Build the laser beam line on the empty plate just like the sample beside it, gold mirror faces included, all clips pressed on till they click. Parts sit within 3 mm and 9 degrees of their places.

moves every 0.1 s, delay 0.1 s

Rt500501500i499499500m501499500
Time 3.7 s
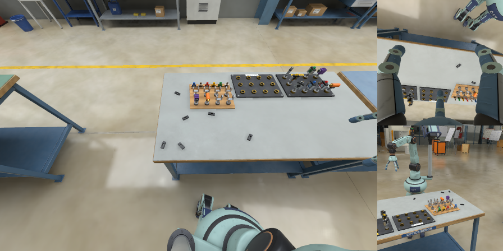C559 R632585286500600500407500536142t500418647i571541647m429541647e561509237 E521560

Rt500508500i491495501m509495501
Rt500518504i475486506m525486506
Rt500519504i468482505m532482505
Rt500520502i468482502m532482502
Rt500514500i470482498m530482498
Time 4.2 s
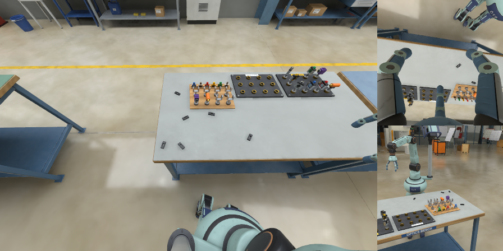C559 R632585286500600500407500536108t500433650i552530651m448530651e561509237 E521560

Rt500511499i473484496m527484496
Rt500512497i477487496m523487496
Rt500510497
hold
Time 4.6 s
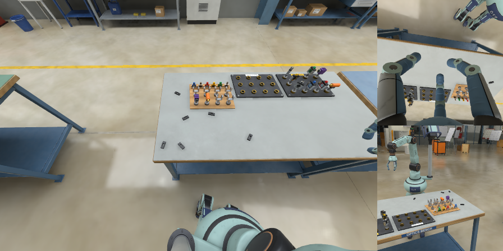C559 R632585286500600500407500536046t500450649i518510649m482510649e561509237 E521560

Ri497498499m503498499
Rm501499499
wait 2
E491499
E469496
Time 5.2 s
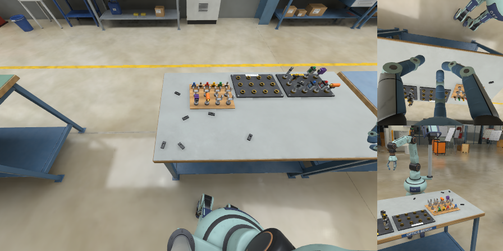C559 R632585286500600500407500536029t500457647i511506647m490506647e561509237 E521560

E438492
E405488
E379485
E362483
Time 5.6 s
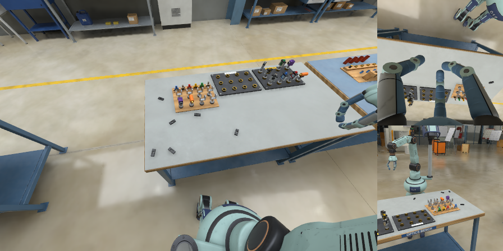C558 R618585314500600500401500515029t500457647i511506647m490506647e559509251 E508558

E358483
E366484
E386486
E417490
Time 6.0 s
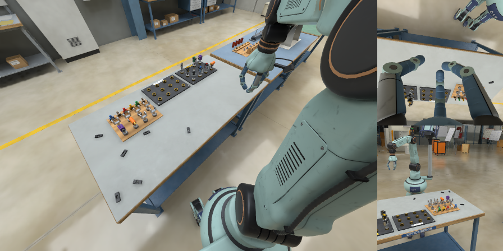C553 R553586368500600500410500456029t500457647i511506647m490506647e540510283 E473554

E451494
hold
hold
hold
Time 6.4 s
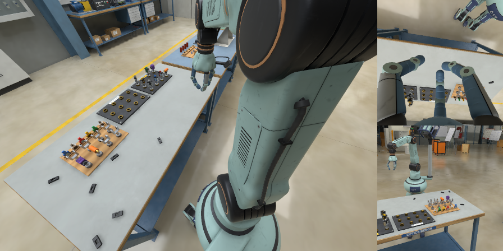C551 R513587378500600500426500433029t500457647i511506647m490506647e525511292 E457552

hold
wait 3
B500501500
B499503501
B498506501
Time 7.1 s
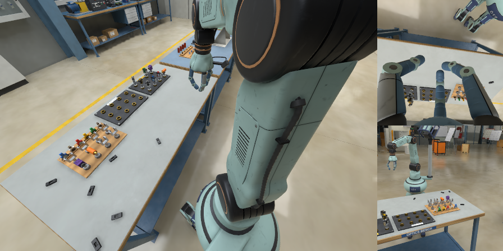C551 R512587378500600500427500432029t500457647i511506647m490506647e524511293 E456552

B498509501
B497511502
B496512503
B496514503
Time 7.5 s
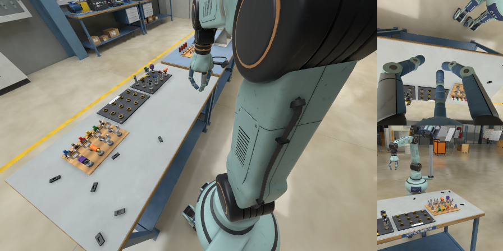C551 R512587378500600500427500432029t500457647i511506647m490506647e525511293 E456552

B496517503
B495519504
B494521504
B494523504
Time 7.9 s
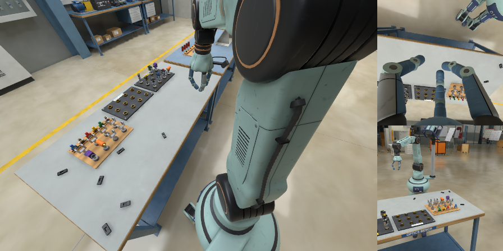C551 R512587378500600500427500432029t500457647i511506647m490506647e525511294 E456552

B493524505
B493526505
B493528505
B492530506
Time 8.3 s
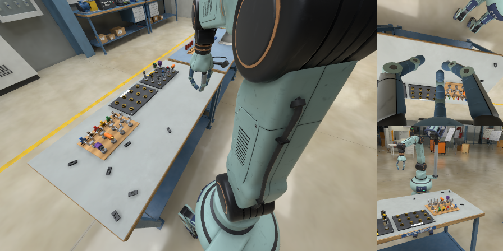C551 R512587378500600500427500432029t500457647i511506647m490506647e525511294 E456552

B491531506
B491532506
B491534506
B490535507
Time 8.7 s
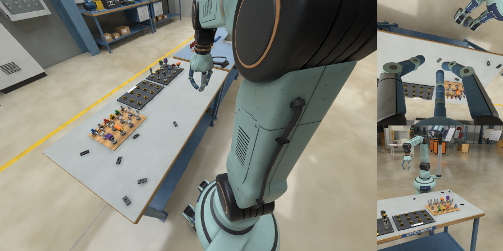C551 R512587378500600500427500432029t500457647i511506647m490506647e525511294 E456552

B490536507
B490537507
B489538507
B489538507
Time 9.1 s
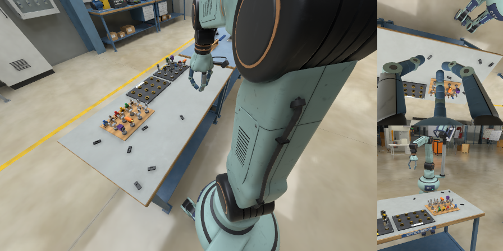C551 R512587378500600500427500432029t500457647i511506647m490506647e526511295 E456552

B489538508
B489539508
B489539508
B489540507
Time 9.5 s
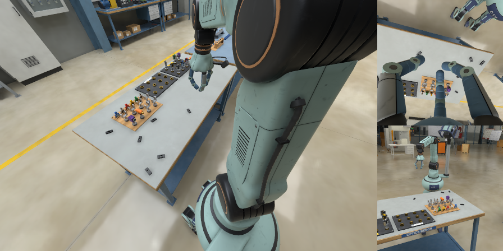C551 R512587378500600500427500432029t500457647i511506647m490506647e526511295 E456552

B489540507
B489540508
B489539508
B489539508
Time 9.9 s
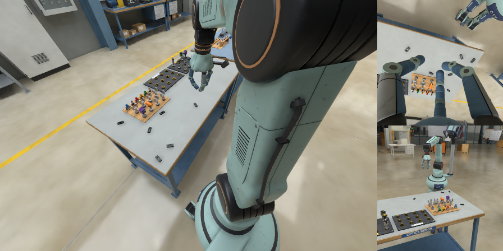C551 R512587378500600500427500432029t500457647i511506647m490506647e526511295 E456552

B490539507
B490538507
B490537507
B490535507
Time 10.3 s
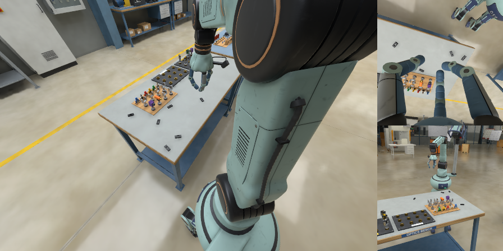C551 R512587378500600500427500432029t500457647i511506647m490506647e526511295 E456552

B490535507
B491534507
B491533506
B491531506
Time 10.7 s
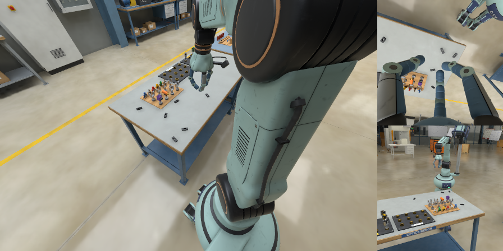C551 R512587379500600500427500432029t500457647i511506647m490506647e526511294 E456552

B492530506
B492528505
B493526505
B493525505
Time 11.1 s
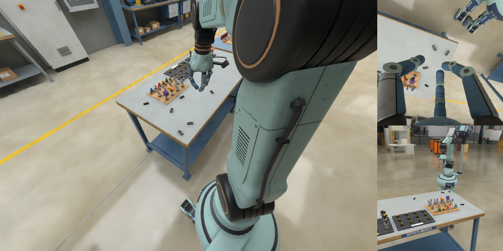C551 R512587379500600500427500432029t500457647i511506647m490506647e525511294 E456552

B494524504
B494522504
B494519504
B495517503
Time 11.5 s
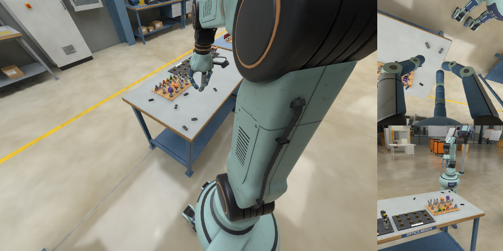C551 R512587379500600500427500432029t500457647i511506647m490506647e525511294 E456552

B496515503
B497513503
B497510502
B498508501
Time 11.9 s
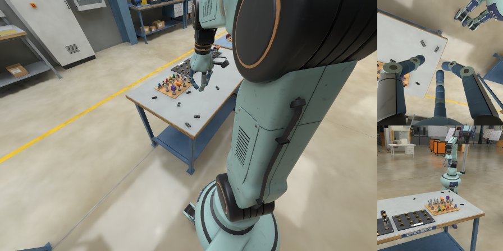C551 R512587379500600500427500432029t500457647i511506647m490506647e525511293 E456552

B498506501
B499504501
hold
B502501500
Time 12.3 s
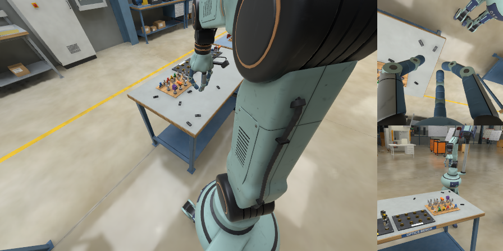C551 R512587379500600500427500432029t500457647i511506647m490506647e525511293 E456552

B505502500
B509504500
B513506500
B518508499
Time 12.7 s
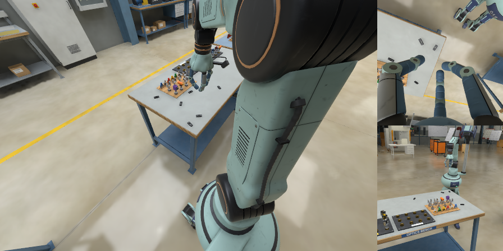C551 R512587379500600500427500432029t500457647i511506647m490506647e525511293 E456552

B522509499
B525511499
B528512500
B532513500
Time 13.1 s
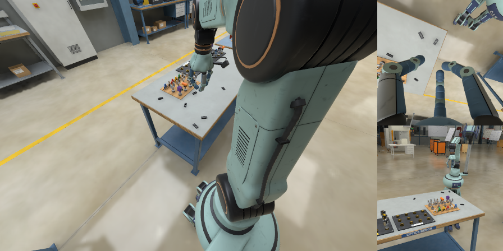C551 R512587378500600500427500432029t500457647i511506647m490506647e526511292 E456552

B536515499
B539517499
B543518499
B546519499
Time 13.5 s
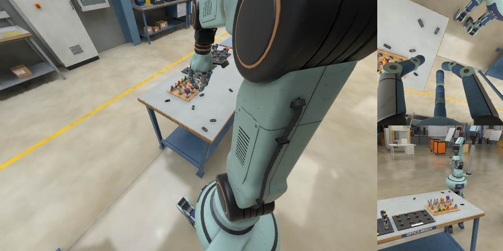C551 R512587378500600500427500432029t500457647i511506647m490506647e527511292 E456552

B548520499
B551521499
B554522498
B556523498
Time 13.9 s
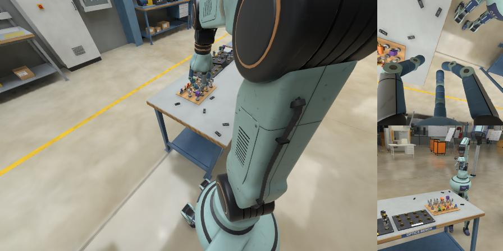C551 R512587379500600500427500432029t500457647i511506647m490506647e527511292 E456552

B559525499
B561526499
B563527499
B563526498
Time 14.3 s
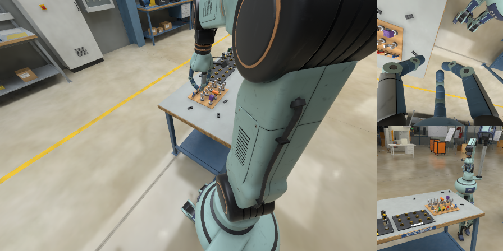C551 R512587378500600500427500432029t500457647i511506647m490506647e528511291 E456552

B564527498
B567528498
B568528499
B568528499
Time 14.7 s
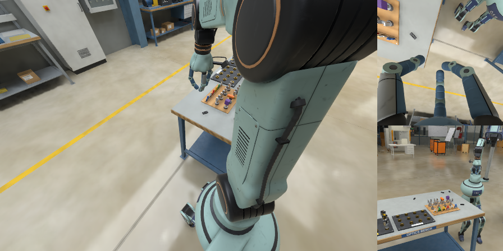C551 R512587379500600500427500432029t500457647i511506647m490506647e528511291 E456552

B568529498
B569529498
B569529499
B568528499
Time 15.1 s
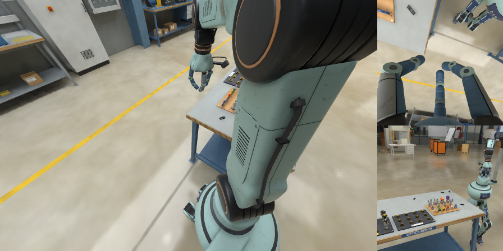C551 R512587379500600500427500432029t500457647i511506647m490506647e528511291 E456552

B568528498
B566528498
B566528498
B564527499
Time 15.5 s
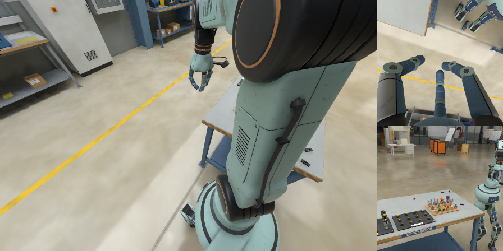C551 R512587378500600500427500432029t500457647i511506647m490506647e528511291 E456552

B563526499
B561526499
B560525498
B558524498
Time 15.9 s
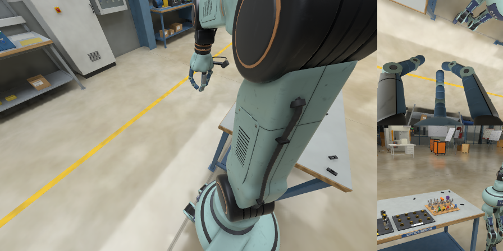C551 R512587378500600500427500432029t500457647i511506647m490506647e528511291 E456552

B555523499
B553522499
B551521499
B548520499
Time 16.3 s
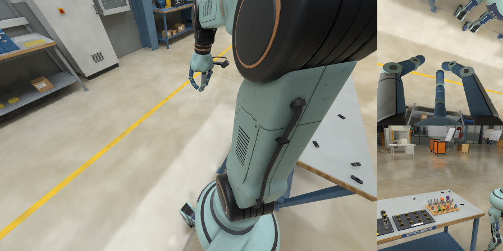C551 R512587378500600500427500432029t500457647i511506647m490506647e527511291 E456552

B545519499
B542518499
B538516499
B535515499
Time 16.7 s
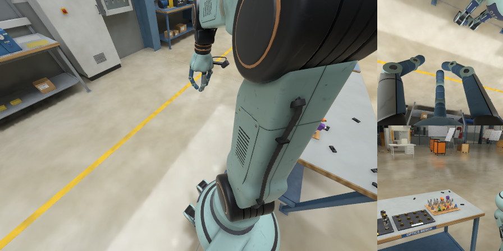C551 R512587378500600500427500432029t500457647i511506647m490506647e527511292 E456552

B531513499
B528511499
B523510500
B520509500
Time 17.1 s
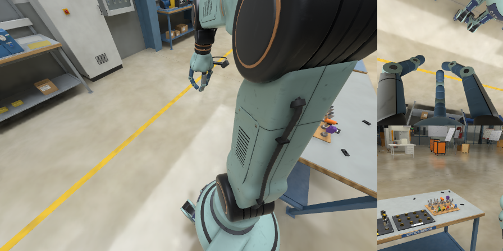C551 R512587378500600500427500432029t500457647i511506647m490506647e526511292 E456552

B516507499
B513505499
B509503500
B504502500
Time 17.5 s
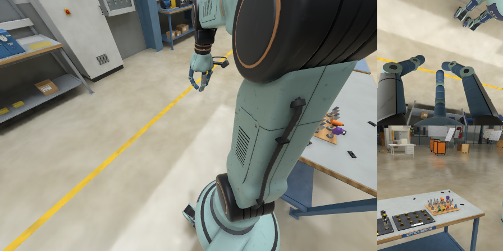C551 R512587378500600500427500432029t500457647i511506647m490506647e525511292 E456552

hold
hold
hold
hold
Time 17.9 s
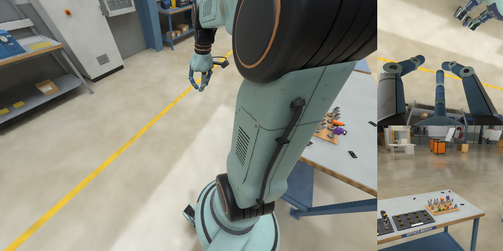C551 R512587379500600500427500432029t500457647i511506647m490506647e524511293 E456552

hold
hold
hold
B502500498
B506498492
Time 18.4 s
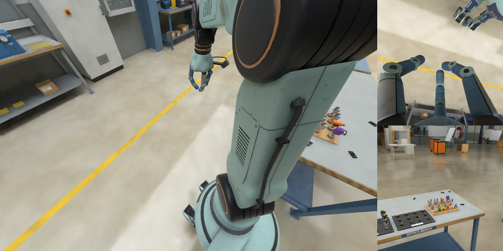C551 R512587378500600500427500432029t500457647i511506647m490506647e524511293 E456552

B513496483
B520493473
B527491464
B533489456
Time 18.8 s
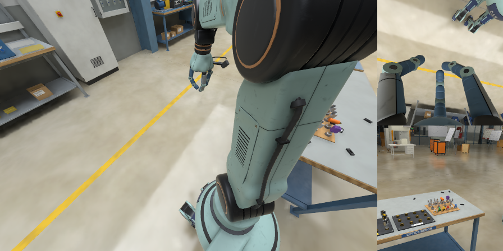C551 R512587379500600501427500432029t500457647i511506647m490506647e524511293 E456552

B539487448
B543486442
B547484435
B551482430
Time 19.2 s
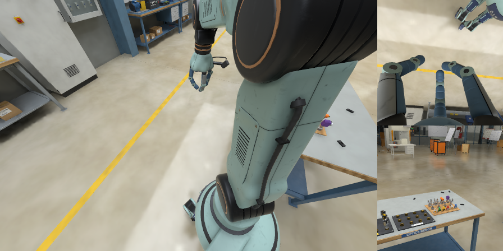C551 R512587379500600501427500432029t500457647i511506647m490506647e524511293 E456552

B554480426
B556479424
B558479421
B559478420
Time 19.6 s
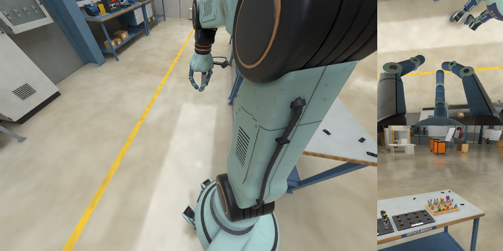C551 R512587379500600500427500432029t500457647i511506647m490506647e525511293 E456552

B559478419
B558479421
B556480424
B554480427
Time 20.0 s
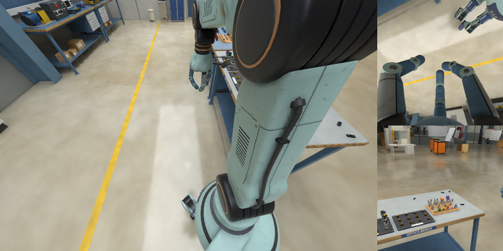C551 R512587378500600500427500432029t500457647i511506647m490506647e525511292 E456552

B550482431
B547483435
B542485442
B538487449
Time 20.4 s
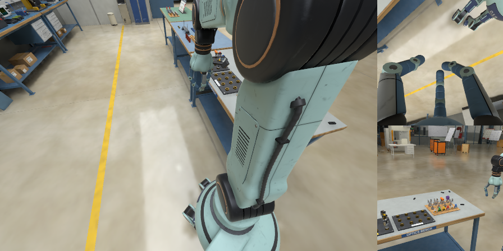C551 R512587378500600500427500432029t500457647i511506647m490506647e525511292 E456552

B532490457
B526492466
B519494474
B513496482
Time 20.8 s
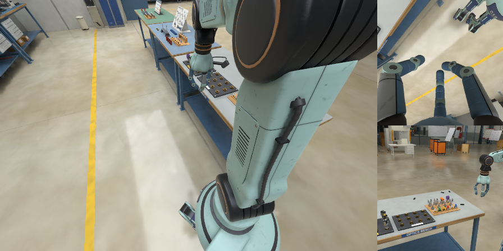C551 R512587378500600500427500432029t500457647i511506647m490506647e525511292 E456552

B506498491
hold
hold
hold
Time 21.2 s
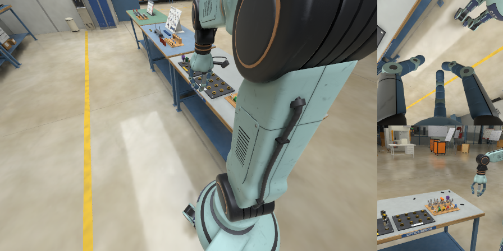C551 R512587378500600500427500432029t500457647i511506647m490506647e525511292 E456552

hold
hold
B502500497
B507498490
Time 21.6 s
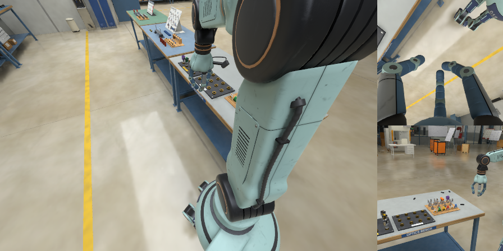C551 R512587378500600500427500432029t500457647i511506647m490506647e525511293 E456552

B514497482
B521495473
B527493464
B532492456
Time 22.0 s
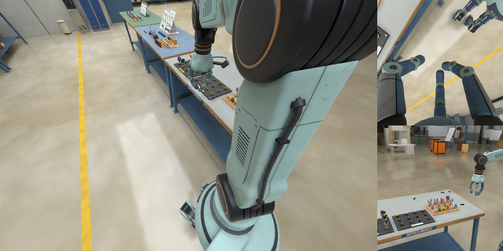C551 R512587379500600501427500432029t500457647i511506647m490506647e524511293 E456552

B538491449
B542489443
B547487436
B551486431
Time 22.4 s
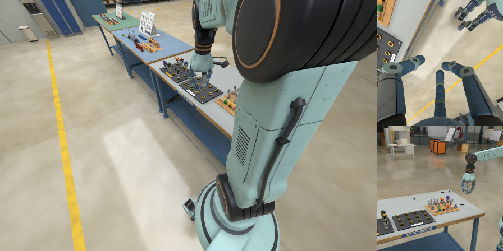C551 R512587379500600501427500432029t500457647i511506647m490506647e524511293 E456552

B553485428
B556484424
B557483421
B559483419
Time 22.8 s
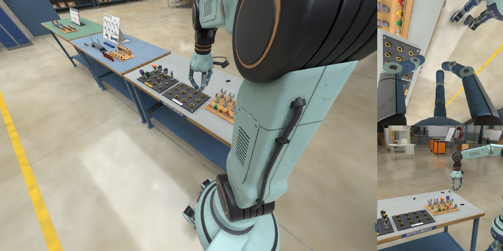C551 R512587379500600500427500432029t500457647i511506647m490506647e525511293 E456552

B559483420
B559483420
B558483421
B556484423
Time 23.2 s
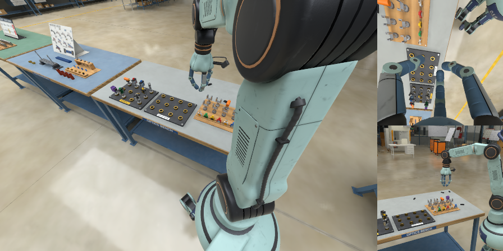C551 R512587379500600500427500432029t500457647i511506647m490506647e525511293 E456552

B552485427
B550486430
B547487436
B543489442
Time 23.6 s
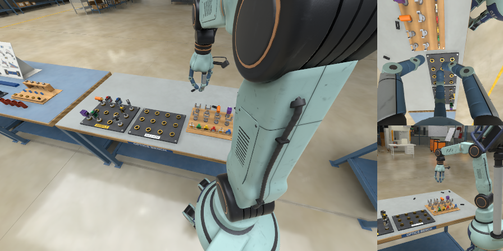C551 R512587378500600500427500432029t500457647i511506647m490506647e525511293 E456552

B537491450
B533492456
B526493464
B520495472
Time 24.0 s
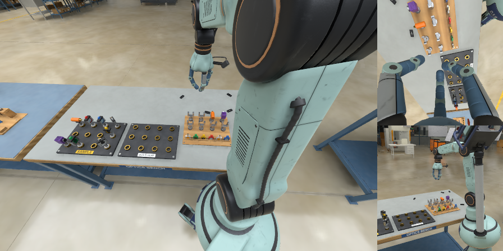C551 R512587378500600500427500432029t500457647i511506647m490506647e525511293 E456552

B514497481
B508499490
hold
hold
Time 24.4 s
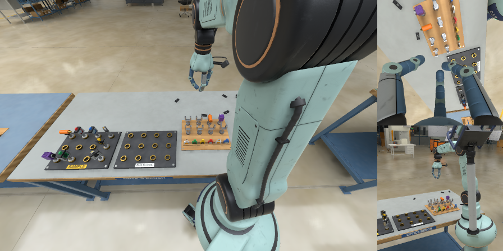C551 R512587378500600500427500432029t500457647i511506647m490506647e525511292 E456552

hold
hold
hold
R503501502500501500500
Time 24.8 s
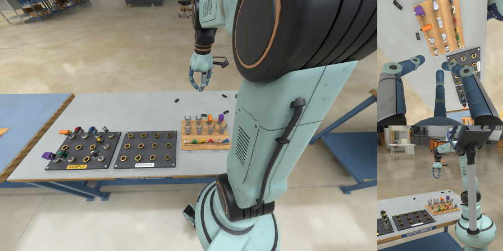C551 R512587378500600500427500432029t500457647i511506647m490506647e524511293 E456552

R507503503500505500500
R511511506500516500500
R514520507500528500500
R514522507500536500500
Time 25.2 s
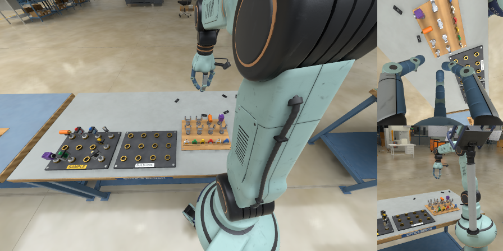C551 R515589380500600500419500441029t500457647i511506647m490506647e525511294 E456552

R511519506500540500500
R510518505500542500500
R510517505500543499500
R509518504500543499500
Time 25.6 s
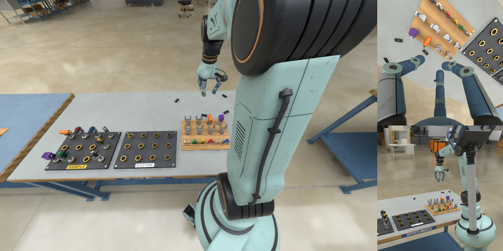C551 R520598383500600500400500496029t500457647i511506647m490506647e525512298 E456552

R508518504500543500500
R509517504500543500500
R509518505500543500500
R508518504500543500500
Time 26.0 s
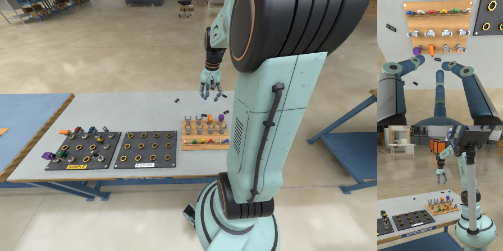C551 R524606384500600500419500558029t500457647i511506647m490506647e526513302 E456552

R508518504500542500500
R509518504500542500500
R509518504500543500500
R508518504500543499500
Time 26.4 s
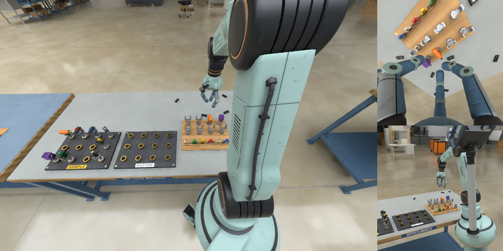C551 R528614386500600499470500595029t500457647i511506647m490506647e526515307 E456552

R508518504500543499500
R508519504500543500500
R507519504501542500500
R507519503501543499500
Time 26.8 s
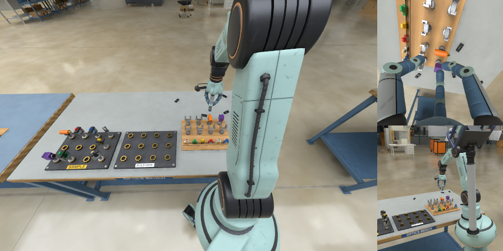C551 R532622388500600499535501594029t500457647i511506647m490506647e527517312 E456552

R507518503500543500500
R507519503500543500500
R506520503500542500500
R506523503500540500500
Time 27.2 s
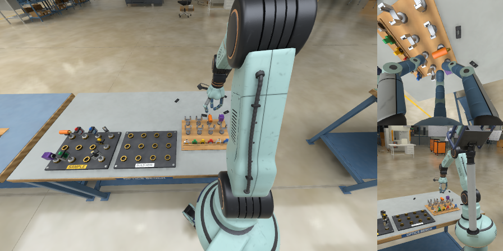C551 R535631389500600500585500552029t500457647i511506647m490506647e528520317 E456552

R507526504500535499500
R505523503500524499500
R502518501501511500500
R500509500501503500500
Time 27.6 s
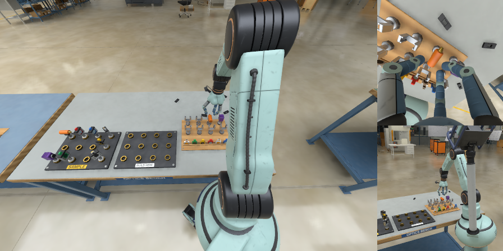C551 R537642391500600499600500504029t500457647i511506647m490506647e529524324 E456552

R500503499500501500500
R500500500
hold
R500501500
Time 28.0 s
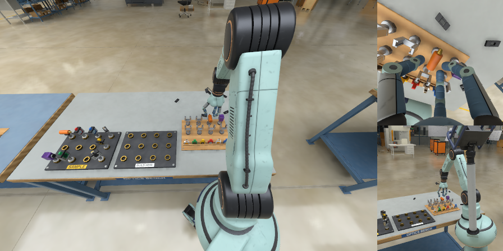C551 R538644391500600500600500501029t500457647i511506647m490506647e529525325 E456552

R501508499
R502516499501499500500
R501519500
R500518500500500500500
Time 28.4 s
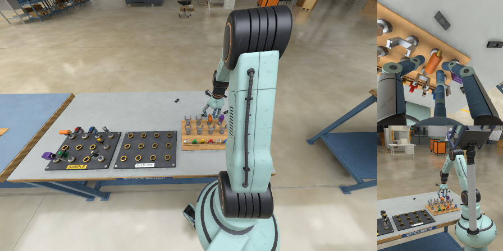C551 R538649391500600500600500501029t500457647i511506647m490506647e529526327 E456552

R500511500
R500504500
hold
hold
Rt500509500i496498499m503498500
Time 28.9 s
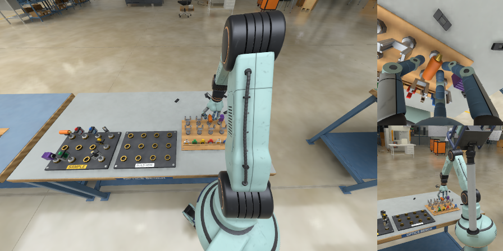C551 R538653391500600500600500501029t500457647i511506647m490506647e530528330 E456552

Rt500507501
Rt500507501
Rt500507500
Rt500508500
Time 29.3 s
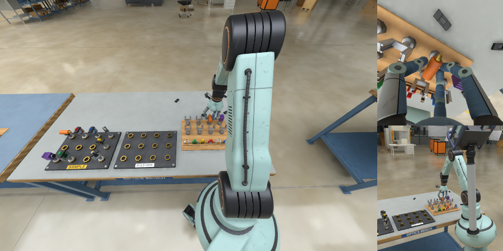C551 R538653391500600500600500501019t500464648i507504646m492504647e530528329 E456552

Rt500508499
Rt500508499m502499500
Rt500510498i499498500m502498499
Rt500510498i499496500m503497499
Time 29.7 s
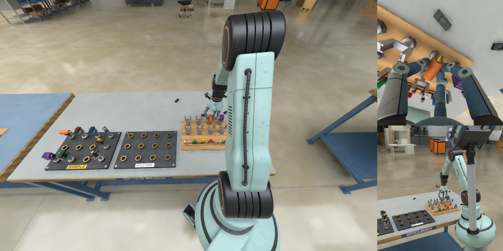C551 R538653391500600500600500501017t500470648i507506647m492506647e530528329 E456552

Rt500511497i499494500m503495498
Rt500512496i498492499m504493497
Ri498491497m503491496
R500500500
R500495500
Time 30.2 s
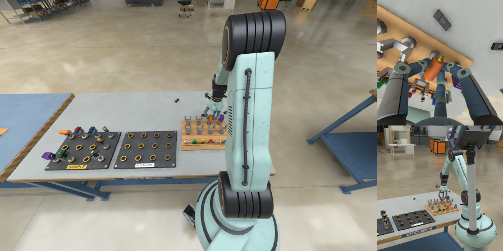C551 R538653391500600500600500501016t500471648i507506648m493506647e530528329 E456552

R500489500
R500479500
R499470499
R494462499500498500500
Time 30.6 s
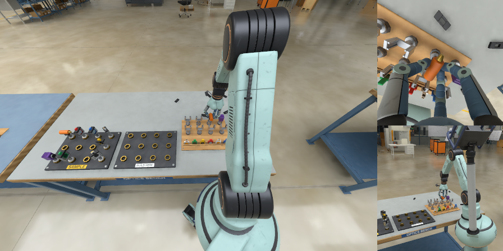C551 R538648391500600500600500501015t500471648i508505648m493505647e529526326 E456552

R486460497500493500500
R471467493500482500500
R458478490499471500500
R456488489499464500500
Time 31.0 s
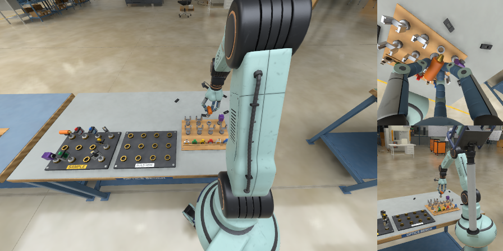C551 R531632389500600501599500515015t500471648i508505648m493505647e527520316 E456552

R461494491500461500500
R465497491500459500500
R466498492500457500500
R465499492500457500500
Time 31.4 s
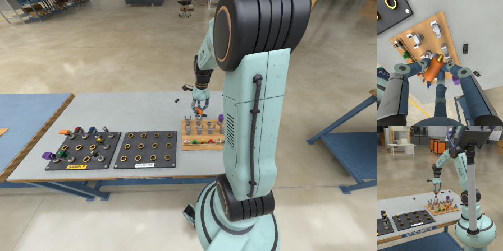C551 R513628385501600501574499567015t500471648i508505648m493505647e521518312 E456552

R465500492500457500500
R465501491500457500500
R465502491500457501500
R466502492500457501500
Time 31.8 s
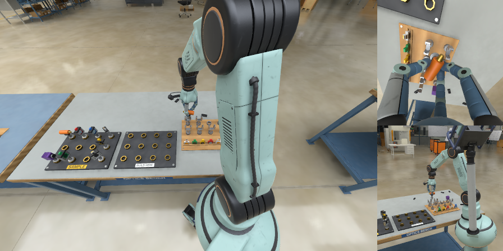C551 R497628382501600502517498599015t500471648i508505648m493505647e517518310 E456552

R466503492500457500500
R466503492500457500500
R465503492500457501500
R466504492500457501500
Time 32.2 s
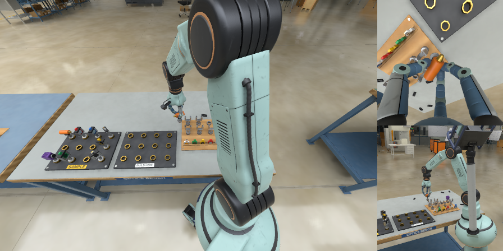C551 R482629378500600502453498588015t500471648i508505648m493505647e512519310 E456552

R466504492500457500500
R466504492500458501500
R466505491500458501500
R466505492500457501500
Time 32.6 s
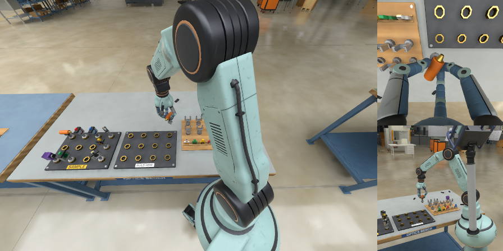C551 R466631375499600502409498541015t500471648i508505648m493505647e506521311 E456552

R467505492500457501500
R467506492500457501500
R466506492500457501500
R465506492500457501500
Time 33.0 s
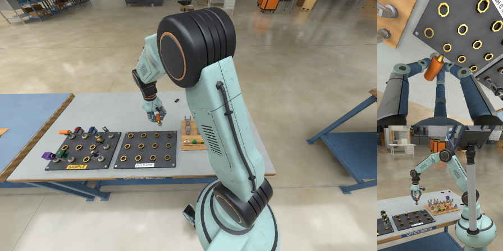C551 R451634371497600500403498477015t500471648i508505648m493505647e500525313 E456552

R466507492500457501500
R467507492500457501500
R466507492500458501500
R462509491500459501500
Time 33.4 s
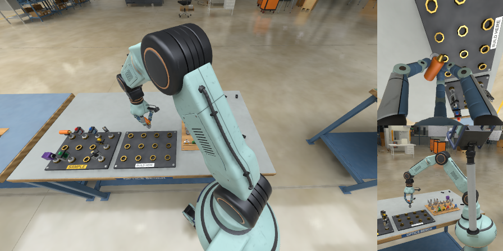C551 R436637368497600498438497422015t500471648i508505648m493505647e491531315 E456552

R459511491500461501500
R457514490500468501500
R459515490500478501500
R471514493500489501500
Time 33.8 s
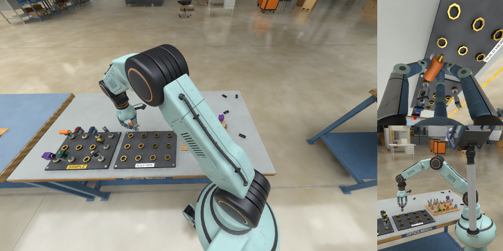C551 R418642364498600496490496401015t500471648i508505648m493505647e480540317 E456552

R485512497500496501500
R495507499
hold
hold
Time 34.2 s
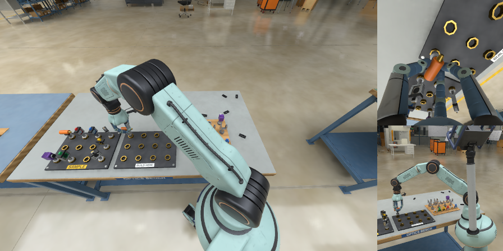C551 R410647362498600496501496400015t500471648i508505648m493505647e474547318 E456552

hold
R500501501500500499500
R498502501500501498500
R497503501500501497500
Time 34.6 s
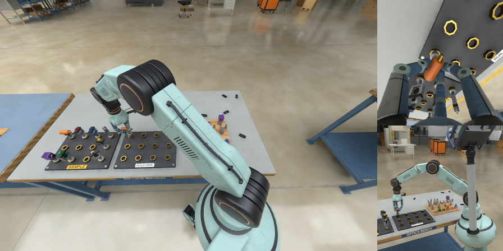C551 R409648362499600496501496400015t500471648i508505648m493505647e474547318 E456552

R498503501
R500504501
R501503500
R500503500
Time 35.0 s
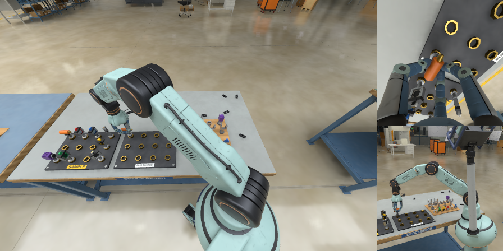C551 R409649362501600496500496400015t500471648i508505648m493505647e472549318 E456552

R499504500
R500505500
R500505500
R500503500
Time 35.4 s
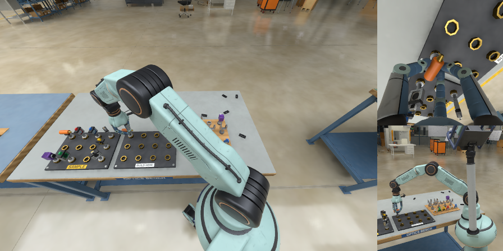C551 R409651362501600496500496400015t500471648i508505648m493505647e472550319 E456552

hold
R500500500
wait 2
Rt500493500i504501500m497502500
hold
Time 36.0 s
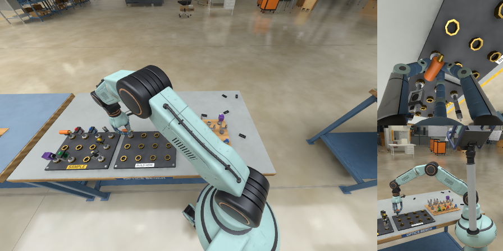C551 R409652362501600496500496400015t500471648i508505648m493505647e472551319 E456552

Rt500494499i504500500
Rt500494499i504501500
Rt500492500i500500499
Rt500490500m501499500
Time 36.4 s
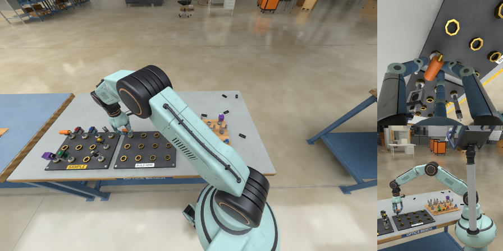C551 R409652362501600496500496400026t500462647i512506647m490507647e472551319 E456552

Rt500491500
hold
Ri499500500
hold
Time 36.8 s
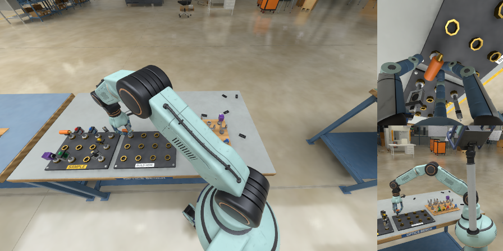C551 R409652362501600496500496400031t500452647i511506647m491507647e472551319 E456552

hold
R500496499
R501490498
R505485499
R511483501500501500500t500501500
R528486506500503500500t500502500m499500500
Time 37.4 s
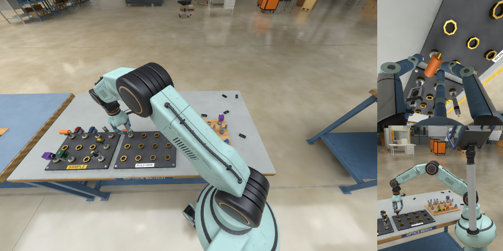C551 R410648362501600496500496400031t500452647i510506647m491506647e473548318 E456552

R544488510500507500500
R555491512500513500500
R560494513500518499500
R561495513500521499500
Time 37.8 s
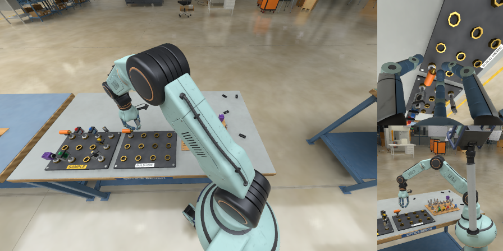C551 R427642365500600496488496401030t500454647i510506647m491506647e484537317 E456552

R562496514501523499500t500501500
R562496514501524499500
R562497513500524499500t500501499
R563497514500524499500
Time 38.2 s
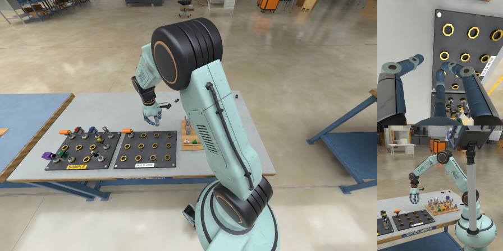C551 R454641371499600497456497410030t500454647i510506647m490506647e498527316 E456552

R561498514501524499500
R562499514501525499500
R562499513500525499500
R561499514500524498500
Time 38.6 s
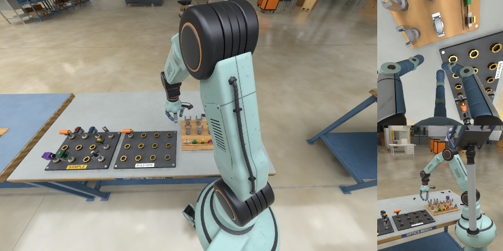C551 R482640377498600498426497433030t500455646i510506647m490506647e510522315 E456552

R561500514501524498500
R561501514501524498500
R561501514500523499500
R561502515500522499500
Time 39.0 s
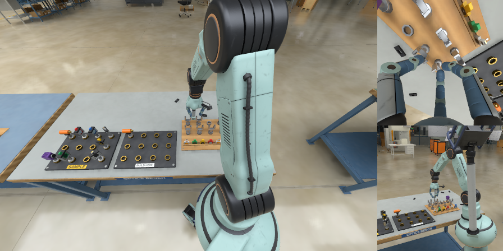C551 R510639382499600499406499465030t500455646i510506647m490506647e520520316 E456552

R560503515501521498500
R557505514500515498500
R552507512500510499500
R537508509500505499500
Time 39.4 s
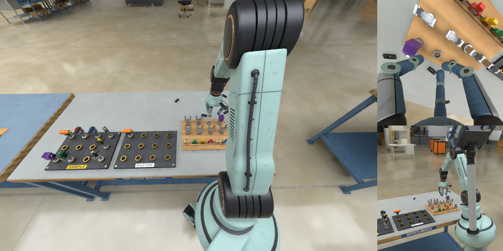C551 R537641388499600500400499494030t500455646i510506647m490506647e529522321 E456552

R521507505
R508504503
R502501501501500499500
hold
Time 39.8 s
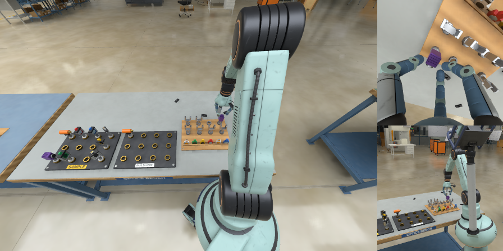C551 R548643390500600499400500499030t500455646i510506647m490506647e533525325 E456552

hold
R500508501
R500516501500499500500
R500519500
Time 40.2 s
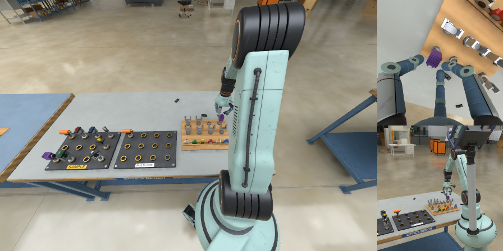C551 R548645391500600500400500499030t500455646i510506647m490506647e533525326 E456552

R500516500
R500510500
hold
hold
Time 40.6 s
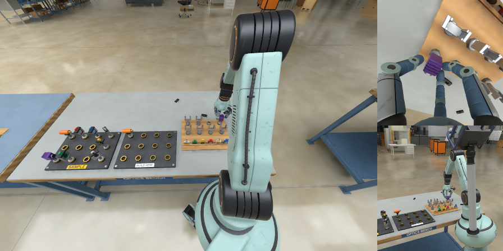C551 R548652391500600500400500498030t500455646i510506647m490506647e534528329 E456552

hold
Rt500507501i497498500m503498500
hold
Rt500507501
Rt500508500
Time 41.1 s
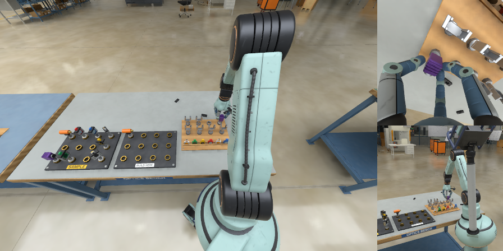C551 R548652391500600500400500498024t500460647i509505647m492505647e534528329 E456552

Rt500508500i498499500
Rt500509499i497498499m500499499
Rt500510498i496497498m501497498
Rt500511498i496495497m501496498
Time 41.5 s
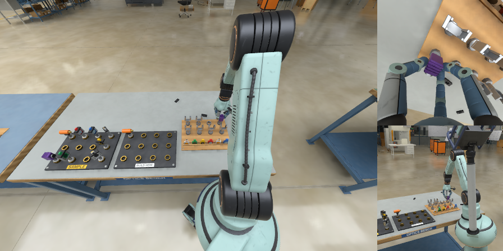C551 R548652391500600500400500498020t500465648i508506648m493506647e534528329 E456552

Rt500512497i497494497m502494498
Rt500512497i498493497m503492497
Rt500513497i498492497m503491497
hold
R500499500
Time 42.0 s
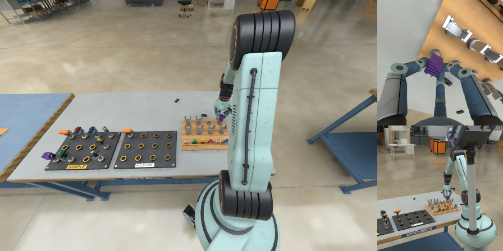C551 R548652391500600500400500498019t500466648i507506647m492505647e534528329 E456552

R500495500
R499489500
R498480500
R495472498500501500500
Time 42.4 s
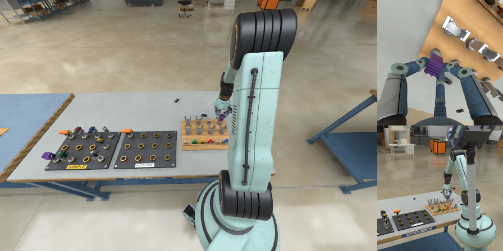C551 R548649390500600500400500498019t500466648i507505647m492505647e534527328 E456552

R482467492500503500500
R467467485500505500500
R455473480499509500500t500510497i500498499
R449480477499514500500t500513496i499497499
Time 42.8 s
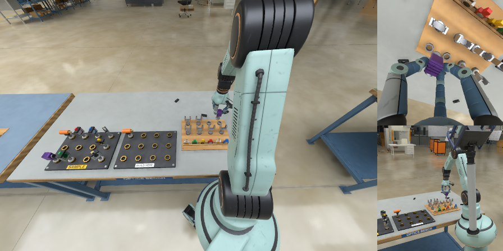C551 R540636387500600501400500502019t500466648i507505647m492505647e529520318 E456552

R447486476499518500500i499496498
R447489476500519500500t500514496i498494498
R446491476500520500500i498492497m502493497
R445493476499521501500i497491497
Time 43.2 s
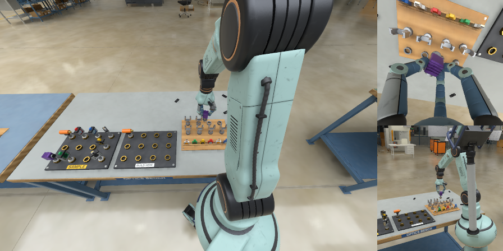C551 R517629377501600500404501527019t500466648i507506647m492505647e523515306 E456552

R445495476499521501500
R445496477499521500500
R445498476499521500500
R445499476499520501500
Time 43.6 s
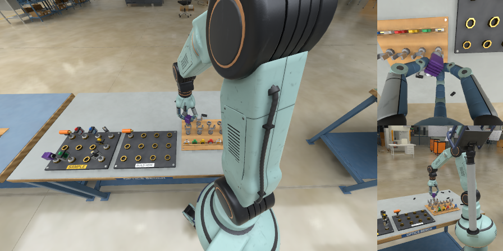C551 R492626367502600500417502556019t500466648i507506647m492505647e518514300 E456552

R445501476499520501500
R444502476499521501500
R444503476499521501500
R444504476499521500500
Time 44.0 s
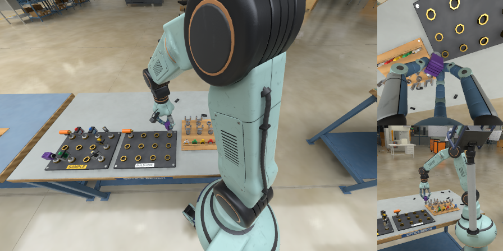C551 R468626357501600499439502579019t500466648i507506647m492505647e511515300 E456552

R444506476499521500500
R445507476500521501500
R444509476500521501500
R445512476499520501500
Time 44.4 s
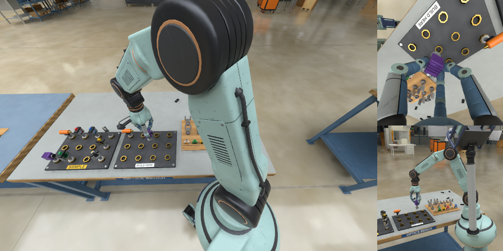C551 R443628346501600498467502594019t500466648i507506647m492505647e501519301 E456552

R445516477499518501500
R448519478500515501500
R455524481500510501500
R464528484499506501500
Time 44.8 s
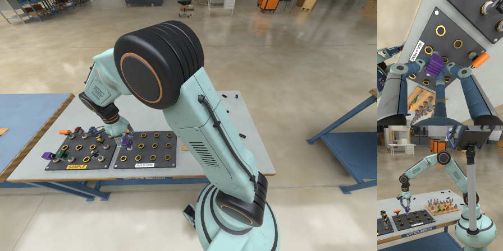C551 R419634336500600498493502600019t500466648i507506647m492505647e486528302 E456552

R478526491
R491519497500501501500
R498510499
hold
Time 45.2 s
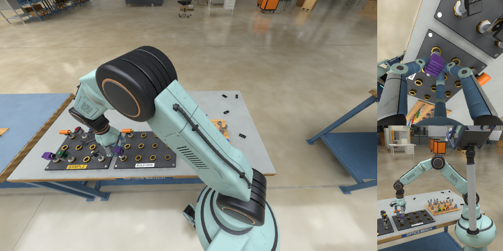C551 R409645332500600497499503600019t500466648i507506647m492505647e477535303 E456552

hold
hold
hold
R500502500
R499503499
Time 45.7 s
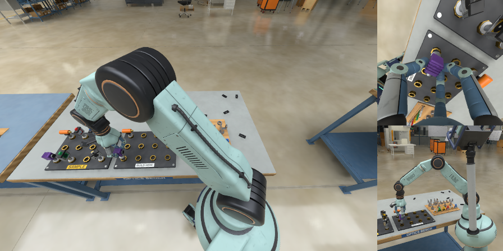C551 R409646332499600497499503600019t500466648i507506647m492505647e476535303 E456552

R499503499
R500503499500499500500
R500503499
R500503500
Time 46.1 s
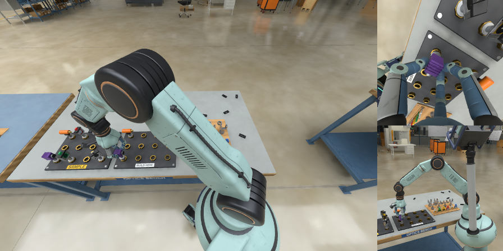C551 R409647331499600497498503600019t500466648i507506647m492505647e476536303 E456552

R500503500
R500504500
R500504500
R500504500
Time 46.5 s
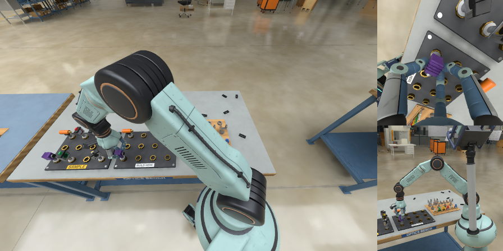C551 R409649331499600497498503600019t500466648i507506647m492505647e475537303 E456552

R500505500
R500504500
hold
hold
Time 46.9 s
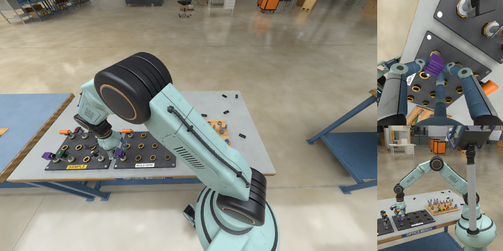C551 R409651331499600497498503600018t500466648i507505647m492505647e474538304 E456552

Rt500489501i503502500m497502500
hold
Rt500489501m497502500
Rt500489500
Rt500489500i501500500m500499500
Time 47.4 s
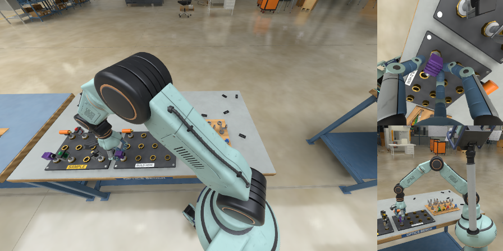C551 R409651331499600497498503600029t500457649i509507647m490507647e474538304 E456552

Rt500491499i500499500
Rt500493499
Rt500494498
Rt500494498
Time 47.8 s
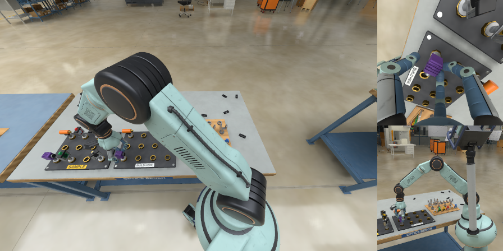C551 R409651331499600497498503600036t500446648i510507647m490506647e474538304 E456552

hold
hold
R500496501
R501490503
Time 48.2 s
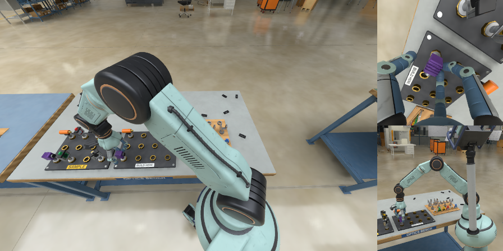C551 R409651331499600497498503600040t500440647i510506647m490506647e474538304 E456552

R503485504
R508484504500499500500
R521485510500495500500
R535487517500489500500t500501500
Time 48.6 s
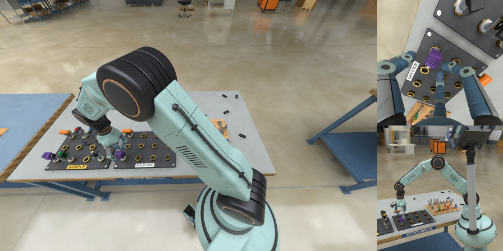C551 R410645333499600497498503600040t500440647i510506647m490506647e477535303 E456552

R547491522500479500500
R553493525501470500500
R554495526501466500500
R554496526501464499500
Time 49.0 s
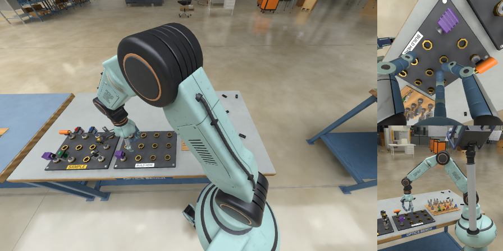C551 R429641342499600498468502595039t500440647i510506647m490506647e489526305 E456552

R554497526501465499500
R555499526501464500500
R555500526501464500500
R555500526501465499500
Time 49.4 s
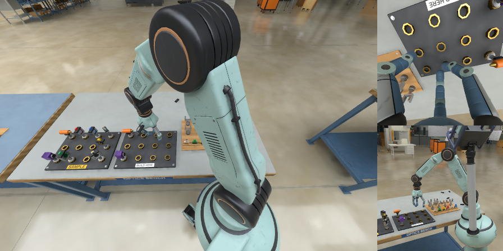C551 R454639353499600499423500564039t500440647i510506647m490506647e501521306 E456552

R555502527501465499500
R553504526501467500500
R549506524500473500500
R543507521500481499500
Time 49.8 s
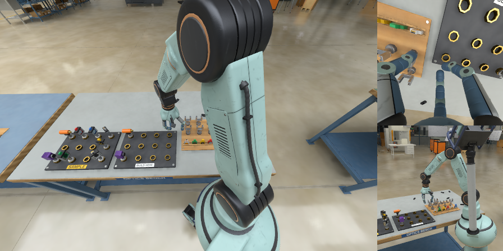C551 R478640364499600500402499517039t500440647i510506647m490506647e510519308 E456552

R530509515501490499500
R517509509
R507505504500499499500
hold
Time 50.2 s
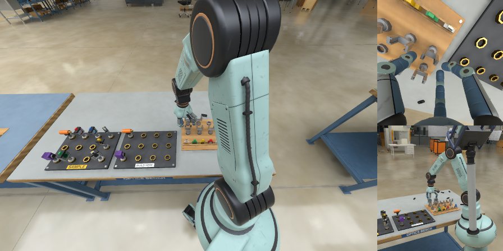C551 R492644371499600500400499499039t500440647i510506647m490506647e513520312 E456552

hold
hold
R498508501501501500500
R497515502
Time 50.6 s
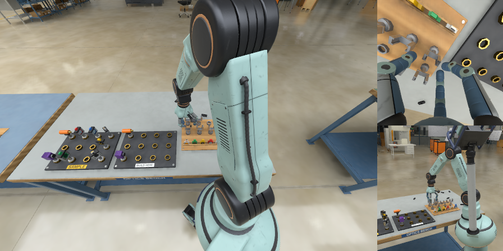C551 R492644371500600500400500499039t500440647i510506647m490506647e513520312 E456552

R498518502
R499516501
R500510500
hold
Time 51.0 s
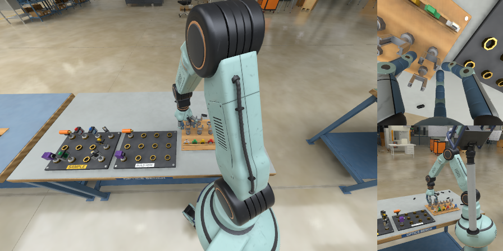C551 R492651371500600500400500500039t500440647i510506647m490506647e511523317 E456552

hold
hold
Rt500513500i497498500m503498500
hold
Rt500513500
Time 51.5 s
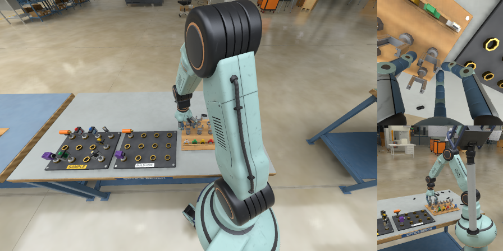C551 R492652371500600500400500500037t500443647i509506647m490506647e511523317 E456552

Rt500511500m502499500
Rt500513499i498497499m503497499
Ri497495497m504496498
Ri497493497m505493497
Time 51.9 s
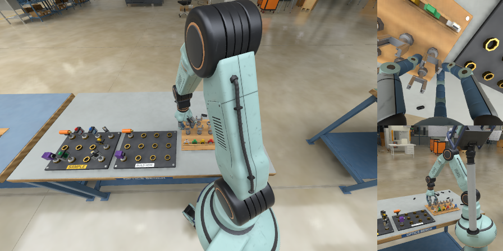C551 R492652371500600500400500500029t500453647i508507648m492507648e511523317 E456552

Ri497491497m505491496
Ri496491496m504491496
Ri496490496
hold
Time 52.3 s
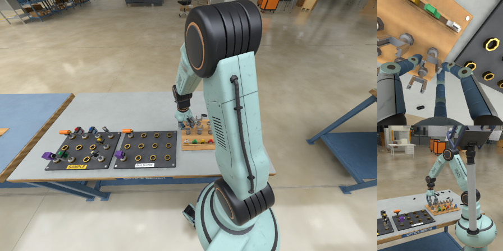C551 R492652372500600501400500500028t500452647i508505648m493505647e511523317 E456552

hold
R500495500
R499489500
R492484500500502500500
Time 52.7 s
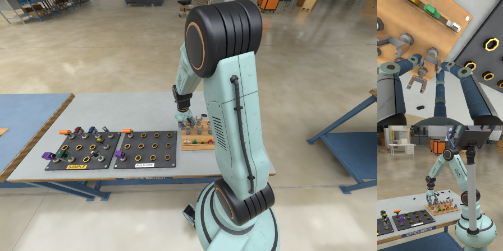C551 R492651371500600500400500500028t500451647i508504647m493505647e511523316 E456552

R482482499500506500500
R468484500500518501500
R455487500500531501500
R449491499499539501500
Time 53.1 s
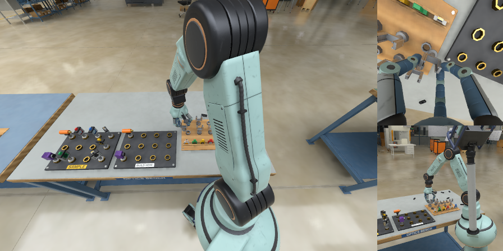C551 R483644372500600501401499513028t500451647i508504647m493505647e510521313 E456552

R447494498500543501500
R446497498500545501500
R446498499501545501500
R447499499501545501500
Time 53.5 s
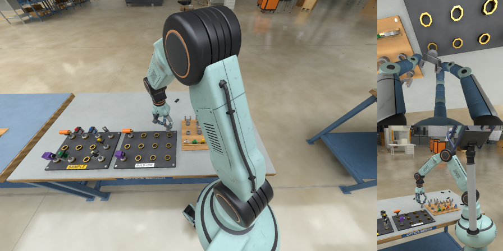C551 R460641371499600501428499569028t500451647i508504647m493505647e501525314 E456552

R447501499501544502500
R449505499501538501500
R454509499501530501500
R468512499500518501500
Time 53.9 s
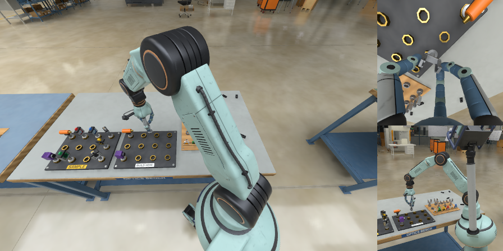C551 R437641371500600503483497598028t500451647i508504647m493505647e490533317 E456552

R485511500500506501500
R496507500
R500502500
hold
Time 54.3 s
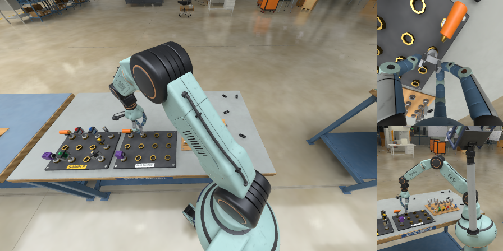C551 R428646371500600503499497600028t500451647i508504647m493505647e484538318 E456552

hold
hold
R501502500500501501500
R503504501500502501500
R502504501500502501500
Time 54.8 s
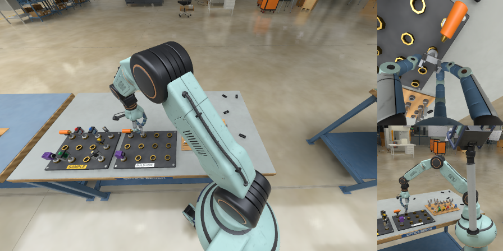C551 R428646371499600503499497600028t500451647i508504647m493505647e484538318 E456552

R501503500
R500503499
R500504500
R500504500
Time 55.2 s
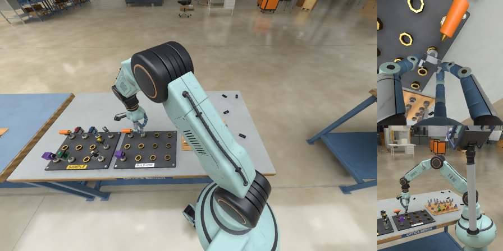C551 R429648371498600503501497600028t500451647i508504647m493505647e484538319 E456552

R500504500
R500505500
R500505500
hold
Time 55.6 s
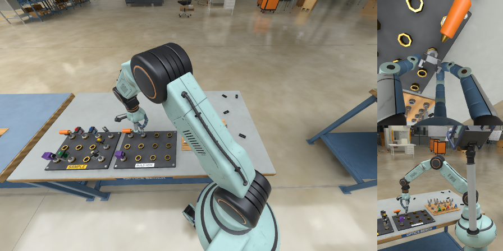C551 R429650371498600504501496600028t500451647i508504647m493505647e484539319 E456552

hold
hold
Rt500489499i503503500m497502500
hold
Rt500489499
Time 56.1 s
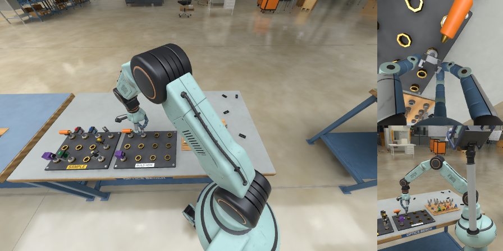C551 R429651371498600504501497600029t500450647i508504647m493505647e483539319 E456552

Rt500490499i502502500
Rt500496500i500500499
Rt500500501
Rt500503501i499499500m500499500
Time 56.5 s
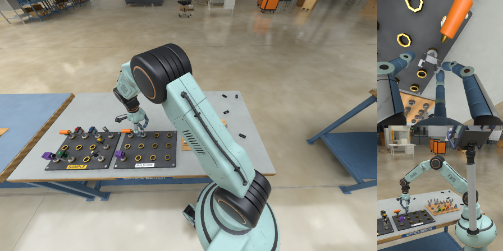C551 R429651371498600504501497600043t500437646i511507647m490506647e483539319 E456552

hold
hold
R500495502t500501500
R501489503
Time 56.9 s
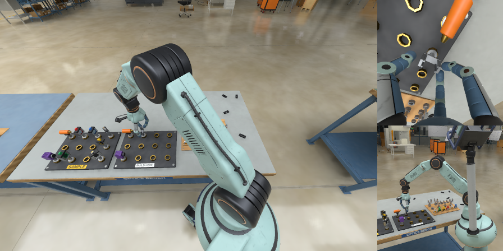C551 R429651371498600503501497600040t500439647i510506647m490506647e483539319 E456552

R505484503500499500500
R512481504500496500500
R528483509500485500500
R543486514500472499500
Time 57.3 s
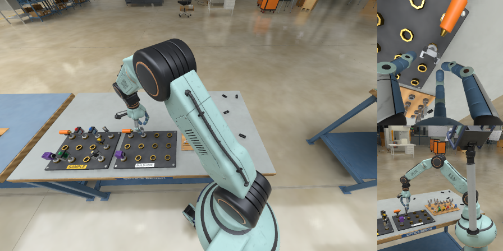C551 R432644373498600504498496600039t500440647i510506647m490505647e487536318 E456552

R551490516499462499500
R552494516499457499500
R553497517499454499500
R553498517500453498500
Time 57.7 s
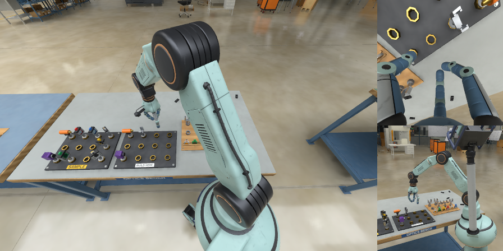C551 R452640379497600502448497585039t500440647i510506647m490505647e497529318 E456552

R552500517500454498500
R553501516500454498500
R551505515500460498500
R546507514500467499500
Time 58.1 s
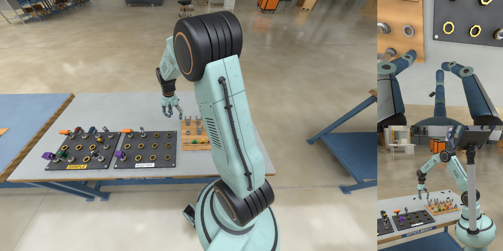C551 R476639386499600500405499532039t500440647i510506647m490505647e507526320 E456552

R532510510500479499500
R518510507501491499500
R507506503
R502502500
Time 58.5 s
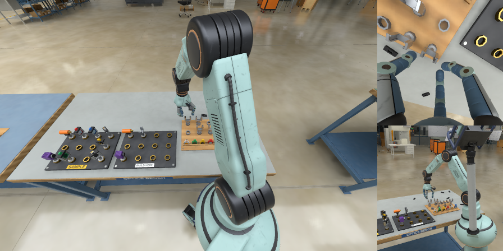C551 R491643390499600500400499499039t500440647i510506647m490505647e512527324 E456552

hold
R500500500
R500501500
R500508500
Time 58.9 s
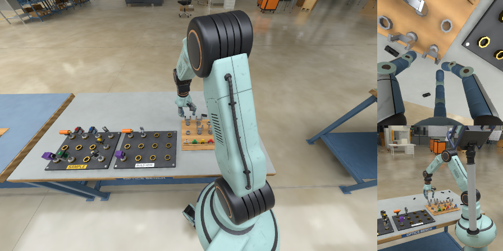C551 R492644390500600500400500499039t500440647i510506647m490505647e512527324 E456552

R500515500
R500518500
R500517500
R500510499
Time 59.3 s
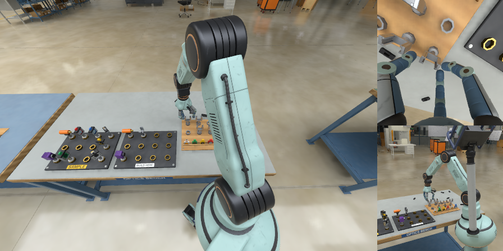C551 R492650390500600500400500499039t500440647i510506647m490505647e511529326 E456552

hold
hold
hold
Rt500513500i497498500m503499500
hold
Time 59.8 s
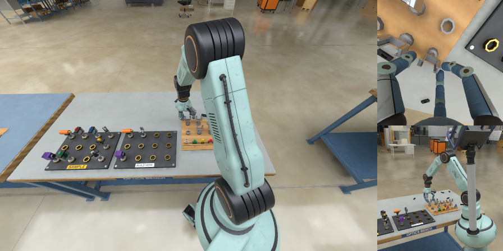C551 R492652390500600500400500499039t500440647i510506647m490505647e510530328 E456552

Rt500513500
Rt500512499
Rt500513499i497498499m502497499
Ri496496498m503495498
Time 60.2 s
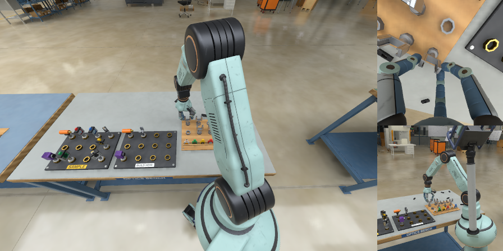C551 R492652390500600500400500499030t500451647i508506647m492506648e510530328 E456552

Ri496493496m504493496
Ri496491496m504491496
Ri496491496m504490496
Rt500511498i496491496m504491496
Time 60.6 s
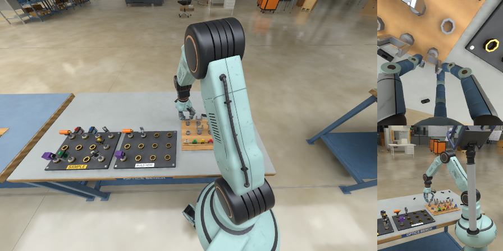C551 R492652390500600500400500499028t500452647i507506647m492506647e510530328 E456552

hold
hold
R500494500
R499489500
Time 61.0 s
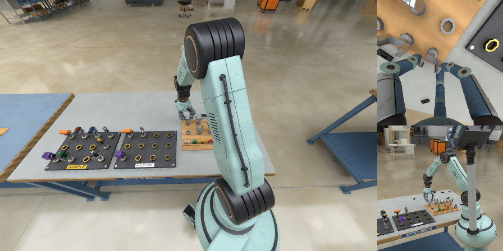C551 R492652390500600500400500499028t500451647i507504647m492504647e510530328 E456552

R494485495500501500500
R487483488500504500500
R475485477499513500500
R464488467499522500500
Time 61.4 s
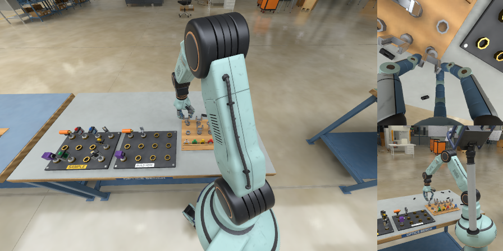C551 R489646388500600500400500501028t500451647i507504647m492504647e510527323 E456552

R458491461500530500500
R456493459500537501500
R454495458500540501500
R454497458500540501500
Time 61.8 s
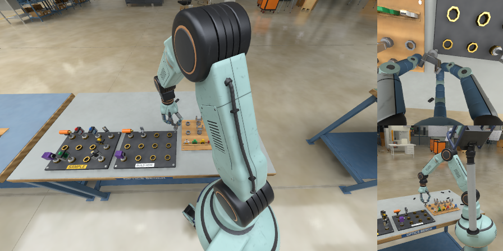C551 R471641372500600501410500544028t500451647i507504647m492504647e506523313 E456552

R454498457500541501500
R455499458500540501500
R454501458500540501500
R455503459500538501500
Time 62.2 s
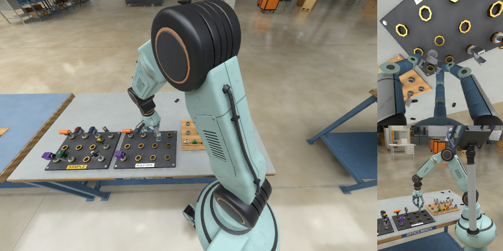C551 R450640353500600502452498588028t500451647i507504647m492504647e499522306 E456552

R458505462500531500500
R463508467500521500500
R476511478500511501500
R489511490
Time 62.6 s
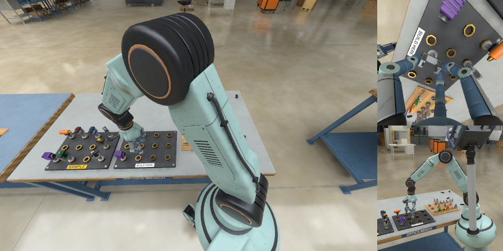C551 R432643337501600503496497600028t500451647i507504647m492504647e490525301 E456552

R497507497
hold
hold
hold
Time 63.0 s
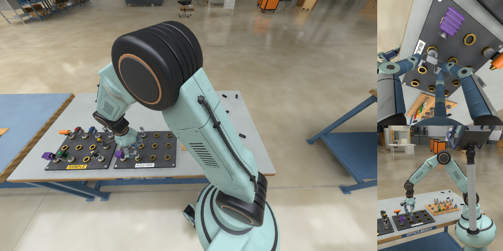C551 R429646334500600503499497600028t500451647i507504647m492504647e487526301 E456552

R500501500
R501503499500500501500
R501504498
R501503499500500501500
R500503500
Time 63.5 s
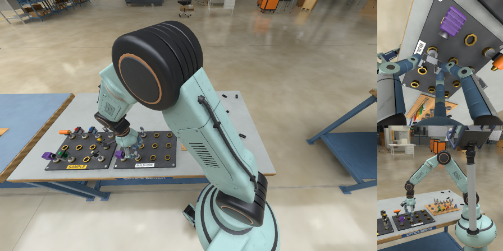C551 R429647334499600503499497600028t500451647i507504647m492504647e487526301 E456552

R500503500
R500504500
R500505500
R500505500
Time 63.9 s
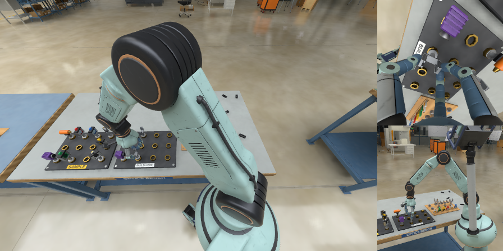C551 R429649334499600503499497600028t500451647i507504647m492504647e487527302 E456552

R500505500
R500504500
R500502500
hold
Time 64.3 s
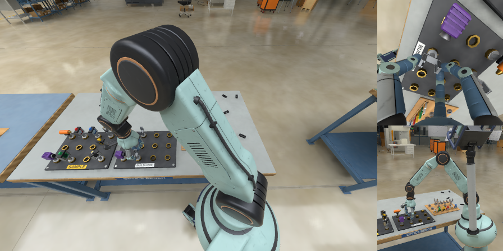C551 R429651333499600503499497600028t500451647i507504647m492504647e486528302 E456552

hold
Rt500489499i503501500m497501500
Ri503502500m497502500
Rt500489499
Rt500492499
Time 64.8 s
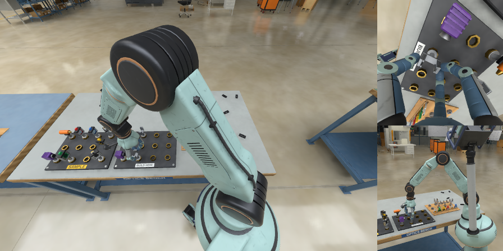C551 R429651334499600503499497600034t500444646i509504646m491504646e486528302 E456552

Rt500497500
Rt500500501
Rt500502501
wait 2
R500496501t500501500
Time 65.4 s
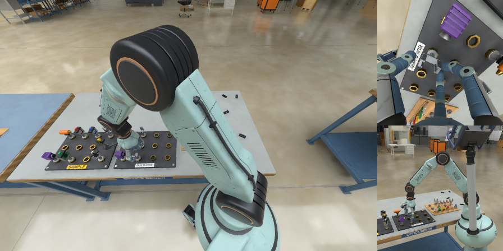C551 R429651333499600503499497600040t500439647i510506647m489506647e486528302 E456552

R500491503
R503486503
R507483504500499500500
R520484510500494500500
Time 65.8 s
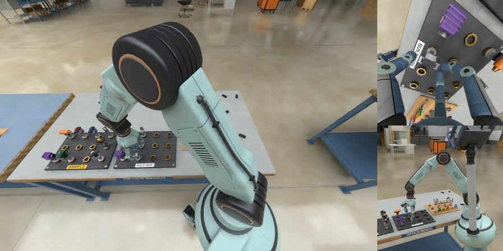C551 R429647334499600503499497600040t500440647i510506647m489506647e488526302 E456552

R534487516499488500500
R544490521499479500500
R550493524500471499500
R552495526500466499500
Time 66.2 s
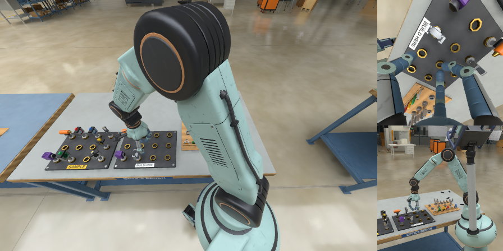C551 R443641341498600502480498598040t500440647i510506647m489506647e498521301 E456552

R554496526500464499500
R553498526500464499500
R553499526500464498500
R553499526500464498500
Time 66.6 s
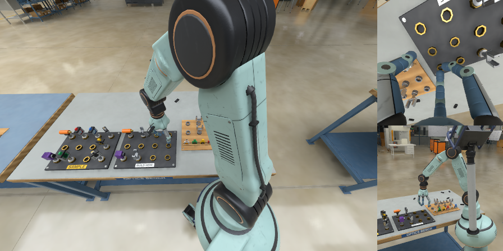C551 R466639352497600500433498575040t500440647i510506647m489506647e508517302 E456552

R553501525500464499500
R553502526501465499500
R553503526501466498500
R548506523501473498500
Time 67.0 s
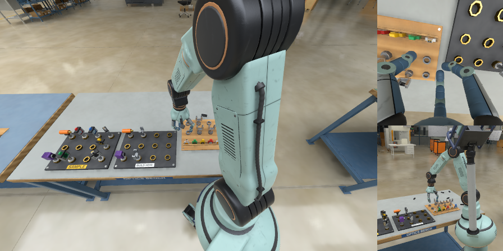C551 R490639363498600500404498529040t500440647i510506647m489506647e515516305 E456552

R540508520500482499500
R528509514500490499500
R516508508
R507505504
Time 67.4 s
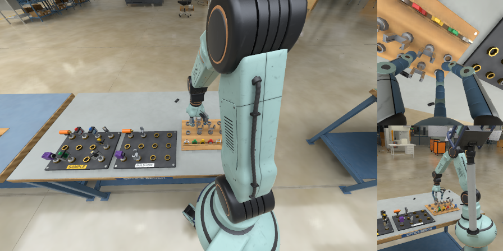C551 R508642371499600499400499499040t500440647i510506647m489506647e519518310 E456552

hold
hold
hold
R499508499
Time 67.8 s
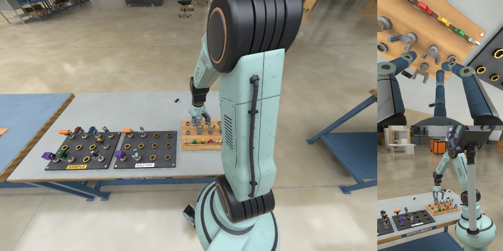C551 R510644372500600500400500499040t500440647i510506647m489506647e520518312 E456552

R499516499501500499500
R500518500
R500516500
R500510500
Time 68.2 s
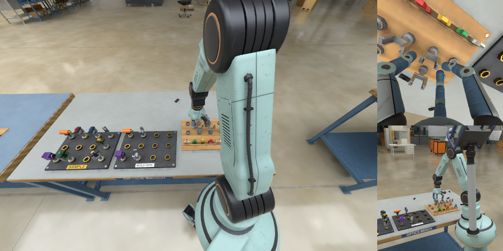C551 R510650372501600500400501499040t500440647i510506647m489506647e519520315 E456552

hold
hold
Rt500513500i497498500m504498500
hold
Rt500513500
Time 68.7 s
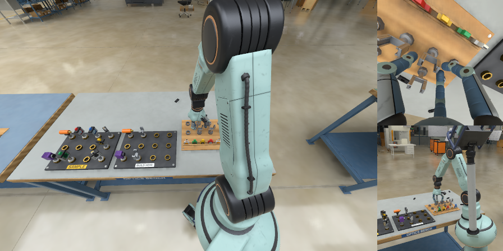C551 R510652372501600500400501499035t500446647i509506647m491506647e518521317 E456552

Rt500512499
Rt500513499i497497499m502497499
Ri496495498m503495498
Ri495493497m503493497
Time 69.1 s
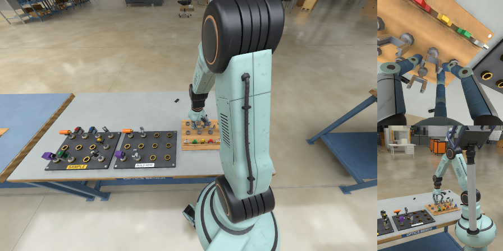C551 R510651372501600500400501499029t500453647i508507648m492507648e518521317 E456552

Ri495491496m503491497
Ri496491496m504491496
Rt500511498i496491496m504491496
hold
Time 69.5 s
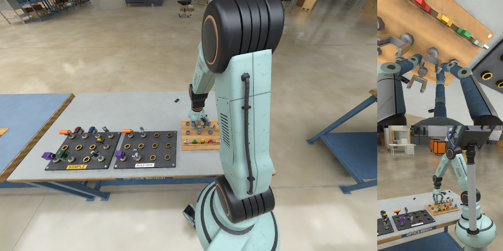C551 R510651372501600500400501499028t500452647i507505647m492505648e518521317 E456552

hold
R500495500
R499489500
R492484500500502500500
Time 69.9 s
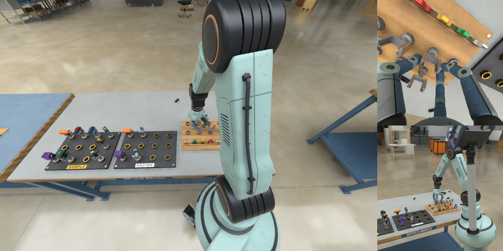C551 R510650372501600500400501499028t500451647i507505647m492505647e518521316 E456552

R483482499500506501500
R468484499500519501500
R456488499500532501500
R450491499500539501500
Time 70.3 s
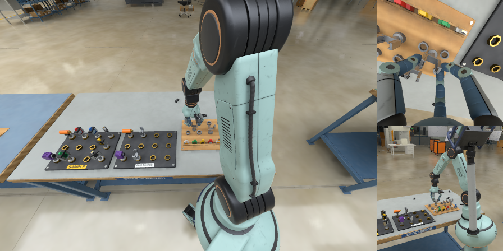C551 R499643371500600501402500520028t500451647i507505647m492505647e517519312 E456552

R449494499500543501500
R449496499500544502500
R450497499500544502500
R449499499500544501500
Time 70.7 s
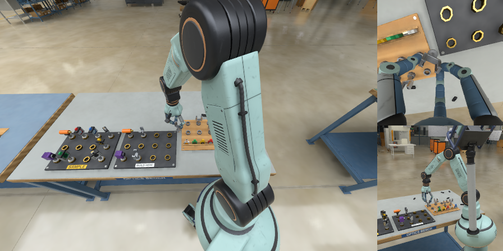C551 R477640371499600502433498575028t500451647i507505647m492505647e510520311 E456552

R448502499501544501500
R451505499501538501500
R456508499501530501500
R470511500501518501500
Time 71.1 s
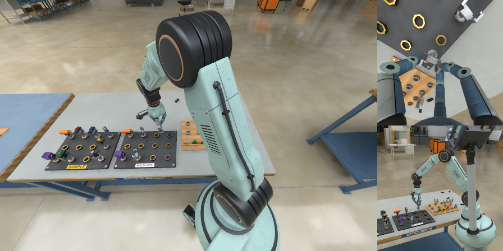C551 R454642371500600503488497599028t500451647i507505647m492505647e500526314 E456552

R485512500
R495507500500502501500
hold
R501500500500500501500
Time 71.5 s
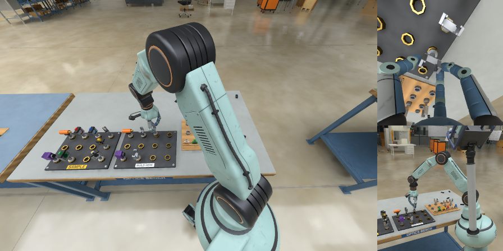C551 R448646371500600504499496600028t500451647i507505647m492505647e494530316 E456552

hold
hold
hold
R501502500
R502504501
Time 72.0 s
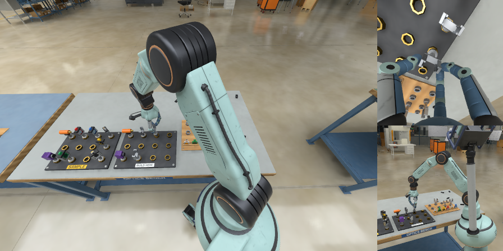C551 R448646371499600504499496600028t500451647i507505647m492505647e494530316 E456552

R502504501
R501503500
R500503500
R500503500
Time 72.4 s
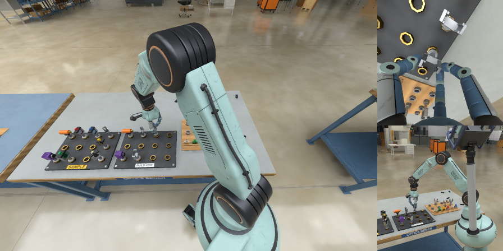C551 R449647371499600504499496600028t500451647i507505647m492505647e494530317 E456552

R500504500
R500505500
R500505500
R500504500
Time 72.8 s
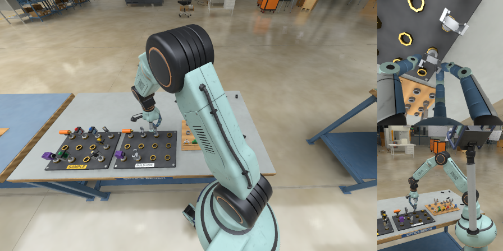C551 R449649371499600504499496600028t500451647i507505647m492505647e493531318 E456552

R500503500
hold
hold
Rt500492500i502501500m498501500
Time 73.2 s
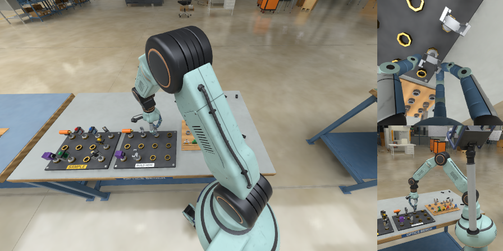C551 R449651371499600504499496600028t500451647i507505647m492504647e493532318 E456552

Rt500489499i503502500m497502500
Rt500489499
Rt500490499
Rt500496500m499500500
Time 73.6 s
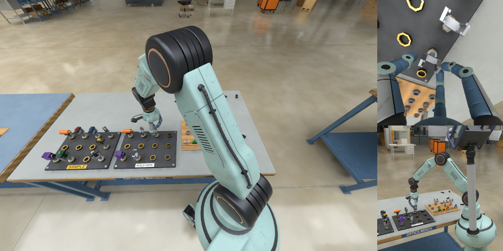C551 R449650371499600504499496600039t500441646i510506647m490506647e493532318 E456552

Rt500500501i500499500m501500500
Rm501500500
hold
Rt500501500
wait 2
R500495501
R501489503
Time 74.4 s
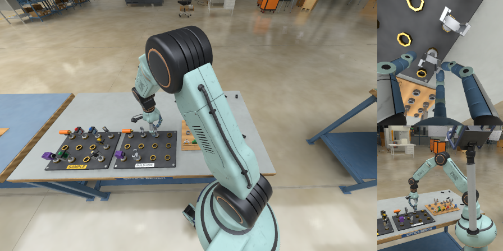C551 R449650371499600504499496600039t500440647i510506647m490506647e493532318 E456552

R505484504500499501500
R512481504500496500500
R526482508500485500500
R541486513499473500500
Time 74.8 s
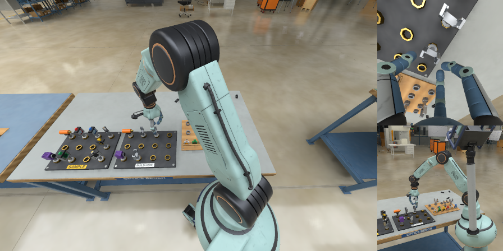C551 R451644373499600504496496600039t500440647i510505647m490506647e496529316 E456552

R549491516499463499500i500501500
R551494516499458499500
R551497516500455499500
R550498516500454499500
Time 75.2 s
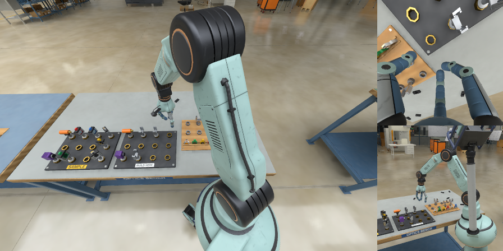C551 R472639379497600502447497585039t500440647i510506647m490506647e506524316 E456552

R551500517500454498500
R550502517500456498500
R549505516500460498500
R545508514501467498500
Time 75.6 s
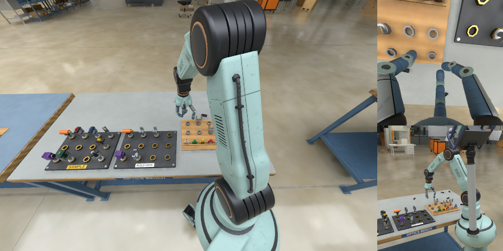C551 R494639386498600500405498532040t500440647i510506647m490506647e514523319 E456552

R533510510501479499500
R518510506500491499500
R507506503
R502502501
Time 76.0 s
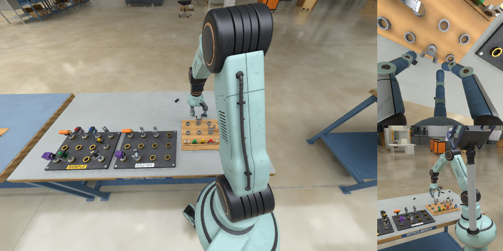C551 R509643390499600500400499499040t500440647i510506647m490506647e519525323 E456552

hold
hold
R499508500
R499516500
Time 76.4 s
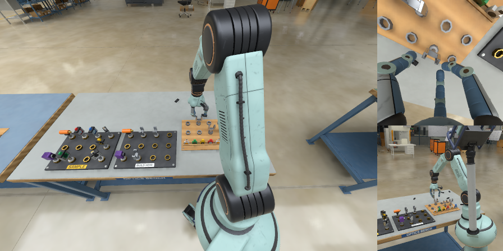C551 R510643390500600500400500499040t500440647i510506647m490506647e519525324 E456552

R500519500
R500517500
R500510500
R500503500
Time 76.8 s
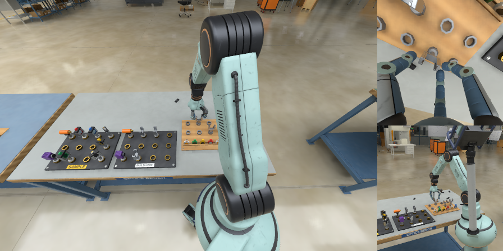C551 R510651390500600500400500499040t500440647i510506647m490506647e518528327 E456552

hold
hold
Rt500513500i497498499m503498499
hold
Rt500513500
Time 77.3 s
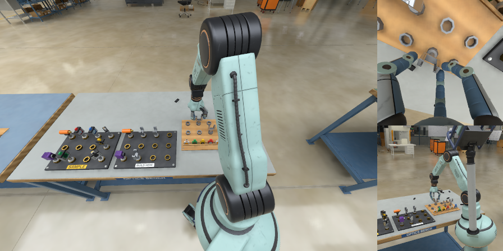C551 R510652390500600500400500499034t500446647i509506647m491505647e518528328 E456552

Rt500512499m501499500
Rt500513499i498497500m502498500
Rm502496500
Ri499494500m502494500
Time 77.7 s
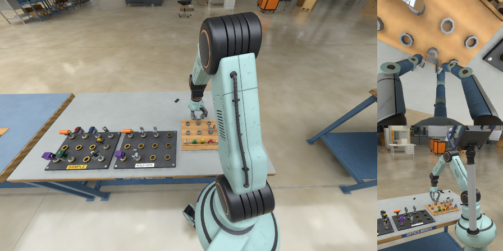C551 R510652390500600500400500499029t500453647i508507648m492507648e518528328 E456552

Ri498492498m502491498
Ri496491496m503491496
Ri497491496m501492497
hold
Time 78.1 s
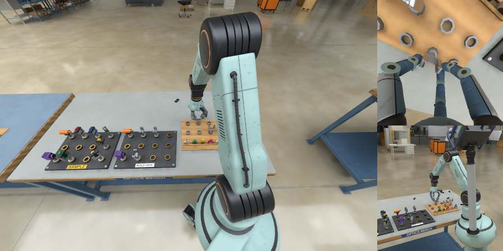C551 R510652390500600500400500499028t500452647i508505648m492505648e518528328 E456552

hold
R500496500
R499490500
R495485498500501500500
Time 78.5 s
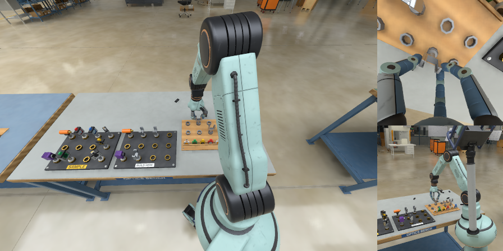C551 R510650390500600500400500499029t500452647i508505647m492505648e518528327 E456552

R489482494500504500500
R475482488500511501500
R462485482500519501500
R454490478500525501500
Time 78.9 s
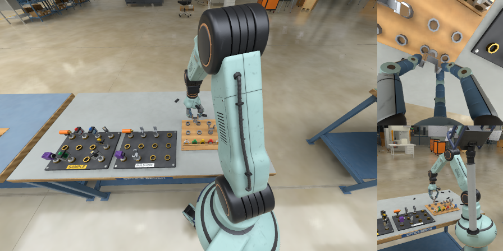C551 R501643387499600500401499511029t500452647i508505647m492505648e517525322 E456552

R449494476500529501500
R448497476500530501500
R449500477501529502500
R453505478501525502500
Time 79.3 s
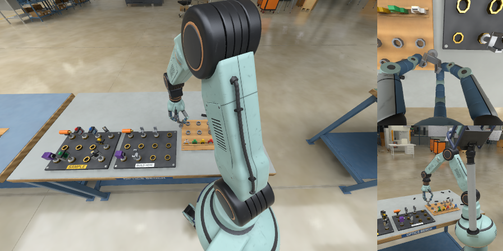C551 R479641377499600502415498552029t500452647i508505647m492505648e510522315 E456552

R462509482500518501500
R476512489500510501500
R489511495500504501500
R497507498
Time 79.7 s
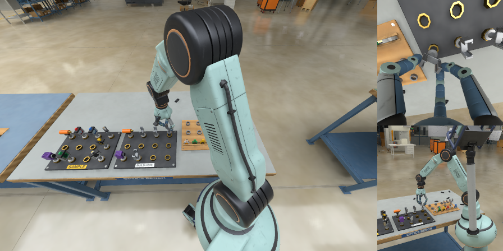C551 R465645370498600503429496570029t500452647i508505647m492505648e503524314 E456552

hold
R500500500
hold
hold
R501501500499499501500
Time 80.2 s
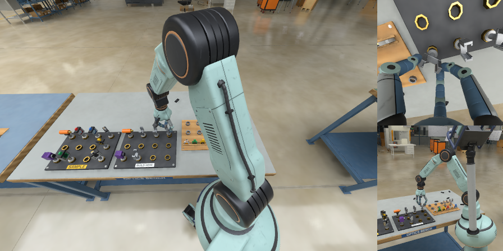C551 R464646370498600503429496570029t500452647i508505647m492505648e502525314 E456552

R502502499499498502500
R502503500
R501503500
R500503500
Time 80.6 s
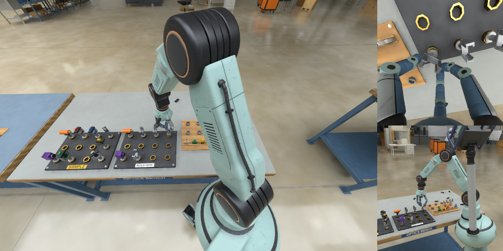C551 R465647370496600502428495569029t500452647i508505647m492505648e503525315 E456552

R500503500
R500504500
R500505500
R500505500
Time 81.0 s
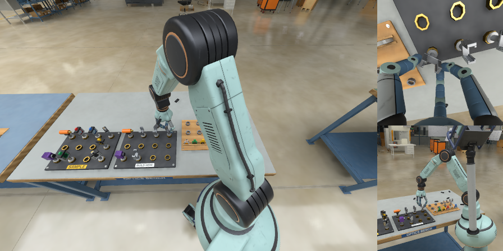C551 R465649370496600502428495569029t500452647i508505647m492505648e502525316 E456552

R500505500
hold
hold
hold
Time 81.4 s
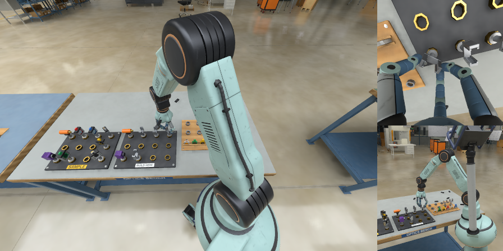C551 R465650370496600502428496569029t500452647i508505647m492505648e502526317 E456552

Rt500489500i504501500m497502500
hold
Rt500489499m496502500
Rt500489499i502501500m497501500
Rt500495499i500500499m500500499
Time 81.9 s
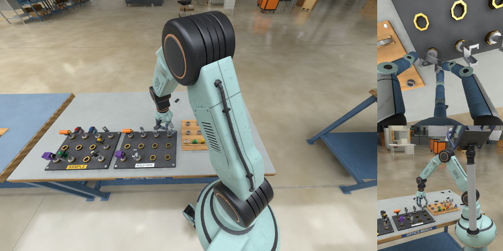C551 R465650370496600502428495569039t500442647i511506647m489506648e502526316 E456552

Rt500499500
hold
Ri499500500
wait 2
R499496501
R498490501
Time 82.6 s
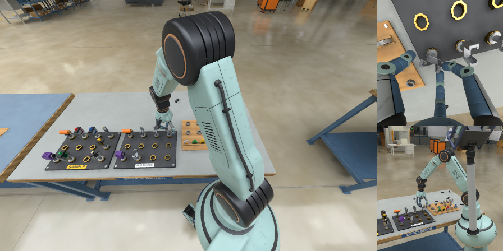C551 R465650370496600502428496569041t500438647i510506647m489506647e502526316 E456552

R501485501t500501500
R508482500500499500500
R523483501500495500500t500502500
R539487501499489499500
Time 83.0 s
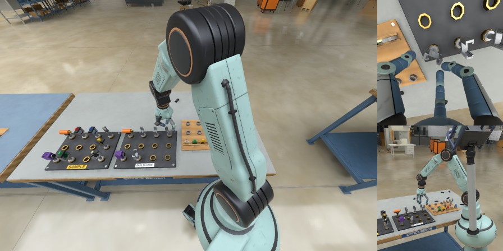C551 R467643370496600502427495568041t500439647i510506647m489506647e504524314 E456552

R551490502499483499500
R557493502500478499500
R558496502500476498500
R559498502500476497500
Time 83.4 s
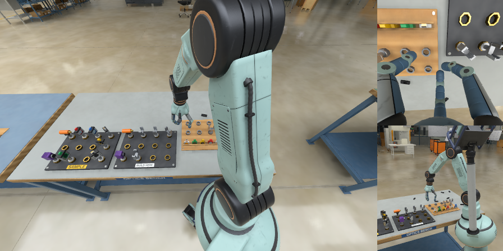C551 R490639371496600501411496545040t500440647i510506647m489506647e513518310 E456552

R559500502500476498500
R558502502500476498500
R554505502500480498500
R546508502500485498500
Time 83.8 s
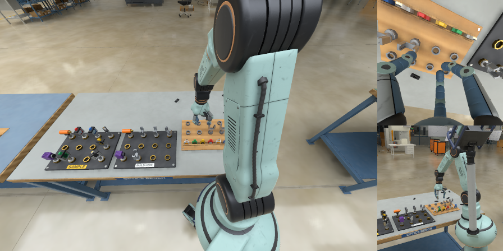C551 R516639371498600500401498510040t500440647i510506647m489506647e521516308 E456552

R531510501500491498500
R517510501
R507506501
R502503500
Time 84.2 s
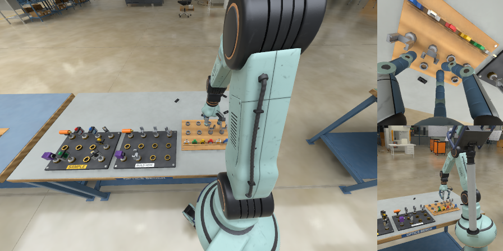C551 R528643372499600500400499499040t500440647i510506647m489506647e525517311 E456552

hold
hold
R499507501
R499515501501499500500
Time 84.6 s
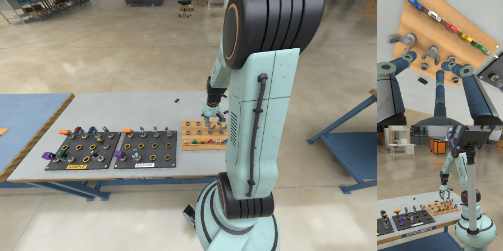C551 R528644372500600500400500500040t500440647i510506647m489506647e525517312 E456552

R500518501
R500516500
R500509500
R500503500
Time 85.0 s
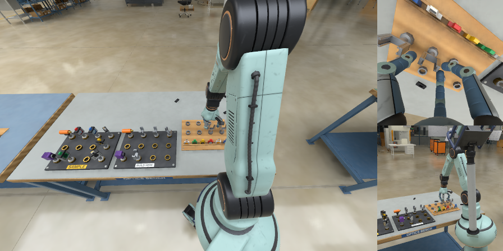C551 R528651372500600500400500499040t500440647i510506647m489506647e525520317 E456552

hold
hold
Rt500513500i497498500m503498500
hold
Rt500513500m503498500
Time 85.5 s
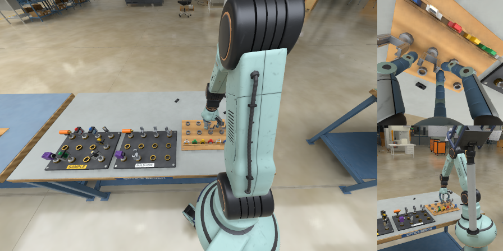C551 R528651372500600500400500499035t500446647i509505647m490506647e525520317 E456552

Rt500512499i498499500m502499500
Rt500513498i497497499m503498499
Ri496495498m504496498
Ri496493497
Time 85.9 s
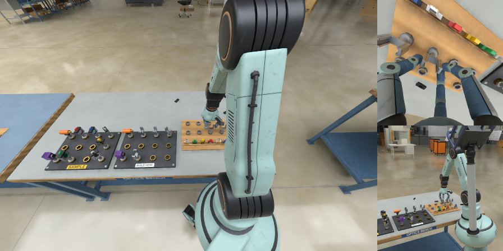C551 R528651372500600501400500499030t500453647i508507648m491507648e525520317 E456552

Rt500510499i496490496m504492497
Rm504491497
Rm504491496
hold
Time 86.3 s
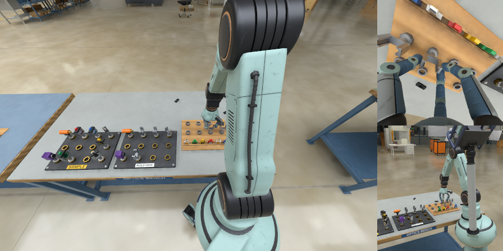C551 R528651372500600500400500499029t500452647i508505648m492505648e525520317 E456552

hold
R500495500
R499488499
R494480497
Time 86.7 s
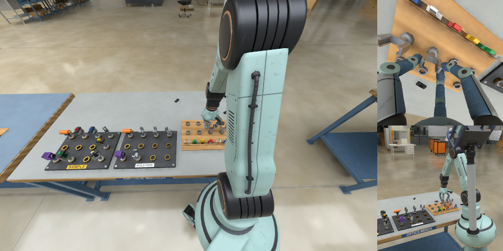C551 R528650372500600500400500499028t500452647i508505647m492505647e525520316 E456552

R485474494
R469473488
R453477482
R445484478499500501500
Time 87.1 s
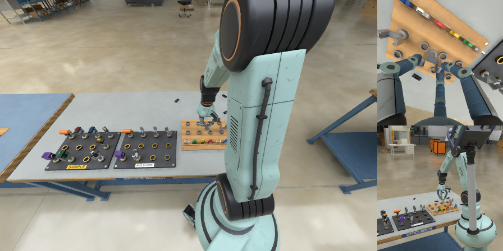C551 R518639368500600501400500499028t500452647i508505647m492505647e523515307 E456552

R443489477
R443494478499500502500
R441498478
R441503477
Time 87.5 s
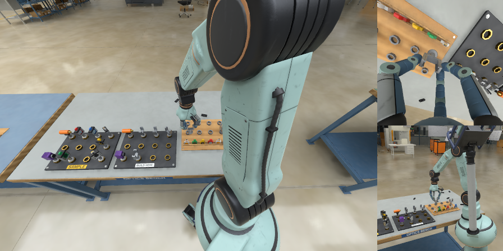C551 R492635359499600500400499499028t500452647i508505647m492505647e519513299 E456552

R442508477499500502500
R449515480
R457520484500500502500
R473521490
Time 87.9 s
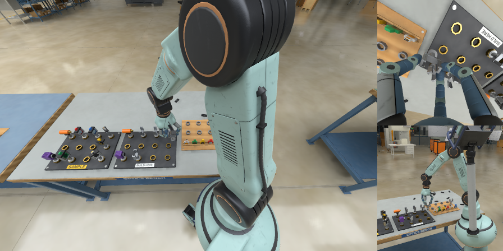C551 R468639349498600500400498499028t500452647i508505647m492505647e511515300 E456552

R488518496
R497511499
hold
hold
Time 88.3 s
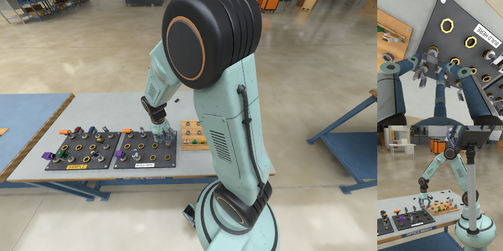C551 R463646347497600500400497499028t500452647i508505647m492505647e505519303 E456552

hold
R500501501499500501500
R501502501498501502500
R501503501498501502500
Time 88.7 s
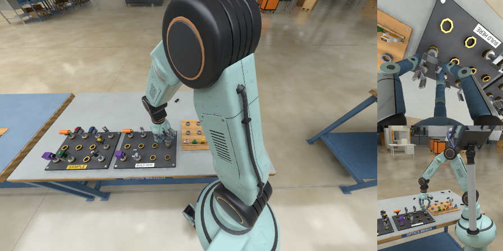C551 R463646348496600499400496499028t500452647i508505647m492505647e505519304 E456552

R500504500
R500504500
R500503500
R500504500
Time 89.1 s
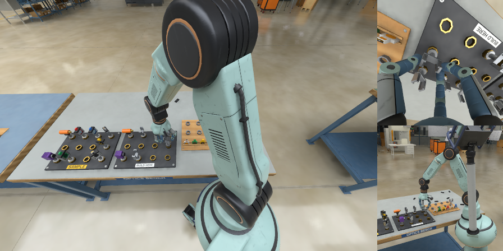C551 R463648348494600498400494500028t500452647i508505647m492505647e505519305 E456552

R500504500
R500505500
R500505500
R500504500
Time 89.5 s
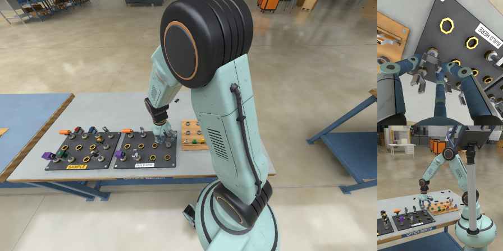C551 R463650348494600498400494500028t500452647i508505647m492505647e504520306 E456552

hold
hold
Rt500489500i503502500m498501500
R500500500m497502500
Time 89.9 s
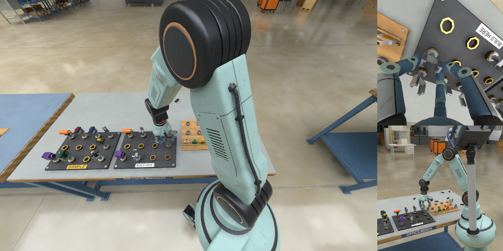C551 R463650348494600498400494500028t500452647i508505647m492505647e503521307 E456552

Rt500489499
Rt500489499i503501500
Rt500495499i500500499m500500501
Rt500499500m500499500
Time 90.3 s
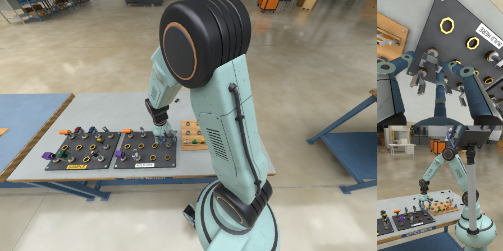C551 R463650348494600498400494500042t500438646i511506647m490506647e503521307 E456552

Rt500503501
hold
Rt500502500
hold
hold
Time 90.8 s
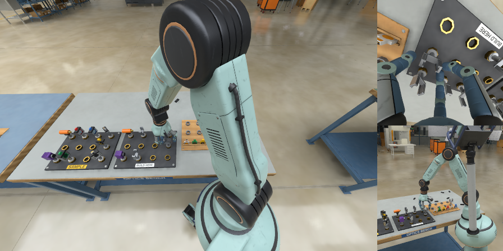C551 R463650348494600498400494500040t500440647i511506646m490505647e503520307 E456552

R499495500
R498489500
R502484501
R511482504
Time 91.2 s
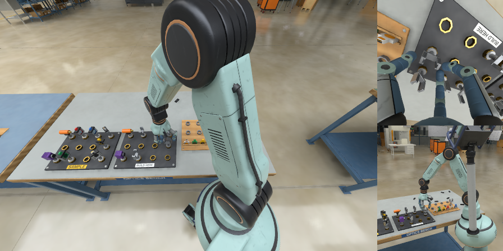C551 R463647348494600498400494500040t500440646i510506646m490505647e504520305 E456552

R528484509
R545488514500500499500
R556491517
R559494518500499498500
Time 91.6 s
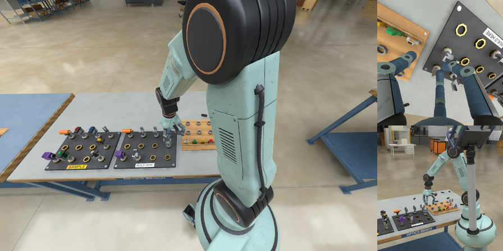C551 R478641352495600498400495500040t500440646i510506646m490505647e512516302 E456552

R560496519
R561497519501500498500
R561499519501500497500
R561500519501500497500
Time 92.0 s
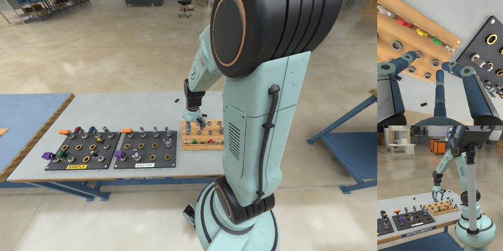C551 R505639360496600498400496499040t500440646i510506646m490505647e520514301 E456552

R562502520501500497500
R562503520
R557505519501499498500
R551508516
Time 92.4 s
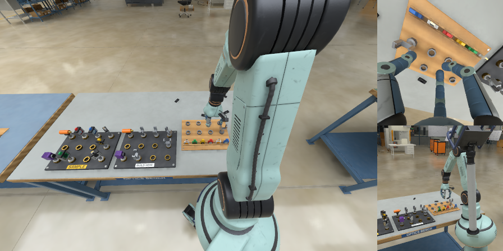C551 R532639368498600499400498499040t500440646i510506646m490505647e526515306 E456552

R537510512501500498500
R520510507
R508506503
hold
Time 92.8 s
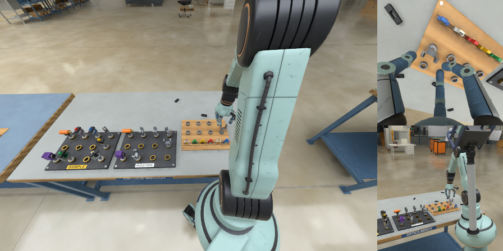C551 R546643372499600500400499498040t500440646i510506646m490505647e531517313 E456552

hold
hold
R501508499
R501516499500501500500
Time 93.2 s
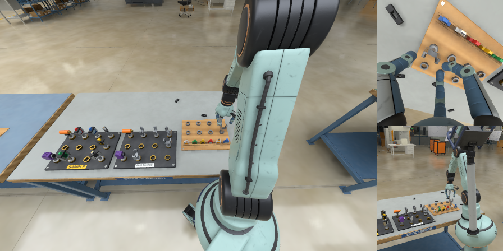C551 R546644372500600500400500498040t500440646i510506646m490505647e531518313 E456552

R501519500
R500517500
R500510500
hold
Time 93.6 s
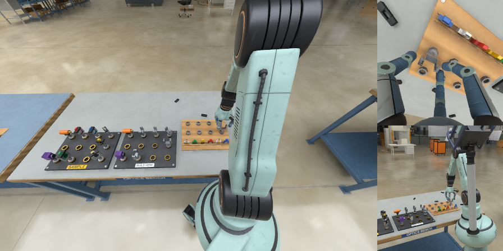C551 R546651372500600500400500499040t500440646i510506646m490505647e532520318 E456552

hold
hold
Rt500513500i497498500m503499500
hold
Rt500513500i497498500
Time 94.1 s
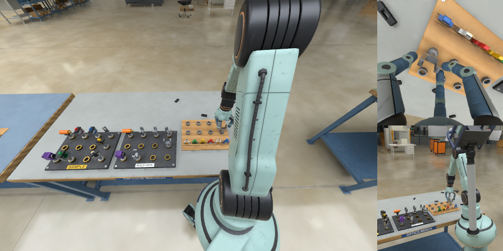C551 R546652372500600500400500499034t500446647i510506647m491505647e532521319 E456552

Rt500511500
Rt500512499i497497500m502497499
Rm503495498
Ri498494499m504493496
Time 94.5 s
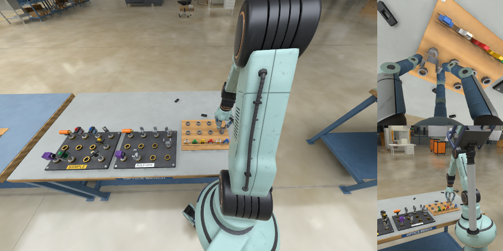C551 R546651372500600500400500499029t500453647i508507648m492506648e532521319 E456552

Ri497492497m505491496
Ri497491497m504490496
hold
hold
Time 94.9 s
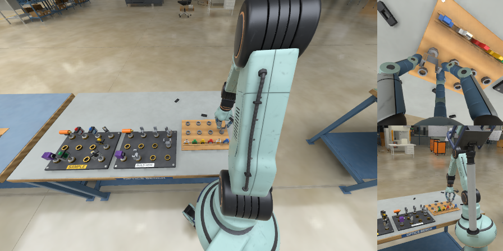C551 R546652372500600500400500499028t500452647i508505648m493505647e532521319 E456552

R500495500
R499489499
R495482497500502500500
R489477494500505500500
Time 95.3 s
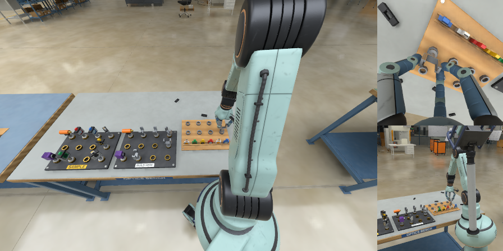C551 R546648372500600500400500500028t500451647i508504648m492504647e532520317 E456552

R477476487500515500500
R465479480499527500500
R460484478500535500500
R460489478500540501500
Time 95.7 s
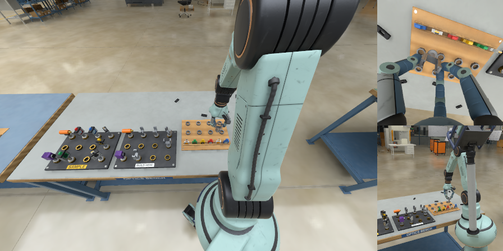C551 R534639365500600500404500529028t500451647i508504648m492504647e528515306 E456552

R461493478500542501500
R461495478500542501500
R460496478500542501500
R460497477500542501500
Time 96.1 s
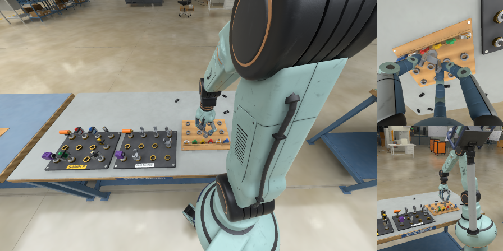C551 R516635356500600501440499580028t500451647i508504648m492504647e524511295 E456552

R460499478500542501500
R460500478500542501500
R461502478501542501500
R460503478501543500500
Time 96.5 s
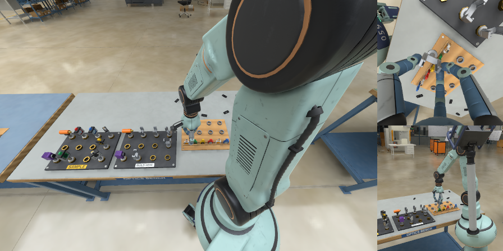C551 R498635346501600502500498600028t500451647i508504648m492504647e523510289 E456552

R460506478500541500500
R459509478500539501500
R461514480500532501500
R466519482500523501500
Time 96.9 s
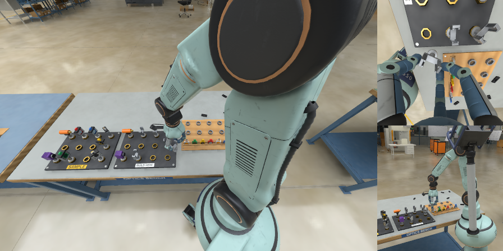C551 R481638337503600503557496582028t500451647i508504648m492504647e519511290 E456552

R478519488500513501500
R491516495
R498509498
hold
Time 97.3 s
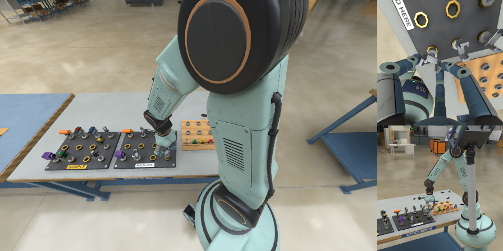C551 R473646333503600502570496571028t500451647i508504648m492504647e511514295 E456552

R500500500
hold
hold
R500501500501501501500
R500502499502501503500
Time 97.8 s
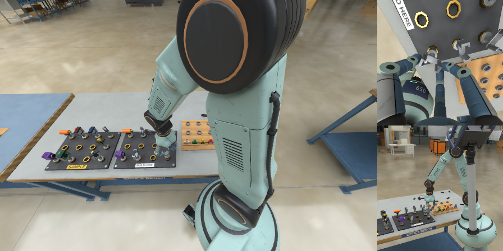C551 R473646332502600502570497572028t500451647i508504648m492504647e511514295 E456552

R500503499501501502500
R500503500
R500503500
R500504500
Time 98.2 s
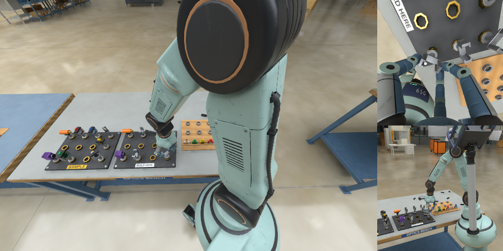C551 R473647332500600504571497571028t500451647i508504648m492504647e511514295 E456552

R500504500
R500504500
R500505500
R500505500
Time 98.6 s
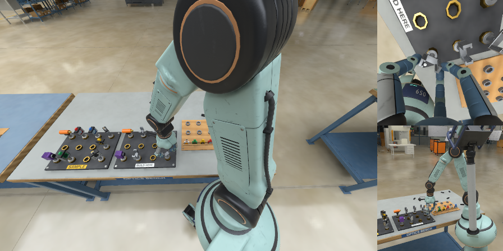C551 R473649332500600504571497571028t500451647i508504648m492504647e509515296 E456552

hold
hold
R500500500
hold
Rt500490500i503502500m498501500
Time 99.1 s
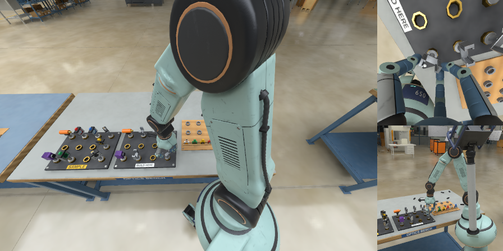C551 R473650332500600504571497571028t500451647i508504648m492504647e509515297 E456552

Rt500489499m497502500
Rt500489499i503503500
Rt500490499i503503500
Rt500497500i501501499m500500501
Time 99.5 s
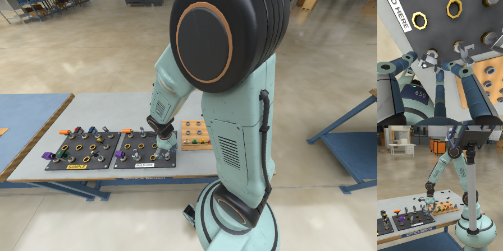C551 R473650332500600504571497571039t500440646i510506648m490506647e509515297 E456552

Rt500500501i500499499m501500500
Rt500503501i499499499
Rm500500499
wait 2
R501496501
R502491502
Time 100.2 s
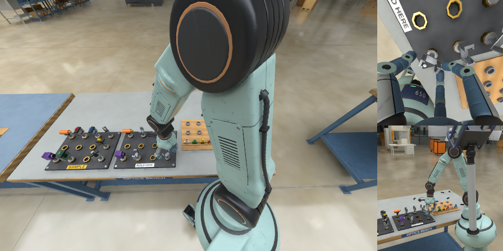C551 R473650332500600504571497571040t500440647i511506647m490506647e509515297 E456552

R504485502
R508483503500499500500
R521486507500494500500
R535491513500489500500
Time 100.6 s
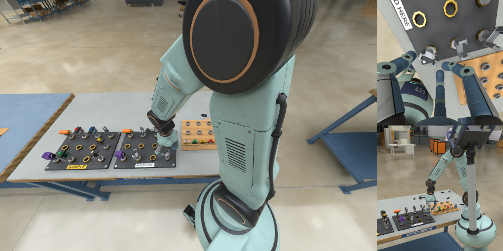C551 R475645333500600504570497571040t500440647i511506647m490506647e513513293 E456552

R546495517499483500500
R552499519499477499500
R555502521499475499500
R554505521499475499500
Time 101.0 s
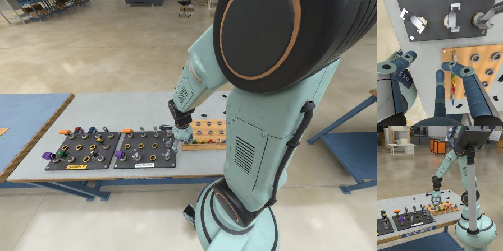C551 R494642340498600503550498586040t500440647i511506647m490506647e520511291 E456552

R555507521499474498500
R553509520500475498500
R548512519500479498500
R541514516500484498500
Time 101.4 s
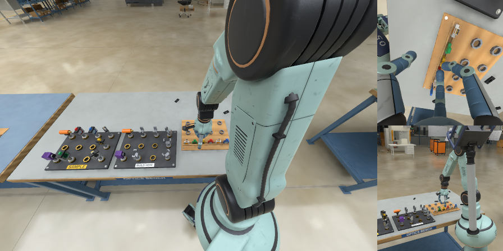C551 R518645349498600501514500599040t500440647i511506647m490506647e523512296 E456552

R528513511500491499500
R516511506500496499500
R506507503
R501503501
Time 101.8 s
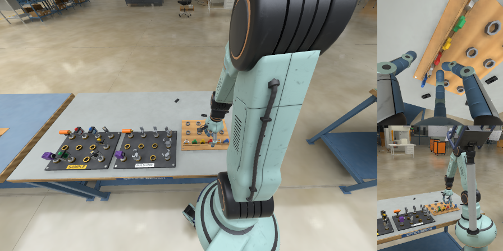C551 R531650353499600500499500600040t500440647i511506647m490506647e526514305 E456552

hold
hold
Rt500512500
Rt500513500
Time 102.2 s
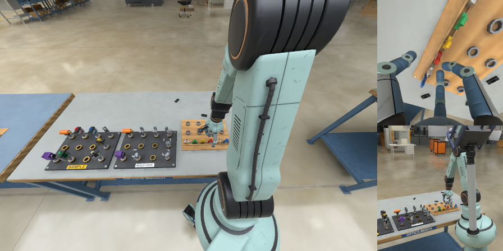C551 R531651354500600500498500600040t500440647i511506647m490506647e526515306 E456552

Rt500513500
Rt500510500
Rt500509500
Rt500509500
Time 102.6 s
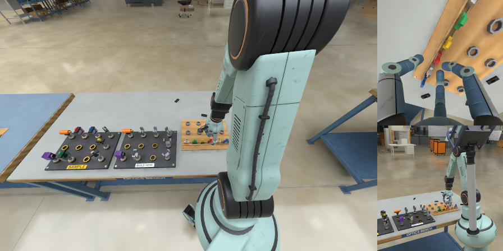C551 R531651354500600500498500600029t500456647i511506647m490506647e526515306 E456552

Rt500508500
Rt500508500
Rt500508500
Rt500508499
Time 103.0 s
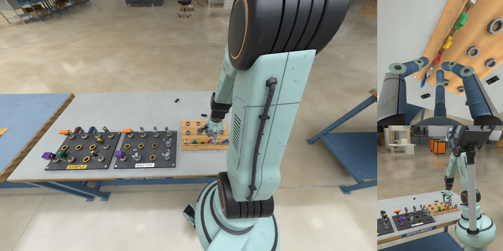C551 R531651354500600500499500600023t500466647i511506647m490506647e526515306 E456552

Rt500506499
hold
R500501500t500502500
R500506500
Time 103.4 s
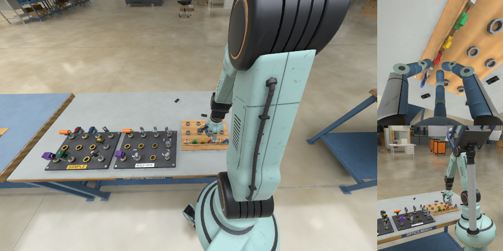C551 R531651354500600500499500600018t500473646i511506647m490506647e526515306 E456552

R499512500
R499515500
R500514499
R500508499
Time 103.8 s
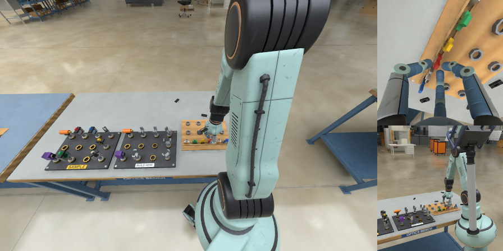C551 R531656354500600500499500600018t500473647i511506647m490506647e526517310 E456552

R500503500
hold
hold
Rt500504501i497498500m503498500
Rt500504502
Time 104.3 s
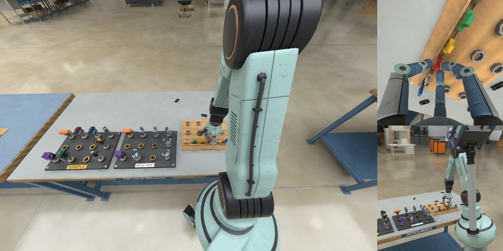C551 R531658354500600500498500600017t500474647i511506647m490506647e526518313 E456552

Ri497498500
Rt500504501
Rt500505500
Rt500506500
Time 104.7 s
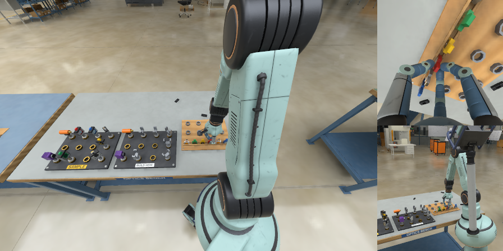C551 R531658354500600500499500600010t500478649i508504647m493504647e526518313 E456552

Rt500507499
Rt500507499
Rt500508498i499499499
Rt500509497i498498499m501498499
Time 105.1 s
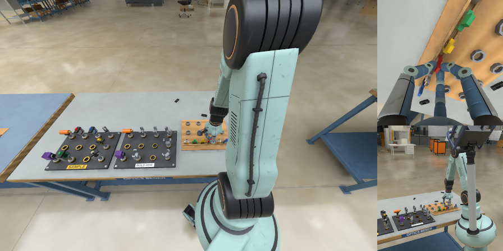C551 R531658354500600500499500600007t500484649i508505647m493505647e526518313 E456552

Rt500510497i497497499m502497499
Rt500511495i497495498m502495498
R500499500t500512494i496493497m503493497
R500495500t500514493i496491497m503491497
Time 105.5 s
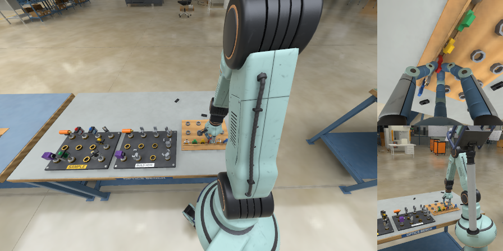C551 R531657354500600500498500600006t500486648i507506647m493506647e526518313 E456552

R500489500
R500480500
R497471500500501500500t500505498
R483465502499506500500i497493497
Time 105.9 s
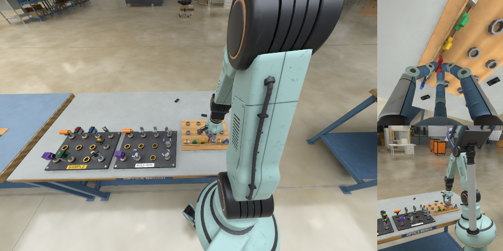C551 R531651353500600500499500600005t500487648i507506648m493506647e526515307 E456552

R467463504498512500500
R454468506497519500500t500508497i497495498m503495498
R447477507496526501500m502497499
R443484507495530502500i498495499m502498499
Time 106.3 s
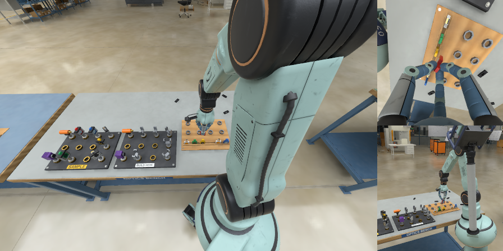C551 R515636356500600498521502598005t500484649i507504647m492503647e524512296 E456552

R441489507495531502500
R440493507496531503500
R440495508497531504500
R439497507497532504500
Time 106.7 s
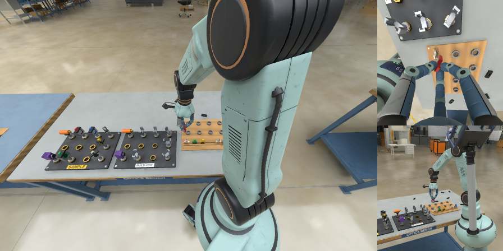C551 R489631359495600493563509577006t500485649i507504648m492504647e519513299 E456552

R439499507497532505500
R439500507497532505500
R439502507498531505500
R440505507499530506500
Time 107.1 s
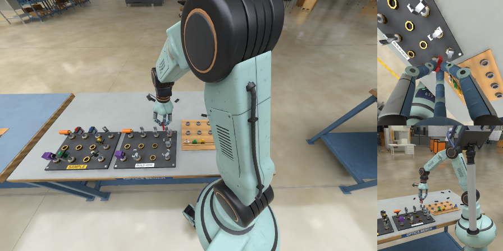C551 R462630362486599493591516539006t500485649i507504648m493504647e511517305 E456552

R440507507499528506500
R444509506499521504500
R453511505500514503500
R469513503
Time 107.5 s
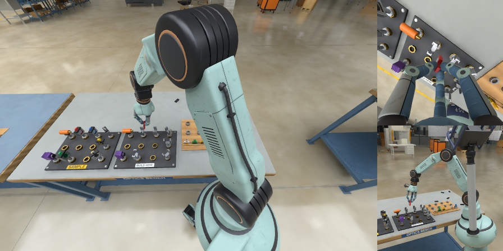C551 R438633365479598498598521505006t500485649i507504648m493504647e501523310 E456552

R485512502
R495508501500501501500
hold
hold
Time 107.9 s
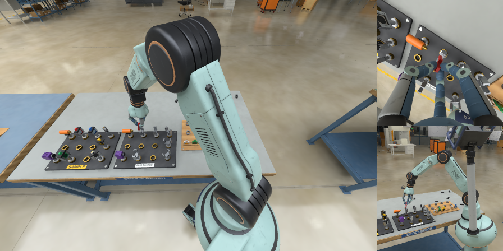C551 R431637366478597500597522500006t500485649i507504648m493504647e495527313 E456552

hold
R501501500501499502500
R502502499503499504500
R503502499503499504500
R503502499
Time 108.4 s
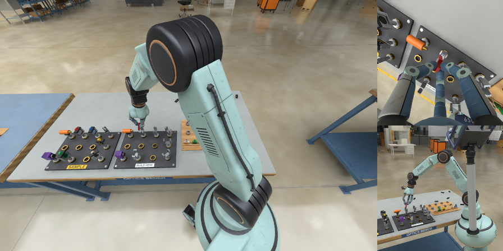C551 R431637366474597501597526502006t500485649i507504648m493504647e496526312 E456552

R502503500
R502504500
R501504500500500498500
R500503500500500495500
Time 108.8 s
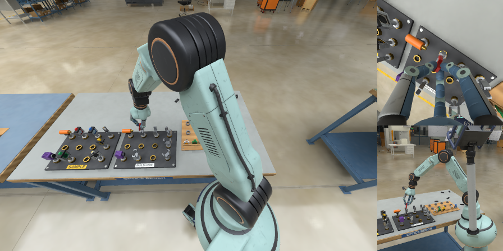C551 R433639366473596502596527503006t500485649i507504648m493504647e497526312 E456552

R497502500500500493500
R495502500500500491500
R494503500501500490500
R494503500501500490500
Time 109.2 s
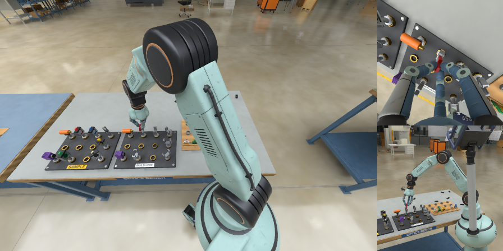C551 R432640366482598502598517502006t500485649i507504648m493504647e493528313 E456552

R495503500501500490500
R496503500500500492500
R497504500500500495500
R499505500
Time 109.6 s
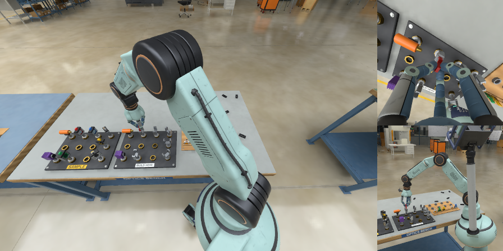C551 R430641366497600503600503502006t500485649i507504648m493504647e488533314 E456552

R500505500
R500505500
R500505500
R500506500
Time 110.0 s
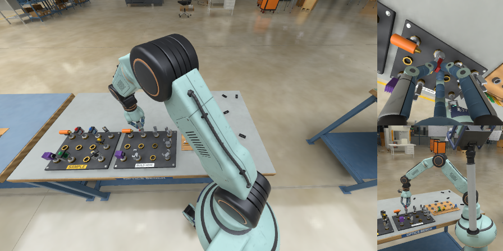C551 R430643366498600503600502502006t500485649i507504648m493504647e486534315 E456552

R500505500
hold
R500501500
R500500500
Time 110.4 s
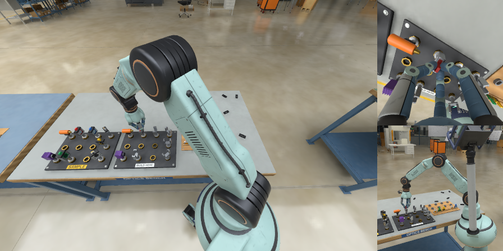C551 R430645366498600503600502502005t500485649i507504648m493504647e486535315 E456552

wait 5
Rt500496499i503502500m497502500
hold
Rt500496499m497502500
Rt500496499i503501500
Rt500496499i501500500m499500500
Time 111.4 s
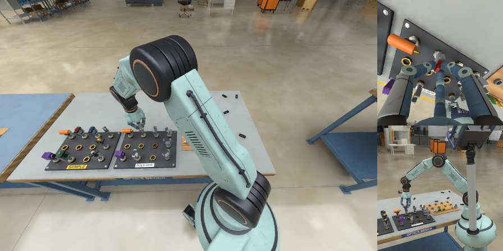C551 R430645366498600503600502502012t500481648i509506648m490506647e486534315 E456552

Rt500496499i500500499m500499500
Rt500495499
Rm501500499
hold
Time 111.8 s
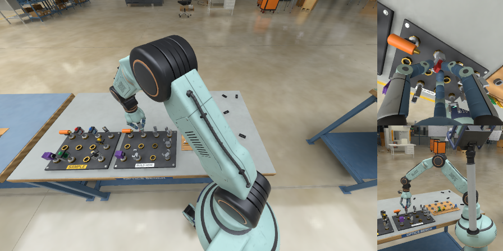C551 R430645366498600503600502502015t500476647i510506647m489506647e486534315 E456552

hold
hold
R501495500
R503490500m499500500
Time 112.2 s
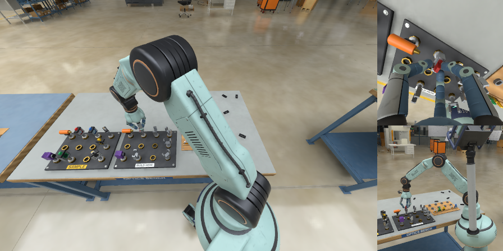C551 R430645366498600503600502502017t500474647i510506647m490506646e486534315 E456552

R505486499
R509484498500499499500
R524488496500493499500
R539494494499485500500
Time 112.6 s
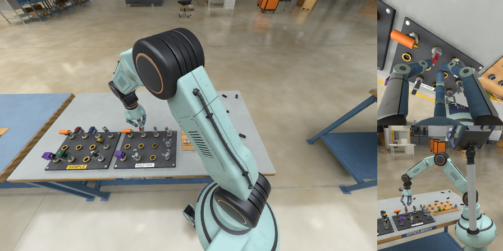C551 R434639365499600503600501505017t500474647i510506647m490506646e489531313 E456552

R551498493499474500500
R558501492499464499500
R561504491499460499500
R559506491499459499500
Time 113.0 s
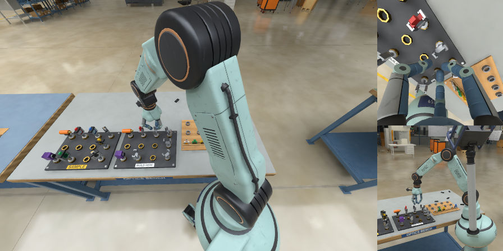C551 R456638361498600501589501547017t500474647i510506647m490506646e501522309 E456552

R559508491500458498500
R559509491500459498500
R558511491499459498500
R558512491500459499500
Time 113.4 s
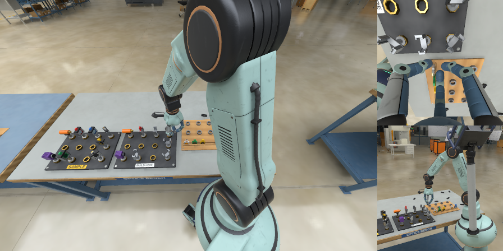C551 R483642357499600500545500590017t500474647i510506647m490506646e512517304 E456552

R553514492500466499500
R545515493500477498500
R531514496500487498500
R516511499500495499500
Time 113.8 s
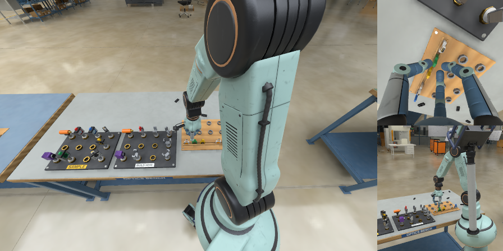C551 R505648353500600500502500600017t500474647i510506647m490506646e518515303 E456552

R506506500
R502502500
hold
R500500500
R500501500500499500500
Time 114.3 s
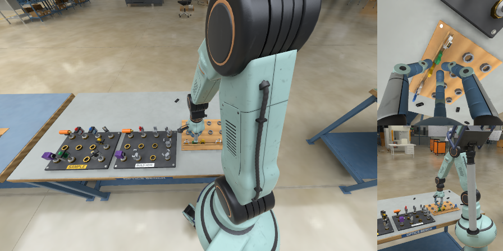C551 R508650353500600500500500600017t500474647i510506647m490506646e519515305 E456552

R499507501
R499514501
R499516501
R500516500
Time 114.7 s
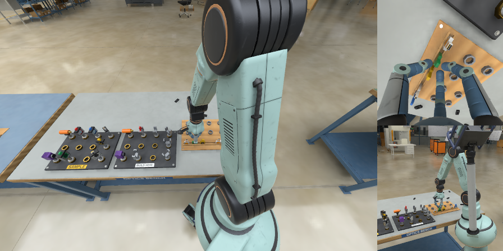C551 R507654353500600500499500600017t500474647i510506647m490506646e518517308 E456552

R500510500
R500503500
hold
hold
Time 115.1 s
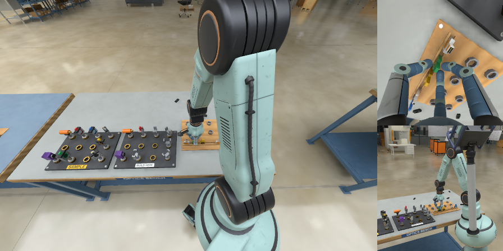C551 R507658353500600500499500600017t500474647i510506647m490506646e516519312 E456552

Rt500504502i497498500m503498500
hold
Rm503498500
Rt500505501
Rt500506500
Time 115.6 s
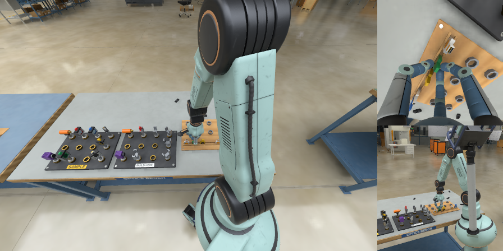C551 R507658353500600500499500600011t500477648i507505647m492504647e516519312 E456552

Rt500507499
Rt500508498
Rt500508498
Rt500509498i499499499m502499500
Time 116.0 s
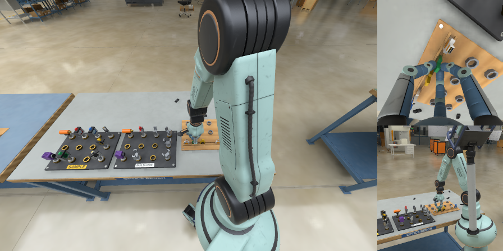C551 R507658353500600500499500600007t500483648i507505647m492505647e516519312 E456552

Rt500509497i500498498m502498499
Rt500511496i501497499m503496499
Rt500512494i500494498m503493497
R500499500t500513493i499492498m503491497
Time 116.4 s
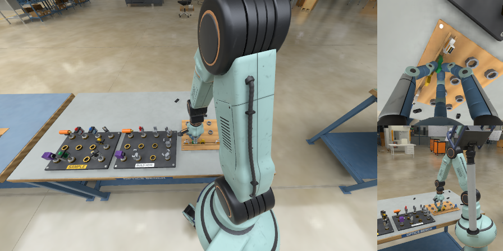C551 R507658353500600500499500600006t500486648i508507647m493506647e516519312 E456552

R500495500
R500489500
R500481500
R498472499501501500500
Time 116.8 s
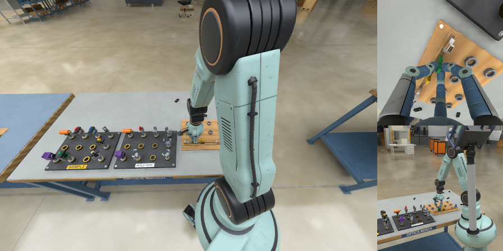C551 R507655353500600500499500600005t500487648i508506647m493506647e517518309 E456552

R487464496501507500500
R474461491502514500500
R460466486504523500500
R452475483505531499500
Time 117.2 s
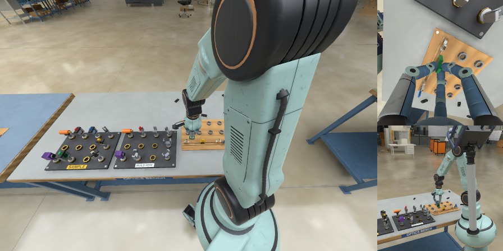C551 R501640351501600502510498600005t500487648i508506647m493506647e520512295 E456552

R447483482505534498500
R445488483506535498500
R444492482505536497500
R443495481504536496500
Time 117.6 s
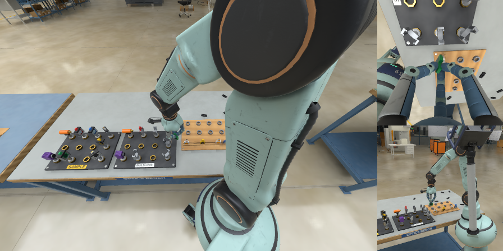C551 R479631344507599510555488582005t500487648i508506647m493506647e518511289 E456552

R443498482504537496500
R443500482504536496500
R443502482503535495500
R444505482501534495500
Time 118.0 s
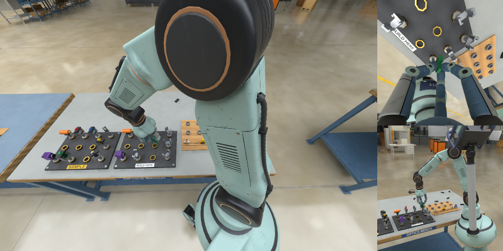C551 R454630336519598509589479541005t500487648i508506647m493506647e502517295 E456552

R450508484500526496500
R458510487500516498500
R473512491500508499500
R487512496500503500500
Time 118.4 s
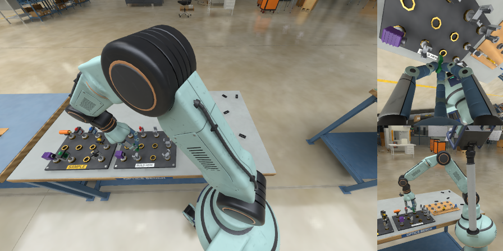C551 R432633329528596501596472504005t500487648i508506647m493506647e484528299 E456552

R496507499
R500502500
hold
hold
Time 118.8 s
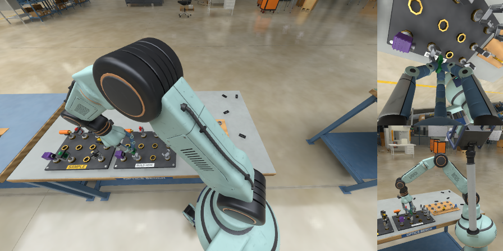C551 R428636328528596501596472501005t500487648i508506647m493506647e480531299 E456552

hold
R498502500500500498500
R497503499499500497500
R497504499499500497500
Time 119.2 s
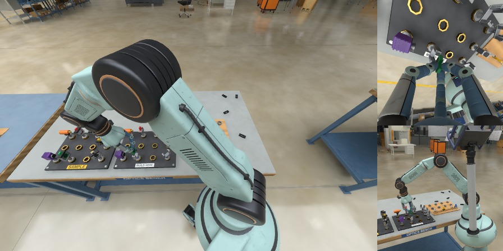C551 R428637328530595500595470501005t500487648i508506647m493506647e479531300 E456552

R498503499
R498504500
R498504500500500501500
R499503500500500503500
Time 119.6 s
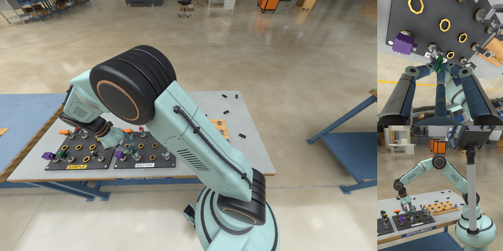C551 R427638328532595500595468501005t500487648i508506647m493506647e477534300 E456552

R501502500500500506500
R504502500500500508500
R505503500500500509500
R505503500500500510500
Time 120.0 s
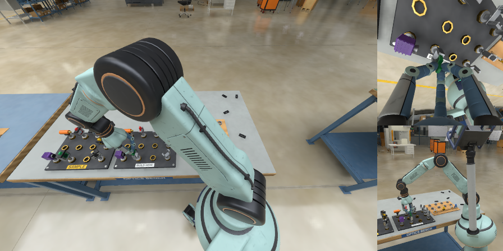C551 R427640328523597500597477501005t500487648i508506647m493506647e480531300 E456552

R505503500499500510500
R506503500499500509500
R504504500500500507500
R502505500500500505500
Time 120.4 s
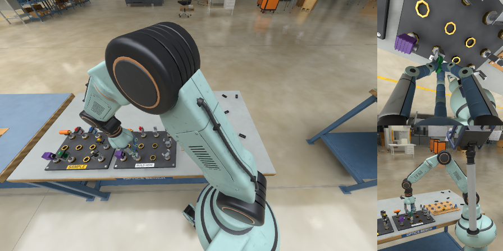C551 R429641328509600499600491501005t500487648i508506647m493506647e486526299 E456552

R501505500
R500505500
R500506500
R500506500
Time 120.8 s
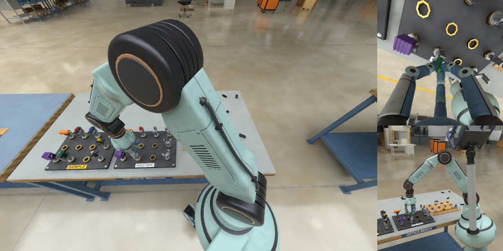C551 R429643328506600499600494502005t500487648i508506647m493506647e487525299 E456552

R500505500
R500504500
hold
hold
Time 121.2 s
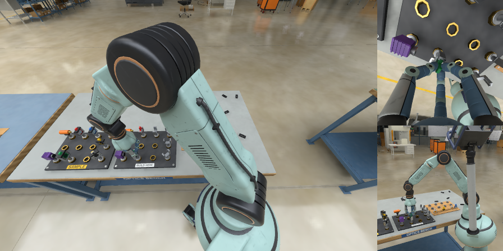C551 R429645328506600499600494502005t500487648i508506647m493506647e486526300 E456552

Rt500497499i502499499m498501500
Rt500496499i505500500m497502500
Rt500496499i505499500
Rt500496499i505499500m496502500
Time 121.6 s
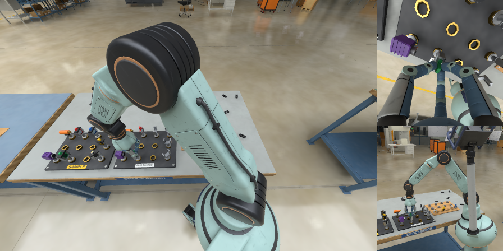C551 R430646328506600499600494501010t500483647i510506647m492507647e486526300 E456552

Rt500495499i501500500m499500500
Rt500495499i498501500m500499500
Rt500493500
Rt500494501
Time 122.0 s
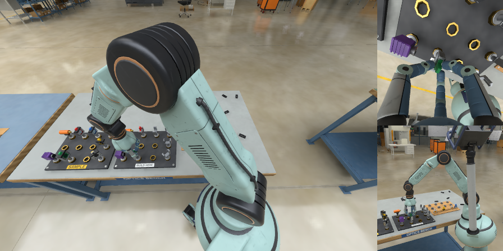C551 R429646328506600499600494502016t500478646i512506647m490507647e486526300 E456552

Rm500499500
hold
hold
R502495500
R504490500
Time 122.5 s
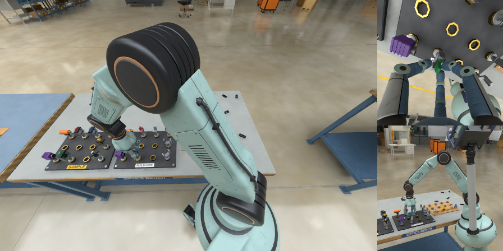C551 R429646328506600499600494502018t500473647i511506647m490506647e486526300 E456552

R506486501
R511485503
R527488506500503500500
R543493509500508500500
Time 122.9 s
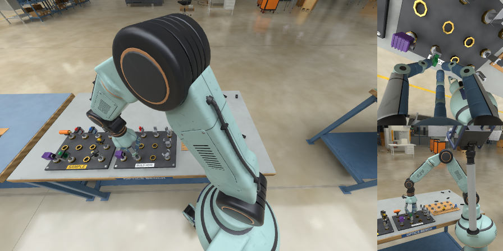C551 R433640328506600499600494501018t500473647i511506647m490506647e491523298 E456552

R555497512500515500500
R559499513500521500500
R560501514501525500500
R562502515501527500500
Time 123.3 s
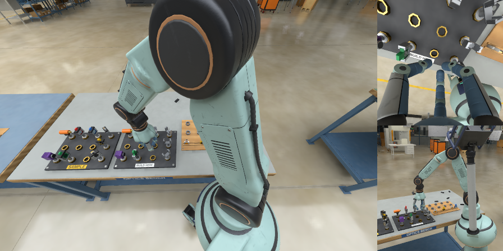C551 R455638333504600498598495480018t500473647i511506647m490506647e504516296 E456552

R562503514501527500500
R561504515501527500500
R561505515501528500500
R562505515501528500500
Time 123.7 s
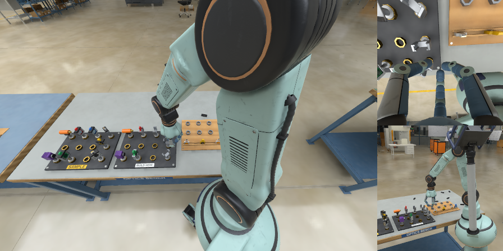C551 R482639339502600498582497442018t500473647i511506647m490506647e517512293 E456552

R561505515501527499500
R562506514501527499500
R562507513501528499500
R562507512501527499500
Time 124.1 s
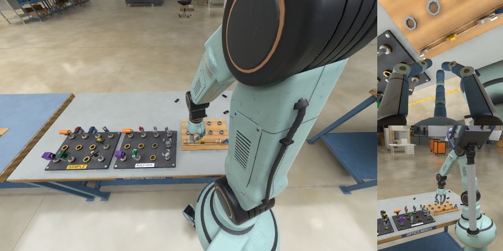C551 R510642345500600498551498414018t500473647i511506647m490506647e523511292 E456552

R562508512501526499500
R562510510501525499500
R557511508501519498500
R551512506501512498500
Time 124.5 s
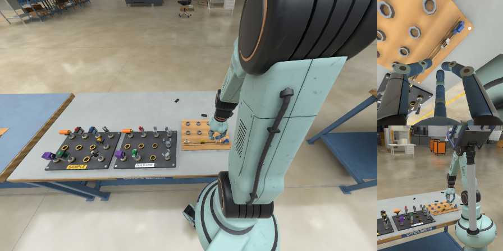C551 R537645349498600499514499401018t500473647i511506647m490506647e528512299 E456552

R536512505501506499500
R521510503500503499500
R509506501
hold
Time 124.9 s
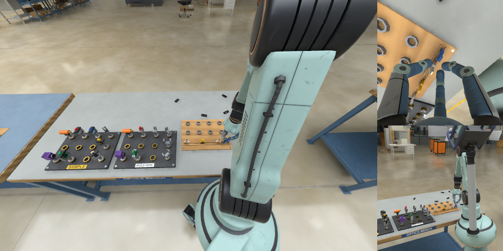C551 R554650350499600500501500400018t500473647i511506647m490506647e534514306 E456552

hold
hold
R501507500
R502514499
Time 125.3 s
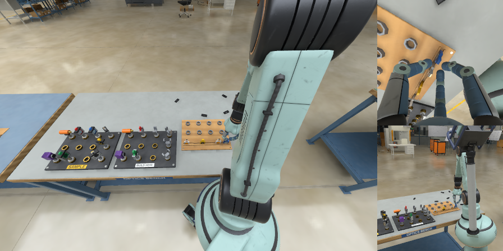C551 R554650350500600500501500400018t500473647i511506647m490506647e534515307 E456552

R502517499
R501516500
R500509500501499499500
hold
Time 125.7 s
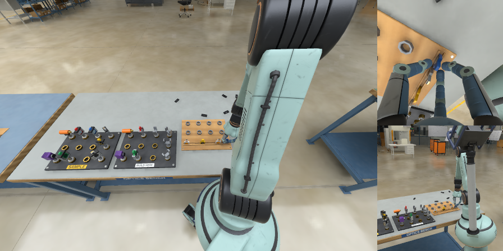C551 R555657350500600500501500400018t500473647i511506647m490506647e536518313 E456552

R499500500500500500500
hold
Rt500505501i496498500m503498500
Rt500504502
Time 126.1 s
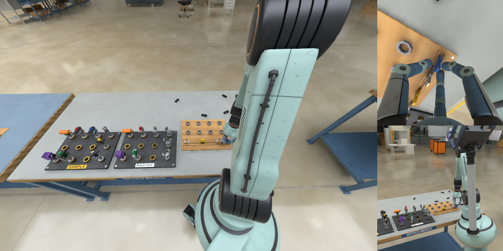C551 R555658350500600500502500400018t500473647i511506647m490506647e536518314 E456552

hold
Rt500504501
Rt500506500
Rt500507499
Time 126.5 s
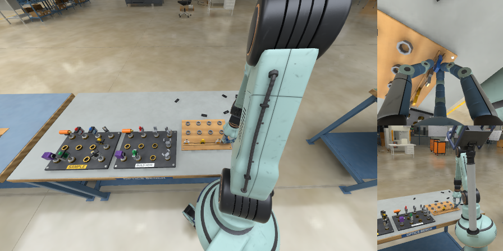C551 R555658350500600500502500400011t500477649i507504647m492505647e536518314 E456552

Rt500508498
Rt500508498
Rt500508498m501499499
Rt500508497i499498498m501497498
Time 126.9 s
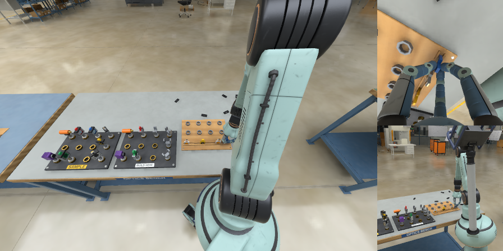C551 R555658350500600500502500400007t500484648i507505647m493505647e536518314 E456552

Rt500510497i499496498
Rt500511496i499494498m501494498
Rt500511495i499493497m501492497
R500499500t500513494i498492498m503491497
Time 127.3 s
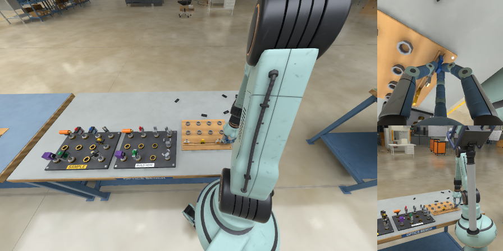C551 R555658350500600500502500400006t500487648i507506647m492506647e536518314 E456552

R500495500
R500488500
R500478499
R496469500500499500500
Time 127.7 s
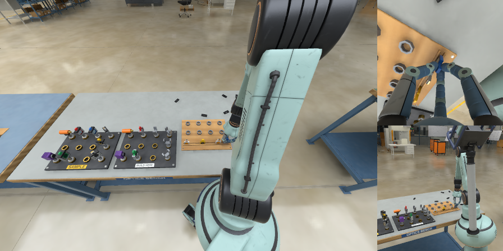C551 R555655350500600500502500400005t500487648i507506647m492506647e535517311 E456552

R481464502501494500500
R464463505502488500500
R452470506503480501500
R445478507503474502500
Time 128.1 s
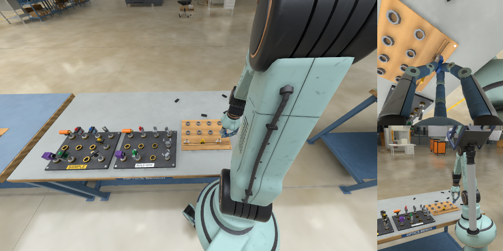C551 R547640352501600502511502401005t500487648i507506647m492506647e529511296 E456552

R441485508503471502500
R439489509504469503500
R439493508504469504500
R439495508503469504500
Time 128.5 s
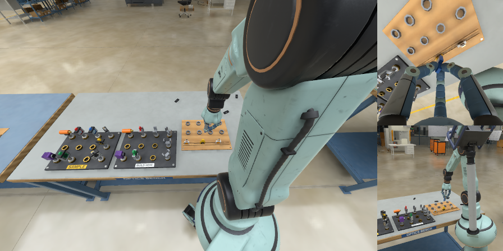C551 R521632355497600507551508414005t500487648i507506647m492506647e526510287 E456552

R437497509503468504500
R437498509502468505500
R439500509502470506500
R437502509502469506500
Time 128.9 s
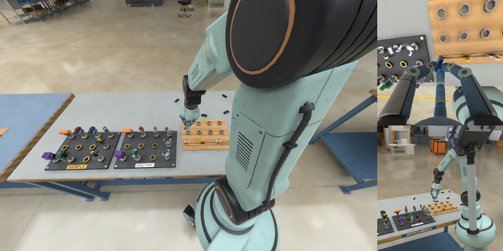C551 R494630359489599508584513447005t500487648i507506647m492506647e522511292 E456552

R437504510501470505500
R438506510500472505500
R443509509500479505500
R451511507500486504500
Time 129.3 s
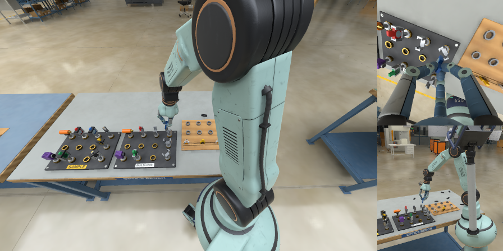C551 R467632363481598502597520488005t500487648i507506647m492506647e513516302 E456552

R468513504500493502500
R484513503
R494508502
hold
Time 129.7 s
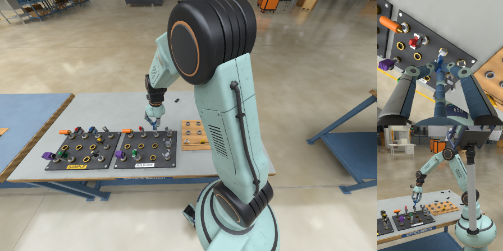C551 R452636365478598500598522501005t500487648i507506647m492506647e505521309 E456552

R500500500501500501500
hold
hold
R500501500
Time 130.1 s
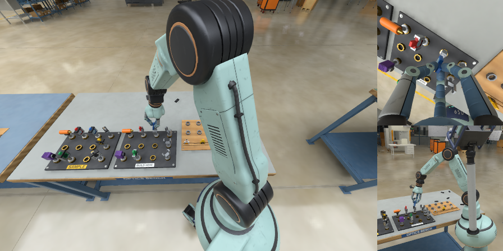C551 R451637366477597500597523501005t500487648i507506647m492506647e505521310 E456552

R501502500500499501500
R502504500501499501500
R502504500501500501500
R502504500
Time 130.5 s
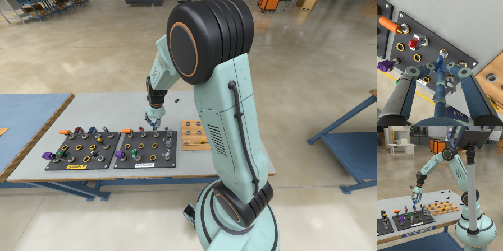C551 R452638366476597501597524502005t500487648i507506647m492506647e505521310 E456552

R501504500500500497500
R499503500500500494500
R496502500500500492500
R495502500500500490500
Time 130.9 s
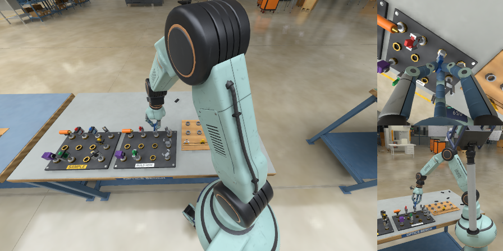C551 R452640366480598501598520502005t500487648i507506647m492506647e504522310 E456552

R494503500501500489500
R494503500501500490500
R495503500500500492500
R497503500500500494500
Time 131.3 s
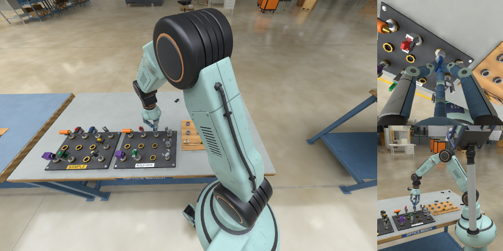C551 R450641366495600501600505502005t500487648i507506647m492506647e499525312 E456552

R498505500500500496500
R499505500
R500505500
R501506500
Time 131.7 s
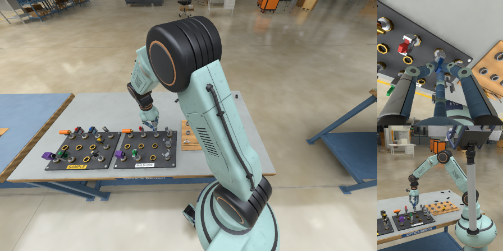C551 R449643366501600501600499502005t500487648i507506647m492506647e496527313 E456552

R500506500
R500505500
R500503500
hold
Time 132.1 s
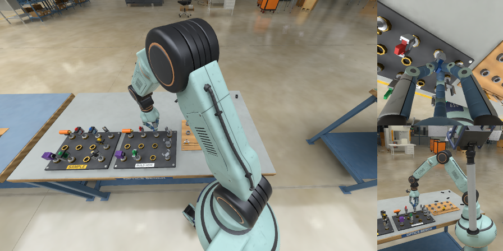C551 R449645366501600501600499502005t500487648i507506647m492506647e495528314 E456552

hold
Rt500496499i503501500m496500500
Ri503502500m495500500
Rt500496499m495499500
Rt500496499i503502500m495499500
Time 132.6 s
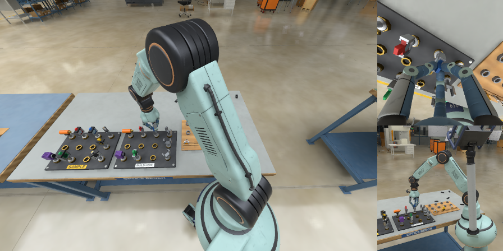C551 R449645366501600501600499502009t500484648i508506647m490506647e495528314 E456552

Rt500495499i501500500m499500499
Rt500495499i499499500m501501499
Rt500494500i499499500
Rt500494501
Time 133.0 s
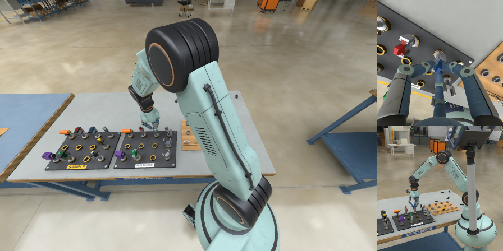C551 R449645366501600501600499502016t500479647i510507647m488505646e495528314 E456552

Ri500499500m501500501
Rt500497500
hold
Rm501500500
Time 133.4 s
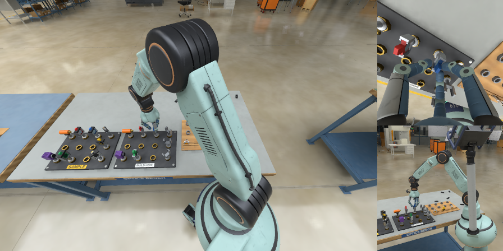C551 R449645366501600501600499502018t500472647i510506647m489506647e495528314 E456552

hold
R501496500
R503490500
R506486499500499500500t500501500
R510484499500498500500
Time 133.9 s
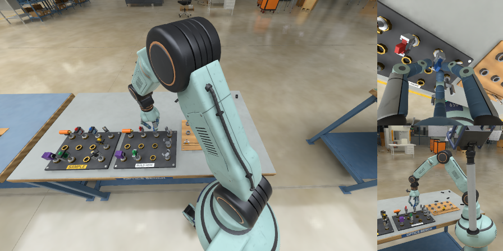C551 R450643366501600501600499502018t500472647i510506647m489506647e496527313 E456552

R525488497500494500500
R541493496500489500500
R553498494500479500500
R559501493499470500500
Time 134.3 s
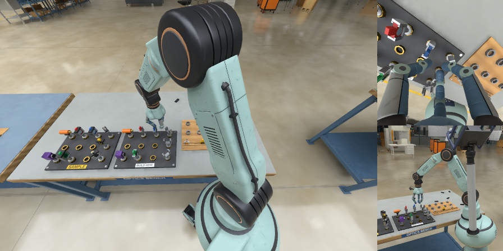C551 R461638364501600502599499511018t500473647i510506647m489506647e503522309 E456552

R560503493499467499500
R560504494500465499500
R561505494500464500500
R560506493500465499500
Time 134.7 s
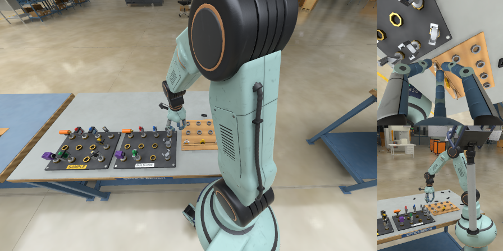C551 R487639361500600501582499557018t500473647i510506647m489506647e515516303 E456552

R560507493499465499500
R560509494499464499500
R560510494500464499500
R560511494500466499500
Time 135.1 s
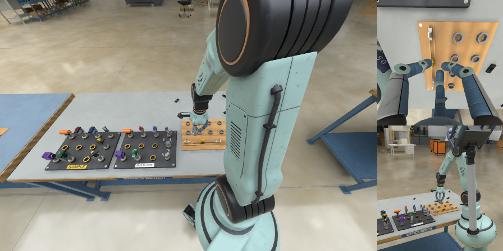C551 R514642358499600501542500591018t500473647i510506647m490506647e522513301 E456552

R555512495500473499500
R547514495500482498500
R532513497500490498500
R517511499500496499500
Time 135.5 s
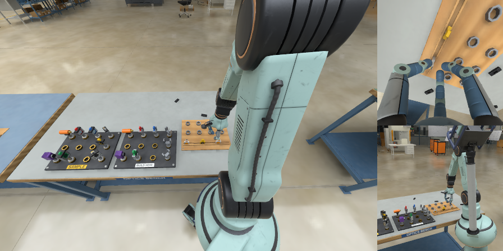C551 R538648355499600500502500600018t500473647i510506647m489506647e528514304 E456552

R508507500
hold
R500500500
hold
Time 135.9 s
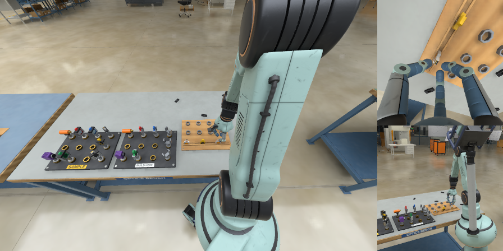C551 R543651354500600500498500600018t500473647i510506647m490506647e530515307 E456552

R500501500
R500507500
R500513499
R500515499
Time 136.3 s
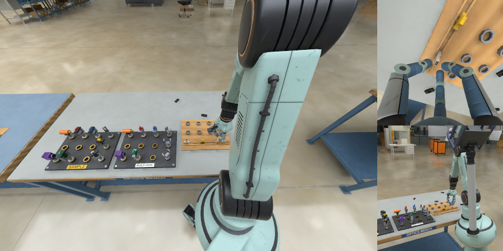C551 R543652354500600500499500600018t500473647i510506647m490506647e530516309 E456552

R500514499
R500509500
R500503500
hold
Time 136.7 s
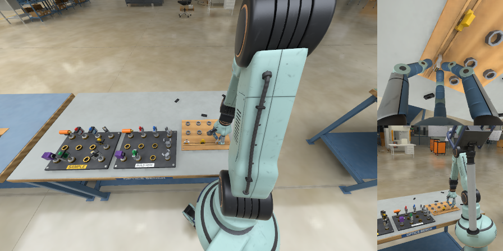C551 R543658354500600500499500600018t500473647i510506647m490506647e531518314 E456552

hold
Rt500504501i497498499m504498499
Rm504498500
Rt500504502m503498500
Rt500504501i499499500
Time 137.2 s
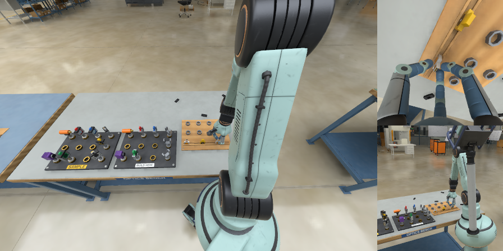C551 R543658354500600500499500600013t500476648i508505646m492505647e531518314 E456552

Rt500505501
Rt500507499
Rt500507499
Rt500508498
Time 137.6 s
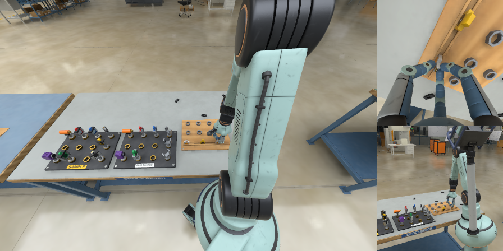C551 R543658354500600500499500600008t500481649i508504647m492504647e531518314 E456552

Rt500508498i499499500
Rt500509497m502499498
Rt500510496i498497499m502497498
Rt500511495i497495498m502495497
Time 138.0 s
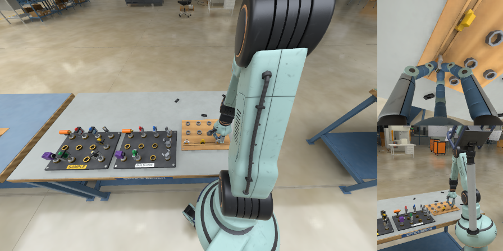C551 R543658354500600500499500600006t500485648i508506647m493506647e531518314 E456552

R500499500t500512494i497492497m502493497
R500495500t500512494i496491496m503491497
R499490500
R497482501499500499500
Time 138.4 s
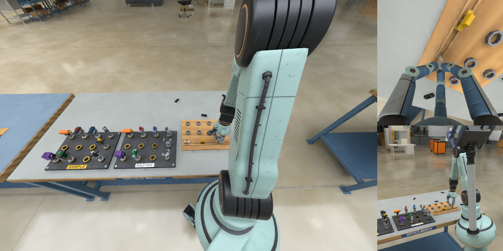C551 R543657354500600500499500600005t500487648i507506647m493506647e531517313 E456552

R492475502499501500500
R476472505498506500500t500507497
R461472508496512500500t500510496
R451476510495516500500
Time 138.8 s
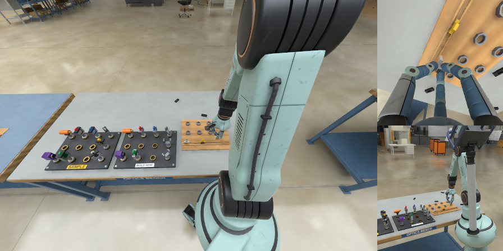C551 R538647355500600499502501600005t500486648i507505647m493505647e528514304 E456552

R446481511494519501500t500512495
R444485511494520502500t500513494
R443488511494520503500t500514493
R443491511495521503500
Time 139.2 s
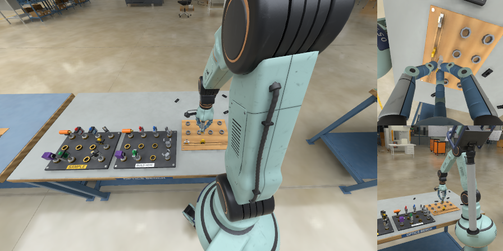C551 R515637359499600491529509595005t500485649i507504647m493504647e522514303 E456552

R442492511495521504500
R442495511495521504500
R444497511495520504500
R448501510496515504500
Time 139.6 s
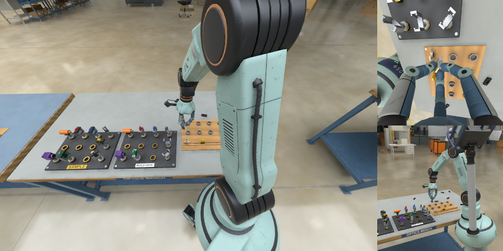C551 R490634364491598485556517581005t500486648i507505647m493504647e516517308 E456552

R456505509498509503500
R472509506499505502500
R487511503
R496507501
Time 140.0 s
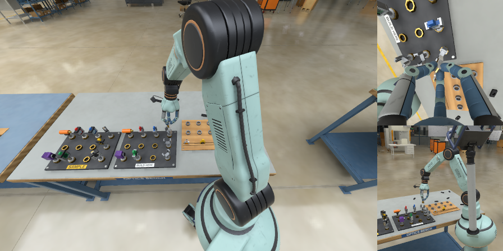C551 R472635368486597483568522570005t500486648i507505647m493504647e510522315 E456552

hold
R500500500
hold
R500500500500500501500
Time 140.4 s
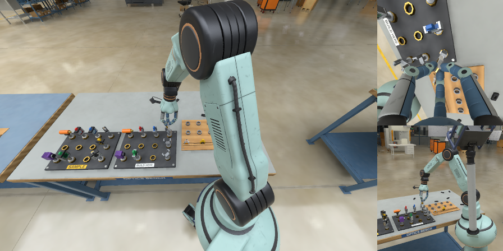C551 R470637368485597483568523570005t500486648i507505647m493504647e509523316 E456552

R501500501499496504500
R503501502498492507500
R502502502499494505500
R502503502
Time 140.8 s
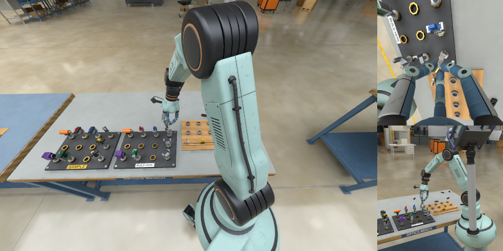C551 R471637369480596480561528574005t500486648i507505647m493504647e510523317 E456552

R501504501
R501504501
R501503501502500498500
R500502499504500496500
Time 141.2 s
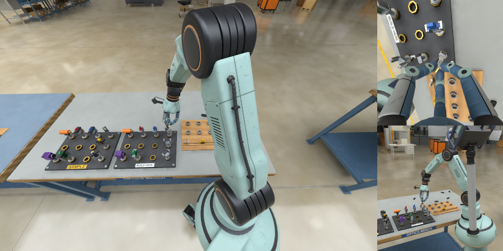C551 R471639369480596481560528575005t500486648i507505647m493504647e510524318 E456552

R497502497506500494500
R496503496507500493500
R496502496508500493500
R496502496508500493500
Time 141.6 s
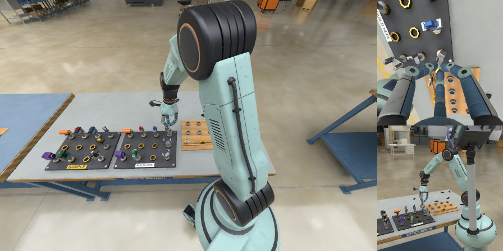C551 R470640368489599490562515577005t500486648i507505647m493504647e508523315 E456552

R497503496506500494500
R498504497504500495500
R499504499503500497500
R500505500
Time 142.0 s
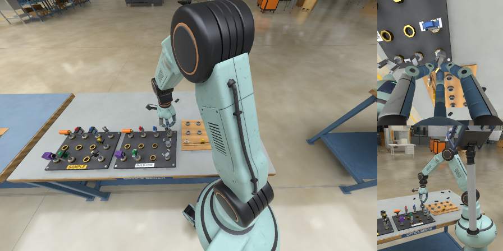C551 R469642367497600498563503577005t500486648i507505647m493504647e506522312 E456552

R500506500
R500506500
R500506500
R500505500
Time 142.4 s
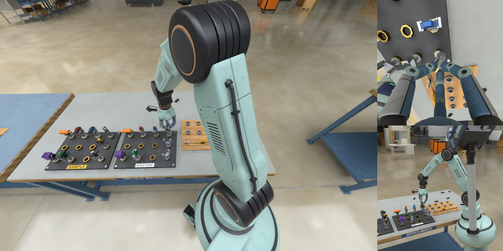C551 R469644367498600499563503577005t500486648i507505647m493504647e505523313 E456552

R500503500
hold
hold
Rt500496499i503501500m497501500
Ri503502500m497502500
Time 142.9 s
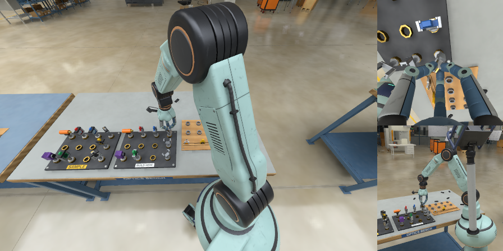C551 R469645367497600499563503577005t500486648i507505647m493504647e505523313 E456552

Rt500496499i503502500m497502500
Rt500496499i503502500m497502500
Rt500495499i501500500m499500500
Rt500495499
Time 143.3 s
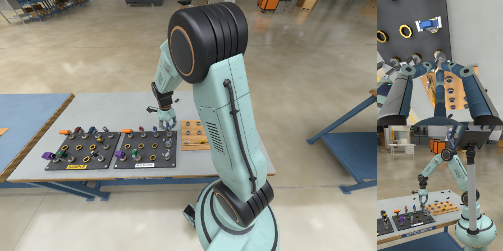C551 R469645367497600499563503578012t500481647i510506647m490506647e505523313 E456552

Rt500494500m501499500
hold
hold
hold
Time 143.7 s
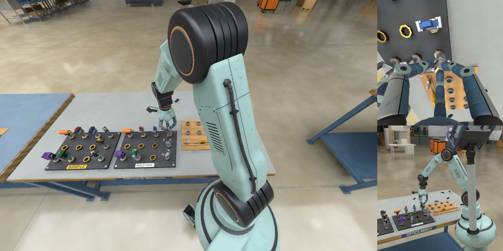C551 R469645367497600499563503578017t500474647i510506647m490506647e505523313 E456552

hold
R501496501
R502490502
R504485500500499500500
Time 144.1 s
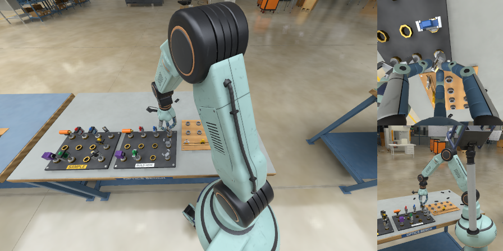C551 R469644367497600499563503578017t500473647i510506647m490506647e505523313 E456552

R509484498500498500500
R525488494500493500500
R541496489500486499500
R551502486500480499500
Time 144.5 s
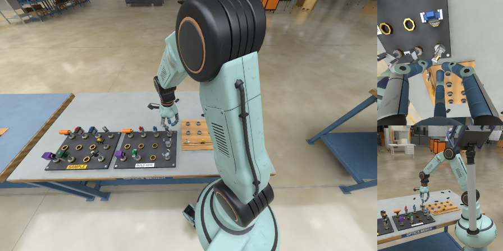C551 R475638366497600499559503581017t500473647i510506647m490506646e510519309 E456552

R557507485501475499500
R558512484501473499500
R556515484501473499500
R552518486501477499500
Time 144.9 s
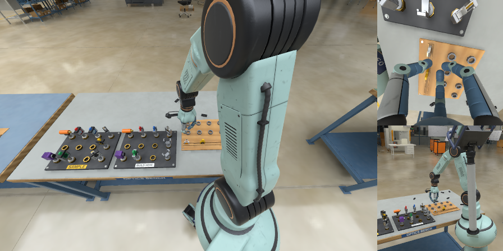C551 R499641359498600499527501596017t500473647i510506647m490506646e518515303 E456552

R545519488501481498500
R530518492500488498500
R515514496
R507508499500499499500
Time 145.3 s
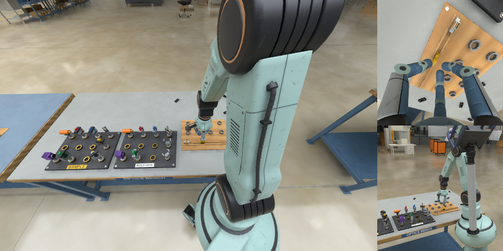C551 R518649354500600500499500600017t500473647i510506647m490506646e522514304 E456552

hold
R500500499500500500500
hold
hold
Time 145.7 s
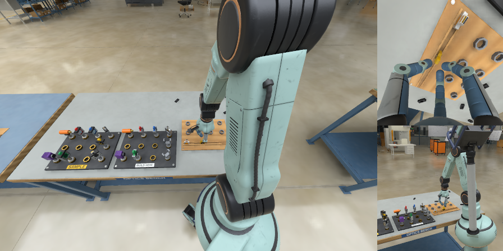C551 R520651354500600500498500600017t500473647i510506647m490506646e522515306 E456552

R499507500
R498514500
R499516501
R500514500
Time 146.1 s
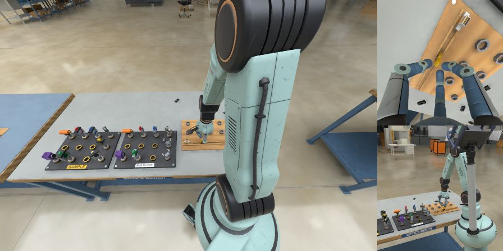C551 R519654353500600500498500600017t500473647i510506647m490506646e522516308 E456552

R500508500
hold
R500500500
hold
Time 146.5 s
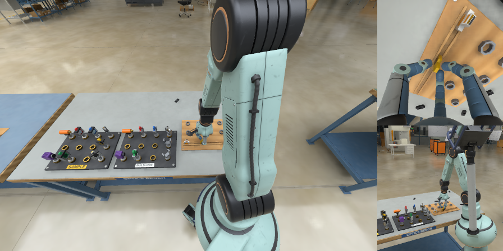C551 R519658353500600500498500600017t500473647i510506647m490506646e521518312 E456552

Rt500504501i497498500m503498500
Rt500504502
Ri497498500
Rt500504501
Rt500506500
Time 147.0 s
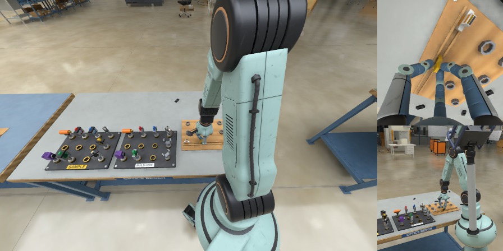C551 R519658353500600500498500600011t500477649i508505647m493504647e521518312 E456552

Rt500507500
Rt500507499
Rt500508498
Rt500510496i499499499
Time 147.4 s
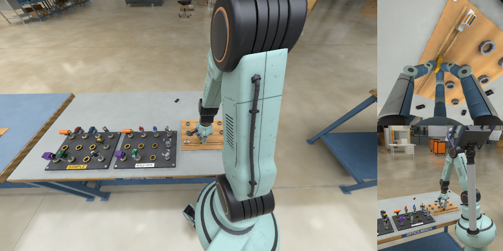C551 R519658353500600500498500600007t500483649i508505647m493504647e521518312 E456552

Rt500511496i498498499
Rt500512495i498496499m501498499
Rt500512494i497494498m502495498
Rt500513494i496492497m502493498
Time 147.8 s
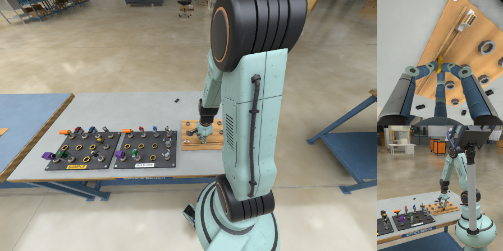C551 R519658353500600500498500600006t500487648i508507647m493507647e521518312 E456552

R500499500t500513493i496491496m503491497
R500495500
R499489500
R495481500500496500500
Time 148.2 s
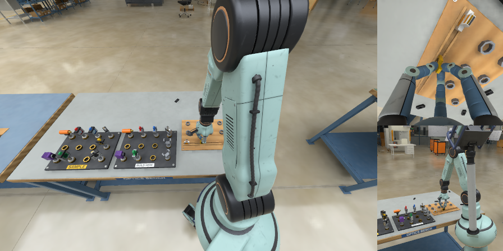C551 R519657353500600500498500600005t500487648i507506647m493506647e521518311 E456552

R489477498501489500500
R483479497502476501500
R479484497503464501500
R478487498504457502500
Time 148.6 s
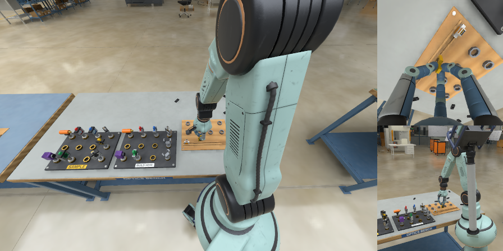C551 R515648353499600502479498598005t500487648i507506647m493506647e522514302 E456552

R479489497503455502500
R480491497502455503500
R479491498502455504500
R479491498502455504500
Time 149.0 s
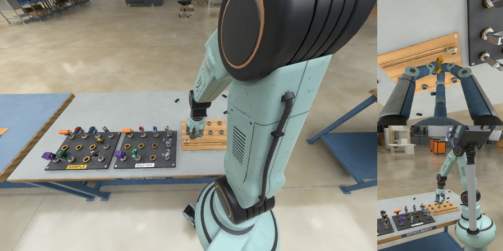C551 R505643352494600505423492563005t500487648i507506647m493506647e521512296 E456552

R479492498501455505500
R479492498500455505500
R479492499500454505500
R479493499499454504500
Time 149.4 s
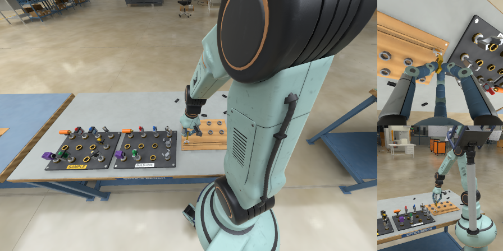C551 R495639351486599500401486501005t500487648i507506647m493506647e521512295 E456552

R479494498498455504500
R478494498498455504500
R477494499497455504500
R477495499496455503500
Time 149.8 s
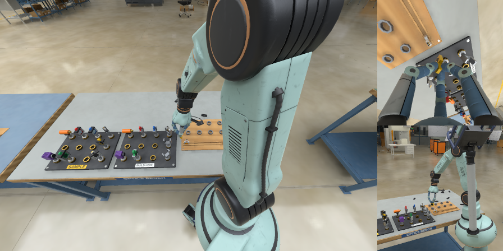C551 R486636350485598487425480438005t500487648i507506647m493506647e518514300 E456552

R477496498496456503500
R473497498496458502500
R471499497497464501500
R478504498498477501500
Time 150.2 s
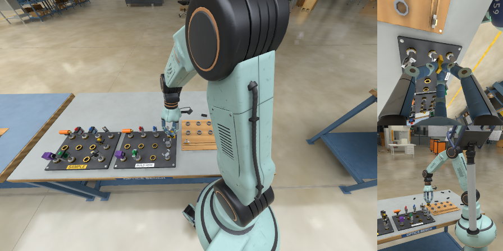C551 R475634349495596474480473406005t500487648i507506647m493506647e511518307 E456552

R488508499499491501500
R496506499
hold
R500501500
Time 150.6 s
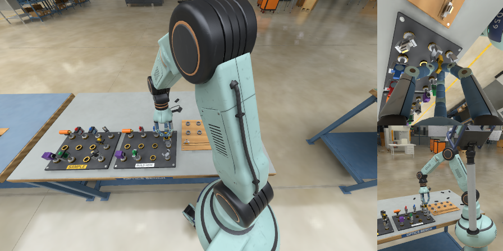C551 R469636348500596471501471404005t500487648i507506647m493506647e506521310 E456552

hold
hold
hold
R500500501499498500500
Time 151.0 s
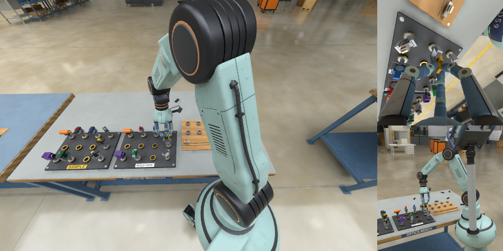C551 R469637348500596471501471404005t500487648i507506647m493506647e506521310 E456552

R501502502496496501500
R501504503495496501500
R500505503
R500504501501500500500
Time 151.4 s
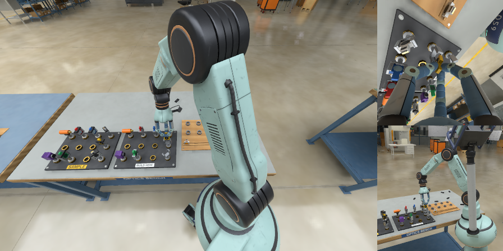C551 R469638349501594467505467406005t500487648i507506647m493506647e505523312 E456552

R500503500505500500500
R500502498507500500500
R500502495508500501500
R501503494509500501500
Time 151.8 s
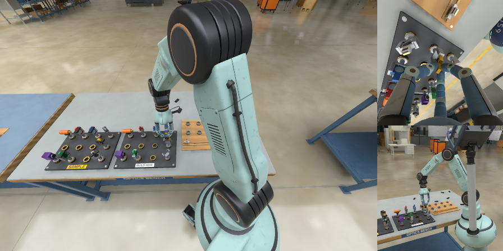C551 R469639349501596474505474404005t500487648i507506647m493506647e505522311 E456552

R501503494510500500500
R500503495510500500500
R500504496508500500500
R500504497506500500500
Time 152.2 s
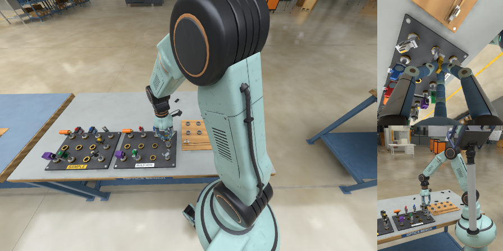C551 R469641347500599488506488401005t500487648i507506647m493506647e507518305 E456552

R500505498
R500505500501500500500
R500505500
R500505500
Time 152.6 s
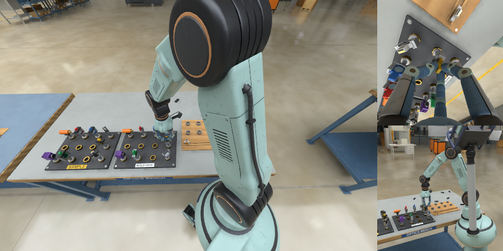C551 R469643346500600492506492400005t500487648i507506647m493506647e507518303 E456552

R501506500
R501506500
hold
hold
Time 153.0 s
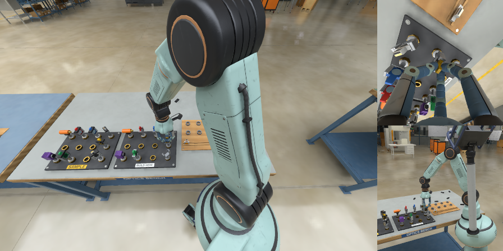C551 R469645346500600492506492400005t500487648i507506647m493506647e506519305 E456552

hold
Rt500496499i503502500m497502500
hold
Rt500496499i503502500
Rt500495499i503501500m497501500
Rt500495499i501500500m499500500
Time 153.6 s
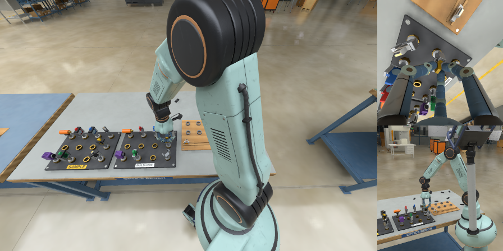C551 R469645346500600492506492400011t500483647i509507647m491507647e506519305 E456552

Rt500494500i500499500m500499500
Rt500493501i499498500
hold
Ri500499500m500499500
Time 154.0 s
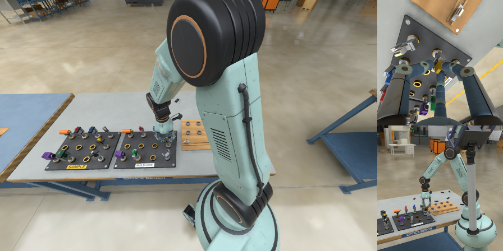C551 R469645346500600492506492400016t500476646i510507647m490507647e506519305 E456552

Rt500499500
hold
hold
R500495499
R501489498
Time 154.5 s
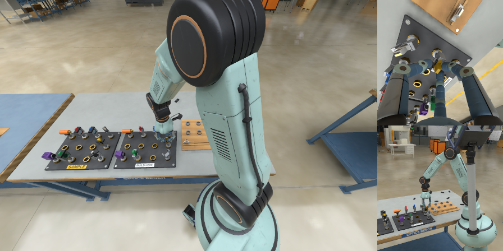C551 R469645346500600492506492400018t500473647i510506647m490506647e506519305 E456552

R505484498
R512483500
R529493505502501500500
R545507507504502500500
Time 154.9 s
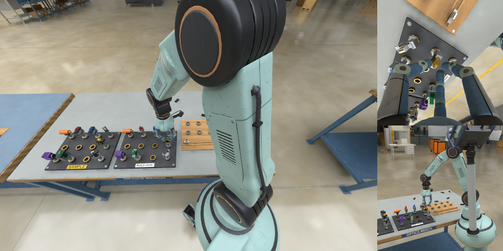C551 R472639346500600492506492400018t500473647i510506647m490506647e510516301 E456552

R550519507505503500500
R546526506505503500500
R530525504
R515519502
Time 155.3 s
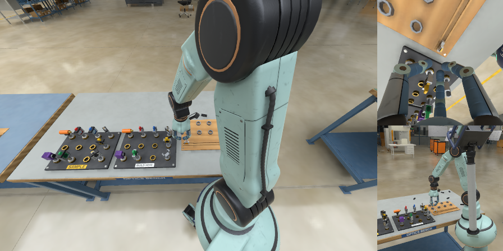C551 R491646349499600499502499400018t500473647i510506647m490506647e515514301 E456552

R506510501501500499500
hold
hold
hold
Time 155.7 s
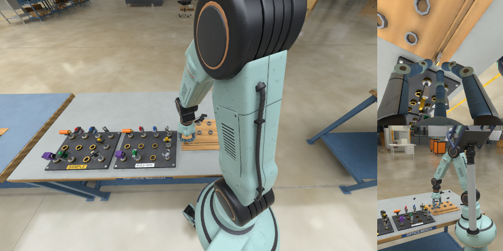C551 R496651349500600500501500400018t500473647i510506647m490506647e515516304 E456552

R498507501
R498513501
R499516500
R500515500
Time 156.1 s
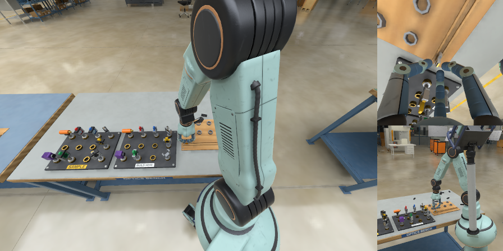C551 R495654350500600500501500400018t500473647i510506647m490506647e514517306 E456552

R500508500
R500502500
hold
hold
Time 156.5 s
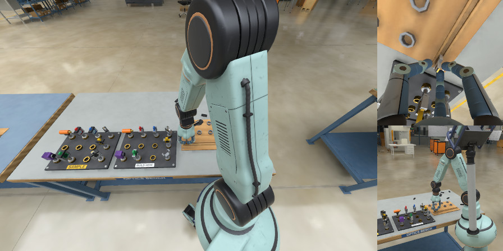C551 R495658350500600500501500400018t500473647i510506647m490506647e512519310 E456552

Rt500504501i497498499m503498499
Ri497498500
Rm503498500
Rt500504501
Rt500504501
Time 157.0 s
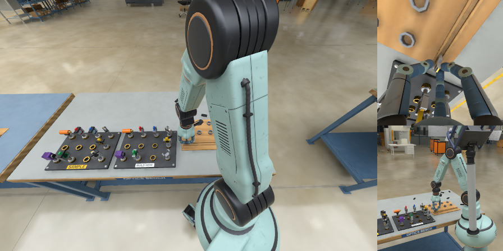C551 R495658350500600500501500400011t500477648i508505647m492505646e512519310 E456552

Rt500505501
Rt500507499
Rt500508498
Rt500509497
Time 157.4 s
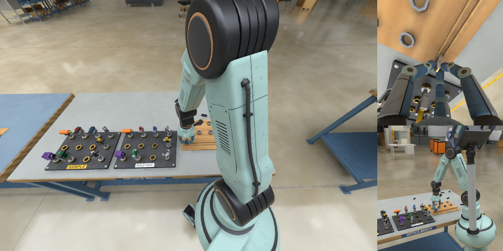C551 R495658350500600500501500400008t500482649i508504647m492504647e512519310 E456552

Rt500509497i499499499m501499499
Rt500510497i498497498m502497498
Rt500510496i499496498m501495498
R500499500t500511495i498493497m502493497
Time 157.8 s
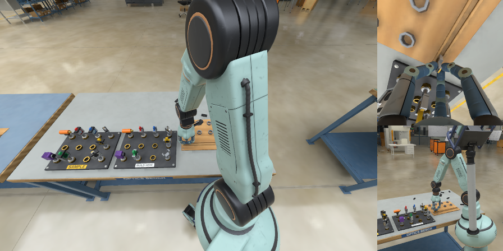C551 R495658350500600500501500400006t500486648i508506647m493506647e512519310 E456552

R500495500t500513494i498492497m502492497
R499489499500501499500
R497482497500505499500
R494477496501511500500
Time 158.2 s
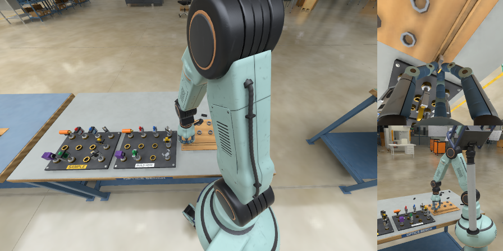C551 R495655349500600500501500400005t500487648i508506647m493506647e513518307 E456552

R490478494502524500500
R486482491503536499500
R485486490504541498500
R485488490504543498500
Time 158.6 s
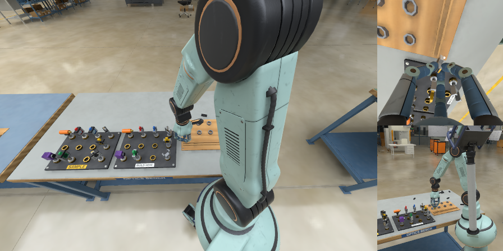C551 R491646347502600503467503406005t500487648i508506647m493506647e515514299 E456552

R484488490503543498500
R484489490503544497500
R484490490502543496500
R484491490501543496500
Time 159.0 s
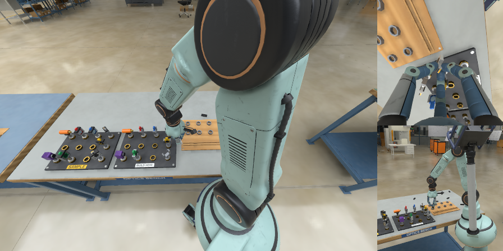C551 R484641342509599506417510445005t500487648i508506647m493506647e515513294 E456552

R484492490501544496500
R484492490501544496500
R483492489500543496500
R483493489499542497500
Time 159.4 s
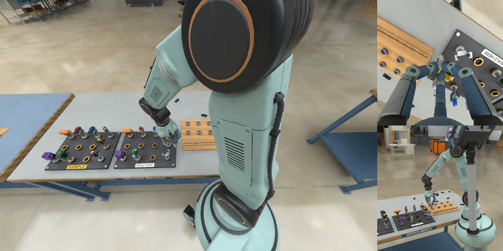C551 R477637338517599499402517508005t500487648i508506647m493506647e512514295 E456552

R481495489498541497500
R480498488498537497500
R485504491499523498500
R493509495499510500500
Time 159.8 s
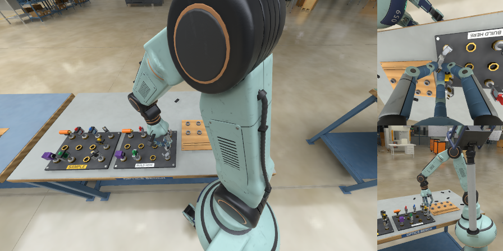C551 R469634332518598486425522562005t500487648i508506647m493506647e507516297 E456552

R498507498
hold
hold
hold
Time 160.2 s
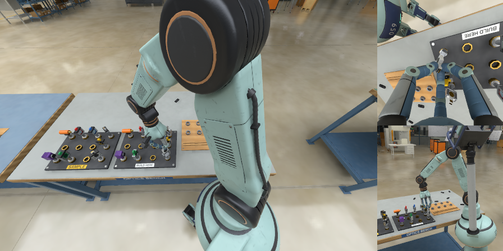C551 R467637331516597484431523568005t500487648i508506647m493506647e505517299 E456552

R500500500500501499500
R500501499500502499500
R500502499500502499500
R500502500
R499503501
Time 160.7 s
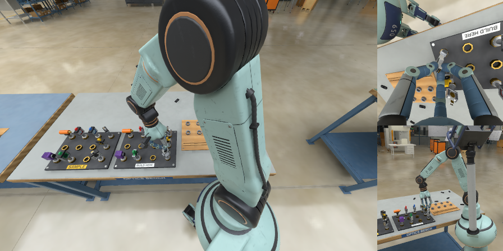C551 R467637331517597484433524570005t500487648i508506647m493506647e505517299 E456552

R498504502
R499503501501500501500
R500503500503500503500
R502502498504500505500
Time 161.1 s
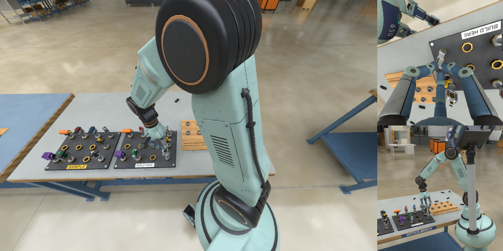C551 R466639331517597484433523570005t500487648i508506647m493506647e504518300 E456552

R504502497506500506500
R504502496507500507500
R504503496507500508500
R504503496506500507500
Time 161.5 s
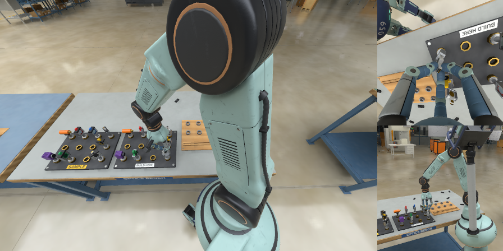C551 R467640330508599493431511572005t500487648i508506647m493506647e508515296 E456552

R503503497505500505500
R502504498504500504500
R501505499
R500505500
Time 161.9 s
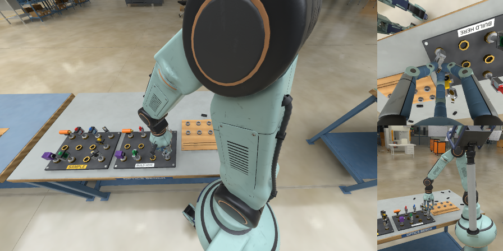C551 R468642329500600501431499572005t500487648i508506647m493506647e513513292 E456552

R500506500
R500505500
R500505500
R500505500
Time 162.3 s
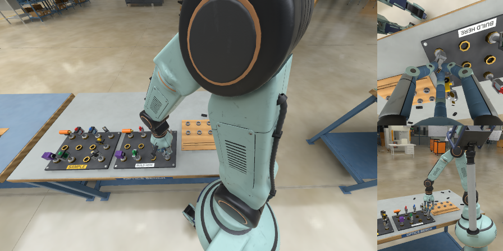C551 R468644329499600501431499572005t500487648i508506647m493506647e511513293 E456552

R500503500
R500501500
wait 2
Rt500496499i503502500m497502500
hold
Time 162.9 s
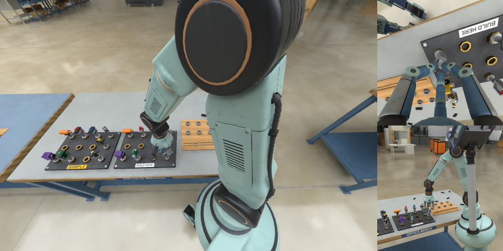C551 R468645329499600501431499572005t500487648i508506647m493506647e510514294 E456552

Rt500497498i503502500m497502500
Rt500496499i503501500
Rt500493501i501500500m500499500
Rt500491502i500499500
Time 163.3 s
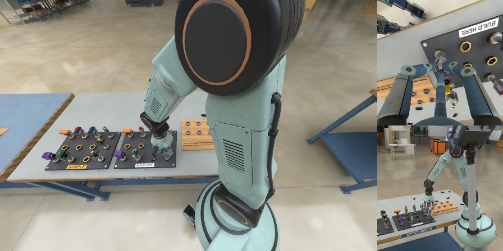C551 R468645329499600501431499572013t500482646i511508647m490508647e510514294 E456552

Rt500490502i499498500
Rt500491501m500499500
Rt500491501
Rt500491501
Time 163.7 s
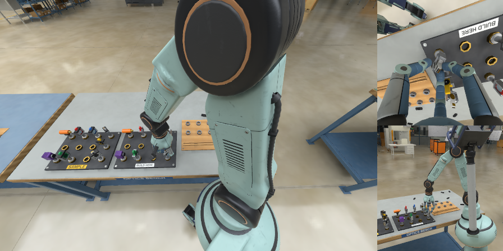C551 R468645329499600501431499572020t500471649i510506647m490507647e510514294 E456552

Rt500491501
Rt500492500
R500499500t500492500
R499496501t500493499
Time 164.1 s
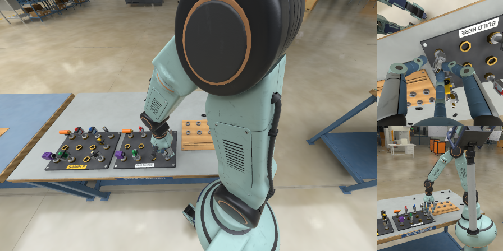C551 R468645329499600501431499572026t500460649i510506647m490506647e510514294 E456552

R499491502t500492499
R501486504t500492499
R504485507t500492499
R511489519500498500500t500492499
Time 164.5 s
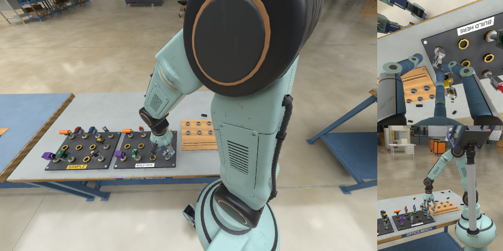C551 R468641330499600501431499572032t500451648i510506647m490506647e513513292 E456552

R519494532500497500500t500492499
R526500542500494500500t500493499
R529503547501491500500
R531505550501490499500
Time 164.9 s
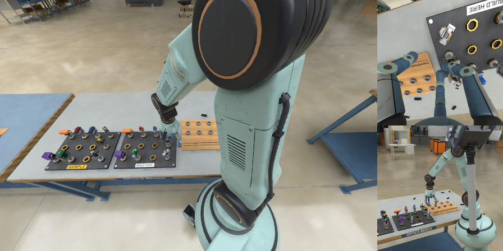C551 R478639345499600501426499567039t500442647i510506647m490506647e515513295 E456552

R532507551500489499500
R532509551500488499500
R531510551501488499500
R531511550501489499500
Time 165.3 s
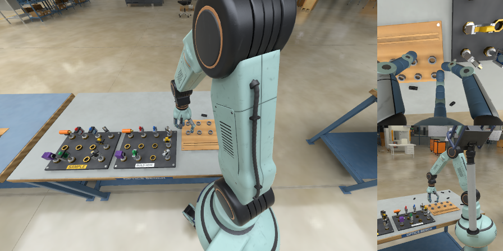C551 R492642367499600500415499553039t500441647i510506647m490506647e515517307 E456552

R531512549501489500500
R530514549501489500500
R531516550501489499500
R530517550501489499500
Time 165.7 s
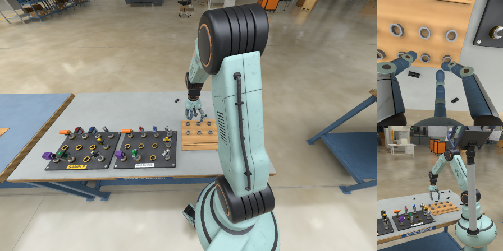C551 R506647389499600500408499538039t500441647i510506647m490506647e517525322 E456552

R529519548501489499500
R526523542501492499500
R521525535501495500500
R513521523501497500500
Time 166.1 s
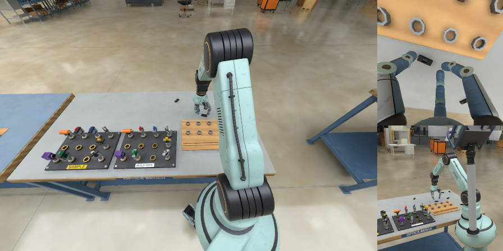C551 R519656408500600499403500525039t500441647i510506647m490506647e521537338 E456552

R506516511
R501508503
R500503501
hold
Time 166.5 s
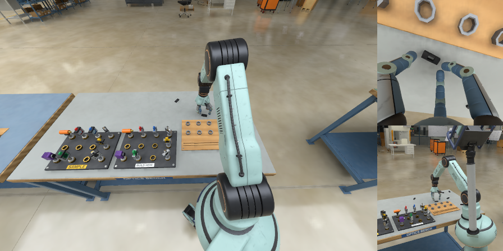C551 R522662412500600500403500523039t500441647i510506647m490506647e523544345 E456552

hold
hold
R500502499
R500505499500501499500
R500506499
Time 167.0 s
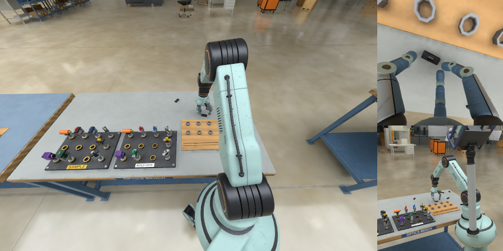C551 R522663412500600500403500524039t500441647i510506647m490506647e523544345 E456552

R500506500
R500506500
R500506500
R500505500
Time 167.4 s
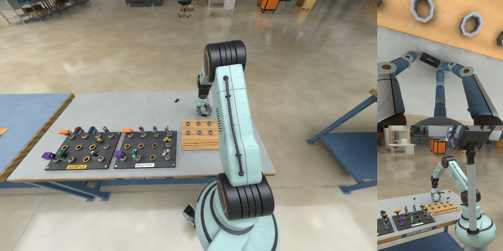C551 R522665412501600500403500524039t500441647i510506647m490506647e523545346 E456552

R500505500
R500505500
R500504500
R500500500
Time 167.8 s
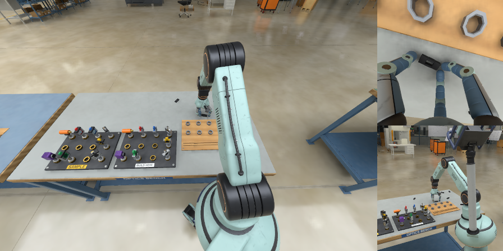C551 R522667412500600500403500524039t500441647i510506646m490506646e523546347 E456552

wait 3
Rm500499500
hold
Rt500505500i497498500m503498500
Rt500513500
Rt500513500i497498500m504498500
Rt500513500i496498500
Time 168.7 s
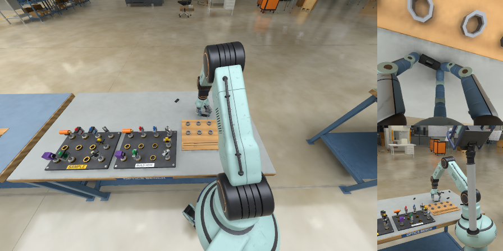C551 R522667412501600500403500524031t500448647i508504647m492505647e523546347 E456552

Rt500513499m503498500
Rt500513499m503497499
Rt500512498i496496498m503496497
Rm502495497
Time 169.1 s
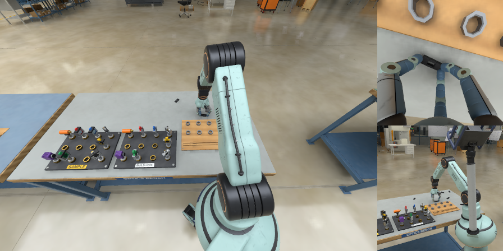C551 R522667412501600500403500524028t500452647i507506648m493506648e523546347 E456552

Rm501494497
Rt500510499i498496499m502492497
hold
hold
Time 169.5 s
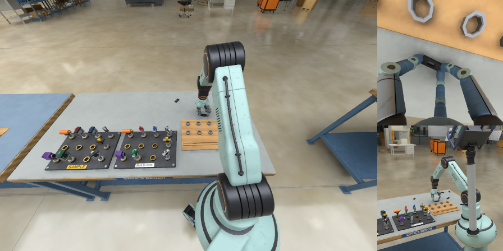C551 R522667412501600500403500524028t500452647i506506648m492506647e523546347 E456552

R497495499
R492489496500501501500
R479482489499504501500m502498499
R466477483498509501500m504497498
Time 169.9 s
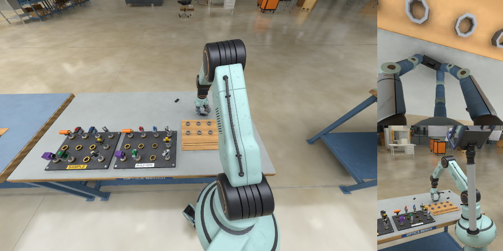C551 R519664411500600500403500526028t500452647i506506648m491505647e522545345 E456552

R456474479497516503500i498496498m505495497
R452474476497522504500m505493497
R451476475497524505500i497495498m504491496
R449477475497526506500m504490496
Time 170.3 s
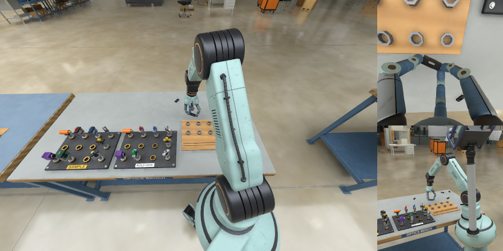C551 R499652401495600498414497550028t500453647i507507648m492506647e515537337 E456552

R449479475497526506500
R449479475498526507500
R448480474498526507500
R449482473499526507500
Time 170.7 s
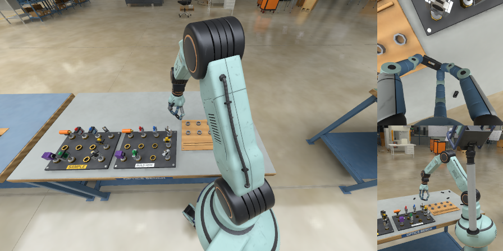C551 R476643391485599499440492580028t500453647i506506648m492506647e510530326 E456552

R448483474500526507500
R448484473501526507500
R448487473501525506500
R447489473501523506500
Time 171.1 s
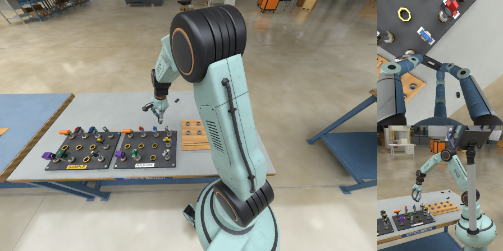C551 R452636379477597508477487596028t500453647i506506648m492506647e505524316 E456552

R452496476501517504500
R459502480501511503500
R473508487501506502500
R487512494
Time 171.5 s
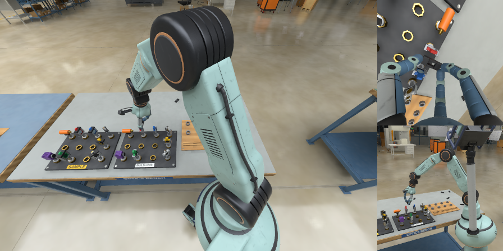C551 R433635370474595515500484599028t500453647i506506648m492506647e499524309 E456552

hold
R500503500
hold
hold
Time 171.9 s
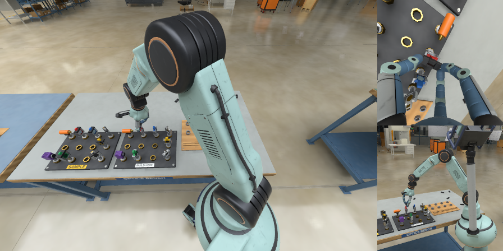C551 R431638369474595516501484599028t500453647i506506648m492506647e496525310 E456552

hold
R500501501498500502500
R500503502497499503500
R500503503
R499503502
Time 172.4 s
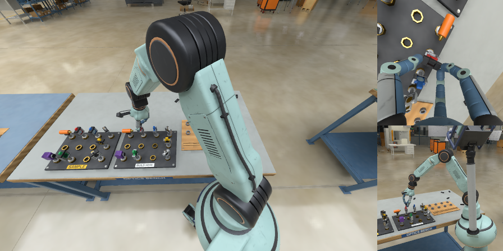C551 R431638369472595513501486599028t500453647i506506648m492506647e497525311 E456552

R498503502
R497504502
R496504502499500497500
R496503502497500494500
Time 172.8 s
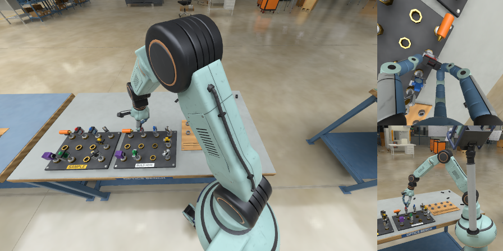C551 R430640370471595513500487599028t500453647i506506648m492506647e496527312 E456552

R497504502495500491500
R498504501495500489500
R498505501495500489500
R498505501495500490500
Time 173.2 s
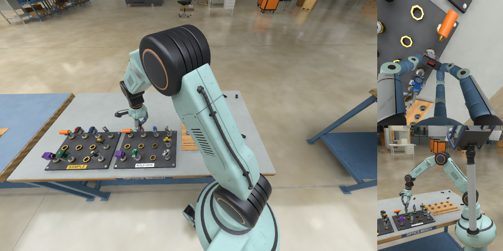C551 R429641371484598507499493600028t500453647i506506648m492506647e491531315 E456552

R498505501496500491500
R499505501497500494500
R499505500498500497500
R500505500
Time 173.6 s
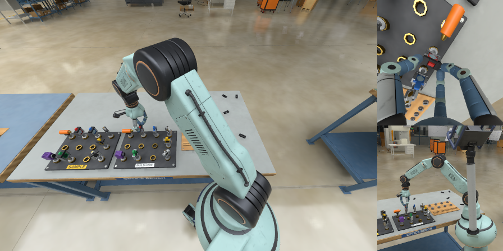C551 R429644371496600500499500600028t500453647i506506648m492506647e486537319 E456552

hold
R500501500
hold
hold
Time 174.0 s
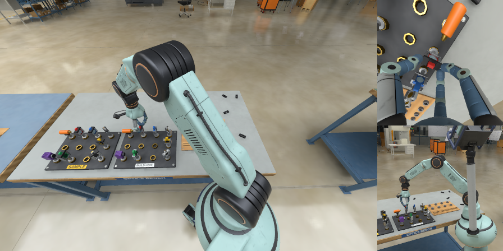C551 R429645371497600500499500600028t500453647i506506648m492506647e485538319 E456552

Rt500489500i505498500m496501500
Ri507496500m496500500
Rt500489499m495500500
Rt500489499i505500500m497501500
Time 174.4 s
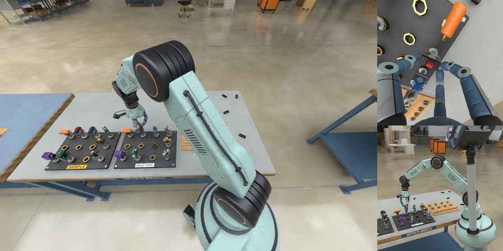C551 R429645371497600500499500600037t500444647i510503648m489505647e485538319 E456552

Rt500493499i501503499m500501499
Rt500497500i499503499m502501499
Rt500501500i497502499m502500500
Rt500503500
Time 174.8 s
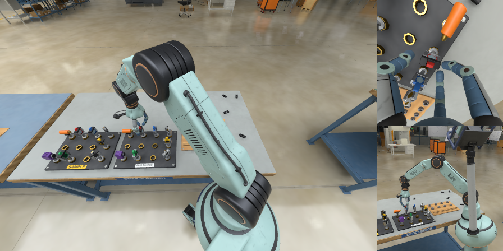C551 R429645371497600500499500600043t500437647i512506647m489506646e485538319 E456552

Rt500503500
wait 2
R500495502t500501500
R501490503
R504487502
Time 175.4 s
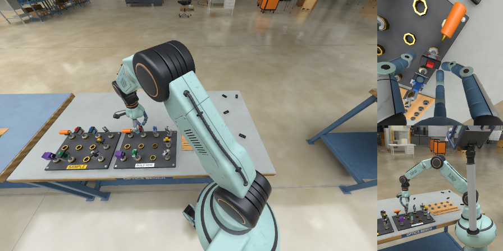C551 R429644371497600500499500600040t500439647i510506647m490506647e485538319 E456552

R510486500
R526489499500499500500
R543494500500497500500
R555498500500495500500
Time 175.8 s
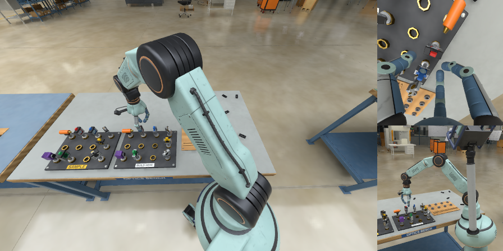C551 R435639372497600500498500600040t500440647i510506647m490506647e490533317 E456552

R561501500500492499500
R562503500500489499500
R562504499500488499500
R562504499500488499500
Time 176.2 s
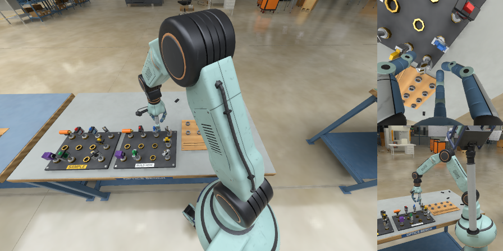C551 R460639371497600500486500599040t500440647i510506647m490506647e502524314 E456552

R563505500500487499500
R563506500500487499500
R563507500500487498500
R562507500500488498500
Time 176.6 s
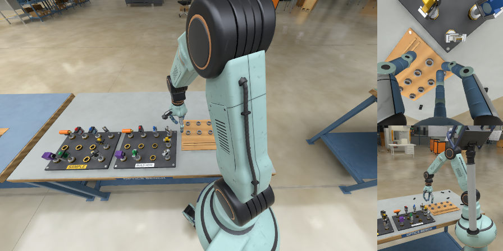C551 R488641371497600499467500594040t500440647i510506647m490506647e513519311 E456552

R563508500500488499500
R562508500501487499500
R562509501501487498500
R562510501500487498500
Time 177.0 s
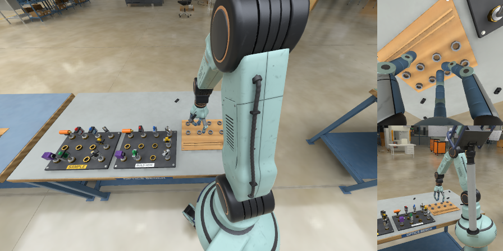C551 R516644370498600499450499586040t500440647i510506647m490506647e522518311 E456552

R562511500500487499500
R562511501501488499500
R561512501500488498500
R561514501500488498500
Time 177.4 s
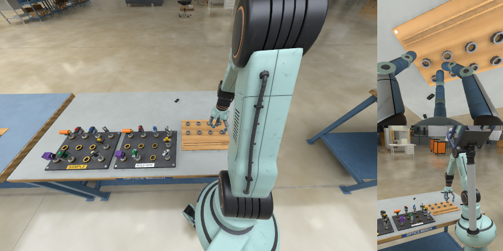C551 R543649370498600500434499575040t500440647i510506647m490506647e531519316 E456552

R560516502501490499500
R557519501500493499500
R549521501500495499500
R533519501
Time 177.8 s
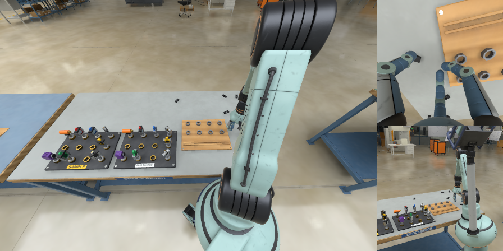C551 R569656369499600500423499564040t500440647i510506647m490506647e544524323 E456552

R516515501
R506509501
hold
hold
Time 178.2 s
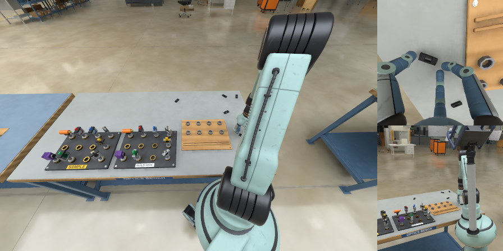C551 R579662369499600500422500563040t500440647i510506647m490506647e550528328 E456552

hold
R500501500500497500500
R502503499500492500500
R503504498500489499500
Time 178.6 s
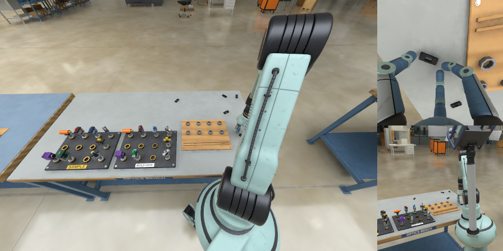C551 R579663369500600500420500560040t500440647i510506647m490506647e550528328 E456552

R502504498500492499500
R500505499
R500506500
R500506500
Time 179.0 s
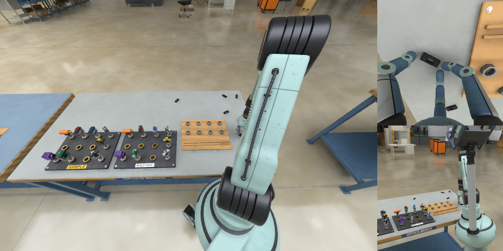C551 R580665369501600500415501552040t500440647i510506647m490506647e551529329 E456552

R500505500
R500504500
R500503500
R500503500
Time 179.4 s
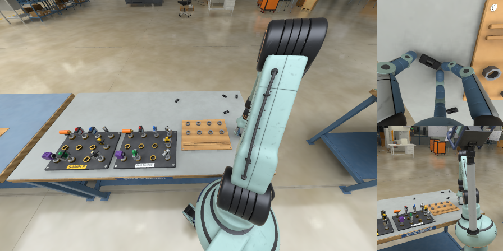C551 R580667369501600500415501552040t500440647i510506647m490506647e552530330 E456552

R500503500
R500500500
Rm500501500
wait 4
Rt500513500m503498500
Ri497498500
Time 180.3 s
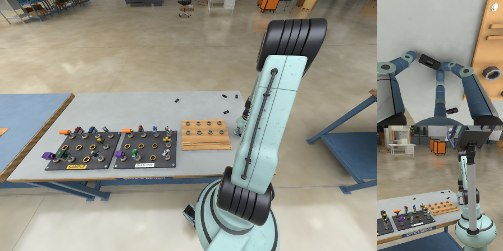C551 R580667369501600500415500552040t500440647i510506647m490506647e552531331 E456552

Rt500513500
Rt500511500i497498500m503498500
Rt500512499i497498500m504496499
Rt500512499i496497499m504495498
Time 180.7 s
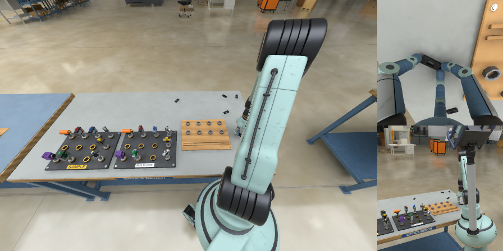C551 R580667369501600500415500552030t500451647i509505647m492506647e552530331 E456552

Ri495495498m504493497
hold
Ri497496498m503492497
hold
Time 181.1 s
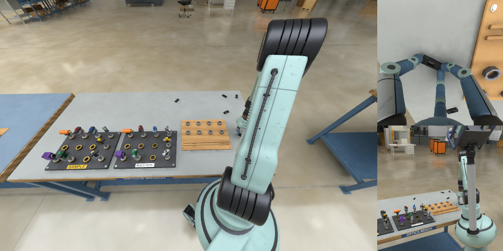C551 R580667369501600500415501552029t500452647i508506648m492506648e552530330 E456552

hold
R497495500
R492488498
R478481494500502500500m501498498
R463477491500503500500m500498499
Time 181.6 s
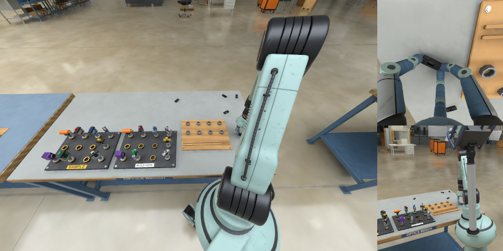C551 R578664368501600500415501552029t500452647i508506648m492505648e550529328 E456552

R453477489501506499500m500497499
R446479487501508498500m501494498
R444481486501510498500i497494498m503492497
R443483486501512498500m504490496
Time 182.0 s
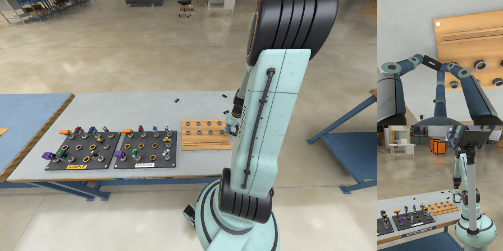C551 R558654364503600501420502559029t500453647i507507648m491507648e537520318 E456552

R443485486501513497500
R441485487501513497500
R442486487501513498500
R441487486501513498500
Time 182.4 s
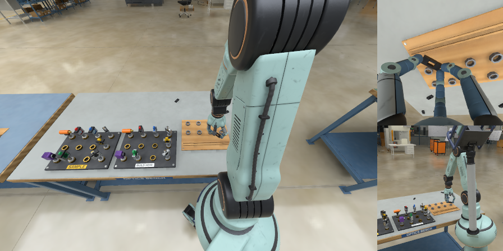C551 R533647358509600503432504573029t500453647i507507648m491506648e525514305 E456552

R441488487501513497500
R441489487500513497500
R441490487500514498500
R440490487500514498500
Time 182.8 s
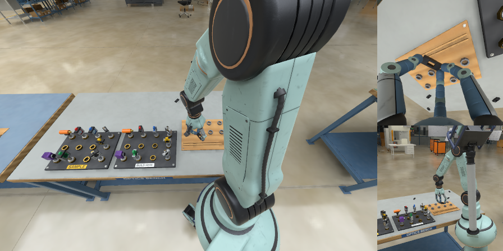C551 R507642353515599502448506585029t500453647i507507648m491506648e518513298 E456552

R440491487500513497500
R439491487499513497500
R440492488499513497500
R440493488499513497500
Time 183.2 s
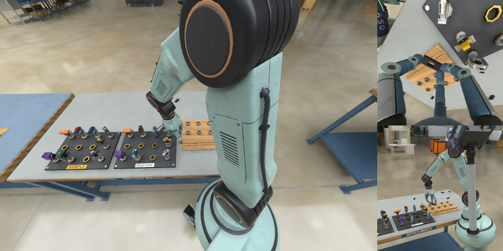C551 R481637347520598499467507594029t500453647i507507648m491506648e510516299 E456552

R439494487499513497500
R438495487499513498500
R438497487499512498500
R440500487499509498500
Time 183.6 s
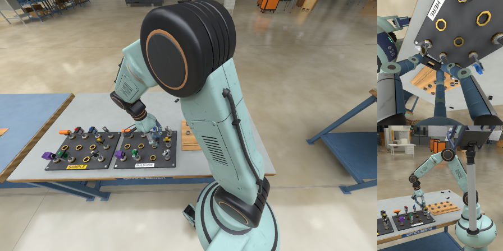C551 R454634341524597494487509599029t500453647i507507648m491506648e496522303 E456552

R444505488499506499500
R453508490499504500500
R469512493
R486513497
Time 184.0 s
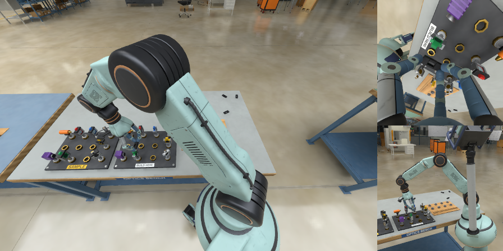C551 R430636336526596491497511599029t500453647i507507648m491506648e481533305 E456552

R496508500
hold
R500500500
R500500500
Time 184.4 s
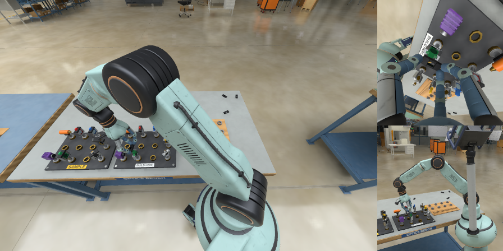C551 R426639335526596490498511599029t500453647i507507648m491506648e477536306 E456552

hold
R501502499498499500500
R501503497496498499500
R501503497497499499500
R501503498
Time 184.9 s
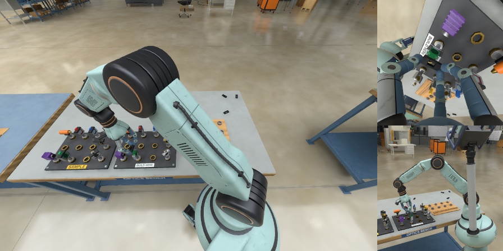C551 R427640335526596488496514599029t500453647i507507648m491506648e477536306 E456552

R502504498
R503504498
R503503497501500503500
R503502497503500506500
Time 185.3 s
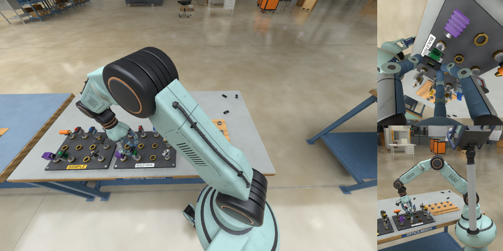C551 R427641334526596487496515599029t500453647i507507648m491506648e477536306 E456552

R503502498504500509500
R503502499505500511500m503498498
R502502500505500512500i497495498m505497497
R502502500505500511500m507495496
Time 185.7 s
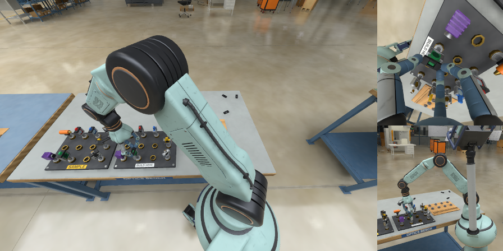C551 R428643333514599493495508600029t500453647i507507648m491506648e483531304 E456552

R502503500504500508500m506493496
R501504499503500506500i496495497m505492496
R501505499m504491496
R500505500
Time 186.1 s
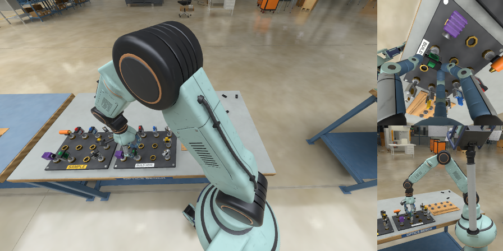C551 R428644333501600499494501600029t500453647i507507648m492506647e488526302 E456552

hold
R500501500
R500500500
hold
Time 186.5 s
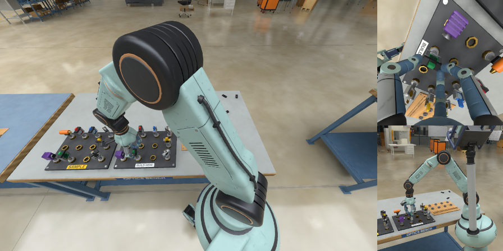C551 R428645333500600499494501600028t500453647i506507648m492506647e487526302 E456552

hold
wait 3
Rt500489500i506498500m496501500
Ri507496500m495500500
Rt500489499m495499500
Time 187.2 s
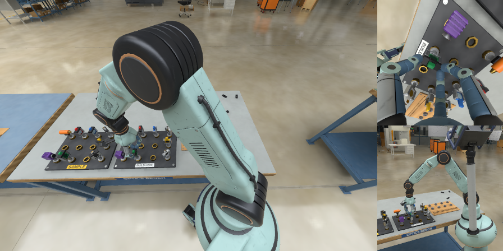C551 R428645333501600499494501600029t500451647i507506648m492505647e487526302 E456552

Rt500489499i504500500m497500500
Rt500495500i499502499m501501500
Rt500499500i498503499m502501500
Ri497503499
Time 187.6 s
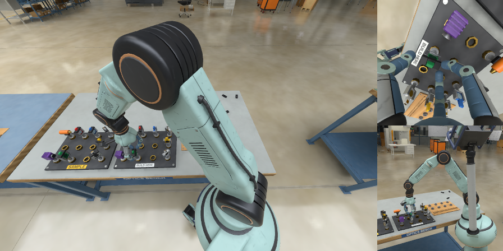C551 R428645333501600499494501600044t500437647i513504647m488505647e487526302 E456552

Rt500502500i498501500
Ri499500500
hold
hold
R500495501
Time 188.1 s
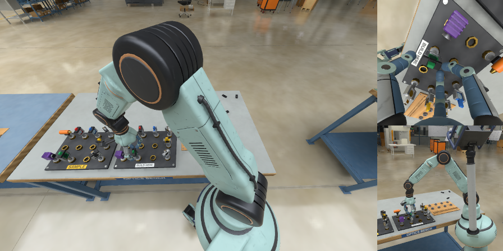C551 R428645333501600499494501600040t500439647i510506647m489506647e487526302 E456552

R500490503
R503484504
R509481506500499500500t500501500
R523483513500497500500
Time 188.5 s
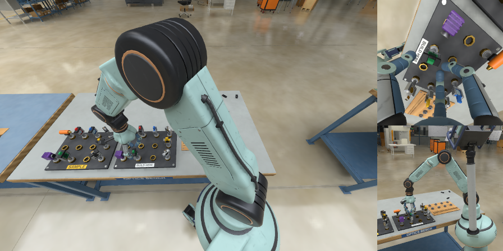C551 R429641334500600499494501600040t500439647i510506647m489506647e490525301 E456552

R536488522500494500500
R546493529500488500500
R550498531501483500500
R552501532501478500500
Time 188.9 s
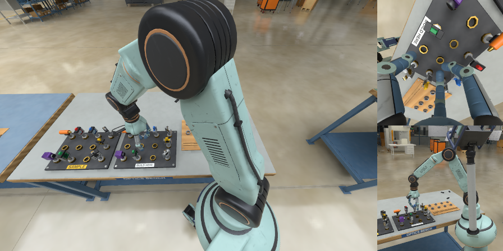C551 R443635343500600499484501599040t500440647i510506647m489506647e499520301 E456552

R552502531500475499500
R551504531500474499500
R552505533501473499500
R551506532501473499500
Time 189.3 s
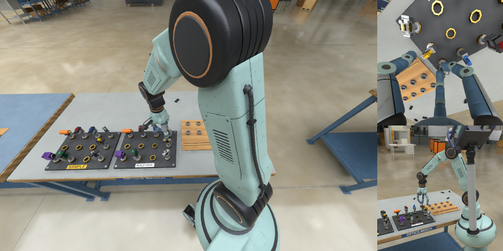C551 R467636356500600499450500586040t500440647i510506647m489506647e508517304 E456552

R552507532500473499500
R551508532500474499500
R552508533501473500500
R551508532501473500500
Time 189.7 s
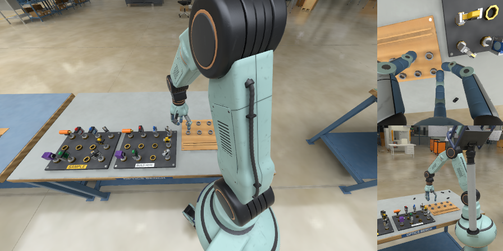C551 R490639370500600499420500559040t500440647i510506647m489506647e514518309 E456552

R551509532501473499500
R551510532501474499500
R551511533501473499500
R551512533501473499500
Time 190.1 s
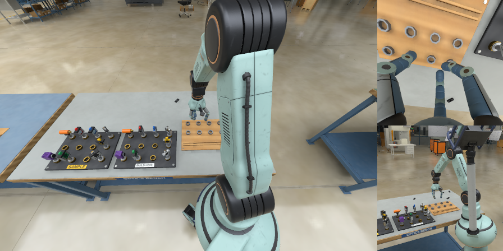C551 R513643384499600500403499523040t500440647i510506647m489506647e520522319 E456552

R551513533500473499500
R550514532500474499500
R550515532501474499500
R550516532501477500500
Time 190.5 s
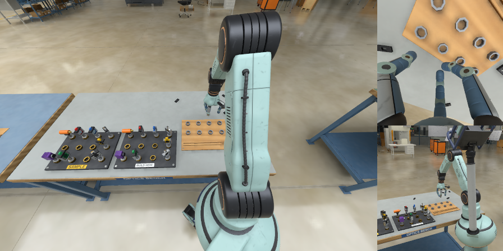C551 R536648397500600500402499482040t500440647i510506647m489506647e529529331 E456552

R549518531501480500500
R545521529501486499500
R538522525501491499500
R524519516
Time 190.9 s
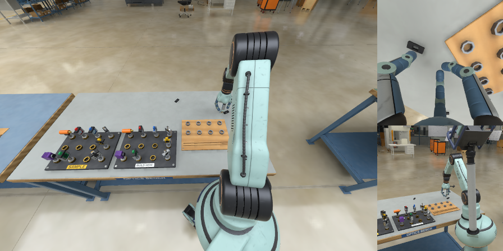C551 R557656410499600500411499454040t500440647i510506647m489506647e540540343 E456552

R512515508501499499500
R504508503
R500502502500500500500
hold
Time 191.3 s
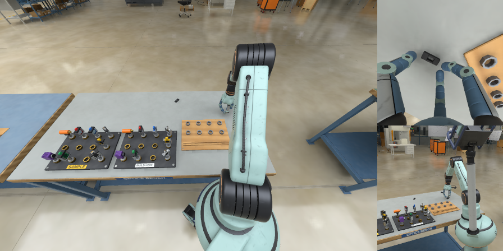C551 R565662415500600500413500451040t500440647i510506647m489506647e544547347 E456552

R500501500
hold
hold
R500501500
R500503500
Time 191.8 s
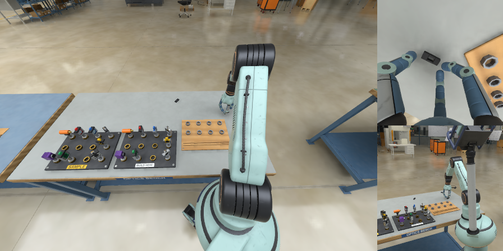C551 R565662415500600500413500451040t500440647i510506647m489506647e544547348 E456552

R500505500
R500506500
R500506500
R500505500
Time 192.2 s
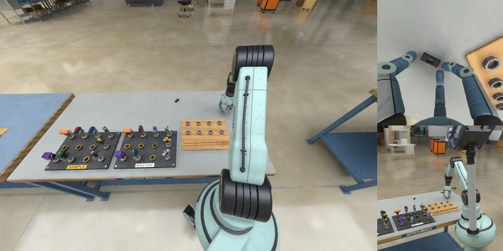C551 R565664415500600500413500451040t500440647i510506647m489506647e544548348 E456552

R500505500
R500506500
R500505500
R500504500
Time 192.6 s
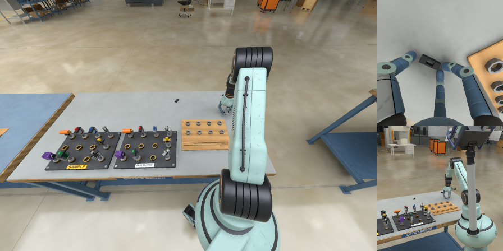C551 R565667415500600500413500451040t500440647i510506647m489506647e545550349 E456552

R499503500
R500500500i501500500
Rm501501500
hold
hold
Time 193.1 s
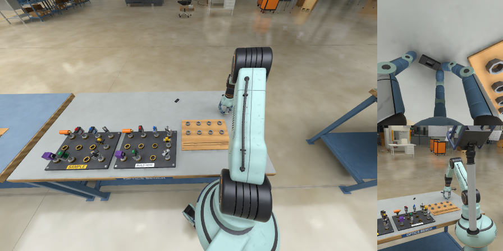C551 R565667415500600500413500451040t500440647i510506647m490506647e545550349 E456552

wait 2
Rt500513500i497498500m503498500
hold
Rt500513500i497498500
Rt500512499i496498500m502497500
Rt500513498m503496499
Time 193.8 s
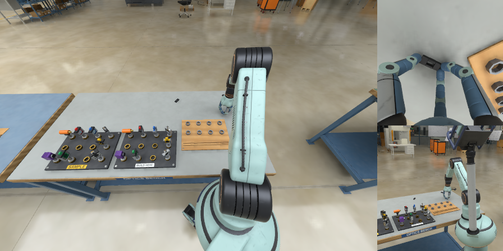C551 R565667415500600500413500451030t500450647i509505647m492505647e545550349 E456552

Rm503495498
Ri496495498m504493497
Rm504491496
Ri497495498
hold
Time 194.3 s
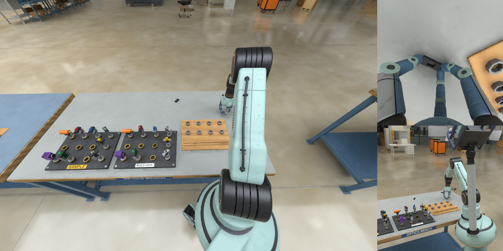C551 R565667415500600500413500451028t500452647i507506648m492506648e545550349 E456552

hold
R496496498
R491490495
R478484489501498500500m501498499
R465480483502496500500m501497498
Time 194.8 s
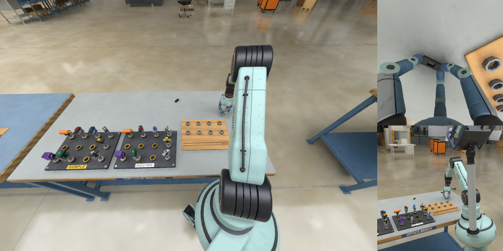C551 R563665414500600500413500451028t500452647i508506648m492505648e543548348 E456552

R457479477502492500500m501496498
R452480474503487500500m502494498
R450481474503485501500m503492497
R449482473503484502500m504490496
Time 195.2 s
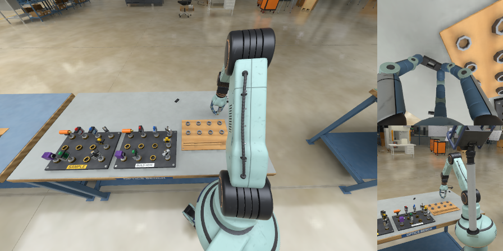C551 R545656405500600504420503440029t500453646i507507648m492507648e533535338 E456552

R450483473504483502500
R449483473504483502500
R449484473503483503500
R449485473503483503500
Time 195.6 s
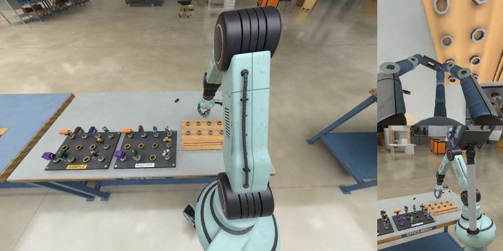C551 R522648394496599510437506422029t500453646i507507648m492506647e524525325 E456552

R449486474503483503500
R449487474503483503500
R449487474503483504500
R448488473503483504500
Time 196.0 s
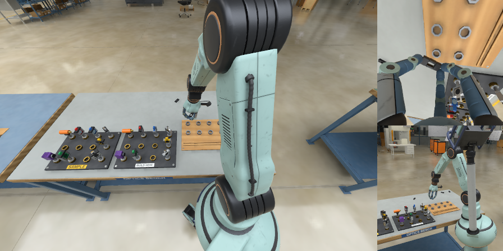C551 R498642382490599514459508409029t500453646i507507648m492506647e518519313 E456552

R448489473503483504500
R448490474502483504500
R447492474501484504500
R448495475501486504500
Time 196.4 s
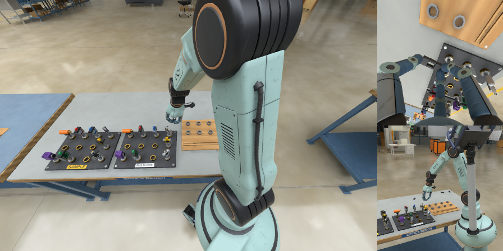C551 R475637371481597515484512402029t500453646i507507648m492506647e514516304 E456552

R451499476501489504500
R458505479501494503500
R473510487500497501500
R488512495
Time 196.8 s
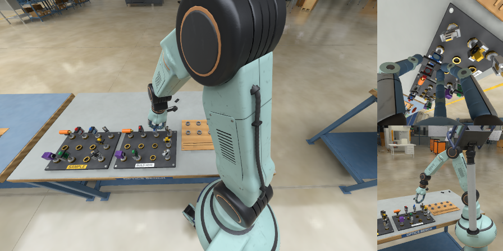C551 R453637360475596513499514401029t500453646i507507648m492506647e509517302 E456552

R496508499
R499503500500500501500
R500500500
hold
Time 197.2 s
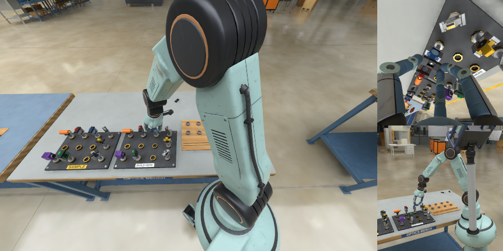C551 R450640359475596513500513401029t500453646i507507648m492506647e506518304 E456552

hold
R501499501
R502499501501499501500
R501500501
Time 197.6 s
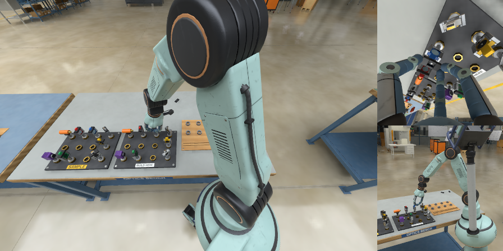C551 R450640359474596513500513401029t500453646i507507648m492506647e506518304 E456552

R499502501
R497504502
R497504502
R497503502498500497500
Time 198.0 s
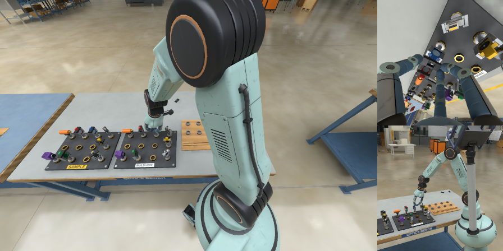C551 R450641360474596513501514401029t500453646i507507648m492506647e506518304 E456552

R497502502497500494500
R497502502495500491500
R498502501494500489500
R498503501495500489500
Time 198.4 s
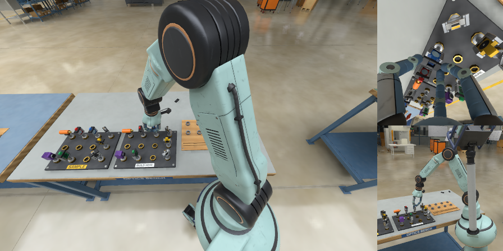C551 R449642360484598507502508400029t500453646i507507648m492506647e503521307 E456552

R498503501495500490500
R499503501496499492500
R499503501497499494500
R499504500
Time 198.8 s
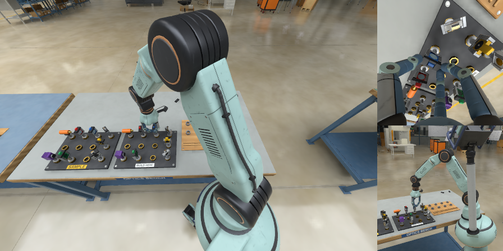C551 R449643361497600500503501400029t500453646i507507648m492506647e498525311 E456552

R499505500500500499500
R500504500
hold
hold
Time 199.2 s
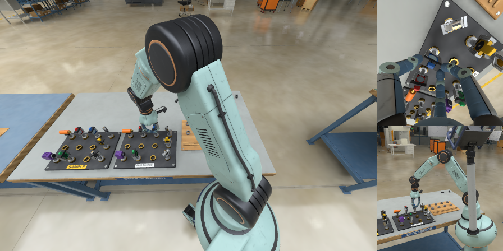C551 R449645360499600500503500400028t500453646i507507648m492506647e496526312 E456552

Rt500495500i505499500m498500499
Rt500489500i506498500
Rt500489500i507496500
Rt500489499i506498500
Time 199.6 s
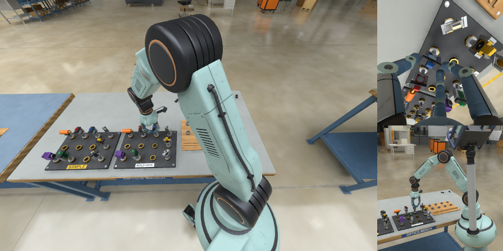C551 R449645360499600500503500400035t500446647i511505648m491505646e496526312 E456552

Ri500501499
Rt500498500i497502499
hold
hold
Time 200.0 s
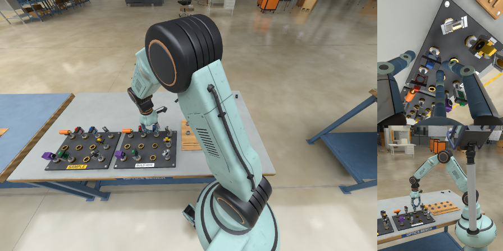C551 R449645360499600500503500400042t500438646i512505647m490506646e496526312 E456552

Rt500501500
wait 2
R500495498i500501500
R500490498
R501486502
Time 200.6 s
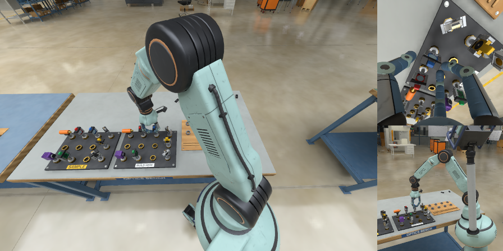C551 R449643360499600500503500400040t500440646i510506647m490506646e496526311 E456552

R502484510500502500500
R503488526499507501500
R506494542499512503500
R508499554499522506500
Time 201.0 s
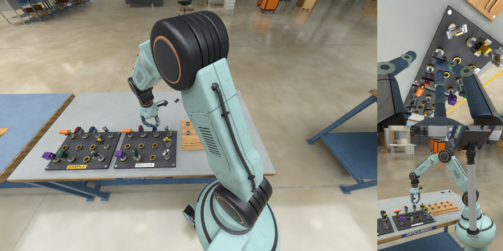C551 R450638368498600499496499400040t500440646i510506647m490506646e498525312 E456552

R509502560499531509500
R510505562500535510500
R510507561502536509500
R509508561504537509500
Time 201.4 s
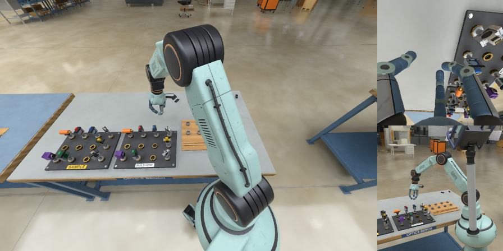C551 R454639394485599502452495412040t500440646i510506647m490506646e500532324 E456552

R508510560505536509500
R508512559506536509500
R508513559507536508500
R508515559508536507500
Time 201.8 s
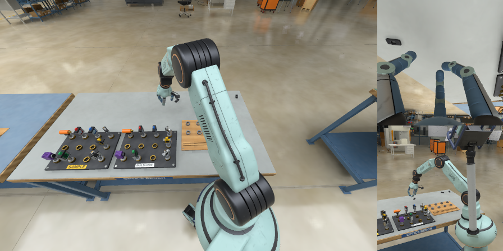C551 R458644421478596520414491450040t500440646i510506647m490506646e502542336 E456552

R507518557509535505500
R506522551508528504500
R504524543506519503500
R503522528504510501500
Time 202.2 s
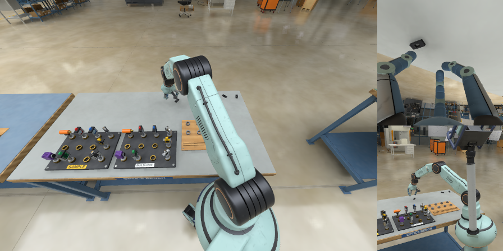C551 R463652445485591538401487493040t500440646i510506647m490506646e501556346 E456552

R501517513502504500500
R499509505
R499503501501500500500
hold
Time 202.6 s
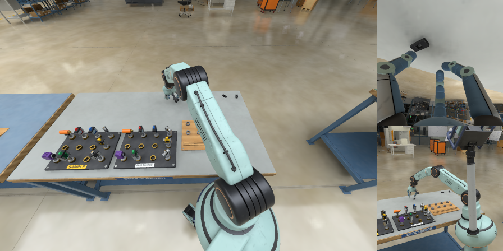C551 R463658451487590541401486499040t500440646i510506647m490506646e500566351 E456552

hold
R499501500
R498503501
R497504502501499500500
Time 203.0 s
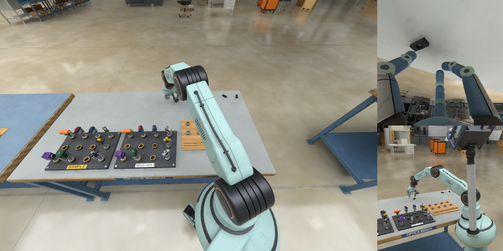C551 R463658451487590541401486499040t500440646i510506647m490506646e500565351 E456552

R498505501
R499506500
R499506500
R500505500
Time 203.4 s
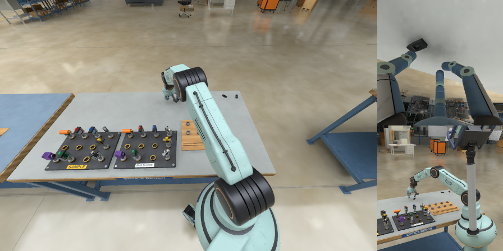C551 R462660452487590542401486498040t500440646i510506647m490506646e499567351 E456552

R500505500
R500506500
R500506500
R500505500
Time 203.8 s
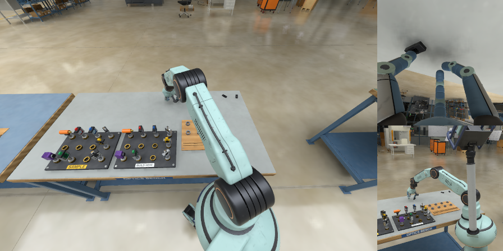C551 R462663452487590542401486498040t500440646i510506647m490506646e499568352 E456552

R500504500
R500500500t500500501
hold
hold
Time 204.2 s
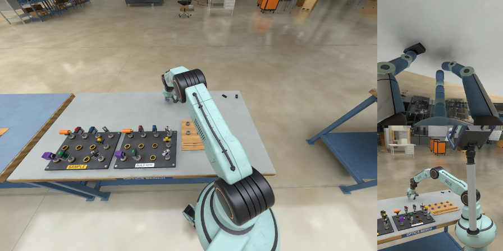C551 R462663452487590542401487498040t500440647i510506647m490506646e499569352 E456552

Rt500499501
Rt500498500
Rt500497500
Rt500497499
R501501498
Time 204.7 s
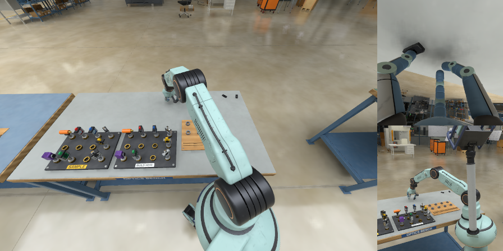C551 R462663452487590542401487498041t500438647i510506647m490506646e499569352 E456552

R503501492499501500500t500499499
R505501485t500500499
R508501478t500502499
R510501472t500504500
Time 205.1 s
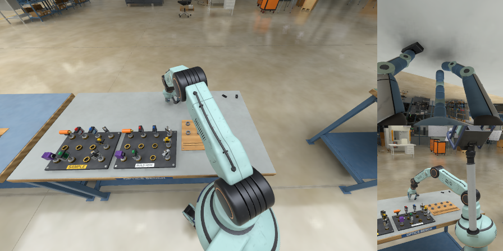C551 R463664448487590541401487498042t500437646i510506647m490506646e499565351 E456552

R511500470t500504501
R510500472t500503502
R508500478t500503502
R505500485t500501502
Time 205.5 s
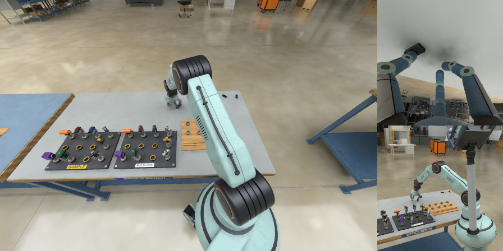C551 R468664436487590542401486498039t500441647i510506647m490506646e500554345 E456552

R502499493t500497501
R501496499t500492499
R500492501t500492498
R500491501t500496498
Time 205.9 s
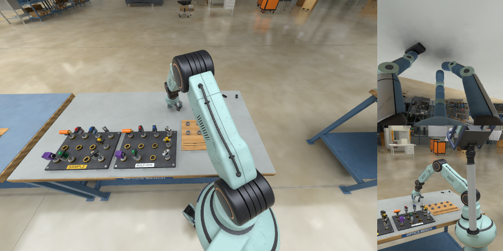C551 R469663432487590541401487498040t500440648i510506647m490506646e501551343 E456552

R500494500t500502499
Rt500504500
Rt500504500
hold
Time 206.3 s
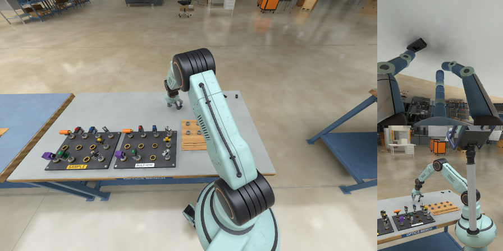C551 R469660432487590541401486499041t500438646i510506647m490506646e501549342 E456552

R501499500500499500500
R503496499498495499500
R506494498495489498500
R510495498491477495500
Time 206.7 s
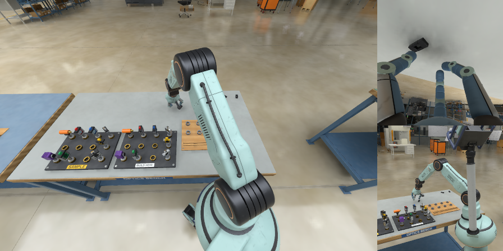C551 R470659432486591538401488493040t500440646i510506647m490506646e502549342 E456552

R513499497488466493500
R513502497488462491500
R512503497489461489500
R511504496491461487500
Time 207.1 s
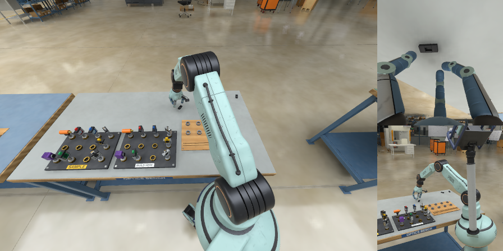C551 R475659429484598514415494448040t500440646i511506647m490506646e506553347 E456552

R511506496493464487500
R509507497496473489500
R506507498498483493500
R503505499499492497500
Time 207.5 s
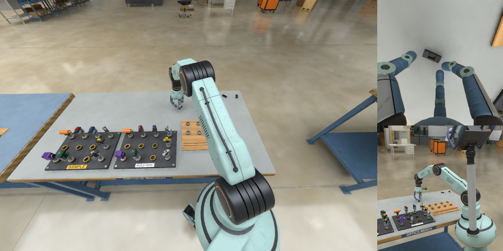C551 R480662427498600501447499415040t500440646i511506647m490506646e505562351 E456552

hold
hold
hold
R500501499500501499500
R500504498
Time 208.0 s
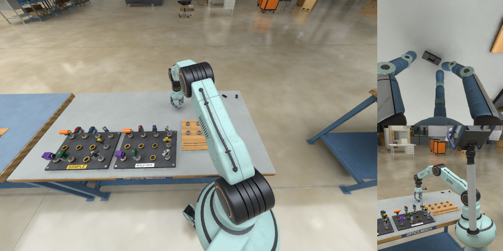C551 R480662427499600500451500413040t500440646i511506647m490506646e504563352 E456552

R500506498500500499500
R500506500
R500505501
R500505500
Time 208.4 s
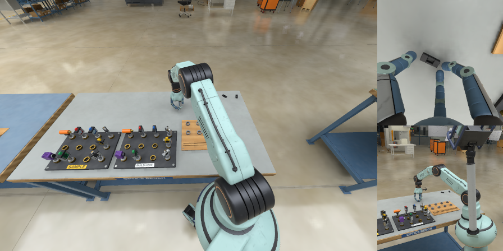C551 R481665427501600500450500413040t500440646i511506647m490506646e504564352 E456552

R500505500
R500505500
R500504500
R500504500
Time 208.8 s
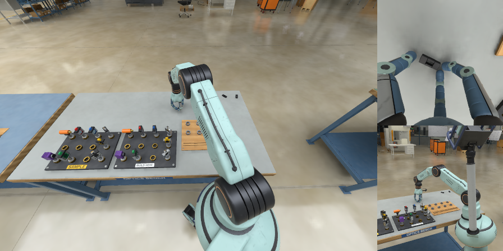C551 R481667427501600500450500413040t500440646i511506647m490506646e504565352 E456552

R500503500
R500500500
Rm499501500
hold
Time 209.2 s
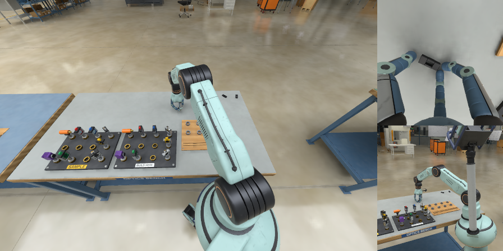C551 R481667427501600500450500413040t500440646i510506647m490505646e504565352 E456552

Ri499499500
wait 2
Rt500513500i497498500m503498500
Ri497498500
Rt500513500i497498500m503498500
R500500500t500511500i497498500m503499500
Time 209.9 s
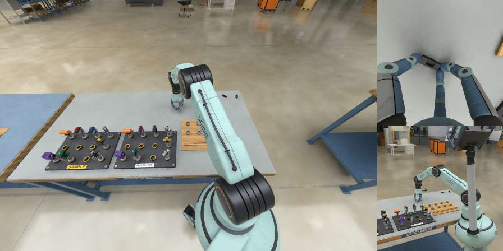C551 R481667427501600500450500413031t500449647i508505647m491505647e503565352 E456552

Rt500512499i496498499m503498500
Ri496497499
Ri497495498m503496500
Ri497493497m503495499
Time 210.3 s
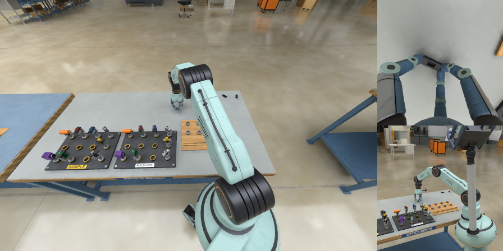C551 R481667427501600500450501413029t500453647i507506648m491506648e504565352 E456552

Ri499492497m504493497
Ri500493498m503495498
hold
hold
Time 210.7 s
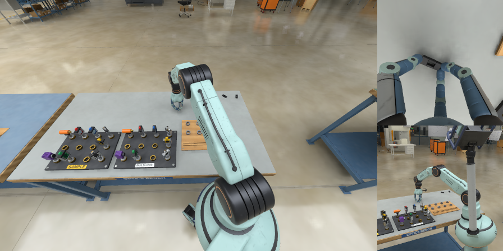C551 R480667427501600500450500413029t500452647i508505648m492506648e504565352 E456552

R499495497500501500500
R498487492500504499500
R495478482499513498500i498498498
R492474471499524496500
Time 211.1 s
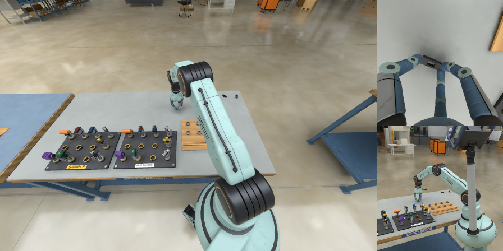C551 R480663424502600500445501416029t500452647i508505648m492506648e503562351 E456552

R489474465498534494500i498497498
R488475463496540494500i497495497
R489477463495542494500i496492497
R489478462495543494500i496491496m503494498
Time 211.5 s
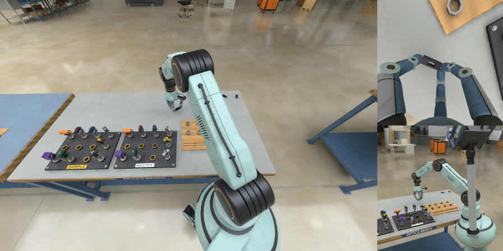C551 R475652409508600494411504455029t500453647i508506647m492506648e501550342 E456552

R488480461494544495500
R489480460493544496500
R489481460492543498500
R489483460492541499500
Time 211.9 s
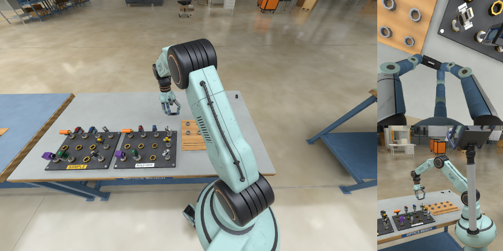C551 R470642391505598481402509519028t500452647i508505647m493506648e500541334 E456552

R489487461493535500500
R490491463495526500500
R493499474497514500500
R496505486498506501500
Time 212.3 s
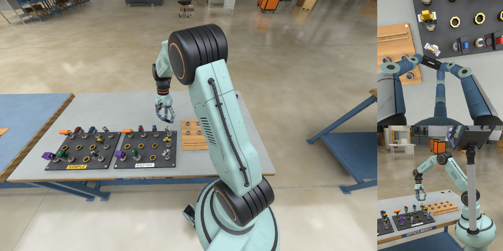C551 R465638375495596473421513560028t500452647i508505647m493506648e502533326 E456552

R498505496
hold
hold
hold
R501501500501501500500
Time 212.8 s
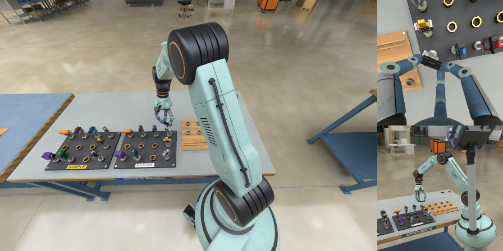C551 R464639373493596472423513562028t500452647i508505647m493506648e502532325 E456552

R504501498503503500500
R504502497503503500500
R502502497
R500503498
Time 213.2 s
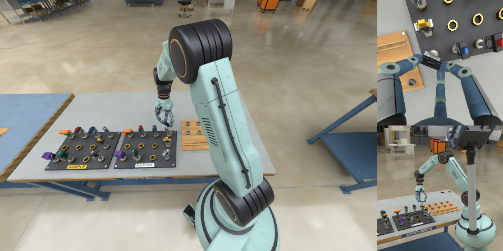C551 R465640372492597475425511565028t500452647i508505647m493506648e503530324 E456552

R500504497
R501504496502500500500
R501502496505500500500
R500502496508500499500
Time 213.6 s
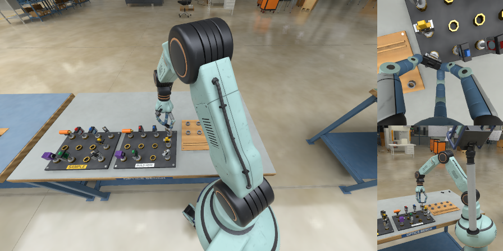C551 R465641370492597477425509565028t500452647i508505647m493506648e503529322 E456552

R499502497511500498500
R499502498513500497500
R500502498512500497500
R500503498510500498500
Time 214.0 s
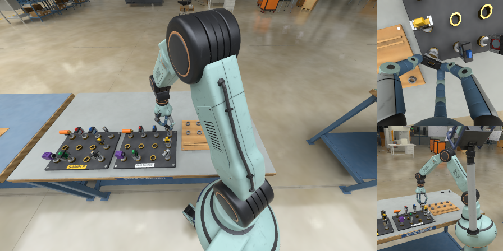C551 R465642370496600494425501566028t500452647i508505647m493506648e504525317 E456552

R499504498508500499500
R500505498506500499500
R500505499
R500504500
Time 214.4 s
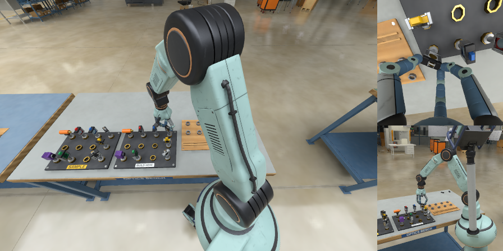C551 R465644369498600505425495566028t500452647i508505647m493506648e503523313 E456552

hold
hold
R500501500t500499500i503501500m497499500
Rt500489500i504501500m495499500
Rt500489500m494498500
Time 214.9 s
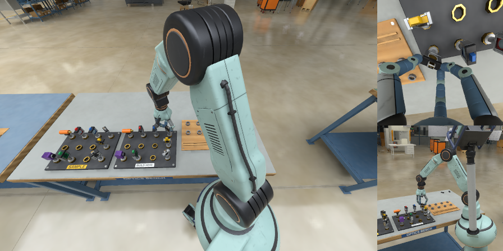C551 R465645369498600505425495566029t500452647i508505647m493506648e503524313 E456552

Rt500489499i504501500m494498500
Rt500493500i501500500m497501500
Rt500498500i499500500m501502499
Rt500501501m503502499
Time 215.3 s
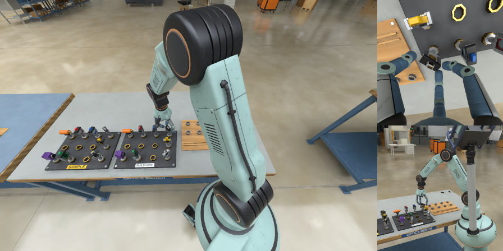C551 R465645369498600505425495566043t500439646i512506647m487504648e503524313 E456552

Rt500503500
Rm502500499
hold
hold
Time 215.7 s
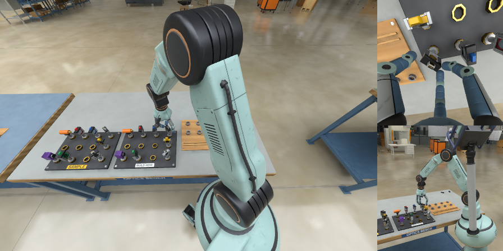C551 R465645369498600505425495566040t500441647i511506647m489506647e503524313 E456552

R499495501
R499490502
R502486504
R508484509
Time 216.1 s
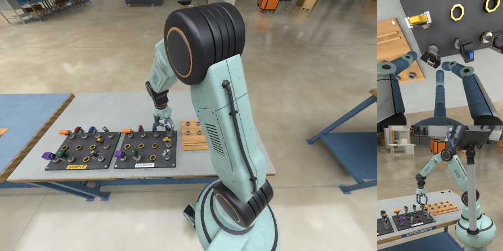C551 R465642370498600505425495566040t500441647i511506647m490506647e504523312 E456552

R520487520500502501500
R532492531501504502500t500499500
R541495539502507503500
R545497543504510503500
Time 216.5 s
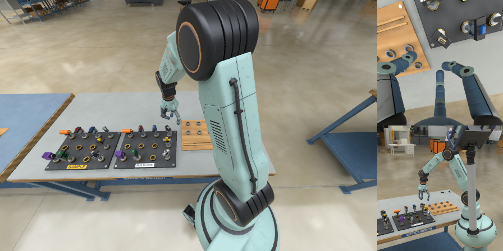C551 R475637380496600506428493569040t500441647i511506647m490506647e508522313 E456552

R546499544505513504500
R546500544506514504500
R546500544507515504500
R546501544507515504500
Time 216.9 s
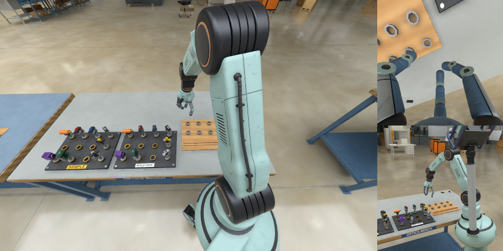C551 R496636400491599514444483581040t500440647i511506647m490506647e515524320 E456552

R546501544508515504500
R546502544508515503500
R545503544508515503500
R545504543508515503500
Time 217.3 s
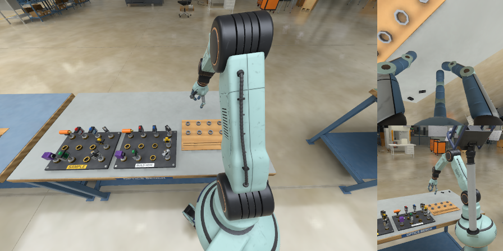C551 R517637419490596527464471589040t500440647i511506647m490506647e523528328 E456552

R546505544508516502500
R545505544508515502500
R545505545509515501500
R544506544509515500500
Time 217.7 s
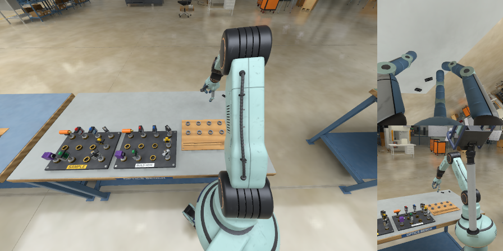C551 R538639439494592539487460591040t500440647i511506647m490506647e531535338 E456552

R543508543508515500500
R544509544508515500500
R544510545508514500500
R543512544508513499500
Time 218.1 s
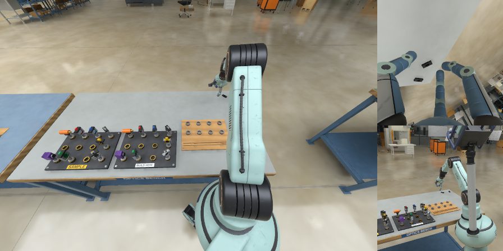C551 R559642458504587550507450586040t500440647i511506647m490506647e539547348 E456552

R539515541506509499500
R534517536504506499500
R524517525
R511515513
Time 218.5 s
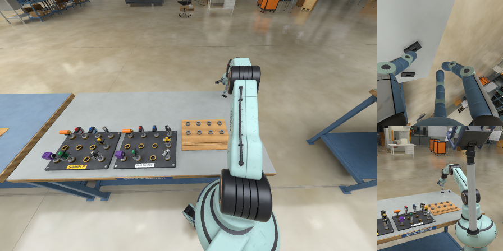C551 R576649474511583554517445582040t500440647i511506647m490506647e548568358 E456552

R503508505
R500503501501500500500
hold
hold
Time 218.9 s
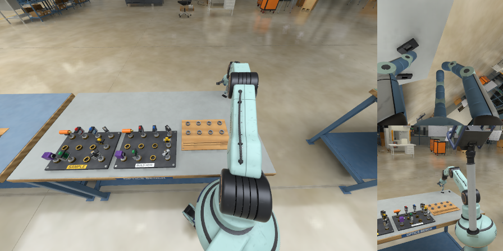C551 R578652476511583555517444581040t500440647i511506647m490506647e550575360 E456552

R499500501
R499502501
R500504500501500500500
R500506500
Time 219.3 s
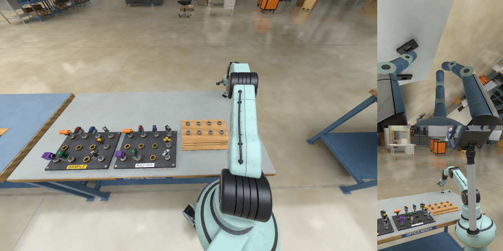C551 R578652476511583555517444581040t500440647i511506647m490506647e550575360 E456552

R500506500
R499506500
R500505500
R500506500
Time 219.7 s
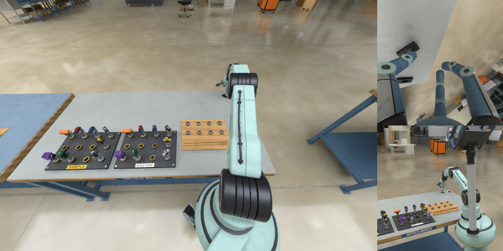C551 R577655476511582556517443580040t500440647i511506647m490506647e550576361 E456552

R500506500
R500504500
R500503500
R500503500
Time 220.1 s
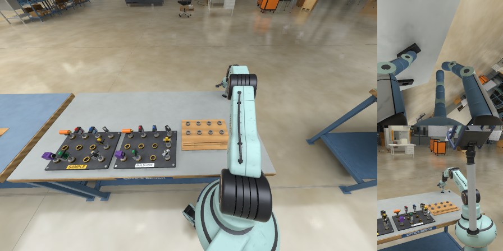C551 R578657476511582556517443580040t500440647i511506647m490506647e550577361 E456552

R500503500
R500503500t500498500
R500500500t500496500
Rt500494500
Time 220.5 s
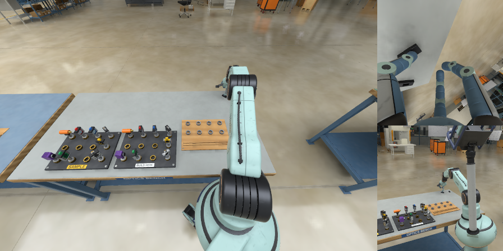C551 R578657476511582556517443581039t500441647i511506647m490506647e550578361 E456552

Rt500494500
Rt500493500
Rt500494499
hold
R499502497t500496499
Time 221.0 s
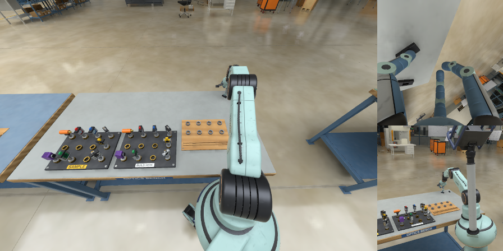C551 R578657476511582556517443581042t500438647i511506647m490506647e550577361 E456552

R498502490500500499500t500497499
R496503481t500499499
R494502473t500500499
R494502469t500499500
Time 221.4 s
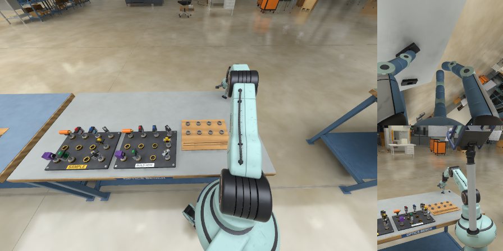C551 R577657472512582556516443581041t500439646i511506647m490506647e549571359 E456552

R494501468t500499501
R494501468499501500500t500501502
R494501469
R494501473t500498501
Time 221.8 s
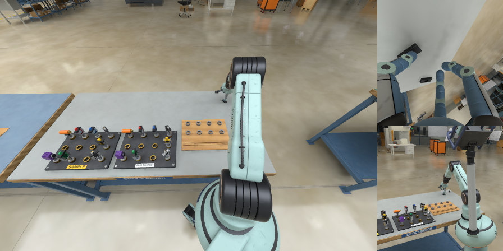C551 R574657458512582556517443580039t500442647i511506647m490506647e546557354 E456552

R496501479t500493500
R498500487t500489498
R499498494t500490498
R500495499t500492498
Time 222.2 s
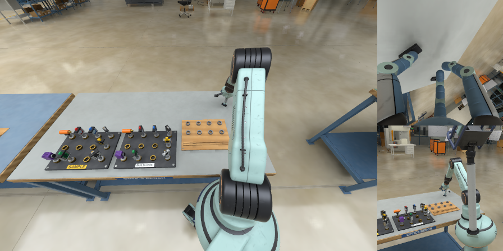C551 R572657449512582555517443581040t500441648i511506647m490506647e544550350 E456552

R500492501t500495498
R500492501t500501500
Rt500506501
Rt500507501
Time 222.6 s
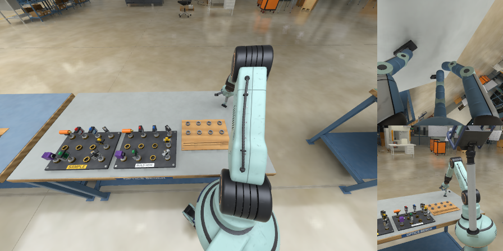C551 R572655449512583555517444581045t500433645i511506647m490506647e544548348 E456552

hold
hold
R499497498499497500500
R497495497496493501500
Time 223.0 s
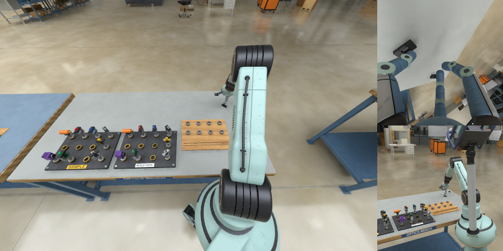C551 R572654449512583555517444581040t500440646i511506647m490506647e544548348 E456552

R496499495489483501500
R494505494482472500500
R494509494479467498500
R494510495478465496500
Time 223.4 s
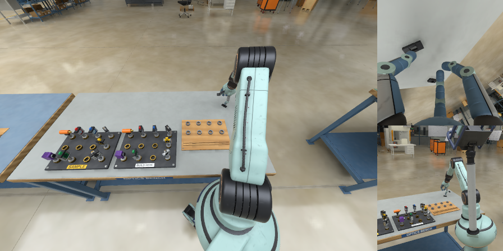C551 R569654446499590543496457590040t500440646i511506647m490506647e547550349 E456552

R493510495479465493500
R493511495481467491500
R494511496485473492500
R496510497490483494500
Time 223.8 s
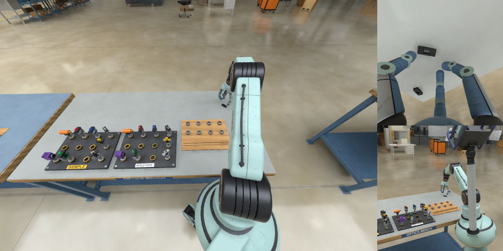C551 R566659443495599510446489583040t500440646i511506647m490506647e549566358 E456552

R498506498495491496500
hold
hold
R500501500
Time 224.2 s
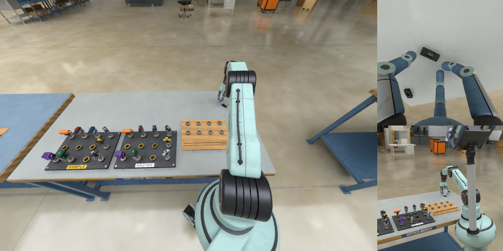C551 R566662442500600500432500573040t500440646i511506647m490506647e547573360 E456552

R499502498
R499503496500499500500
R499502495500498500500
R499502495500498500500
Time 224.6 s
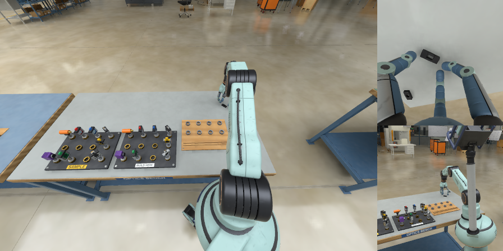C551 R565663441500600500431500573040t500440646i511506647m490506647e547572360 E456552

R499503497500498500500
R500505498
R500506500
R500506500
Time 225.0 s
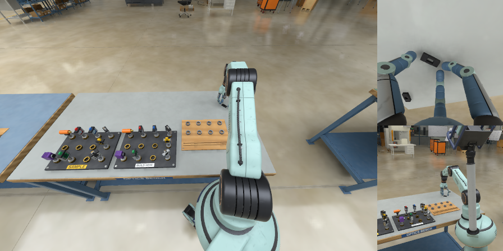C551 R565664439500600500430500571040t500440646i511506647m490506647e547571360 E456552

R500505500
R500505500
R500505500
R500504500
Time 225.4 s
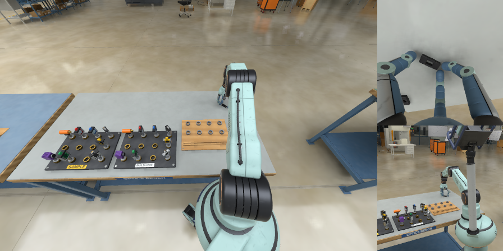C551 R565667439500600500430500571040t500440646i511506647m490506647e547572360 E456552

R500503500
R500500500i499500500
hold
hold
hold
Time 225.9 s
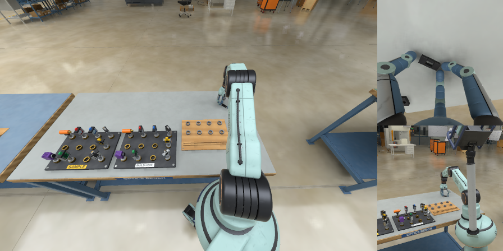C551 R565667439500600500430500571039t500440646i510506647m490506647e547573360 E456552

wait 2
Rt500513500i498499500m503498500
Ri497498500
Rt500513500
Rt500510500i497497500m502499500
Rt500511499m503498499
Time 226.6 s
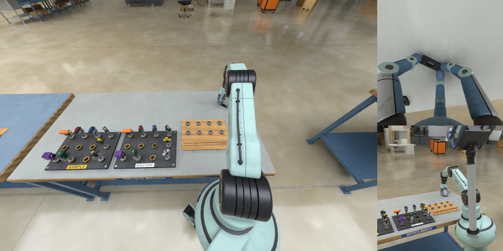C551 R565667439500600500430500571030t500450647i508505647m492505647e547572360 E456552

Rt500511499i496496499m504496499
Ri496495498m504494498
Rm505493497
Ri497495498m504492496
Rm502492497
hold
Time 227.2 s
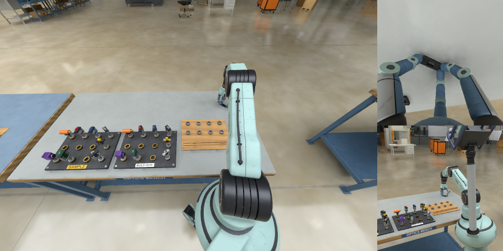C551 R565667439500600500430500571028t500452647i508505648m493505648e547572360 E456552

hold
R498495499
R495487495500501500500
R485480484501505500500m501499498
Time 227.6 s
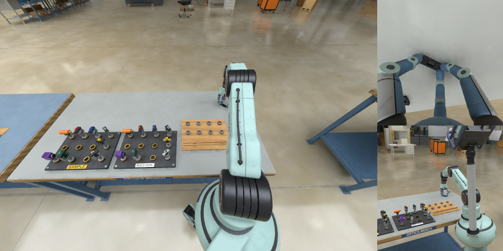C551 R565666439500600500430500571028t500452647i507505648m492505648e546572360 E456552

R474476473501510499500
R465476465502519499500m502498498
R461479461503527498500m503495497
R459481459502532498500m505493497
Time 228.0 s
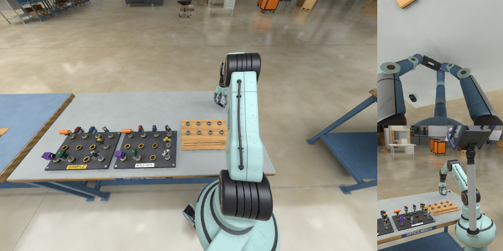C551 R554656429501600503443498582029t500453647i507506648m491507647e539553352 E456552

R459483458502535497500m504492497
R458485457502537497500
R457486457501537497500
R457486457500537496500
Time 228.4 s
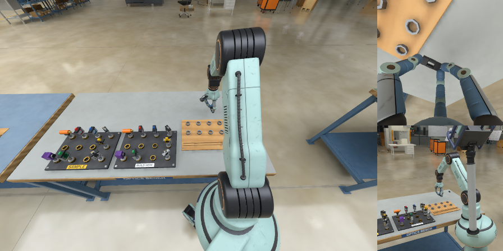C551 R536649411508600506491495599028t500452647i507506648m492506647e527535337 E456552

R458487458500537496500
R458488459500537496500
R457489458499538495500
R457490458498538495500
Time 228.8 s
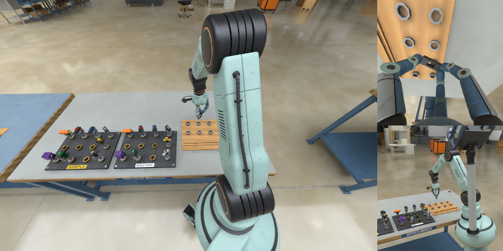C551 R517643393515599501545492589028t500452647i507506648m492506647e518526325 E456552

R458490459498537496500
R458491459497537497500
R457492459496537497500
R457493459496534497500
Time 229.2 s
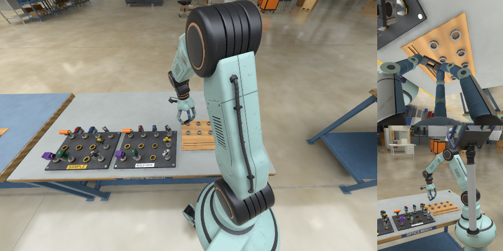C551 R498638374519598489585490552028t500452647i507506648m492506647e511523317 E456552

R457495459497530498500
R462498463497521499500
R467501468497513500500
R478505480
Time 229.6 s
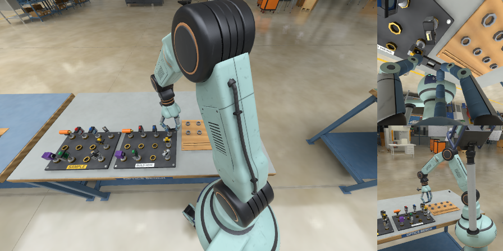C551 R479636356515596478598487512028t500452647i507506648m492506647e506522312 E456552

R489507490499502501500
R496505496
hold
hold
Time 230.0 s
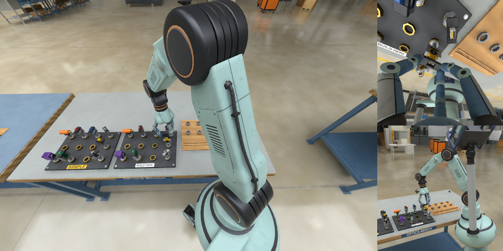C551 R473638350514596476599488507028t500452647i507506648m492506647e504522311 E456552

hold
R500500500500500499500
R499500499501501497500
R499501499501501497500
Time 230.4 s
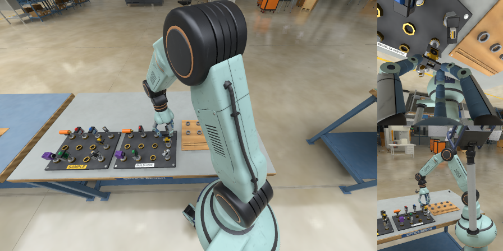C551 R473638350514596476599487506028t500452647i507506648m492506647e503522311 E456552

R500502499500500498500
R502503498
R503503498
R503503497501500501500
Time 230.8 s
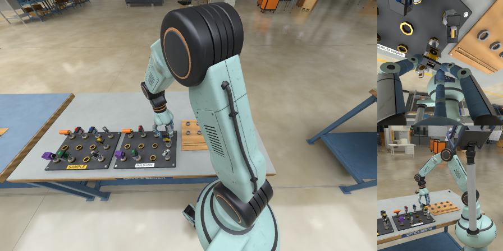C551 R473639349517596476599484506028t500452647i507506648m492506647e502523311 E456552

R503504497504500503500
R503504497507500505500
R502504497510500506500
R501504497511500506500
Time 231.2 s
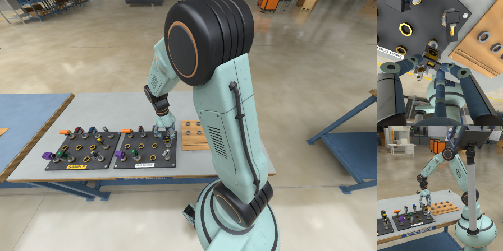C551 R474641348512598483599489505028t500452647i507506648m492506647e505521308 E456552

R501504498510500506500
R501504498509500506500
R501505498507500505500
R500505499504500503500
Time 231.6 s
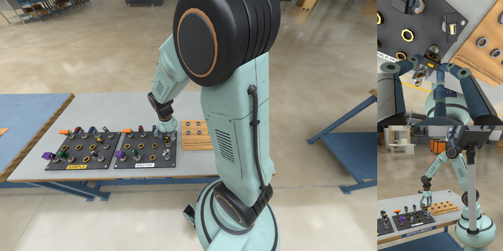C551 R474643348503600498600497504028t500452647i507506648m492506647e509517302 E456552

R500506500
R500505500
hold
R500500500
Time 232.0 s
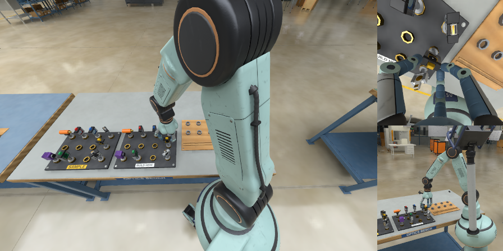C551 R474645347501600500600499504028t500452647i507506648m492506647e509517302 E456552

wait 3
R500500500
hold
Rt500489500i505500500m496501500
Ri505498500m496500500
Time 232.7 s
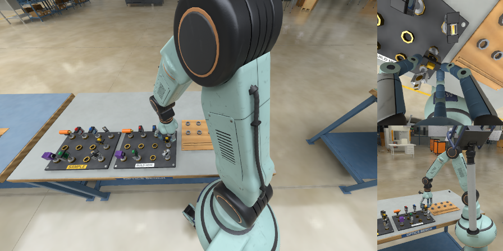C551 R474645348501600500600499504028t500452647i507506648m492505647e509517302 E456552

Rt500489499i506498500m495500500
Rt500489499i504500500m498501500
Rt500495500i501502500m500501500
Rt500499501i498502499m502500500
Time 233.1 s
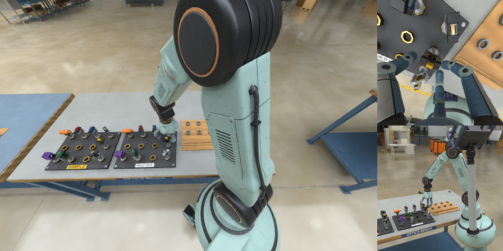C551 R474645348501600500600499504042t500440646i512504648m488505647e509517302 E456552

hold
Rt500503500i498500499
hold
hold
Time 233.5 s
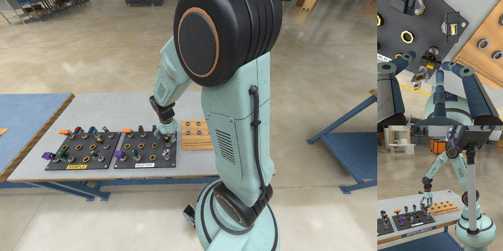C551 R474645348501600500600499504041t500439647i511506647m489506647e509517302 E456552

Rm501500499
hold
Rm502500499
Rm502500499
R501498500
R502494500
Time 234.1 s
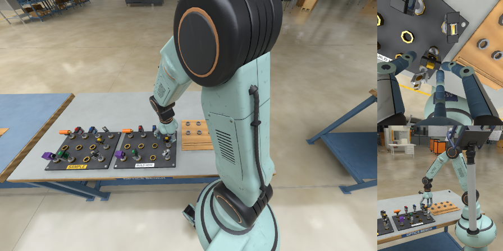C551 R474645348501600500600499504040t500440647i510506647m490506646e509517302 E456552

R504489501m500499500
R506486504m499500501
R512486510501500500500
R524489521
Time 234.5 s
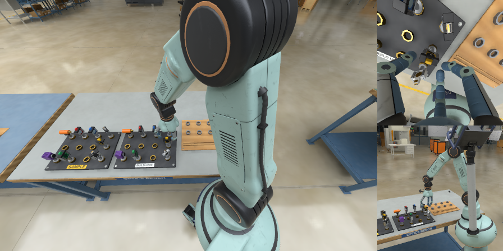C551 R476641348501600500600499504039t500440647i510506647m491506646e512515300 E456552

R535494531502500499500
R544497537503500499500
R547499539504500498500
R548500540506501498500
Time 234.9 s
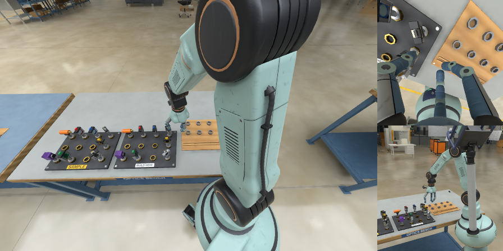C551 R490637360502600503600498504040t500440647i510506647m490506647e516514301 E456552

R548501541508501498500
R549502540508500497500
R548502540507500497500
R547502541508500498500
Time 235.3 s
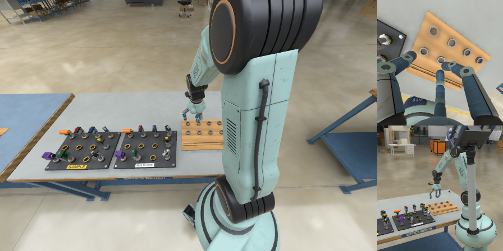C551 R512638378504599512600496502040t500440647i510506647m490506647e520516307 E456552

R548504540508501498500
R548504540508501497500
R548504541508500497500
R548504541508500497500
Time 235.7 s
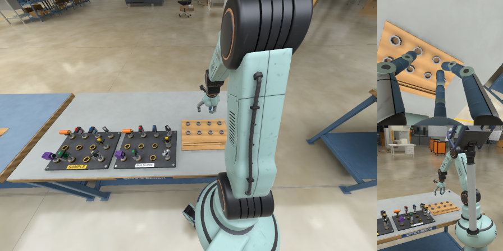C551 R534639396507597522600493501040t500440647i510506647m490506647e526519316 E456552

R547505541508501497500
R548506541508501497500
R548506541508500498500
R547506540508500498500
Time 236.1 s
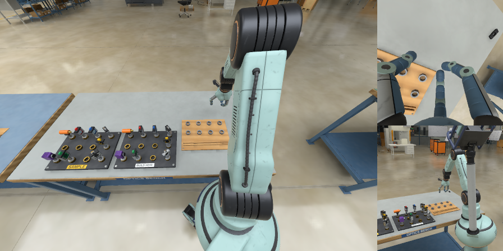C551 R555641413511594533599489499040t500440647i510506647m490506647e534526327 E456552

R548507541508501497500
R548508541508501497500
R547508541508500497500
R548509541508500497500
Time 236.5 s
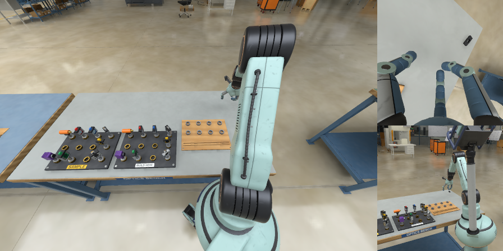C551 R577643431514590542599486497040t500440647i510506647m490506647e544536338 E456552

R548511541507501498500
R547512541506501498500
R544514539506500498500
R541517536
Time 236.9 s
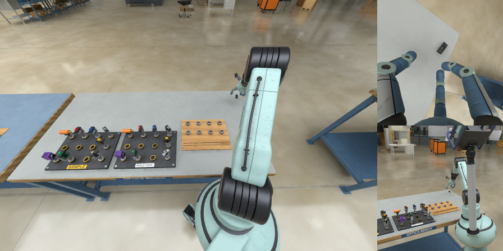C551 R598647448517585550598484495040t500440647i510506647m490506647e556551348 E456552

R534517530503500499500
R520516520
R510513510
R503507504
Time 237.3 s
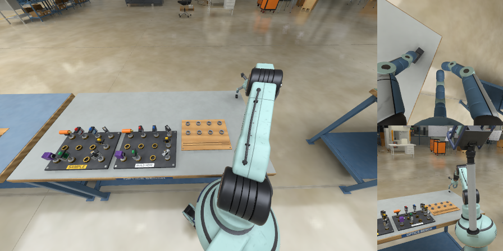C551 R613654460518583553598482494040t500440647i510506647m490506647e565570354 E456552

hold
hold
hold
R500501500
R501503500
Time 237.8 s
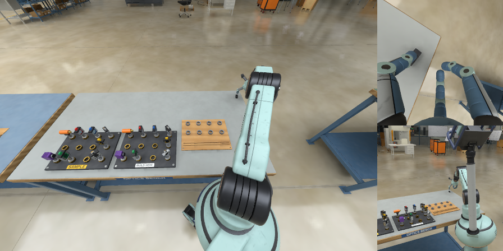C551 R614656461518582554598482494040t500440647i510506647m490506647e566572355 E456552

R503504500
R502505500
R500505500
R500506500
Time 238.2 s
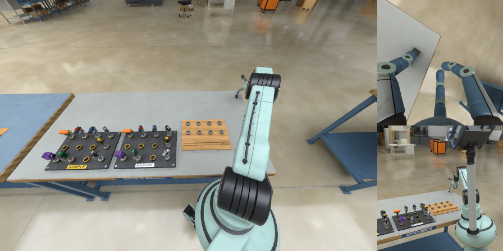C551 R615657461518582554598482494040t500440647i510506647m490506647e567573355 E456552

R500506500
R500506500
R500505500
R500505500
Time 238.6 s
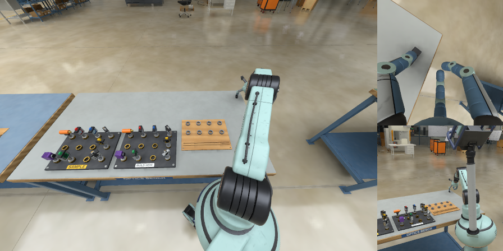C551 R615660461518582554598482494040t500440647i510506647m490506647e567575356 E456552

R500506500
R500505500
R500503500
R500500500
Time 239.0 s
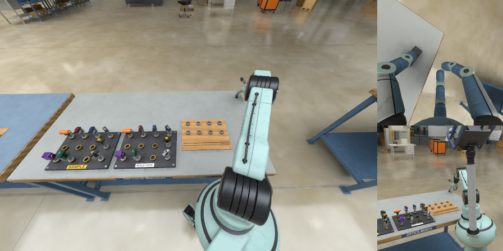C551 R615662461518582554598482494040t500440647i510506647m490506647e567576356 E456552

Rt500498500
Rt500497500
Rt500499500
Rt500499500
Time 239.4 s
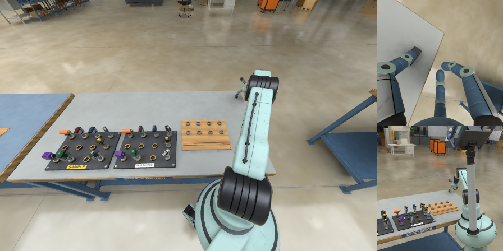C551 R615662461518582554598482494041t500439647i510506647m490506647e567576356 E456552

hold
hold
R499501495
R497501488
R493501480
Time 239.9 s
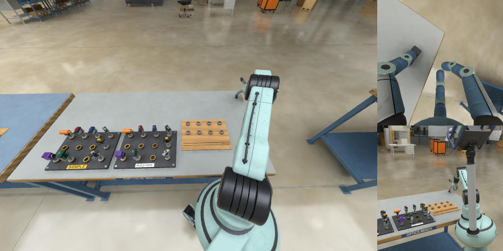C551 R615662460518582554598482494041t500439647i510506647m490506647e567575356 E456552

R491501473
R490501471
R490501471
R490501471t500499501
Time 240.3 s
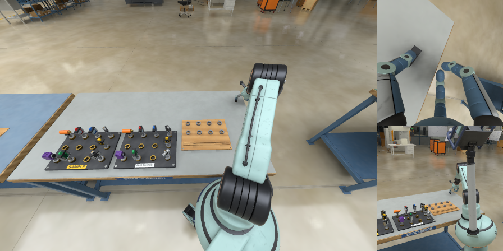C551 R610662449518582554598482494041t500439647i510506647m490506647e564563352 E456552

R490501470
R490501470
R490502471t500499500
R492502477499500499500t500499499
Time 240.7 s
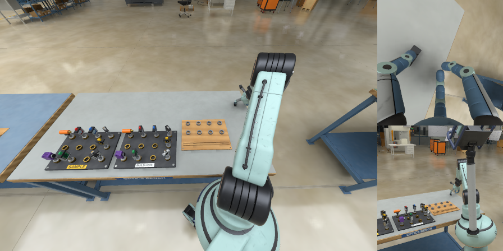C551 R606662436518582554598483494041t500438648i510506647m490506647e562553347 E456552

R494501483t500499498
R497500491499500500500t500500498
R499498497t500500498
R500494500t500502500
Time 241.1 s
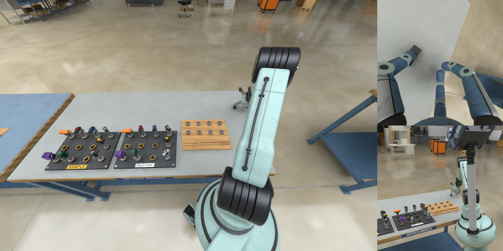C551 R604662430518582554598482494041t500438646i510506647m490506647e560548345 E456552

R500491500
R500493500
R500497500t500501501
hold
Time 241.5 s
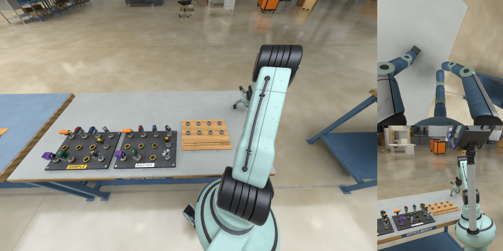C551 R604659430518583553598482494040t500440646i510506647m490506647e559546343 E456552

hold
R497496502498496500500
R494493505496490501500
R492494507491478502500
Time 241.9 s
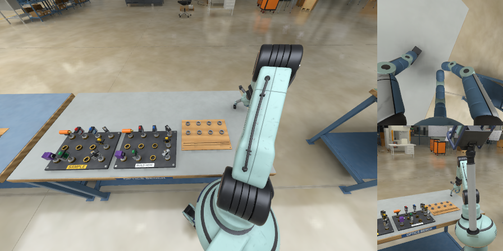C551 R603658431516584552598482499040t500440647i510506647m490506647e559546343 E456552

R490498509486467502500
R490500509483462500500
R490502509483461498500
R489502509484461495500
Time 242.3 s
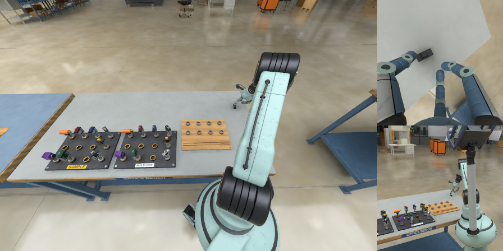C551 R598657434493593535587488548040t500440647i510506647m490506647e563552346 E456552

R488503509485461493500
R488504509486461491500
R488505509488463489500
R489507507492471490500
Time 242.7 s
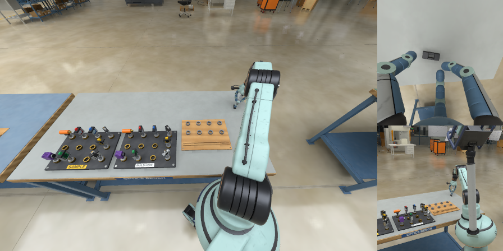C551 R593659437492599507543497590040t500440647i510506647m490506647e564570355 E456552

R491507505496481493500
R496504503498491497500
hold
hold
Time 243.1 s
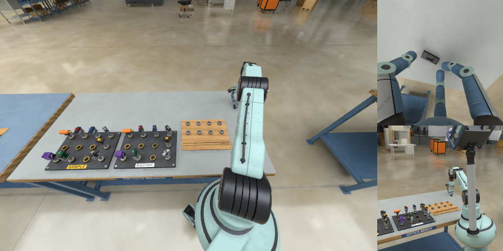C551 R590661438500600499519501598040t500440647i510506647m490506647e561579359 E456552

hold
R499500500
R499502499501501500500
R500505499
R500506499
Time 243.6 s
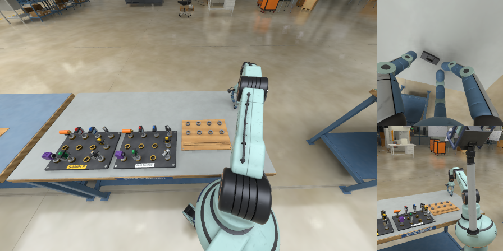C551 R590662438500600500520500598040t500440647i510506647m490506647e560578359 E456552

R500506500
R500506500
R500506500
R500505500
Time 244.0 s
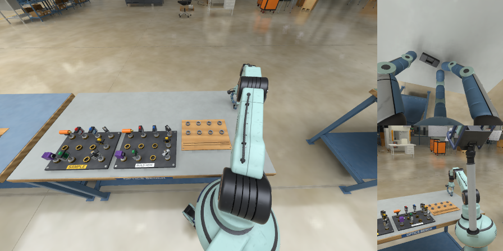C551 R590664438500600500520500598040t500440647i510506647m490506647e560579359 E456552

R500505500
R500504500
R500503500
R500503500
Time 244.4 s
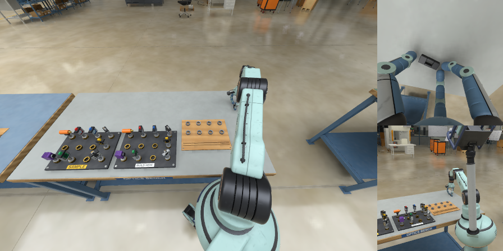C551 R590667438500600500520500598040t500440647i510506647m490506647e561580359 E456552

R500503500
R500500500
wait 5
Rt500503500i498499500m501499500
Rt500513500i497498500m503497500
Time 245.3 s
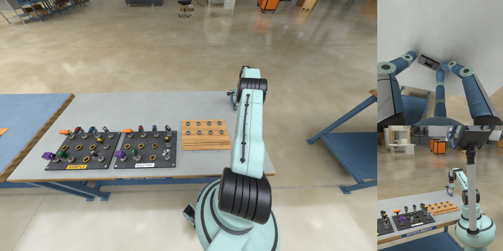C551 R590667438500600500520500598039t500440647i510506647m490506647e561580359 E456552

Rt500513500
Rt500512500m503497500
Rt500512499i498499499m504497499
Rt500513499i497498499
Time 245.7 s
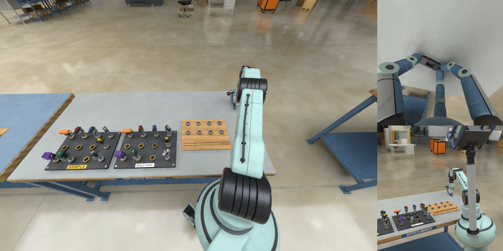C551 R590667438500600500520500598030t500450647i508505647m492505648e561580360 E456552

Ri496497498m505496498
Ri495495497m504495497
Ri495493496m503495497
Ri495492496
hold
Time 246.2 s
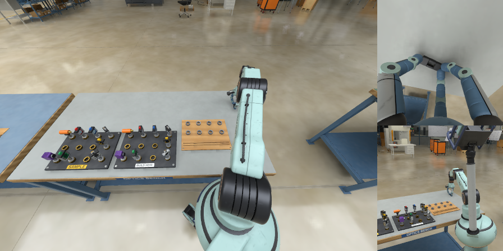C551 R590667438500600500520500598028t500453647i508506647m493506648e561580360 E456552

hold
R498494498
R493487494
R482482484500497500500
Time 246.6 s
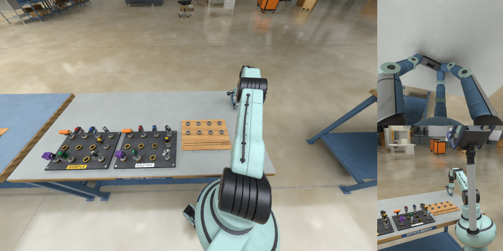C551 R590666438500600500520500598028t500452647i507506647m493506647e560579359 E456552

R472480473500493501500
R464479466500487501500
R459481462499482502500
R456485460497476503500
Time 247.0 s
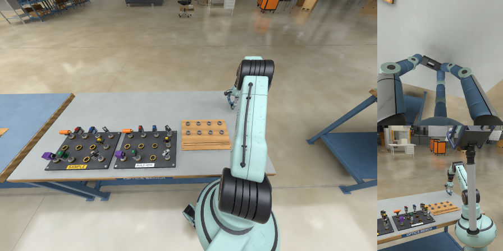C551 R578658428499600501509499600028t500452647i507506647m493506647e552558353 E456552

R455486459497471503500
R456487459497469503500
R456488459496469503500
R455489459496469502500
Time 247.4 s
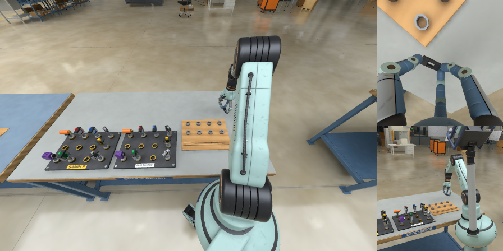C551 R559651410496600497469501595028t500452647i507506647m493506647e541540342 E456552

R454490459496468502500
R455490460495468502500
R455491460495468501500
R455491460495468501500
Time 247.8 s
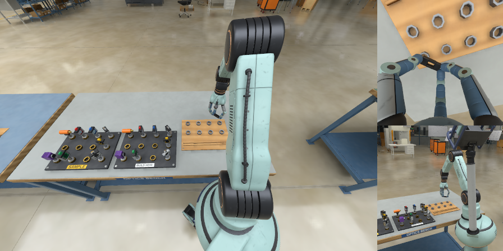C551 R539647393497599490429504570028t500452647i507506647m493506647e531529331 E456552

R455491459495468501500
R455492460496469500500
R455493460496469499500
R454493459495469499500
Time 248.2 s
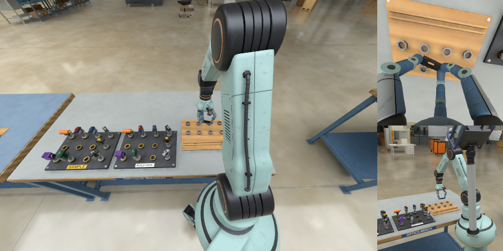C551 R519643375503599485404507529028t500452647i507506647m493506647e521522320 E456552

R455493460496469499500
R454494459496469499500
R455494459496470498500
R454494459497469498500
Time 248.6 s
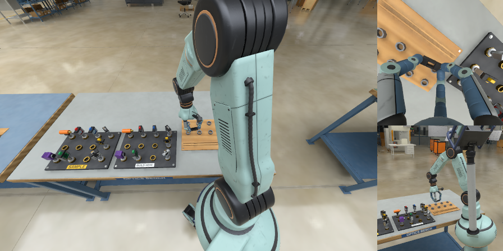C551 R498640357513598483402510481028t500452647i507506647m493506647e514518309 E456552

R455496460497471498500
R455497460497475498500
R455497460498480498500
R458499463499486499500
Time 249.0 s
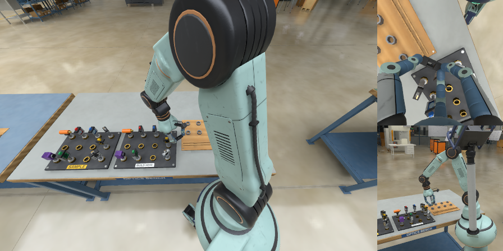C551 R478638339524596488420513441028t500452647i507506647m493506647e507517301 E456552

R465502469499492500500
R477506480
R488508490
R495505497
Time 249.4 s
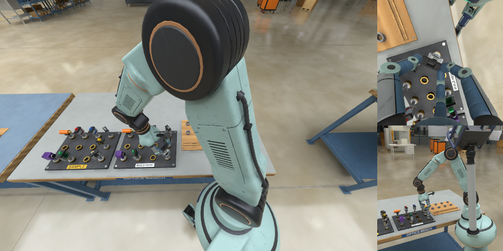C551 R463639326528596491430514429028t500452647i507506647m493506647e500518298 E456552

hold
hold
R500500500500499500500
R502500499499496501500
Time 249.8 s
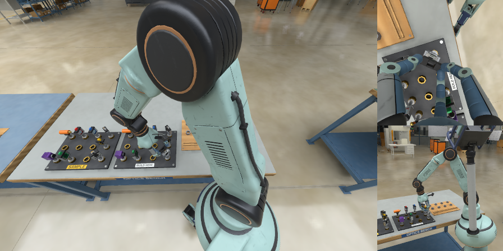C551 R462640325527596491430513430028t500452647i507506647m493506647e499519298 E456552

R504500498498493502500
R504500499
R503502500
R503503500
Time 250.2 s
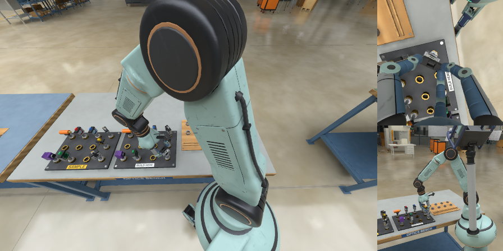C551 R463640324526596491435510425028t500452647i507506647m493506647e500518297 E456552

R503504500
R504503500501500503500
R504502500502500506500
R504502499503500510500
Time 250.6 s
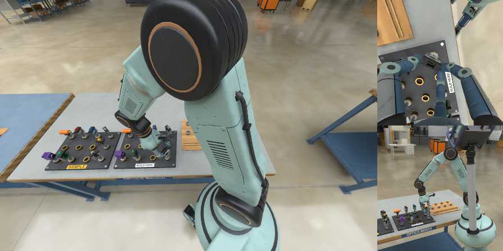C551 R464641324524597491435510425028t500452647i507506647m493506647e501518297 E456552

R502503499503500512500
R502503499503500512500
R502503499503500511500
R502503499503500509500
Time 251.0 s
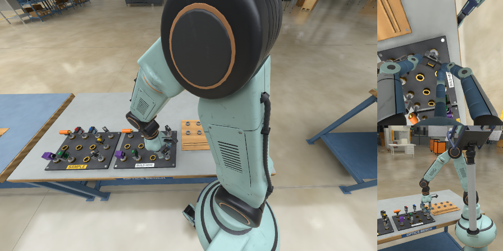C551 R465643324508600496434502425028t500452647i507506647m493506647e507515294 E456552

R501503500502500506500
R500504500501500503500
R500506500
hold
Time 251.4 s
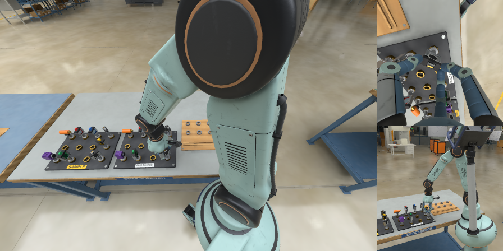C551 R465644324498600499434498425028t500452647i507506647m493506647e510513293 E456552

R500501500
R500500500
hold
hold
hold
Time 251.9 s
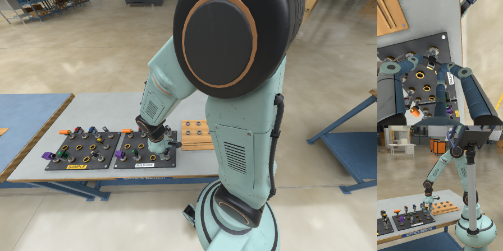C551 R465645324499600499434499425028t500452647i507506647m493506647e510514293 E456552

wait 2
Rt500489500i503501500m495500500
Ri503502500m495498500
Rt500489499m494498500
Rt500489499m497500500
Rt500495499i500500501m500501499
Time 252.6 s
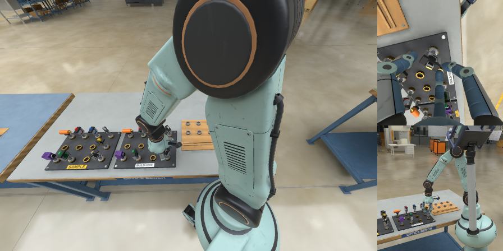C551 R465645324499600499434499425040t500442647i510507647m488504647e510514293 E456552

Rt500499500i499499500m502501499
hold
hold
Rm501500500
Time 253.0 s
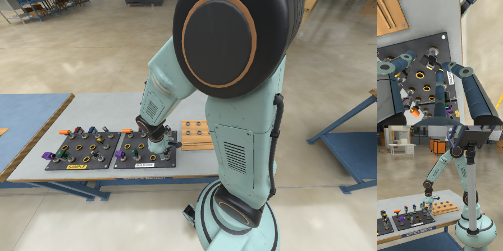C551 R465645324499600499434498425041t500439646i509507647m489506646e510514293 E456552

hold
hold
R499495499
R499489499500499500500
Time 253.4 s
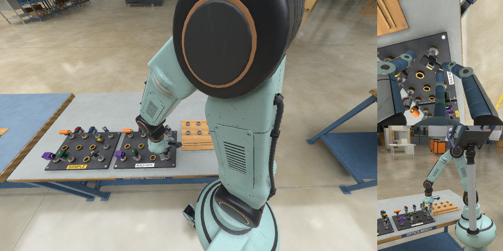C551 R465645324499600499434498425040t500439647i509507647m489506646e510514293 E456552

R500481504500496500500t500501500
R501476513500490500500
R503479529500475500500i501499499
R505486544501462500500
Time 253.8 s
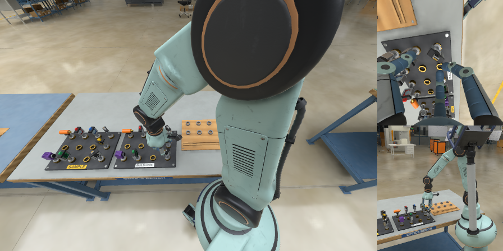C551 R465636328499600499444499417040t500440647i509507647m490506646e514512290 E456552

R506497549501459499500
R506507546501461499500
R503514529501475500500
R502516513501490500500
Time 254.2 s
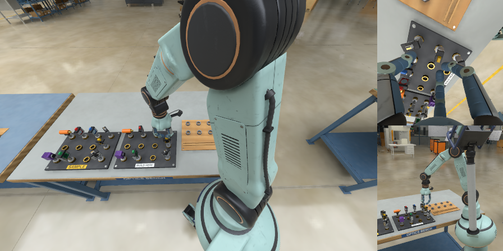C551 R468636348500600499498499400040t500440646i510506646m490506646e512514297 E456552

R501510503501497500500
R500503500
hold
hold
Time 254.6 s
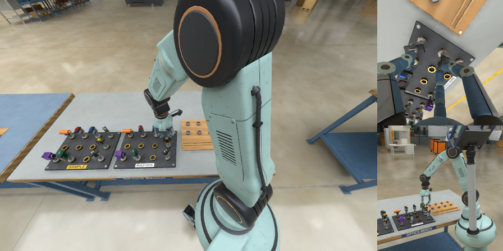C551 R468639350499600500503500400040t500440647i510506646m490506646e509516301 E456552

Rt500515500i508505500m492505500
hold
hold
hold
hold
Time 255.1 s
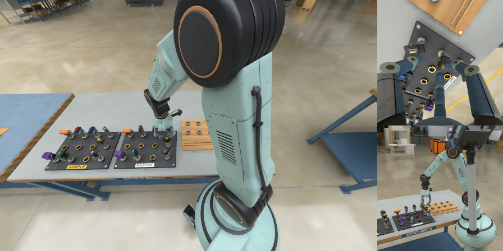C551 R468639349499600500503500400041t500453647i517510646m483510646e509516301 E456552

hold
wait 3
R499503501500495500500
R499506501500490499500
R499508501500489499500
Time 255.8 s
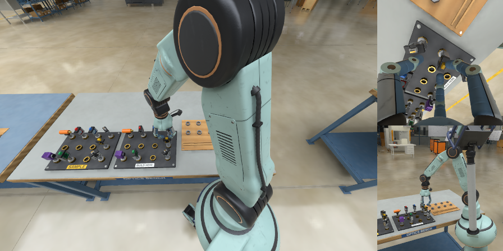C551 R468640350499600500506500400042t500455647i518510646m482510646e509516301 E456552

R499507500500490500500
R499506500501493500500
R500504500501498500500
R500502500500503500500
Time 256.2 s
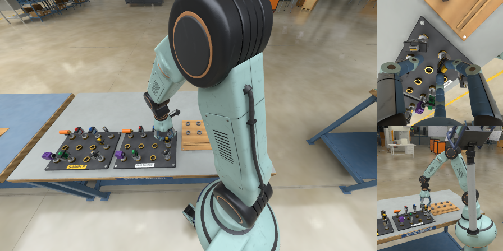C551 R468643350500600500520500402042t500455647i518510646m482510646e507518303 E456552

R501502500500507500500i500500501
R501502500500509500500m500501501
R501502500500509500500i500501502m500500502
R501502500500509500500i501502502
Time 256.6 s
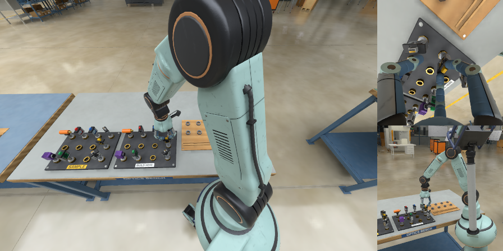C551 R468643350500600501512500401042t500455647i518510646m482511646e507518303 E456552

R501503500500509500500i501504502m500500502
R500508500i501505501
R500512500
R500516500i500502499m498499499
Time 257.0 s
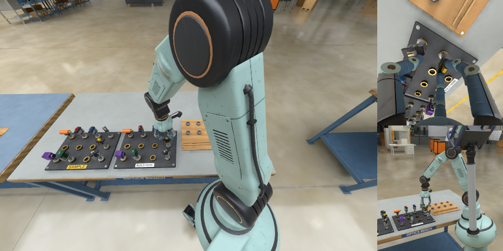C551 R468643350500600501502501400042t500455647i518510647m483511647e507518303 E456552

R501519500i499503500
R501519500m496499499
R500516500t500499502i498504503m496499502
R500506500t500498503i498505505m496499504
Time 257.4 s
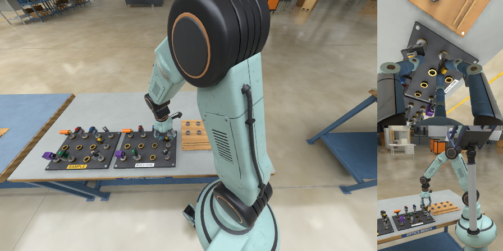C551 R468644351500600502502502400041t500456646i519510644m482511645e506518304 E456552

R500496500t500497503i496504504m496498505
R499491500t500499500i501501501m501500501
R500488501499502500500i502499499m504500499
R501486508499508500500m504501498
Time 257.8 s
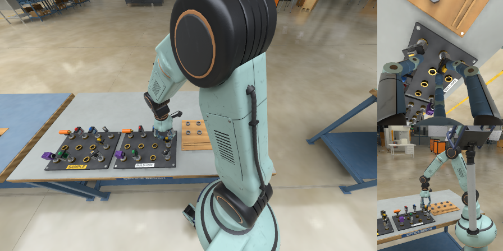C551 R469642350500600501501501400044t500454648i516513648m478510649e508517302 E456552

R501488516499517500500i501499499
R501493525500529500500
R502498531500538500500
R502503531500538500500
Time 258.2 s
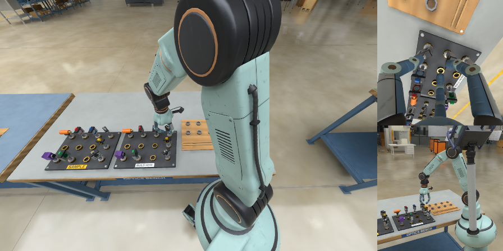C551 R469637357500600500475500403042t500455647i518511647m482511647e509517303 E456552

R502507528501532500500
R501510517501519500500
R500512506
R500508500
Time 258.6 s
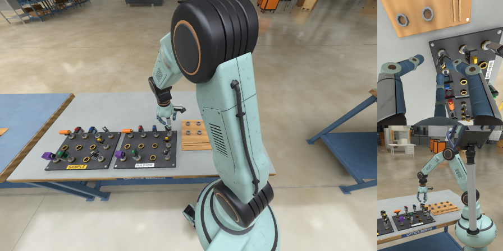C551 R470639368500600500435500424041t500455647i518511646m482511647e506521310 E456552

hold
hold
hold
R501503500499506500500
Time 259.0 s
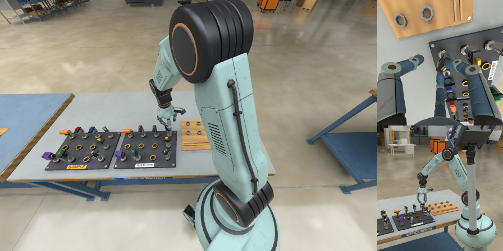C551 R470641368500600501435500424041t500455647i518511646m482511647e506522312 E456552

R501506499499510500500
R501507500500507500500
R500508500
R500509499
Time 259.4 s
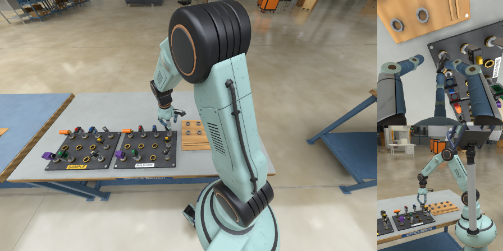C551 R470643368500600500428500431041t500455647i518510646m483511646e505522312 E456552

R501512500i500500501m498500501
R501515500i500501503m497501503
R501517500i501502504
R501517501i500504505m496502505
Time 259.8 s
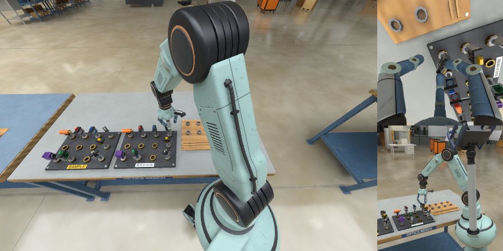C551 R470644368499600500427499431041t500455647i518509645m482510645e505523314 E456552

R501516501i499504505m496504506
R501507501
R501497501
R500492501i502501499m500501499
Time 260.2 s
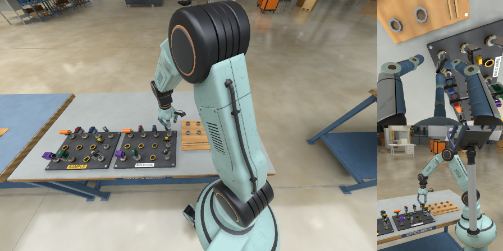C551 R470643368499600500427499431040t500455647i516509648m482510648e505522313 E456552

R498488500500501499500i504500496m500500496
R492486499500507499500i502499497m502499496
R484485499501514500500
R474489497500527500500i500500501
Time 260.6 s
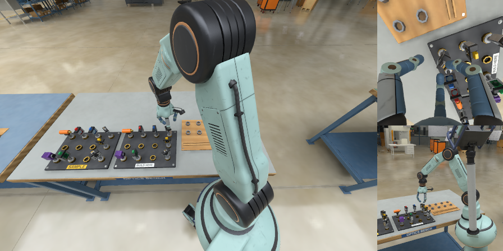C551 R469638368500600499424500435042t500455647i518511646m482511646e506521311 E456552

R467493496500538500500m500500501
R466502497500539500500
R470510497500535500500
R482516498500522500500
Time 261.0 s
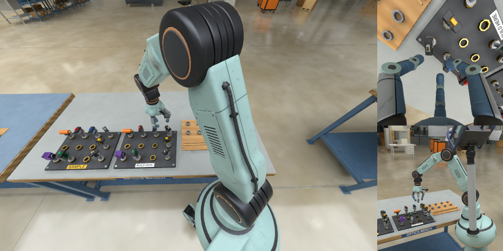C551 R456636366500600500402500478043t500455647i519511647m482511647e501523311 E456552

R494516499500508500500
R499510500
hold
hold
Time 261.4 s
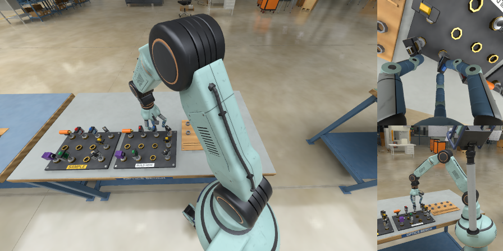C551 R451642366501600500400501498042t500455647i519511647m482511647e497527313 E456552

hold
R501502501500495501500
R501504501500491501500
R501505500500493501500
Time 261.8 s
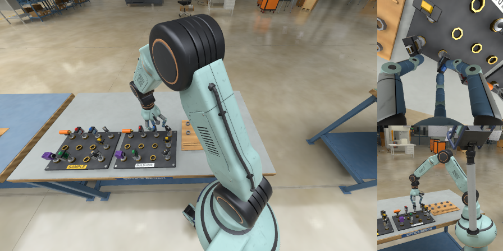C551 R451642366500600500400500493042t500455647i519511647m482511647e497527313 E456552

R500505500
R500503500500502500500
R501503499500505499500i499500500
R501503499500507499500
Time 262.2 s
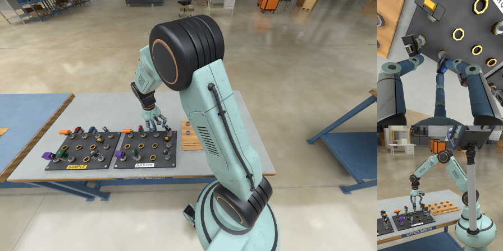C551 R451643366499600500400499491042t500455647i519510647m482511647e497527314 E456552

R500503499500506500500i498501500
R500507500500504500500m499500500
R500511500
R501515500i499503501m498501501
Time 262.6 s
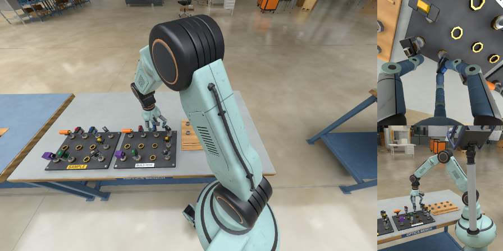C551 R451643366499600501400499499041t500455647i517509646m482510646e497527314 E456552

R501518500
Ri503503503m499502503
R502514499i508505506m497504505
R502504499i510507507m497505506
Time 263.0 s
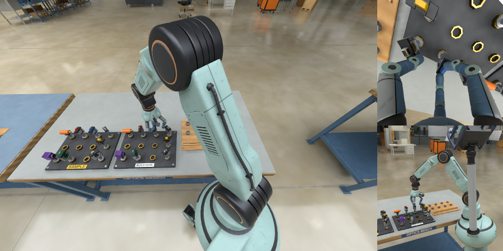C551 R450644367498600501400498499037t500455647i515508643m484509644e496527315 E456552

R502494499i510508507m498505506
R501490499i514509507m495505506
R499489500i508505503m496502502
R494487500i498498498m500498498
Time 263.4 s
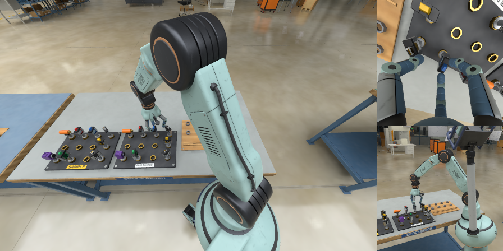C551 R451641366499600500400499499050t500455647i526516651m480514651e498526313 E456552

R487486500i492494496m502497496
R472488500i492494496m502497497
R460493499
R460502499500501500500m500499499
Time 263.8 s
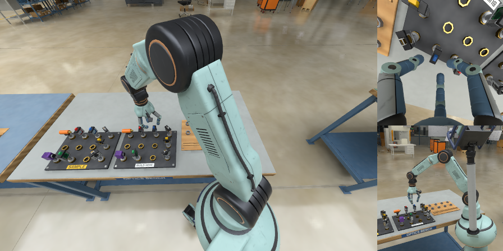C551 R442635366500600500400500499043t500455647i520511648m482511647e496526312 E456552

R469512499
R483515499
R495514500
R500508500
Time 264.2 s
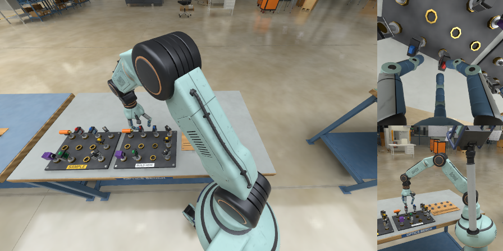C551 R431640366500600500400500500042t500455647i519511647m482510646e488533315 E456552

hold
R500501500
hold
hold
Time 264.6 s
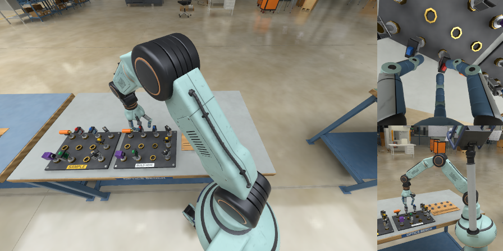C551 R431642366500600500400500500042t500455647i519511647m482510646e487534315 E456552

hold
R500501500500495500500
R500502500499490500500
R499502500499489500500
R499502501500490500500
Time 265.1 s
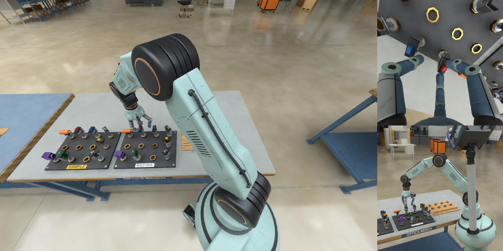C551 R431642366500600500400500492042t500455647i519511647m482510646e487534316 E456552

R500503500500493500500
R500504500500498500500
R500503500500503500500
R500502500500506499500i499500499
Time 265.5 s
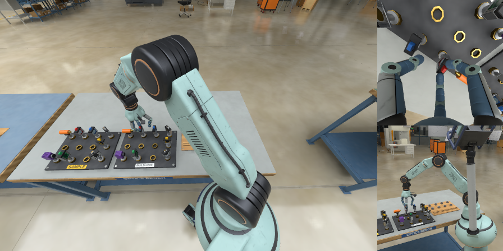C551 R431643366500600499402499482042t500455647i518510647m482510646e486535316 E456552

R500502499500507499500
R500502499500508500500i499501499m500501501
R501502499500508500500
R501502499500507500500m499501502
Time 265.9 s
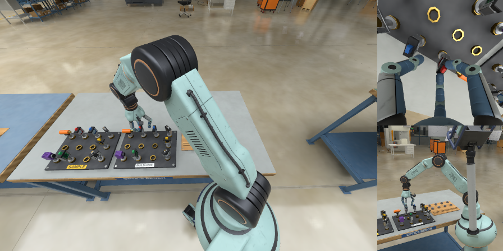C551 R431643366500600500400500492041t500455647i517510646m482510646e486535316 E456552

R500506499i501500501
R500511499m497500502
R501514499499501499500
R501518499i502501502m495502503
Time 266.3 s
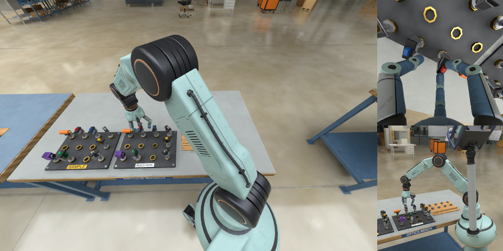C551 R430643366499600500400499498040t500455647i518510646m483510646e486535316 E456552

R502518500i503502504m494503503
R502515499499500498500i503504505m493505505
R502506499i503505506m492507506
R502496500i504506506m491508506
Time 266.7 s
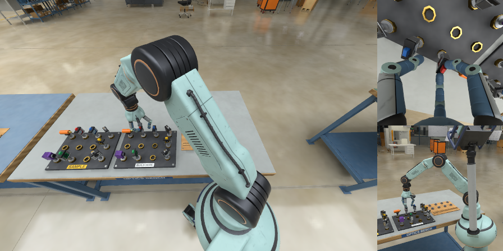C551 R430644366498600500400498499040t500455647i517509645m482509645e486535317 E456552

R501491500
R500488499i502498497m502497497
R500484492i499496495m506495495
R500482483i498497496m506495496
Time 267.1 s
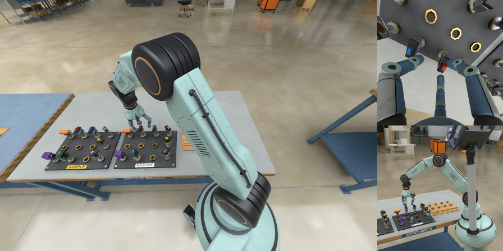C551 R431640365500600500400500499049t500455647i520514650m476515651e487533315 E456552

R501484467
R502490451500499500500
R502496443500498500500
R502502442
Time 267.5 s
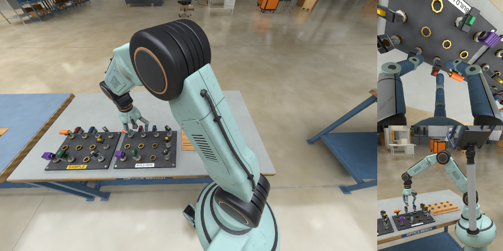C551 R431634351500600500400500498042t500455647i518511646m481510647e491526306 E456552

R502510451499499499500
R502516464
R501517480499499500500
R500515493
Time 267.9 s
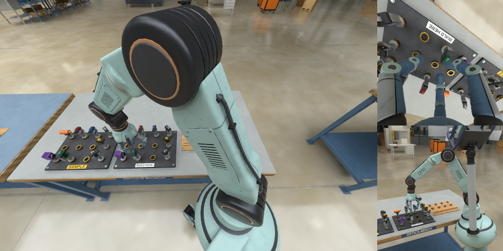C551 R431637330500600500400500496042t500455647i518511646m482510647e493522298 E456552

R500509500
R500503501
hold
hold
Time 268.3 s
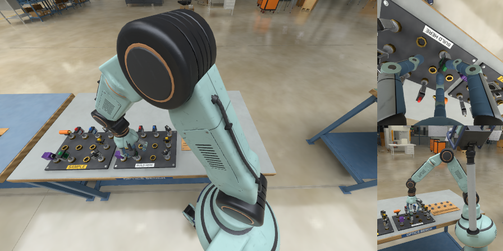C551 R431641328500600499400500496042t500455647i518511646m482510647e492523298 E456552

R499502500501495500500
R498505500501491500500
R498505500500494500500
R499504500
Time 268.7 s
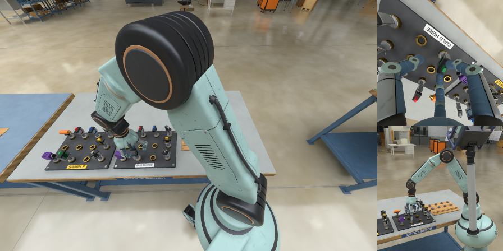C551 R431643328500600500401500488042t500455647i518511646m482510647e491523298 E456552

R500503500500503500500
R500502499500506500500
R500502499500508500500
R501503499500508500500i500501501m500501501
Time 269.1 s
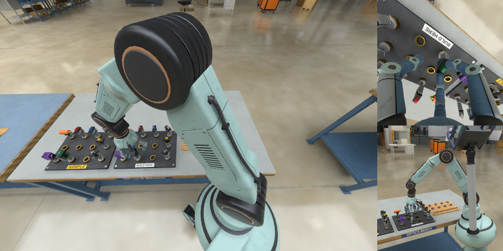C551 R431643328500600500400500493042t500455647i518510646m482510646e490523299 E456552

R501506499500505500500
R501510500
R501515500i500502502
R501518500
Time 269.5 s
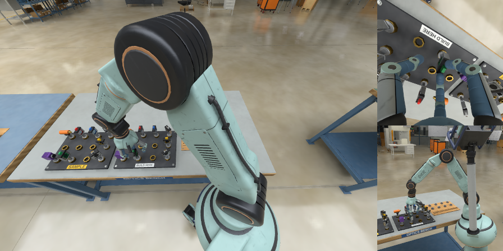C551 R430644328498600501400498499041t500455647i518509646m482510646e490523299 E456552

R502517499i500502501
R502515499i500505503m500503503
R502506500i501507504m500505504
R502495500i502510506m498507505
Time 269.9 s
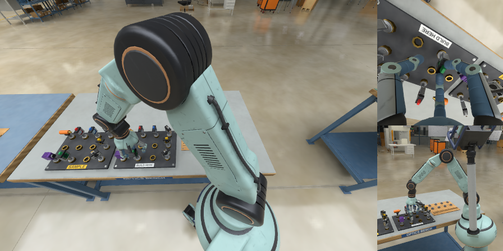C551 R430644328498600501400498499039t500455647i517508645m483509645e490524299 E456552

R501490500i504511506m496507505
R501487500500501499500i503505502m497503502
R509484499500503499500i500496498m500497498
R519482499500507500500i498493496m501495497
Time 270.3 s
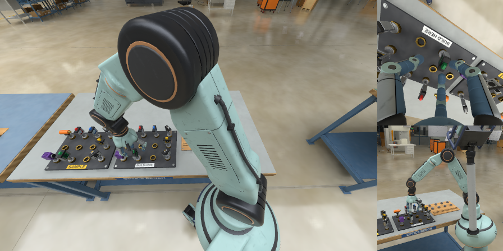C551 R432639328500600500400500500049t500455647i520518651m480516650e492522298 E456552

R536484499500518500500i498493497
R552490499500530500500m501498498
R559497499500535500500i500498499
R559503499499535499500
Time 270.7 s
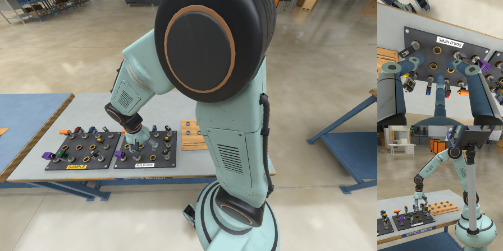C551 R449633327499600501406499533042t500455647i518511647m482511647e505515293 E456552

R551510499499529499500
R539515499500520499500
R522517500500510499500
R507515500500503499500
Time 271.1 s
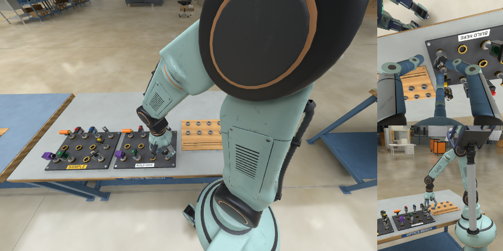C551 R469638326499600500425499566042t500455647i518510647m482510646e516511289 E456552

R501510500
hold
R500500500
hold
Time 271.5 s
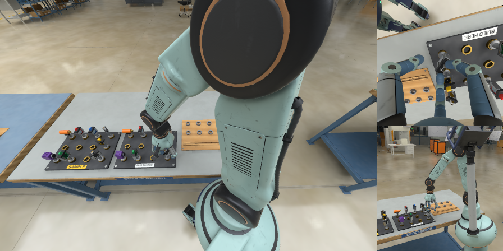C551 R470642327500600500425500567042t500455647i518510647m482510646e514512291 E456552

R500500500500501500500
R499502500500507500500
R499504501500511500500
R500506501500508500500
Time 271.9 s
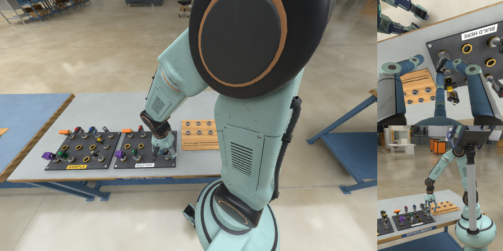C551 R470642327500600500430500571042t500455647i518510647m482510646e514512291 E456552

R500508500
R500509500
R501512499i500502502m499501502
R501514499i500503503m499503503
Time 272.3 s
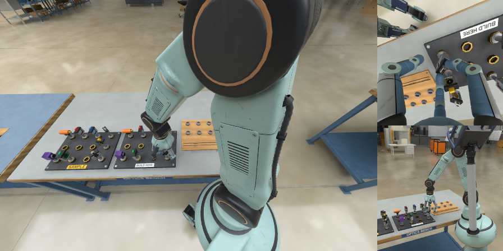C551 R470644327499600501434499575041t500455647i518509645m482509645e512513292 E456552

R501516499i500506504m499504504
R502517498i500508505m499507506
R502515498i498510505m501508505
R502506499i497511505m502509505
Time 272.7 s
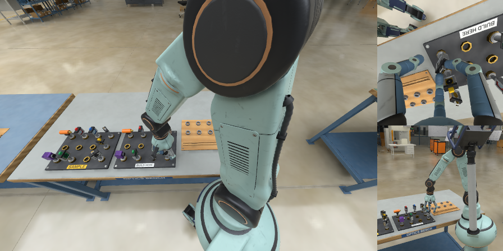C551 R469644327498600502434498575041t500455647i518509646m482509646e512513292 E456552

R501498499
R500497500i500500499m499499499
Ri502494495m497495495
Ri505491495m495493495
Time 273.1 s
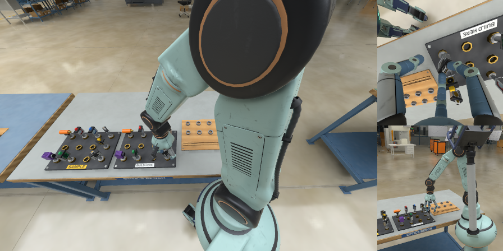C551 R470642327500600500434500575043t500455647i516514649m483513648e514512291 E456552

Ri502497498m498498498
Ri500501501m500501501
R500498500t500501500i519514502m482513502
R499494500t500489500i529519501m471519501
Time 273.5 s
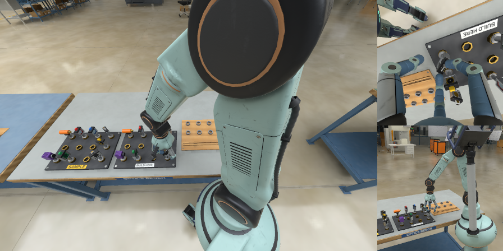C551 R470642327500600500434500575043t500455647i519510646m480510646e514512291 E456552

R500488500t500477500i538523501m463523501
R500481500t500466500i538522500m463522500
R500471501t500473499i528516499m472516499
R500459500t500484499
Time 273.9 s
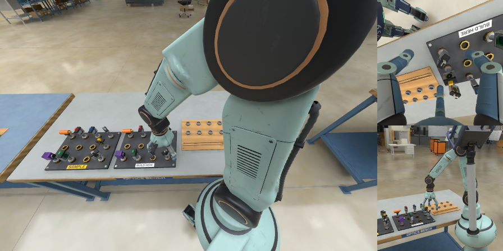C551 R470635327500600500434500575125t500428648i561535649m440535648e517511288 E456552

R500452500
R500452500
R500462500
R500475500
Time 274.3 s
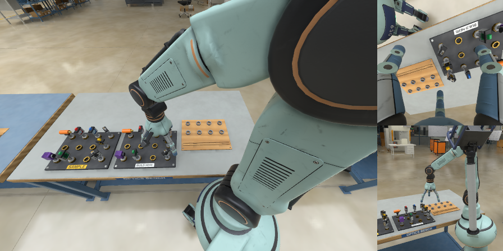C551 R470615327500600500434499575142t500418647i571541647m429541647e528508279 E456552

R500486500
hold
hold
hold
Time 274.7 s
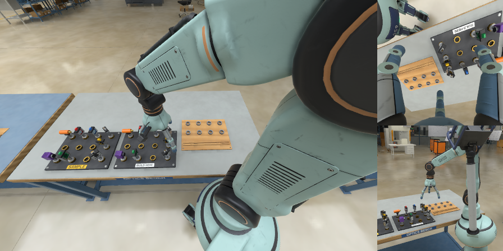C551 R470609327500600500434500575142t500418647i571541647m429541647e531508277 E456552

hold
hold
hold
hold
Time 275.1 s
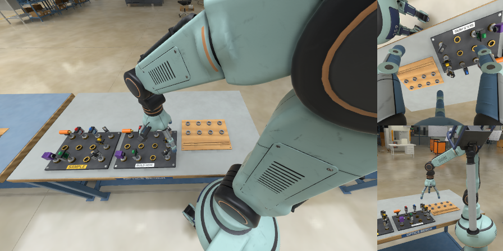C551 R470609327500600500434500575142t500418647i571541647m429541647e531508277 E456552

hold
hold
hold
hold
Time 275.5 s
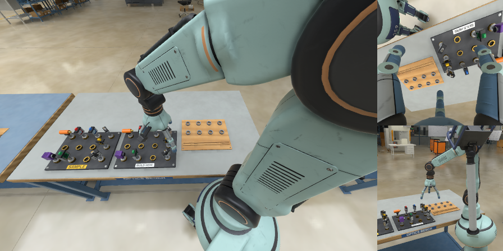C551 R470610327500600500434500575142t500418647i571541647m429541647e531508277 E456552

done
